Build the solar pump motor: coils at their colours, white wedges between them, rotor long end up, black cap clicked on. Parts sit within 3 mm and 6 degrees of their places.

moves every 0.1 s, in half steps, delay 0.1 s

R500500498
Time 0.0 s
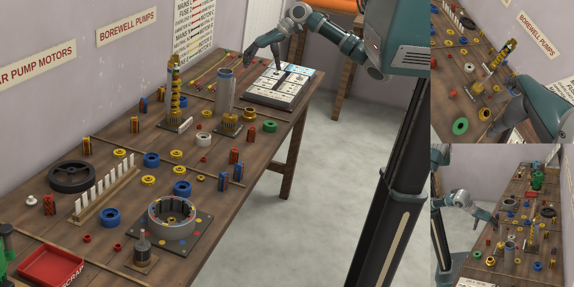C531 R558643633501600500400501503096t515488623i521606624m504606625r487607622l472604602e647617592

Rm500498500
Ri498500500m500481499r500489501l500498501
Ri496500500m500456485r500458494l502476507
Ri495500500m502446462r502437467l506446496
Rm502461457r503451448l507440468
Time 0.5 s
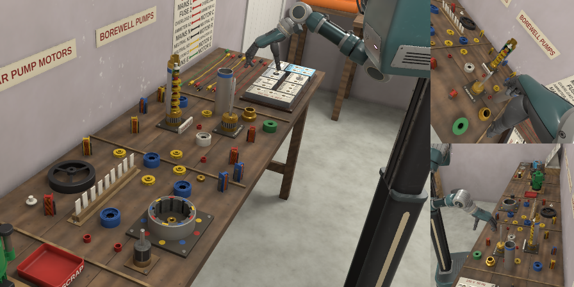C531 R558643633501600500400501503080t515488623i517606624m504559608r488560612l474574609e647617592

Ri498500500m502484471l505464455
Rl501490466
Rm500499494l500501485
Ri500499500m500500495r500501495l500501494
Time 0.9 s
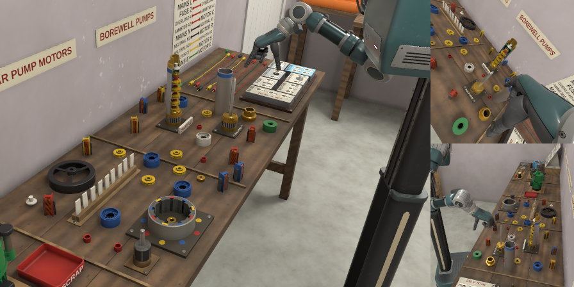C531 R558643633501600500400501503072t515488623i515605624m506543578r490539570l478538562e647617592

R500504490t500506501i500494501
R498516478500502500500t500511501i500489501
R495538460500504500500t500512501i500486501
R491562439500506500500t500513500i500486500
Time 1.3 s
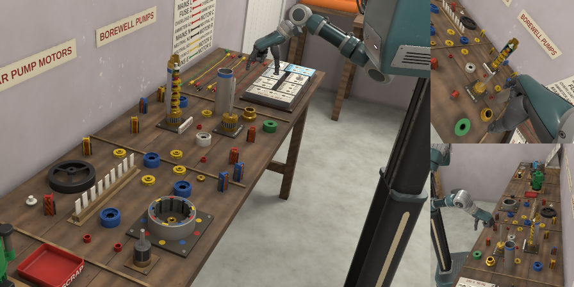C531 R557646630501600500400501504058t515496624i515596625m506544574r490540566l479539560e648618591

R489578425500508502500t500512500i500487500
R487586417500510502500t500513500i500487500
R488584419500510500500t500513500i500493500e509518434
R489576429502508500500t500510500i500495500e521498472
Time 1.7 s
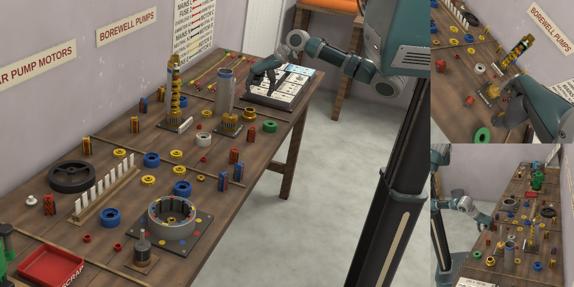C531 R555665612500600500401500511031t515514624i515577625m506544574r490540566l479539560e650624572

R494564444502506500500t500502500i500496500e526488497
R497554458500504502500t501514498i502481497m500500498r500500498l500501498e517490503
R497540472t500502500i500498500m501500500r499500500l501500500e508494501
R500526486500502500500t500512498i500491498m500500499r500500499l500500499e500498500
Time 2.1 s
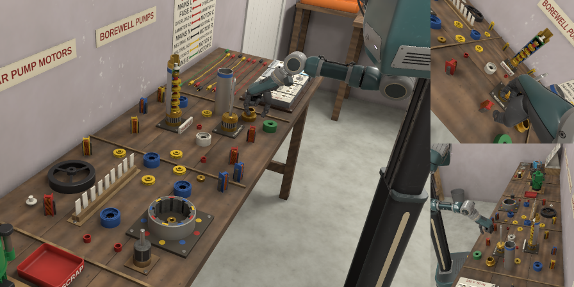C531 R553676603500600500401500514016t516524624i517566624m506544573r490540565l479539559e653623572

R499514494t499495500i498508501m500500501r500500501l500500501e498500500
Rt499495501e498502502
Rt500493501
hold
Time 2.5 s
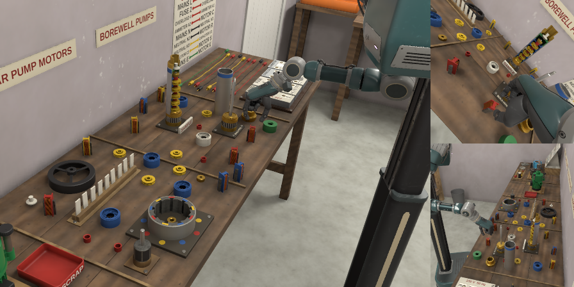C531 R553679602500600500401500515021t515521624i515572625m506543574r490540566l478539559e653623571

Ri500501500
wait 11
R499500496
hold
hold
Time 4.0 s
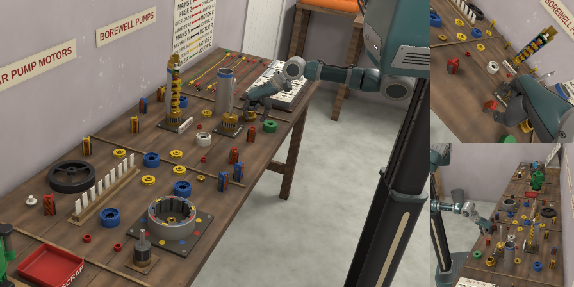C531 R553679602500600500401500515024t515520624i515574625m506543574r490540566l478539559e653623571

R500502498
R502512500t500505500i500496500
R502524500
R502530500i500496500
R500530500500498500500t500504500i500496500
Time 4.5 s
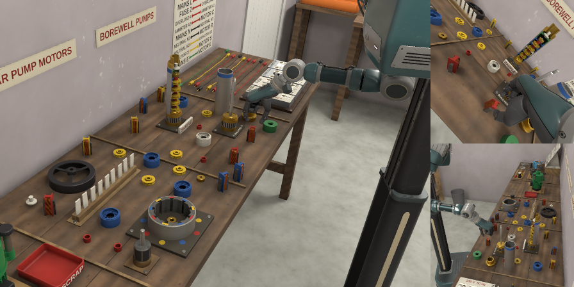C531 R554682602500600500401500515019t515524624i515571625m506543574r490540566l478539559e653623571

R500524500i500496500
R500516500t500504500i500496500
R500508498t500504500i500496500
Rt500504500i500496500
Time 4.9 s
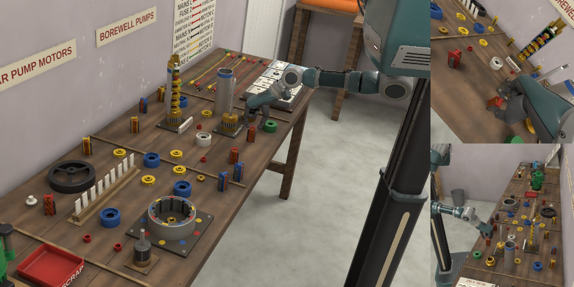C531 R554688603500600500401500514012t515528624i515567625m506543574r490540566l478539559e652623572

Rt499504500i500495500
Rt500504500i500501500
Rt500499500i500499500
Rt500506498i501491497m500500499r500500499l501500499
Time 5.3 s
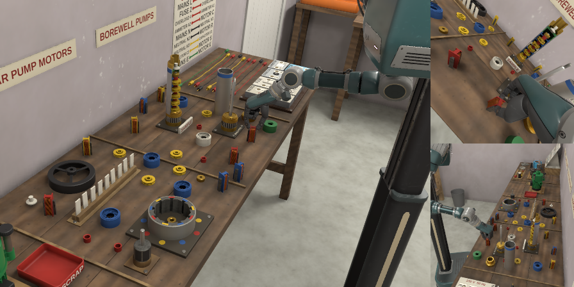C531 R554688603500600500401500514007t515532625i515565626m506544574r490540566l478539559e652623571

Rt501514495i502483495m500500497r500500497l501500497
Rt502520493i503480493
R500496498m500500497r500500497l501500497
R500480498m500500497r500500497
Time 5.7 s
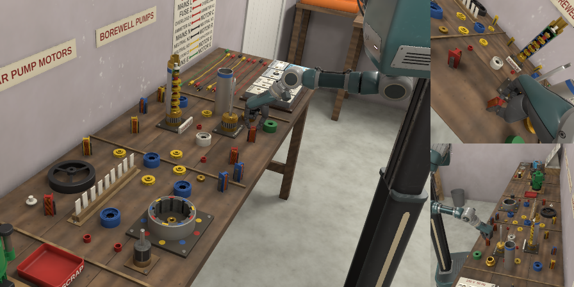C531 R554688603500600500401500514005t515533624i515562625m506544572r490540564l479539557e652623571

R500458498m500500497r500500497l500500498
R497432492m500500497r500500497l500500498
R491414481500498500500e505494505
R476420454500492500500m500500497r500501497l500501498e490504500
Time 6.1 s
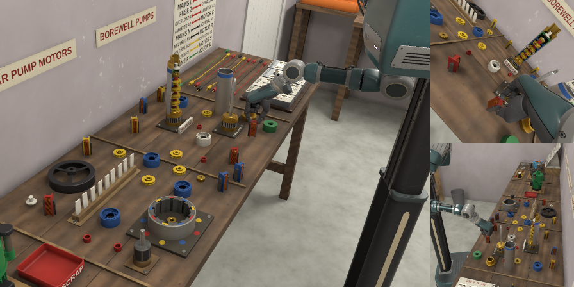C531 R553677602500600500401500514005t515533624i515562625m507544568r490540560l479539554e654622572

R458440420500486500500e473516495
R443468398500482500500m500500497l500501498e459522499
R436488387500480500500r500501499e453520510
R435496386500480500500
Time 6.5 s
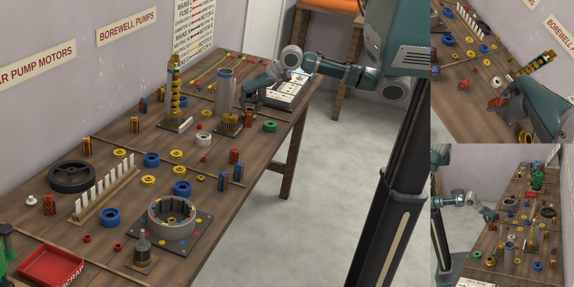C531 R545666587500600500400500505005t515533624i515562625m507544565r490541558l479541552e649625571

R437498385498480500500m500501499r499501499l500501499
R437498383498480500500e431524500
R438498381500478500500e425520501
R439498385500478500500r500502499e419516502
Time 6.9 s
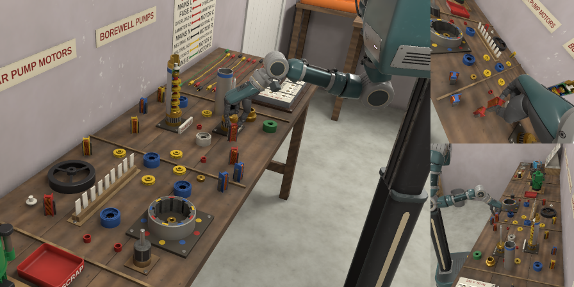C531 R531666562500600500400500490006t515533624i515562625m507545563r490542556l478542551e635631570

R439496383498480502500e413514499
R439496385500480502500e407508502
R439498385500480500500e400502499
R439498385498480500500e394496498
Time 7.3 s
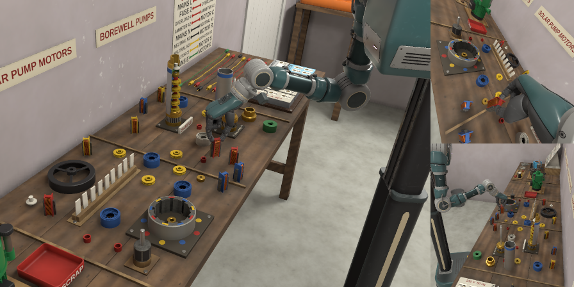C531 R517666537500600500403500475006t515533624i515562625m507545563r490543556l478542551e616634569

R439498385498480500500e391490493
R439496385498480500500e382478496
R441496383498480502500e374464498
R439498387500480502500e384462474
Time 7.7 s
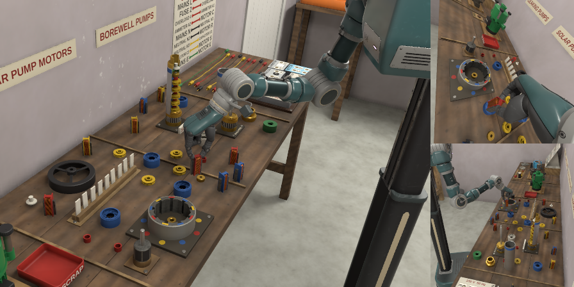C531 R503666512501600500408501460006t515533624i515562625m507545563r490543556l478542551e591631568

R440498391500480500500e406466439
R447496396498482500500e426470426
R453496407496484501500
R465508429498488500500
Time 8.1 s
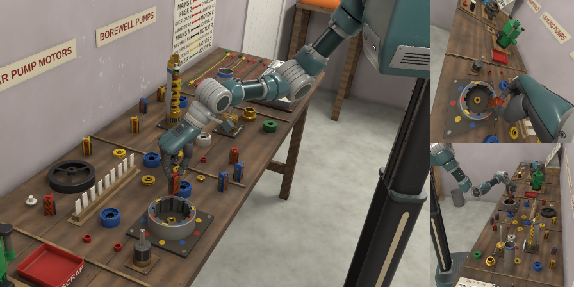C531 R488667486500600501416501446006t515533624i515562625m507545563r490543556l478542551e566622554

R477520451498492502500
R489524473
R498518490498498500500
R502508500
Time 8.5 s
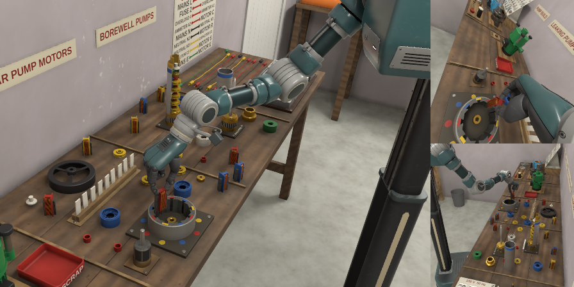C531 R483671477500600500419500442006t515533624i515562625m507545563r490543556l478542551e563620547

hold
hold
R502498498
R502500498500502500500
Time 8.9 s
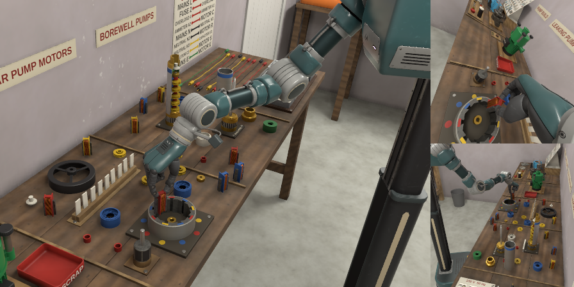C531 R483672477500600500419500441006t515533624i515562625m507545563r490543556l478542551e563620547

R502500498498504500500
R502502498498506500500e494496503
R502506498e489492506
R502508500500502500500e489492504
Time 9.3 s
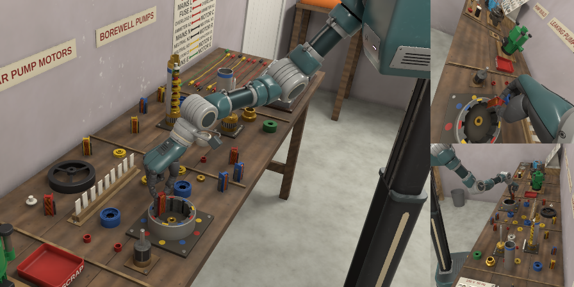C531 R483672477500600499417499444006t515533624i515562625m507545563r490543556l478542551e563620547

R502510500e494496501
R502510500
R504510497
R504508497
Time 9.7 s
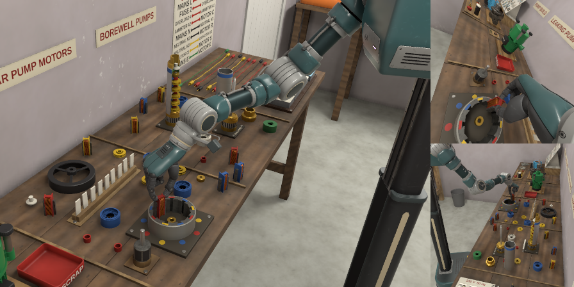C531 R483675477500600499417499444006t515533624i515562625m507545563r490543556l478542551e562619548

R504512499
R502516500
R502520500
R502498498
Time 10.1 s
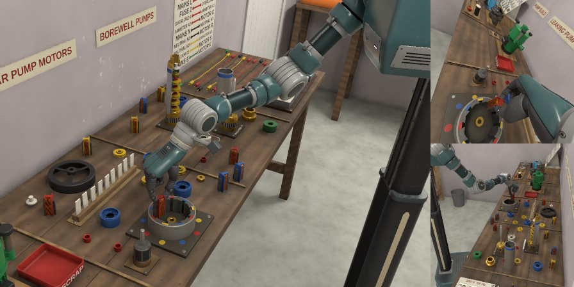C531 R483675477499600498417499444005t515533624i515562625m507545563r490543556l478542551e562619548

R504494499
hold
R504498499
hold
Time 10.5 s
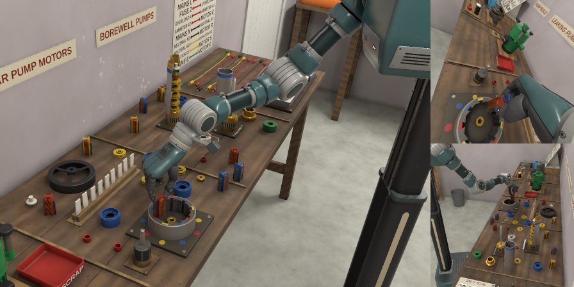C531 R483675477500600499417500444006t515533624i515562625m507545563r490543556l478542551e562619548

hold
R504498499
R506498501498500502500
R508500501
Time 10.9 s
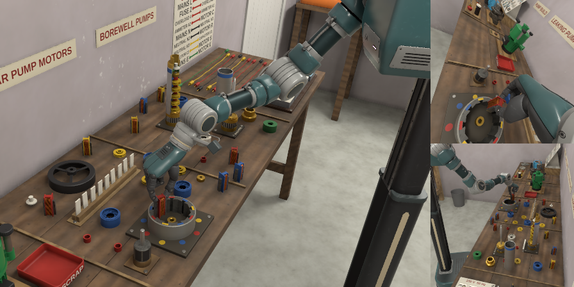C531 R483675477500600499417499444006t515533624i515562625m507545563r490543556l478542551e562619548

R506502501
R502506500500502502500
R502510498
R504514497
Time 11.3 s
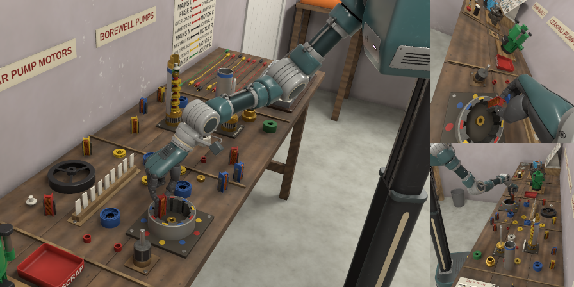C531 R484676477498600498416498445006t515533624i515562625m507545563r490543556l478542551e564620549

R502512498
R502510500
R504508499
R504508499
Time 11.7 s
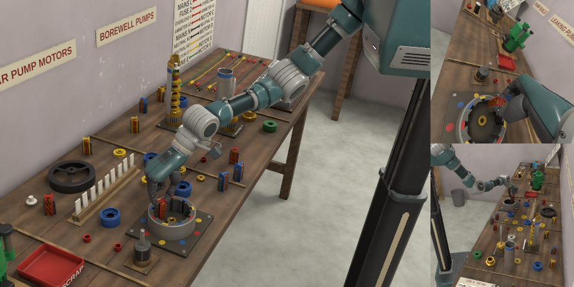C531 R484679477499600498416498445006t515533624i515562625m507545563r490543556l478542551e564620548

R502510500
R502510500
R504510499
R504510499
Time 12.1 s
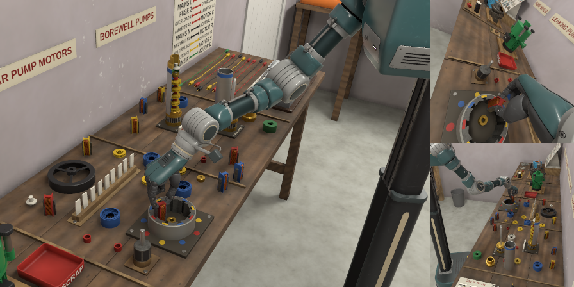C531 R484681477498600498416498445006t515533624i515562625m507545563r490543556l478542551e564620547

R504510499e492494499
R502510500e488492502
R502510500e488492502
R502510500e490494502
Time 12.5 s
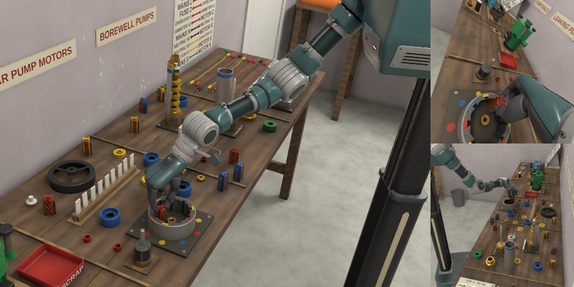C531 R484684477498600498416498445006t515533624i515562625m507545563r490543556l478542551e563620547

R502510500
R504510499
R504508499
R504508499
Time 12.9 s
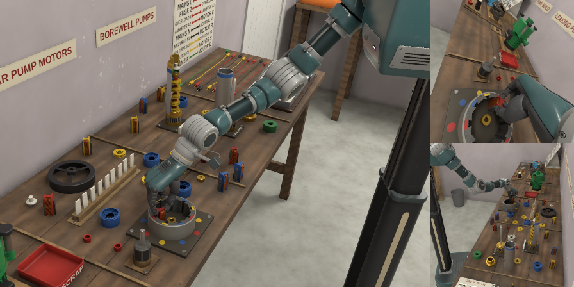C531 R484686477498600498416498445006t515533624i515562625m507545563r490543556l478542551e562619547

hold
R504502499t504519494i503482494
hold
hold
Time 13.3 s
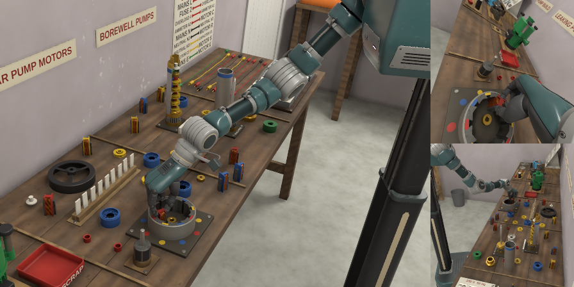C531 R484687477498600498416498445005t515533624i515562625m507545563r490543556l478542551e563619547

R504502499t502512496i502488496
Rt500502499i500497499
Rt500499500i500501500
R502502500t500498500
Rt500498500i500501500
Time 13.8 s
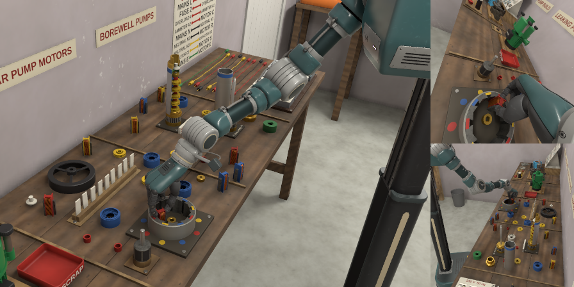C531 R484687477499600498416498445008t515532624i515565626m507545563r490543556l478542551e563619547

R502498500t500497500i500502500
R502486500t500492500i500506500m500500502r500499502l500499501
R502470498t500491500i500509499m500500504r500496504l501498505
R502450498502500500500i500506500m500500506r500499505l500499504
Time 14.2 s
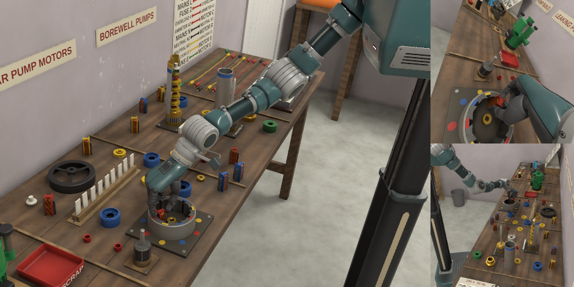C531 R484684477499600498416498445018t515525624i515571625m507545565r490541558l478540552e563619548

R502436500i500502500m499500506r500499503l501498504
R502430498502500498500i500499500m499500505r500501504l501499504
R502432498m500499505l501499504
R502442498i500499500m500500502r500501503
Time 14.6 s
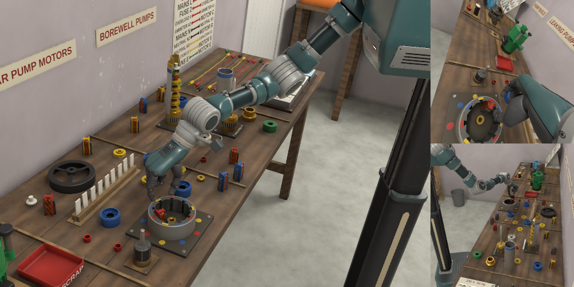C531 R484670477500600499416499445022t515522624i515573625m506544572r490541563l479539558e561618551

R502454500502500500500m500500502r500500502
R502470498m500500501
R502482498r500499501
R504492497r500499501
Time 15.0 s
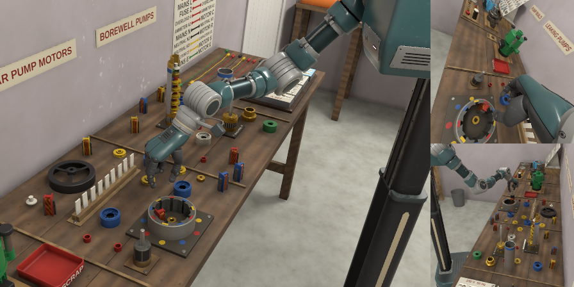C531 R484663477500600500416500445022t515522624i515573625m506544574r490541565l479539559e559617552

hold
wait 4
R504500499
hold
hold
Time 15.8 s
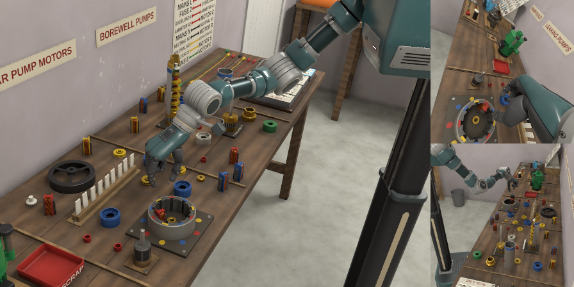C531 R484663477500600500416500445021t515522624i515573625m506544574r490540566l479539559e560617552

hold
B500496503
B502486512
B503473524
B505464533
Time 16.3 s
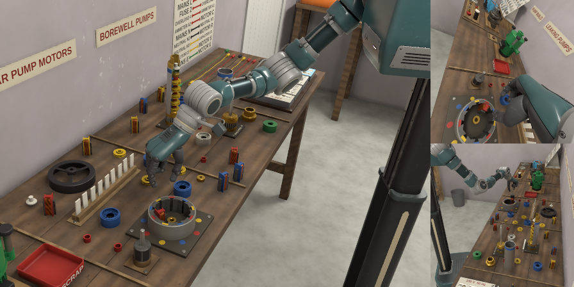C531 R485663477500600501417500444021t515522624i515573625m506544574r490540566l479539559e559617553

B505461535
B504466530
B503478520
hold
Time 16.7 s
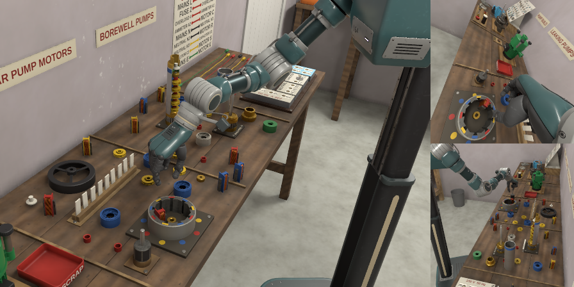C531 R486663480500600500423500436021t515522624i515573625m506544574r490540566l479539559e553617562

hold
hold
hold
hold
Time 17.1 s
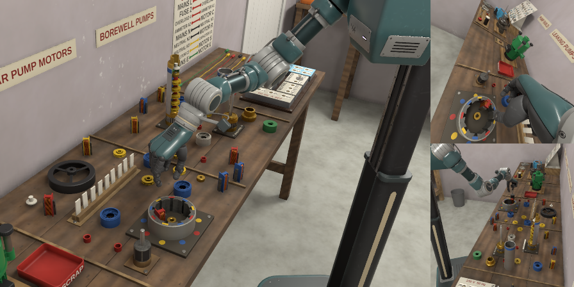C531 R487663478500600500424500435021t515522624i515573625m506544574r490540566l479539559e552617562

hold
hold
hold
hold
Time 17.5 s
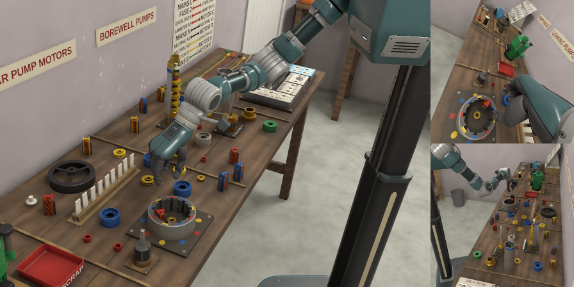C531 R487663480500600500424500435021t515522624i515573625m506544574r490540566l479539559e552617563

hold
hold
R502498500
Re496508501
Re494514501
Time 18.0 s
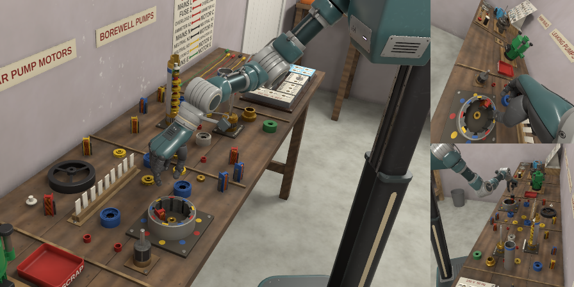C531 R487663480500600500424500435021t515522624i515573625m506544574r490540566l479539559e552617563

Re494514501
Re494514499
Re494518499
Re492520499
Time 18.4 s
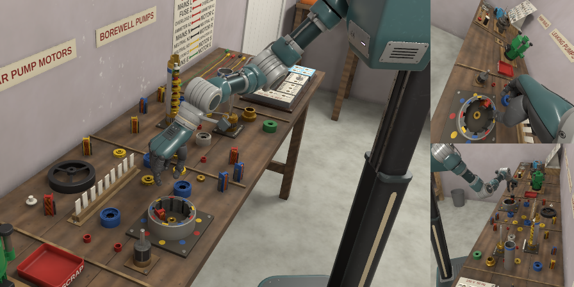C531 R487663480500600500424500435021t515522624i515573625m506544574r490540566l479539559e551620564

Re490522500
Re490524500
Re490526500
Re489526498
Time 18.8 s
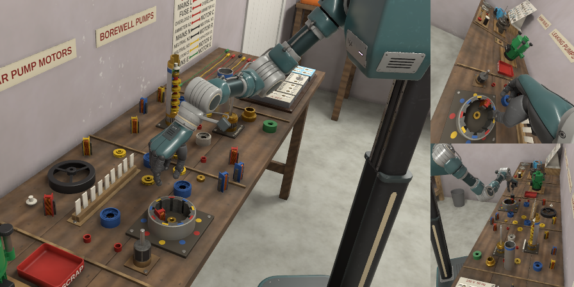C531 R487663480500600500424500435021t515522624i515573625m506544574r490540566l479539559e550626564

Re489528498
Re487528498
R504498497e487528496
Re487528496
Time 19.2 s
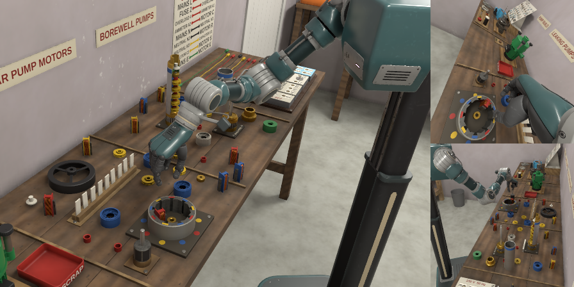C531 R487663480500600500424500435021t515522624i515573625m506544574r490540566l479539559e548632564

Re487528496
Re487528496
Re487526494
Re487526494
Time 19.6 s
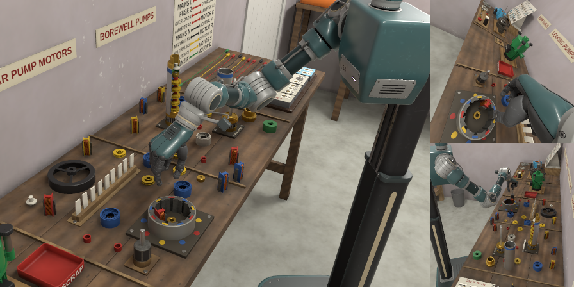C531 R487663480500600500424500435021t515522624i515573625m506544574r490540566l479539559e544640563

Re487526494
Re487526494
Re485524495
Re484524493
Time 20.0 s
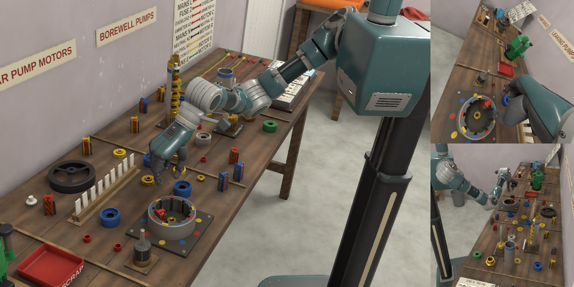C531 R487663480500600500424500435021t515522624i515573625m506544574r490540566l479539559e542644562

Re486524492
Re486524492
Re486524492
Re486522492
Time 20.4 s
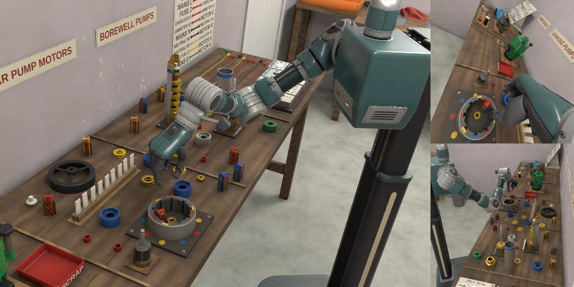C531 R487663480500600500424500435021t515522624i515573625m506544574r490540566l479539559e539650561

Re486522492
Re486522490
Re488520492
Re489514494
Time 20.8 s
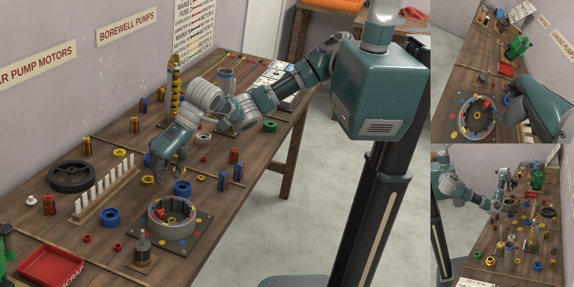C531 R487663480500600500424500435021t515522624i515573625m506544574r490540566l479539559e537655559

R504500499e491512494
Re493512495
Re495508495
Re495506497
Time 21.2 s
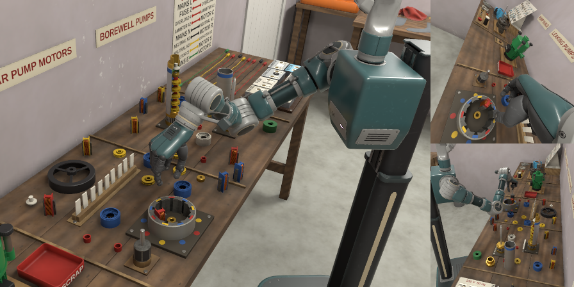C531 R487663480500600500424500435021t515522624i515573625m506544574r490540566l479539559e535658558

R502502498
Re497504496
hold
hold
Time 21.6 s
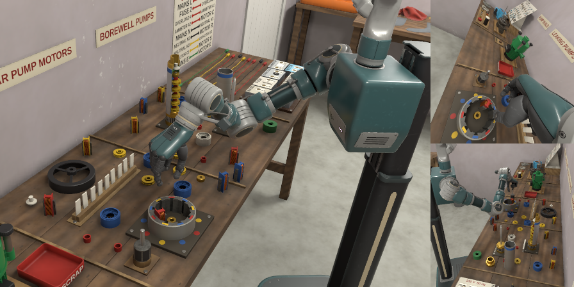C531 R487663479500600500424500435021t515522624i515573625m506544574r490540566l479539559e534659557

hold
hold
R502482502t500503500i500496500e487484508
R503462508t500504500e473462521
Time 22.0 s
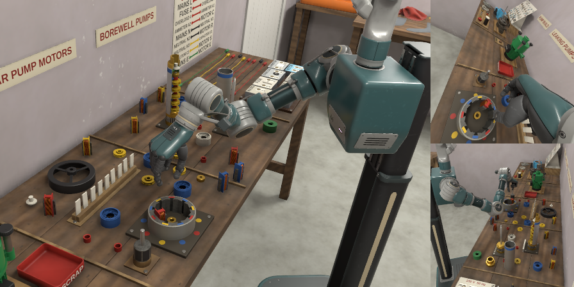C531 R487662479500600500424500435021t515522624i515573625m506544574r490540566l479539559e534659557

R506446533502498502500i500495500e464446549
R511442561502496502500t500503500i500496500e469450568
R515462595502494502500e491484585
R518490615505494503500t500508499i501491498m500500498r500500498l500501499e509512598
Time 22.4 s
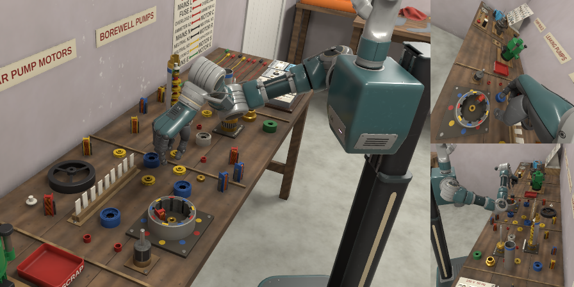C531 R488651489498600501425500433014t515526624i515567625m506544574r490540566l479539559e527650567

R520508624505492503500t500499500i500499500m500500501r500500501l500500501
R520508626505492503500t500505499i500494499m500500499r500500499l500501500
R520508624505492503500t500497501i499504501m500500501r500500501l500500501
R520510624505492503500t500498501
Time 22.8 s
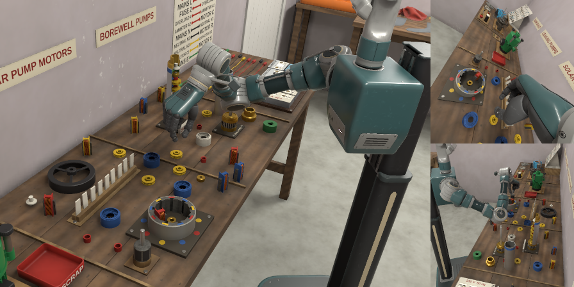C531 R492652520494600504430499429008t515530624i516562625m506544573r490540565l479539559e534654595

R518510625505492503500
R520508624507492503500
R504496501500498500500 B500500499
R504494499498498502500
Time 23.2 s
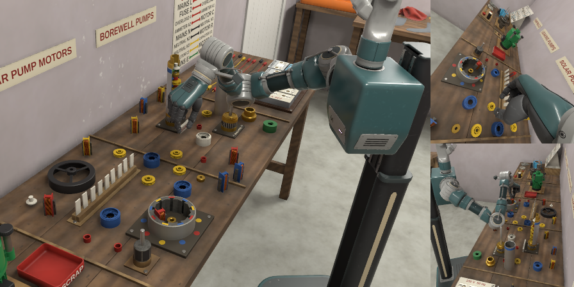C531 R494653528493600505432499427013t515527624i515566625m506544574r490540566l479539560e538655603

hold
hold
hold
R500494488
R496484476
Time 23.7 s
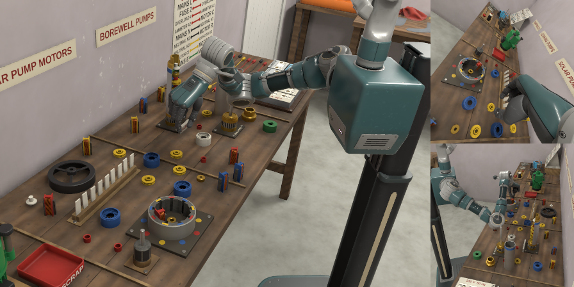C531 R494652528492600505432498427013t515527624i515566625m506544574r490540566l479539560e537655602

R491474461
R489470451
R489466451
R490466455
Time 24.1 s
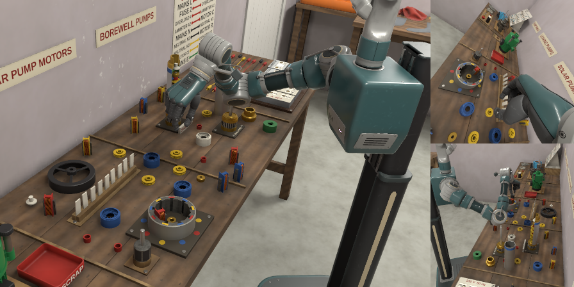C531 R492647521493600504432498427013t515527624i515566625m506544574r490540566l479539560e533652596

R493470459
R494476465
R495482474
R497488484
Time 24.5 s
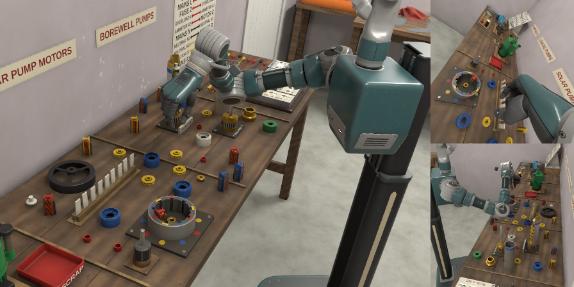C531 R489641513493600505432498427013t515527624i515566625m506544574r490540566l479539560e528646587

hold
hold
hold
Re498486513
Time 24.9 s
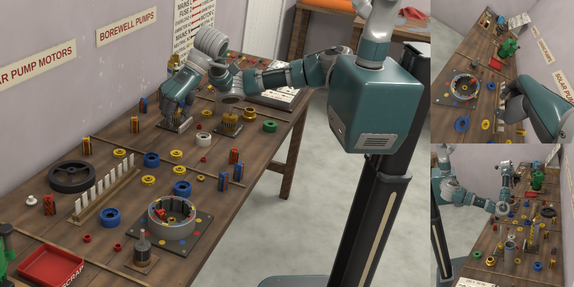C531 R488640511493600504432498427013t515527624i515566625m506544574r490540566l479539560e527645585

Re494460536
Re493438550
Re495430552
R503500495500500500500e497412563
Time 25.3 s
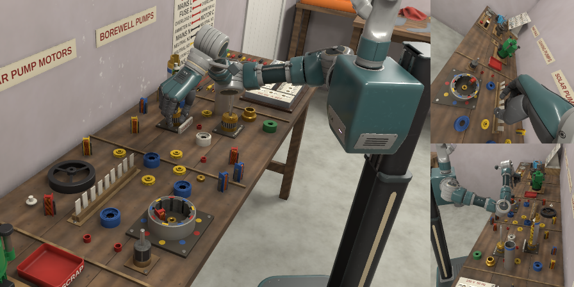C531 R489640510492600505432498426013t515527624i515566625m506544574r490540566l479539560e526635593

R500498502e500414549
Re505430538
Re505426530
Re509426527
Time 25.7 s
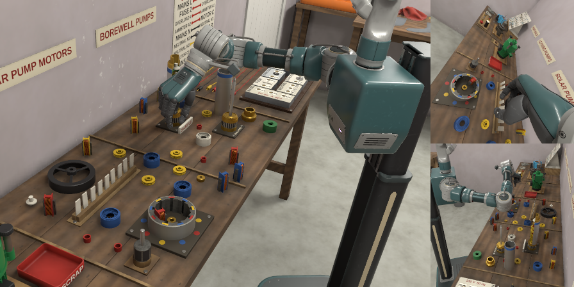C531 R488640510492600505432498426013t515527624i515566625m506544574r490540566l479539560e526617602

Re512426524
R504496499e513424516
R502500502e514432512
Re513440506
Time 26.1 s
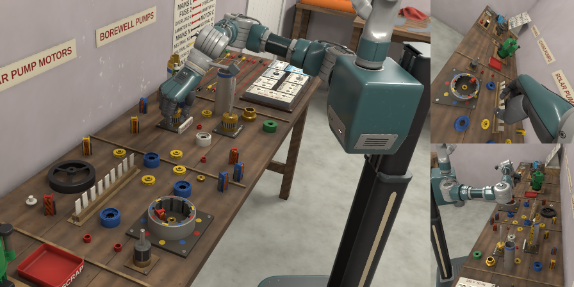C531 R489640511492600505432498427013t515527624i515566625m506544574r490540566l479539560e528605605

hold
hold
hold
R502480500
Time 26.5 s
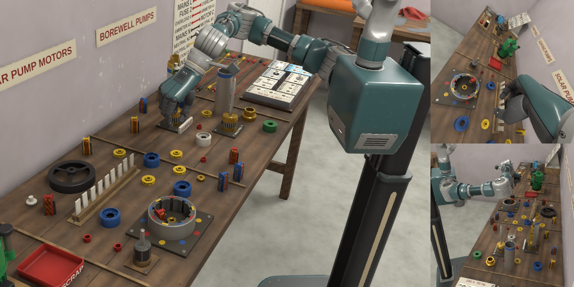C531 R489640511493600505432498427013t515527624i515566625m506544574r490540566l479539560e530597606

R499462506
R486452533502498502500
R470456562505496503500e523490539
R459484589505492505500e530506554
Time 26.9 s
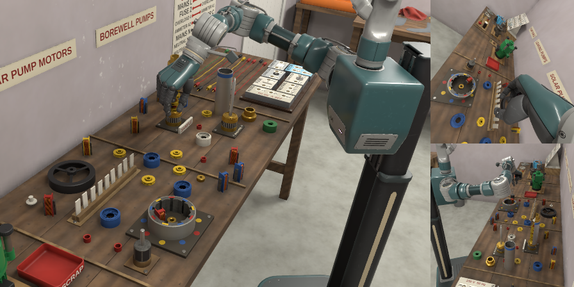C531 R485631518491599506433499425013t515527624i515566625m506544574r490540566l479539560e533595610

R451516604505490507500e533526563
R448532609505490507500
R446534609507490507500
R448534609507490507500
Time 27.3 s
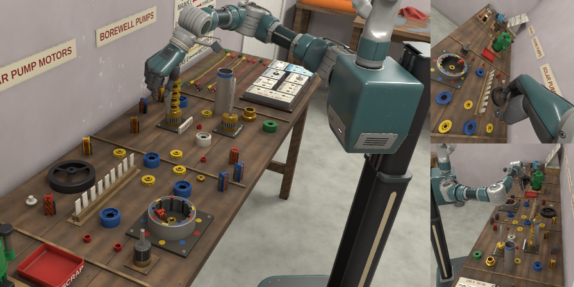C531 R473636542486599509439499420013t515527624i515566625m506544574r490540566l479539560e540601623

R450534610507490507500
R455532612505490507500e536524540
R459532615505490507500
R464532616505490507500
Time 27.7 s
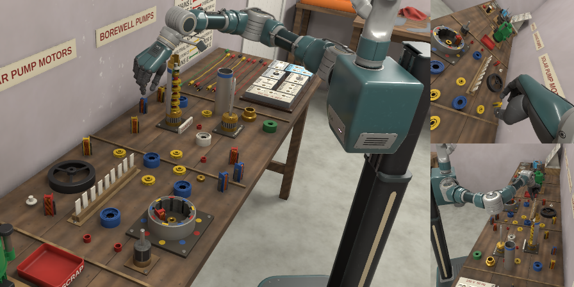C531 R462644567480597512446499416013t515527624i515566625m506544574r490540566l479539560e547607632

R470534617505490507500
R474534618506490509500
R479532622506490509500e528516521
R485532622508490509500
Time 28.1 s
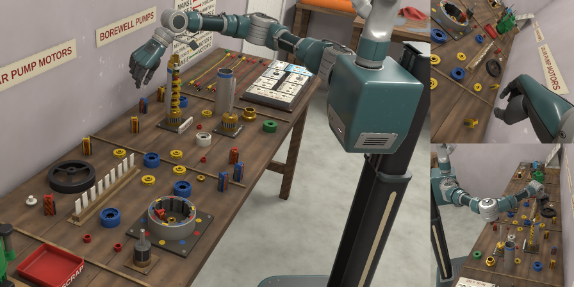C531 R456650590475596513451499413013t515527624i515566625m506544574r490540566l479539560e552612636

R489532622508492509500
R491534621505490507500
R491534621505490507500
R491536619505490507500
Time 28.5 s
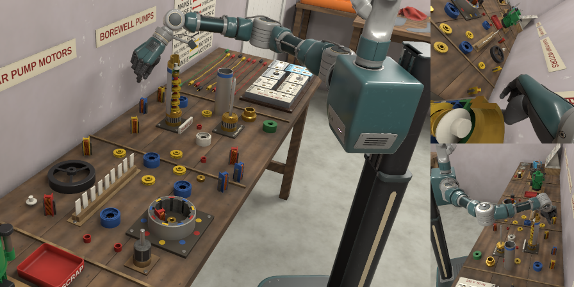C531 R453659621468594514459499409013t515527624i515566625m506544574r490540566l479539560e557617640

R492538613505490507500e477514484
R494552590505492505500e472518477
R497564565503496506500e472526477
R500568535503498504500
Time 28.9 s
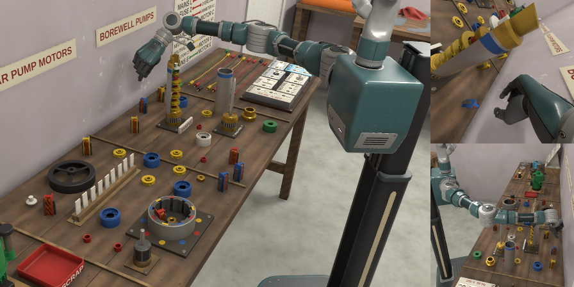C531 R451670642463592514464499407013t515527624i515566625m506544574r490540566l479539560e552621636

R502556514
R504540501
R504524497
hold
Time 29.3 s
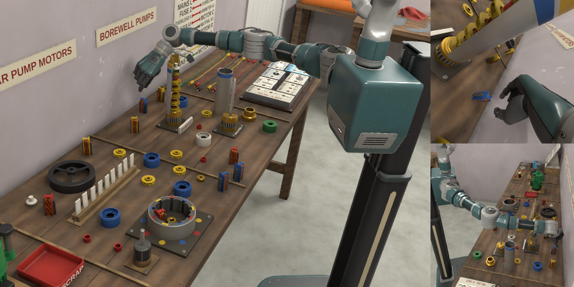C531 R451680644462591514464500407013t515527624i515566625m506544574r490540566l479539560e551625635

hold
R504498497
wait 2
R507504493
R510510488
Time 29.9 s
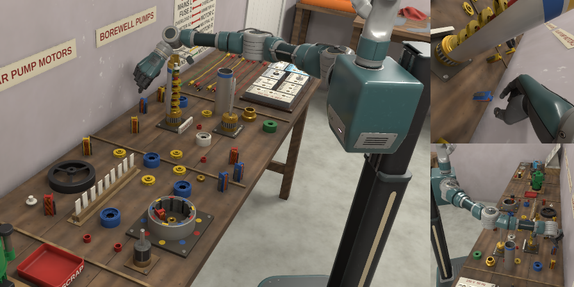C531 R450681644462591514464500407013t515527624i515566625m506544574r490540566l479539560e551625634

R512514486
R509514484
R508516486
R506518491
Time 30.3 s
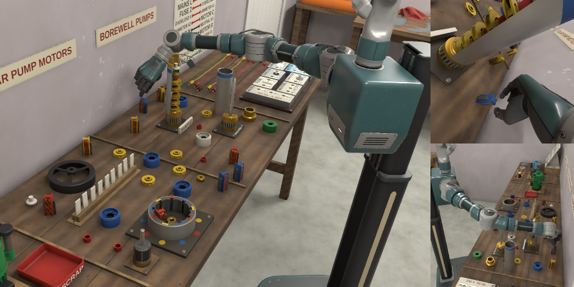C531 R452684642462591514464500407013t515527624i515566625m506544574r490540566l479539560e553627636

R505520495
R506520497502498500500
R504516497
R504512497
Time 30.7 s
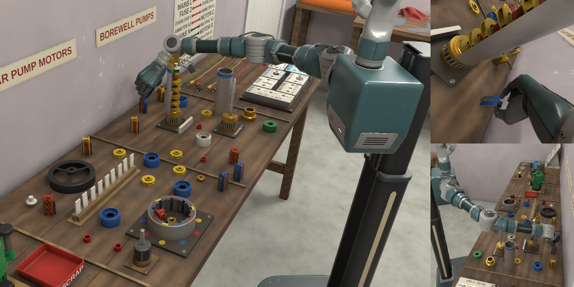C531 R452688641462591515465500406013t515527624i515566625m506544574r490540566l479539560e553629636

R504506497
hold
hold
hold
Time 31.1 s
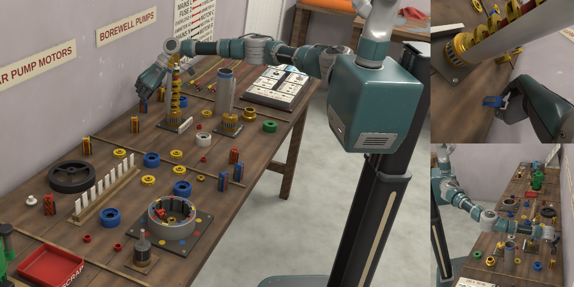C531 R452690641462591515465501406013t515527624i515566625m506544574r490540566l479539560e553630635

hold
R503496495
R503494495
hold
hold
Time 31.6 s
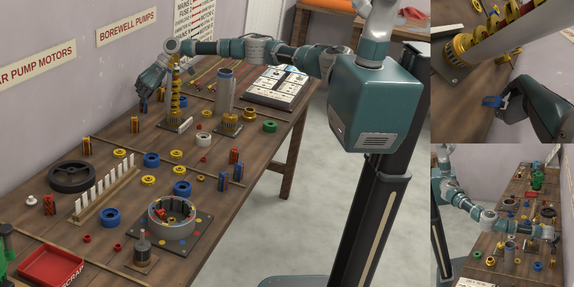C531 R452690641462591515465501406013t515527625i515566625m506544574r490540566l479539560e553629635

R504498497
hold
Rt500506500i500495500
hold
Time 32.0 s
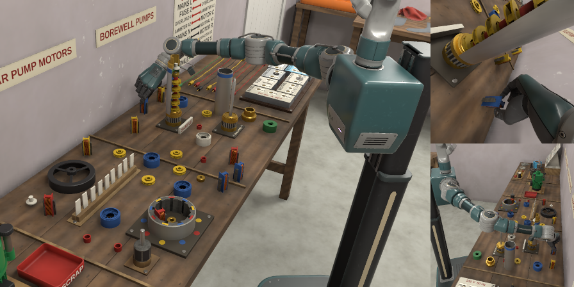C531 R452690641462591515465501406013t515527625i515566625m506544574r490540566l479539560e553629635

Rt500501500i501494500
Rt501506498i501493498r500500499l500500499
Rt501513496i502488496m500500497r500500497l501500497
Rt502521493i503483493
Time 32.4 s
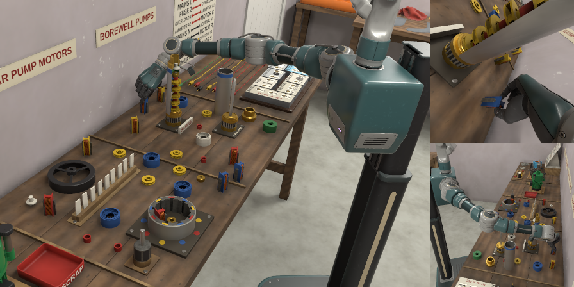C531 R452690641462591515465501406009t515529625i515562626m506544574r490540565l479539559e553629635

Rm500500497r500500497l501501497
Rt502520494i503483494m500500497r500500497
Rm500500497r500500497l500500498
Rt502520494i503482494m500500497r500500497l500500498
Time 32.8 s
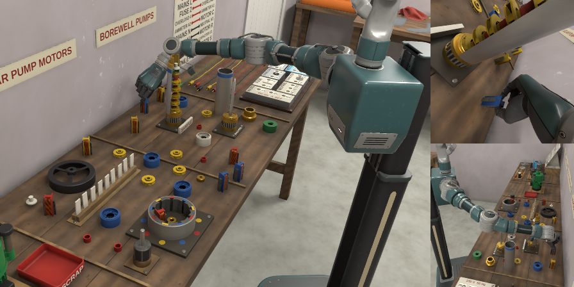C531 R452690641462591515465501406007t515531624i516562625m507544570r490540561l479540556e553629635

Ri502481493m500500497r500500497l500500498
R504488497t502520493m500500497l500501498
R504472497m500500497r500501498l500501498
R504444497m500500497l500501498
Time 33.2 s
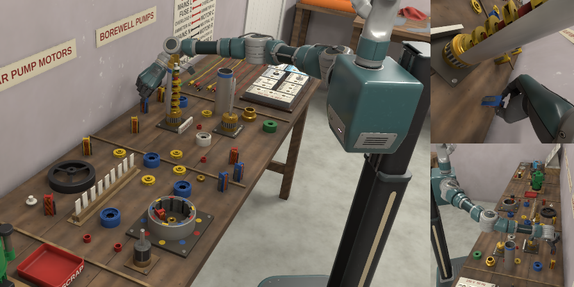C531 R452689641462591515465501406007t515531624i515562625m507544566r490540558l479540553e553629636

R504420497e503466508
R503404495m500501498r499501499l500501499e505458507
R503400495498500500500
R502406477498502500500
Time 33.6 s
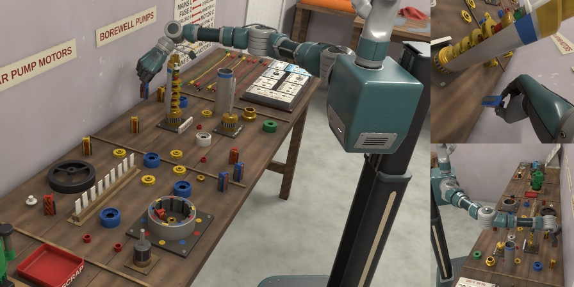C531 R452672640462591515465501406007t515532624i515562625m507545563r490541557l478542551e555622638

R501416449500506500500r500502499
R501438414500510500500
R501468388500514500500
R500490374500516500500e500488502
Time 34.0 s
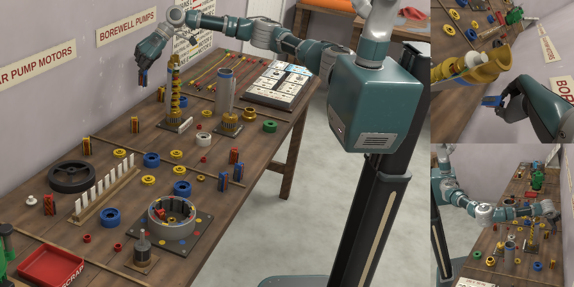C531 R452656624463591518458501409007t515532624i515562625m507545562r490543556l478542551e558616641

R499496370498516502500
R499496368498514502500
R499498368498514500500
R499498368498516500500
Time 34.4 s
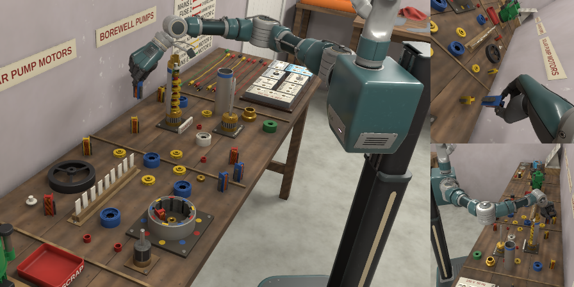C531 R451656596465591522448500414007t515532624i515562625m507545562r490543556l478542551e554614638

R499498370498516500500
R504498371500516500500e449482454
R508496371500516500500e446480447
R516496371498516500500e450488446
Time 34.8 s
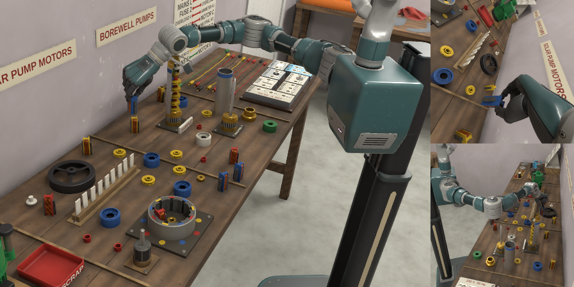C531 R451656572468591525439501421007t515532624i515562625m507545562r490543556l478542551e546612631

R524498372498516500500e451492442
R531498375500516500500e449490432
R539498377500516500500
R548498380500516500500
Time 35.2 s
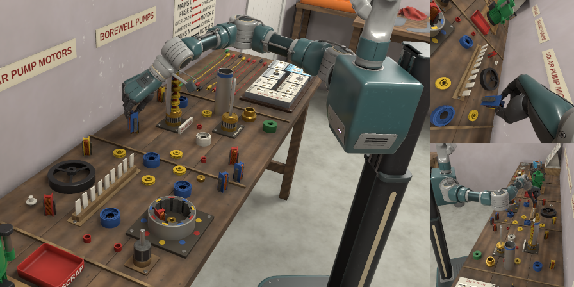C531 R457656541471591529429500429007t515532624i515563625m507545562r490543556l478542551e532609614

R556498382500516500500
R561498386500516500500e463492419
R563498387500516500500e466490409
R566498389500516500500e471490404
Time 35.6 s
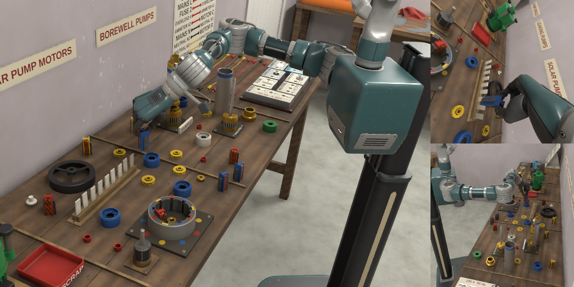C531 R469656517475591533421500439007t515532624i515562625m507545562r490543556l478542551e524607595

R568500389500516500500e476496399
R566498389500514500500e483498389
R566500389500514500500e491494382
R564502391500516500500
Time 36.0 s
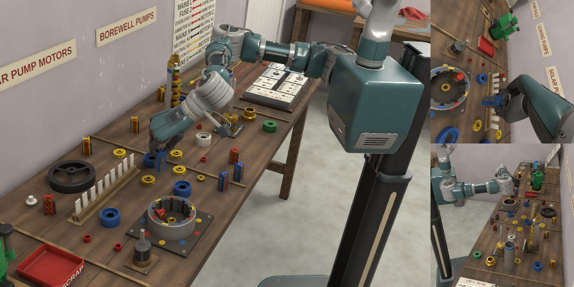C531 R484656493479591535415500448007t515532624i515562625m507545562r490543556l478542551e520606571

R565508395500516500500
R555528411500512500500
R538556438500508500500e510548431
R521568468
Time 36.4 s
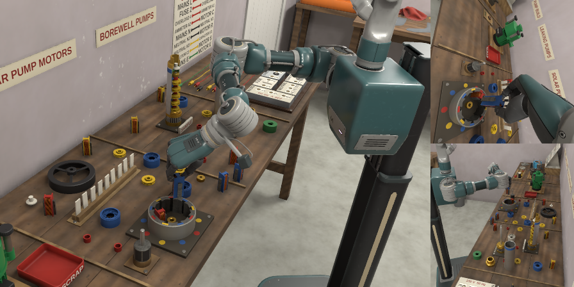C531 R495663474482591537410501456007t515532624i515562625m507545562r490543556l478542551e522611550

R508564488e504558487
R502548498e503556495
R502530502e502544502
R504516501e502526500
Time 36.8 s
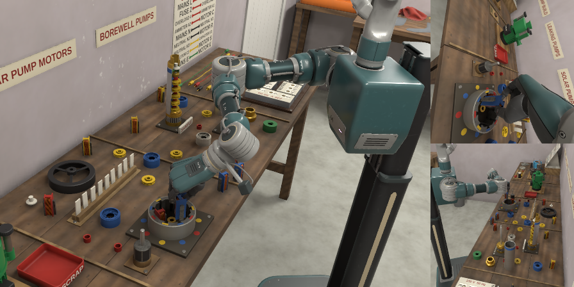C531 R495673472483591537410501457007t515532624i515562625m507545562r490543556l478542551e523620548

hold
R502498500
Rt503519494
hold
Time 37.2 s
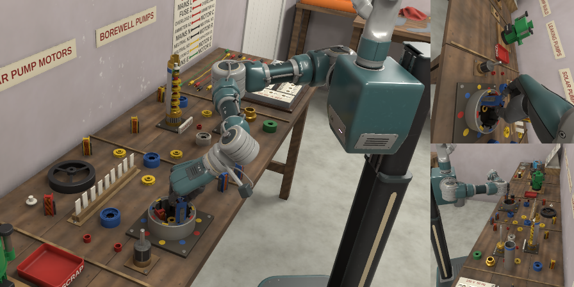C531 R496675472483591537410501457007t515532624i515562625m507545562r490543556l478542551e523624548

hold
hold
R500500502
hold
R502500502
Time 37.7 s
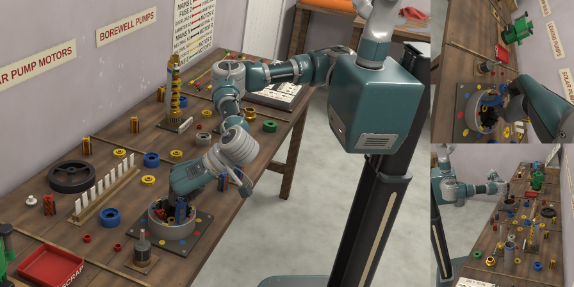C531 R496675472483591537410500457007t516532624i515562625m507545562r490543556l478542551e523624548

hold
hold
hold
R500498502
R499498506500498500500
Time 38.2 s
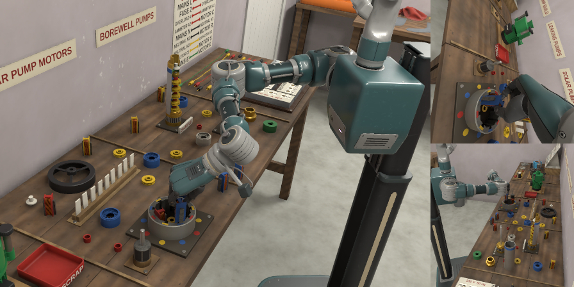C531 R496675473483591537410501457007t517532624i515562625m507545562r490543556l478542551e523624548

R497498509500496500500
R497498507
R499500504500498498500t500519494
R502502500
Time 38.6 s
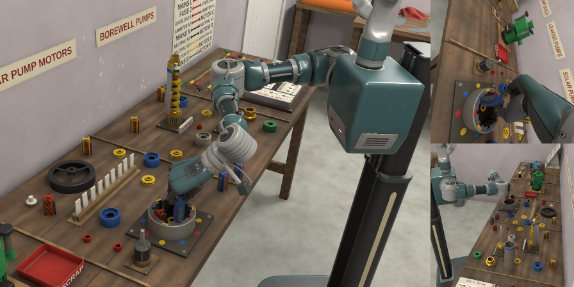C531 R495675474482591537411501455007t516532624i515562625m507545562r490543556l478542551e522624550

R502504500
R502506500
R502508500
R502508500
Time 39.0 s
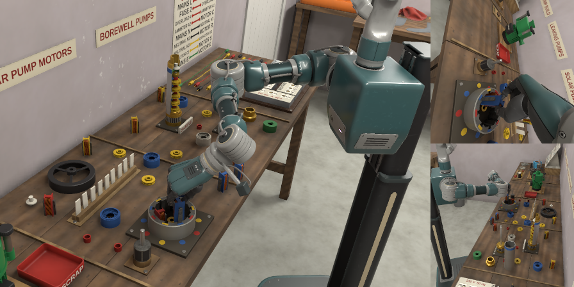C531 R494676474483591537411501455007t515532624i515562625m507545562r490543556l478542551e522624551

R504512499
R504516499502500500500
R504516499
R506518497t505517494
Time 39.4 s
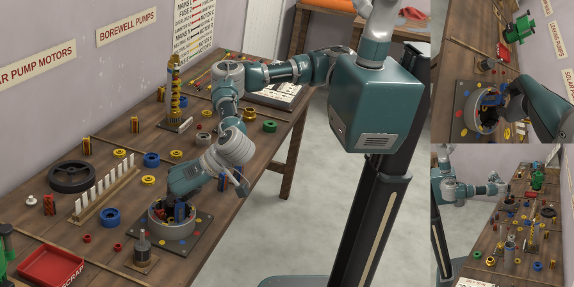C531 R494678474482591537411501455004t513534624i515561625m507545562r490543556l478542551e522625551

R506520497
R506520497e502520502
R506520497e504528501
R504496497500500500500e500494498
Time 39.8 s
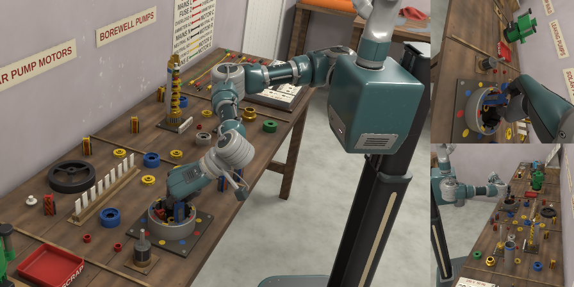C531 R494680475482591537411501455003t513535623i515561625m507545562r490543556l478542551e523627550

Rt506515495
hold
R504498499
hold
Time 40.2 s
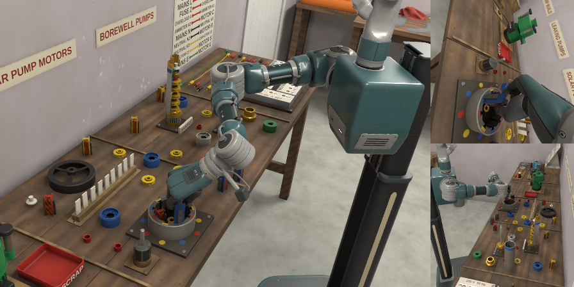C531 R494679474482591537411501455004t517534624i516561625m507545562r490543556l478542551e522626550

Rt501516494
R506498501498500498500
R509498505496500499500
R507502507496502499500
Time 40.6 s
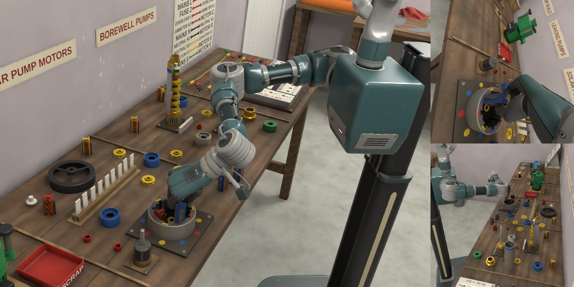C531 R495679474483592536411501455004t517534624i516561625m507545562r490543556l478542551e522626551

R505506503
R502508500
R502512500
R502514500
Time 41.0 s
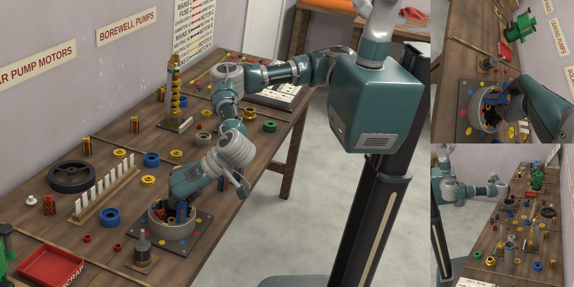C531 R495680475484592535410501456004t516534624i516561625m507545562r490543556l478542551e522627552

R504514499
R504518497
R504520497
R505520495e505524503
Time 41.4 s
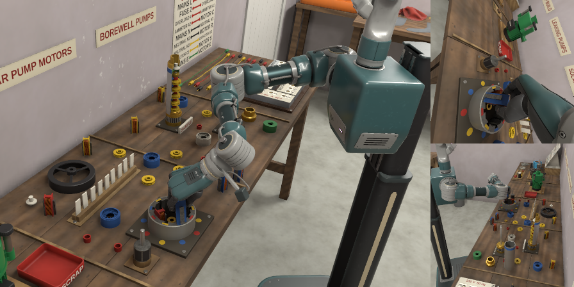C531 R495682476483592535410500456004t514534623i516561625m507545562r490543556l478542551e523629552

R504498497e500500500
R504498497t503517494
hold
hold
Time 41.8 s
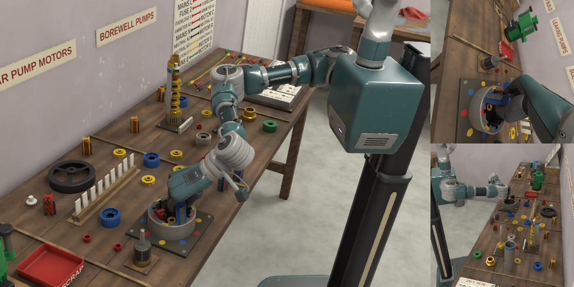C531 R495682475484592535410501456004t515534623i516561625m507545562r490543556l478542551e523629552

hold
hold
R506502497
R505500495507500493500
R503502493514500485500
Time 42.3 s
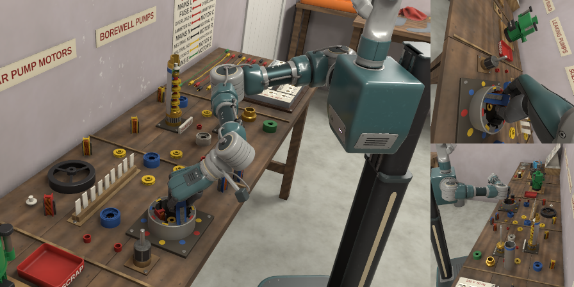C531 R495682475486592537410504456004t515534623i516561625m507545562r490543556l478542551e523628551

R501506494510500490500
R502510498
R502516500
R504520499502500498500
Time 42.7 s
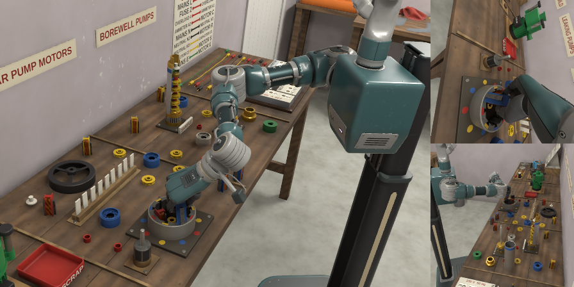C531 R495682475489591541410509457004t515534623i516560625m507545562r490543556l478542551e523628549

R502500498500500500500
R502500498502500500500
R502500500502500500500
hold
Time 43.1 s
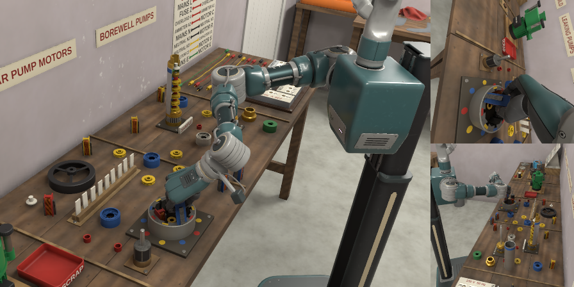C531 R495682475489591541410509457004t514534623i516560625m507545562r490543556l478542551e523628549

hold
hold
R504496499
R504492499502500500500
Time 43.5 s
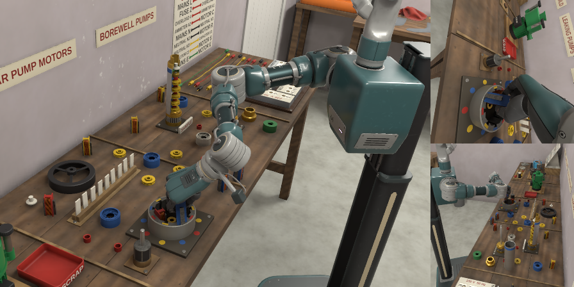C531 R495682475489590541410509457004t515534624i516560625m507545562r490543556l478542551e523628549

R502492500509500505500
R500494498514500510500
R500496498516500511500
R500496500516500511500e508502476
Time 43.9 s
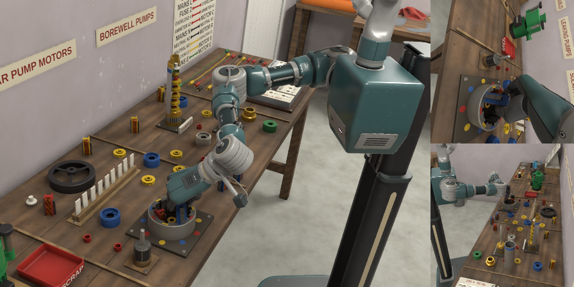C531 R495681475486587548410509457004t515534624i516560625m507545562r490543556l478542551e524627546

R500496500516500511500e510514478
R500498500516500511500
R500498498510500508500
hold
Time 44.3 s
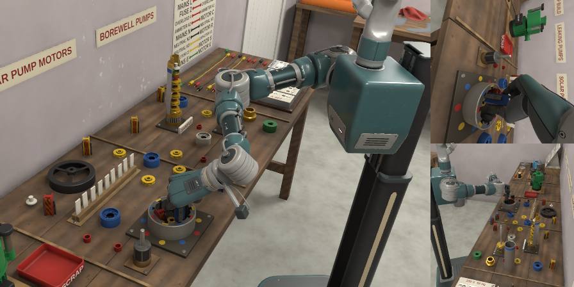C531 R494680475479579558409507458004t515534624i516560625m507545562r490543556l478542551e526628541

R502498502500500500500
hold
hold
hold
R502500500498498500500
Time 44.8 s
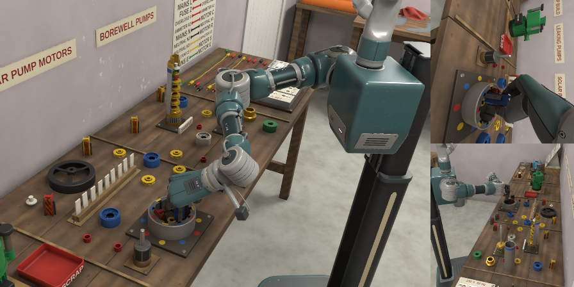C531 R494680475479579558409506458004t515534624i516560625m507545562r490543556l478542551e526628540

R502500500494498501500t501517494
R502502502494498501500
R502506502
R502510502
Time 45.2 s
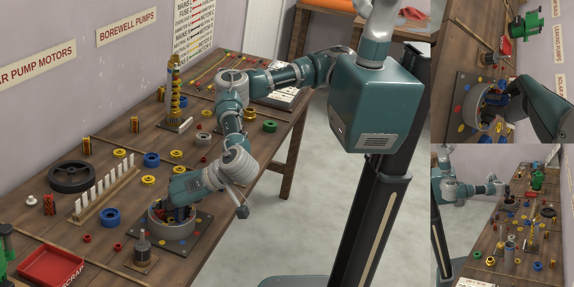C531 R494681475478580555410504457004t515534623i516560625m507545562r490543556l478542551e525628542

R502510500e503516504
R502510500e505524503
R504516499e505524505
R502498500e498494502
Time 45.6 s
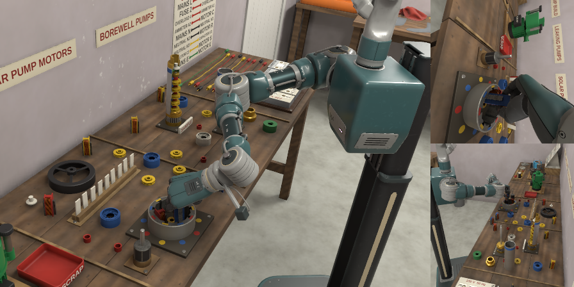C531 R494682475477581555410504457004t513534623i516560625m507545562r490543556l478542551e526631542

R504498499
hold
hold
hold
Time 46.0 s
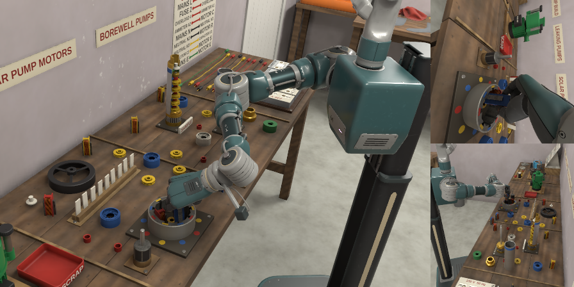C531 R494682475478580555410504457004t513534623i516560625m507545562r490543556l478542551e526630542

hold
R504496499
R504494499
R506494499499504508500
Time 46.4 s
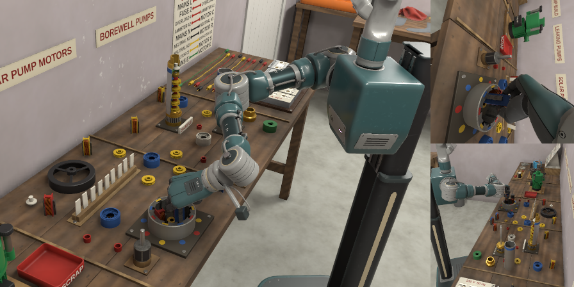C531 R494681475478580555410505457004t514534623i516560625m507545562r490543556l478542551e526630542

R506494499501508516500e508512486
R504496497502506514500
hold
hold
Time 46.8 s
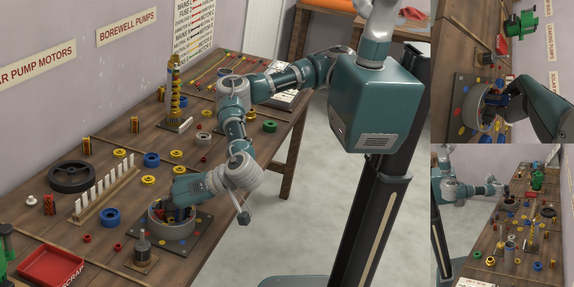C531 R494681475473578557408497460004t514534623i516560625m507545562r490543556l478542551e527631540

R502498502t504517494
hold
R500498502496500499500
R498500502491498497500
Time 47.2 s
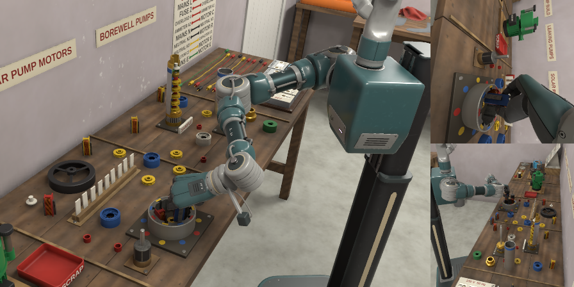C531 R494681475473578556408497460004t515534623i516560625m507545562r490543556l478542551e527631540

R499500504493498497500
R500500502
R502502500
R504506499
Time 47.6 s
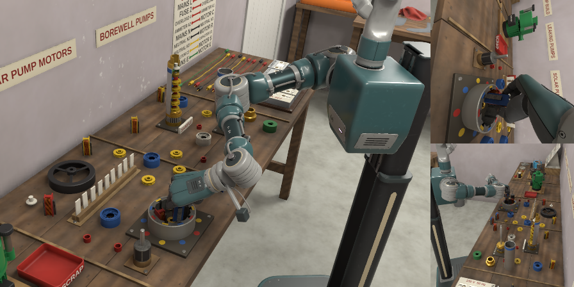C531 R494681475474581553409497460004t515534623i516560625m507545562r490543556l478542551e526632542

R502508500
R502510500
R504514499
R502498500
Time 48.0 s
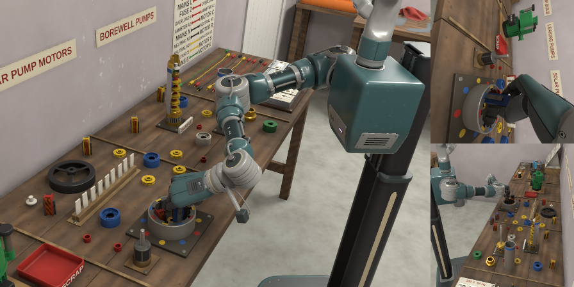C531 R494682475474581553408497460004t514534623i516560625m507545562r490543556l478542551e526633542

hold
R502500500
hold
hold
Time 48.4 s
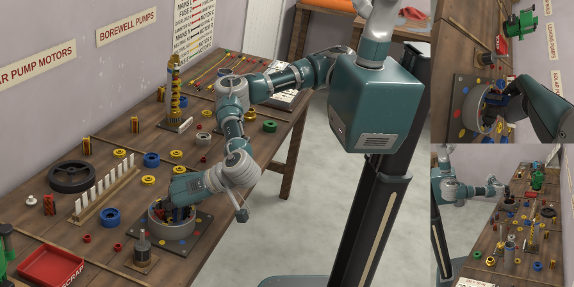C531 R494681475474581553408497460004t515534623i516560625m507545562r490543556l478542551e526633542

hold
R504498499
R504494499
R504494497502500498500
R504494497503498495500
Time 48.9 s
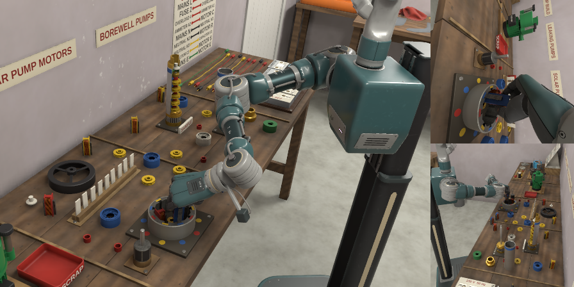C531 R494681475474581553409497460004t515534623i516560625m507545562r490543556l478542551e526632542

R502496500503498495500
R502500500
hold
hold
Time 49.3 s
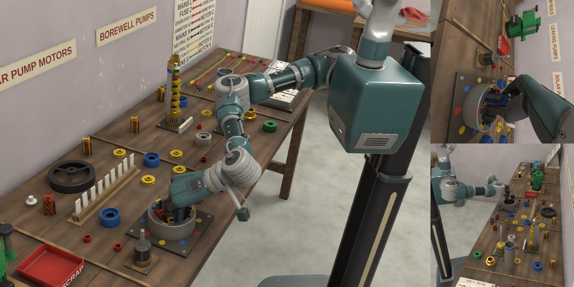C531 R494681475476580555409501459004t515534623i516560625m507545562r490543556l478542551e526632541

hold
R500498502
R501498504
Rt501517494
hold
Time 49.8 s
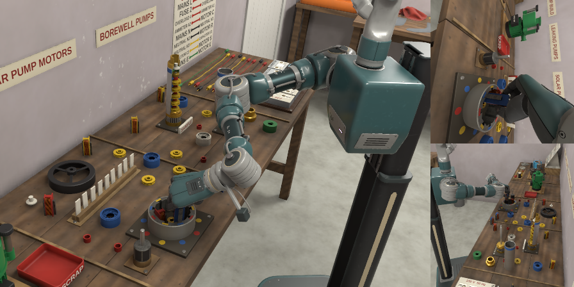C531 R494681475476580555409501459004t515534623i516560625m507545562r490543556l478542551e526632542

hold
R502500500
hold
R502502500
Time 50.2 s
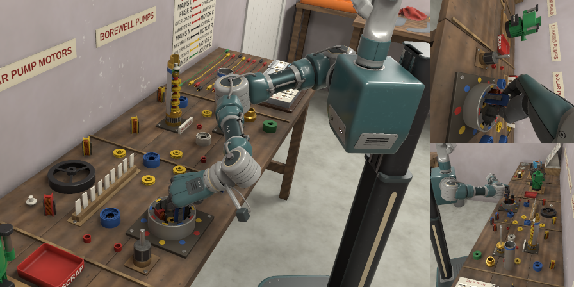C531 R494681475476580555409501459004t514534623i516560625m507545562r490543556l478542551e526632542

R502504500
R502508500
R502510500
R502498500
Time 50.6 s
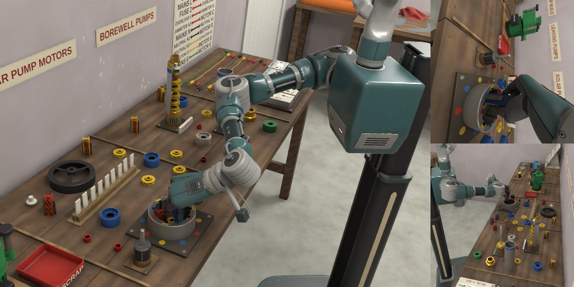C531 R494682475476580554409500459004t513534623i516560625m507545562r490543556l478542551e526633542

hold
R502500500
hold
hold
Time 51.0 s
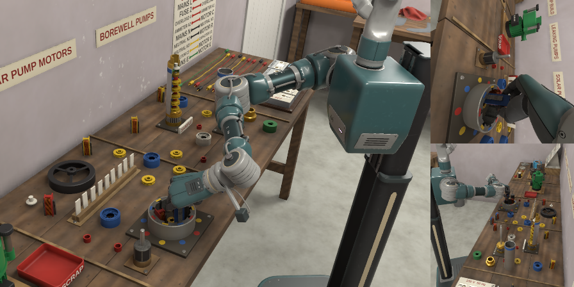C531 R494682475476580555409501459004t513534623i516560625m507545562r490543556l478542551e526633542

hold
hold
R504496499t504516494
R504494499
R502494502499502504500
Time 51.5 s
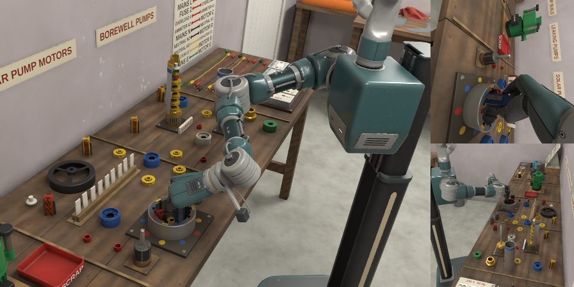C531 R494681475476580555409501459004t514534623i516560625m507545562r490543556l478542551e526632542

R500496502497502507500
hold
R502498502
hold
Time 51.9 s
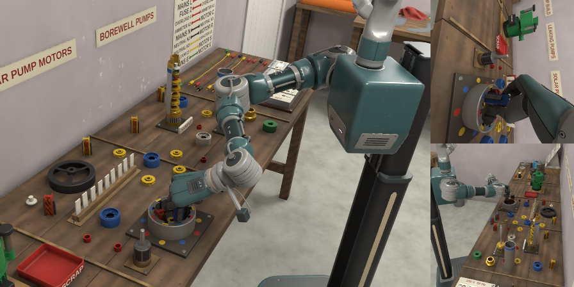C531 R494681475474580554409498460004t515534623i516560625m507545562r490543556l478542551e526633542

hold
R500498500499496496500
R500498500501494494500
R500496500499496496500
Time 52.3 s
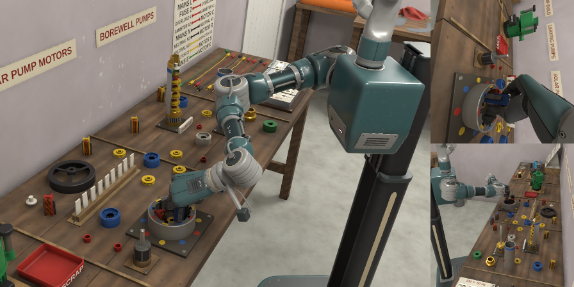C531 R494681475475581553409499458004t515534623i516560625m507545562r490543556l478542551e526632543

hold
R502498500500498500500
hold
hold
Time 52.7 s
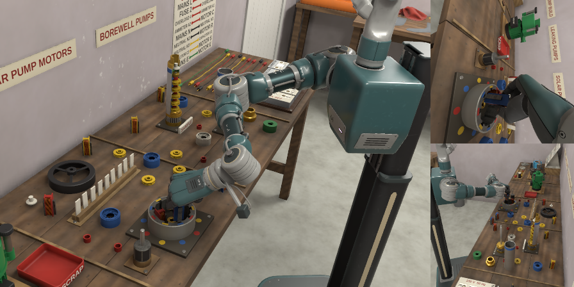C531 R494681475475581553410501456004t515534623i516560625m507545562r490543556l478542551e526632543

hold
R504500499
hold
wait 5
Rt501516495i503482493
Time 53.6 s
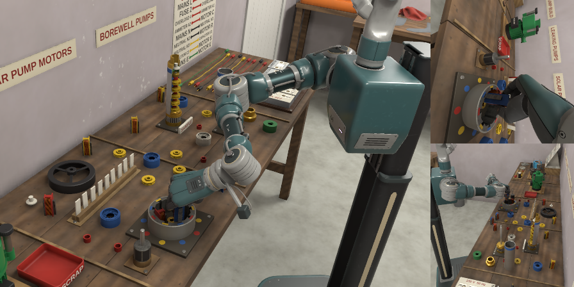C531 R494681475475581553410501456004t515534623i516560625m507545562r490543556l478542551e526632543

hold
hold
hold
hold
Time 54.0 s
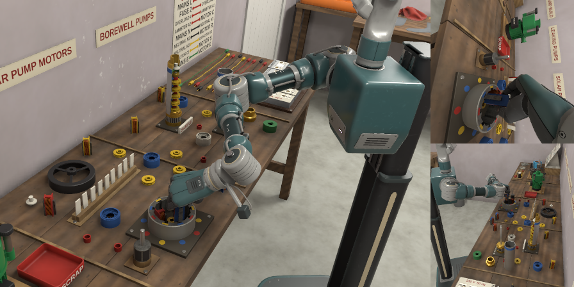C531 R494681475475581553410501456004t514533624i516560624m507545562r490543556l478542551e526632543

hold
R500500500
R500502500
R502504500
R504504499
R502506500
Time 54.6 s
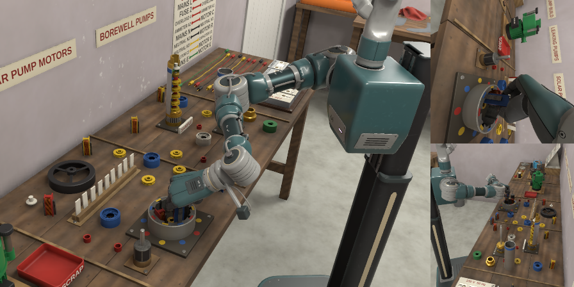C531 R494682475475581553410501456004t514533624i516560624m507545562r490543556l478542551e526633543

R502508500
R502510502
R502510502
R502508502
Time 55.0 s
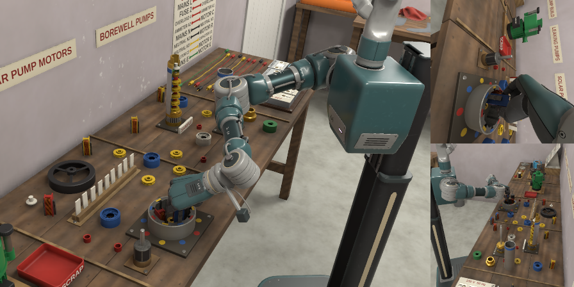C531 R494684475475581553410501456004t514533624i516560624m507545562r490543556l478542551e526634543

R502508500
R502510500
R502510500
R502508500
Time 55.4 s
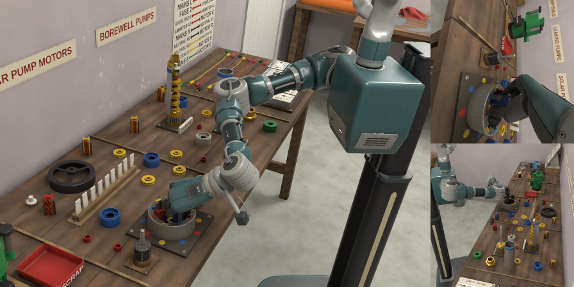C531 R494686475475581553410501456004t515533624i516560624m507545562r490543556l478542551e526635543

R502508500
R502508502
R502510502e504516501
R502510502e506522501
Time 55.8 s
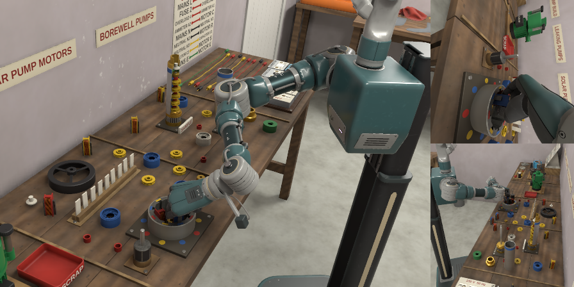C531 R494688475475581553410501456004t515533624i516560625m507545562r490543556l478542551e527636543

R502506502e506520499
R502502500
hold
hold
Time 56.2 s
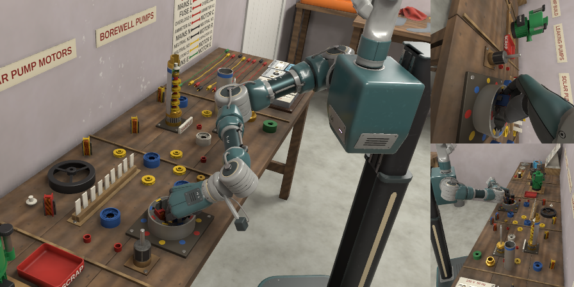C531 R494690475475581553410501456004t515533624i516560625m507545562r490543556l478542551e528640543

hold
Rt501509497i502491497
R502500502t500501500i500499500
Rt500499500i500501500
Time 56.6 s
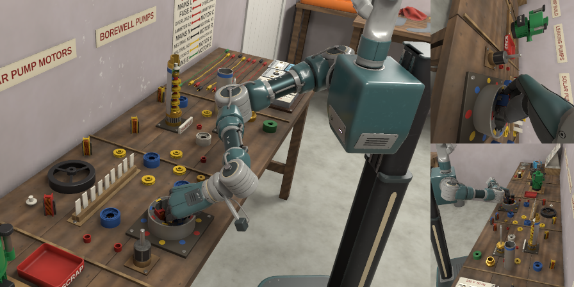C531 R494690475475581553410501456004t515533624i516560625m507545562r490543556l478542551e528640543

Rt500498500i500501500
Rt500498500i500501500
R502496500t500498500i500502500
R502480500t500491500i499509500m500499504r500498503l500499503
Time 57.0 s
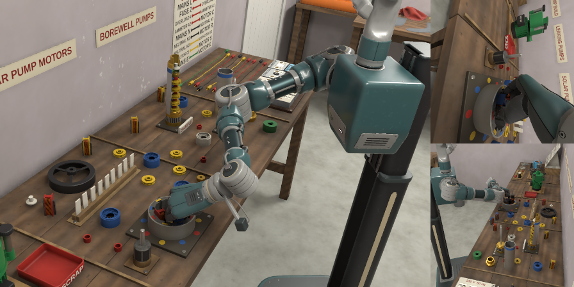C531 R494690475475581553410501456008t515531624i516562625m507545562r490543556l478542551e528640543

R505464505500496500500t500490500i499510500r500499503
R515460530495476497500m500500506r500498506l501498506
R528462558491454494500m500500506r500499504l500499503
R539474584488436490500i500502500m499500506l500500503e474484665
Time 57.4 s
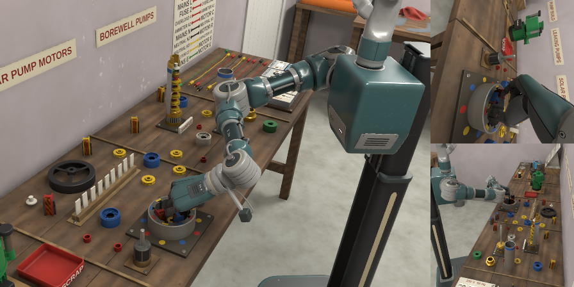C531 R496683479470583547416501445022t515521624i515572625m507544568r490541561l478540556e524637557

R545488596489426486500m499499505r500500502l500500502e493484690
R548496599491422483500m500500502r500500502e516480696
R547496595491422481500m500500501r500500502e538470692
R547498595494420479500m500500501r500500502l501500501
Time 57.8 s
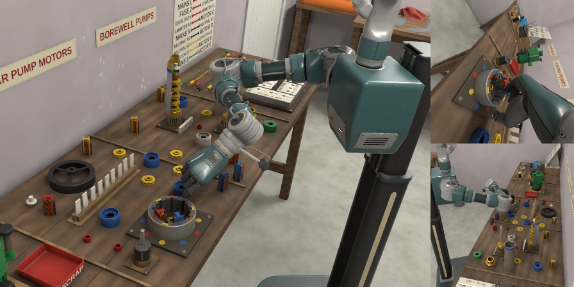C531 R505680498459589520457501410024t515520624i515574625m506544573r490541564l478540558e526632597

R545496592497422480500
R537494583499430482500r500499501
R531494572499440484500l500499501
R528496566502442486500
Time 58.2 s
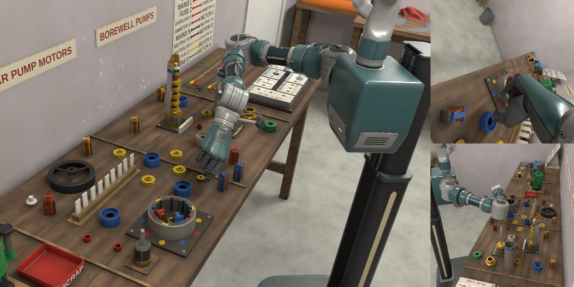C531 R513680515465594500506502400024t515520624i515574625m506543574r490541565l479540559e536624619

R528498568505440485500
R531496572507438484500
R536496577507432484500
R539498583511426484500
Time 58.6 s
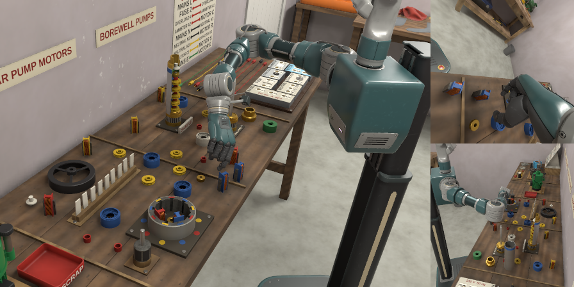C531 R520679529478597489549502413024t515520624i515574625m506543574r490540566l478539560e544620629

R541498584516422485500
R541496584516422487500
R538496577516430489500e495488497
R534498567517438493500
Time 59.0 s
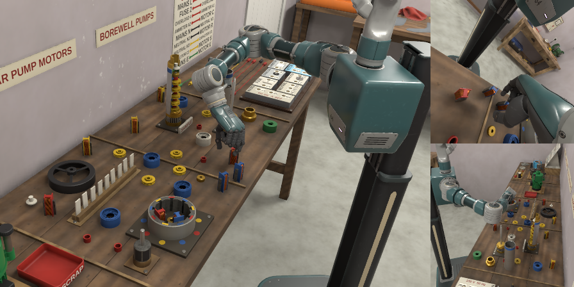C531 R530678550495599491591500459024t515520624i515574625m506543574r490540566l478539560e546620631

R528500554515448495500
R524504543512460498500
R515510526508476499500
R508516511504488499500
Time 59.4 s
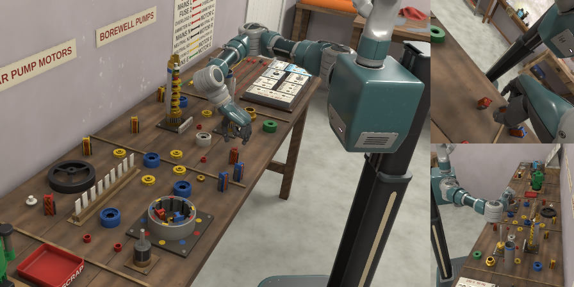C531 R535679560499600498600500490024t515520624i515574625m506543574r490540566l478539560e545619630

R504514501
hold
hold
hold
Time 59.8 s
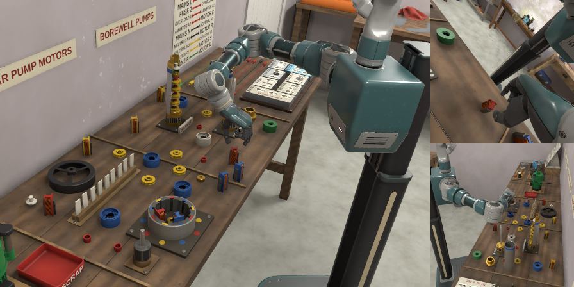C531 R536681562500600500600500495024t515520624i515574625m506543574r490540566l478539560e545620630

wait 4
R500514502t500504500i500496500
R497530507502500500500
R497534509t500504500i500496500
R499526506t500503500i500496500
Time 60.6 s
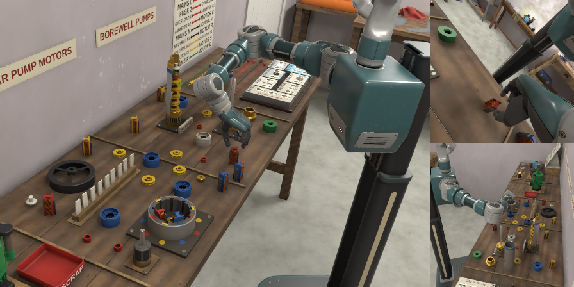C531 R535685563500600500600500495019t515524624i515571625m506543574r490540566l478539560e545621630

R500514502t500503500i500496500
Rt500503500i500496500
R502500498t500503500i500496500
Rt500503500i500496500
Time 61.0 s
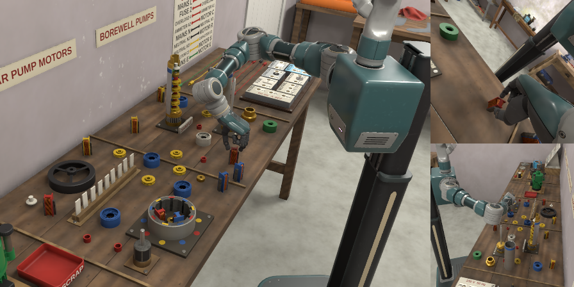C531 R535688564500600500600500495013t515527624i515567625m506543574r490540566l478539560e546623630

Rt500503500i500496500
Rt500503500i500495500
Rt500503500i500495500
Rt500503500i500500499
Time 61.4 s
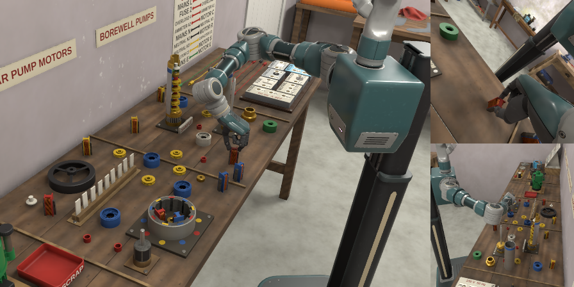C531 R535688564500600500600500495008t515530624i515563626m506543574r490540566l478539560e545623630

Rt500506499i501493498m500500499l500500499
Rt501513496i502486495m500500497r500500497l501500497
Rt502518494i504480493
Rt502518493i503481493m500500497r500500497l501501497
Rt502519493i503481493m500500497r500500497l501501497
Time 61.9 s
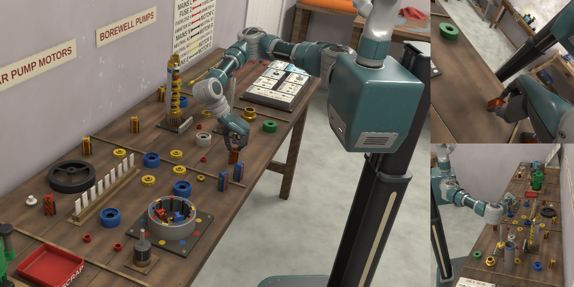C531 R535688564500600500600500495006t515532624i516561625m506544572r490540563l479539557e545623630

Rm500500497r500500497
Rm500500497r500500497l500500498
hold
Rt502518494m500500497r500501497l500500498
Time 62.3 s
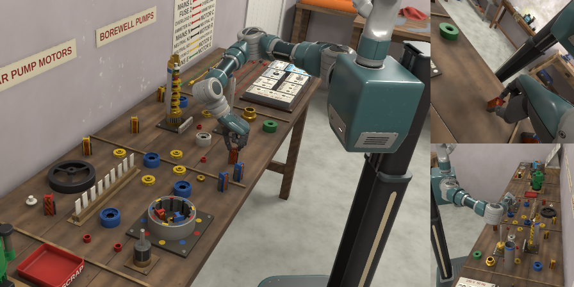C531 R535688564500600500600500495005t515532624i517561625m506544568r490540560l479540554e545623630

R502496498
R502482498m500500497l500501498
R502462498e501478504
R501436494m500501498r499501499l500501499
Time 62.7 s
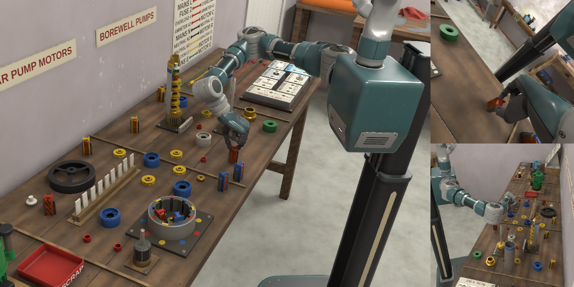C531 R535686564500600500600500495005t515532624i517561625m506544565r490541557l479540552e545622630

R497416484500502500500
R486420458500506500500
R473436430500508500500r500502499l500501500
R463462403500512500500e441484431
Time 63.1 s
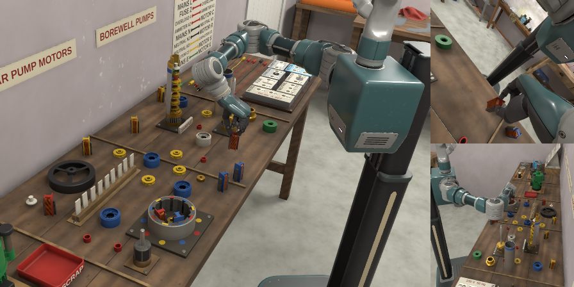C531 R532670558500600500600500493006t515532624i517561625m506545563r490541556l478541551e543616628

R458484390500514500500e438490415
R455496384500514500500e441498409
R455498384500516500500e449502405
R456498386500516502500e454502402
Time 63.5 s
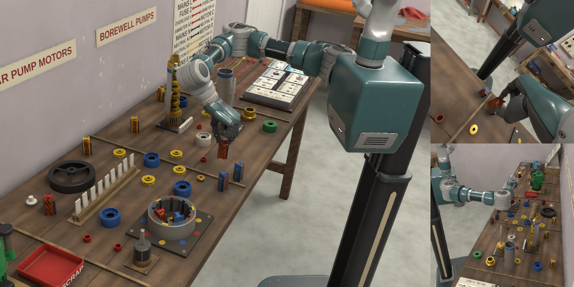C531 R522666534501600501598499483006t515532624i517561625m506545563r490543556l478542551e530614610

R455498384498514502500e464502401
R455500384498514502500t503519494e472502397
R455500384498516502500e477502392
R456500386498516502500e485502389
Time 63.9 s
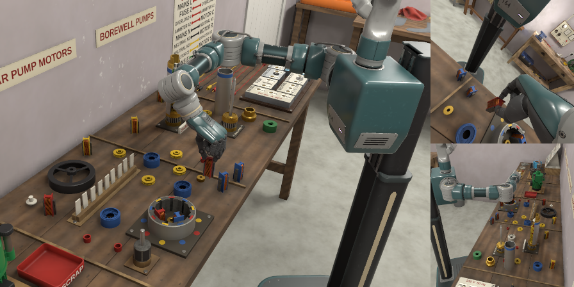C531 R512666509501600501596499472006t516532624i517561625m506545563r490543556l478542551e521614588

R456498390498514502500
R462498401500512502500
R467500414500512502500
R474506433498510502500
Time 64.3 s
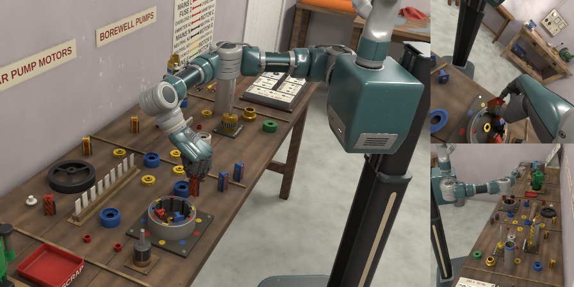C531 R503666487501600501592499462006t516532624i517561625m506545563r490543556l478542551e520614563

R481514452498506502500
R490518475
R497516492
R500510500
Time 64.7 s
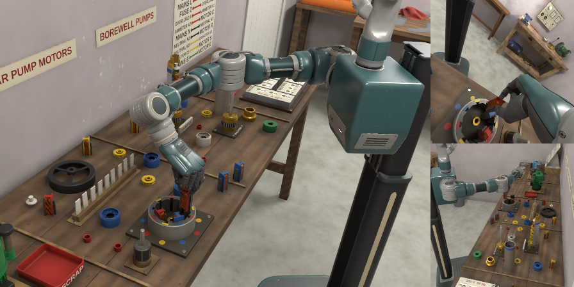C531 R499669477501600500591499458006t516532624i517561625m506545563r490543556l478542551e522617550

hold
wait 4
R502498502
hold
R504498501
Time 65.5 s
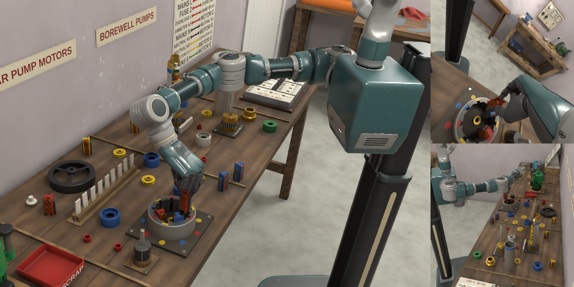C531 R499670478500600500591500458006t516532624i517561625m506545563r490543556l478542551e522617549

hold
hold
R502498500500502500500e502496500
R502502502498504498500t504519493e498498502
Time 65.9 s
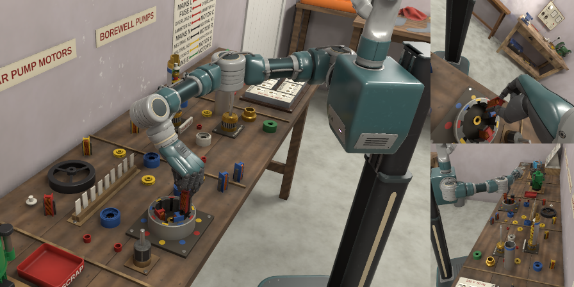C531 R499670478500600500591500458006t516532624i517561625m506545563r490543556l478542551e522617550

R501504506495504497500
R503508504
R502508502
R504508499
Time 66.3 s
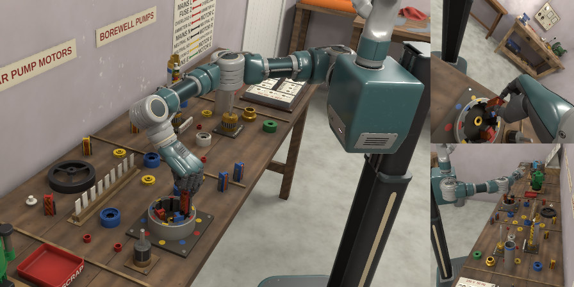C531 R499671479502600498590497456006t518532624i517561625m506545563r490543556l478542551e521618552

R504510499t501518494
R502510500
R502510500
R504510499
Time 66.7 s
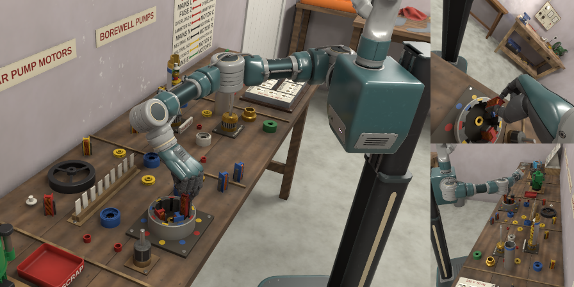C531 R499674478502600498590497456006t518532624i517561625m506545563r490543556l478542551e522619551

R504510499
R502510500
R502512500
R502516500
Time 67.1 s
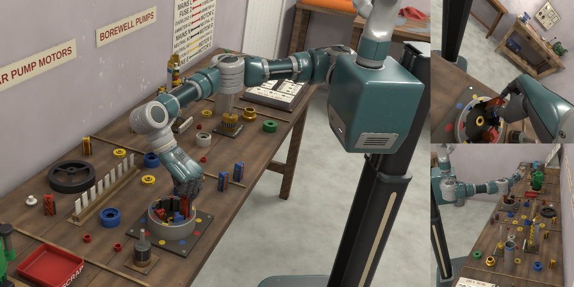C531 R499675479502600498590497456006t518532624i517561625m506545563r490543556l478542551e522620551

R502500500
Rt500519493
hold
R504498499
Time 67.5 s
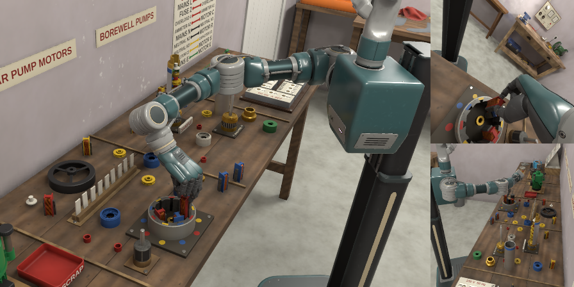C531 R499675479502600498590497456006t517532624i517561625m506545563r490543556l478542551e522620551

hold
hold
hold
R504498499496494503500
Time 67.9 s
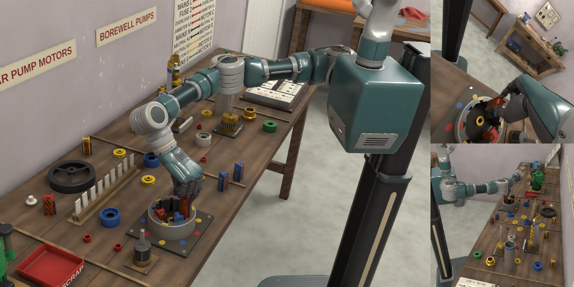C531 R499675478502600498590497456006t517532624i517561625m506545563r490543556l478542551e522620551

R504498499492486503500
R502502502
R502508500
R504510499
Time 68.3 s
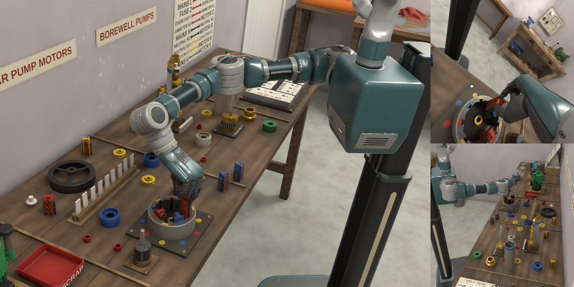C531 R499676478501600495592497462006t517532624i517561625m506545563r490543556l478542551e522621551

R504510499
R504508501
R502508500
R502508500
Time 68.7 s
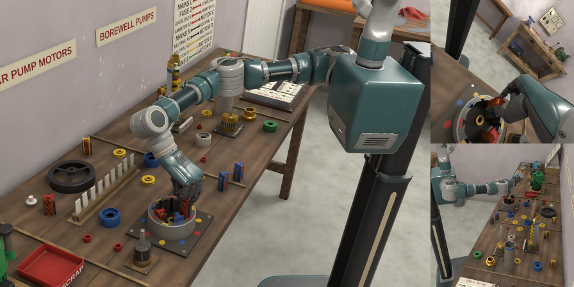C531 R499678478501600495592497462006t517532624i517561625m506545563r490543556l478542551e522623551

R504510499
R504510499
R502508500
R502508500
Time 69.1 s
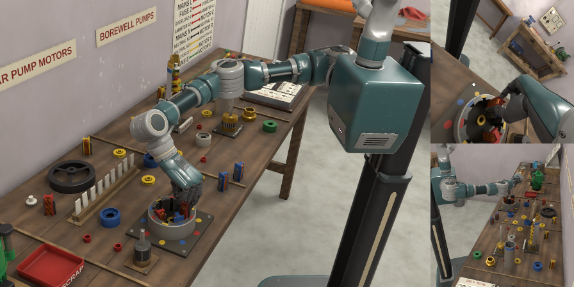C531 R499680478501600495592497462006t517532624i517561625m506545563r490543556l478542551e522624551

R504510499
R504510499
R504508499
R504508499t500518494
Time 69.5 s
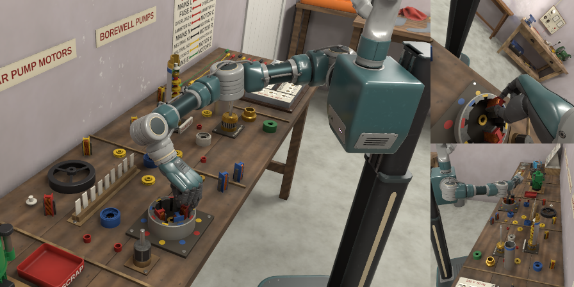C531 R499683478501600495592497462006t517532624i517561625m506545563r490543556l478542551e522625551

R502510500
R502510500
R504508499
R504508501
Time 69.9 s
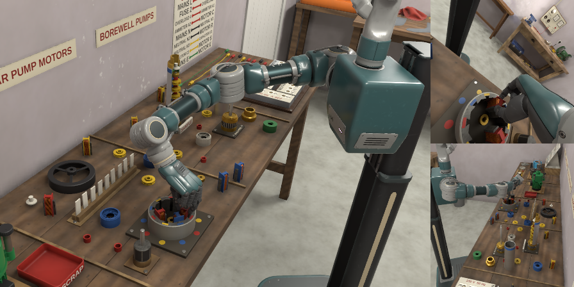C531 R499685478501600495592497462006t516532624i517561625m506545563r490543556l478542551e523626550

R504508501
R504506499
hold
R504500499500498502500
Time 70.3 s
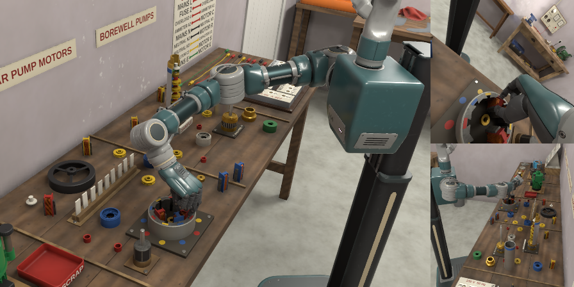C531 R499686478501600495592497462006t516532624i516561625m506545563r490543556l478542551e523627550

hold
R502502500500500500500t500515495i501485495
Rt500506498i500494498
Rt500499500i501500500
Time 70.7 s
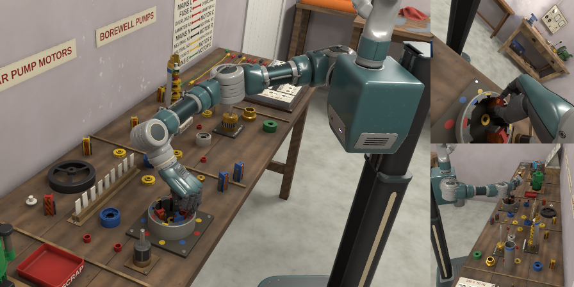C531 R499687478500600495592497462006t516532624i515561625m506545563r490543556l478542551e523627550

Ri501501500
Rt501499500i501502500
R504502499t500498500i500502500
R504500499t500495500i500505500m500500501r500500501l500500501
R502484502t499489500i499512500m500499505r500498504l501498503e498486500
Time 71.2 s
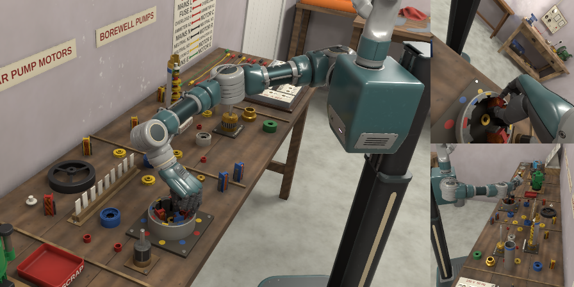C531 R499687478501600495592497462010t516528624i517563625m506545563r490543556l478542551e523627550

R505464505500496500500t499492500i498514500m500498507r500499503l501497504
R524458532500480500500i499507500m500499507r500498506l500499504
R546464565502462500500i500501500m500500506r500500504l500500503
R561478593504448501500i500498500r500500504l500500503e489484577
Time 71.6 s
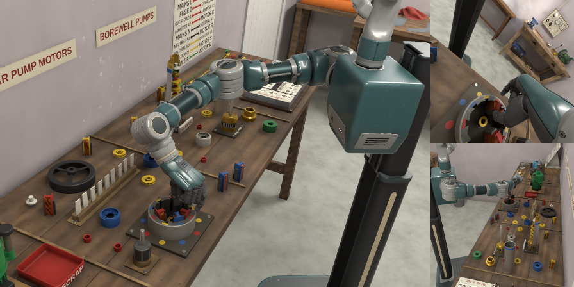C531 R501681481501600495595497468025t515520624i515576625m506543570r490541560l478540555e522624554

R572492607504440501500r500500502e493484585
R577500612504436499500r500500502l500500502e496488580
R576500610504436499500r500500502l501500501e501490577
R574500611504436499500l501500501e505490574
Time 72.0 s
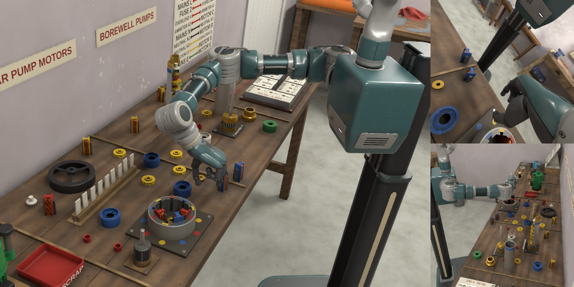C531 R516678503501600497599499510024t515519624i515574625m506543574r490541564l478540558e520620572

R574500609504436501500r500499501e509480572
R569500602504440501500
R562500589502446500500
R551506572502458500500
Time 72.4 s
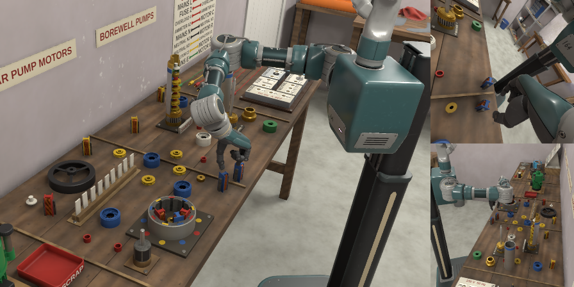C531 R531678527500600499584501554024t515519624i515574625m506543574r490540566l479540559e522617588

R538506556504468499500
R524512532504480499500
R512516512502490500500
R505512503
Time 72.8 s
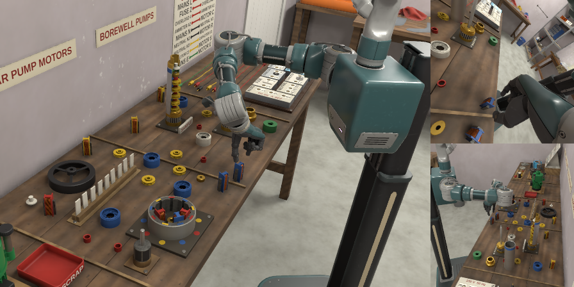C531 R539680539500600500568500573024t515519624i515574625m506543574r490540566l479540559e524617596

hold
hold
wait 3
R501500496
hold
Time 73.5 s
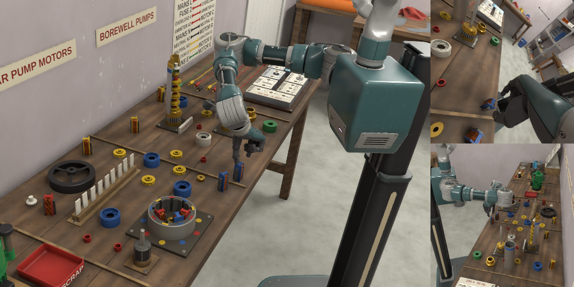C531 R540681540500600500567500574024t515519624i515574625m506543574r490540566l479540559e524618596

hold
hold
R498514502t500505500i500496500
R495528507
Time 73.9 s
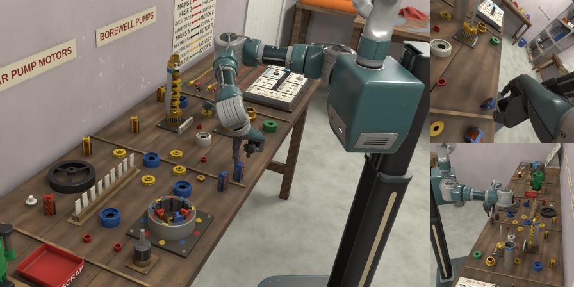C531 R539682540500600500567500574024t515519624i515574625m506543574r490540566l479540559e524618596

R495532509500498500500i500496500e494458491
R497526507t500504500i500496500e494452489
R498512500i500496500
Rt500504500i500496500
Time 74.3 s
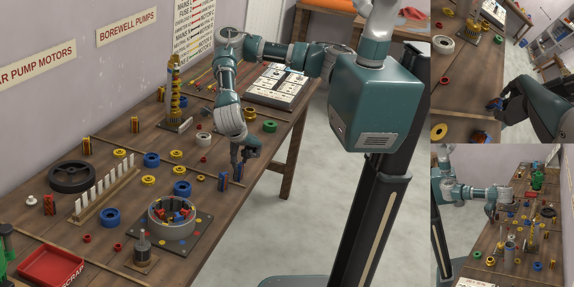C531 R538688541500600500566500575015t515526624i515568625m506543574r490540566l479540559e523614595

R502500500t500504500i500496500
Rt500504500i500496500
Rt500504500i500496500
Rt500504500i500495500
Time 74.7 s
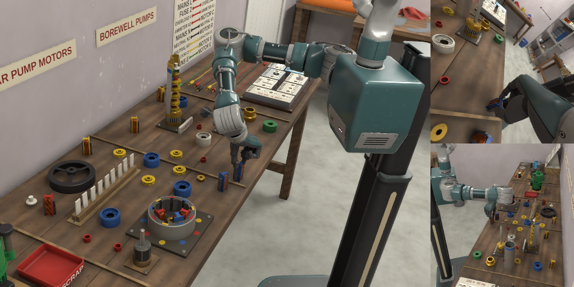C531 R538688542500600500566500575008t515530624i515564625m506543574r490540566l479540559e524614595

Rt500504500i500501500
Rt500503499i501495499
Rt501510496i502488496m500500498r500501498l500500498
Rt501517494i503480493m500500497r500500497
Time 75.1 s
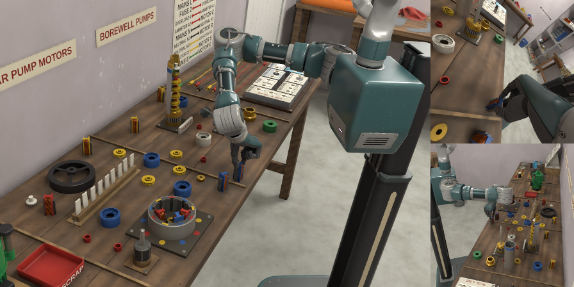C531 R538688541500600500566500575007t515532624i516563626m506543574r490540566l479540559e524614595

Rt502519494i503481493m500500497r500500497l501500497
Rm500500497r500500497
Rm500500497r500500497l501501498
Rm500500497r500500497l500500498
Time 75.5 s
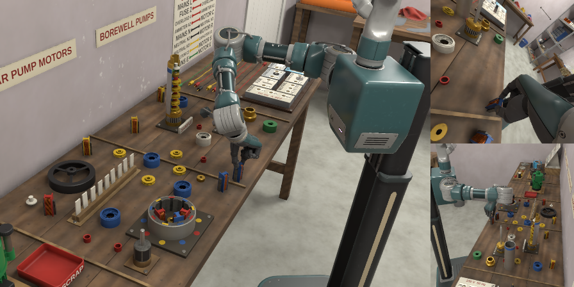C531 R538688541500600500566500575005t516532624i516562625m507544569r490540562l479540556e523614595

Rm500500497r500500497l500500498
hold
Rm500500497r500501497l500501498
R502496498
R502480498
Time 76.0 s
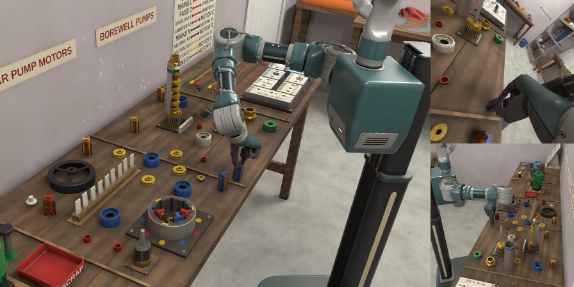C531 R538688541500600500566500575005t516532624i516562625m507544566r490540558l479540553e523614595

R502460498m500501498r499501499l500501499
R501434496500504502500
R499416492500512500500
R486420478500534500500t502519493r500501499l500500499e506460509
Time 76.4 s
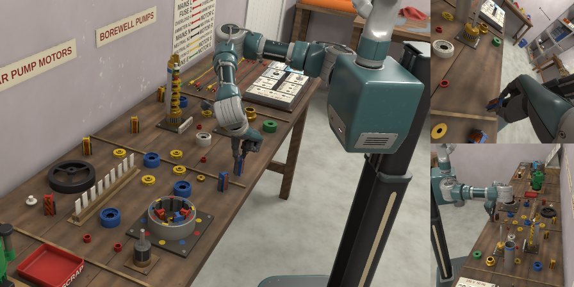C531 R538680541500600500567500574006t516532624i516562625m507545563r490542557l478542552e524610596

R473438464500558500500e504466501
R465466453500572500500e502484502
R463488452500576500500e500502502
R463498452500578500500e501508508
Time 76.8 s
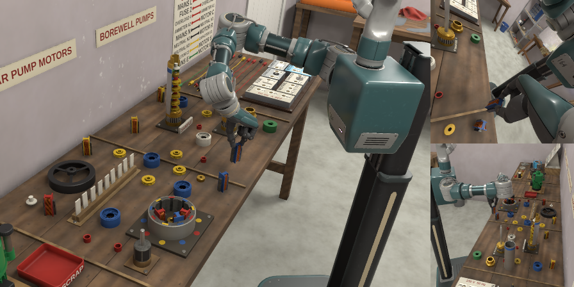C531 R532667533500600500593500537005t516533624i516562625m507545563r490542556l478542551e525604597

R463500452498580500500e501510508
R465500451498580500500e504506513
R465500453498578502500e504504513
R463500454498578502500e504502513
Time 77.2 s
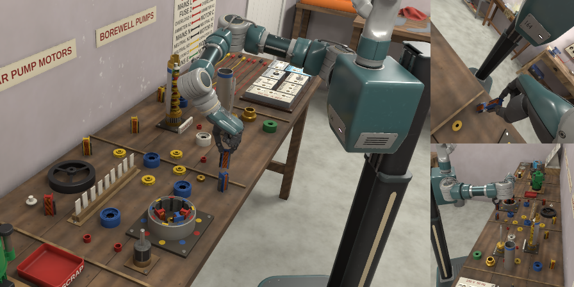C531 R523667523501600500598500478005t516533624i516562625m507545563r490542556l478542551e525605599

R463500452498580500500e504500513
R463500452498580500500e507494515
R465500451498578502500e506488511
R465498451498578502500e505480505
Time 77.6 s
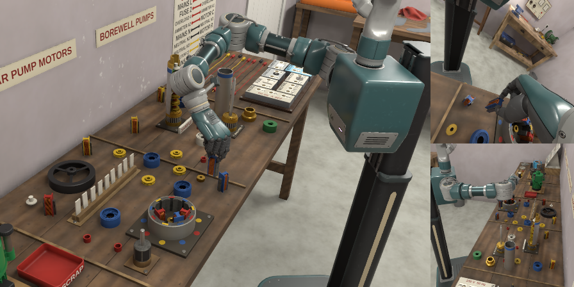C531 R516667514501600500573500432005t516533624i516562625m507545563r490542556l478542551e526604601

R465498451498580502500e504472497
R465498451498580502500e504456487
R467498451498578502500e503440473
R467498453498576502500e506422452
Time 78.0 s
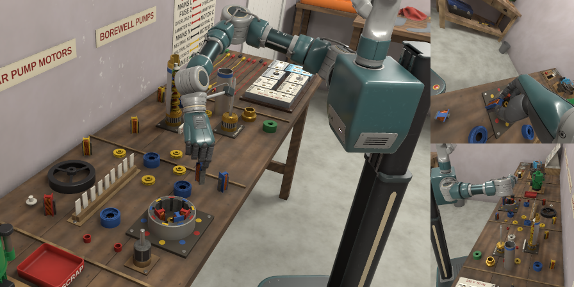C531 R506667502501600500514500401005t516533624i516562625m507545563r490542556l478542551e527593598

R470498455498572502500t503518493r500501500
R473498460500564502500e516408416
R477498463500556502500e523412402
R481510471498546502500e523432402
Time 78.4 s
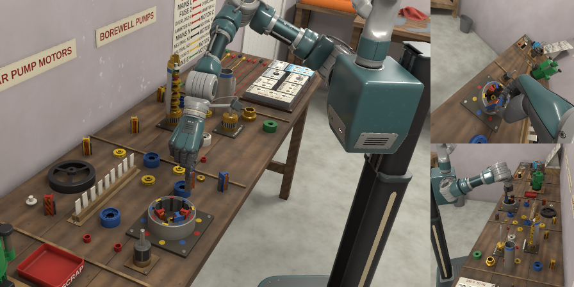C531 R500667494501600500468501405006t516533624i516562625m507545563r490543556l478542551e529579585

R488522480500534502500e514464420
R494526489500520502500e502494455
R499522496e493512485
R502514500500502500500e492514499
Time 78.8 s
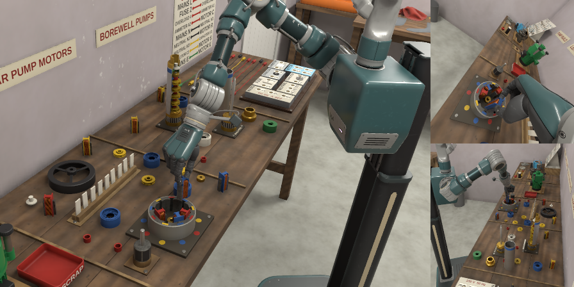C531 R496671489500600500445500417006t516533624i516562625m507545563r490543556l478542551e532569569

hold
hold
hold
hold
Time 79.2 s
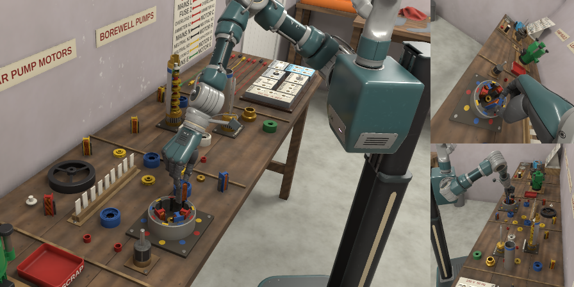C531 R496673490500600500444500417006t516533624i516562625m507545563r490543556l478542551e531571569

hold
R506502497
R505504495500502502500e491516508
R503508495e486524513
R502510498e486524513
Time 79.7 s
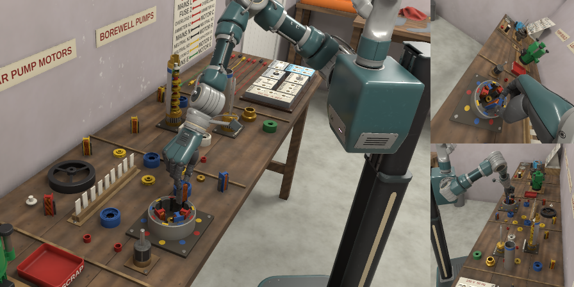C531 R496673489499600500443500418006t516533624i516562625m507545563r490543556l478542551e530574571

R502510498e488522512
R504510499e490524512
R504510499e490524512
R504510499e490524512
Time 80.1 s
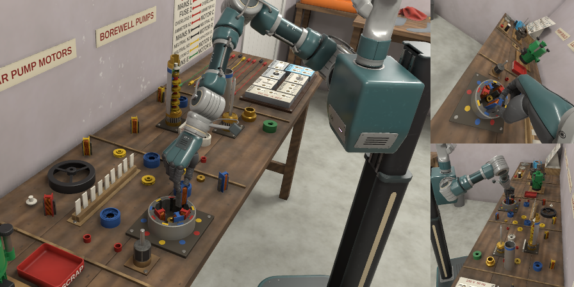C531 R496676489499600500443500418006t516533624i516562625m507545563r490543556l478542551e527578574

R504510497e490524510
R504510497e491524508
R504512499e491522508
R504510499e492524510
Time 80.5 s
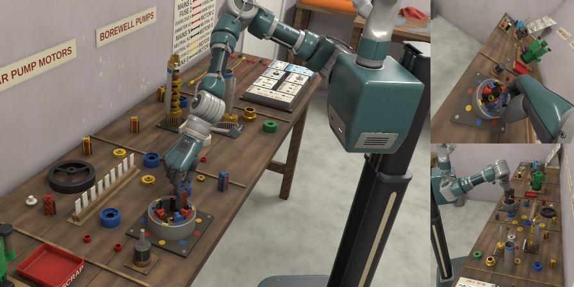C531 R496678489499600500443500418006t516533624i516562625m507545563r490543556l478542551e525583576

R504510497e492524510
R502512498e493524507
R502510498e494524509
R504510499e494524509
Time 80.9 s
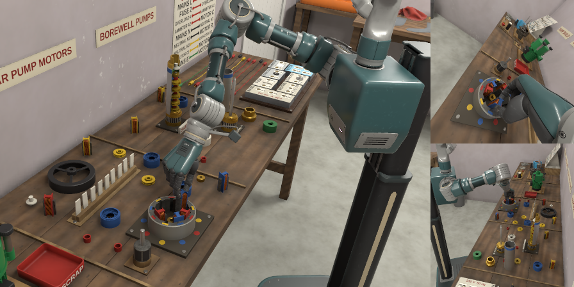C531 R496681489499600500443500418006t516533624i516562625m507545563r490543556l478542551e524589578

R504510499
R504510497
R504512497
R504512499
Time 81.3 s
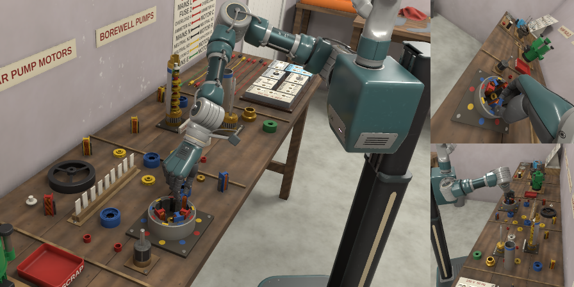C531 R496683489499600500443499418006t516533624i516562625m507545563r490543556l478542551e523591579

R504512499
R504510497
R504510497
R504510499
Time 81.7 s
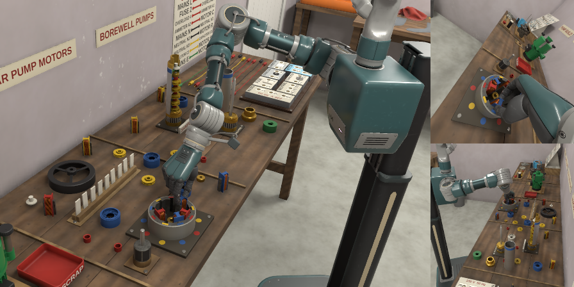C531 R496685489499600500443499418006t516533624i516562625m507545563r490543556l478542551e523593579

R504508499
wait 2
Rt502511497i501489496
R504506499t500502500i500498500
Rt500499500i500501500
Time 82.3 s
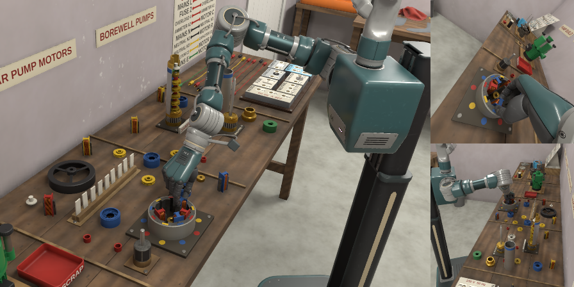C531 R496687489499600500443499418006t515532624i516562625m507545563r490543556l478542551e522595579

Rt500499500i500501500
Rt500498500i500501500
R502498500t500497500i500502500
R502484500500500500500t500491500i500508500m500499503r500498502l500499502
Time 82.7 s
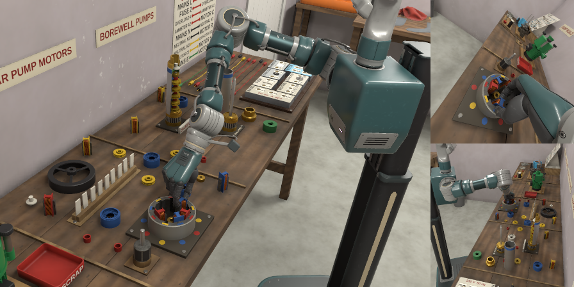C531 R496687489499600500443499418008t515531624i516564625m507545563r490543556l478542551e522595579

R502462500t500489500i500510499m500499507r500497504l500499503
R502432502t500492501i500507500m500498507r500498507l501498506e516448509
R504416511500502500500i499503500m500500506l501500504e523434516
R508420543500510500500m500500504l500500502e530440545
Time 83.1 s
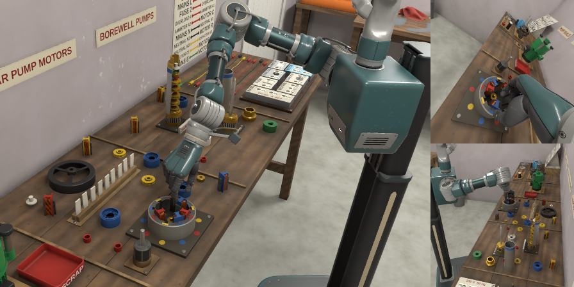C531 R496679489499600500443499418023t515521624i516574625m507543569r490540560l478540554e524589580

R512440579500516500500m500501503r500500502l500500502e534456577
R517468607500520498500r500500502e533494608
R517490621500522498500r500500502e535522620
R516500625500522498500l500500501e545540626
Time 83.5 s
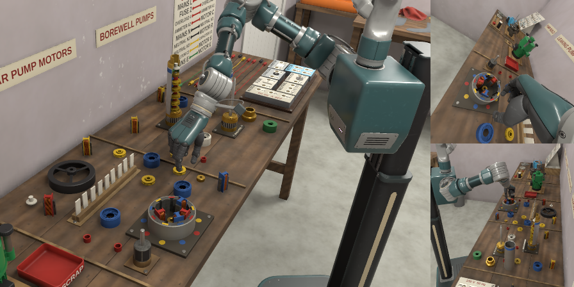C531 R498666505499600499435499424025t515519625i515574625m507544573r490540564l478540558e531580596

R516500623502522500500r500500501e556540620
R517502621502524500500m500500501e565548614
R518500623502524500500l501500501e578550610
R518500625502522500500e592558606
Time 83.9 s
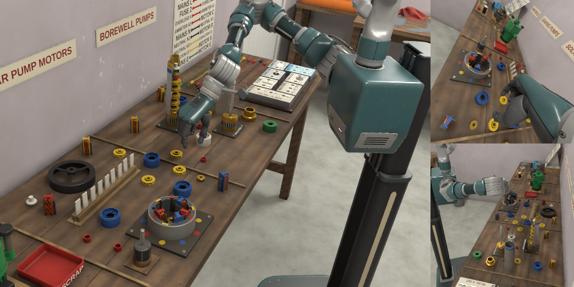C531 R501666533499600499423499437025t515519625i515574625m507544574r490540566l478540559e543589623

R518500623502522500500l501499501e602558596
R516500625500524500500e612550580
R516500623500524500500e615556567
R515500621502524498500e616564557
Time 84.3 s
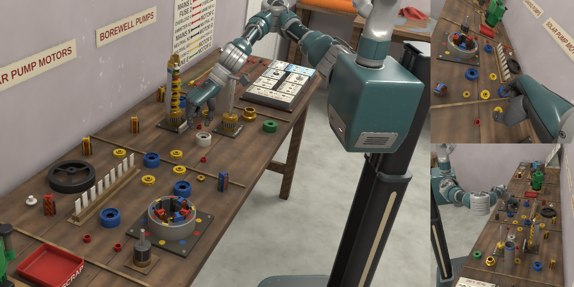C531 R505666564499600499412499453025t515519625i515574625m507544574r490540566l479539560e572604648

R516500625502524498500
R516500625502524500500
R516498625500524500500
R516500623500522500500
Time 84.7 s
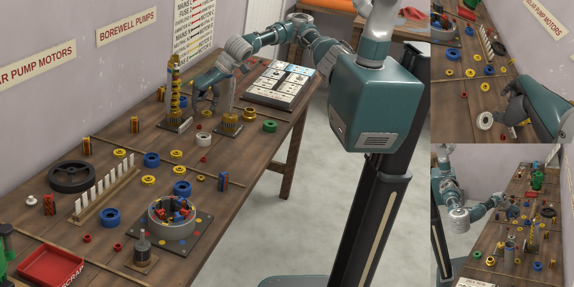C531 R509666592500600500405500470025t515519625i515574625m507544574r490540566l479539560e597617654

R514500624502522500500
R508500625502524500500e566538494
R499498624502526500500
R481498621500526500500
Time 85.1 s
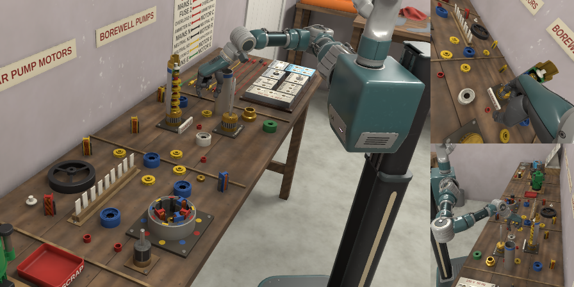C531 R511666619500600499401500487025t515519625i515574625m507544574r490540566l479539560e612625653

R462498616502528500500
R439498606502528500500
R421498595502526500500
R407498581502526500500
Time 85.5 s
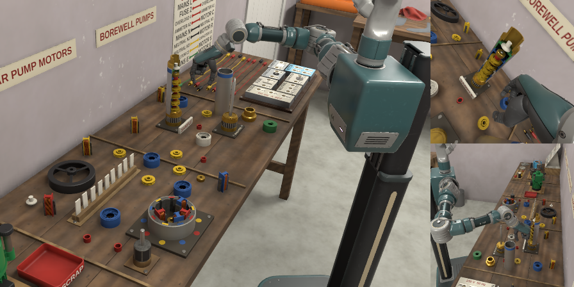C531 R501666645500600499400500508025t515519625i515574625m507544574r490540566l479539560e604620654

R396498569502526502500
R393498561502524502500
R396502557502522502500e388454473
R413522546502518502500e399466469
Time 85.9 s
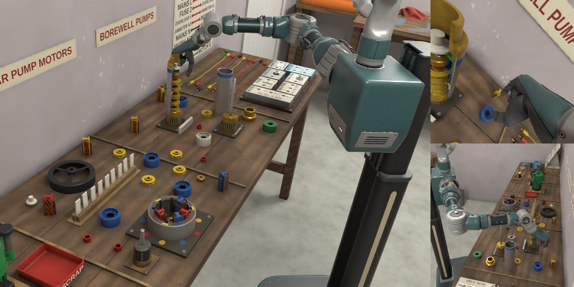C531 R479667660501600499403501526025t515519625i515574625m507544574r490540566l479539560e582610651

R435542534503514504500
R465556518502508502500
R485554505502504502500
R497540496
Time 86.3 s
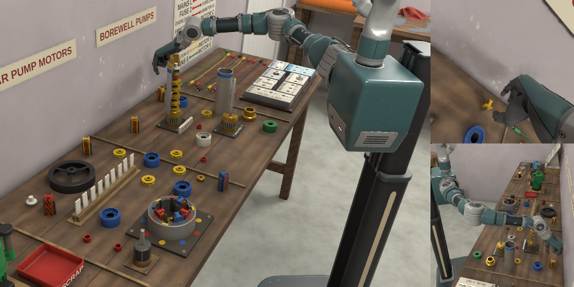C531 R467675668501600499406501534025t515519625i515574625m507544574r490540566l479539560e570609647

R501524494
R501510494
hold
R504498497
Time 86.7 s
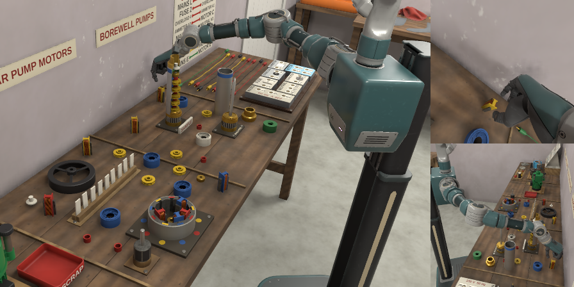C531 R466681668500600500406500535025t515519625i515574625m507544574r490540566l479539560e568610646

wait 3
R503496495
hold
R503496495
hold
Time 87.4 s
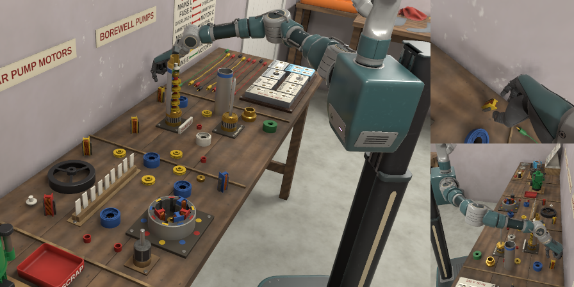C531 R466681667500600500406500535025t515519625i515574625m507544574r490540566l479539560e568610646

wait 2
R501514496t500506499i500495500
R499528494
R499532494t500505500i500495500
R501526496t500503500i500495500
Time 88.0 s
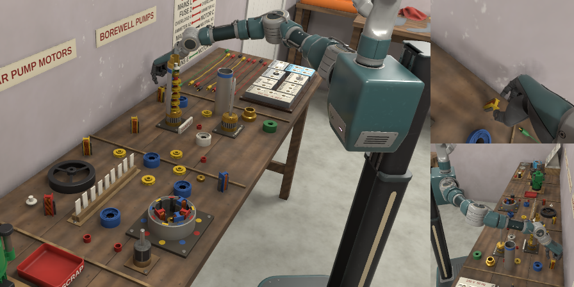C531 R466685667500600500406500534019t515524624i515571625m507544574r490540566l479539560e567611646

R503514495t500503500i500495500
Rt500504500i500495500
Ri501495500
Rt500504500i500501500
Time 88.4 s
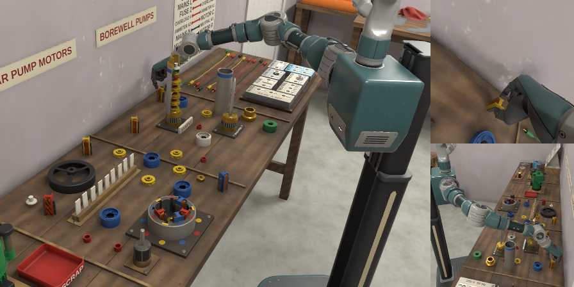C531 R466688667500600500406500535012t515528624i515566625m507544574r490540566l479539560e566612645

R504498497t500504500i500502500
Rt500504500
Rt500504500
Rt500504500
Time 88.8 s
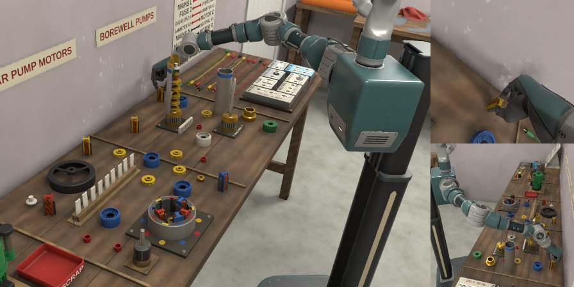C531 R466688667500600500406500535008t516532624i515566626m507544574r490540566l479539560e566612645

Rt500506498i501492498m500500499r500500499l500500499
Rt501512496i502485496m500500497r500500497l500500498
Rt501518493i503479493l501500497
Ri503481493m500500497r500500497
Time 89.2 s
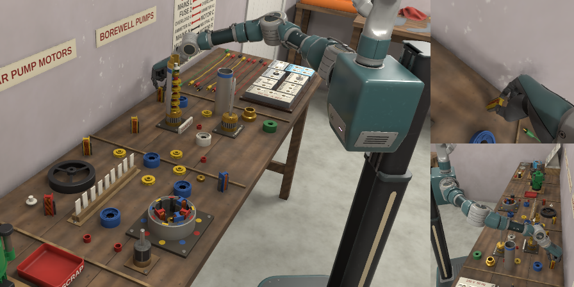C531 R466688667500600500406500535005t516534624i515565625m507544573r490540565l479539559e566612645

Rt501519493m500500497r500500497l501500497
Ri503481494m500500497r500500497
Rm500500497r500500497l500500498
Rm500500497r500500497l500500498
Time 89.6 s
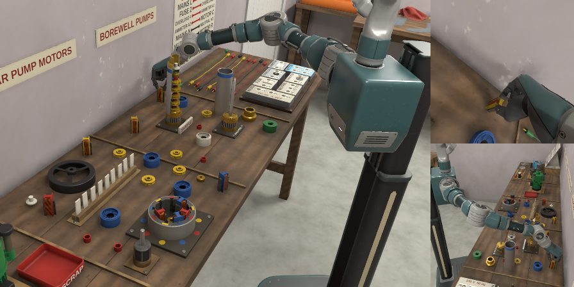C531 R466688667500600500406500535004t515535624i516564625m507544569r490540561l480539555e566612645

hold
R504494497t502519493m500500497r500501498l500501498
R504478497
R503456495i503481493m500500497
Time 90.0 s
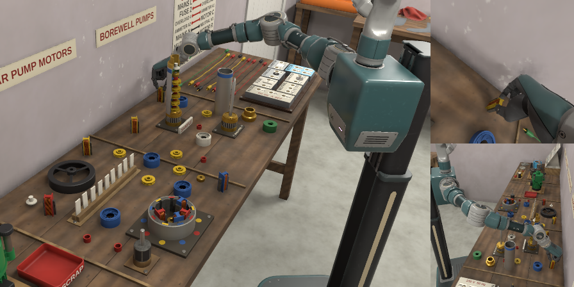C531 R466688667500600500406500535004t515535624i515564625m507544566r491540558l479539553e566612645

R509428492m500501498r499501499l500501499
R520408488498498500500
R550418471498496500500
R581442453500492500500r500501499l500501499
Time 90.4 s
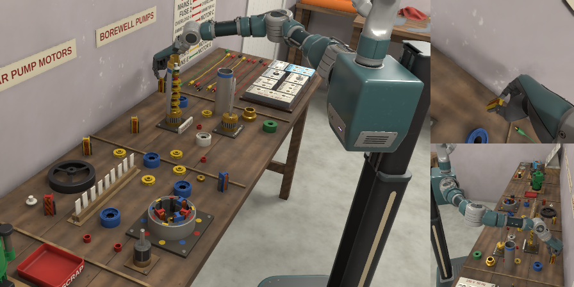C531 R467675666500600500406500534005t515534624i516564625m507545563r490541557l478541552e572610648

R603470439500490500500
R612490432500488498500
R610500424498488498500e603548510
R605500415498488498500
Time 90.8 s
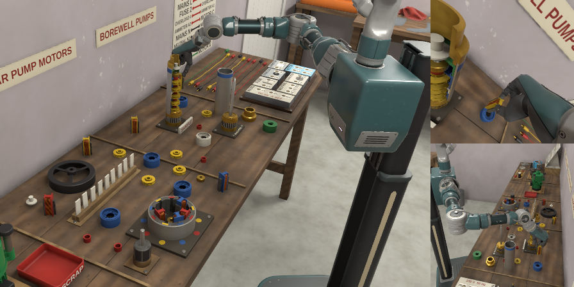C531 R490666652500600500404500527005t515534624i516564625m507545563r490542556l478542551e600618654

R594500402498486498500
R580500390500486498500
R558502378500486498500e524510498
R536500368498486498500e492500501
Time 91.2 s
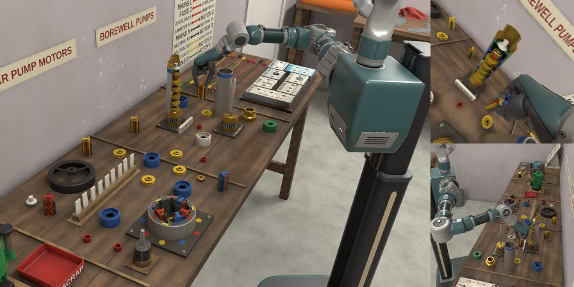C531 R508666634499600500402499519005t515534624i516564625m507545563r490542556l478542551e611623654

R513500364498486498500e454480504
R498500364500488498500e423466503
R493500365500488498500
R491498366500488498500
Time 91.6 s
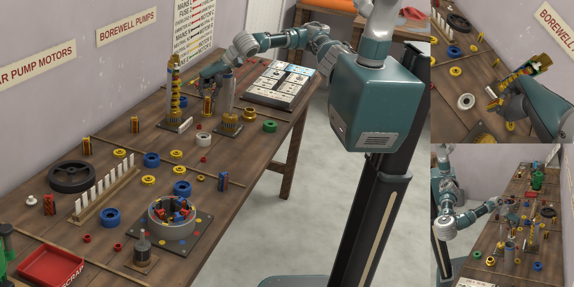C531 R511666606500600500400500509005t515534624i516564625m507545563r490542556l478542551e602619654

R491498366500488500500
R491498366498488500500e373446457
R493498365498490500500e370448444
R491496366500490500500e369452426
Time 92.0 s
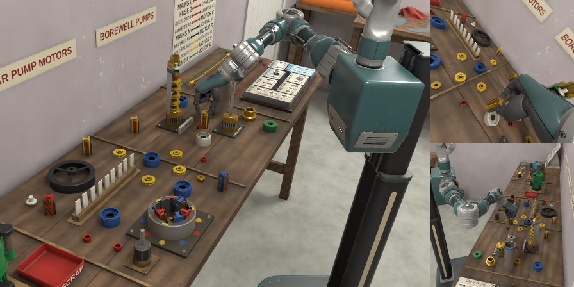C531 R509667577500600500400500500005t515534624i516563625m507545563r490542556l478542551e574607649

R491496366500488500500e377460412
R491496366500488500500e390466404
R493498365500488500500e400476394
R493498365498488500500e413484387
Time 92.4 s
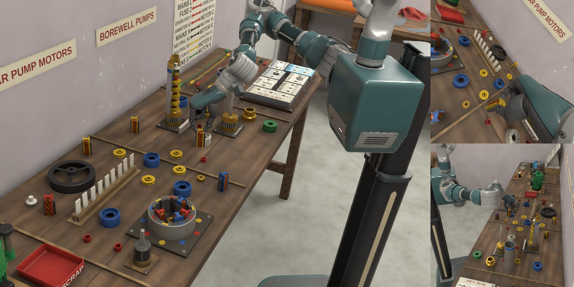C531 R506666548500600500400500492005t515534624i516564625m507545563r490542556l478542551e546598629

R491496366498488500500e427486385
R491496368500488500500e437496385
R491496368500488502500e449500383
R492498372498490502500e461502385
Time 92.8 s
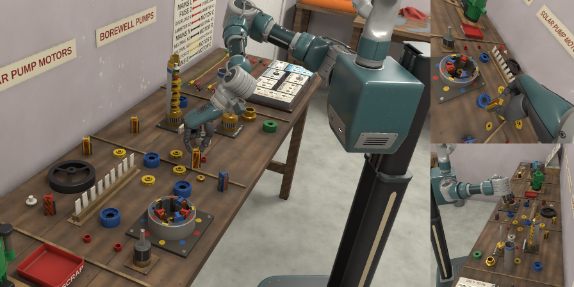C531 R503666515501600500402501482005t515534624i516563625m507545563r490542556l478542551e526595596

R493498381498490500500e473504395
R494498395500490500500e482508408
R495502416500492502500e488512423
R497510438498496502500e493514446
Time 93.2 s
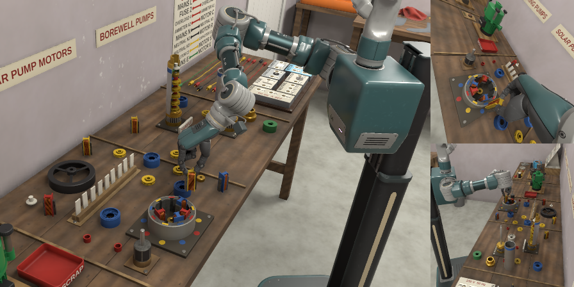C531 R501666493501600500403501476005t515534624i516563625m507545563r490542556l478542551e522595579

R500514465e495514472
R502516487498498500500t503519493r500501500e498512486
R502510498
hold
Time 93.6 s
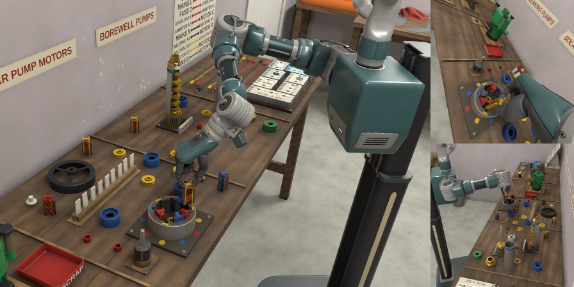C531 R501669484501600500404501473005t516534624i516563625m507545563r490542556l478542551e521598571

hold
hold
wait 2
R502500500
hold
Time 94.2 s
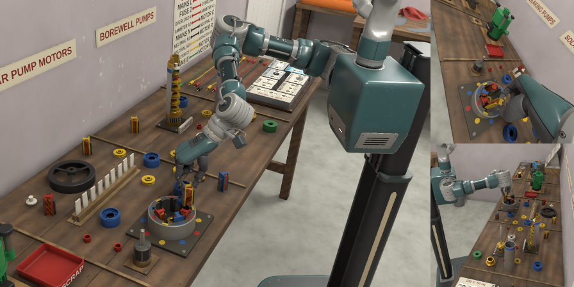C531 R500670484500600499404500473005t516534624i516563625m507545563r490543556l478542551e521598572

R502500500
hold
hold
R502500498502502502500
R500502498505502503500
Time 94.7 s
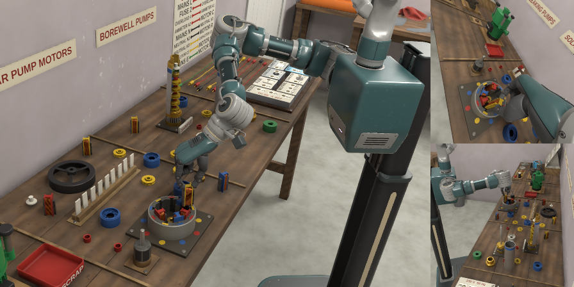C531 R500670484500600499404500473005t516534624i516563625m507545563r490543556l478542551e521598572

R497504496
R500508498
R502510500
R504510499
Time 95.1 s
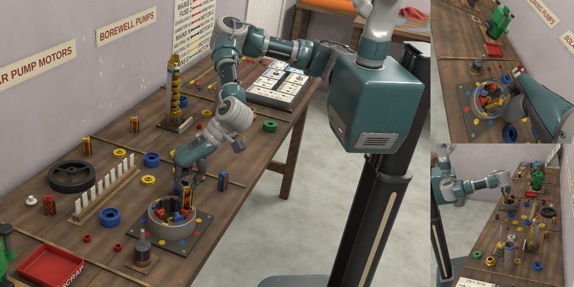C531 R500672484499600501403500474005t516534624i516563625m507545563r490543556l478542551e521599570

R502510498
R502510498
R502508500
R504508499500500502500
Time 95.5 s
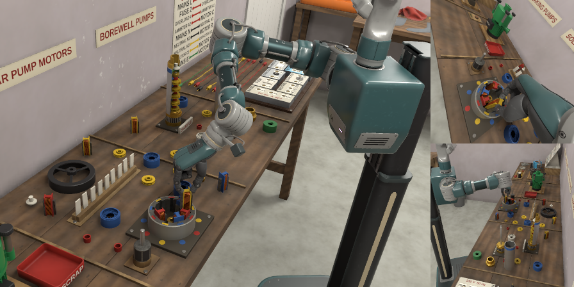C531 R500674484499600501403500474005t516534624i516563625m507545563r490543556l478542551e521600570

R502510500
R502510498
R502508498
R504508499
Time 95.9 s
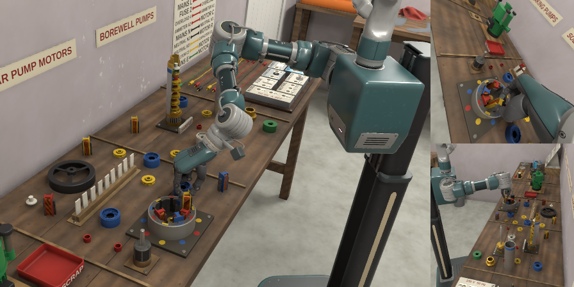C531 R500676484499600501403499474005t516534624i516563625m507545563r490543556l478542551e520602569

R502510500
R502510500
R502510498
R504508497
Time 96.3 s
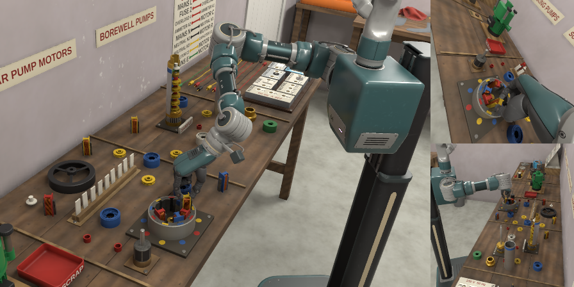C531 R500679484499600501403499474005t516534624i516563625m507545563r490543556l478542551e520603569

R502508498
R502510500
R502510500
R502510500
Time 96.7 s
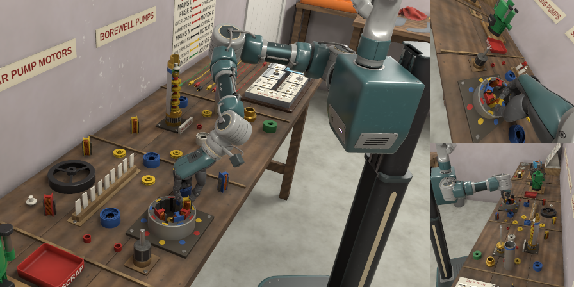C531 R500681484499600501403499474005t516534624i516563625m507545563r490543556l478542551e520605569

R502510498e500502498
R502510498e501500492
R502508500
R502508500
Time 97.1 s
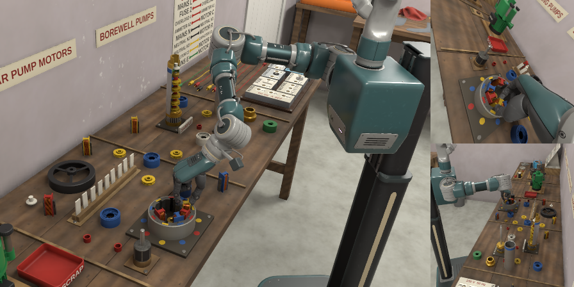C531 R500684484499600501403499474005t516534624i516563625m507545563r490543556l478542551e520606568

R502508500
R502508500
R502506500t501519493
hold
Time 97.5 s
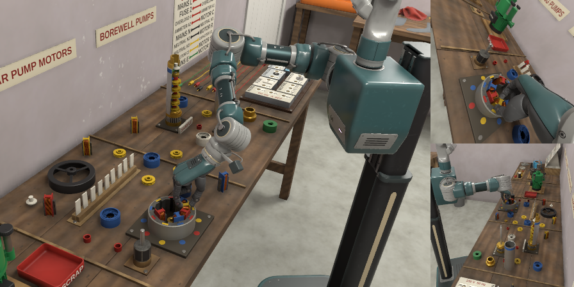C531 R500685484499600501403499474005t517534624i516563625m507545563r490543556l478542551e520607568

hold
R502504500t500514495i502486495
Rt500505499i501495499
Rt500499500i500501500
Rt500499500i500501500
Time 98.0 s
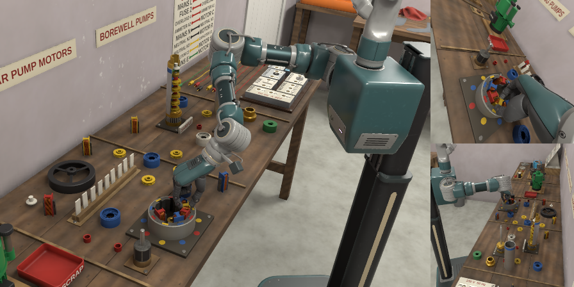C531 R500686484498600501403499474005t516534624i515564625m507545563r490543556l478542551e520607568

Rt500498500i500502500
R502498498t500498500i500502500
R502480498500490500500t500493500i500505500m500499502r500499501l500499501
R504460497500480500500t500490500i500507500m500499505r500500503
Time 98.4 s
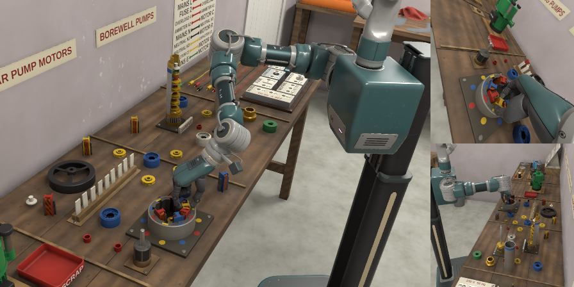C531 R500686484499600501403499474010t516531624i516566625m507545563r490543556l478542551e520607568

R502436500500468498500t499492500i500504500m500498507r500499504l500499504
R502422500500460498500m499499507r500498507l501498505e508450547
R502424500498460498500m499500506l501499505e511450539
R502436498498468498500r500499505e510466533
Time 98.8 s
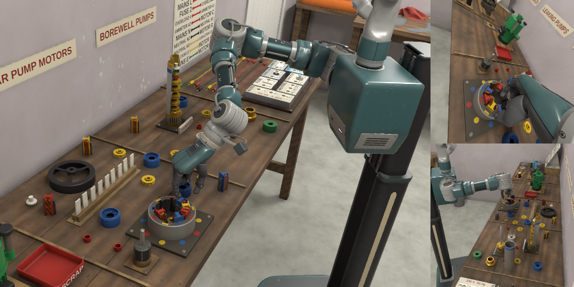C531 R500674484499600501412500453021t516522624i515572625m507543570r490541561l478540555e521600575

R502456498500478500500r500500502l500500503
R502474498500486500500r500500501
R504488497r500500501
Rm500500501
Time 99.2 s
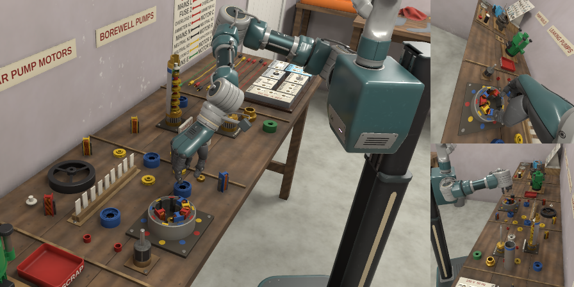C531 R500663484500600500422500437021t515521624i516572625m506543574r490540566l478539559e523594581

hold
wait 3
R502502500
hold
hold
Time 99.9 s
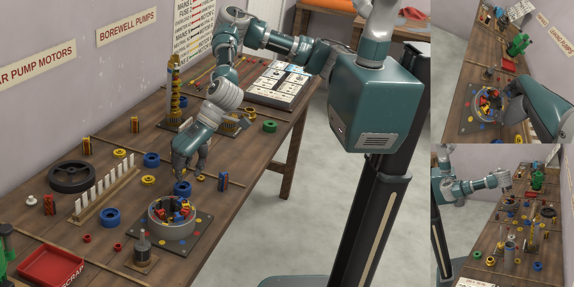C531 R500663484500600500422500437021t515521624i516572625m506543574r490540566l478539559e523594581

hold
B502503500
B507512499
B514525499
B521538499
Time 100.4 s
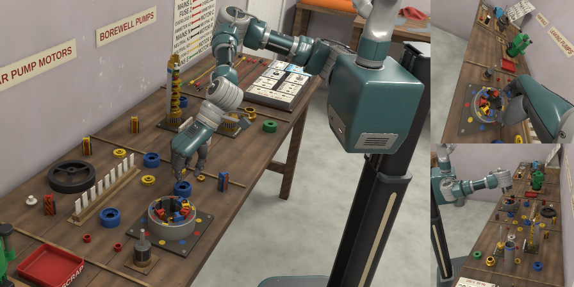C531 R499663483500600499422499438021t515521624i516572625m506543574r490540566l478539559e522594579

B527547499
B530551498
B529550498
B526546498
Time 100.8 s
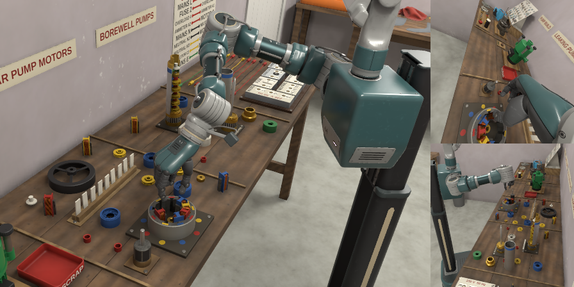C531 R488664459500600500422500438021t515521624i516572625m506543574r490540566l478539559e510594553

B522539498
B516528498
B509515499
hold
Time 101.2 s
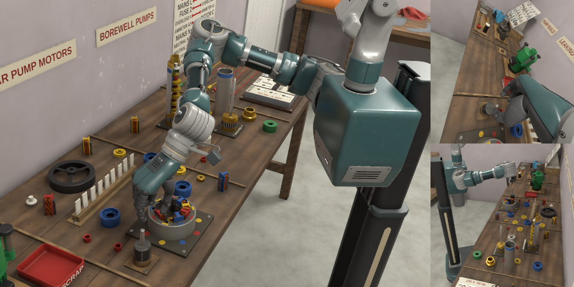C531 R481664444500600500421500438021t515521624i516572625m506543574r490540566l478539559e505594542

hold
hold
hold
hold
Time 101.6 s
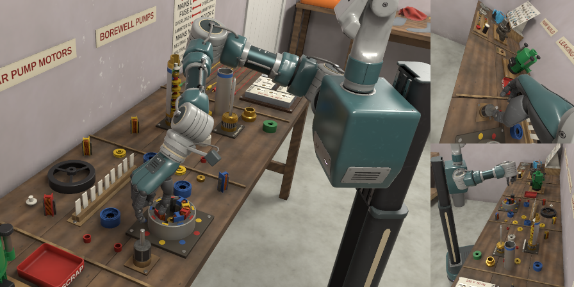C531 R481663445500600499421499438021t515521624i516572625m506543574r490540566l478539559e505594541

hold
hold
hold
hold
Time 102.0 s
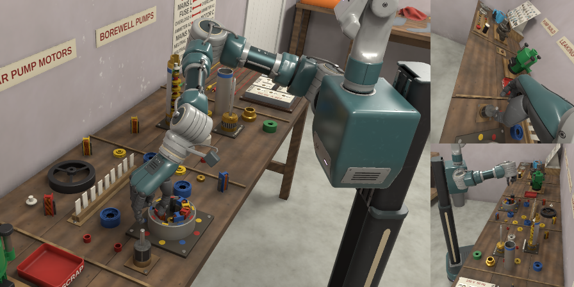C531 R481663444500600500421500438021t515521624i516572625m506543574r490540566l478539559e505594541

R507500507500490500500t500498500i500502500
R513500518500476500500
R523502539500458500500
R532506553500442500500
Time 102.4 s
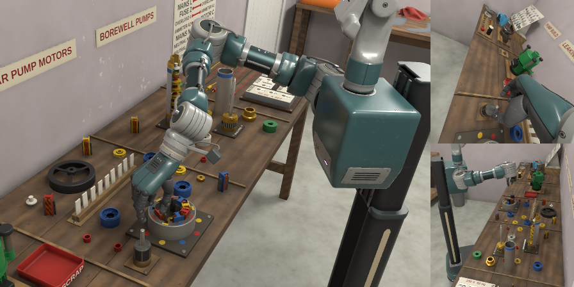C531 R482663447500600500430500429024t515520624i516574625m506543574r490540566l478539559e506595548

R535510561500434500500
R537510560500432500500
R537510559500430500500
R536510557502430500500e518560558
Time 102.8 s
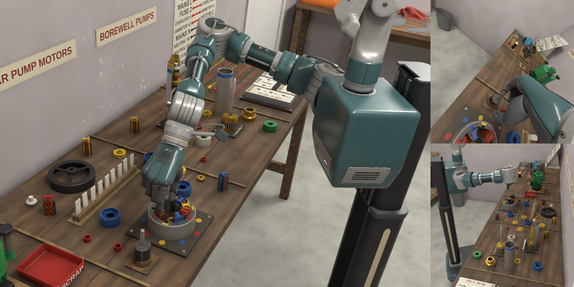C531 R489665459500600500466500406024t515520624i516574625m506543574r490540566l478539559e510598561

R537512560502428500500e520566553
R540512566502424500500
R543510570502420500500
R545510569502418500500
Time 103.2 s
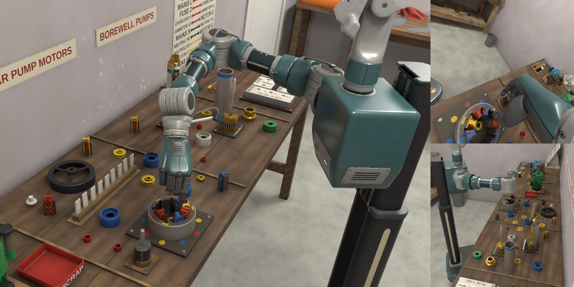C531 R498668475499600500527500404024t515520624i516574625m506543574r490540566l478539559e515612575

R543512570502418498500e508526513
R543512570502418498500e505516507
R543512572504418499500e503508504
R543512572504418499500e503506504
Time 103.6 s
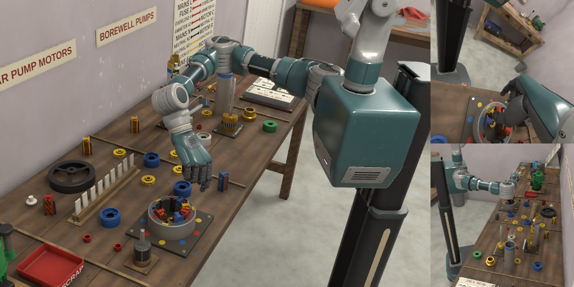C531 R506670489500600499572499431024t515520624i516574625m506543574r490540566l478539559e517616577

R543510572504420499500e503502504
R543510572502420500500e505494507
R543512572504418499500e506494509
R543510570504418501500e505492507
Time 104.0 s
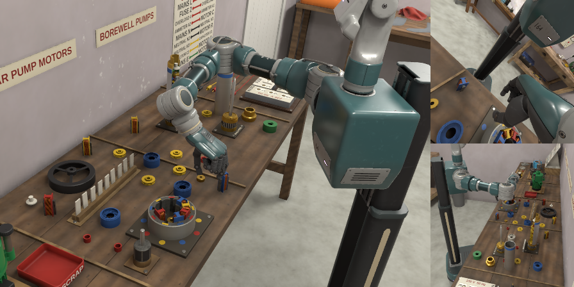C531 R516673506500600498600500491024t515520624i516574625m506543574r490540566l478539559e519615580

R540510566504424499500
R535508559504434499500
R529508550504444499500e511498514
R523510539502454502500e508484511
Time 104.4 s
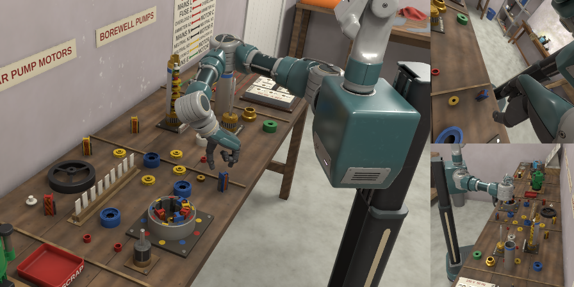C531 R524675520501600499590500543024t515520624i516574625m506543574r490540566l478539559e521615583

R517514525502468502500e505478505
R510516512502484500500e500484498
R503512504502494500500e500496500
R500506500e500500500
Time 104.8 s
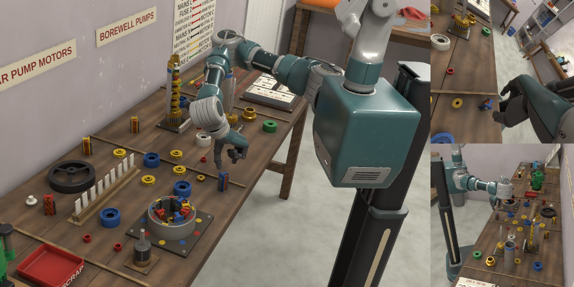C531 R527678525501600500580500560024t515520624i516574625m506543574r490540566l478539559e521612583

Re500498500
hold
hold
R500514502t500506500i500495500
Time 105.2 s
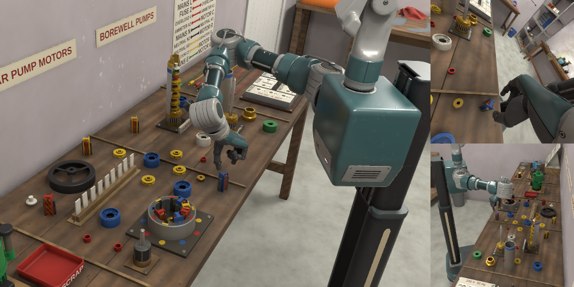C531 R527679525500600500580500561024t515520624i516574625m506543574r490540566l478539559e521611583

R499528504
R499534506t500505500i500495500
R499532506t499505500i499495500
R499524504i499495500
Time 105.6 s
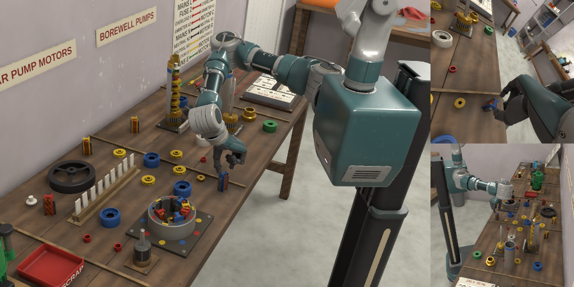C531 R526685527501600500580500560016t515526624i516569626m506543574r490540566l478539559e521615583

R500516502t500504500i500495500
Rt500505500i500494500
Ri500494500
R502500498t500501500i500498500
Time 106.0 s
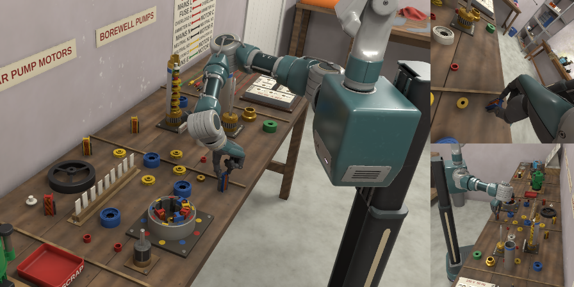C531 R526688527501600500580500560008t515530625i515563626m506543574r490540566l478539559e522616583

Rt501508497i501492497m500500499r500500499
Rt502516495i503485495m500500497r500500497l501500497
Rt502521493i503481493
Rt502520493m500500497r500500497
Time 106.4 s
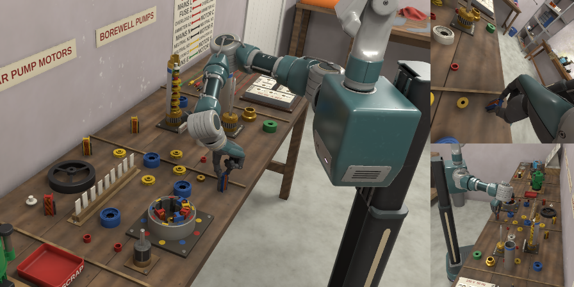C531 R526688527500600500580500560006t515531624i516561625m506543573r490540565l479539558e522616583

Rt502520493i503481493m500500497r500500497l501501498
Rm500500497r500500497l501501498
Rm500500497r500500497l500500498
R502498500m500500497r500500497l500500498
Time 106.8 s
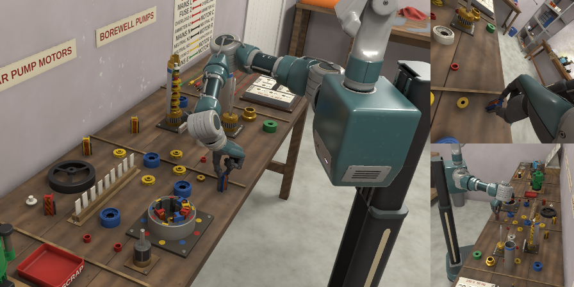C531 R526688527500600500580500560005t515532624i515561625m506544569r490540561l479540555e522616583

R502496498
Rm500500497r500501498l500501498
R502498498
Rm500500497r499501498
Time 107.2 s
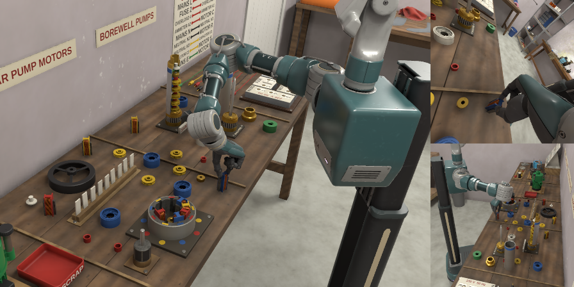C531 R526688527500600500580500560005t515532624i515561625m506544566r491540558l479540553e522616583

hold
R502488498m500501498r499501499l500501499
R502468498
R499442496500502500500
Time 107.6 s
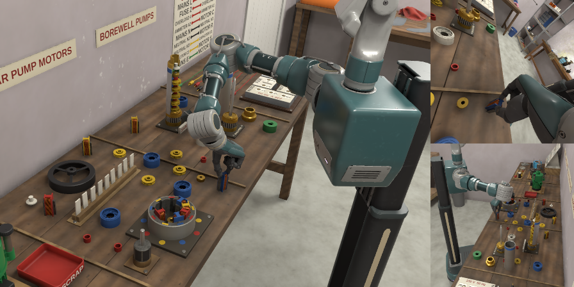C531 R525686527500600500580500560006t515532624i515561625m506545563r490541557l478541551e522615584

R494416491500504500500r500502499
R475414472500514500500e491456485
R448430444500526500500e473462462
R425456422500536500500e459476442
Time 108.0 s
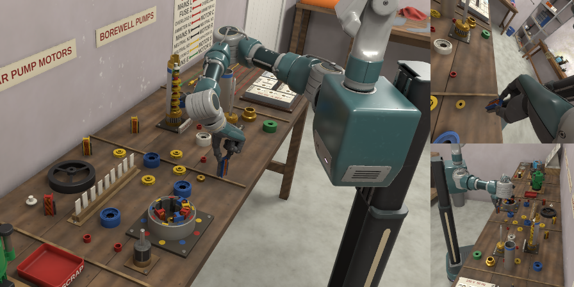C531 R521670523500600500584500554006t515532624i515561625m506545563r490543556l478542551e519607580

R413480410500542500500
R408492406500544502500
R406496407500546502500
R411498410500544502500e463504417
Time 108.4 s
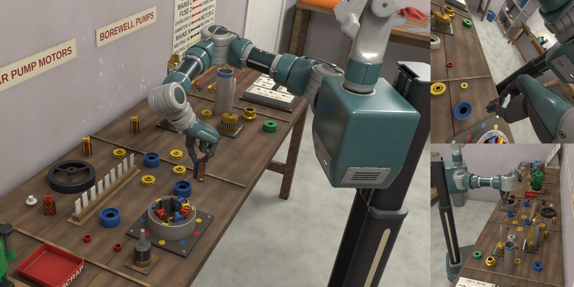C531 R502665504501600500597499525006t515532624i515561625m506545563r490543556l478542551e509606563

R421498419498540502500e470500422
R433500431498534502500
R448508448498526502500
R467516465500516502500
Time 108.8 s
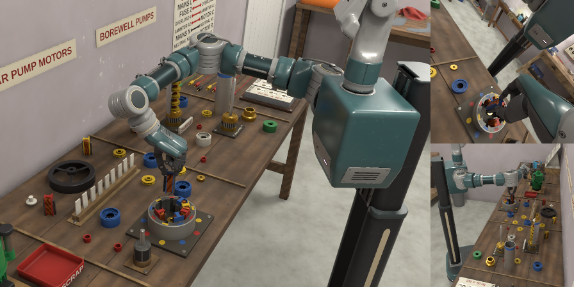C531 R486665489501600500600499500006t515532624i515561625m506545563r490543556l478542551e505607551

R485520484500508502500
R497514494
R502506500
hold
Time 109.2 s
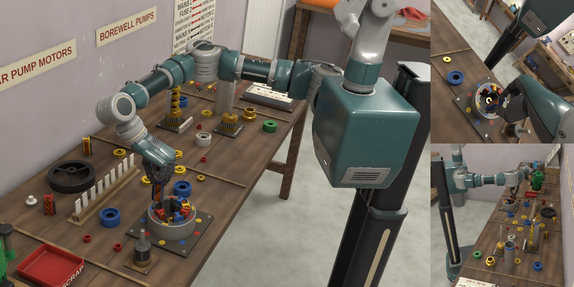C531 R481669484501600500600499492006t515532624i515561625m506545563r490543556l478542551e503610546

hold
hold
R504500497
R503500493
R505502491500500498500
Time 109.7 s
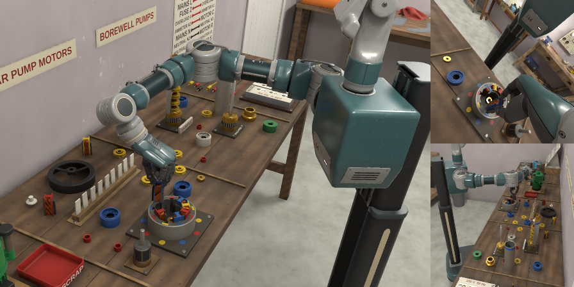C531 R481669484500600500600500492006t515532624i515561625m506545563r490543556l478542551e503610546

R504502489499500496500
R505502491
R503500495
R502502500
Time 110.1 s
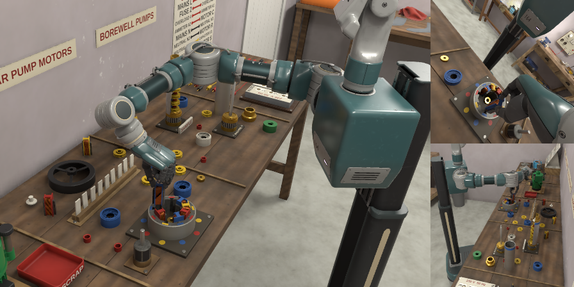C531 R482670483502600500600497492006t515532624i515561625m506545563r490543556l478542551e503611544

R502504500
R502506498
R502508498
R504510499
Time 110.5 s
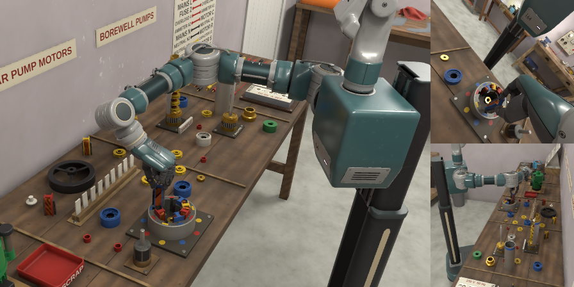C531 R482671483502600500600498492006t515532624i515561625m506545563r490543556l478542551e503611544

R504510499
R502508498
R502508498
R502510498
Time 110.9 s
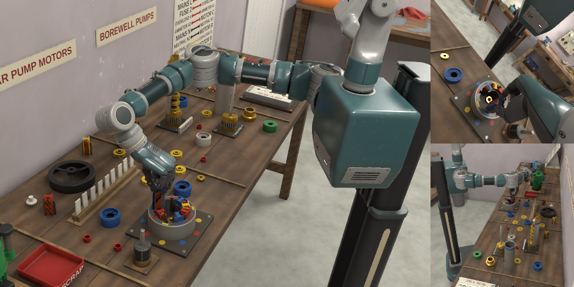C531 R482673483502600500600498492006t515532624i515561625m506545563r490543556l478542551e503613544

R502510500
R502508500e498500498
R504508499e497500496
R504508497e499504496
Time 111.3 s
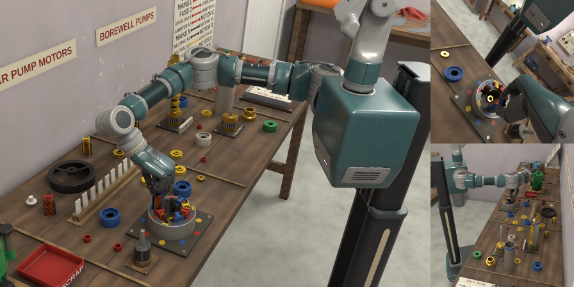C531 R482676483502600500600498492006t515532624i515561625m506545563r490543556l478542551e503614544

R504510497e499506496
R502510498
R502510500
R502508500
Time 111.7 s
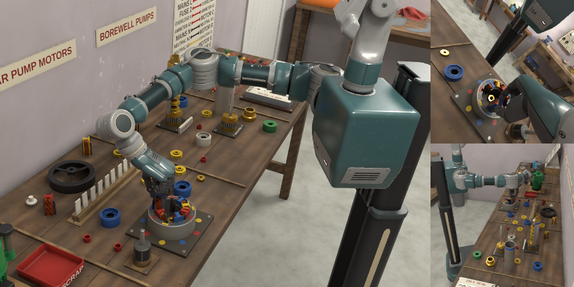C531 R482678483502600500600498492006t515532624i515561625m506545563r490543556l478542551e503614544

R502508500
R502510498
R502510498
R504508497
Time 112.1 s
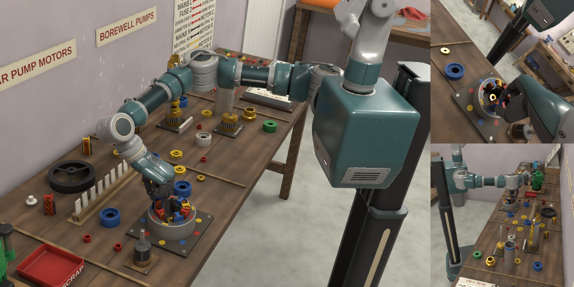C531 R482681483502600500600498492006t515532624i515561625m506545563r490543556l478542551e503616543

R504508497
R502508500
R502510500
R502510500
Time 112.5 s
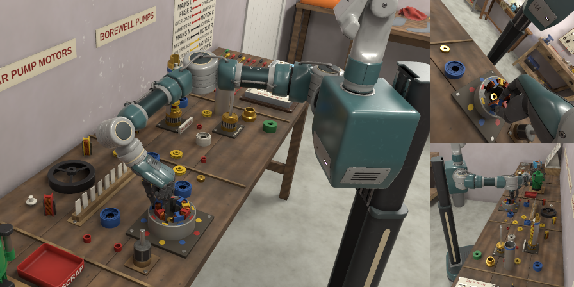C531 R482683483502600500600498492006t515532624i515561625m506545563r490543556l478542551e503617543

R502510498
R502508498
R504508497
R504506499
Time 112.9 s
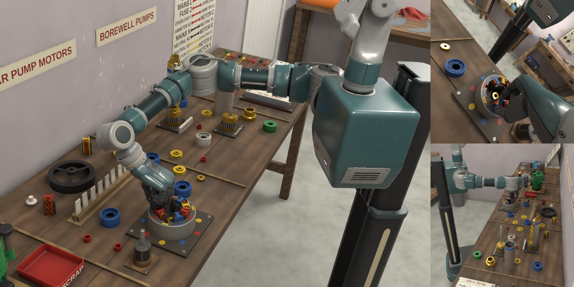C531 R482685483503600500600497492006t515532624i515561625m506545563r490543556l478542551e503619543

hold
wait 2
R502504498t501510497i502490497
Rt500499500i500499500
Ri500501500
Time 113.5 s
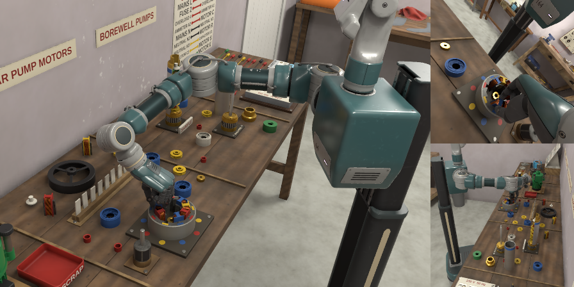C531 R482686483502600499600498492006t515532624i515561625m506545563r490543556l478542551e503619543

R502504500t500499500i500502500
Rt500499500i500502500
R504498499t500498500i499502500
R504482499t500492500i499508499m500499504r500498504l500499503
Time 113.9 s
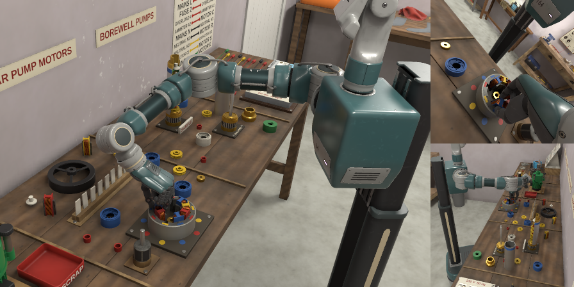C531 R482687483502600500600498492010t515530624i515564626m506545563r490543556l478542551e503619543

R500466498500504500500t501490500i500510499r500499503e501482504
R482458499500524500500t500493500i500507500m500499508r500498506l501498506e502480510
R462462501500546500500t500497500m500499507r500500504l500499503e502486514
R446476503498564500500m500500506r500500504l500500503e501494518
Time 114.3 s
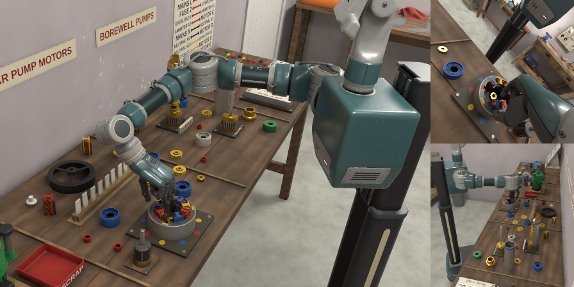C531 R480681483502600499599498484023t515521624i515573625m506544568r490542560l478540555e503616544

R436492503498574502500r500500502l500500502e504502522
R434500506500576502500r500500502e506504523
R434498504500578502500m500500501
R434498504500578502500r500499501l501500501
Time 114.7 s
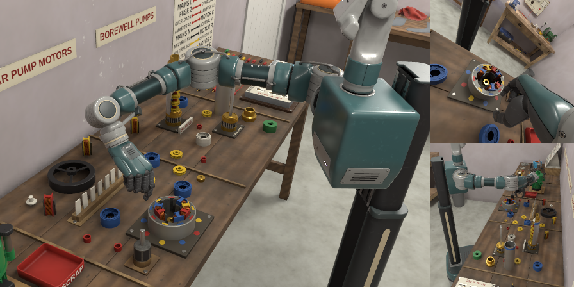C531 R467678484502600499578498437024t515520624i515574625m506543573r490541564l478540558e504616549

R434500504498578502500r500499501
R434500504498578502500r500499501
R436498503500578502500l500499501e503486516
R436498503500578502500r500500501e504482513
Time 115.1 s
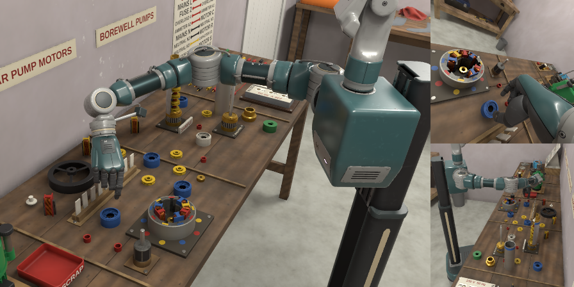C531 R451678485501600498529498404024t515520624i515574625m506543574r490540565l479540559e505616554

R435496501500578502500e501482504
R433498502500578502500e499476494
R433496502500578502500e495470483
R435498501500578502500e495464472
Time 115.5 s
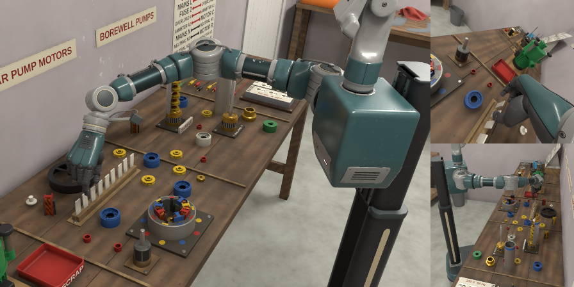C531 R436678486501600499471500404024t515520624i515574625m506543574r490540566l478539560e506611555

R435496501501576504500e490462457
R435496501501576504500
R437496501500574502500e489484435
R445496500500566502500e490506441
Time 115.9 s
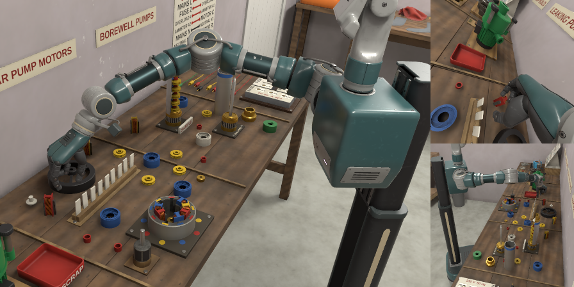C531 R421678487501600500423500437024t515520624i515574625m506543574r490540566l478539560e504603547

R453500500500556502500e490520445
R464504500500546502500e491526449
R473508499502536500500e493532450
R486510498502520500500e499530470
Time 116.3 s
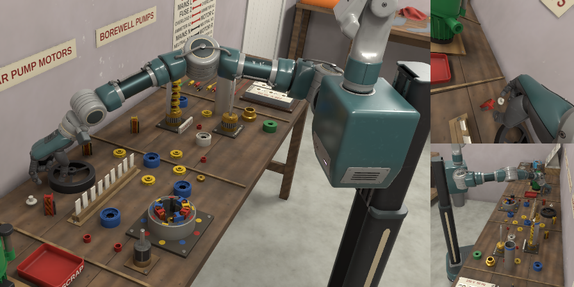C531 R410678488500600499403500475024t515520624i515574625m506543574r490540566l478539560e502605536

R498514498500508502500e496524487
R502510500e499514494
Re499510494
hold
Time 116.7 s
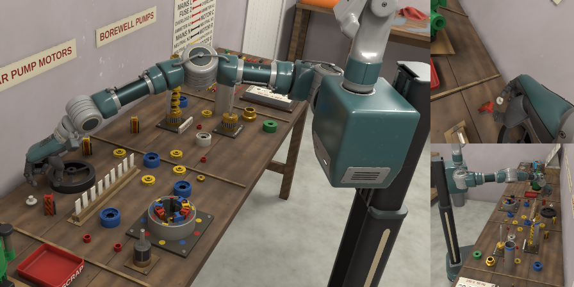C531 R408681488500600499401500485024t515520624i515574625m506543574r490540566l478539560e502609532

hold
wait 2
R506498497
hold
R506498499
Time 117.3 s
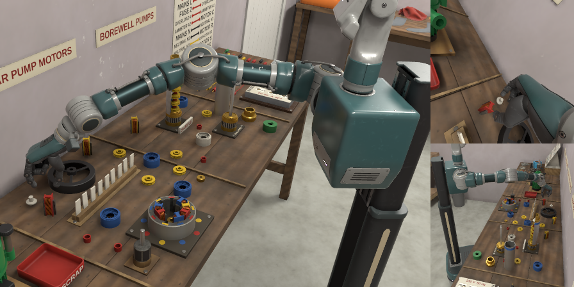C531 R408681488500600500401500485024t515520624i515574625m506543574r490540566l478539560e502609532

hold
hold
hold
R507512495t500505500i500494500e497518496
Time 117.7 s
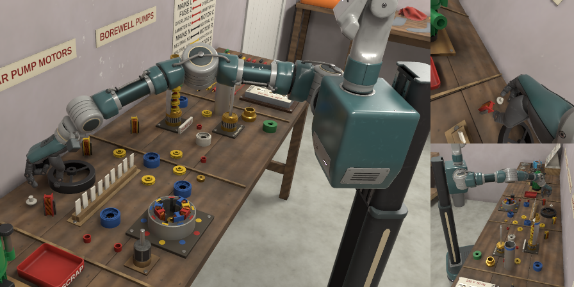C531 R408681488500600500401500485024t515520624i515574625m506543574r490540566l478539560e502609532

R509524492500502500500e497530496
R511530492t500504500i500494500e497532496
R511528492502502500500t500504500i500494500e499526494
R511522494t500504500i500494500
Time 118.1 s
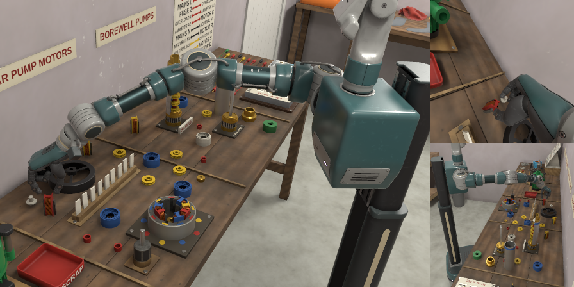C531 R409686487500600500401500486016t515525624i515568626m506543574r490540566l478539560e501612533

R507514495t500504500i501494500
R506506497t500504500i500499500e499518496
Rt500504500
Rt500504500
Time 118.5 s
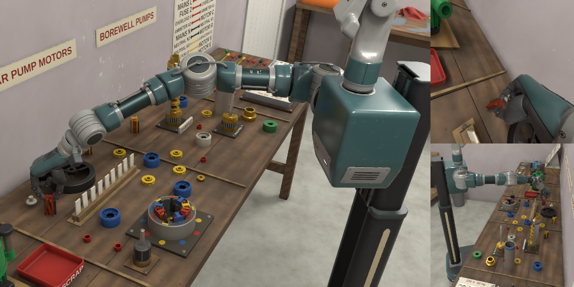C531 R410689486500600500401500486009t515529624i515563626m506543574r490540566l478539560e501615532

Rt500505500
Rt500501500i500497499
Rt500506498i501489497m500500499r500500499l501501499
Rt501513495i503482494m500500497r500500497l501500497
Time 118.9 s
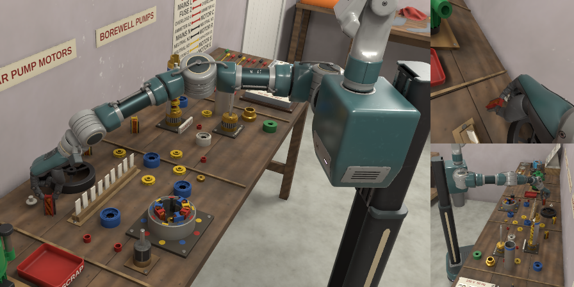C531 R410689486500600500401500487007t515532625i515564626m506543574r490540566l478539560e501615532

Rt502520493i504479493l501500497
R504496497t502520493i503481493m500500497r500500497
R504480497m500500497r500500497l501500497
R506460499m500500497r500500497
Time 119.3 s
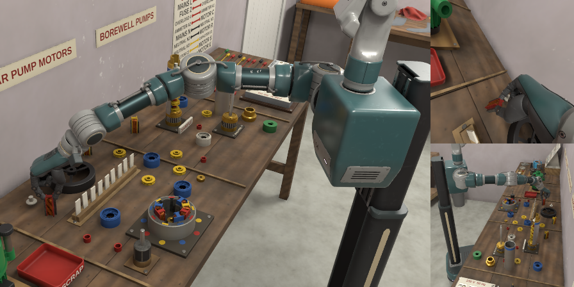C531 R410689486500600500401500486005t515532624i515561625m507544571r490540563l479539557e501615532

R508434501500498500500m500500497r500500497l500500498
R518416501500492500500m500500497r500500497l500500498
R547418502500476500500e510444559
R578434505500460500500m500500497r500501498l500501498e522446588
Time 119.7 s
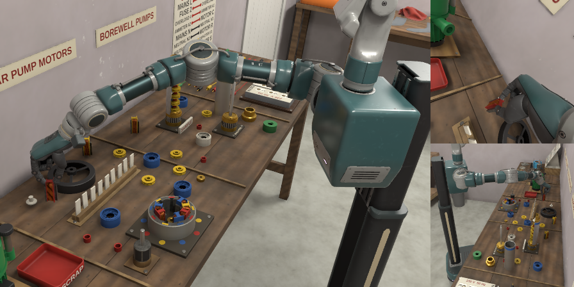C531 R413674486500600500402500481005t515532624i515561625m507544567r490540559l479539553e502608537

R605460508500446498500e528470603
R619484507500436498500e535492606
R625496506500432498500m500501498r499501499l500501499e537506597
R627498506502430498500e537514585
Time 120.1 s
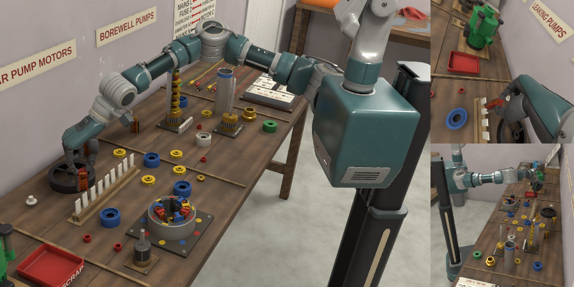C531 R435667488500600500418500443005t515532624i515561625m507544564r490541557l479540552e508599559

R627498504502430498500e538524577
R627498504500430498500r500501499l500501499e536528567
R627498506500430498500e534528557
R623498507500432498500e530524545
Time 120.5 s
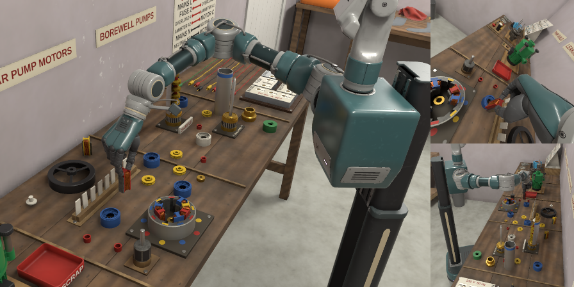C531 R465666490499600500463500407006t515532624i515561625m507545563r490542556l478542551e519604579

R611500505500440498500
R596500503500448498500
R575506501502458498500
R555512500502468498500
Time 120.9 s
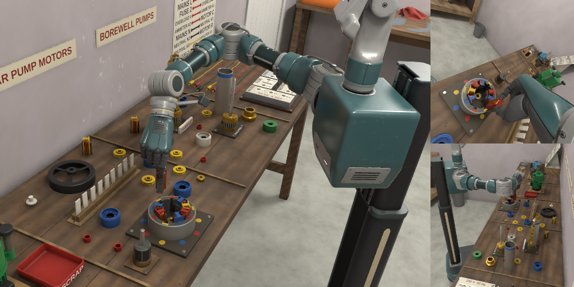C531 R484666491499600500499500400006t515532624i515561625m507545563r490542556l478542551e523607584

R532516498500482498500
R514516500500494498500
R504510499
hold
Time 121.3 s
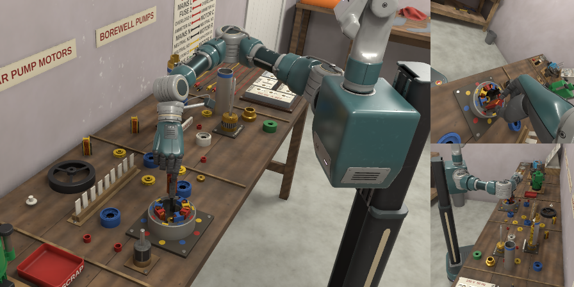C531 R490669492500600500510500401006t515532624i515561625m507545563r490542556l478542551e524610585

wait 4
R502498498
hold
hold
R503500495
R505504493500502502500
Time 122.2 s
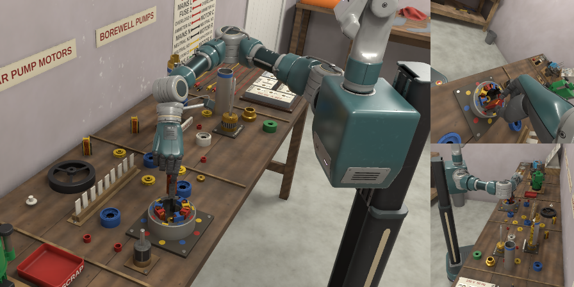C531 R490669491500600500510500400006t515532624i515561625m507545563r490542556l478542551e523610585

R507506493503502504500
R505508495
R504510497e500496500
R502510500
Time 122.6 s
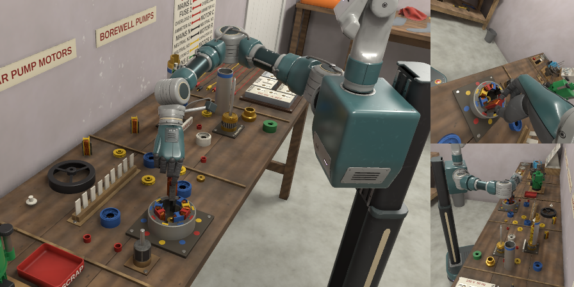C531 R490671491499600501509501400006t515532624i515561625m507545563r490542556l478542551e523609585

R502508498t503520493r500501500
R502510498
R502510500
R502510500
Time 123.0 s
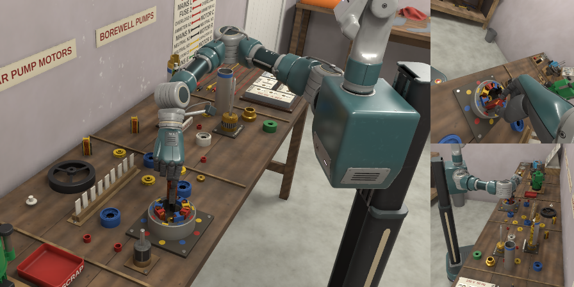C531 R490673491499600501509501400006t516532624i515561625m507545563r490543556l478542551e523610584

R502510498
R502510498
R502508498
R504508499
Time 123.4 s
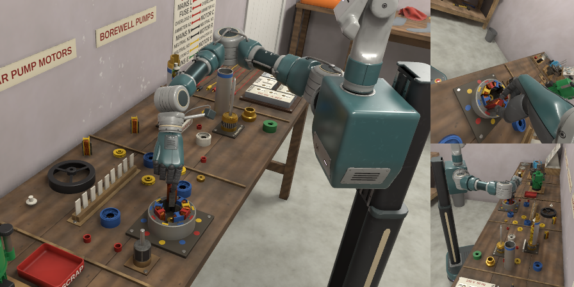C531 R490676491499600501509501400006t516532624i515561625m507545563r490543556l478542551e523611584

R504510499
R502510498
R502510498
R502510498
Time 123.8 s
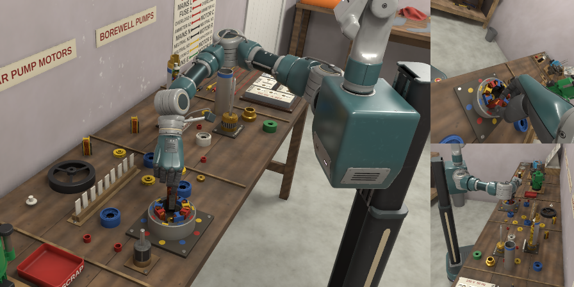C531 R490678491499600501509501400006t516532624i515561625m507545563r490543556l478542551e522612584

R502510500
R502510498
R502510498
R504510497
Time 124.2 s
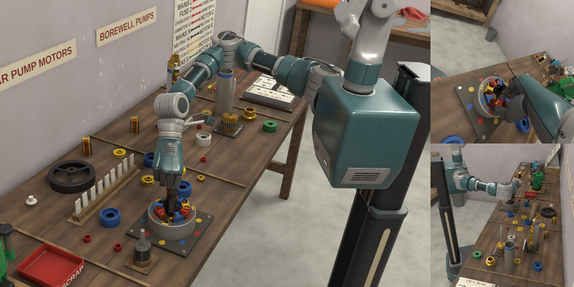C531 R490681491499600501509501400006t516532624i515561625m507545563r490543556l478542551e522614584

R504510499
R502510500
R502508500
R502508498
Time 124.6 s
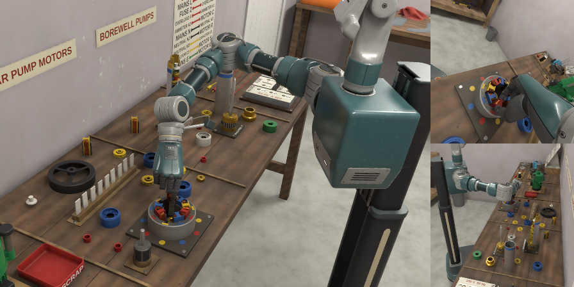C531 R490684491499600501509501400006t516532624i515561625m507545563r490543556l478542551e522615584

R502510498
R502510498
R504508497
hold
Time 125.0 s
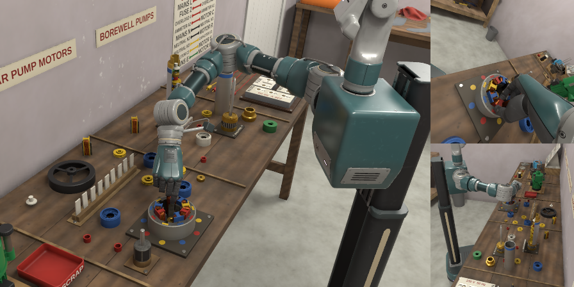C531 R490686491499600501509501400006t516532624i515561625m507545563r490543556l478542551e522616584

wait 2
R502504500t501510497i502491497
R502506500t499500500i500499500
Rt500499500i500501500
Rt500499500i500501500
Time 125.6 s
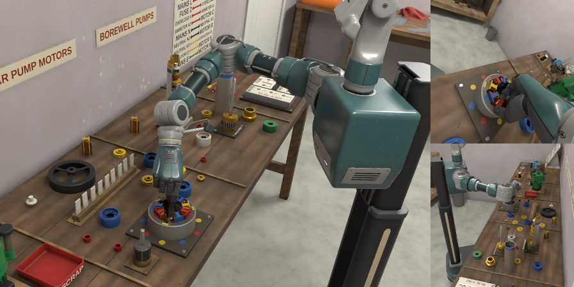C531 R490686491498600501509501400008t516531624i515563626m507545563r490543556l478542551e522616584

Rt501498500i500502500
R504496497t500498500i499502500
R504482497t500492500i500509500m500499504r500498503l500499503
R501464504500502502500t499491500i500509500r500497504e506480509
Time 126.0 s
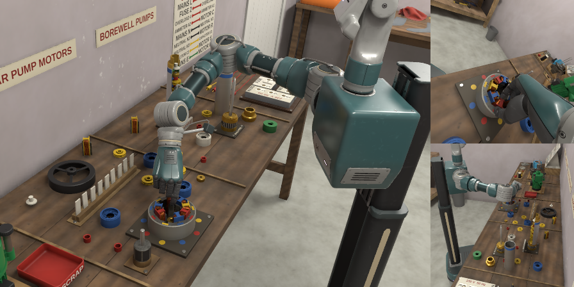C531 R490686491499600501509501400012t516528624i515565626m507545563r490543556l478542551e522616583

R489458532499512504500m500498507r500498506l501498506e528474530
R477462565499524506500m499500506l501499503
R470478593499534508500m499500506
R462492608500540512500r500500502l500500502
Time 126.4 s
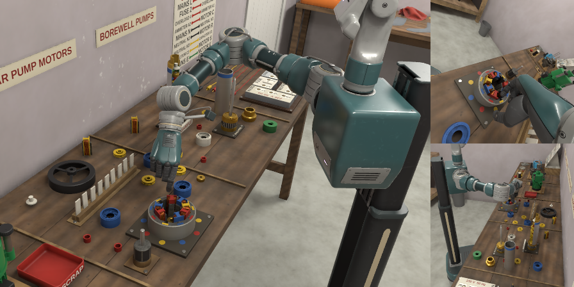C531 R486678500495600501496501400023t515520624i515574626m506543571r490540562l479540556e527612590

R461500612502542512500r500500502
R459500611504542511500r500500502e569496545
R459500611504542511500r500500502l500500502
R459500613504542511500
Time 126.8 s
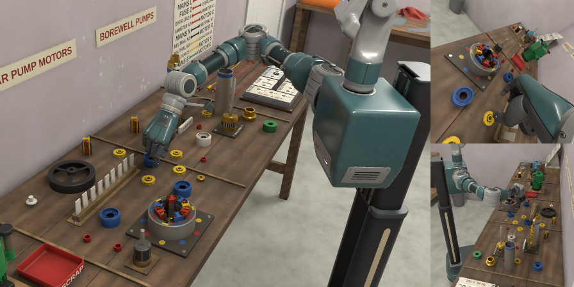C531 R477678526487599505465500406023t515520624i515574626m506543573r490540565l478540558e544612602

R459500613506542511500
R459500611508542511500
R459500611508542511500
R459500611510542510500
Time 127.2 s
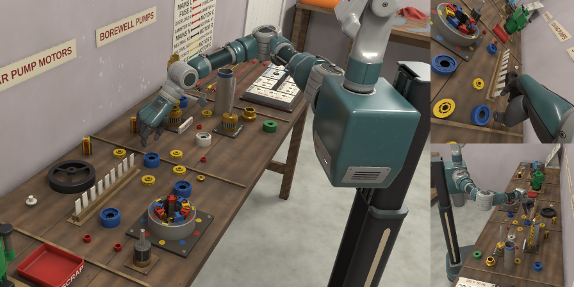C531 R466678554482597516434500425023t515520624i515574626m506543573r490540566l478540559e557614608

R459500611510542508500e517498505
R458500609510542508500e508496501
R458498609512542508500e497498496
R460498607511542506500e489500496
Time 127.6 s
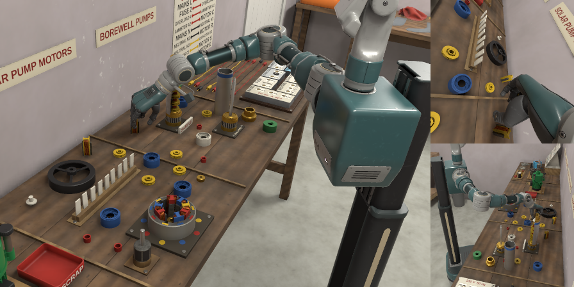C531 R457679580484595528414500450023t515520624i515574626m506543573r490540566l478540559e559613609

R462498594511536504500e483500495
R466500581509532505500e478500492
R475502563509526505500e478500492
R482506546507518503500
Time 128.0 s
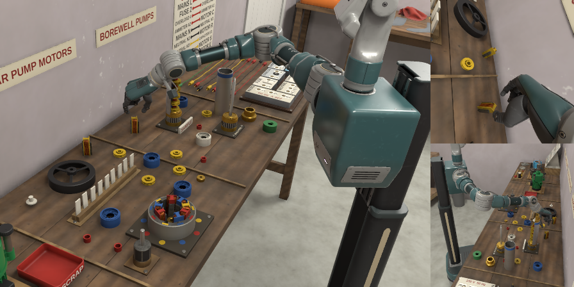C531 R449679599489592537404500473023t515520624i515574626m506543573r490540566l478540559e555613607

R490510524504510501500
R497514509
R502508500
hold
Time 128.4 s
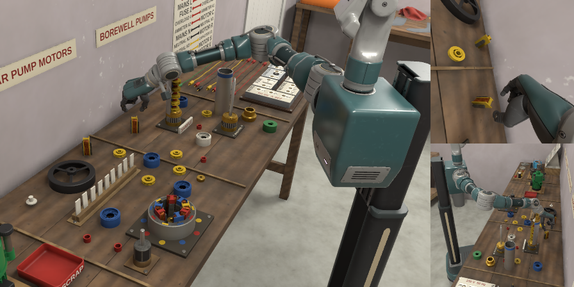C531 R448682603491591539403500477023t515520624i515574626m506543573r490540566l478540559e553614607

hold
hold
R505516493t500503500i500497500
R508530488t500505500i500495500
R510534488500502500500t500505500i500495500
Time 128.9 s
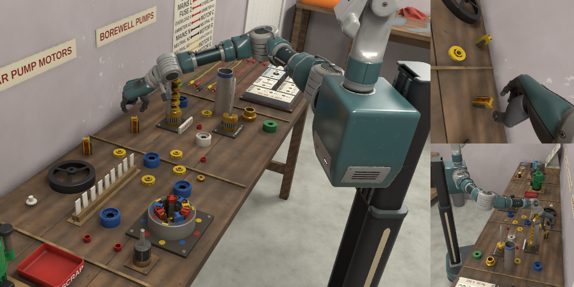C531 R448684602491591539403500477021t515522624i515573626m506543573r490540566l478540559e553614606

R508526488t500504500i500494500
R505514493t500504500i500494500
Rt500504500i500494500
Rt500504500i500494500
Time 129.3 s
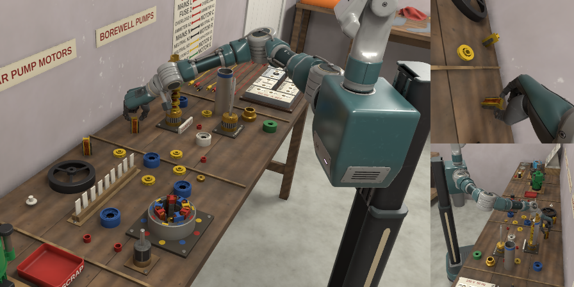C531 R449689601491591540403500478013t515526624i516567626m506543573r490540566l478540559e552615606

Rt500504500i500498500
Rt500504500
Rt499500500i500498499
Rt500506498i501489497r500500499l501500499
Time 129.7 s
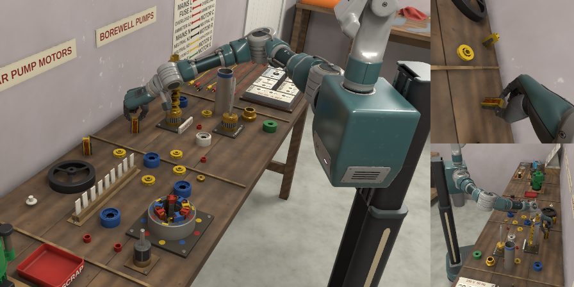C531 R449689601491591540403500478008t515531625i516564626m506543574r490540566l478540559e552615606

Rt501514495i502482494m500500497r500500497l501500498
Rt502520493i503479492l501500497
Rm500500497r500500497
Rm500500497r500500497l501500498
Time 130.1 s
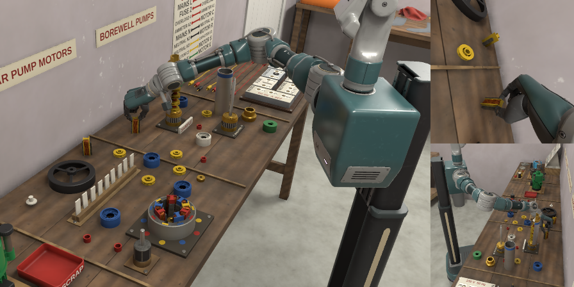C531 R449689601491591540403500478006t515531624i515560625m506543571r490540564l479540557e552615606

Rm500500497r500500497l500500498
Rm500500497r500500497l500500498
R504496497
Rm500500497r500501497l500501498
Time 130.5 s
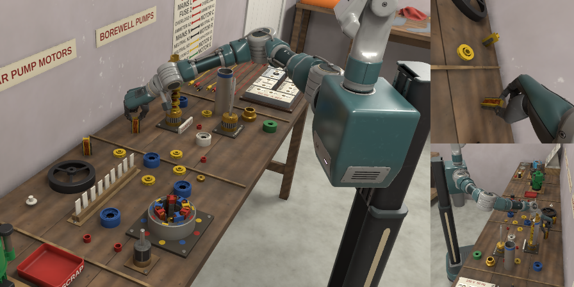C531 R449689601491591540402500478006t515531624i515560625m506544568r490540560l479540554e552615606

hold
Rm500500497l500501498
hold
R502486498m500501498r499501499l500501499
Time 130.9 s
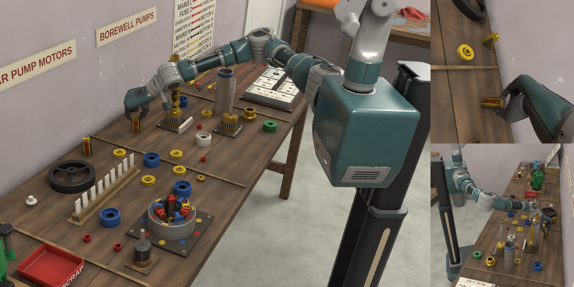C531 R449689601491591540402500478006t515531624i515560625m506544564r490541557l478541552e552615606

R502468498
R503442493500498500500
R506416487500494500500i503481493r500502499l500500499
R516412463500482500500
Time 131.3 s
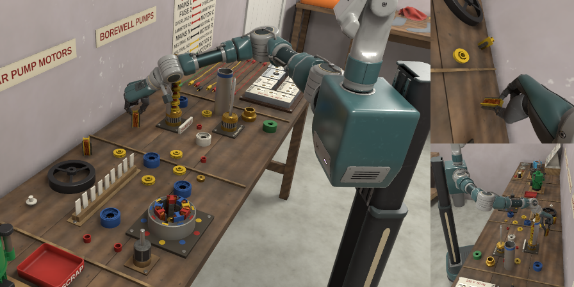C531 R449678600490591539403500476006t515531624i515560625m506545563r490542556l478542551e555613607

R528428428500462500500
R537454400500446500500
R542478383500436500500
R545494376500432500500
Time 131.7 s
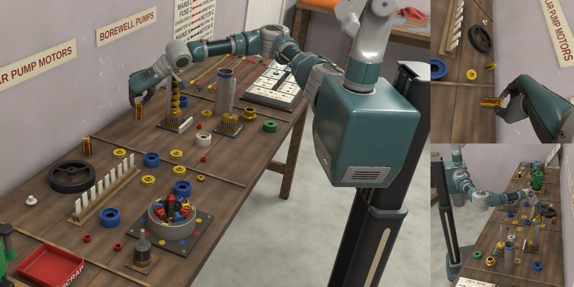C531 R455667584479591535415500448006t515531624i515561625m506545563r490543556l478542551e560613609

R545500374500430500500
R545500374500430500500
R545498374500430500500
R545498374500430500500
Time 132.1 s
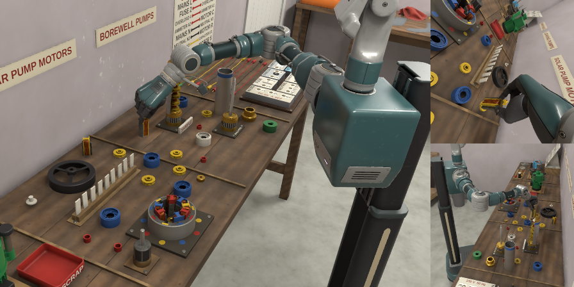C531 R464667556464591520452500412006t515531624i515561625m506545563r490543556l478542551e561613610

R543498375500430498500
R543498373500430498500
R543498373500430498500
R543498375500430500500
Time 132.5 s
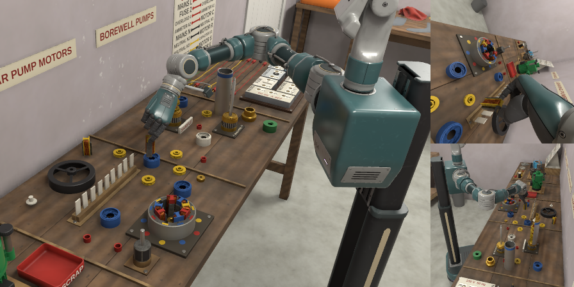C531 R472666529459591499503501400006t515531624i515561625m506545563r490543556l478542551e552613606

R541498377498432500500
R538498382498436498500
R536498392500440498500
R531502411500450500500
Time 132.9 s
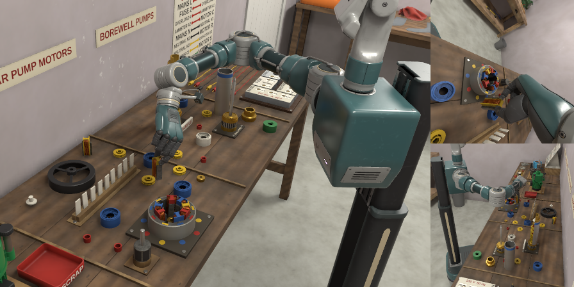C531 R481666502465591479551500414006t515531624i515561625m506545563r490543556l478542551e535616596

R524506431500462500500
R516512454500476500500
R508516478500488500500
R505514495
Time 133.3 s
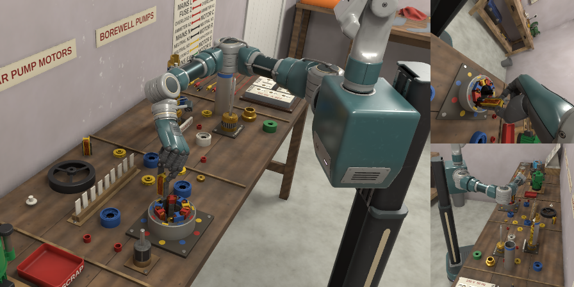C531 R485668489472591471571500430006t515531624i515561625m506545563r490543556l478542551e523618585

R504506499
hold
hold
hold
R502498498
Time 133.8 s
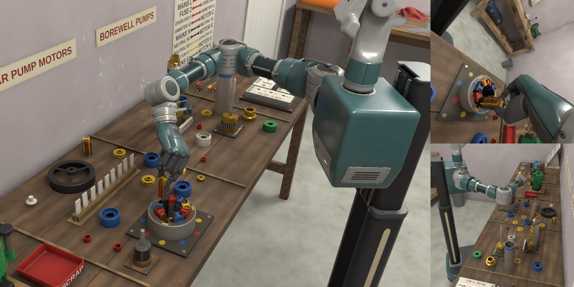C531 R485669489472591471571500430006t515531624i515561625m506545563r490543556l478542551e523619585

hold
R502500498
hold
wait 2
R504500497500500502500
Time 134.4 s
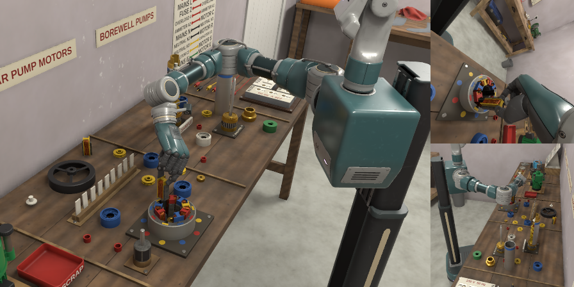C531 R485670489472591471571500430006t515531624i515561625m506545563r490543556l478542551e523620585

R504502499499500504500
R504506499496500503500
R504508499
R502510498
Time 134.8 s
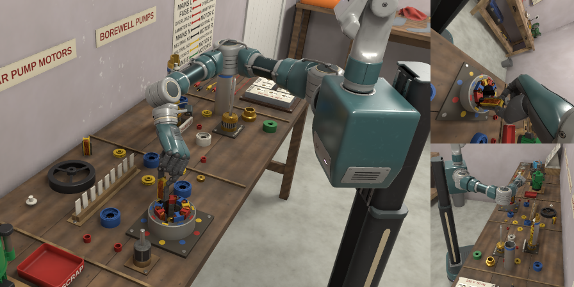C531 R485670489470591470571500430006t515531624i515561625m506545563r490543556l478542551e524620585

R502510498
R504510497
R504508499
R502508500
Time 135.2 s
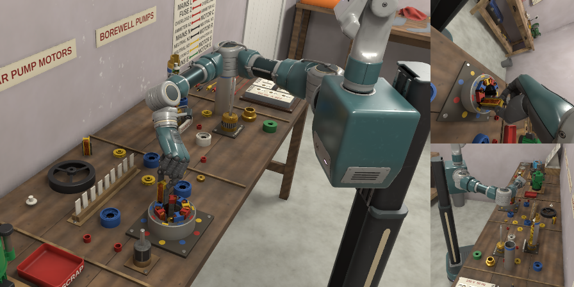C531 R485673489470590469571500430006t515531624i515561625m506545563r490543556l478542551e524622585

R502510498500502502500
R502510498
R504508497
R502510500
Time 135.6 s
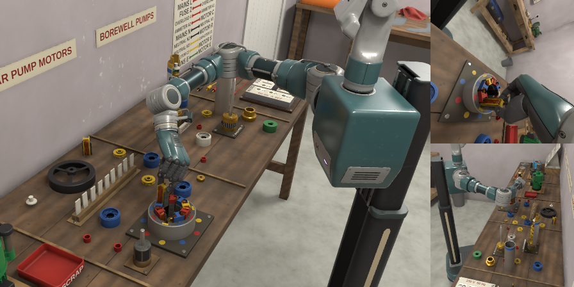C531 R485675489470590469571500430006t515532624i515561625m506545563r490543556l478542551e524622585

R502514500
R500518500
R500498498500500500500
R498496500
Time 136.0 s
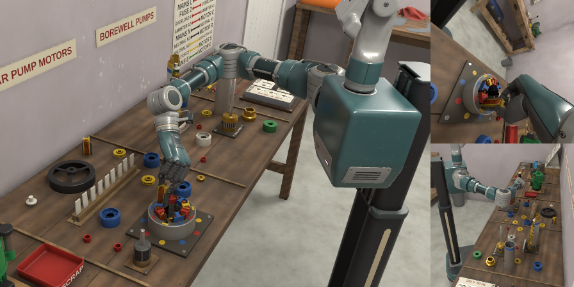C531 R486676489469590469571500430005t513533623i515561625m506545563r490543556l478542551e524623585

hold
hold
hold
hold
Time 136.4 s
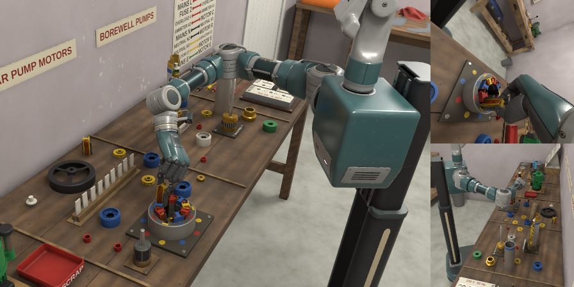C531 R485675489469590469571500429006t514532624i515561625m506545563r490543556l478542551e524623585

R502496500502500500500t504518494
R502494500
hold
hold
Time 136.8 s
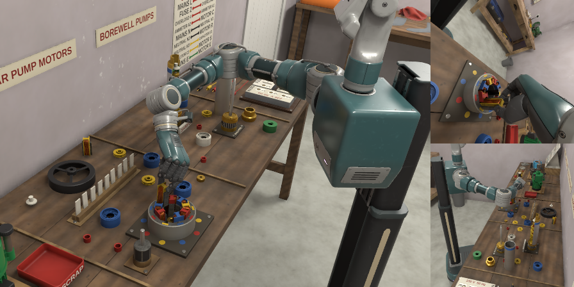C531 R485675489470590470571500429006t516532624i515561625m506545563r490543556l478542551e524623585

R504496497
hold
hold
hold
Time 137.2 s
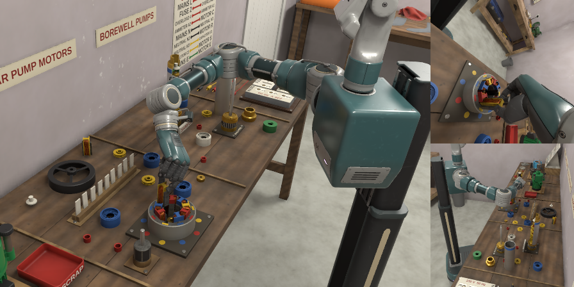C531 R485675489470590470571500430006t517532624i515561625m506545563r490543556l478542551e524623585

R502498500498494500500
R500500502496488499500
R502502500496486499500
R502506500t500518494
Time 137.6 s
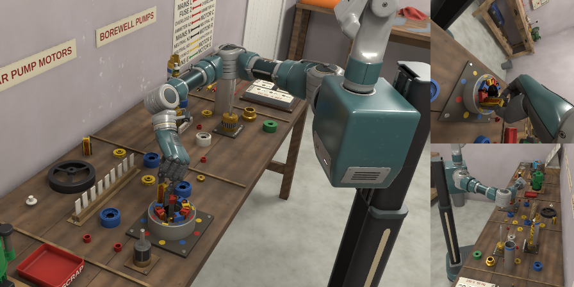C531 R485675489472590466575498434006t517532624i515561625m506545563r490543556l478542551e524624585

R502508498
R502510500
R504510499
R502510500
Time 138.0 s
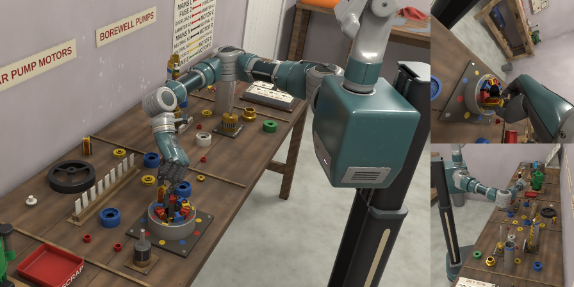C531 R485677489473590465576498435006t516532624i515561625m506545563r490543556l478542551e524625585

R502508498
R502508498
R502510498
R502510500
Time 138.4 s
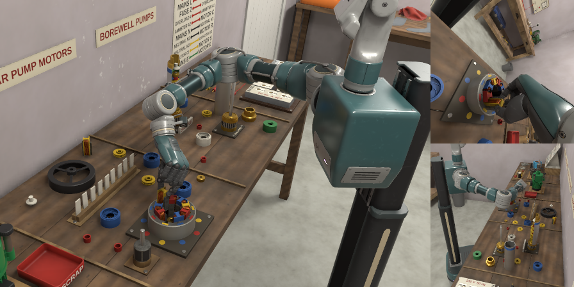C531 R485679489473590465576498435006t516532624i515561625m506545563r490543556l478542551e524626584

R502510500
R502508500
R502508498
R502510498
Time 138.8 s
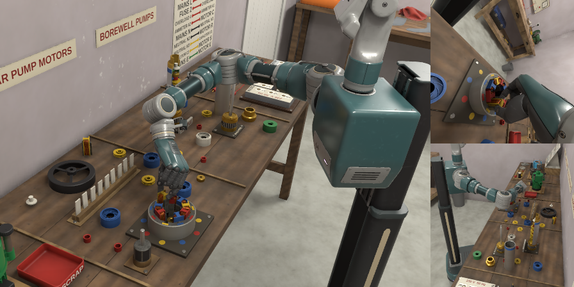C531 R485682489473590465576498435006t516532624i515561625m506545563r490543556l478542551e524627584

R502510498
R504510499e497500496
R504510499e497500496
R502508500e500500500
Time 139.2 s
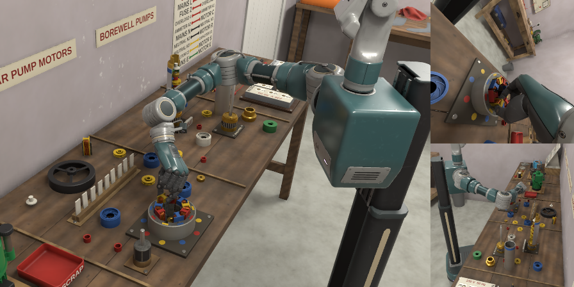C531 R485684489473590465576498435006t516532624i515561625m506545563r490543556l478542551e524628584

R502508498
R502508498
R502508500
hold
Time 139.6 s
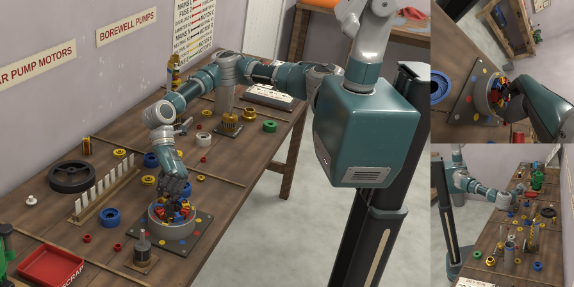C531 R485687489473590465576498435006t515532624i515561625m506545563r490543556l478542551e524629584

R502500500502500500500
R502500498
hold
Rt500509497i502490497
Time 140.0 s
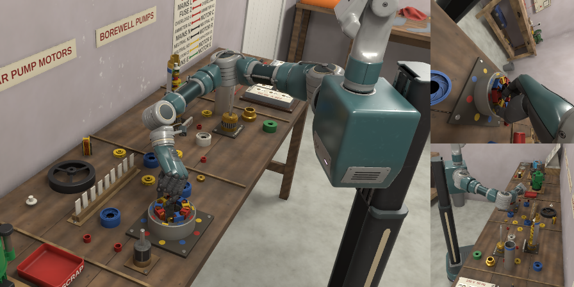C531 R485687489473590466576498435007t515531624i515562626m506545563r490543556l478542551e523629583

R502502498t499500500i500499500
Rt500499500i500501500
Rt500499500i500502500
Rt501498500i500502500
Rt501497500i500502500
R504492499t501490500i500509499m500499504r500498504l501499503
R502476500t501486500i500510499r500499503l500499503
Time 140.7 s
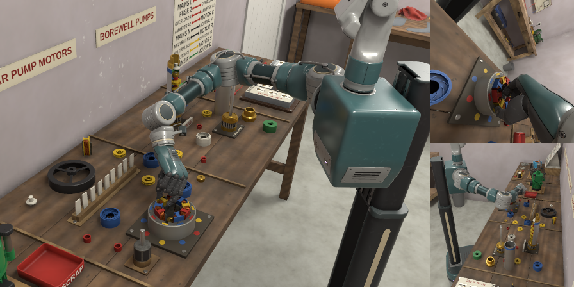C531 R485687489473590466576498435011t515529624i515565626m506545563r490543556l478542551e523629583

R490462510500512500500t500491501i500507500m500499507r500498507l501498506
R471458532500532500500t500498500m500500506r500500504l500499503
R451468555500550500500m500500506r500500504
R433484571500564500500r500500502l500500502e540480542
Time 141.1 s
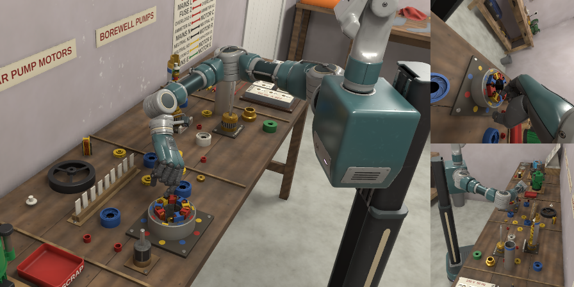C531 R480679494468590471565498424025t515519624i515574625m506543571r490541563l478539556e526626587

R422494579500574500500r500500502e537478536
R421498581500576500500e532482529
R421498581502576500500r500499501l501500502e524480522
R419498579502576500500r500499501
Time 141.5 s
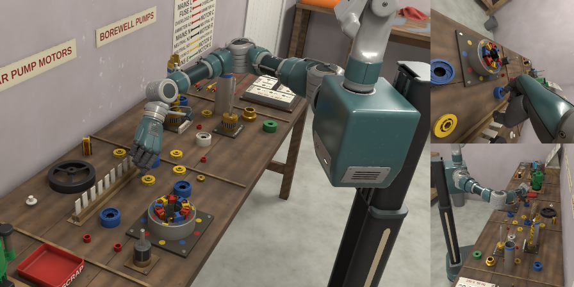C531 R463679513458591492515498401024t516520624i515574626m506543574r490541565l478539558e534621595

R419498579500576500500m500500501
R419498579500576500500
R419500579500576500500
R416498578500576500500
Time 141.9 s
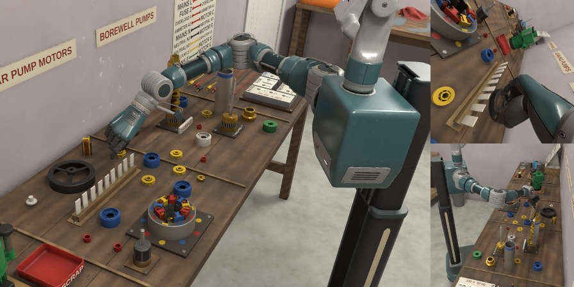C531 R445679532462591516459499409024t516520624i515574626m506543574r490540566l479539559e535618596

R417498580502576500500
R418498577502574500500e459500463
R425500572502568500500e456498457
R434498562502560500500
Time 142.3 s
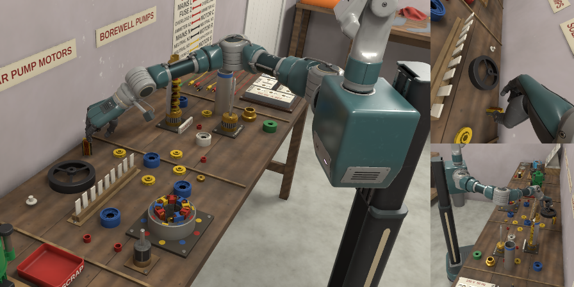C531 R427679550478592533417500444024t516520624i515574626m506543574r490540566l479539559e528618590

R446500552500550500500
R458504540500540500500
R474510527502526502500
R488514510502512502500
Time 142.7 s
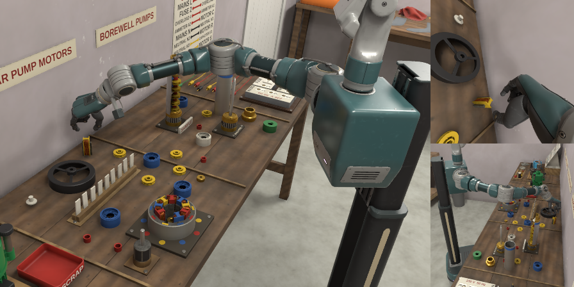C531 R416680562491592539403500478024t516520624i515574626m506543574r490540566l479539559e519619580

R498512502
hold
hold
hold
R506494491
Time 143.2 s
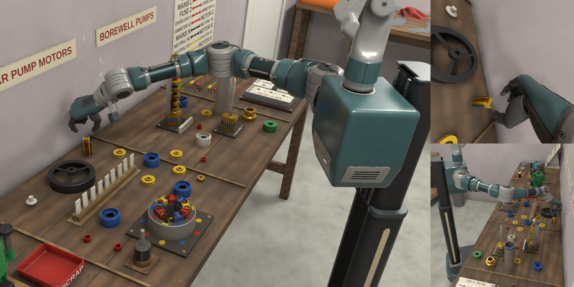C531 R415682562492592539402500479024t516520624i515574626m506543574r490540566l479539559e519620579

R512492486
R512496486502502500500
R508504490
R505504493
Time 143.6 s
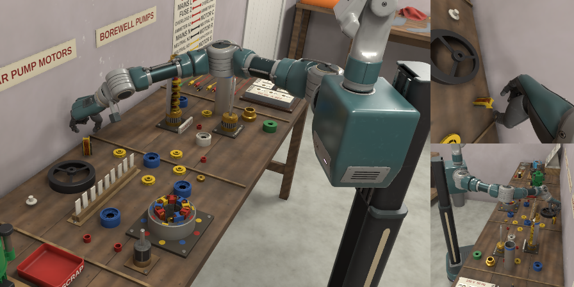C531 R417681561492591540402500480024t516520624i515574626m506543574r490540566l479539559e519619580

hold
R504498497
hold
R502500498t500502501i500497500
R502514500t500504501i500495500
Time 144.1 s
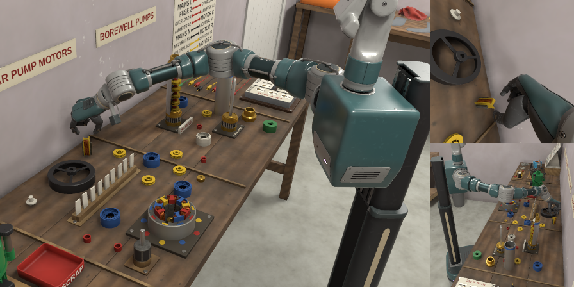C531 R417682560492591540402500480023t516520624i515574626m506543574r490540566l479539559e519620579

R502528500i500495500
R502532498t499505500i499495500
R502526498t499505500i499495500
R504514497t500505500i500494500
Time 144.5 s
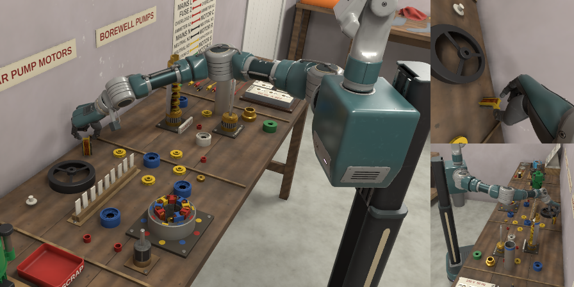C531 R417688560492591540402500480016t515525625i515568626m506543574r490540566l479539559e518622579

Rt500505500i501494500
Rt500505500
R502498500t500505500i500500499
Rt500501499i500497499
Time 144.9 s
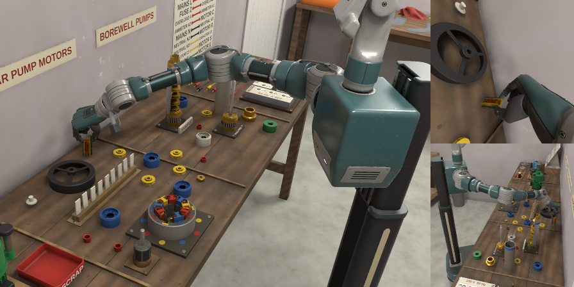C531 R417689560492591540402500480008t515531625i516564626m506543575r490540566l479539559e518623578

Rt500507497i501489497m500500499r500500499l500500499
Rt501514495i503482494m500500497r500500497l500500497
Rt502520493i504479492m500500497
Ri503481493m500500497r500500497l501501497
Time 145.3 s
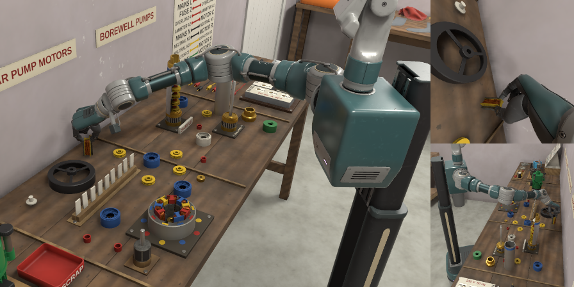C531 R417689560492591540402500480006t515531624i516561625m506543573r490540564l479539557e518623578

Rm500500497r500500497
Rm500500497l501501498
Rm500500497r500500497l500500498
hold
Rm500500497r500501497l500500498
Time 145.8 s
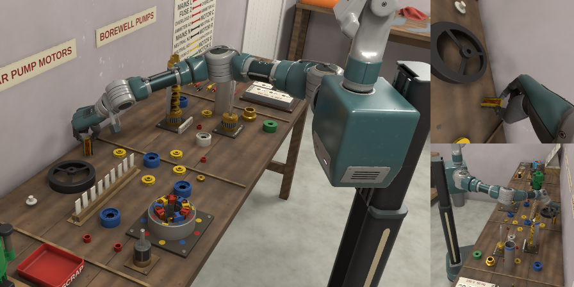C531 R417689560492591540402500480006t515532624i515561625m506544568r490540559l479540554e518623578

hold
Rm500500497l500501498
hold
Rm500501498r500501499
R504486499e500490500
R504468499e496482501
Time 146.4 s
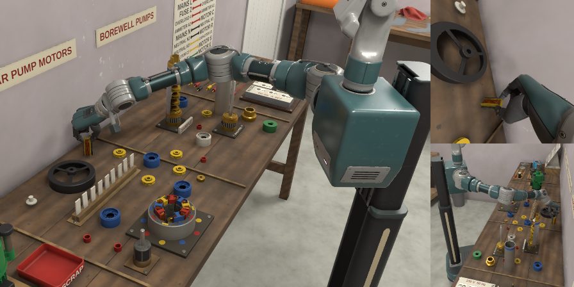C531 R417689560492591540402500480006t515532624i515561625m507544564r490542557l478541551e518623578

R505444495500502500500m500501499r499501499
R508420490500506500500
R521412472500516500500
R543426446500534500500
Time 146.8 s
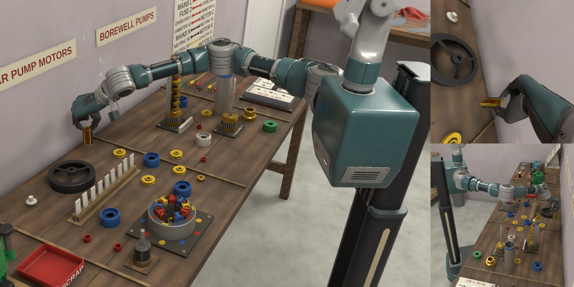C531 R418676559493591540401500483006t515532624i515561625m507546563r490543556l478541551e519618580

R561452422500550500500e478474469
R573476408500560500500e467480451
R578492401500566500500
R580498399500568498500
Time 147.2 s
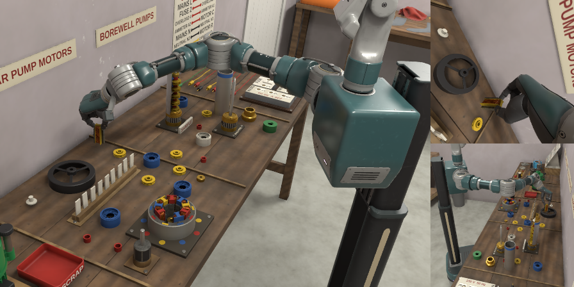C531 R434667540511592539404499527007t515532624i515561625m507546563r490543556l478541551e513612571

R582498398500568498500
R584498400500568498500
R584498400500568498500
R582498400500568498500
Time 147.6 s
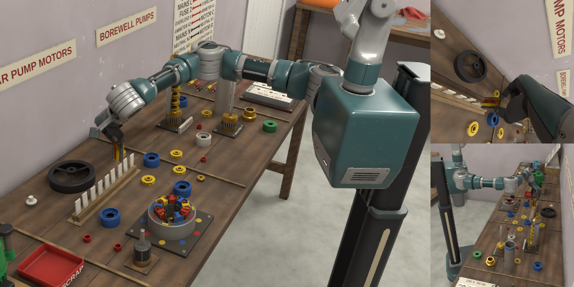C531 R452666518528592528429500570007t515532624i515561625m507546563r490543556l478541551e505615554

R582500402500568498500e481408394
R583492404500570500500e491406394
R585494404500570500500e499440401
R583498404500568498500e503468414
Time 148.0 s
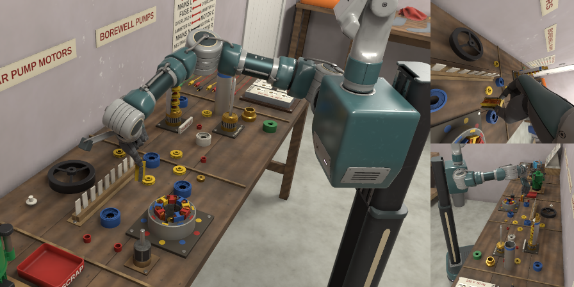C531 R467666499537592514466500594006t515532624i515561625m507546563r490543556l478541551e503601538

R577498409498564498500e502486431
R571498418498558498500e504486442
R561502432500548498500e507488456
R547508445500536500500
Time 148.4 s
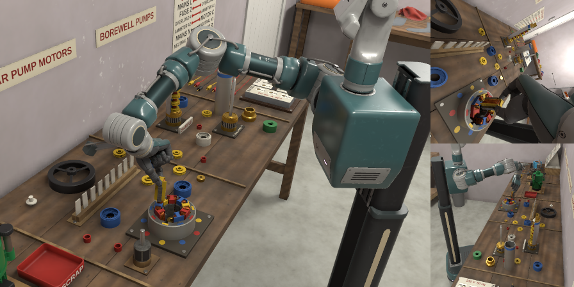C531 R483665481540592496509500600006t515532624i515561625m507546563r490543556l478541551e504595523

R532514464498524500500
R517518483498512498500
R507514495
R504506497500502500500
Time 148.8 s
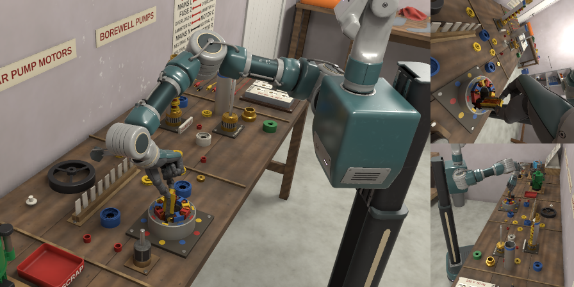C531 R489669474539591490524500597006t515532624i515561625m507546563r490543556l478541551e504596519

R502500498
hold
hold
hold
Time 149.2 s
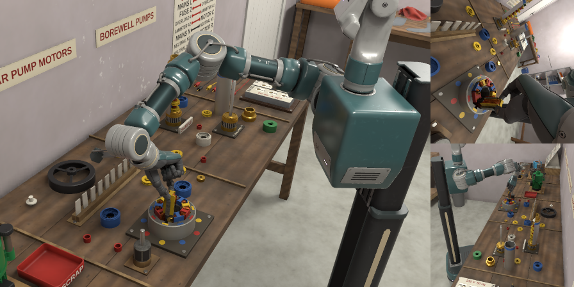C531 R488669474539591490525500597006t515532624i515561625m507546563r490543556l478541551e504596519

hold
R504500499
hold
hold
hold
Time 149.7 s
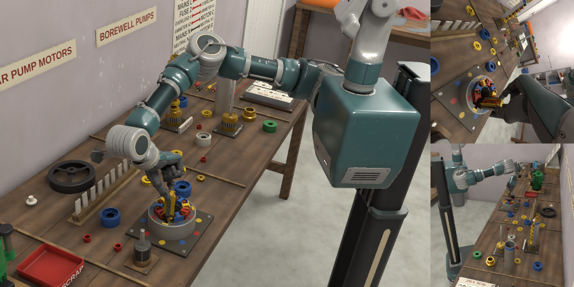C531 R489669474539591490524500597006t515532624i515561625m507546563r490543556l478541551e504596519

R500500498500500498500
R498500498499500496500
R497502496499500494500
R495502497501500494500
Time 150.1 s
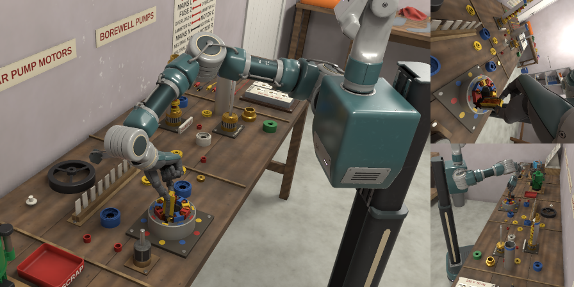C531 R488670474541591490524500597006t515532624i515561625m507546563r490543556l478541551e504597519

R498504498
R500506498
R502508500
R502510500
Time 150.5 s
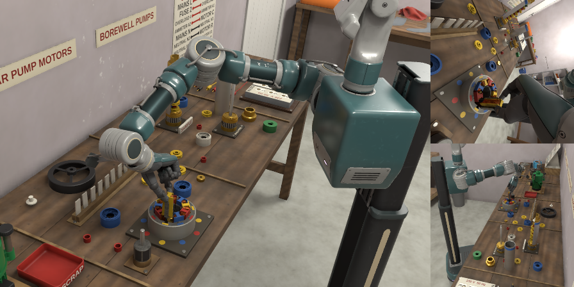C531 R487671474543590490524499597006t515532624i515561625m507546563r490543556l478541551e503599517

R502510500
R502510500
R502510500
R502510498
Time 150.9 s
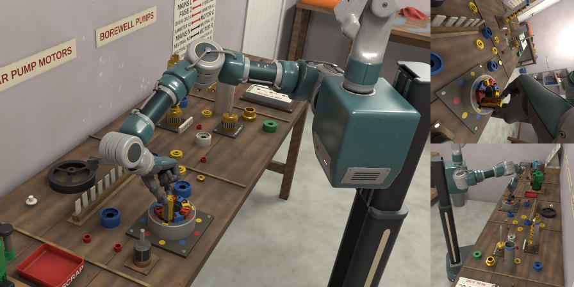C531 R487673474543590490524499597006t515532624i515561625m507546563r490543556l478541551e503601517

R502508498
R502508500
R502510500
R504510499
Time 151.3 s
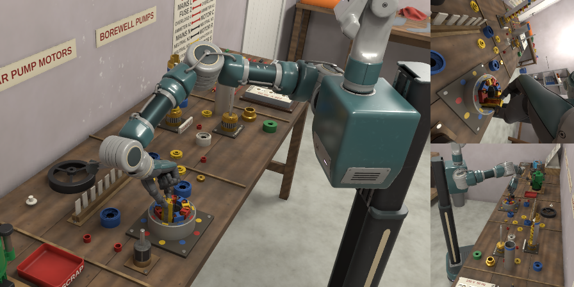C531 R487676474543590490524499597006t515532624i515561625m507546563r490543556l478541551e503602517

R504508497
R502508500
R502510500
R502510500
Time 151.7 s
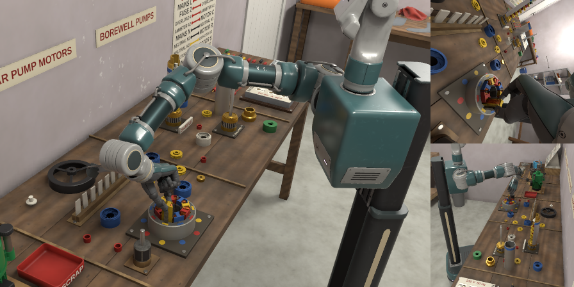C531 R487678474543590490524499597006t515532624i515561625m507546563r490543556l478541551e503604516

R502508498
R502508498
R504510499
R504510499
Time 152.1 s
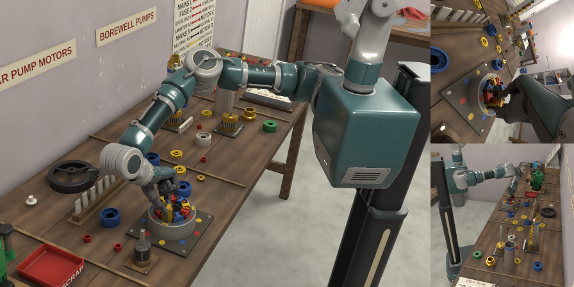C531 R487681474543590490524499597006t515532624i515561625m507546563r490543556l478541551e503606516

R502510500
R502510500
R502508500
R502508498
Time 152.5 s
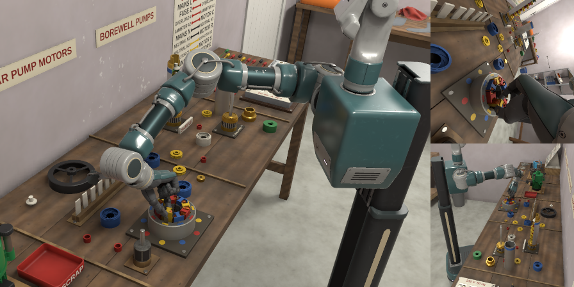C531 R487683474543590490524499597006t515532624i515561625m507546563r490543556l478541551e503607516

R502510498e503502491
R502510500
R502508500
R502510500
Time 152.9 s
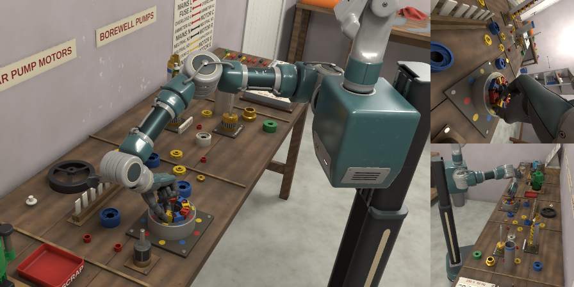C531 R487685474543590490524499597006t515532624i515561625m507546563r490543556l478541551e503607515

R502508500
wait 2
R504504499t501510497i502490497
Rt501500500i500499500
Rt500499500i500501500
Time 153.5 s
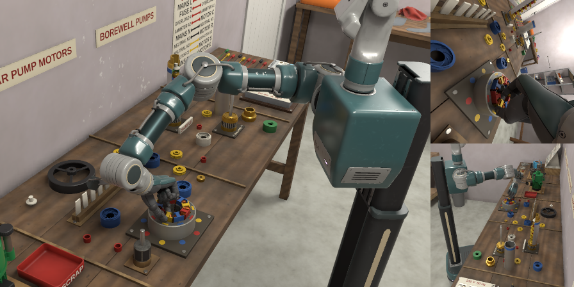C531 R487687474543590490525499597007t515531624i516561625m507546563r490543556l478541551e503608514

Rt500499500i500501500
hold
R502498500
R502484500500498500500
R498466498500496500500
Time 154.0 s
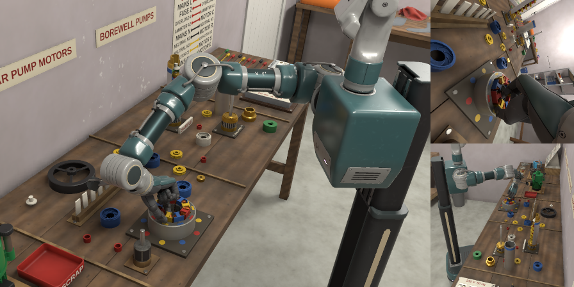C531 R487687474543590490524499597010t515529624i516563625m507546563r490543556l478541551e503608515

R472458501501480506500t500501500e503488493
R442460504502460514500i499501500m500500502r500499502l500499502e504498489
R416474505501442520500m500498506r501497503l501497503e502516489
R402488507498430525500m500499504r500498506l501499505e498520498
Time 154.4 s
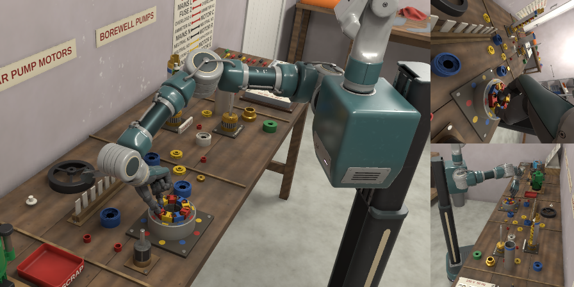C531 R480679475540592497509500600009t515530624i515563625m507545563r490542556l478541552e503606514

R394496511497426527500m500499506r500499504l500499503e497504509
R393498513493426528500t500499500m500501504l500500502e496488521
R395496512490428524500m500501504r500500502l500500502e498478535
R399496514488430522500m500500502r500500502
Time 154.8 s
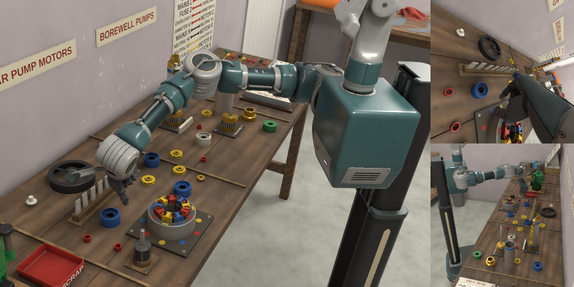C531 R457678477521597509458500591009t515530624i515564625m507544570r490540562l478539556e503607516

R409496512485436519500m499500502r500500502l501500502
R423498512486444515500r500500502
R439502509488456512500m500500502r500500502l500500502
R454508506491468508500r500500502l500500501
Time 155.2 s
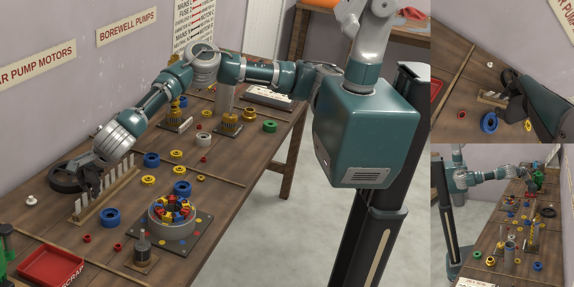C531 R436678480505600505421501562010t515529624i515564625m506544573r490540564l479539558e502604527

R474514503495480505500m500499501
R490516500
R498510500498498502500
hold
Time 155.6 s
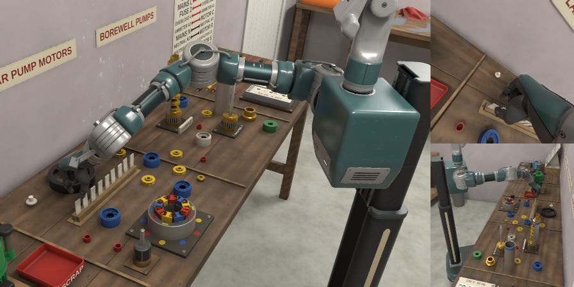C531 R429681481501600501412500548010t515529624i515564625m506543574r490540566l478539559e502607531

Ri500501500
R504498497
hold
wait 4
R504512499t500504500i500495500e499504492
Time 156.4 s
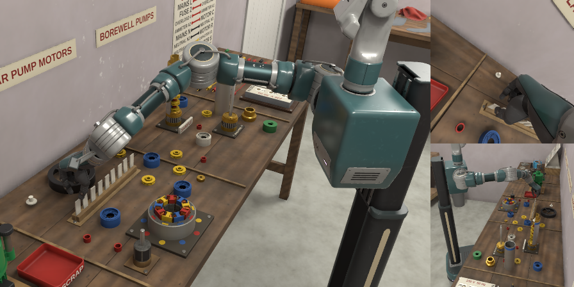C531 R429681481500600500412500548010t515529624i515564625m506543574r490540566l478539559e502607531

R506524501
R507528503t500504500i500494500
R505524503t500504500i500494500
R504512501i501494500
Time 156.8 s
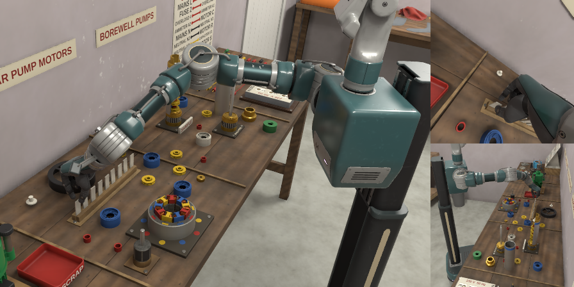C531 R430686481500600500412500548003t515533624i516559626m506543574r490540566l478539559e501609531

Rt500503500i501494499
Rt500504500i501495499
Rt500504500i500499500
Rt500504500
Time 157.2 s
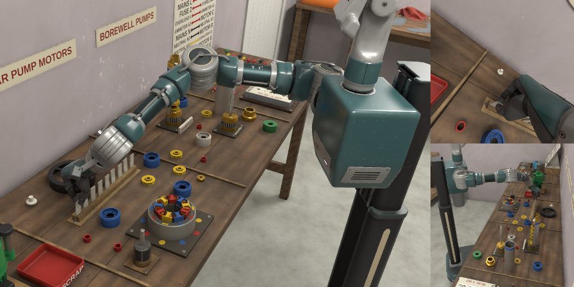C531 R430687482500600500412500548000t515538624i516554626m506543574r490540566l478539559e502609531

Rt500501500i500498499
Rt500503499i501493498m500500499r500500499
R502500498t501504498i502492497m500500497r500500497l501500497
hold
Rt501505498i501493498m500500497r500500497
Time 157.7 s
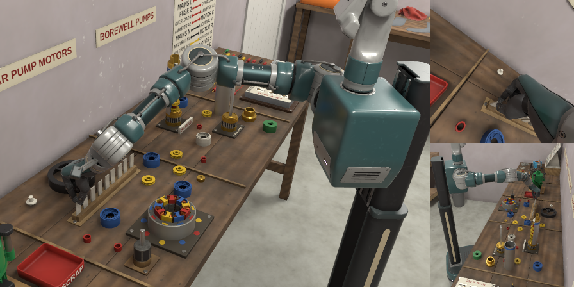C531 R430687482500600500412500548000t515539624i517553626m506543573r490540565l479539559e501609531

Ri500494498m500500497r500500497l500500498
Rt500505499m500500497
Rm500500497r500501498l500501498
R502498500
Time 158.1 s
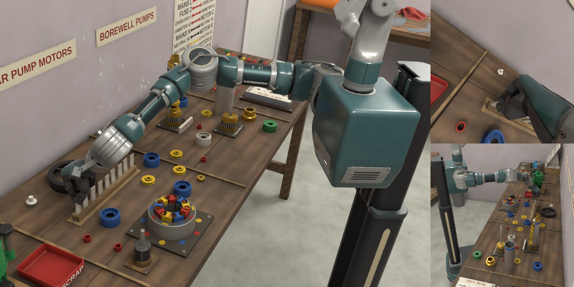C531 R430687482500600500412500548000t515539624i516553626m506543568r490540561l479539555e501609531

R500494500
R500478500m500501499r500501499l500501499
R504458499
R510434498
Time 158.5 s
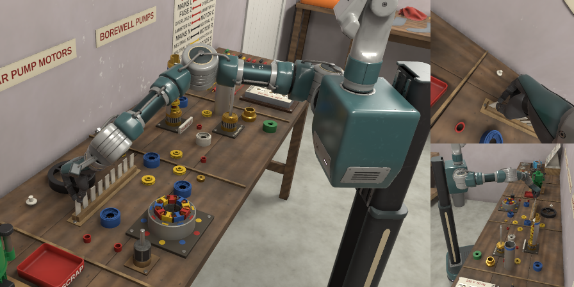C531 R429684482500600500412500548000t515539624i516553625m506544566r490541560l478541554e502609531

R520418497e506450511
R550420493500504500500
R583438487500508500500
R609466483500510498500e512458522
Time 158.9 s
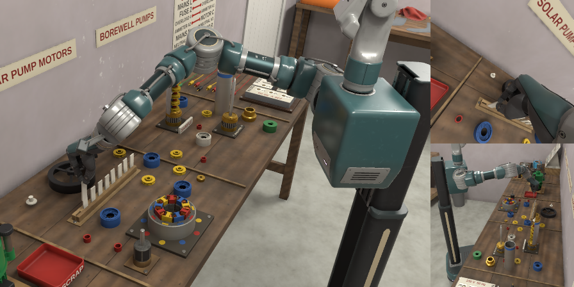C531 R437668481499600500413500550000t515539624i516553625m506544566r490541559l478541554e503598535

R623488482500512498500
R629498481500512498500
R627500482500512498500e504486497
R615500484502510498500e503486491
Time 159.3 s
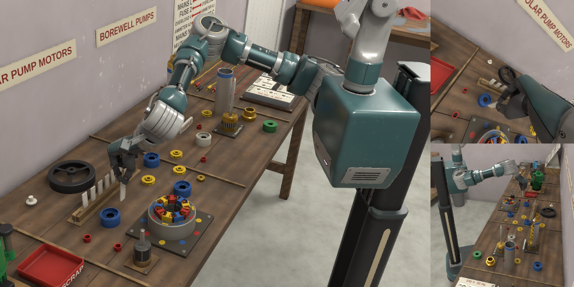C531 R466665477499600499418500558000t515539624i516553625m506544566r490541559l478541554e506590539

R601502484502508498500e501490484
R581506486500508498500
R561512489500506498500
R535518494
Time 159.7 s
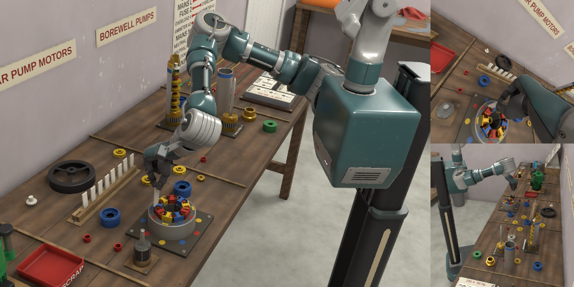C531 R483665475500600500421500562000t515539624i516553625m506544566r490541559l478541554e506589536

R513518496
R504512497
hold
hold
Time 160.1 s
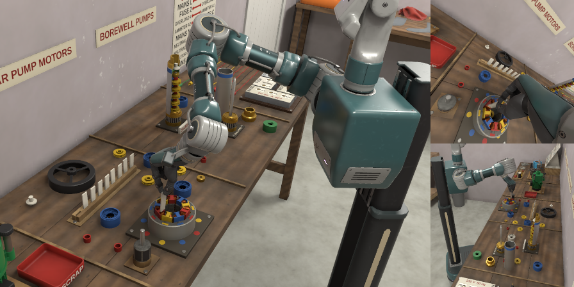C531 R485668474500600500422500562000t515539624i516553625m506544566r490541559l478541554e505590536

hold
R502502498500502498500
R499504496495504495500
R499506494495504493500
R502508498
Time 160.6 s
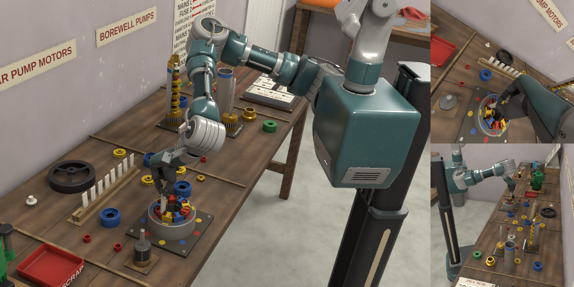C531 R485669474503600497423504564000t515539624i516553625m506544566r490541559l478541554e505591536

R504510497
R504510497
R502510498
R502512500
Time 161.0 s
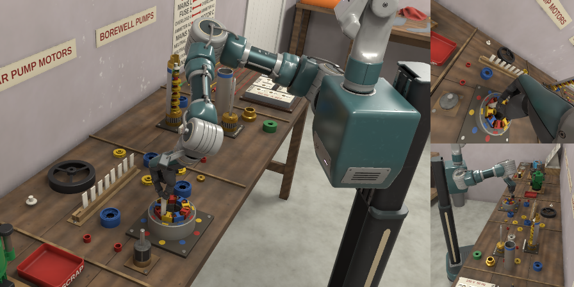C531 R485671474504600497423505564000t515539624i516553625m506544566r490541559l478541554e504593536

R502512500
R502510498
R502510498
R502510498
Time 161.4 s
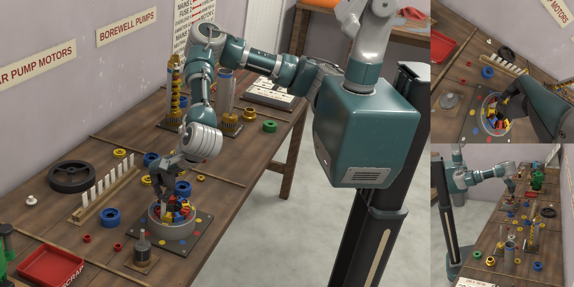C531 R485674474504600497423505564000t515539624i516553625m506544566r490541559l478541554e504594536

R502510500
R502510500
R502510500
R502510498e499500496
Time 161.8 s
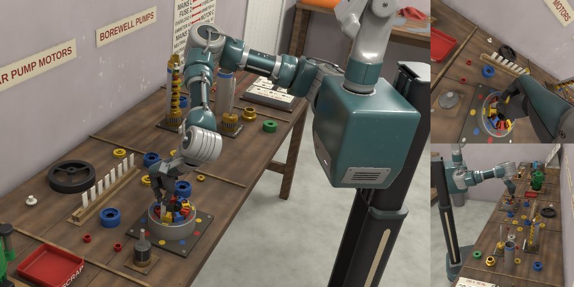C531 R485676474504600497423505564000t515539624i516553625m506544566r490541559l478541554e504596535

R502510498
R504510497
R504512497
R502510498
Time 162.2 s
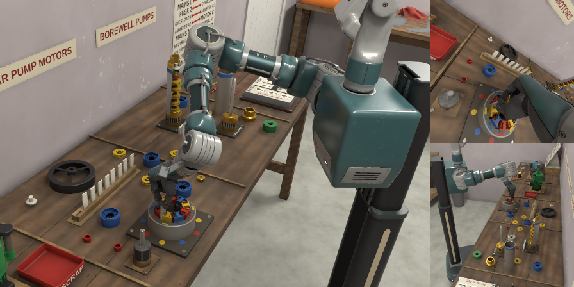C531 R485679474504600497423505564000t515539624i516553625m506544566r490541559l478541554e503597534

R502510500
R502510500
R502510498
R502510498
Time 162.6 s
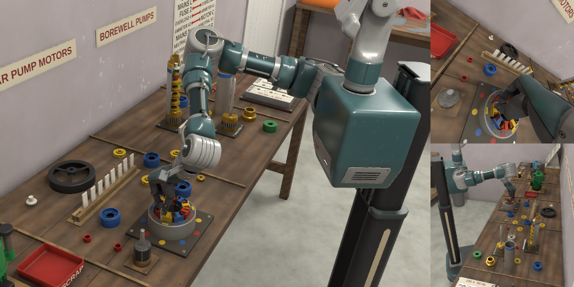C531 R485681474504600497423505564000t515539624i516553625m506544566r490541559l478541554e503598534

R504508497
hold
R502500500
hold
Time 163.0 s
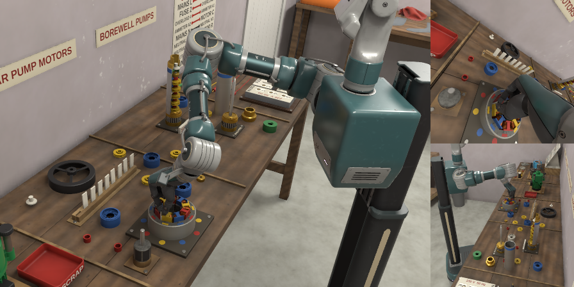C531 R485682474504600497423505564000t515539624i516553625m506544566r490541559l478541554e503599534

hold
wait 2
Rt501506498
R502500500
hold
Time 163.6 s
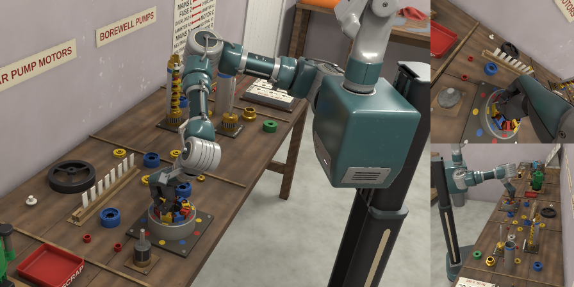C531 R485682474504600497423505564000t515539624i516553625m506544566r490541559l478541554e503599534

hold
hold
R502498498t500503499i500497499
Rt500499500i500499500
Ri500501500
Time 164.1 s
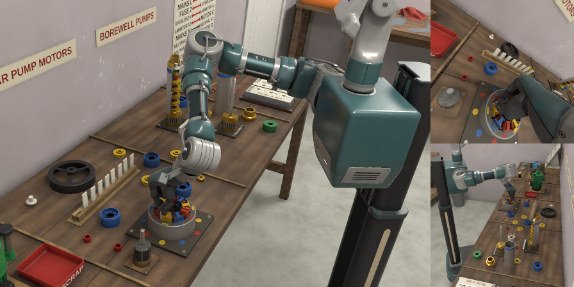C531 R485682474504600497423505564000t515539624i516553625m506544566r490541559l478541554e503599534

Rt500499500i500502500
Rt500498500i500503500
Rt500497500
Rt501492500i499509500m500500502r500500502l500500502
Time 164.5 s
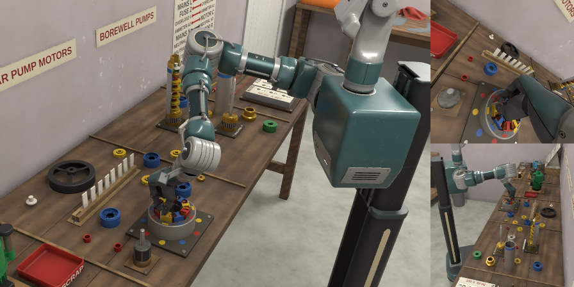C531 R485682474504600497423505564000t515537624i516555626m506544566r490541559l478541554e503599534

R502496500t501494500m500501503r500499504l500500503
R502480500t500496500m500501504r500499505
R496464501500498500500m500500502r500499503
R465462508500496502500m500500502r500500502l500500502
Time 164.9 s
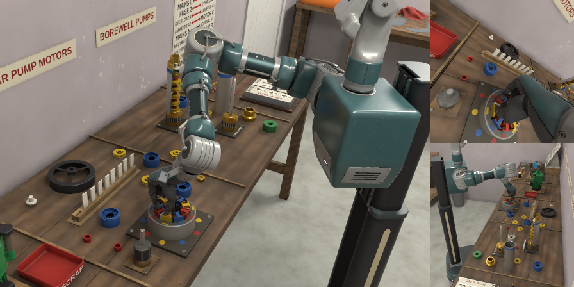C531 R485681474504600497423505564009t515530624i516563626m506545569r490540563l478541556e503598535

R428470519500492502500m500500502r500500502e506484523
R399486526502490502500l501498503e505492526
R386500530503488504500e501506520
R382508533503488504500m500499501l500499501e498518514
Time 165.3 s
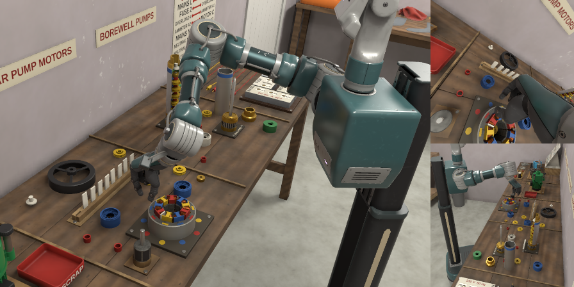C531 R470675478504600498420504560010t515530624i515564626m506545572r490540566l478540559e504595539

R386508532501488506500e498520511
R395508529501488506500m500499501
R409506524503490504500m500499501
R428510519501492504500
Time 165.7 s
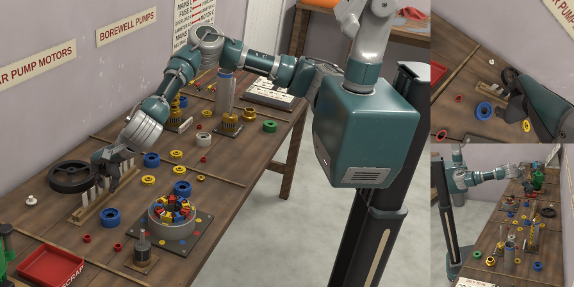C531 R445677485501600499415502552009t515530624i515564626m506544573r490540566l478539560e504599541

R446512514501494504500m500500501
R471516507500496502500
R490514500500498502500
R500510498
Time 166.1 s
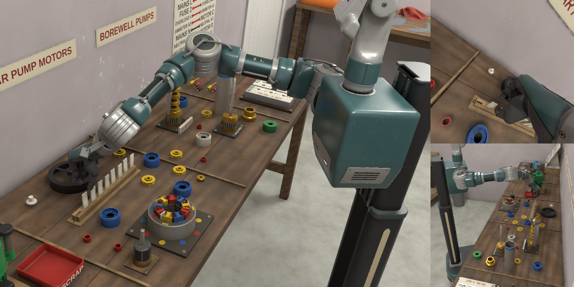C531 R433680489501600500413501548009t515530624i515564626m506544574r490540566l478539560e503603540

hold
hold
hold
R502512500t500505500i500494500e499504494
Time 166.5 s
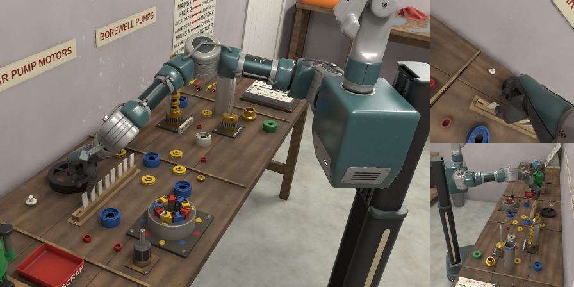C531 R432681489500600500412500548009t515530624i515564626m506544574r490540566l478539560e503604540

R500526502
R500528502i500494500
R500522502t500504500i501494500
R502512500t500504500i501494500
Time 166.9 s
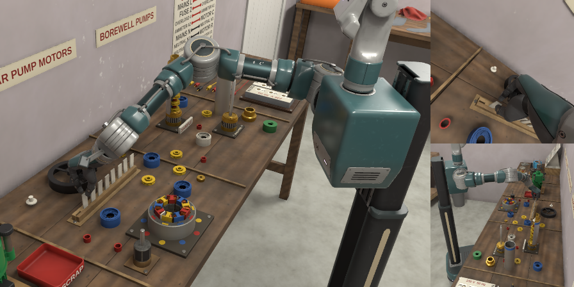C531 R432686489500600500412500548001t515534624i516558626m506544574r490540566l478539560e502606539

Rt500504500i501494499
Rt500504500
Rt500501499
R502500500t501505498i501494498m500500498r500500498l501500499
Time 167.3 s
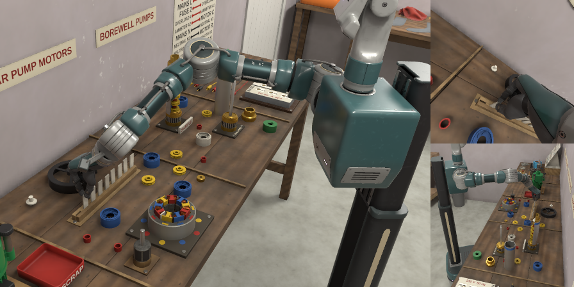C531 R432687489500600500412500548000t515538625i517553626m506544574r490540566l478539560e502607539

Ri501493498m500500497r500500497l501500497
Rm500500497
Rm500500497r500500497l500500497
Rt500505498m500500497r500500497
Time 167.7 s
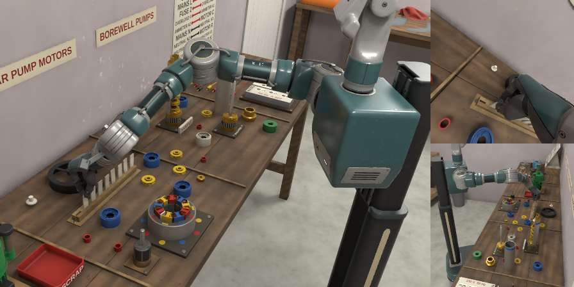C531 R432687489500600500412500548000t515538624i517552626m506544571r491540563l479539557e502607539

Ri501495498m500500497l500501498
hold
Rm500500498r499501498l500501498
R504494497
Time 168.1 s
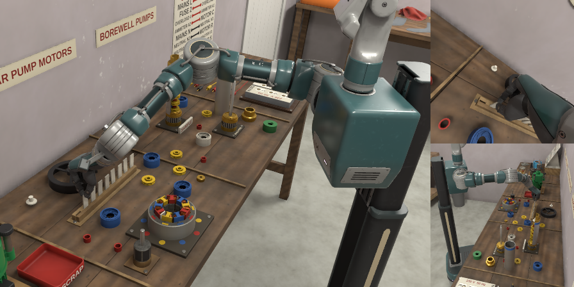C531 R432687489500600500412500548000t515538624i517552625m506544568r491540561l479540555e502607539

R504478497
R504456499
R510430500e506460509
R524414500e511446518
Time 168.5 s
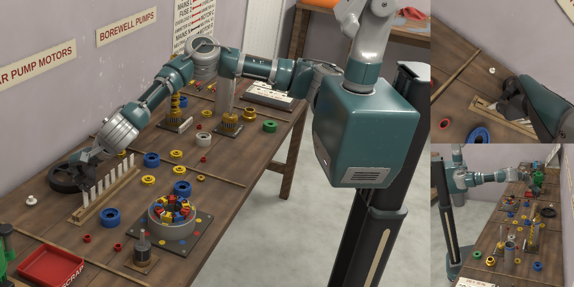C531 R432681490500600500412500548000t515538624i517552625m506544567r490541559l478541553e503605540

R559420500500496500500e517446538
R595442499500492500500e522452553
R620470501500490500500e524460557
R630490501500490498500e524470553
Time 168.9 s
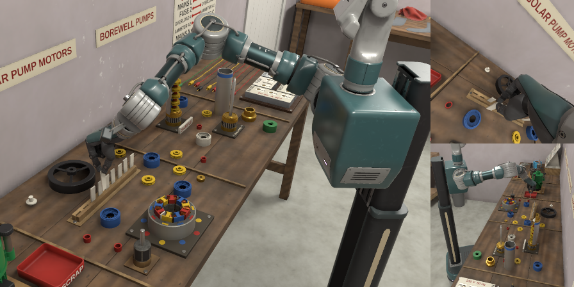C531 R447666490499600500411499545000t515538624i517552625m506544567r490541559l478541553e506593548

R634500501500490498500e520480543
R634500501502490498500e516486534
R624500501502490498500e514486524
R610500501502490498500e511488516
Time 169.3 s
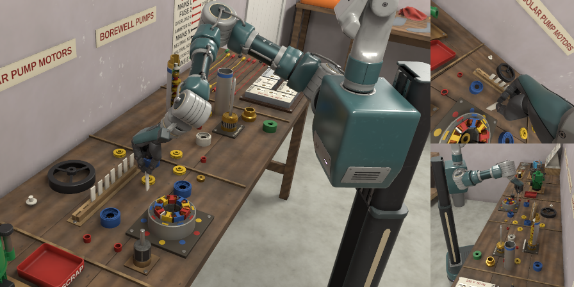C531 R478665491499600500407499537000t515538624i517552625m506544567r490541559l478541553e512586558

R589506500500492498500e506496509
R567512498500494498500
R538518499
R516518497
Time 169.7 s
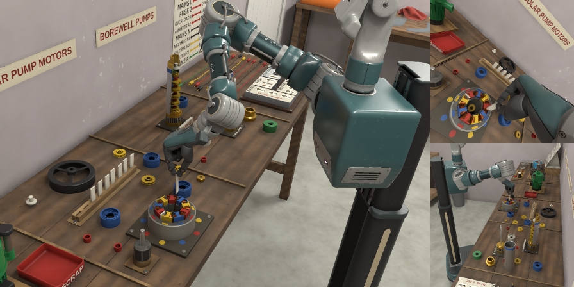C531 R493667491499600500405499532000t515538624i517552625m506544567r490541559l478541553e512586559

R506512497
hold
hold
hold
R502500498503504504500t502505499r500501500
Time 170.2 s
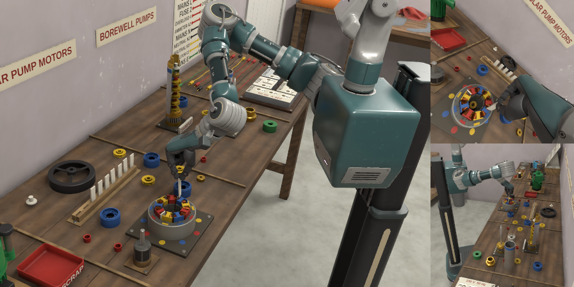C531 R493668491500600500405500532000t515538624i517552625m506544567r490541559l478541553e512587559

R499504496504510511500
R499508496504510513500
R500510498503506508500
R502510500
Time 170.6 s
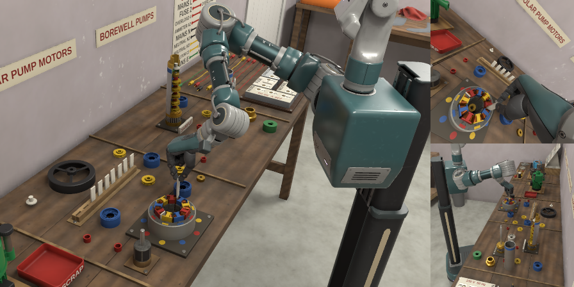C531 R493669491494600502407493537000t516538624i517552625m506544567r490541559l478541553e510588554

R502510500
R502510500
R502510498
R502510498
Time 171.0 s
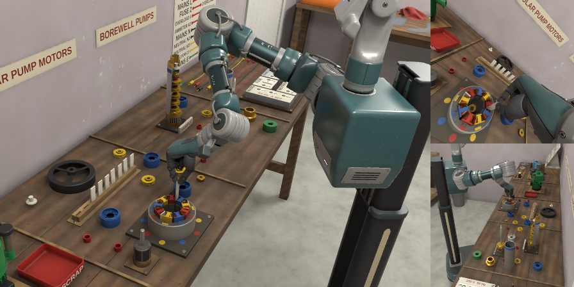C531 R492671491493600503408492538000t516538624i517552625m506544567r490541559l478541553e509589554

R502512498
R502510498
R502510500e499500496
R504510499
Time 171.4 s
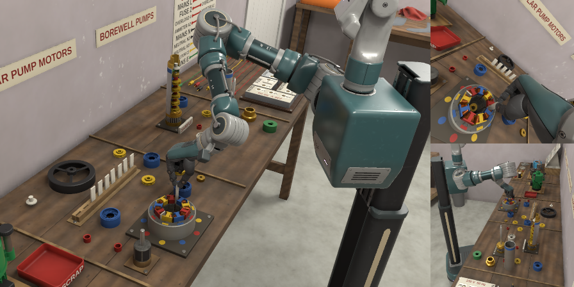C531 R492674491493600503408492538000t516538624i517552625m506544567r490541559l478541553e508591552

R504510497
R502510498
R502510498
R502512500
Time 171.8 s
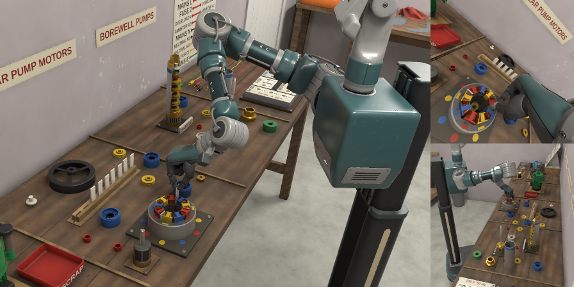C531 R492676491493600503408492538000t516538624i517552625m506544567r490541559l478541553e508592552

R502512500
R502510498
R504510497
R504510497
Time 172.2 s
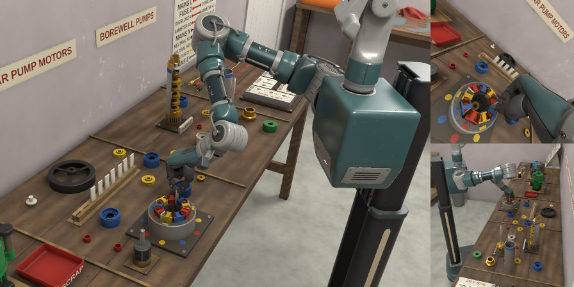C531 R492679491493600503408492538000t516538624i517552625m506544567r490541559l478541553e507594551

R502510498
R502510498
R502510500
R502508500
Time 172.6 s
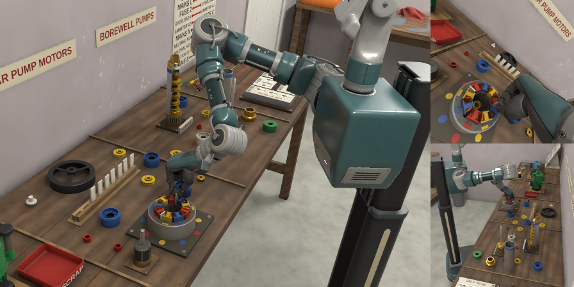C531 R493681491493600503408492538000t516538624i517552625m506544567r490541559l478541553e507595551

hold
hold
Rt500506499
hold
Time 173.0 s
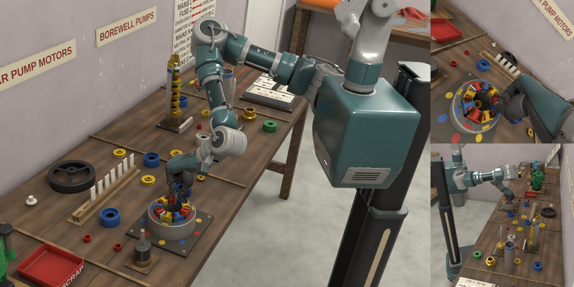C531 R493683491493600503408492538000t516538624i517552625m506544567r490541559l478541553e506596551

R502498498t500503499i500497499
Rt501500500i500499500
Rt500498500i500501500
R502498498i500501500
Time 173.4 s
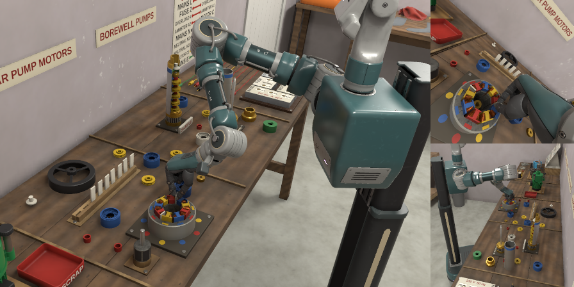C531 R492682491493600503408492538000t515537624i516553626m506544567r490541559l478541553e506596551

Rt500497500i500502500
Rt501497500i500503500
Rt500492500i499510500m500500503r500500502l500500502
Rt500494500m500500502l501498503
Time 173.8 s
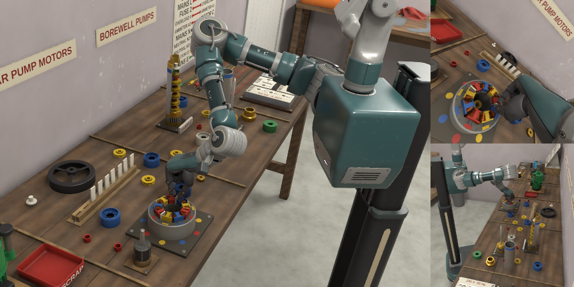C531 R492682491493600503408492538000t515535624i517555626m506544567r490541559l478541553e506596551

R502488500t500497500m500500502l501498503
R502470500m500500502r500500502l501499503
R480462501500502498500l500500502e512472512
R440464503500504498500m500500502r500500502l500500502
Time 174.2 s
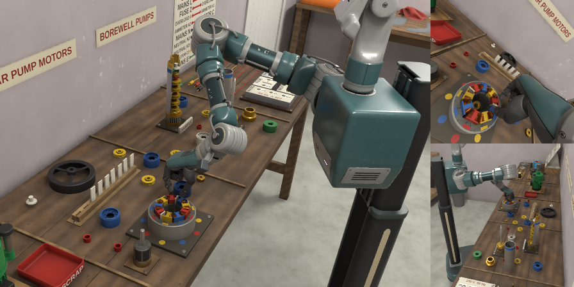C531 R492678491493600503408492538009t515529624i516564626m507544570r490541562l479539557e508592552

R404478507500506498500m500500502r500500502
R382494511499506496500t499500500m500500502r500500502l500500502e502506514
R374504510497506496500m500500502e496514503
R372508510497506496500m500500502r500499501e490522488
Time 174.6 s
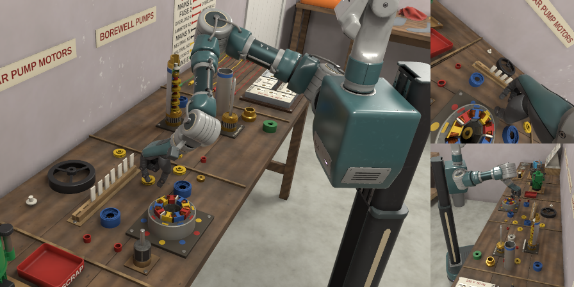C531 R474675493496600503409495542009t515529624i516564626m507544572r490541564l479539559e509592555

R380508511497506496500r500499501e489522482
R392506509498506498500
R410506506498506500500
R430508504500504500500
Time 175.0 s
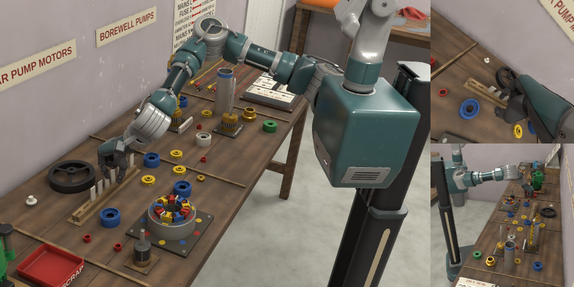C531 R447677495500600501411499546009t515529624i516564626m507544574r490540566l478539560e506596551

R454512502500502500500
R480518500
R496514499
hold
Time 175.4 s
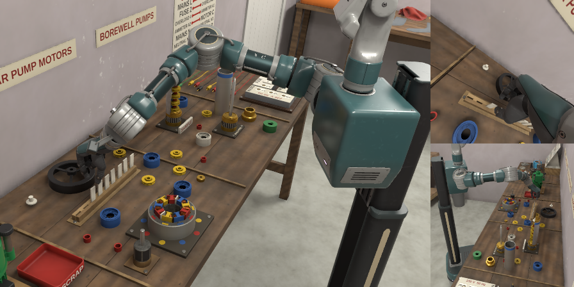C531 R436680496501600500412501548010t515529624i516564626m507544574r490540566l478539560e504601547

hold
hold
R502512498t500505500i500494500e499502494
R502526500
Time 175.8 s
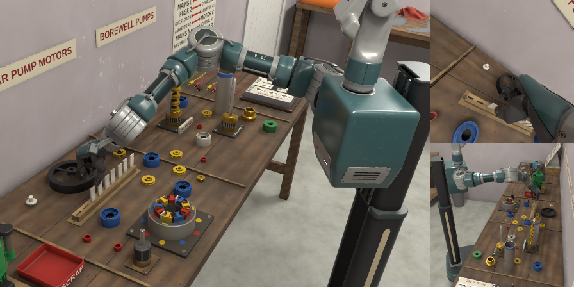C531 R436682496500600500412500548008t515530624i516563626m507544574r490540566l478539560e504602547

R504530499t500505500i500493500
R504524499t500505500i501493500
R504512499t500505500i501493500
Rt500505500i501494499
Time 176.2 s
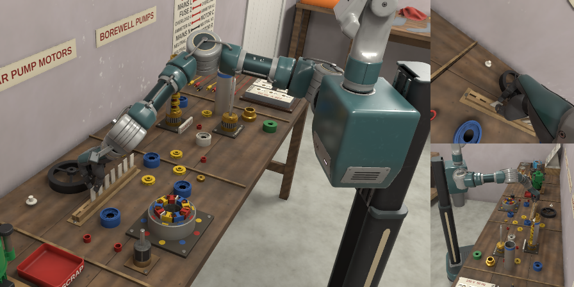C531 R436687496500600500412500548000t515536625i516555626m507544574r490540566l478539560e504604546

R502498498t500505500
Rt501503499i501495499
Rt501506497i501492497m500500497r500500498l501501498
Rr500500497
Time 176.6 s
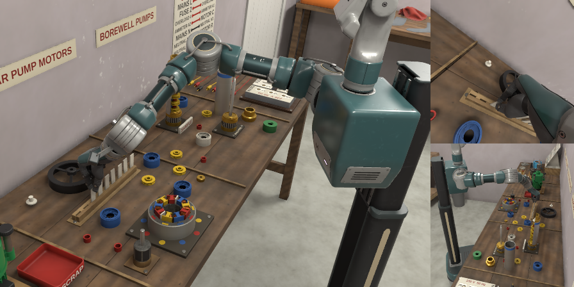C531 R436687496500600500412500548000t515538625i517553626m507544574r490540566l478539560e504605546

Rt500507498i501491497m500500497r500500497l501500497
Rm500500497r500500497l500500498
hold
Rm500500497r500501497l500500498
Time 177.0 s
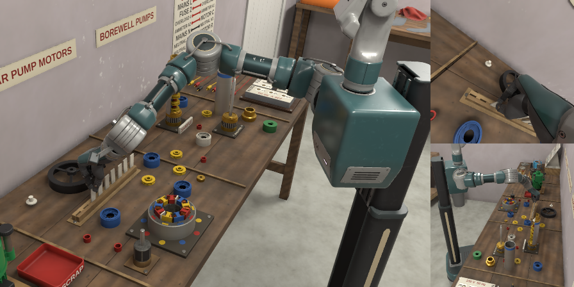C531 R436687496500600500412500548000t515538625i516552626m507544569r490540562l479539556e504605546

hold
Rt501507498m500500498l500501498
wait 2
R502494500
R502478500
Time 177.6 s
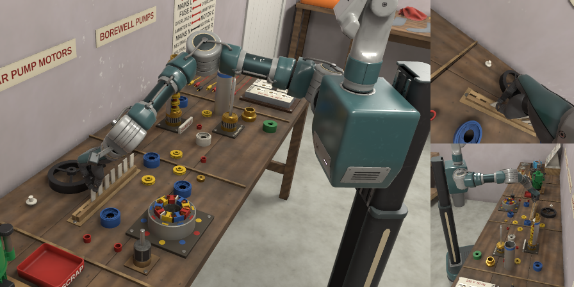C531 R436687496500600500412500548000t515538625i516552626m507544567r490541559l478540554e504605546

R504456497
R510430496
R521412492500496500500e513450516
R553420476500486500500e518444521
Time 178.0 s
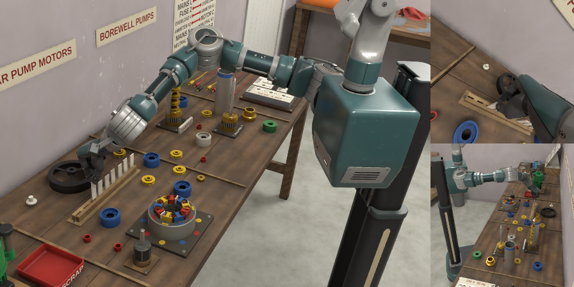C531 R436678496500600500412500548000t515538625i517552626m507544566r490541559l478541554e505600548

R586442460500478500500e519454525
R609470450500472500500e516468524
R619488447500468500500e513476516
R624498446502466498500e507484507
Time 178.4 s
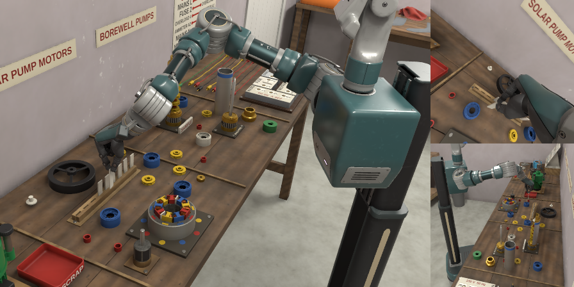C531 R456665488499600500405499531000t515538625i517552626m507544566r490541559l478541554e509588554

R622498446502468498500e504486497
R613498450500472498500e502484489
R600500454500474498500
R581506463500478498500
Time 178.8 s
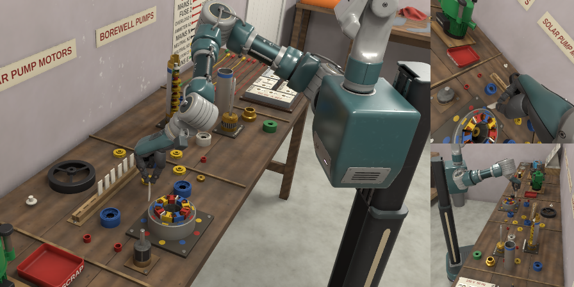C531 R478664478499600500401499511000t515538625i517552626m507544566r490541559l478541554e510585553

R560512473500484498500
R534516484500490500500
R515516491
R506512497
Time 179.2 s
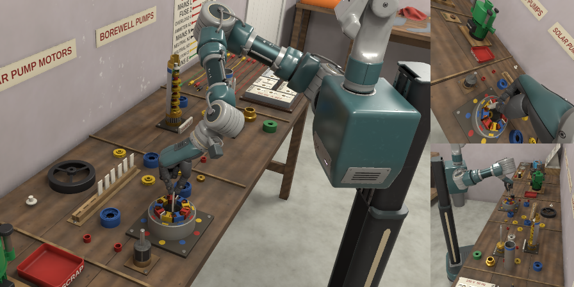C531 R491666472499600500400499498000t515538625i517552626m507544566r490541559l478541554e509586549

Rt501508498i501493498
hold
hold
hold
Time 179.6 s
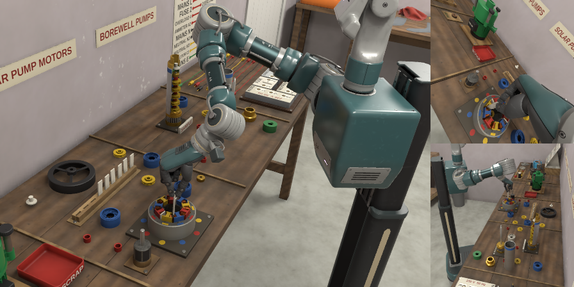C531 R492668472500600500400500498000t515538625i517552626m507544566r490541559l478541554e508587549

R500502498500504498500
R498508498497506496500
R500510498
R500510500
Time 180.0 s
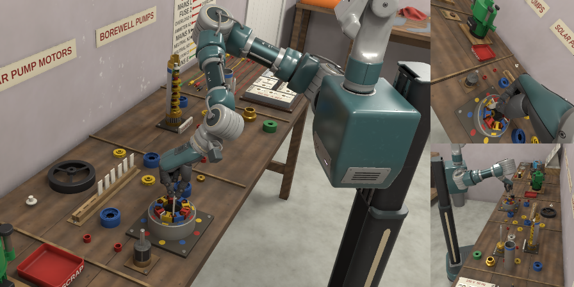C531 R491669472501600499400501501000t515538625i517552626m507544566r490541559l478541554e508588549

R502510500
R502510498
R504512497e499500492
R504512497e499500492
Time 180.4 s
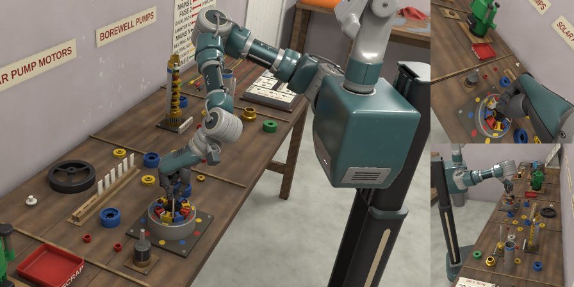C531 R491671472501600498400501501000t515538625i517552626m507544566r490541559l478541554e508589549

R502510498e498506498
R502510500
R502510500
R504510497
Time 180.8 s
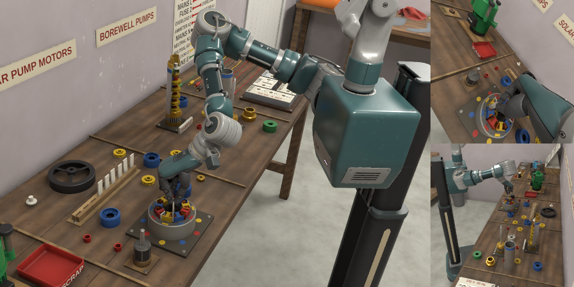C531 R491673472501600498400501501000t515538625i517552626m507544566r490541559l478541554e507590548

R502510498
R502510500
R502512500
R502512498
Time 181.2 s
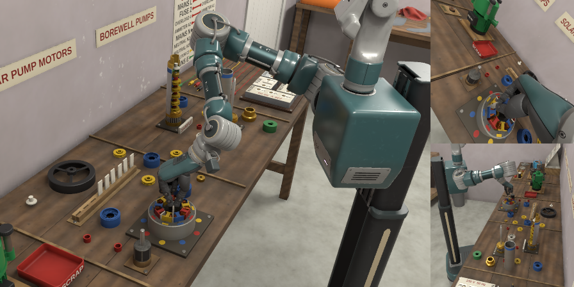C531 R491676472501600498400501501000t515538625i517552626m507544566r490541559l478541554e507592547

R502510498
R502510498
R502510500
R502510500
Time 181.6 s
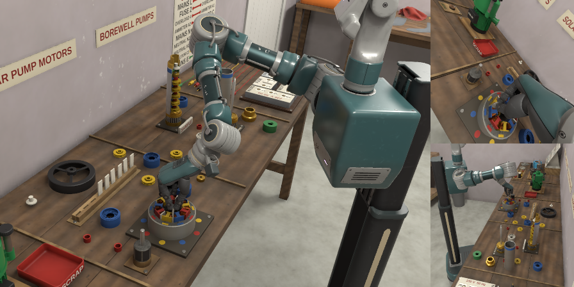C531 R491679472501600498400501501000t515538625i517552626m507544566r490541559l478541554e506594547

R504510497
R504510497
R502510498
R502510500
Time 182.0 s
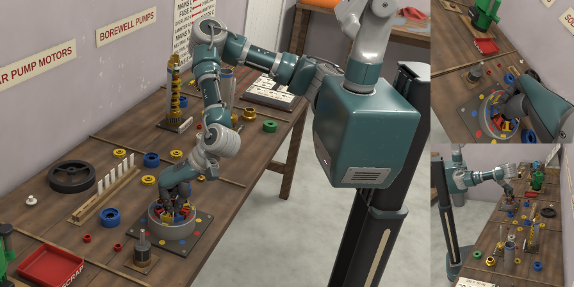C531 R491681472501600498400501501000t515538625i517552626m507544566r490541559l478541554e505596546

R502506500
hold
R502500498
hold
Rt501506498i501495498
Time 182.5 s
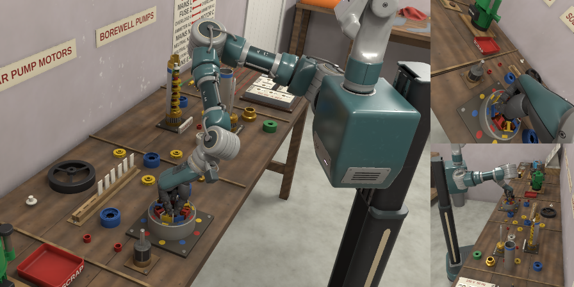C531 R491682472501600498400501501000t515538625i517552626m507544566r490541559l478541554e505596546

Rt500502499i500498499
R502496500t500499500i500501500
Ri499503501
Rt500499500i499504501
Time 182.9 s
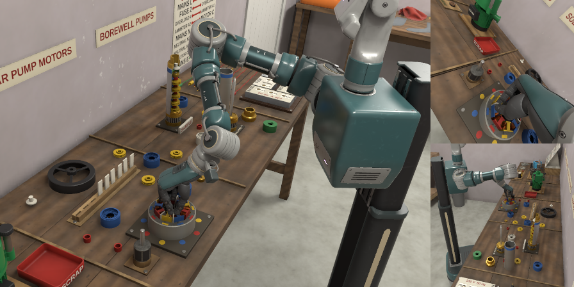C531 R491682472501600498400501501000t515536625i517551625m507544566r490541559l478541554e505596546

Rt500499500i499504501
R502500498t500495499i499509500m500500501r500500501l500500501
Rt500492500i498512500m500500504r500500502l500499502
R502498498t500495500i499509499m500500506r500500503l501498503
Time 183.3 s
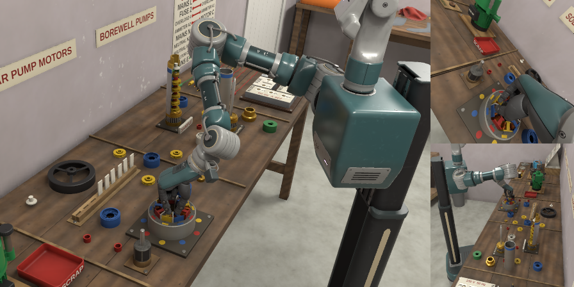C531 R491682472501600498400501501003t515533625i516557626m507544567r490541560l478540555e505596546

R504484497m500500502r500501503l501499504
R498468500m500500502r500500503l501499502e507474507
R474460515500508500500m499500502l500500502
R449464531500516500500r500500502
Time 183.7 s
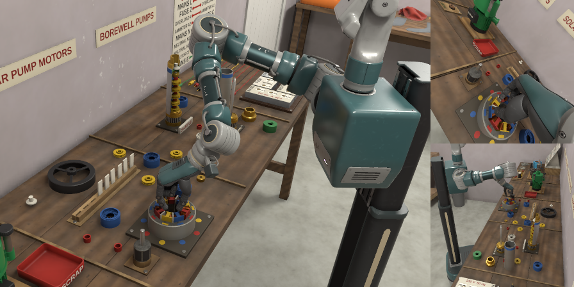C531 R490677473501600498400501501010t515529625i515564625m507544572r490541564l479539558e506593547

R423482546500522502500m500500502r500499502
R406500555502526502500e507506529
R401508560502528500500e506508521
R401506558500526502500e503512518
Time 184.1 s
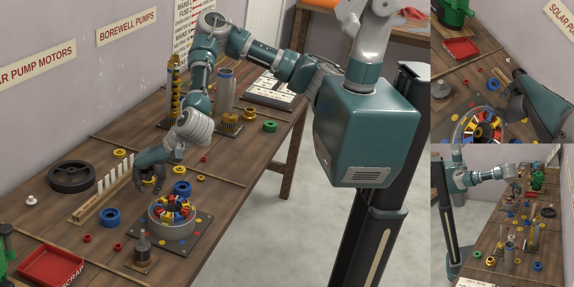C531 R472675483501600499402501519010t515529625i515564626m506544574r490540566l479539559e508592554

R405506559502526502500e498520511
R408506557502526502500e496518503
R417504549500524502500e495514495
R430504541500520502500
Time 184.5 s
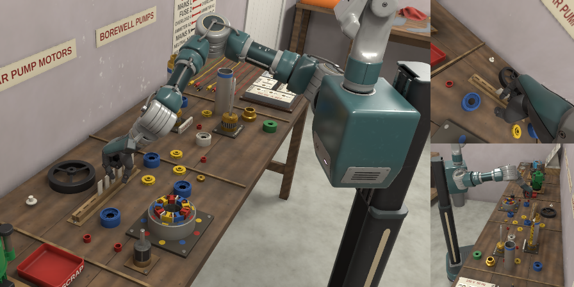C531 R451677497501600500407501538010t515529625i515564626m507544574r490540566l479539559e508595556

R447508532502516502500
R461512523502512502500
R478514512500506502500
R492512503
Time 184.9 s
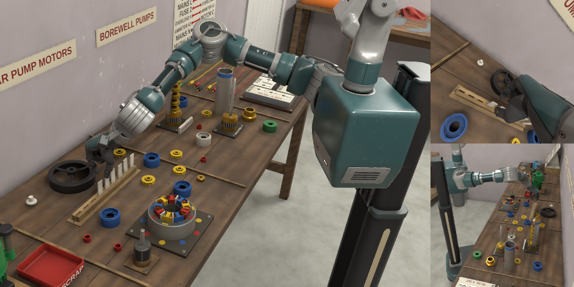C531 R439680503501600500412501548010t515529625i515564626m507544574r490540566l479539559e507599554

hold
hold
R502500498
hold
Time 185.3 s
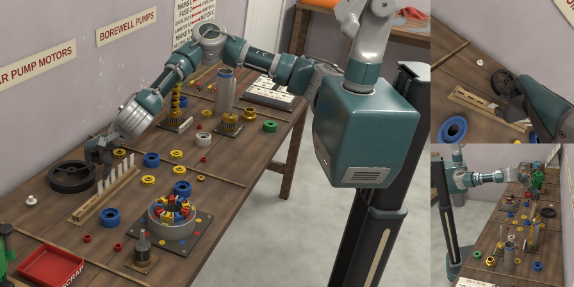C531 R439681503500600500412500548010t515529625i515564626m507544574r490540566l479539559e507600554

R502502500t500505500i500497500
R504512499t500507499i500495500
R504524499t500507499i500494500
R502528500t501506500i501494500
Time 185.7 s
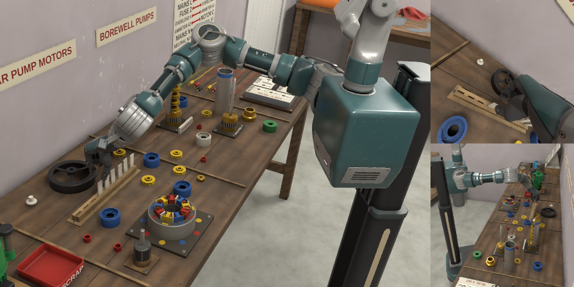C531 R439683504500600500412500548003t515534624i515561626m507544574r490540566l479539559e507600554

R502524500i501494500
R502514498t500504500i501494500
Rt500505500i501494500
Rt500504498i501495498m500500499
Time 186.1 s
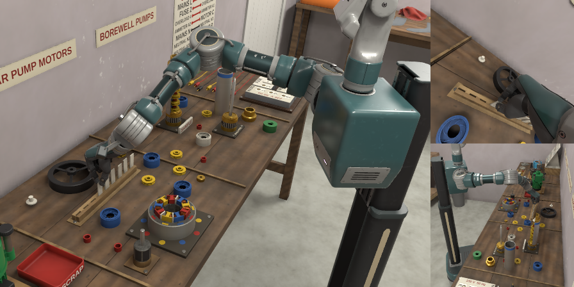C531 R439687504500600500412500548000t515539625i516555626m507544574r490540566l479539559e506604554

Rt501506498i501494497m500500497r500500497l500501498
Rt501507497i500496498l501500497
Rt501507498i500498499m500500497r500500497l501500497
R504498499i500498499m500500497r500500497l501500498
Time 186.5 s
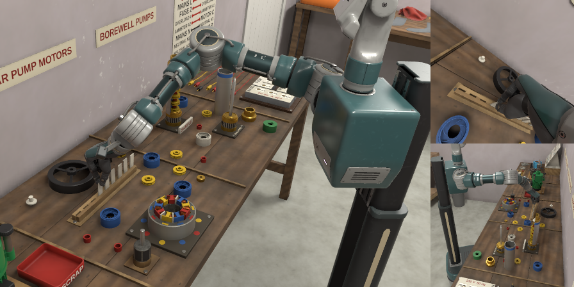C531 R439687504500600500412500548000t515538625i517551625m507544571r490540563l479539557e506604554

hold
Rm500500497r500501498l500501498
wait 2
R502498498m500500499r499501498
R500494500
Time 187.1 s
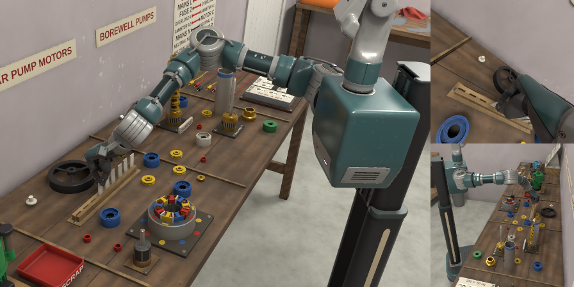C531 R439687504500600500412500548000t515538625i517551625m507544567r490541560l479540554e506604554

R502480500e502486500
R502464500
R506440497500502502500
R513422496500504500500
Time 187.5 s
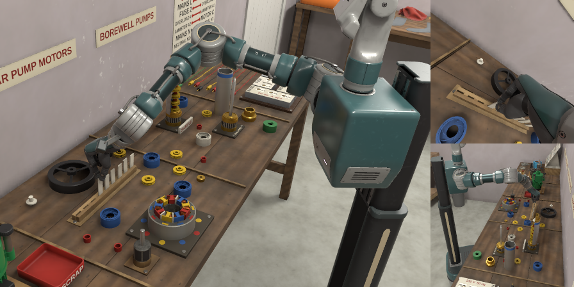C531 R439682504500600500412500548000t515538625i517551625m507544567r490542559l479540554e506601554

R539420489500510500500e514452508
R568432480500516500500
R592458472502522500500
R608482467502528498500e502478486
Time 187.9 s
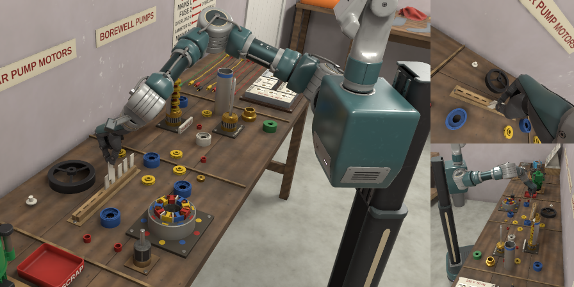C531 R449666501499600500417499556000t515538625i517551625m507544567r490542559l479540554e509591556

R616496465500530498500e498482476
R618498465500530498500e495488472
R618498465500530498500t502508498i500499499e492494469
R614500468500528498500e493492461
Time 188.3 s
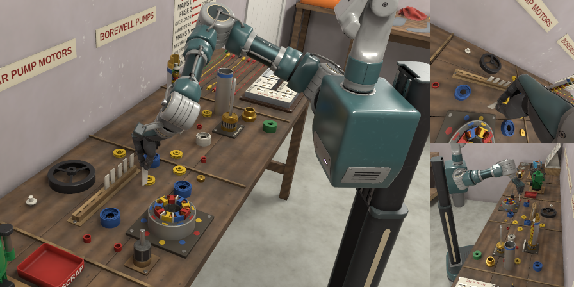C531 R474664494500600500431500572000t515538625i517551625m507544567r490542559l479540554e509587552

R602500470502526500500e491496461
R587500475502522498500e491500461
R568508480500518498500e497490460
R550516485500512498500e501484461
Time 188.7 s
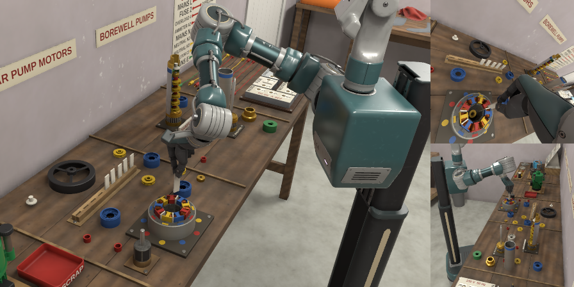C531 R494664489500600500445499583000t515538625i517552626m507544567r490542559l479540554e508585544

R529518491500506498500e500492476
R513514496
R506510499500502500500
R502504498
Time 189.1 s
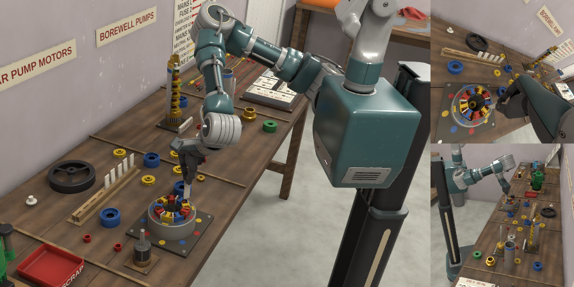C531 R499667487500600500448500586000t515538625i517552626m507544567r490542559l479540554e508583538

hold
hold
hold
R500500500
R498502500500498498500
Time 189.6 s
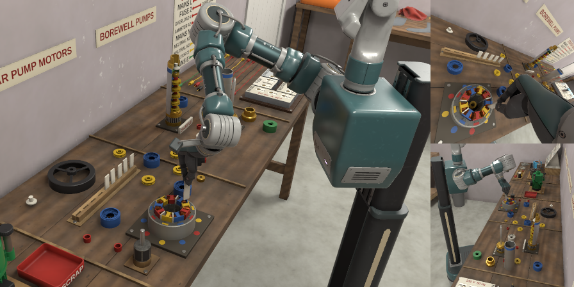C531 R499668487500600500449500586000t515538625i517552626m507544567r490542559l479540554e507584538

R498504498498498498500
R498506498498498498500
R500508498
R500510498
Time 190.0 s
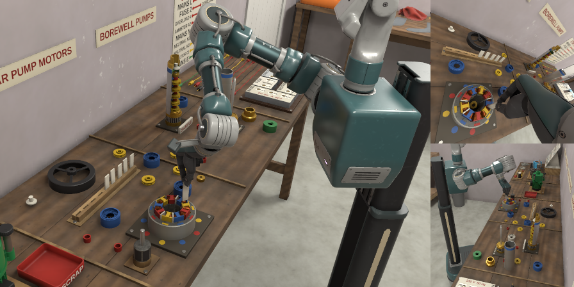C531 R498669487501600499448502585000t515538625i517552626m507544567r490542559l479540554e507584539

R502510498
R502510500
R504510499
R502510498
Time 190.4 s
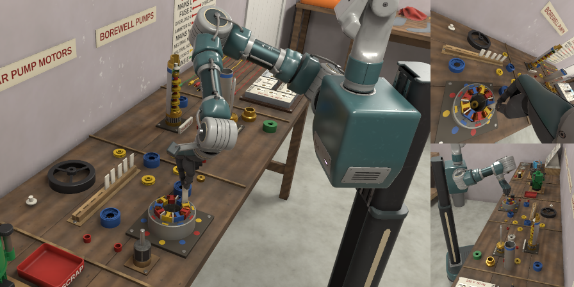C531 R498671488502600499448502585000t515538625i517552626m507544567r490542559l479540554e507586539

R502510498
R502510498
R504510499
R502510500
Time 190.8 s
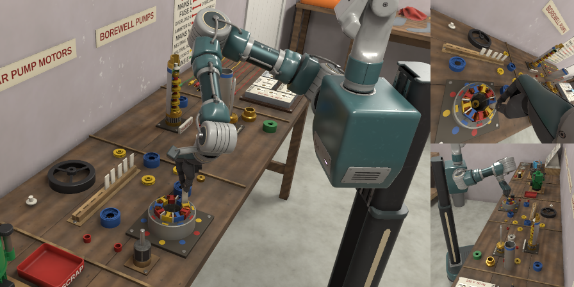C531 R498674487501600499448502585000t515538625i517552626m507544567r490542559l479540554e506588538

R502510498
R502510498
R502510498
R502510498
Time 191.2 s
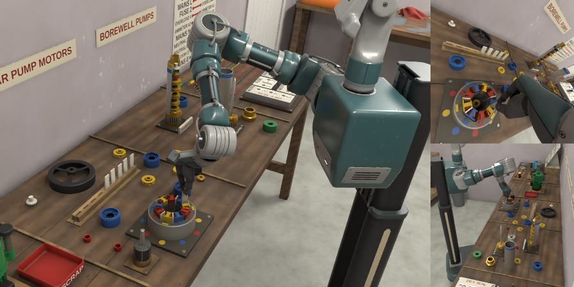C531 R498676488502600499448502585000t515538625i517552626m507544567r490542559l479540554e506589538

R502510498
R504512499
R504512499
R502510498
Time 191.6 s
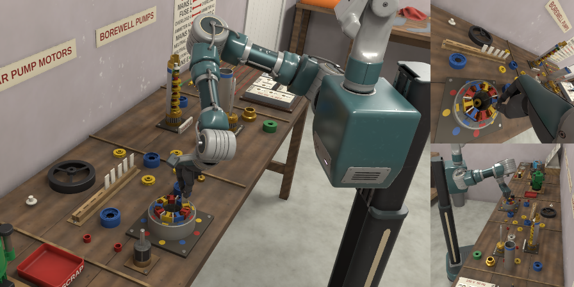C531 R498679488502600499448502585000t515538625i517552626m507544567r490542559l479540554e505591537

R502510498
R502510500
R502510500
R502510498
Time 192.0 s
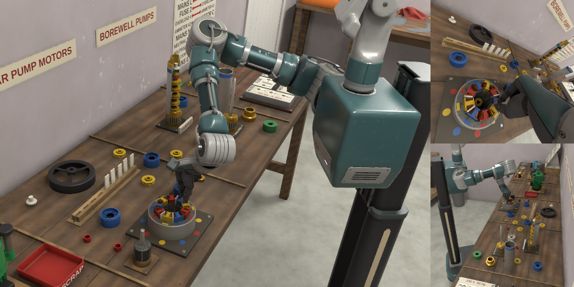C531 R498681488501600499448502585000t515538625i517552626m507544567r490542559l479540554e505592537

hold
hold
hold
R502498500t501504499i500499500
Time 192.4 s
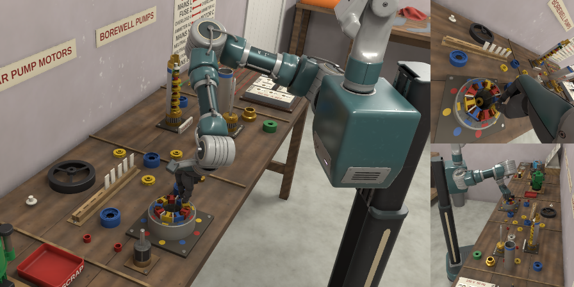C531 R498682487501600499448502585000t515538625i517552626m507544567r490542559l479540554e504593536

Rt500499500i500501500
hold
R502498498t500498500i500501500
Rt500499500i499504501
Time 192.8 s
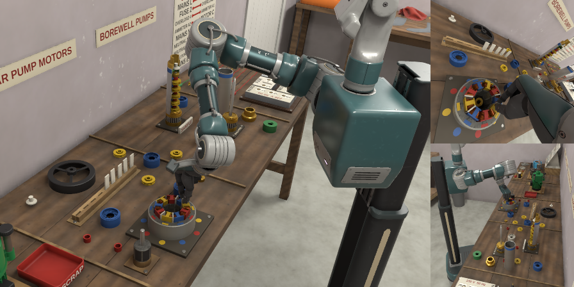C531 R498682487501600499448502585000t515535625i517551625m507544567r490542559l479540554e504593536

Rt500498499i499505501
Rt501493499i498517501m500500503r500500502l500500502
R504496499t500492499m500500505r500499505l500498503
R504484499t500496500i499508499m500500506
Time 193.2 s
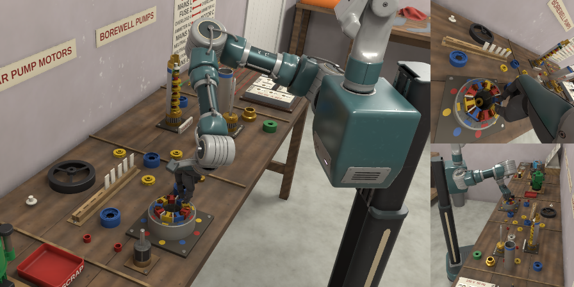C531 R498682487501600499448502585009t515530624i515564627m507544569r490541561l478540556e504593536

R498470500m500500502r500499503l501499503
R473462511500492500500m500500502r500500502
R443464522500484502500r500500502e515470540
R417480535500478502500l500501501e515482548
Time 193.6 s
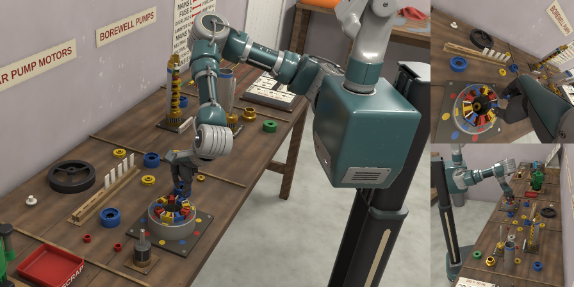C531 R493676489501600499444502583010t515529625i515565626m507544573r490540565l479538558e506590539

R402498542502472502500m499500501e511498553
R394506543502470502500e509510551
R394508543500470502500m500500501e510512545
R396508545500472502500e509512539
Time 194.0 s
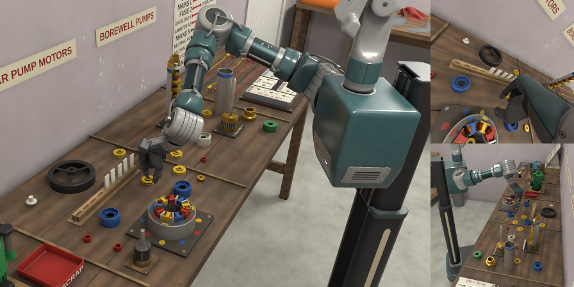C531 R472675498501600500429501570010t515529625i515565626m506544574r490540566l479539559e508588550

R400506542500472502500e506518535
R411506536501474504500e502536536
R424506532501478504500e502538532
R441508525500484502500
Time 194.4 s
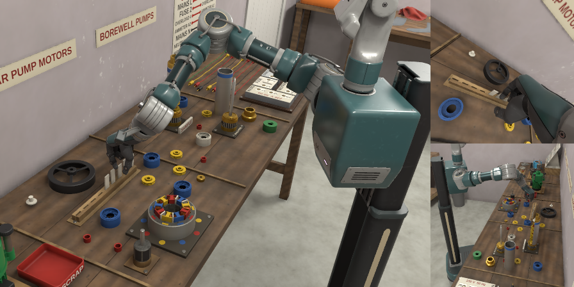C531 R451677507501600500416500555010t515529625i515565626m506544574r490540566l479539559e510592558

R458512516500488502500
R477516506
R492514501500498502500
hold
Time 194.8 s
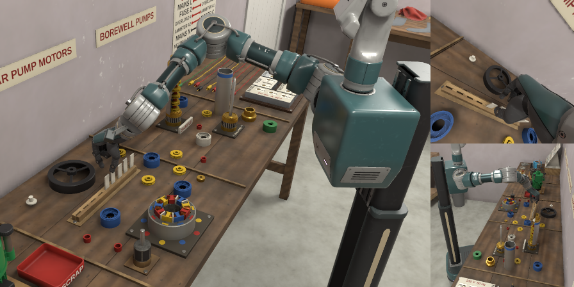C531 R442680511500600500413500549010t515529625i515565626m506544574r490540566l479539559e509597561

R504502497
hold
hold
R502514500t500503500i501495500
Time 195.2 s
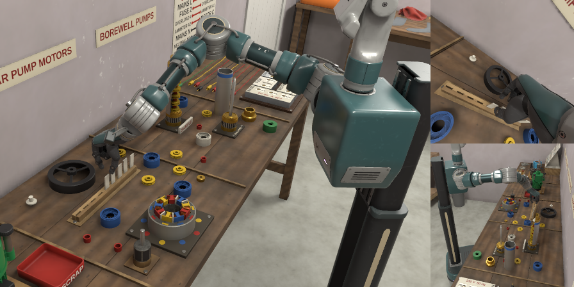C531 R442681511500600500413500549010t515529625i515565626m506544574r490540566l479539559e509598561

R502526500t500506500i501493500
R502528500i501493500
R502522498t500505500i501493500
R502514500t500505500i501493500
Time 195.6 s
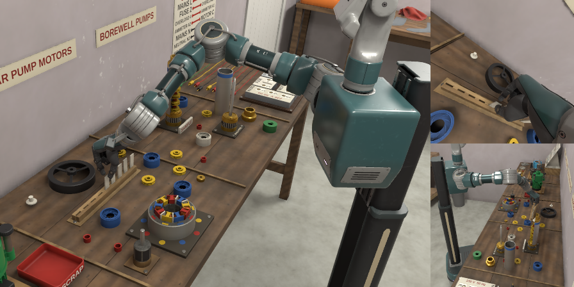C531 R442687511500600500413500549001t515535625i516557626m506544574r490540566l479539559e508601560

R502504500500498500500t500505500i501493499
Rt499505500
Rt500502499i500496499
Rt501507497i501492497m500500498r500500499l500500499
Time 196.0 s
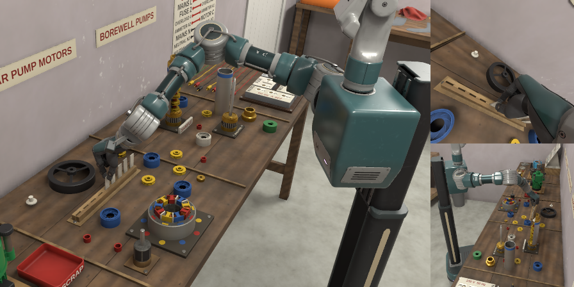C531 R442687511500600500412500548000t515538625i517553626m506544574r490540566l479539559e509601560

R502498498m500500497r500500497l500500497
Rm500500497
Ri501493498m500500497r500500497l501501497
hold
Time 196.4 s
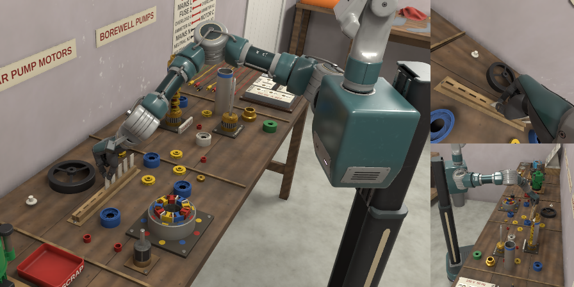C531 R442687511500600500412500548000t515538624i516552626m506544571r490540562l479540556e508601560

Rm500500497r500500497l500501498
hold
Rm500500497r500501498l500500499
R504496497
R504482497
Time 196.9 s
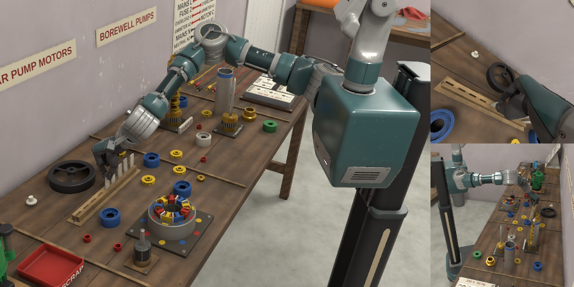C531 R442687511500600500412500548000t515538624i517551626m506544567r490541560l478541554e508601560

R504464497e505482503
R506438497e509466506
R513422494500496500500e514458512
R534420484500482500500e523456524
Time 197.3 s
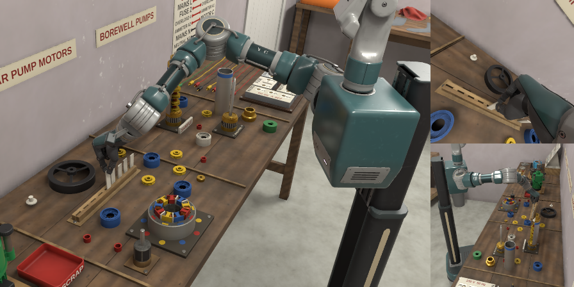C531 R443680511500600500412500548000t515538624i517551626m507544566r490541559l478540554e510597561

R562434473500466498500
R586458460500452498500
R601480452502444500500
R605492449502440500500e526488534
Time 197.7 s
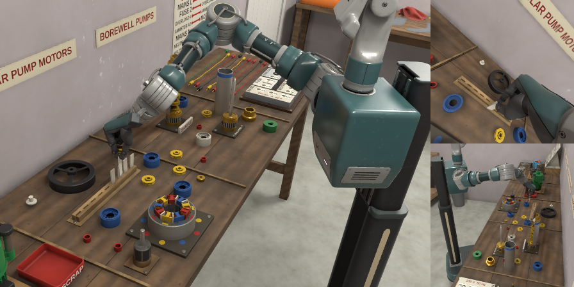C531 R455666505500600500403500526000t515538624i517551626m507544566r490541559l478540554e516589569

R603498449500442500500e524490530
R592498455500448498500e519496525
R579500462500454498500e513498518
R562506469500466498500
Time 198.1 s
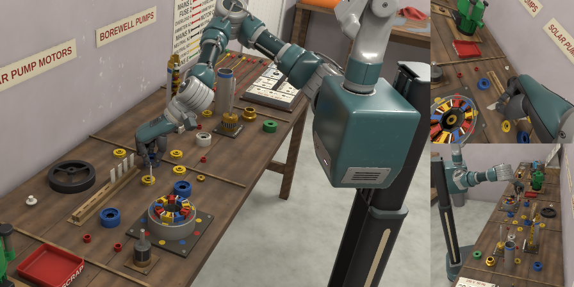C531 R476664495500600500401500484000t515538624i517551626m507544566r490541559l478540554e521587575

R545512478500476500500
R526516487500486500500
R511516494
R504510497
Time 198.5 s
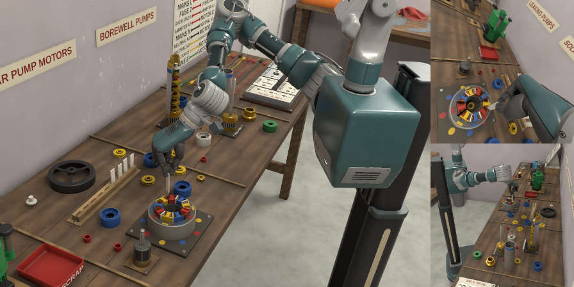C531 R486667491499600500407500464000t515538624i517551626m507544566r490541559l478540554e521588576

R502502498500500498500
hold
hold
R502500500500500502500
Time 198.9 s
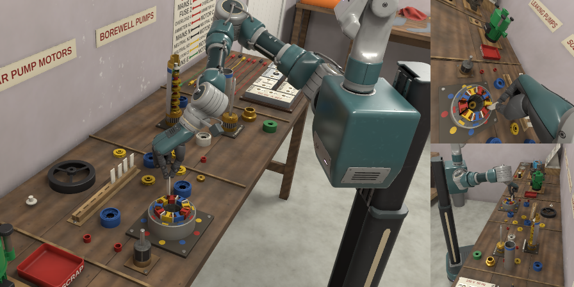C531 R486668490501600500407501464000t515538624i517551626m507544566r490541559l478540554e521588576

R502504498497502505500
R503508495495504507500
R503508495
R502510498
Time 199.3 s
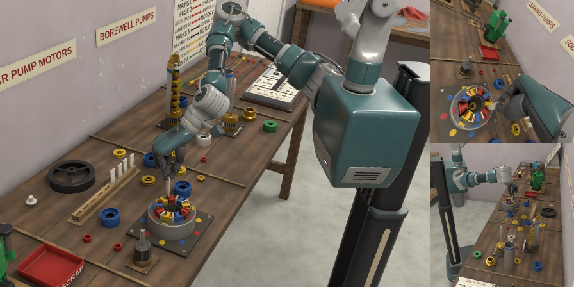C531 R486669490498600498406497465000t515538624i517551626m507544566r490541559l478540554e521590576

R502510498
R502510498
R502510498
R502510500
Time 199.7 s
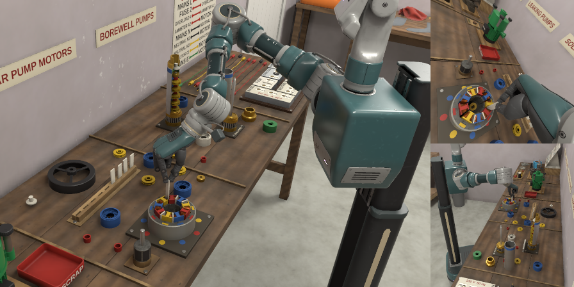C531 R486671490497600498406496466000t515538624i517551626m507544566r490541559l478540554e520592576

R504510499
R504510497
R502512498
R502512498
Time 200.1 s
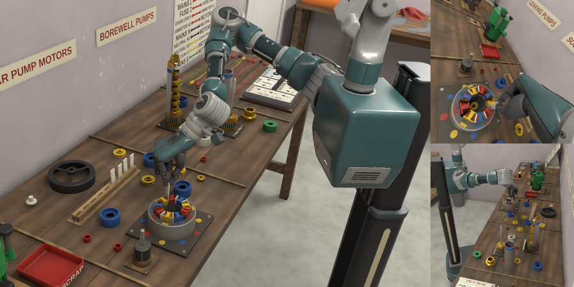C531 R486673490497600498406496466000t515538624i517551626m507544566r490541559l478540554e519593576

R504510499
R504510499e498502498
R502510498
R502510498
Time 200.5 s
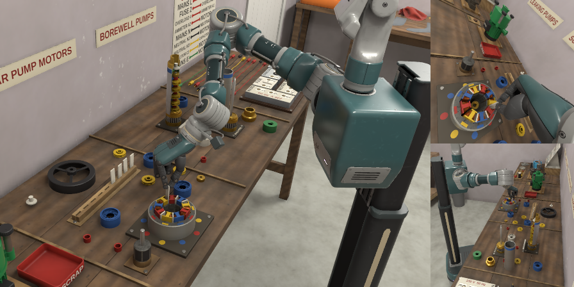C531 R486676490497600498406496466000t515538624i517551626m507544566r490541559l478540554e518595576

R502510498
R504510499
R504512499
R502510498
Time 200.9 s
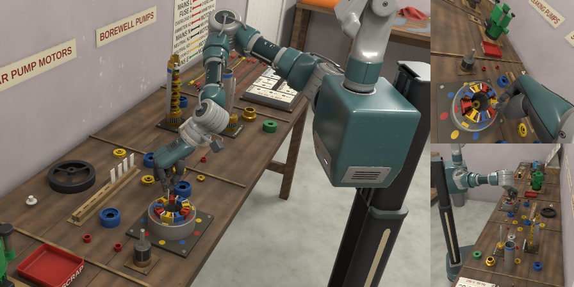C531 R486678490497600498406496466000t515538624i517551626m507544566r490541559l478540554e518596575

R502510498
R504510497
R504510499
R502510498
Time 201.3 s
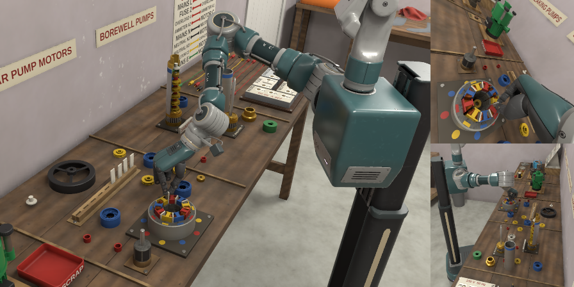C531 R486681490497600498406496466000t515538624i517551626m507544566r490541559l478540554e517598575

hold
hold
hold
Rt500504499i500497499
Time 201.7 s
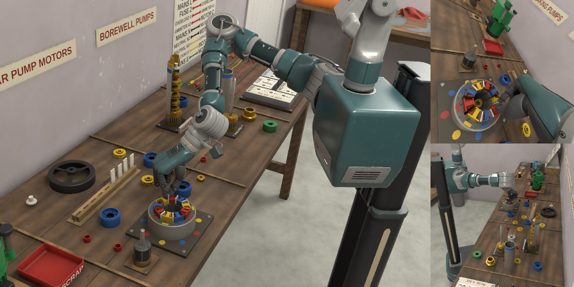C531 R486682490497600498406496466000t515538624i517551626m507544566r490541559l478540554e517599575

R502498500t500501500i500501500
Rt500499500
Rt500498500i500502501
Ri499503500
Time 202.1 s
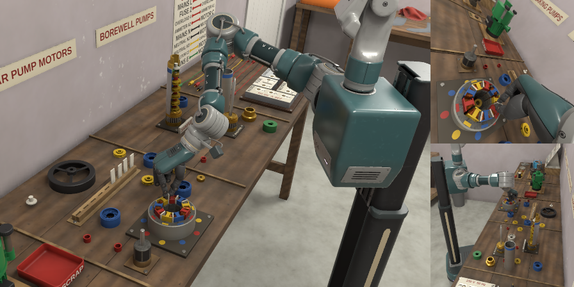C531 R486682490497600498406496466000t515536625i517551625m507544566r490541559l478540554e517599575

Rt500498499i499504500
Rt500492500i498511500m500500503r500500502l500500502
R502496498t500493500i499511500m500500502r500498503l500500503
R502482498t500496500m500500502r500498503
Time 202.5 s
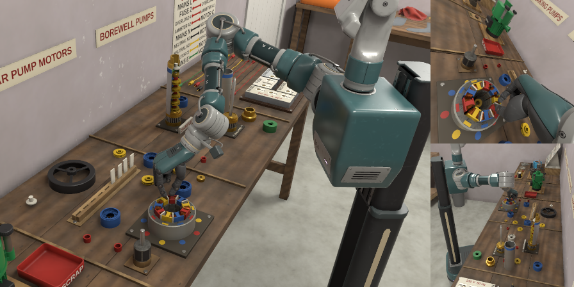C531 R486682490497600498406496466002t515533624i516556626m507544567r490541560l478540554e517599575

R498468502500504500500m500500502r500499503e509476505
R475462517500516500500t500501500l500500502e514470508
R447466536500532500500m500500502r500500502
R424484552502548498500m500500502r500500502
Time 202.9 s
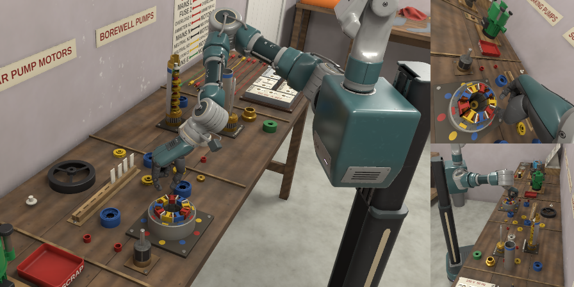C531 R484677492497600498404496471010t515529624i515564626m507544570r490539564l478540557e518595575

R409500563502556498500m500500502r500501502l501499502
R404510566502558498500m500500502e487508486
R408510563500558498500m500500502l501499501e484506480
R418506555500552500500e484508480
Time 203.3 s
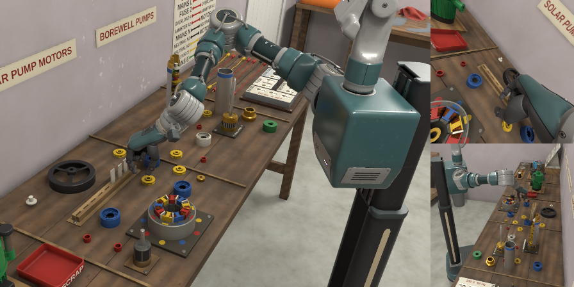C531 R462676507499600499401499515010t515529624i515565626m507543573r490540566l479539560e517595574

R431506549502544500500e484512478
R448508538502534500500e484512478
R462512527500524500500e487512482
R478514514500514502500
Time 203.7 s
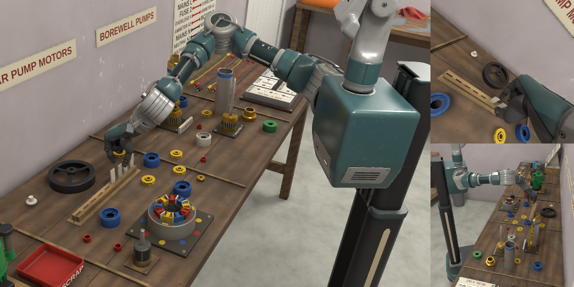C531 R449678516500600500409500542010t515529624i515565626m507543574r490540566l479539560e514597570

R493514505
R500508500
R502502498500500500500
hold
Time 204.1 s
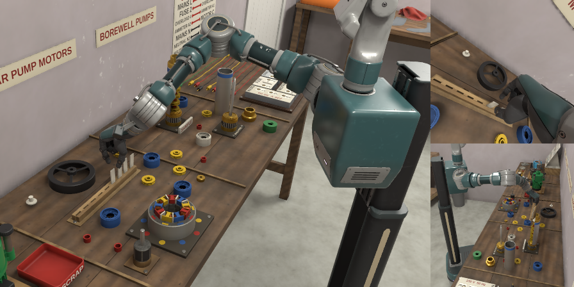C531 R446681518500600500412500548010t515529624i515565626m507543574r490540566l479539560e513599569

R504500497
R504502499t500503500i500497500
R500512500t500505500i500495500
R496524501500502500500i500494500
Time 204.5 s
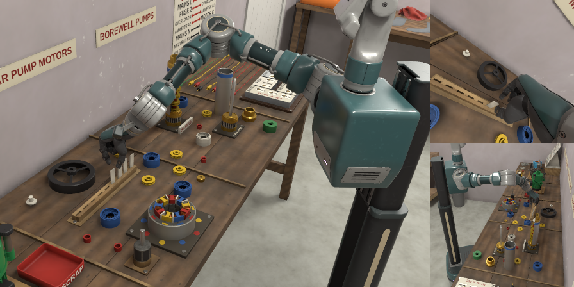C531 R446681518500600500412500548007t515531624i515563626m507543574r490540566l479539560e513599569

R496528501t500504500i501494500
R498522500t500504500i501494500
R500512500t500504500i501494500
Rt500504500i501494500
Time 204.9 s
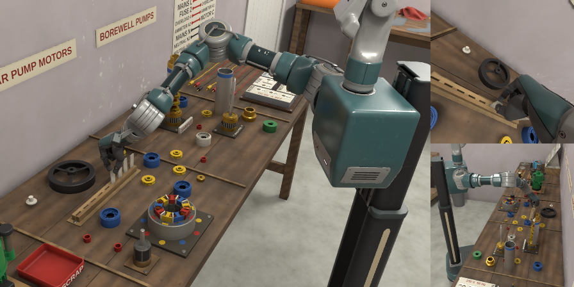C531 R445687519500600500413500549000t515536624i516556626m507544574r490540566l479539560e512602568

Rt500504500
Rt500501500
Rt501506498i501494498m500500499r500500498l500500498
Rt501507497m500500497r500500497l500500497
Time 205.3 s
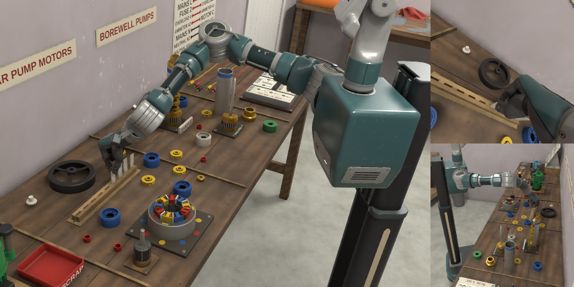C531 R445687519500600500413500549000t515537625i517552626m507544574r490540566l479539560e512602567

Rt501510497i501494498r500500497
Rt500509498m500500497r500500497l500500497
Rt501509498m500500497r500500497
hold
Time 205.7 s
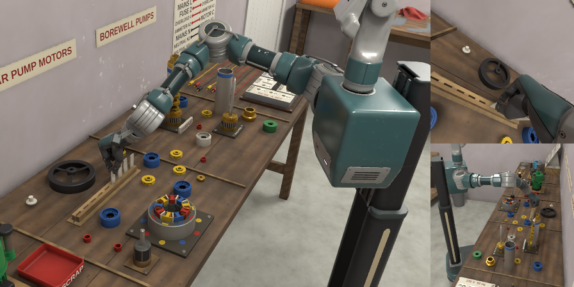C531 R445687519500600500413500549000t515537625i518550625m507544570r490540562l479539556e512602568

Ri500495498m500500497r500501498l500501498
hold
R504496499
R504482499
R502462498
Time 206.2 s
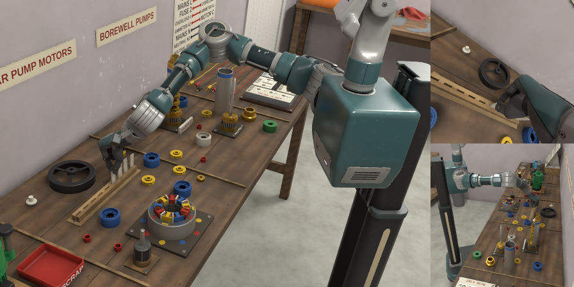C531 R445687519500600500413500549000t515537625i517550625m507544567r490541560l478540554e512602568

R505434493502504500500e506466499
R514416485502508500500e508456497
R534418464500520500500e501458482
R556436439500536500500e488464455
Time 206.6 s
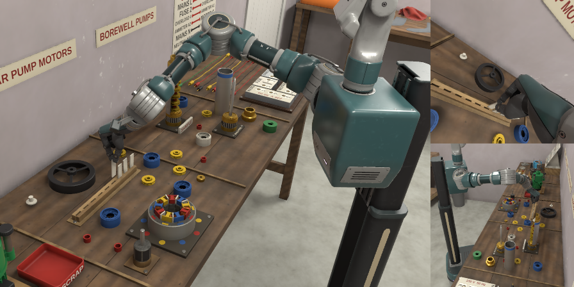C531 R446674518500600500414500551000t515537625i517550625m507544567r490541560l478540554e513596568

R573462420500548500500e475476429
R583484408500554500500i501496499r499501499e468490412
R587496405500558498500e469500402
R587500407500558498500e472508401
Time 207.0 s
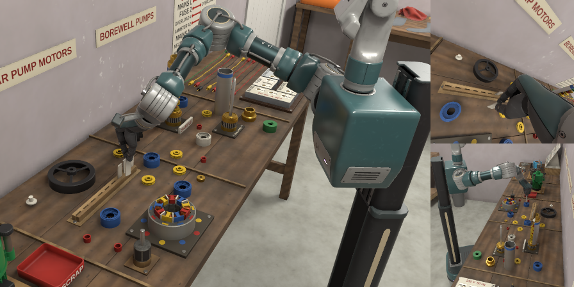C531 R460665502499600500435500576000t515537625i517550625m507544567r490541559l478540554e509590555

R579498417500552500500e483498403
R570500427500544500500e493488414
R555506442500536498500e496496430
R541512456500526498500
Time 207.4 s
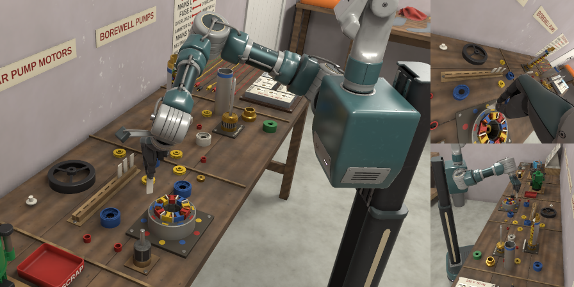C531 R477664485499600500468499595000t515538625i517552626m507544567r490542559l478540554e505588534

R522516476500516500500
R510518490
hold
hold
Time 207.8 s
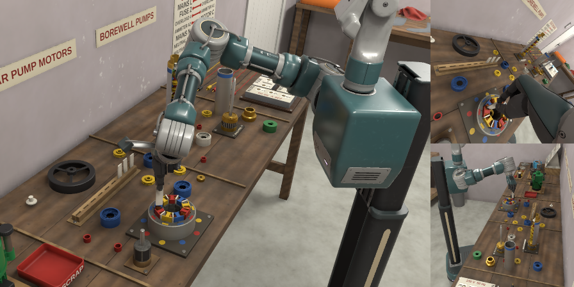C531 R482667479500600501481499598000t515538625i517552626m507544567r490542559l478540554e505591527

R502500500
hold
hold
R500500500500502500500
R498502500502504498500
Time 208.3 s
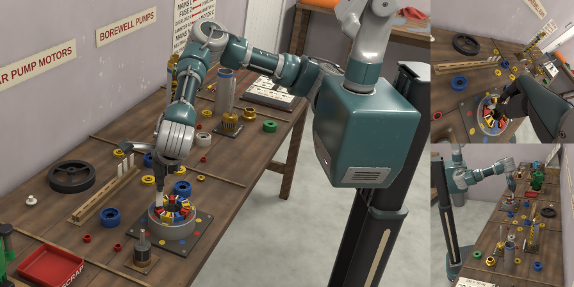C531 R482668479500600500481500598000t515538625i517552626m507544567r490542559l478540554e504591527

R498504500502506498500
R498506500502506500500
R500506500
R502508500
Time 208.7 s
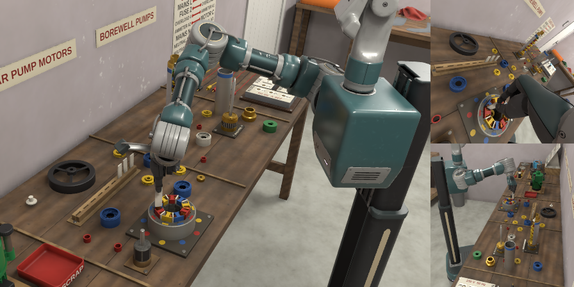C531 R481669479501600501485499599000t515538625i517552626m507544567r490542559l478540554e504592527

R502510498
R502510498
R502510498
R502510498
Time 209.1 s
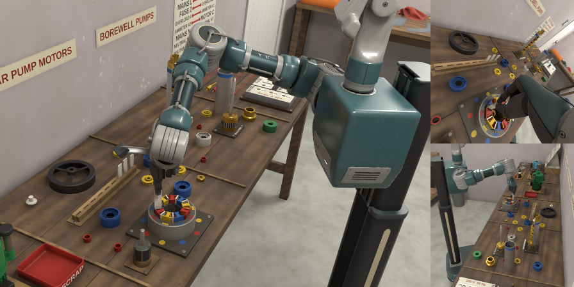C531 R481671479501600502485499599000t515538625i517552626m507544567r490542559l478540554e504594526

R502510500
R504510499
R504512499
R502512498
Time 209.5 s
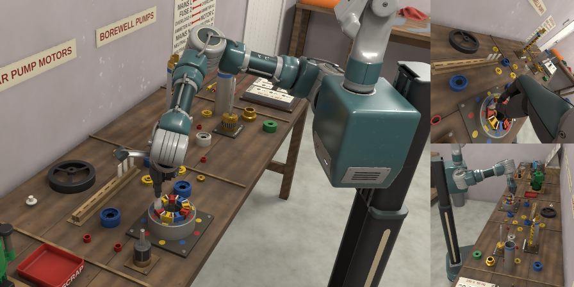C531 R481673479501600502485499599000t515538625i517552626m507544567r490542559l478540554e504595526

R502510498
R502510498
R502510500
R502510500
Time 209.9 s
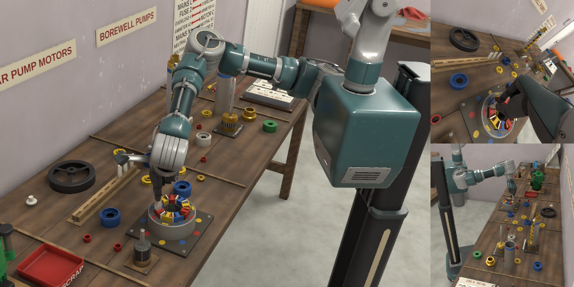C531 R481676479501600502485499599000t515538625i517552626m507544567r490542559l478540554e503596526

R502510500
R502510498
R502510498
R502510498
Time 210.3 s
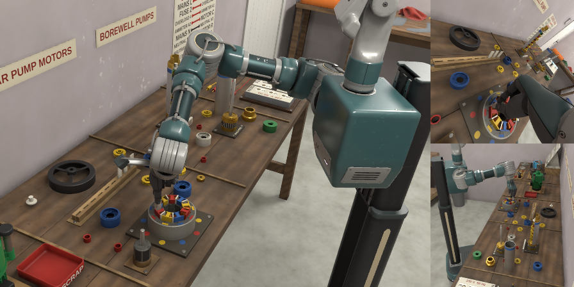C531 R481679479501600502485499599000t515538625i517552626m507544567r490542559l478540554e503598525

R502510500
R502510500
R504510497
R504510497
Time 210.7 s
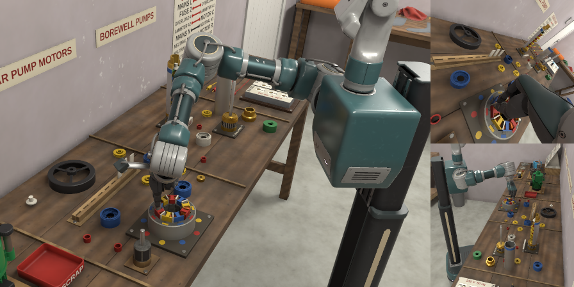C531 R481681480501600502485499599000t515538625i517552626m507544567r490542559l478540554e503599525

hold
hold
hold
Rt501504499i500497499
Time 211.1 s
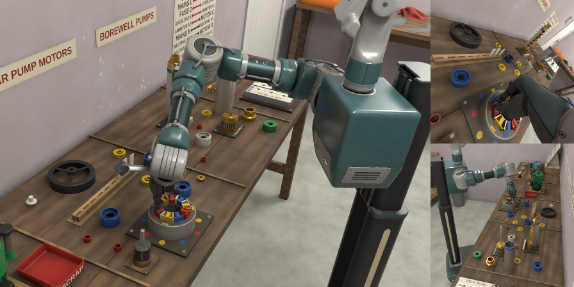C531 R481682479501600502485499599000t515538625i517552626m507544567r490542559l478540554e502600525

R502496500t501500500i500501500
Rt500499500
R502498498t500499500i500502501
R502500498t500499500i500504501
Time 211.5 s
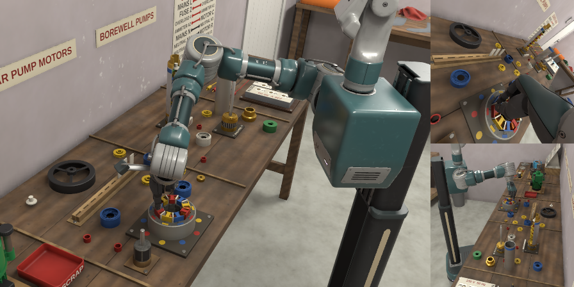C531 R481682479501600502485499599000t515535625i517552626m507544567r490542559l478540554e502600525

Rt500498499i499505500
Rt500493499i499510499m500500503r500500502l500500502
R502496500t500493499i498510499m500500505r500498503l500500503
R502480500t500496500m500500502r500498504l500500503e503482495
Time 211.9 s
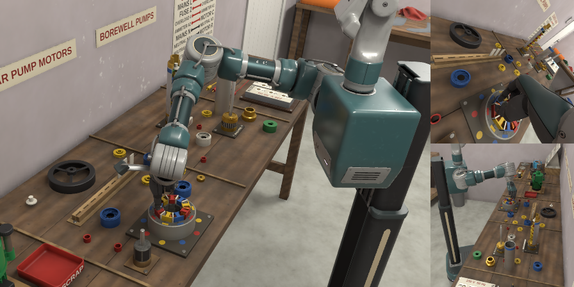C531 R481682479501600502485499599007t515530624i516561625m507544569r490541561l478540555e503600525

R499464504500496500500m500500502r500498503e505474505
R479462532500480500500m499500502r500500502l500500502e506468535
R457470565500462500500r500500502e508470570
R439486590500450500500m500500502l501500501e513476595
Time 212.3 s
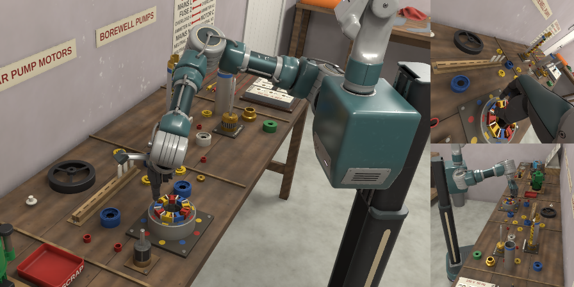C531 R477675484501600502475499597010t515529625i515564625m506543572r490540564l478540558e504595528

R431502602500442500500m500500502r500500502e519486608
R429508606500440502500r500501501l501499501e526492613
R431508602500440502500
R437508592500446500500e536524609
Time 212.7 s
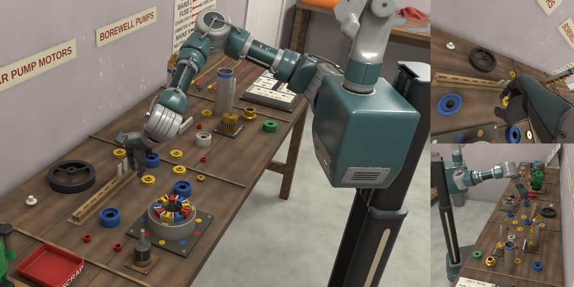C531 R462676507500600501437500578010t515529625i515565625m506543574r490540566l479540559e508591551

R443508581500452500500
R455510567500462502500
R468510548500470502500e526524554
R482514525500482502500e514530534
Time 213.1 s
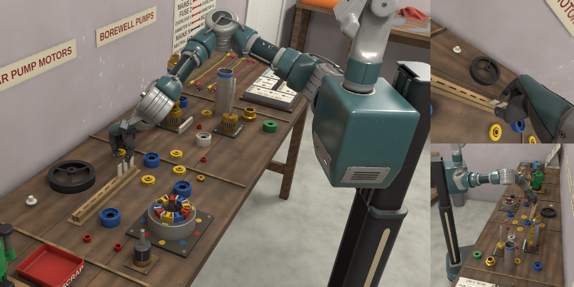C531 R450678524501600501414500551010t515529625i515565625m506543574r490540566l479539559e517596574

R492516510e505528517
R498510500
hold
hold
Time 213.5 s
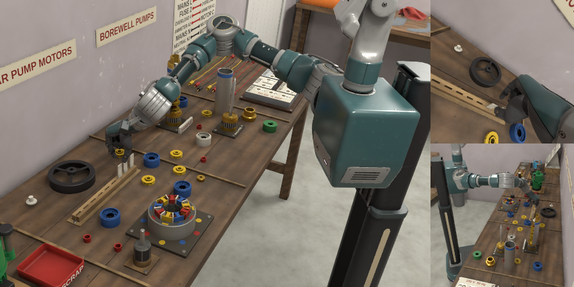C531 R449681526500600501412500548010t515529625i515565625m506543574r490540566l479539559e517600575

R504514497498500500500t500504500i500498500
R502528498t500506500i500496500
R502530498
R502522498t500505500i501496500
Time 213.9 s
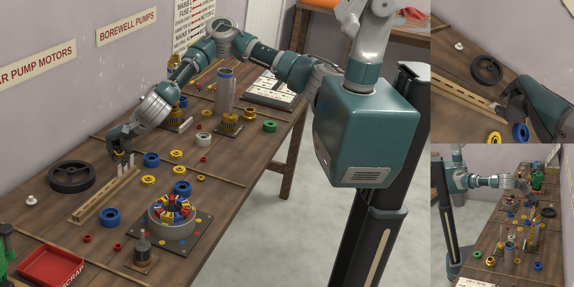C531 R449685526500600500412500548004t515533625i515562625m506543574r490540566l479539559e517602575

R502512498t500505500i501496500
Rt500505500i501496500
Rt500505500i500496500
Rt500505499i500496500
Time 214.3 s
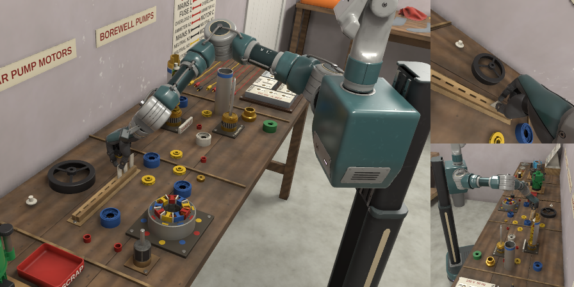C531 R449687526500600500412500548000t515539625i516557625m506543574r490540566l479539559e516604575

Rt500504500i500495500
Rt500504499i500497499
Rt501507497i501494497m500500497r500500498l500500498
Rr500500497
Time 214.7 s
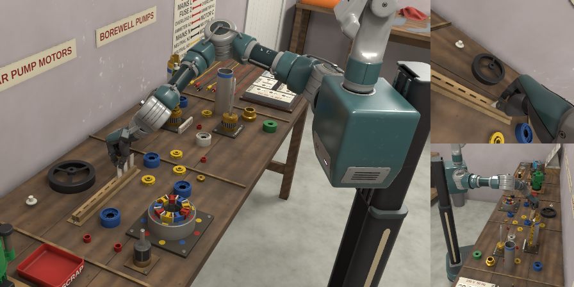C531 R449687526500600500412500548000t515541625i516556626m506544573r490540565l479539559e516603575

Rt500508498i501493498m500500497r500500497l501500497
Rt500507498m500500497r500500497
Rm500500497r500500497l500501498
hold
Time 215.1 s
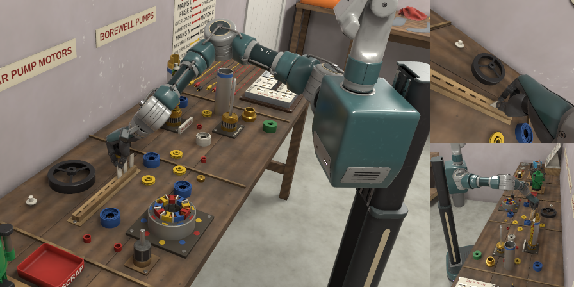C531 R449687526500600500412500548000t515542624i516556626m506544569r490540561l479540556e516604575

R502496500t501507498m500500497r500501498l500501498
R502480500
R504460497
R507432493500496500500e512466508
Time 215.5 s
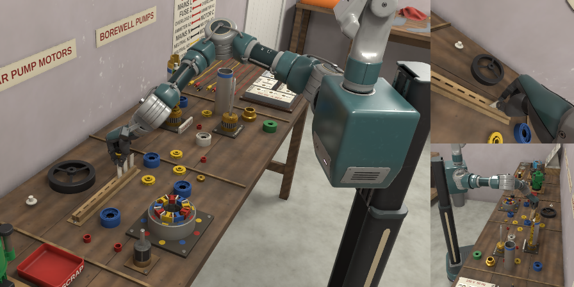C531 R449683526500600500413500548000t515542625i516556626m506544566r490541560l478541554e517602576

R514416485500490500500e516456509
R536420463500476500500
R560438439500460500500
R578464421502448500500
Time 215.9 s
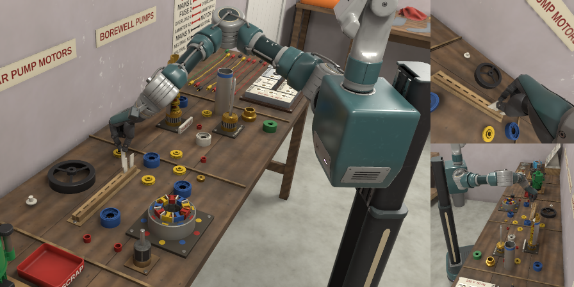C531 R454668520500600499407500536000t515542625i516556626m506544566r490541560l478541554e520595578

R586486412502440500500e509488506
R589498407500436498500e504490499
R591498405500436498500e497494494
R591498405500436500500e492494487
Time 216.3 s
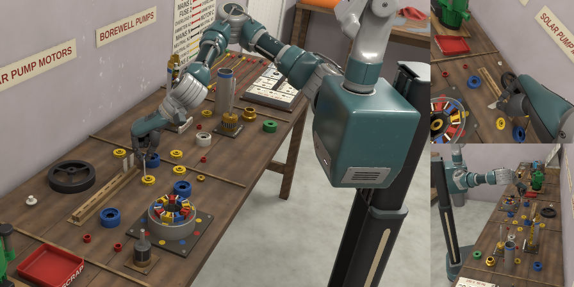C531 R472665501500600500400500492000t515542625i516556626m506544566r490541560l478541554e522591579

R590498409500438500500e489494482
R581498417500444498500e486494478
R570500427500450498500e483498475
R555506442500460498500e484502476
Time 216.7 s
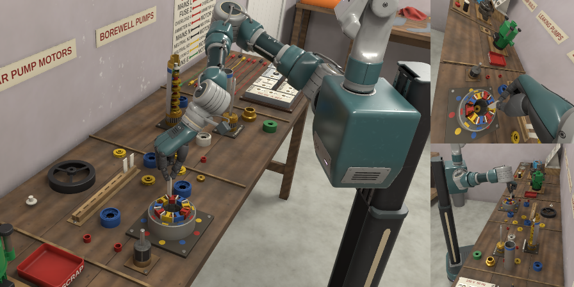C531 R490664483500600500414500450000t515542625i516556626m506544566r490541560l478541554e519590574

R541510458498472500500e487506484
R524516477498484500500e492508489
R512518490
hold
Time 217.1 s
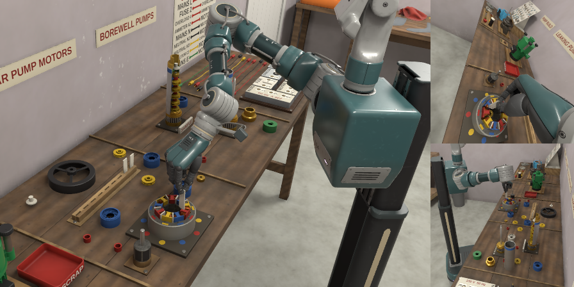C531 R498668475500600500425500434000t515542625i516556626m506544566r490541560l478541554e516591570

R502502498500500500500
hold
hold
R504502499498500500500
R506506501494500503500
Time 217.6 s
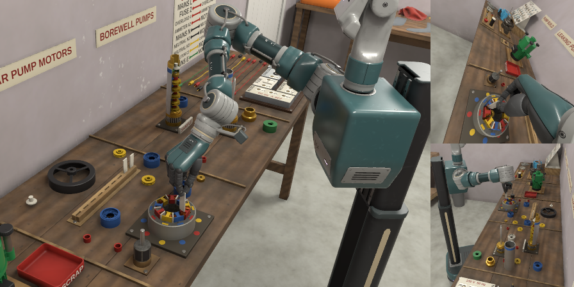C531 R498668475500600500425500434000t515542625i516556626m506544566r490541560l478541554e516591570

R506508501493500505500
R506510499
R504510497
R502510498
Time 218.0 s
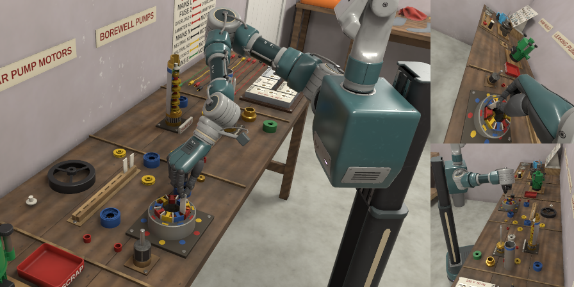C531 R498670475498600496425495434000t515542625i516556626m506544566r490541560l478541554e516594572

R502510498
R502510498
R502510498
R502512500
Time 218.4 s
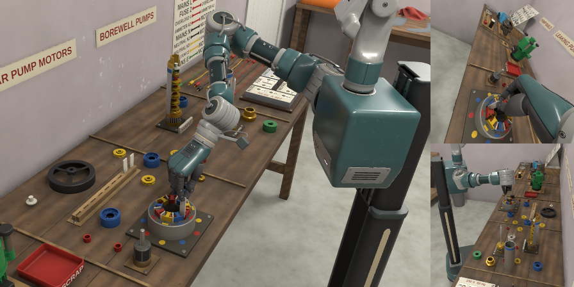C531 R498672475498600496425496434000t515542625i516556626m506544566r490541560l478541554e515596571

R502512500
R502510498
R502510498
R502510498
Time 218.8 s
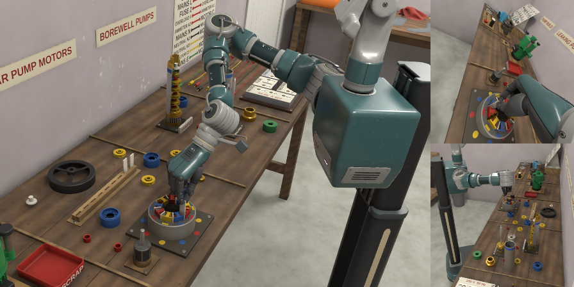C531 R498675475498600496425496434000t515542625i516556626m506544566r490541560l478541554e515598571

R502510500
R504510499
R504510497
R502510498
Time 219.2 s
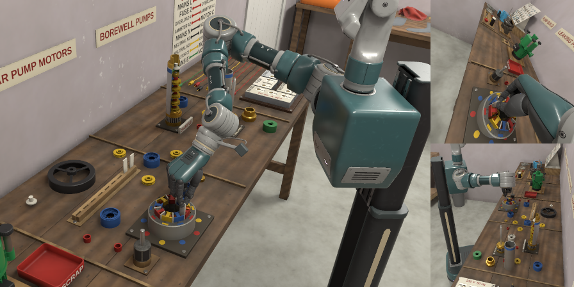C531 R498677475498600496425496434000t515542625i516556626m506544566r490541560l478541554e514600571

R502512498
R502512500
R502510500
R502508498e498498500
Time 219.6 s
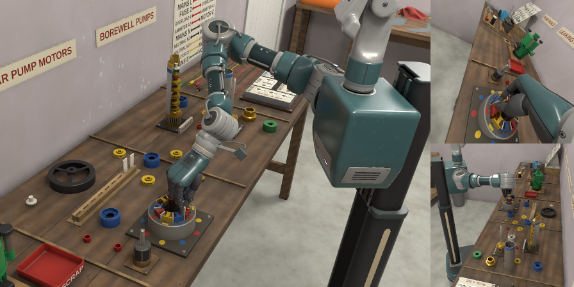C531 R498680475498600496425496434000t515542625i516556626m506544566r490541560l478541554e514602571

R504510497
R504510497
R502510498
R502504498
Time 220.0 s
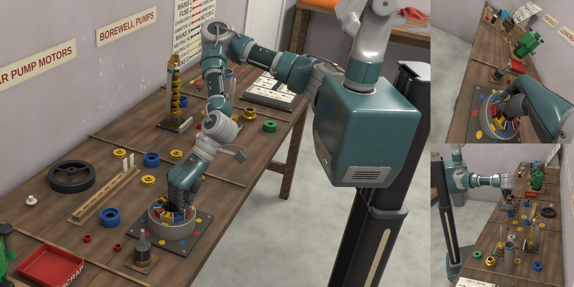C531 R498682475498600496425496434000t515542625i516556626m506544566r490541560l478541554e513603570

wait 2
Rt501503499i501496499
R502496500t499500500i500499500
Rt500499500i500501500
Rt500499500i500502500
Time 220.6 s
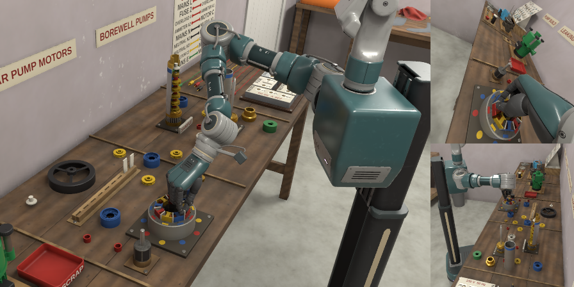C531 R498682475498600496425496434000t515541625i516556626m506544566r490541560l478541554e513603570

Rt500498500i499502500
Rt500497500i499503500
Rt500491500i499508500m500500502r500500502l500500502
R502496498t500491499i499507499m500498504r500499503l500499504
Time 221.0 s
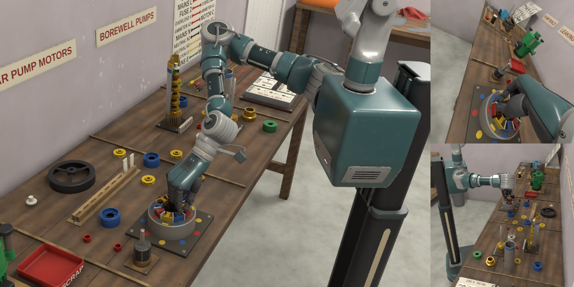C531 R498682475498600496425495434000t515538625i516559626m506544566r490541560l478541554e513603570

R502480498m500498504r500498503
R497464505500504500500i500501500m500499504r500499503l501499503
R475462533500522500500l501499502
R448470564502540500500e530480541
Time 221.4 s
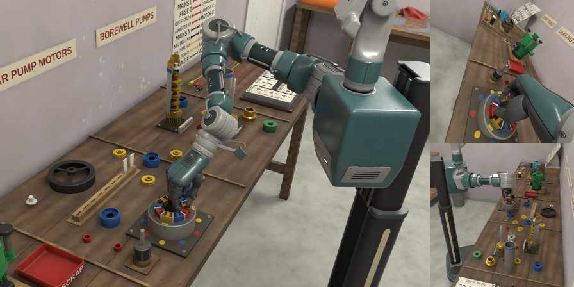C531 R498678476498600496424496435008t515530624i515565625m506542571r490539563l478540558e514600571

R430486587502554498500m500501502r500501501l500500501e532490543
R422500599502560498500r500501501e532504543
R418506602502562498500r500501501e527510536
R418508602502564498500m500501501r500500501e519510525
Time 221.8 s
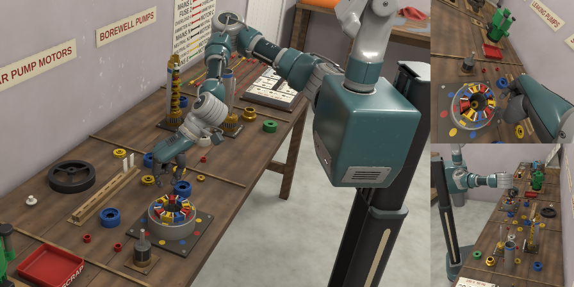C531 R483675494498600497405497468009t515530624i515565626m506543573r490540565l479539559e521599580

R418508602502564500500e510508512
R420508599504562499500
R427504592502558500500
R435504580502552498500
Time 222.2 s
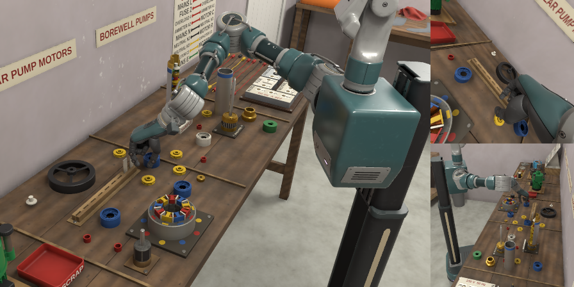C531 R463677519499600499402499520009t515530624i515564626m506543574r490540566l479539560e524601585

R449506566502542500500e493504493
R462510547502530500500e493504493
R478514526500516500500e493508493
R492516510500508502500
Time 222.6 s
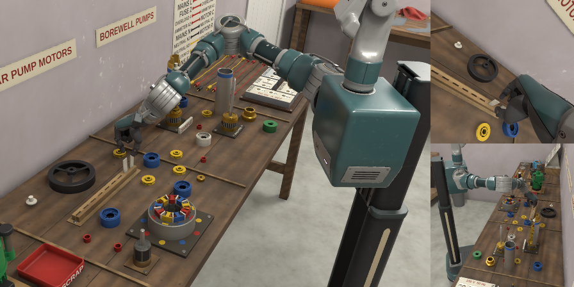C531 R453678531501600500411501545009t515530624i515564626m506543574r490540566l479539560e523602584

hold
R504502497
R504500497
hold
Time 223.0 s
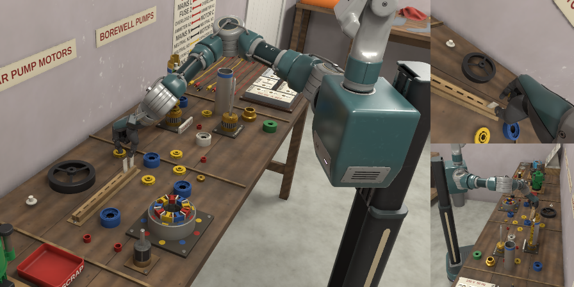C531 R452681533500600500413500549009t515530624i515564626m506543574r490540566l479539560e522603583

R502502498t500501501i500496500
R500512500t500504501i500494500
R498524500i500494500
R498528500t500506500i501494500
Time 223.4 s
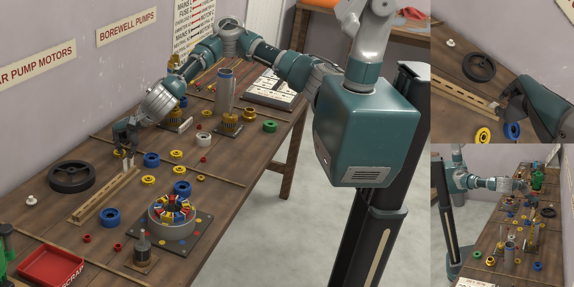C531 R452682533500600500413500549006t515531625i515561626m506543574r490540566l479539560e522604583

R498522500t500506500i501494500
R502512500t500506500i501494500
Rt500506499i500495499
Rt500503499i500496499
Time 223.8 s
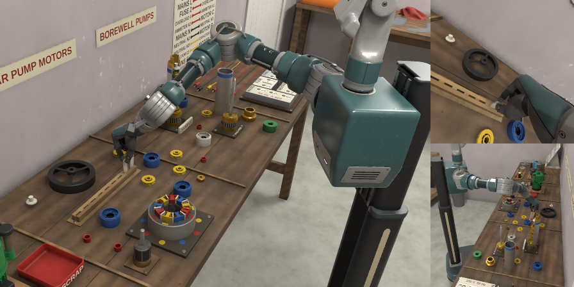C531 R451687533500600500413500549000t515538625i516554626m506543574r490540566l479539560e521606582

Rt501507497i501493497m500500498r500501498l500500498
Rt501506498m500500497r500500497
Rt501507498i501493498m500500497r500500497l501500497
Rm500500497r500500497
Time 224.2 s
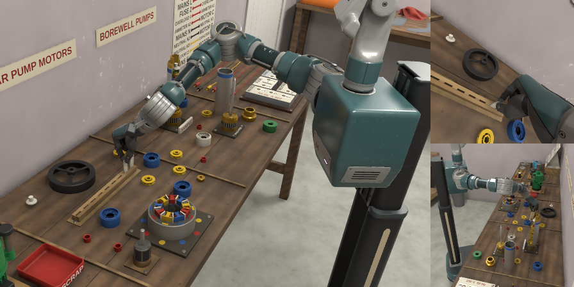C531 R451687533500600500413500549000t515539624i516553626m506544572r490540564l479539558e521606582

Rm500500497r500500497l501501498
Rm500500497l500501498
hold
Rm500500498r499501498l500501498
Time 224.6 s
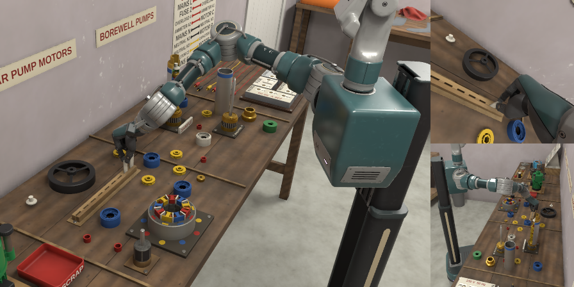C531 R451687533500600500413500549000t515539625i516553626m507544568r490540561l479540555e521606582

hold
R502496500
R502480500
R502458498
R505432493502496498500e511464506
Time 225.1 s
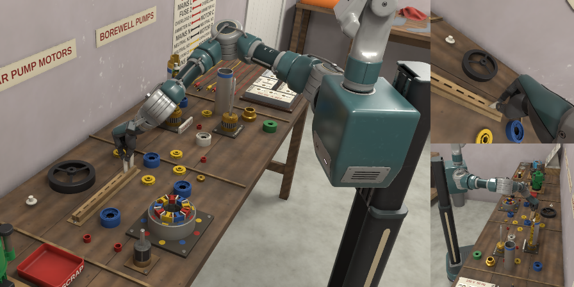C531 R451684534500600500412500548000t515539625i516553626m507544567r490541559l479541553e521606583

R512414486502488498500e516458509
R526418461500466500500e524466518
R542438438500444500500e527480524
R551466422500428500500e522490519
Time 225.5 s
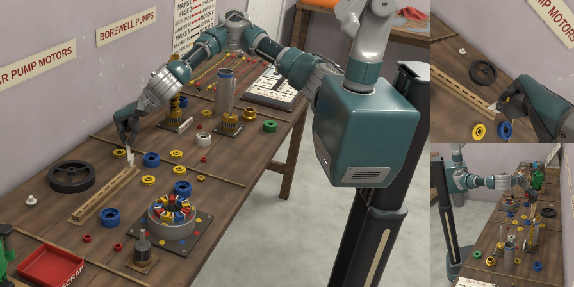C531 R456667526500600500403500526000t515539625i516553626m507544567r490541559l479541553e526597586

R556488415500422500500e515496514
R558498415500420500500e507502507
R556498413500418500500e503500504
R556498413500418500500e495498495
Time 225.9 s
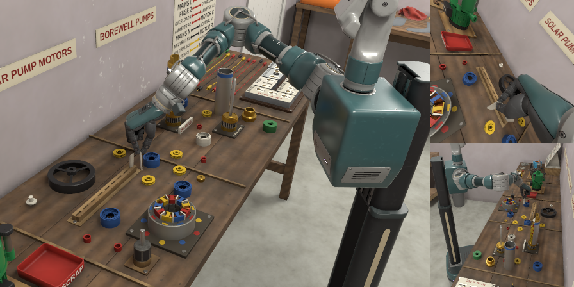C531 R467665510500600501404500474000t515539625i516553626m507544567r490541559l479541553e528596588

R556496415500422500500e490496490
R552498424500430500500e485498484
R543500434498438500500e482500481
R535504445498450498500
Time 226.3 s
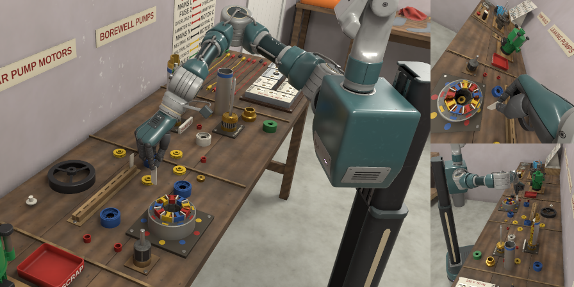C531 R478664493499600501432500426000t515539625i516553626m507544567r490541559l479541553e526595585

R527510459500464498500
R516516477500480500500
R506518491500492500500
R504512497
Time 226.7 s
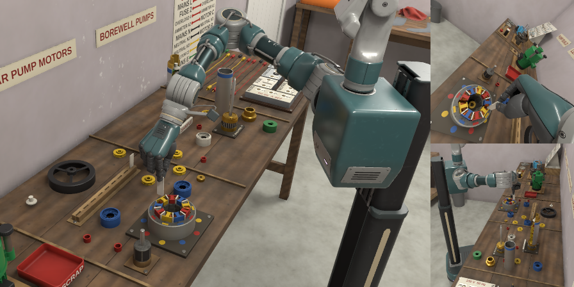C531 R482667486500600501451500413000t515539625i516553626m507544567r490541559l479541553e522596581

hold
hold
hold
R502502498496502501500
R502504498488504502500
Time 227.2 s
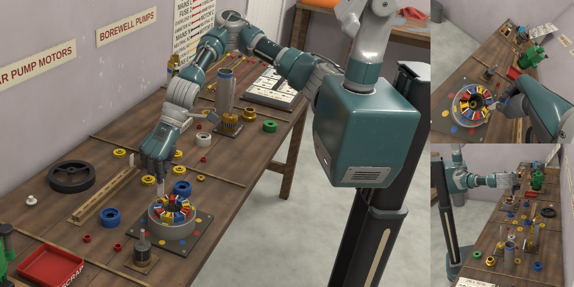C531 R482668486500600500451500413000t515539625i516553626m507544567r490541559l479541553e522597581

R502508498486504502500
R502510498
R502510498
R502510498
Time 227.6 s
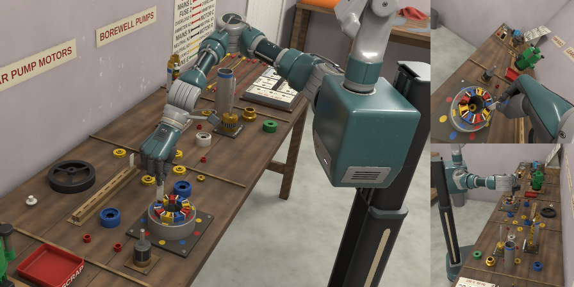C531 R482670486499600493449493414000t515539625i516553626m507544567r490541559l479541553e523600583

R504510497
R504510497
R502510498
R502510500
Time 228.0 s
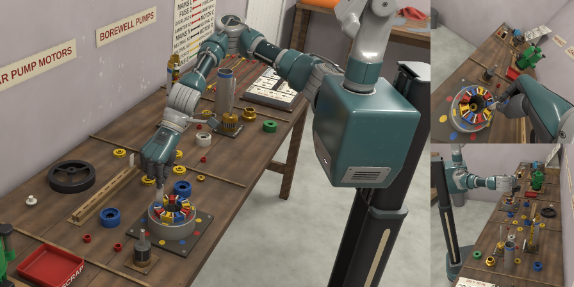C531 R482672485499600493449493414000t515539625i516553626m507544567r490541559l479541553e523601583

R502510500
R502510498
R502512498
R504512497
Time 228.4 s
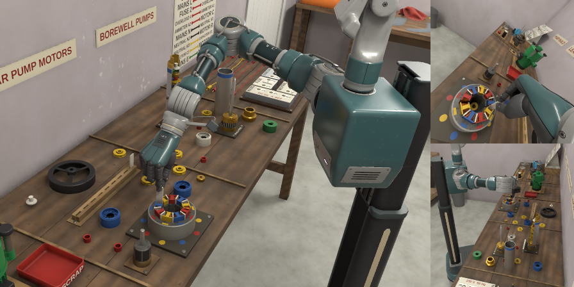C531 R482674485499600493449493414000t515539625i516553626m507544567r490541559l479541553e522602583

R504510499
R504510497e497498496
R502510498
R502508498
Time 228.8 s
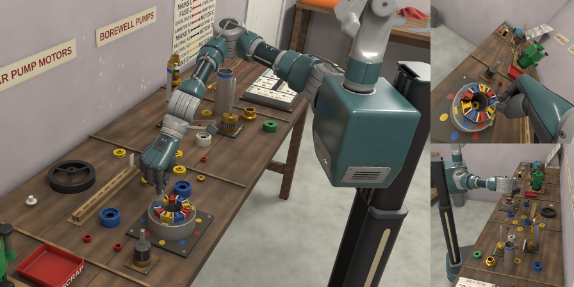C531 R482677486499600493449494414000t515539625i516553626m507544567r490541559l479541553e522603582

R504510499
R502510500
R502510498
R504510497
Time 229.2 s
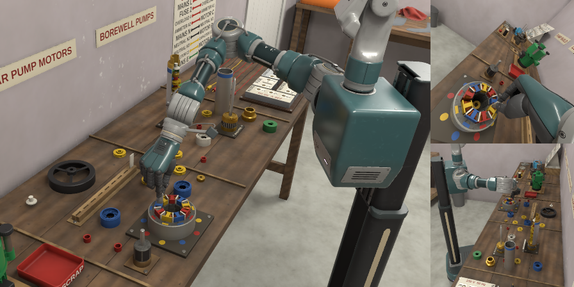C531 R482679486499600493449493414000t515539625i516553626m507544567r490541559l479541553e521604582

R504512497
R502512498
R502508498
hold
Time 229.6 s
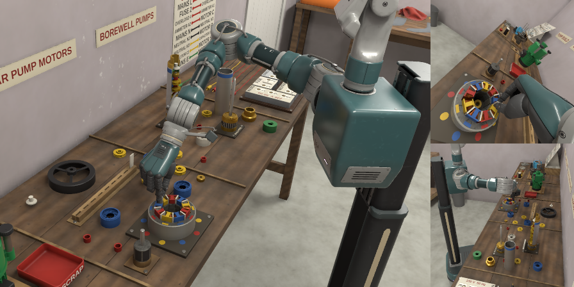C531 R482682485499600493449493414000t515539625i516553626m507544567r490541559l479541553e521606582

hold
hold
R502498500t501503499i501496499
R502496500t499500500i500499500
Rt500499500i500501500
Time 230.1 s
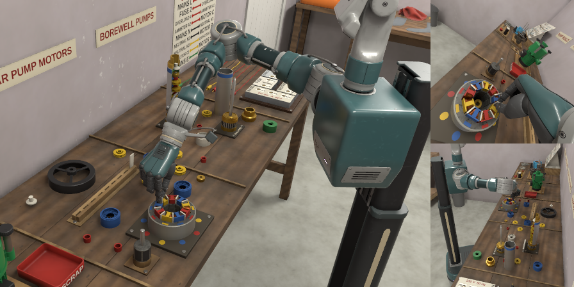C531 R482682486499600493449493414000t515538625i517553626m507544567r490541559l479541553e521606582

Rt500499500i499502500
Rt500498500i499503500
Rt500498499i499505500
R504500497t501492499i498516500m500500503r500500502l500500502
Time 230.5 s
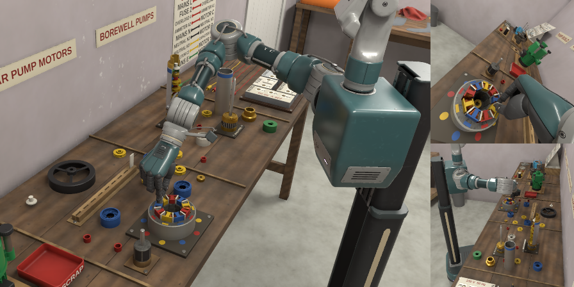C531 R482682485499600493449493414000t514535625i516552626m507544567r490541559l479541553e521606582

R504496497t501492500i498518498m500500505r500498503l500500503
R502480498t500495500i499510498m500500506r500498503
R499464504500504500500t500499500i500502499m500499503r500499503l501498503
R487462531502526500500i500497501m500500502l501498503
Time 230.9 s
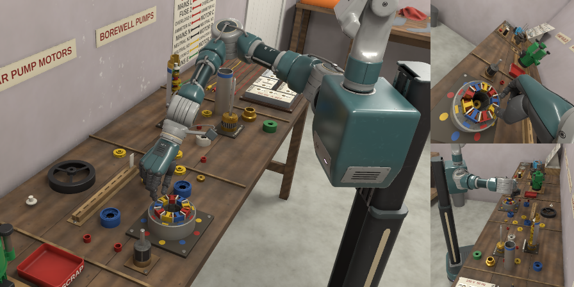C531 R482679486499600493449493414012t515529624i515567625m507543572r490539562l478541556e521605582

R474470561502550498500r500500502
R462486584502568498500m500501501l500500502e538504540
R455502593504578497500r500501501e530510531
R452508596504582499500r500501501e522512522
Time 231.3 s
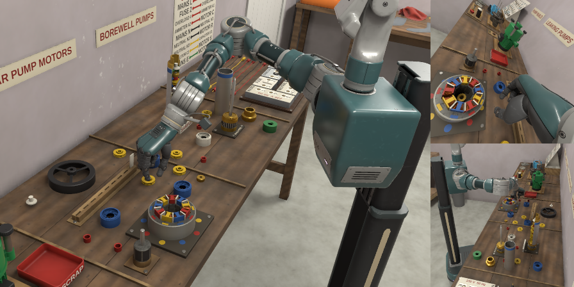C531 R474674503498600496415496448010t515529624i515564626m507544574r490539565l478539559e529604590

R452508596504582497500r500501501e515512516
R452508598504582497500e508508509
R452508596504580497500e498504498
R456508587504572497500e493506495
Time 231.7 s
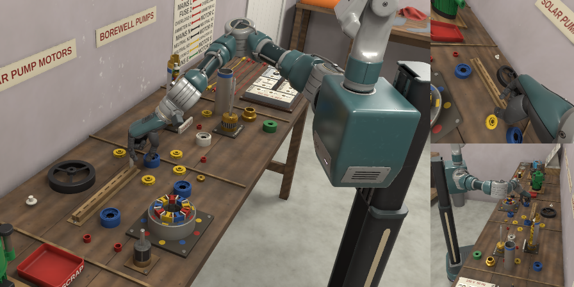C531 R464676522498600498400498499010t515529624i515564626m507544574r490540566l478539560e531606593

R463506576502564498500e490504492
R472508560502552498500e488504490
R479510544502538498500e488506490
R488514524502522500500e490506492
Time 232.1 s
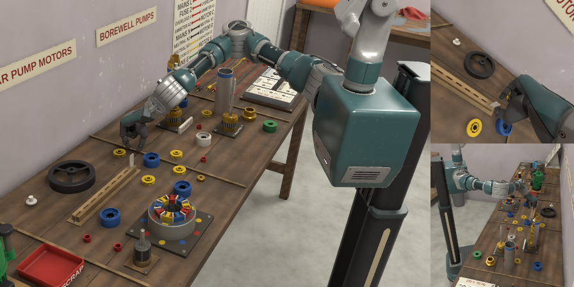C531 R457678538500600499409500542010t515529624i515564626m507544574r490540566l478539560e530607591

R495516509502510500500e495508497
R500510502e498504498
hold
hold
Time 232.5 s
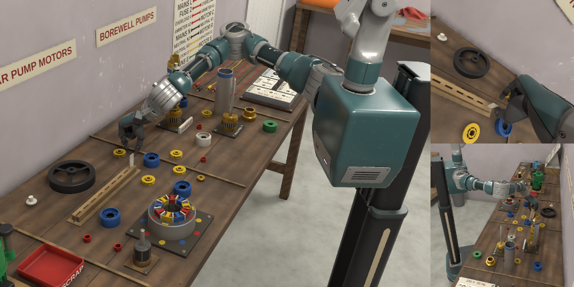C531 R455681540500600500413500548010t515529624i515564626m507544574r490540566l478539560e528608590

hold
R502512498t500503500i500496500
R502526498t500505500i501494500
R502530500i501494500
R502524500t500504500i501494500
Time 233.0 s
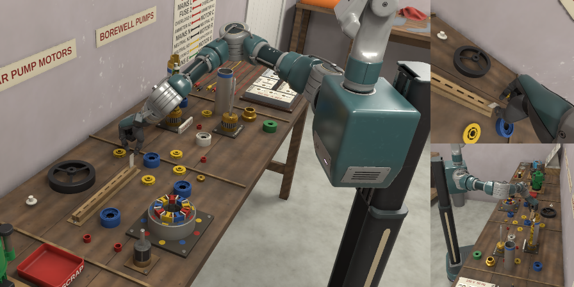C531 R455684540500600500412500548006t515531624i515561626m507544574r490540566l478539560e528609590

R504512497t500504500i501494500
Rt500504500i501494500
Rt500504500i501495499
Rt500505500
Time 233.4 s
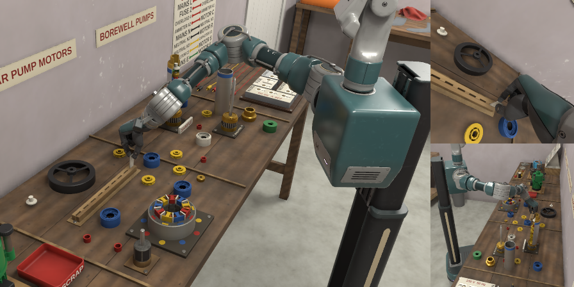C531 R455687540500600500412500548000t515536624i517554626m507544574r490540566l478539560e527611589

Rt500502499i500497499
Rt500505498i500493498m500500498r500500498l500500498
Ri501492498m500500497r500500497l501500497
Rt501506498m500500497r500500497
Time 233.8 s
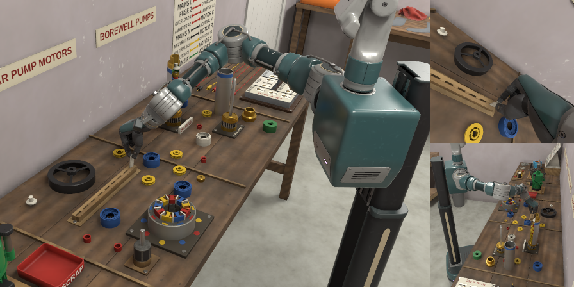C531 R455687540500600500412500548000t515537624i516552626m507544573r490540565l478539559e527611589

Rm500500497r500500497l501500497
Rm500500497r500500497
Rm500500497r500501498l500500498
hold
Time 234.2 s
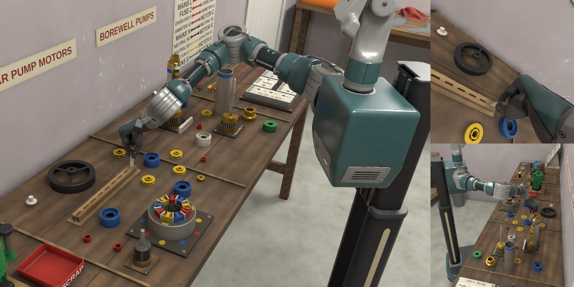C531 R455687541500600500412500548000t515537624i517551626m507544569r490540561l479539556e527611589

hold
R502498500m500500499r500501499l500501499
R500494500
R500478498
R502458498
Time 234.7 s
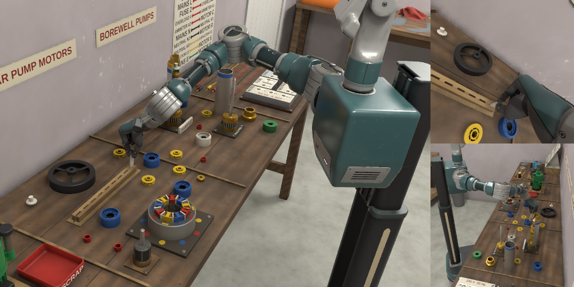C531 R455686541500600500412500548000t515537624i517551625m507544567r490541559l478540554e527610589

R507430495500496500500e512472508
R514412485500486500500e519466513
R532418460500464500500e526474520
R551442434500442500500e528484521
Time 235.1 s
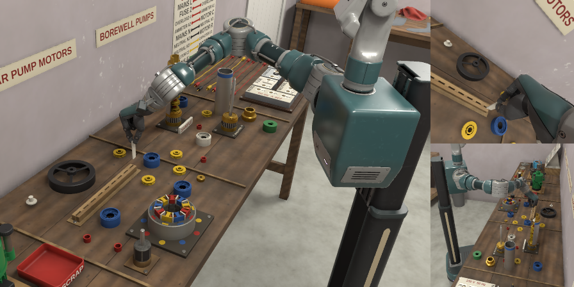C531 R457671538500600500409500541000t515537624i517551625m507544567r490541559l478540554e530605591

R563468420500428500500e528490521
R568488413500420500500e521496515
R569496409500418500500
R571498408500418500500
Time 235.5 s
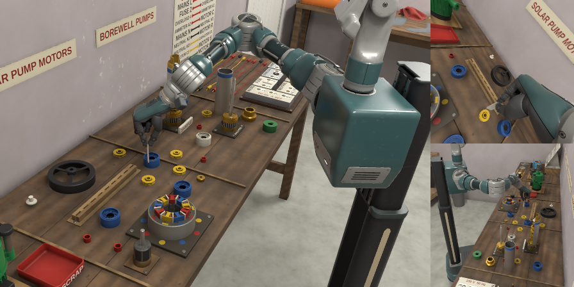C531 R472665518500600501402500479000t515537624i517551625m507544566r490541559l478540554e536602595

R571500408500416500500
R572498410498416498500
R570498411498418498500i500496498e478490479
R568498411500422500500
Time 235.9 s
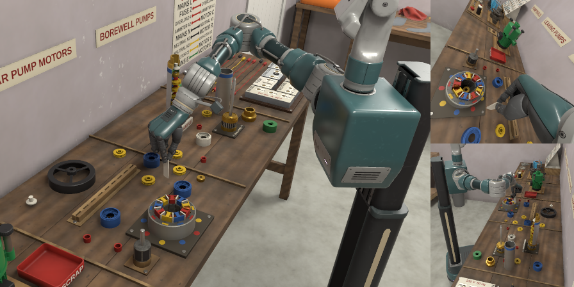C531 R485664502500600500427500431000t515537624i517551625m507544566r490541559l478540554e534602594

R561500418500428500500
R555502429500436498500
R545506443498450498500
R535510457498462500500
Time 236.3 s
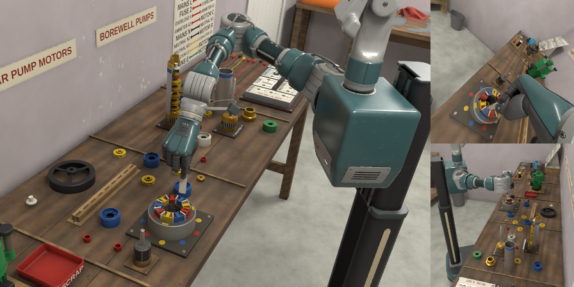C531 R498664485500600501471500404000t515536624i517550625m507544566r490541559l478540554e526600587

R520516476500478500500
R508518488500492500500e493502493
R503512495e497500496
hold
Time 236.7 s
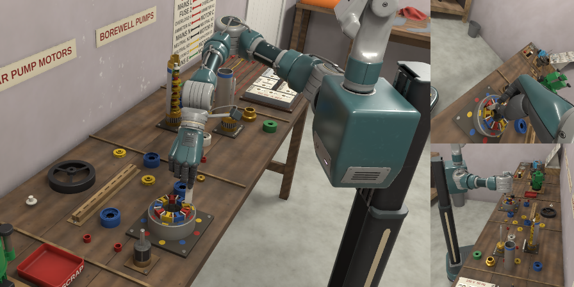C531 R501668481500600500485500401000t515536624i517550625m507544566r490541559l478540554e522602583

hold
hold
R502502498500502498500
R499504496500504498500
R499504494497504496500
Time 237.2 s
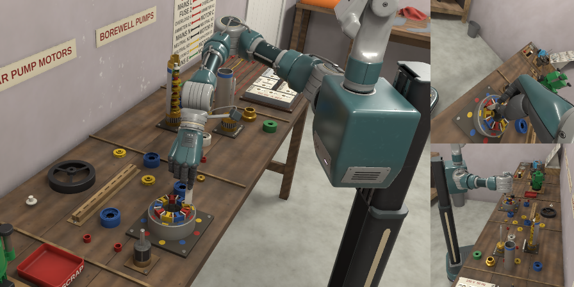C531 R501668481501600500483500401000t515536624i517550625m507544566r490541559l478540554e522602582

R499502494497506496500
R499504496
R502508498500502500500
R502510498
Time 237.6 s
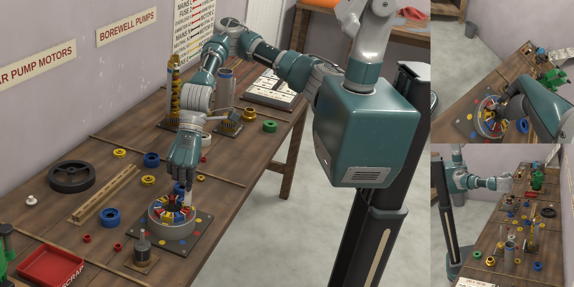C531 R500669480503600498480499402000t515536624i517550625m507544566r490541559l478540554e522603582

R502510498
R502510498
R502510498
R502510498
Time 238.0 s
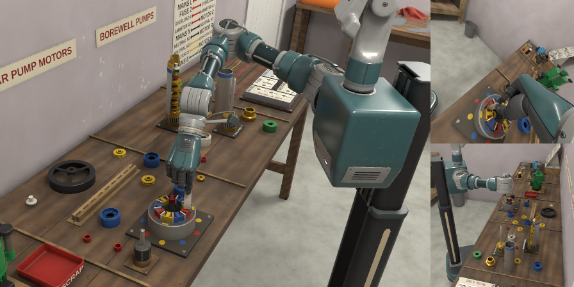C531 R500671480502600498480499402000t515536624i517550625m507544566r490541559l478540554e521604582

R504510497
R504508499
R502508500
R502510498
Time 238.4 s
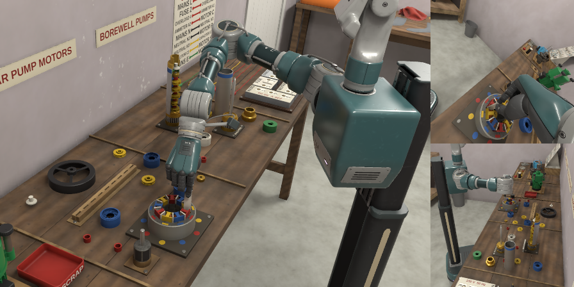C531 R500673480502600498480499402000t515536624i517550625m507544566r490541559l478540554e521605582

R502512498
R502510498
R502510500
R504510499
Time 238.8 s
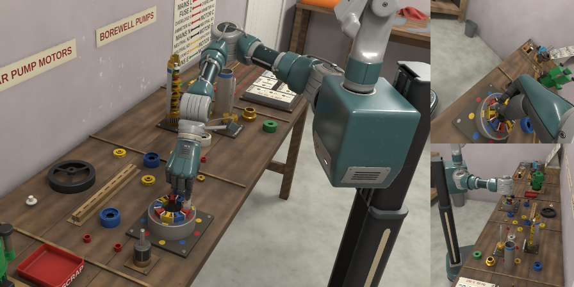C531 R500676480502600498480499402000t515536624i517550625m507544566r490541559l478540554e520606582

R504510497
R504510497
R502510498
R502510498
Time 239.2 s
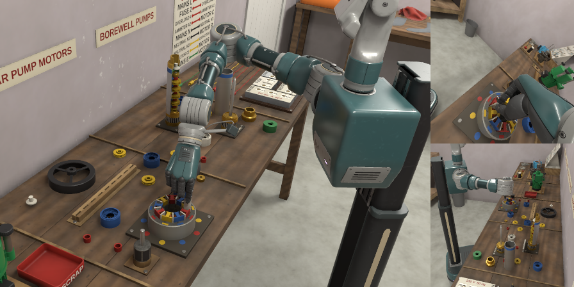C531 R500678480503600498480499402000t515536624i517550625m507544566r490541559l478540554e520607581

R502510498
R504510497
R504508497
R502508498
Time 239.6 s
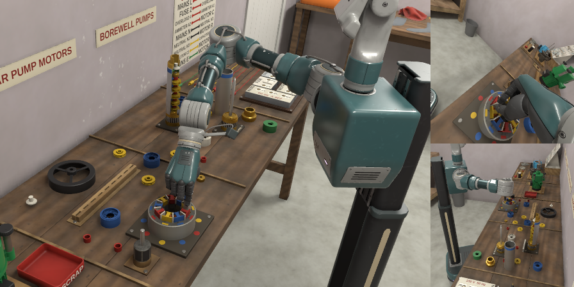C531 R500681480503600498480499402000t515536624i517550625m507544566r490541559l478540554e520609581

R502510500
R502508500e500500500
Re500494500
hold
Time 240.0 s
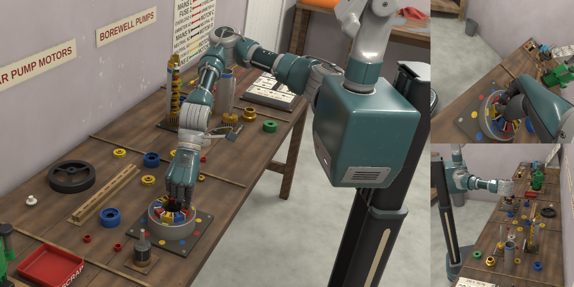C531 R500682480502600498480499402000t515536624i517550625m507544566r490541559l478540554e520609581

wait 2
Rt501504499i500499500
Rt500499500i500501500
R504498497
Rt500498500i500501500
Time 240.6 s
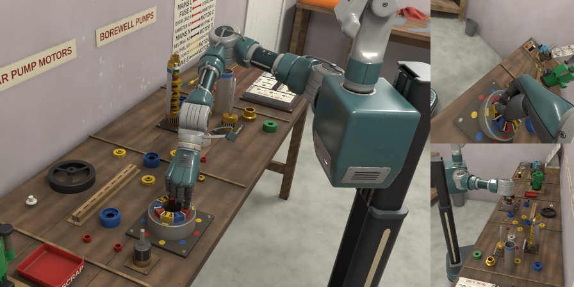C531 R500682480502600498480499402000t515535625i517550625m507544566r490541559l478540554e520609581

Rt500499500i499503501
Rt500498500i499505502
Rt500492500i498515501m500500503r500500502l500500502
R502498498t500492500i498515500m500500505r500499504l500500503
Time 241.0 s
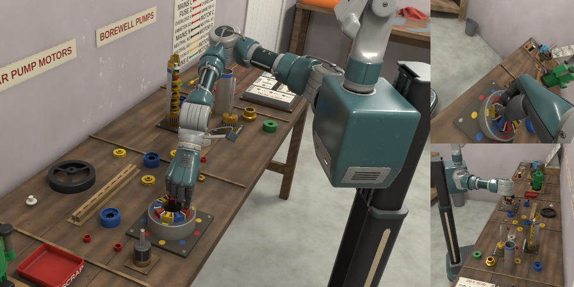C531 R500682480502600498480499402001t515532625i516553626m507544567r490541559l478540554e520609581

R502488498t501496499i499510499m500500506r500499505
R502478498502500502500t501501500m500499503r500499503l500500502
R504472499503500504500t500503500m499500502r500500502
R504472499r500500502l500500501
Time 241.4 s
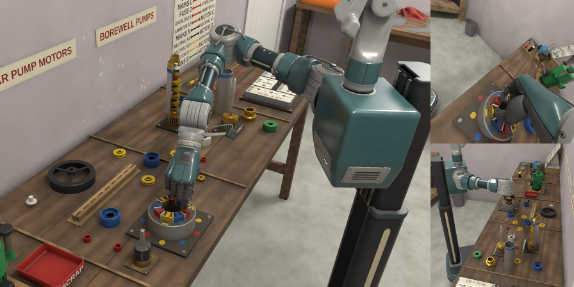C531 R500680480502600499480499402012t515527624i515565625m507544573r490540564l478540557e520607581

R502478498502500502500m500500501
R502486498m500500501l501499502
Ri500499500
hold
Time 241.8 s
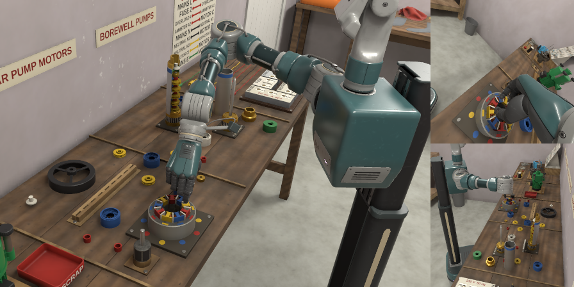C531 R500675480501600500480500402010t515529625i515565625m506544574r490540566l478540558e520605581

hold
Rt500499500i500502500m500500501
Rt500491501i500513502m499501510
Rt500476502i502526502m498513534
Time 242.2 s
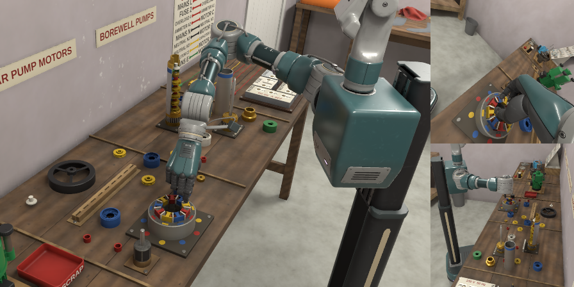C531 R500675480501600500480500402014t515527625i515569626m506543577r490540566l479539560e520605581

Rt500466500i505533500m498543547
Rt500469497i507526497m499557536
Ri506515497m502542514
Rm502524501
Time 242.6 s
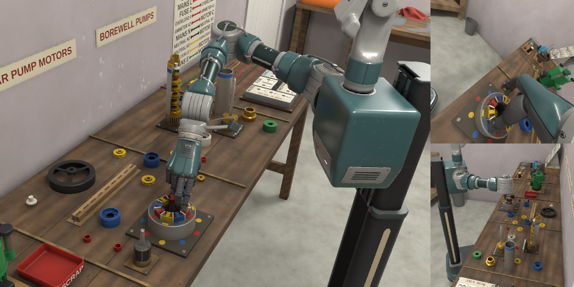C531 R500675480501600500480500402090t515492624i521602625m504592626r490540566l479539560e520605581

hold
hold
R490496488499502492500t500505501i500495501m501492500
R472492477495504481500t500511501i500489501m501488500
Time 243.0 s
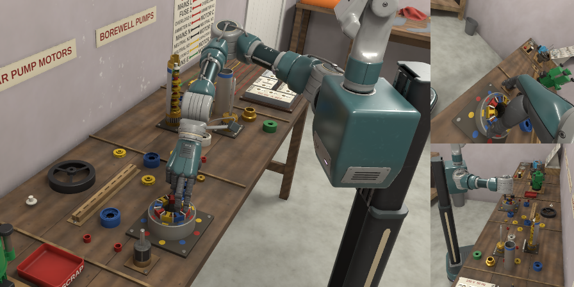C531 R500675480501600500480500402096t515488623i523605625m506606625r490540566l479539560e520605581

R446494459491508463500t500515501i500487500m500488500
R425496444489512447500t500513500i500489500m500488500
R414494436485512440500t500512500i500489500m500488500
R413494434481512438500t500513500i500488500m500488500e455572404
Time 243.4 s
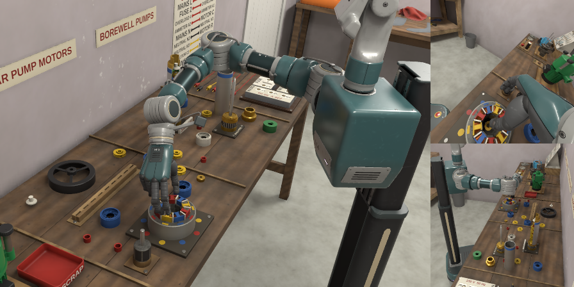C531 R488673470532594492474501403069t515505624i523589626m506589625r490540566l479539560e513611572

R420496437479512441500t500513500i500489500m500488500e461564395
R427496442480512447500t500511500i500489500m500488500e473566391
R439500454484512458500t500508500i500495500m500495500e482566398
R455506465488510468500t500502500i500494500m500495500e492554410
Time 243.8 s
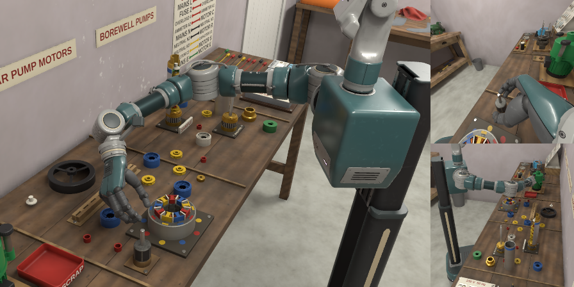C531 R470671455569567474466500406038t515521624i523574626m506573625r490540566l479539560e504629544

R474512480492506479500t500502500e498538433
R490516492t500502499m500497499r500500499e502526463
R499512496500502498500t501500500m500499500r499500500
Rt500501500
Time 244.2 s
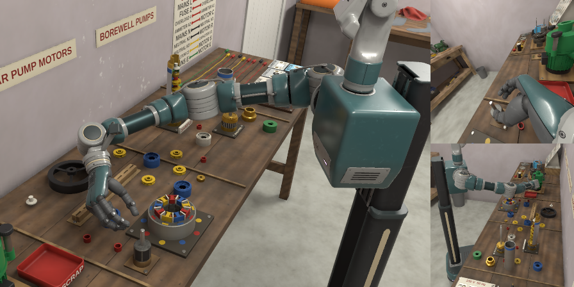C531 R467674453575559470463499407032t515523624i523570626m506570625r490540566l479539560e504635536

R502498500
R502498500
hold
hold
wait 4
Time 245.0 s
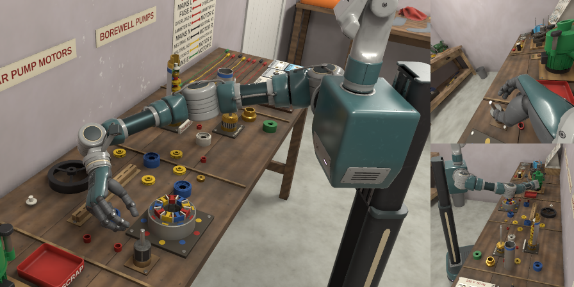C531 R466674453575559470463500407032t515523624i523570626m506570625r490540566l479539560e504635536

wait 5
R511506494t500504500i500495500m500495500
R521512490
R524516488t500504500
R526518487t500504499i500497499m500498499r500500499l500500499
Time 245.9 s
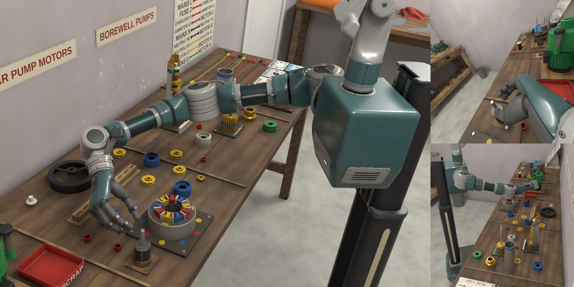C531 R469676451575559470463500407023t515527624i523565626m506565625r490540566l479539560e505637537

R526518487t500501500i501500500m500500499r501500500l500499500
R524516488m500501500
R521514490m500501501
R517512493
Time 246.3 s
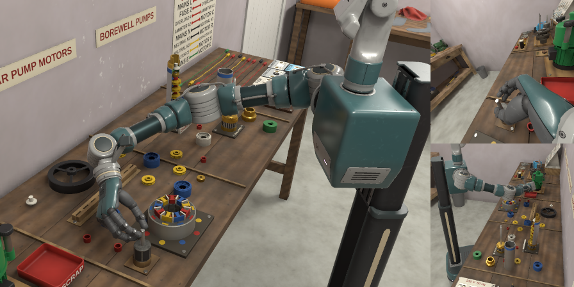C531 R474680449575559470463500407022t515528624i524565626m506565625r490540566l479539560e506639539

Rl500501500
R504500497500498500500
hold
hold
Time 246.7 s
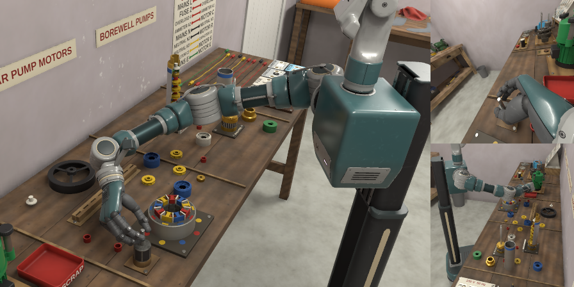C531 R475681449575559471464500407022t515528624i524565626m506566626r491540566l478539560e506640539

Rt500502500i500496500m500497500
Rt500504500i500494500m500494500
Rt500504500i499494500
Rt500504501i499494500m500494500
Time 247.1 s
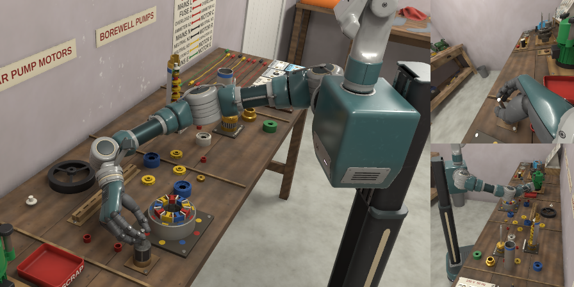C531 R475681449575559471464500407014t515531624i524560626m506561626r491540566l478539560e506640539

Rt500504501i500494500m500494500
Rt500505500i500494500m500497500
Rt500507499i500494499m500500499
Rt500504499i500498499m500498499
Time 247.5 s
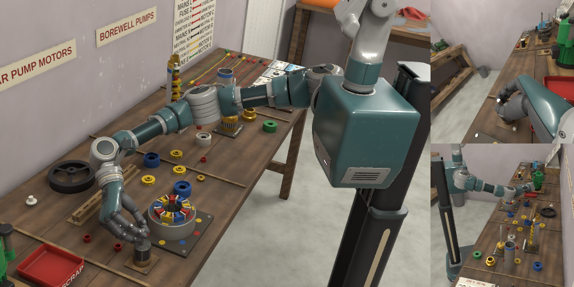C531 R475681448575559470464500407005t515536625i524554626m507558626r491540566l478539560e506640539

Rt501509497i499495498m499493497r499500499l501500499
Rt501514495i498492497m499490496r500500497l501500497
Rt501514495r500500497
Rr500500497l501500497
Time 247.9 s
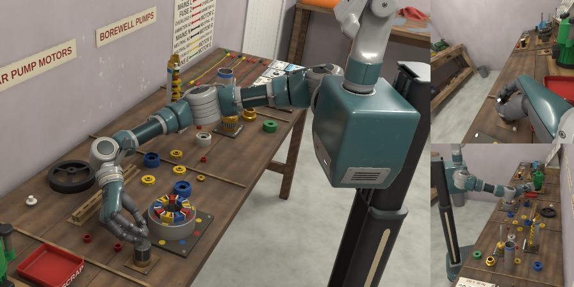C531 R475681448575559471464500407002t515537624i524553625m506556625r490540564l479539558e506640539

Rr500500497
Rr500500497l500500498
Rr500500497l500500498
hold
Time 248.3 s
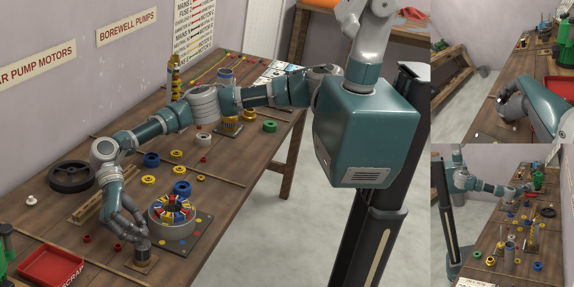C531 R475681449575559471464500407002t515537624i524552625m506556625r491540560l479540554e506640539

Rr500501497l500501498
Rt501510496i498495498m500494497r500501498
Rt500504499i499498499m500498499r500500501l501500500
Rt500499500i500501500m500501500l500499501
Rt500499500m500501500
Rt500499500i500502500m500502500
Rt500498500i500502500m500502500
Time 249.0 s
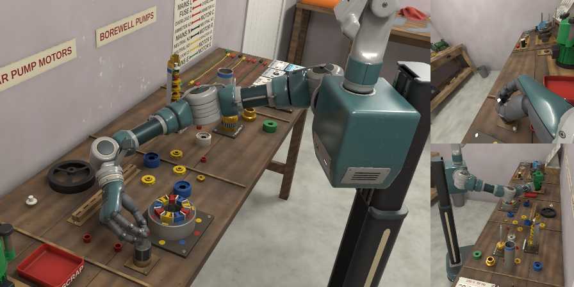C531 R475681449575559471464500407006t515535625i524554626m506558626r491540560l479540554e506640539

Rt500495500i500507500m500505500r500500501l500500501
Rt500497500i500508499r500500503l500500503
Rm500502500r499501503
Ri500502500r499501503l500500503
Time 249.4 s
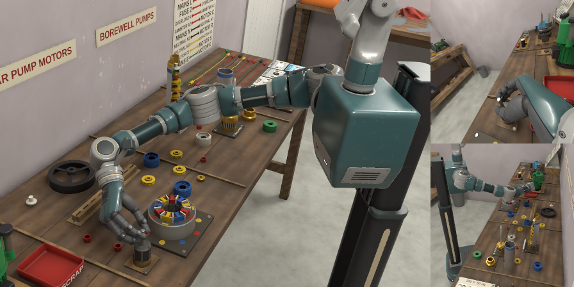C531 R475681449575559471464500407015t515531625i524561625m506562626r491540561l478539555e506640539

Rr500500502
Rr500500502l500500502
R500498500r500500502
Rl501500501
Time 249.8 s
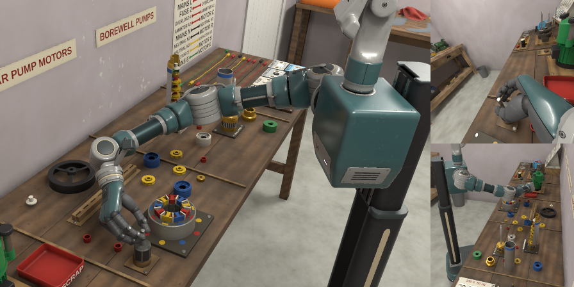C531 R475681449575559471464500407016t515531625i524563625m506563626r490540565l478539559e506640539

Rr500500501l501500501
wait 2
R502500498t500505500i500495500m500495500
hold
Rt500505500i500495500m500494500
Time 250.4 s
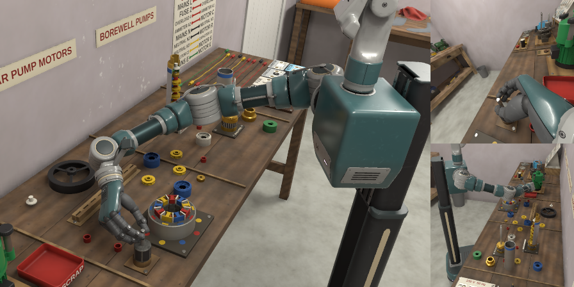C531 R474681449575559471464500407011t515534625i524560625m506560626r490540566l479539560e506640539

Rt500505500i500495500m500494500
Rt500501500i500494500m500499500
Rt500504498i499498499m500497498
Rt501512495i498495497m499494496r500500498l500500498
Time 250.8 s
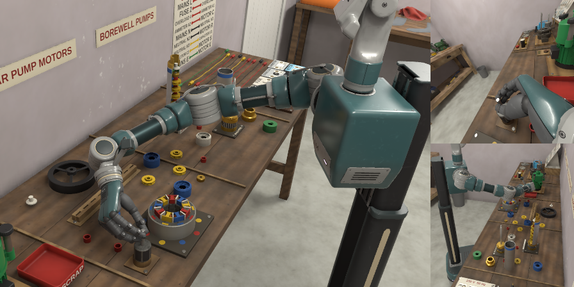C531 R474681449575559470464500407006t515536625i525556626m506557626r490540566l479539560e506640539

R504500499t502520492i497493496m499490495r500500497
Rt502520492i498491496r500500497l501500497
Rt502519493r500500497
Rr500500497l501501498
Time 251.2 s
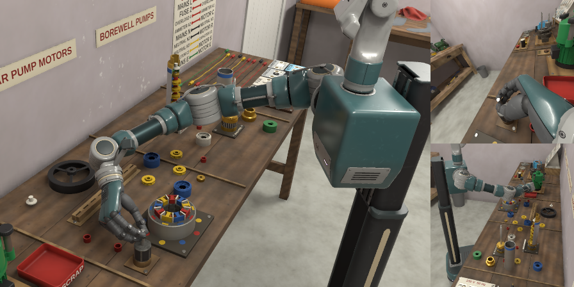C531 R475681449575559471464500407003t515538624i524556625m506556625r490540563l479539557e506640539

Rr500500497l500500498
Rr500500497l500500498
hold
Rr500501497l500501498
R502488500
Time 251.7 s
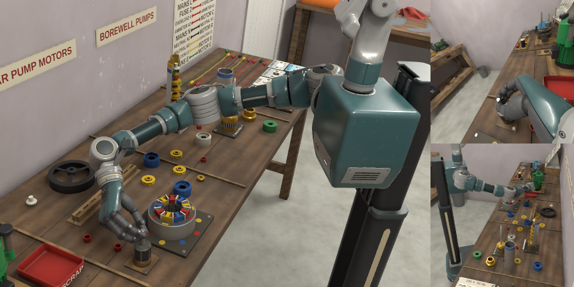C531 R475681449575559471464500407003t515538624i524556625m506556625r490540558l479540553e506640539

R502470500
R504442499r499501499l500501498
R507416503e491456520
R514406522e495450540
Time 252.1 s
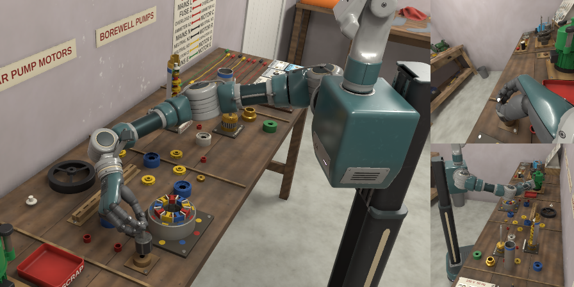C531 R475673449575559471464500407003t515538624i524556625m506556625r490542557l478541551e506637541

R523414551r500502499e508462568
R534440579e520472590
R544470602500502498500
R545492606
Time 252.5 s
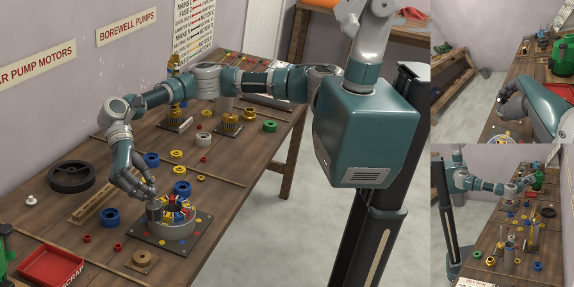C531 R480657462575560470463500407003t515538624i524556625m506556625r490543556l478541551e507628555

R543508596
R533522571
R520538545e524512532
R510540521
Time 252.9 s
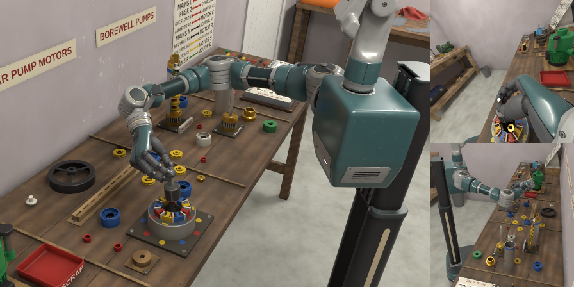C531 R489662482575559470463500407002t515538624i524556625m506556625r490543556l478541551e518630576

R505530507
R504516501
hold
R502498498
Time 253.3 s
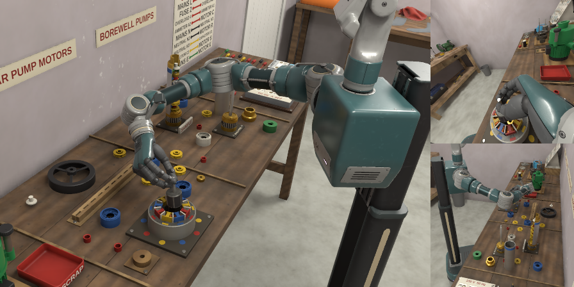C531 R489666483575559470463500407002t515538624i524556625m506556625r490543556l478541551e519632577

hold
hold
R500498498
R498500498
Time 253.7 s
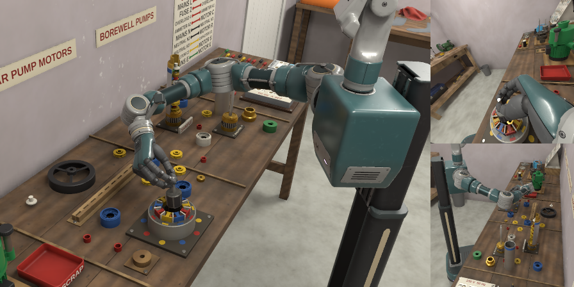C531 R489666483575559470463500407002t515538624i524556625m506556625r490543556l478541551e519632577

R497500496
R497500496
R498502498
R500506498
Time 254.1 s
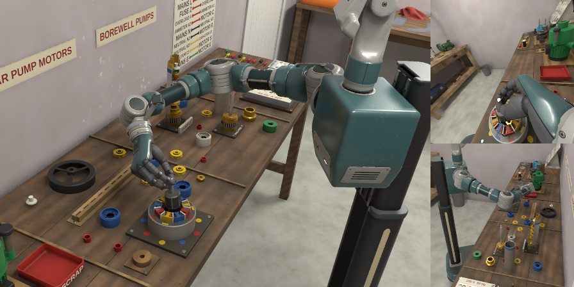C531 R488667483575559470463500407002t515538624i524556625m506556625r490543556l478541551e518633576

R502508498
R502510498
R502510500
R502508500
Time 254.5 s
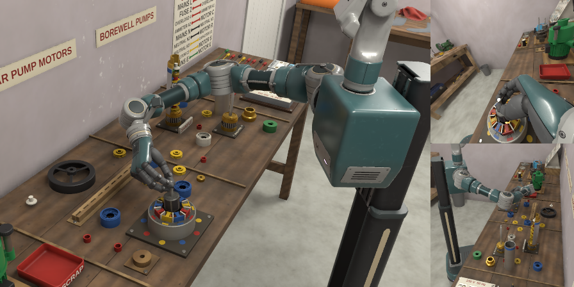C531 R488670483575559470463500407002t515538624i524556625m506556625r490543556l478541551e518633575

R502508498
R502508498
R502508498
R502508498
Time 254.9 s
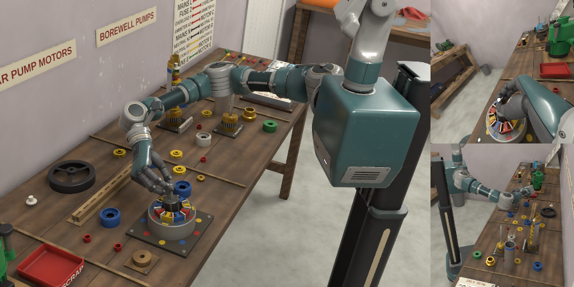C531 R488672483575559470463500407002t515538624i524556625m506556625r490543556l478541551e519635575

R504506499
R508506499
R510504498
R510504498
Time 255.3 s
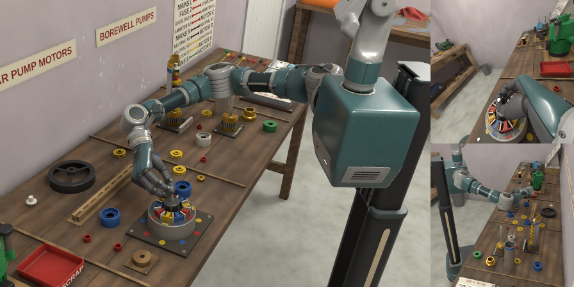C531 R489674483575559470463500407002t515538624i524556625m506556625r490543556l478541551e519636575

R510504498
R510506498
R508506499
R504506499
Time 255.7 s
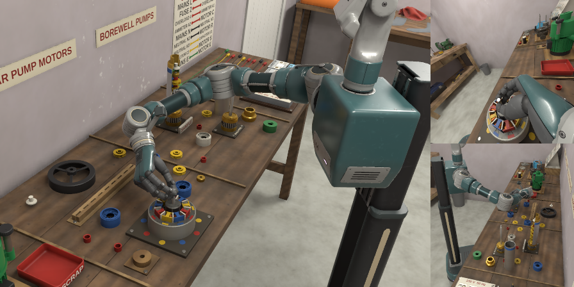C531 R490675483575559470463500407003t514538624i524555625m506556625r490543556l478541551e520637576

R504504497
R504504497e495496497
R502506498
R500506500
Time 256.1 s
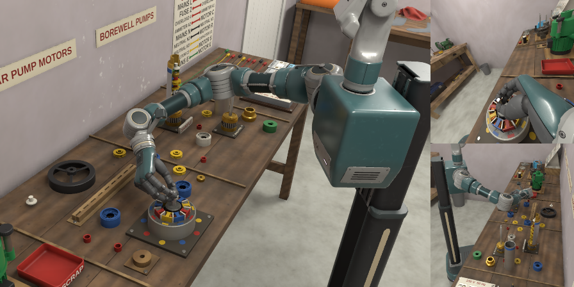C531 R490677483575559470463500407003t514538624i524556625m506556625r490543556l478541551e519637576

R500506500
R500504498
R500504498t504519493
R502504498
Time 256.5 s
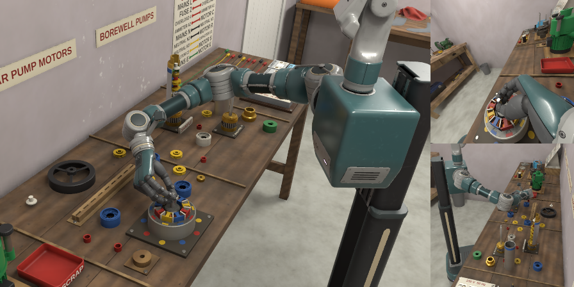C531 R490679483575559470463500407003t515538624i524555625m506556625r490543556l478541551e519637575

R502504498
R502504500
R502502500
hold
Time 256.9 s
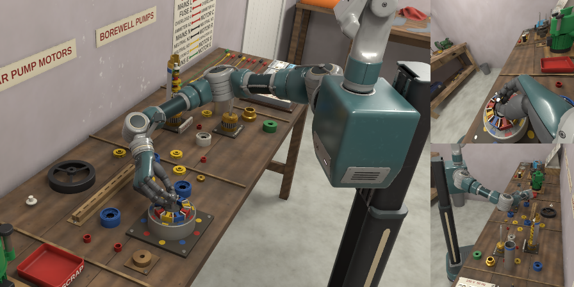C531 R489680483575559470463500407003t515538624i524556625m506556625r490543556l478541551e519638575

hold
R504504497t502515495i498493498m500493498
Rt501505498i499498499m500498499
R502504500502500500500t500499500i500500499m500501500
R502504500t499499500i500501500
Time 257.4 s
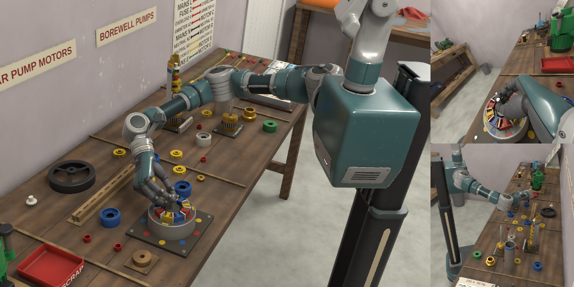C531 R490680483575559470463500407004t516537624i524557625m506556625r490543556l478541551e519638574

Rt499498500i500501500m500502500
Rt499498500i500502500m500502500
Rt500494500i500505500m500506500r500499501l500499501
R502496500t500489500i500512500m500513500r500500503
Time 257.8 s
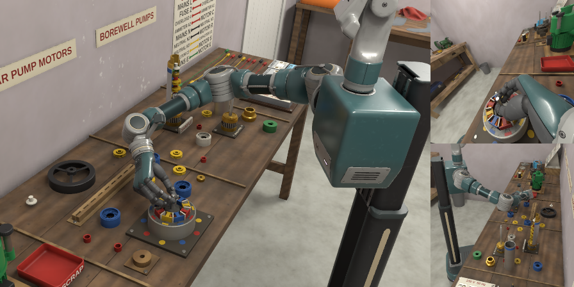C531 R490681483575559470463500407010t515535624i524560625m506559625r490543556l478541551e519638574

R502480500t500487500i500513500m500513500r500499504l500499504
R496464501500504502500r500498507
R473462517504522510500i500503500l501499506
R446472538509544517500r500500503
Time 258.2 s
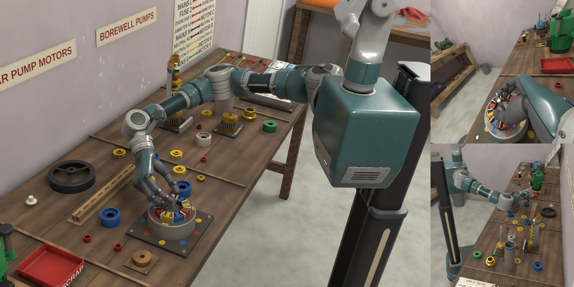C531 R489677483575559469462500408035t515522624i524572625m506572625r490542561l478540554e519637576

R427490556514562522500r500500502l501499504e542460564
R415504560519570525500l500500502e543454559
R413512558523572524500
R414514554524572520500r500499501
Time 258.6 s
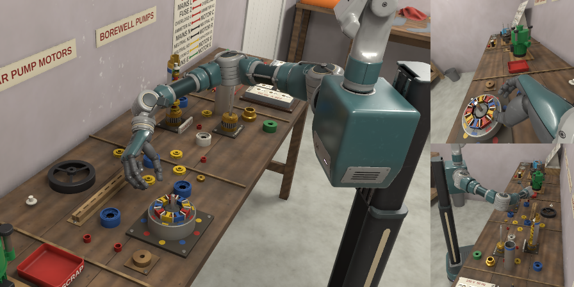C531 R470675495542575449423500436037t515521624i524573625m506573625r490541565l479539559e529626590

R423510546523564516500
R434508538522554512500
R437510533522552508500
R431512536523556506500
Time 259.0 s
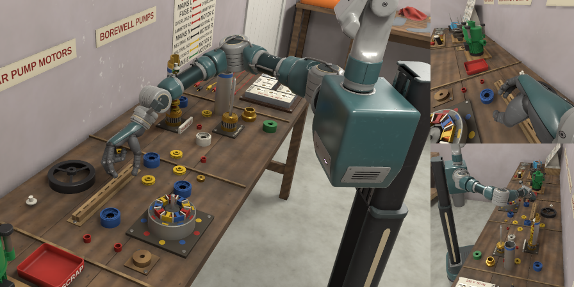C531 R452679505511587451403499477037t515521624i524573625m506573625r490540566l478539560e528616590

R422512542527562503500
R413512546531568501500
R407514547532572498500e440500425
R412514542532570494500e435494408
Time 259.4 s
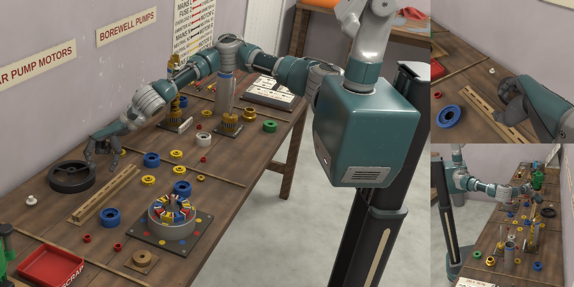C531 R434682516490595469403498524037t515521624i524573625m506573625r490540566l478539560e518616579

R421510538527562493500
R436510531521550492500
R452514525517540491500
R470516515511526494500
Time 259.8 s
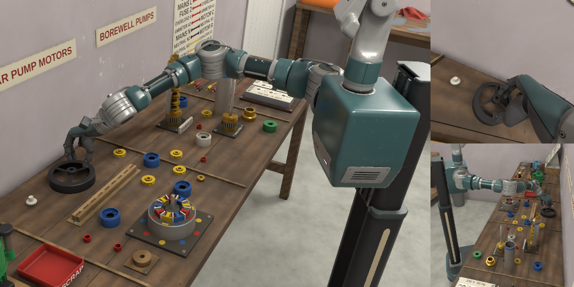C531 R419685524487599489418496558037t515521624i524573625m506573625r490540566l478539560e510616565

R489516504
R500512500502504500500
hold
hold
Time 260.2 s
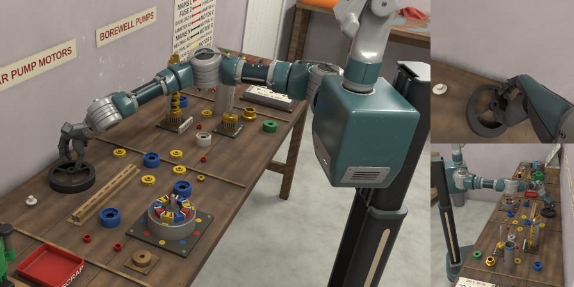C531 R414688526490599495426496567037t515521624i524573625m506573625r490540566l478539560e506619556

hold
R502500498
R502504498502500502500
R501506496
R503506493
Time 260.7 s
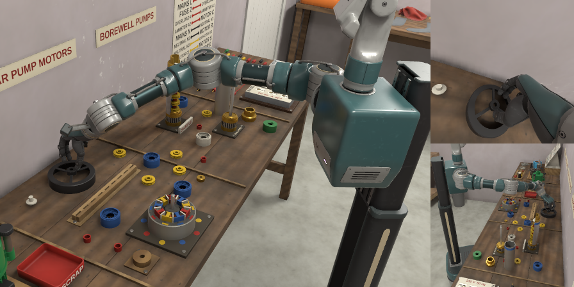C531 R414689526489599496426495567037t515521624i524573625m506573625r490540566l478539560e506619556

R501506494502502500500
R501506494
R501506496
R502506500500500502500
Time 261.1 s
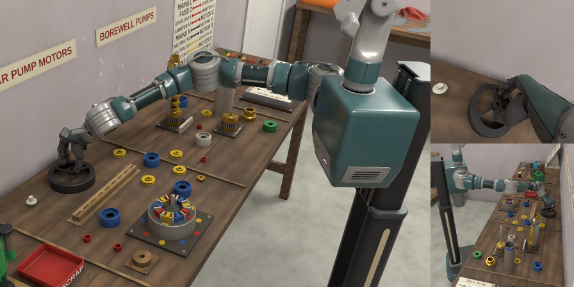C531 R414691525489599497427494568037t515521624i524573625m506573625r490540566l478539560e506620554

R504508499
R504508499
R502506498
R502506498
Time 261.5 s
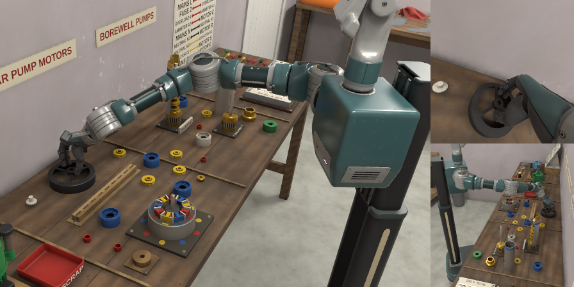C531 R414693525489599497427494568037t515521624i524573625m506573625r490540566l478539560e506621554

R504508497
R504508497
R502508498
R502508500
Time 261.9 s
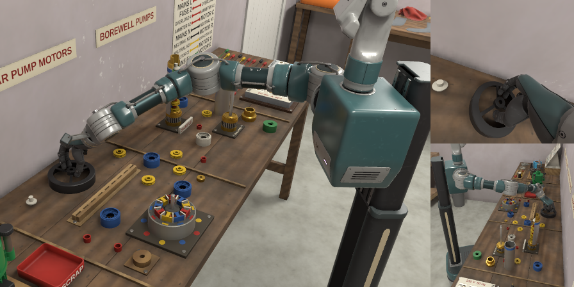C531 R414695525489599497427494568037t515521624i524573625m506573625r490540566l478539560e506622553

hold
R504498497
Ri499501500
hold
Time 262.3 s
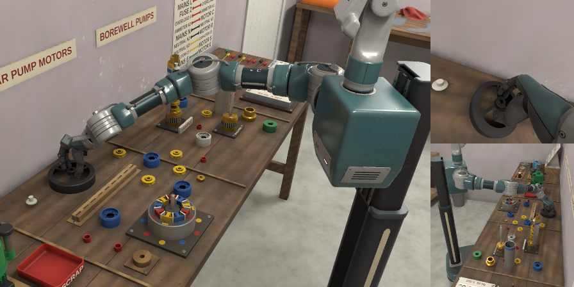C531 R414695525488599497427494568037t515521624i524573625m506573625r490540566l478539560e506623553

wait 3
Rt500505500i500496500m500495500
R502496500
Rt500505500i500496500m500495500
Rt500504500i500496500m500495500
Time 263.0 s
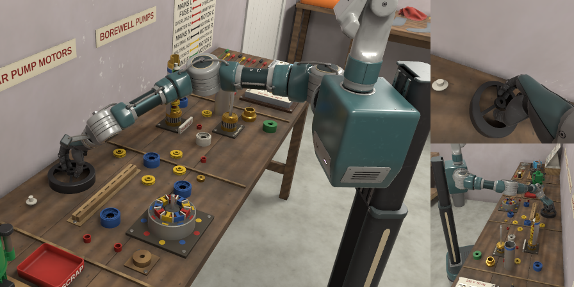C531 R414695525489599497427494568029t515525624i523570625m506569625r490540566l478539560e506623553

Rt500504500i500496500m500495500
Rt500504500i500496500m500495500
Rt499500500i500496500m500500499
Ri500496500m500501499
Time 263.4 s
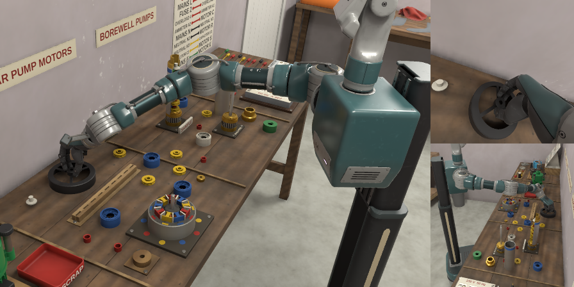C531 R414695525489599497427494568023t515528625i523566625m506565626r490540566l478539560e506623553

Rt500506499i500499500m500496499
Rt502518495i499495498m500491498r500501498l501500498
Rt502518495i499494498r500500497
Rt502519494i499492497m500490496r500500497l501500497
R504496499t502520494r500500497
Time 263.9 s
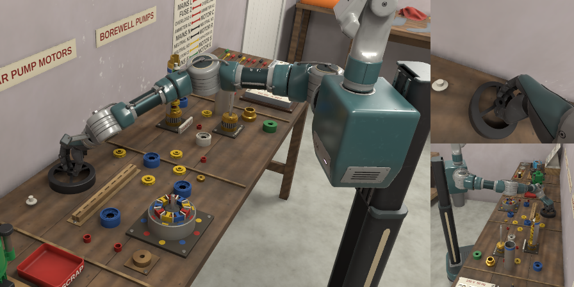C531 R414695525489599497427494568020t516530624i524564625m506564625r490540563l479539557e506623553

R504480499r500500497l501500498
R502458500i499492498m499490496r500500497l500500498
R502432498t501521493i498491498m499489496r500500497l500500498
R504414499l500500498
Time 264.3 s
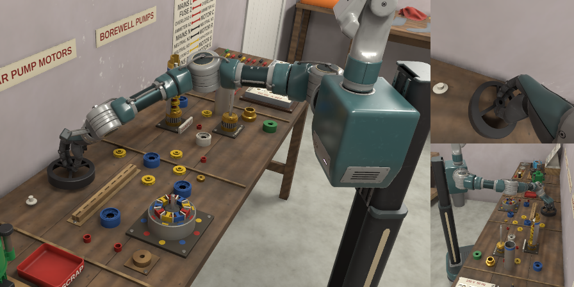C531 R414689525489599497427494568019t516530624i524564625m506564625r490540560l479539555e506621554

R508404497t502523492i498489497m500488495r500501497l500501498
R511402494t502525490i498488496m500486494l500501498e504450510
R529408483t502527489i498487495e506446513
R552418471r499501499l500501499
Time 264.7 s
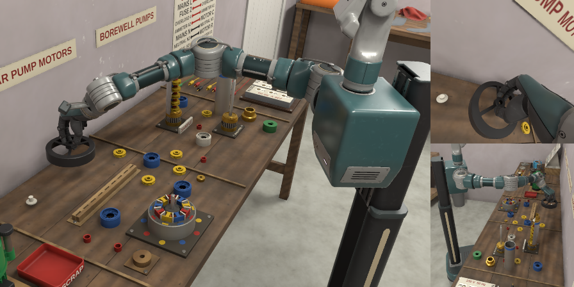C531 R415669524488599497427494568019t516531624i523564625m506564625r490541557l479540552e507611558

R580446458500498498500t502526490l500501499
R600474446500496498500
R609494438r500502499e512486520
R611500436500498498500
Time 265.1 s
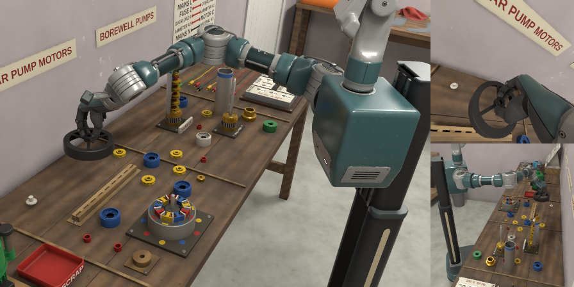C531 R433659515488599496425494566018t516531624i523564625m506564625r490542556l478541551e510604564

R614504435500496498500
R614506435
R615506437500496498500e493496483
R614506435500496498500e489492473
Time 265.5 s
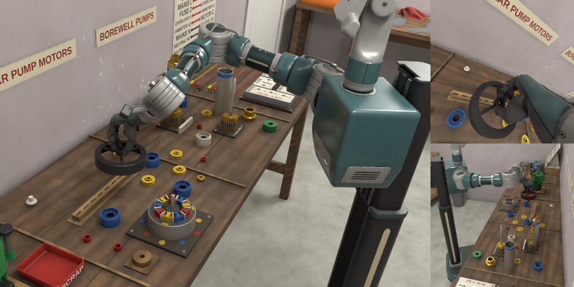C531 R460659500488599496423494564018t516531624i523564625m506564625r490543556l478541551e510602564

R613506436500496498500e485494462
R609506436e485474448
R600512444500498498500e488456441
R585520453500498498500e488472443
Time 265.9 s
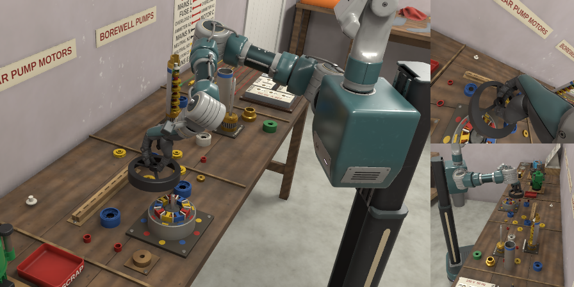C531 R483661487488599496422494562018t516531624i523564625m506564625r490543556l478541551e507596553

R559532467t501526490m500485493e487504462
R533542482e489522473
R515536491
R507522495
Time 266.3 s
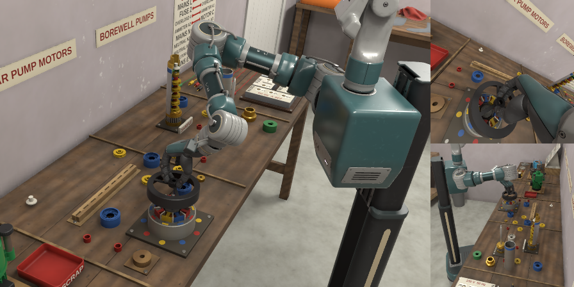C531 R491668483489599495422494562018t516530624i523564625m506564625r490543556l478541551e505597547

R504510497
hold
hold
hold
R501500496502500500500
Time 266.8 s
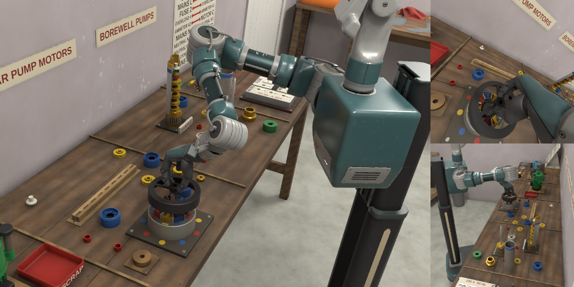C531 R492670483489599495422495562018t516530624i523564625m506564625r490543556l478541551e505599546

R499502492506500497500
R499506492508500497500
R499508496
R502510500
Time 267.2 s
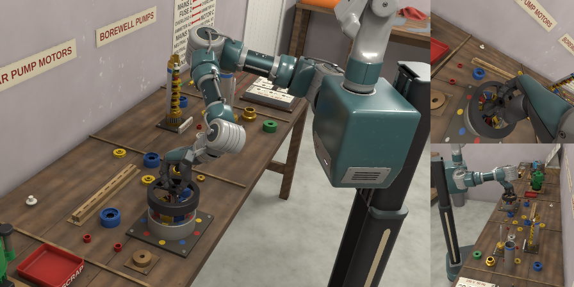C531 R491671482491600499422494562018t516530624i523564625m506564625r490543556l478541551e504600544

R502510500
R502510498
R502508498
R502508498
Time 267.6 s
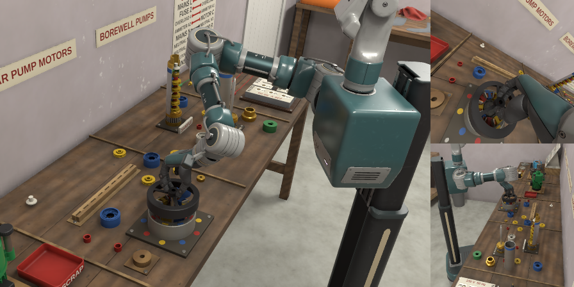C531 R491674482491600499422494562018t516530624i523564625m506564625r490543556l478541551e504601543

R502510498
R502512500
R504510499
R504510499
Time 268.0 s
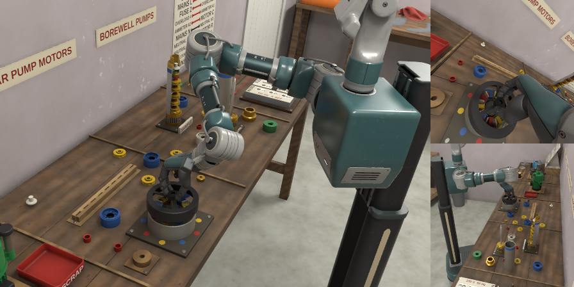C531 R491676482491600499422494562018t516530624i523564625m506564625r490543556l478541551e503603543

R502510498
R502510498
R502510498
R504510499
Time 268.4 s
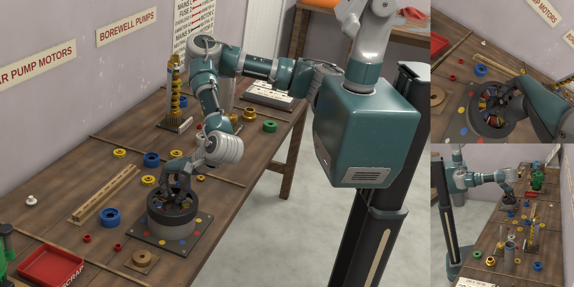C531 R491679482491600499422494562018t516530624i523564625m506564625r490543556l478541551e503605542

R504510499
R502510498
R502510498e499500496
R502510500
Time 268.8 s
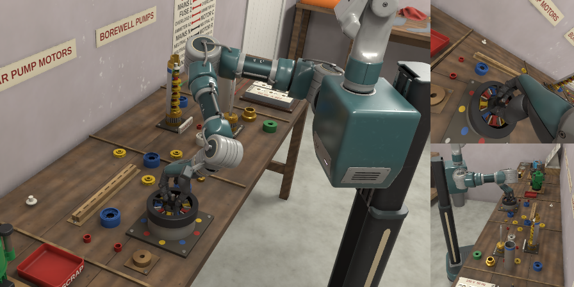C531 R491681482491600499422494562018t516530624i523564625m506564625r490543556l478541551e503606542

R502510500t500525490i499488496
R502512500
R502518500
R502522498
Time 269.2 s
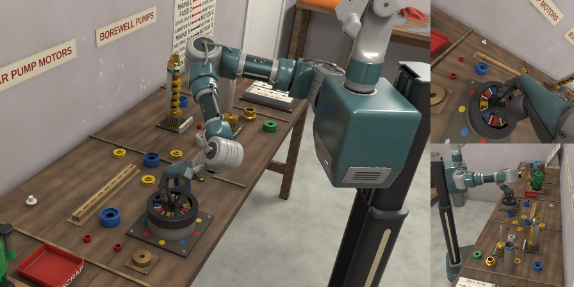C531 R491682482490600499422493562018t516530624i524563624m506563625r490543556l478541551e503606542

R504524497t502527490m499487495
R504528499
R504534499
R500500498500500498500
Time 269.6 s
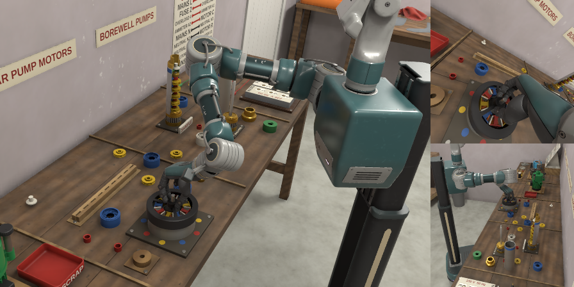C531 R491682482488599499422492562018t516530624i524563624m506563625r490543556l478541551e503607541

R502500498
hold
hold
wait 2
R502498500502498498500
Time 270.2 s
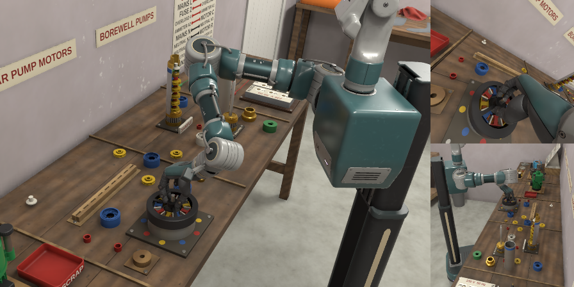C531 R491682482490599499422493562018t516530624i525563624m505563625r490543556l478541551e503607542

R502494500
R502494500
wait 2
Rt501514496i498494498m500493497
R502498500t499500500i500499500m500499500
Rt500499500i500501500m500501500
Rt500499500i500502500m500502500
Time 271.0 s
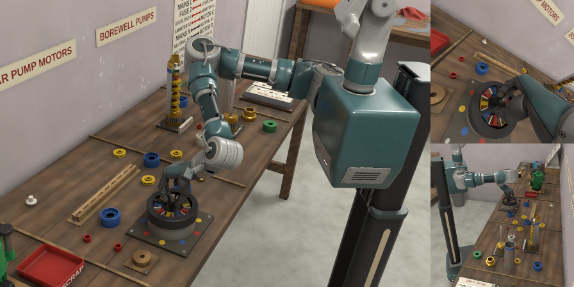C531 R491682482491600499421493561021t516528625i525564625m505564626r490543556l478541551e503607542

R504498497t500499500i500502500m500502500
Rt500498500i500503500m500503500
Rt500492500i500509500m500508500r500498504l500500502
R502498498t499487500i499514501m501513500r500499503l500499503
R502486498t499484500i499517501m501516500r500498507l501498506
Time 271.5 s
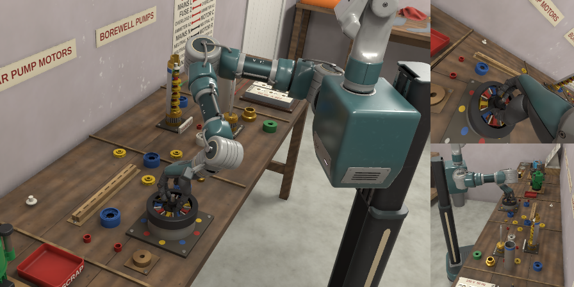C531 R491681482491600499421493561034t516523625i525572625m505571626r490542558l478541552e503606542

R504468499t499484500i499516500m501516500r500499505
R509444503500500498500i500508500r500500504l500500503e508456509
R517426505r500500502l500500502e514426510
R533416513501500496500r500500502e522408512
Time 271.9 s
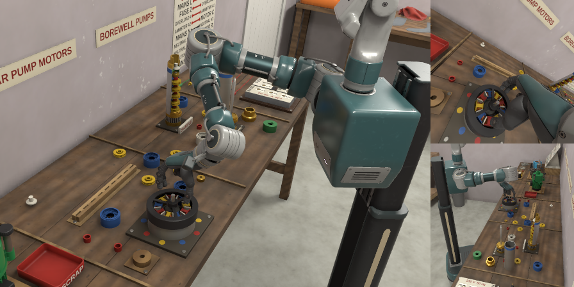C531 R492672482491600499421494561069t515505625i524589626m506589626r490541564l478540558e504601543

R548416520501500492500e532406519
R551424522501500492500r500499501l501500501e536410522
R544438519501500492500e535430516
R535450514501502494500e526456520
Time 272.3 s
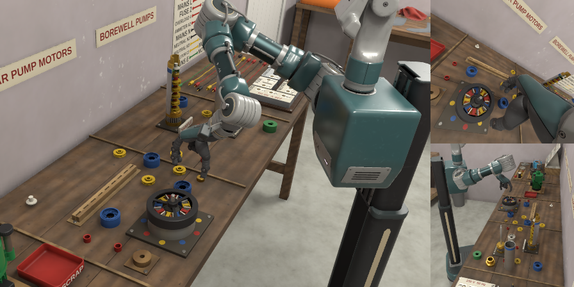C531 R501655487496600499421497561070t515504625i524589626m507590626r490540566l479539559e510581547

R528462511501500494500e523466516
R519476507501500496500e521466506
R513488502e514474502
R506496499e506488501
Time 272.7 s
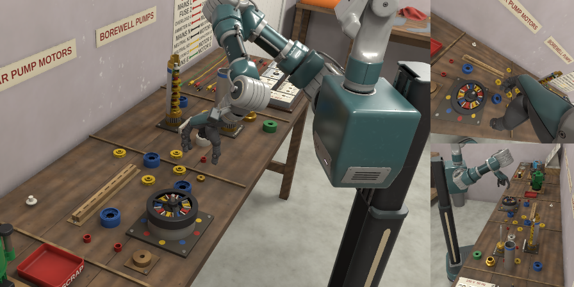C531 R507648489499600500421500562070t515504625i524589626m507590626r490540566l479539559e516571549

hold
hold
hold
hold
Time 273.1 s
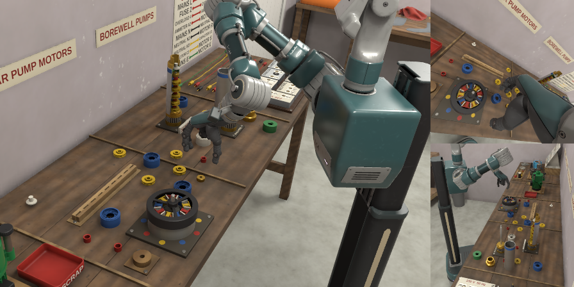C531 R506648489500600500421500562070t515504625i524589626m507590626r490540566l479539559e516570549

hold
hold
hold
hold
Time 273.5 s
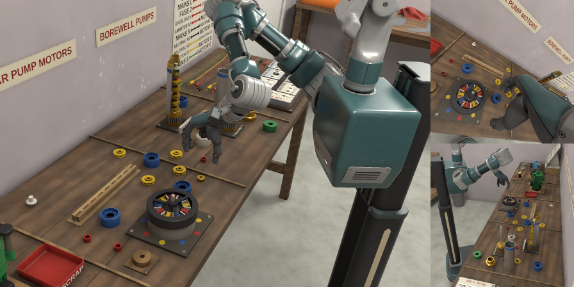C531 R506648489500600500421500562070t515504625i524589626m507590626r490540566l479539559e516570549

hold
hold
hold
hold
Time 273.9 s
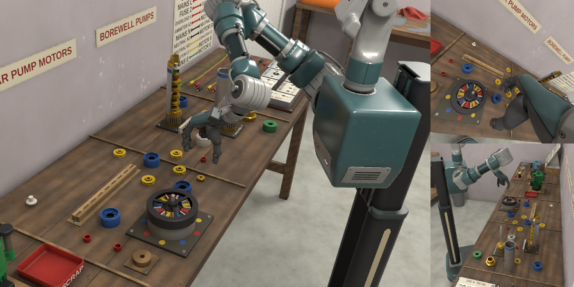C531 R506648489500600500421500562070t515504625i524589626m507590626r490540566l479539559e516570549

done
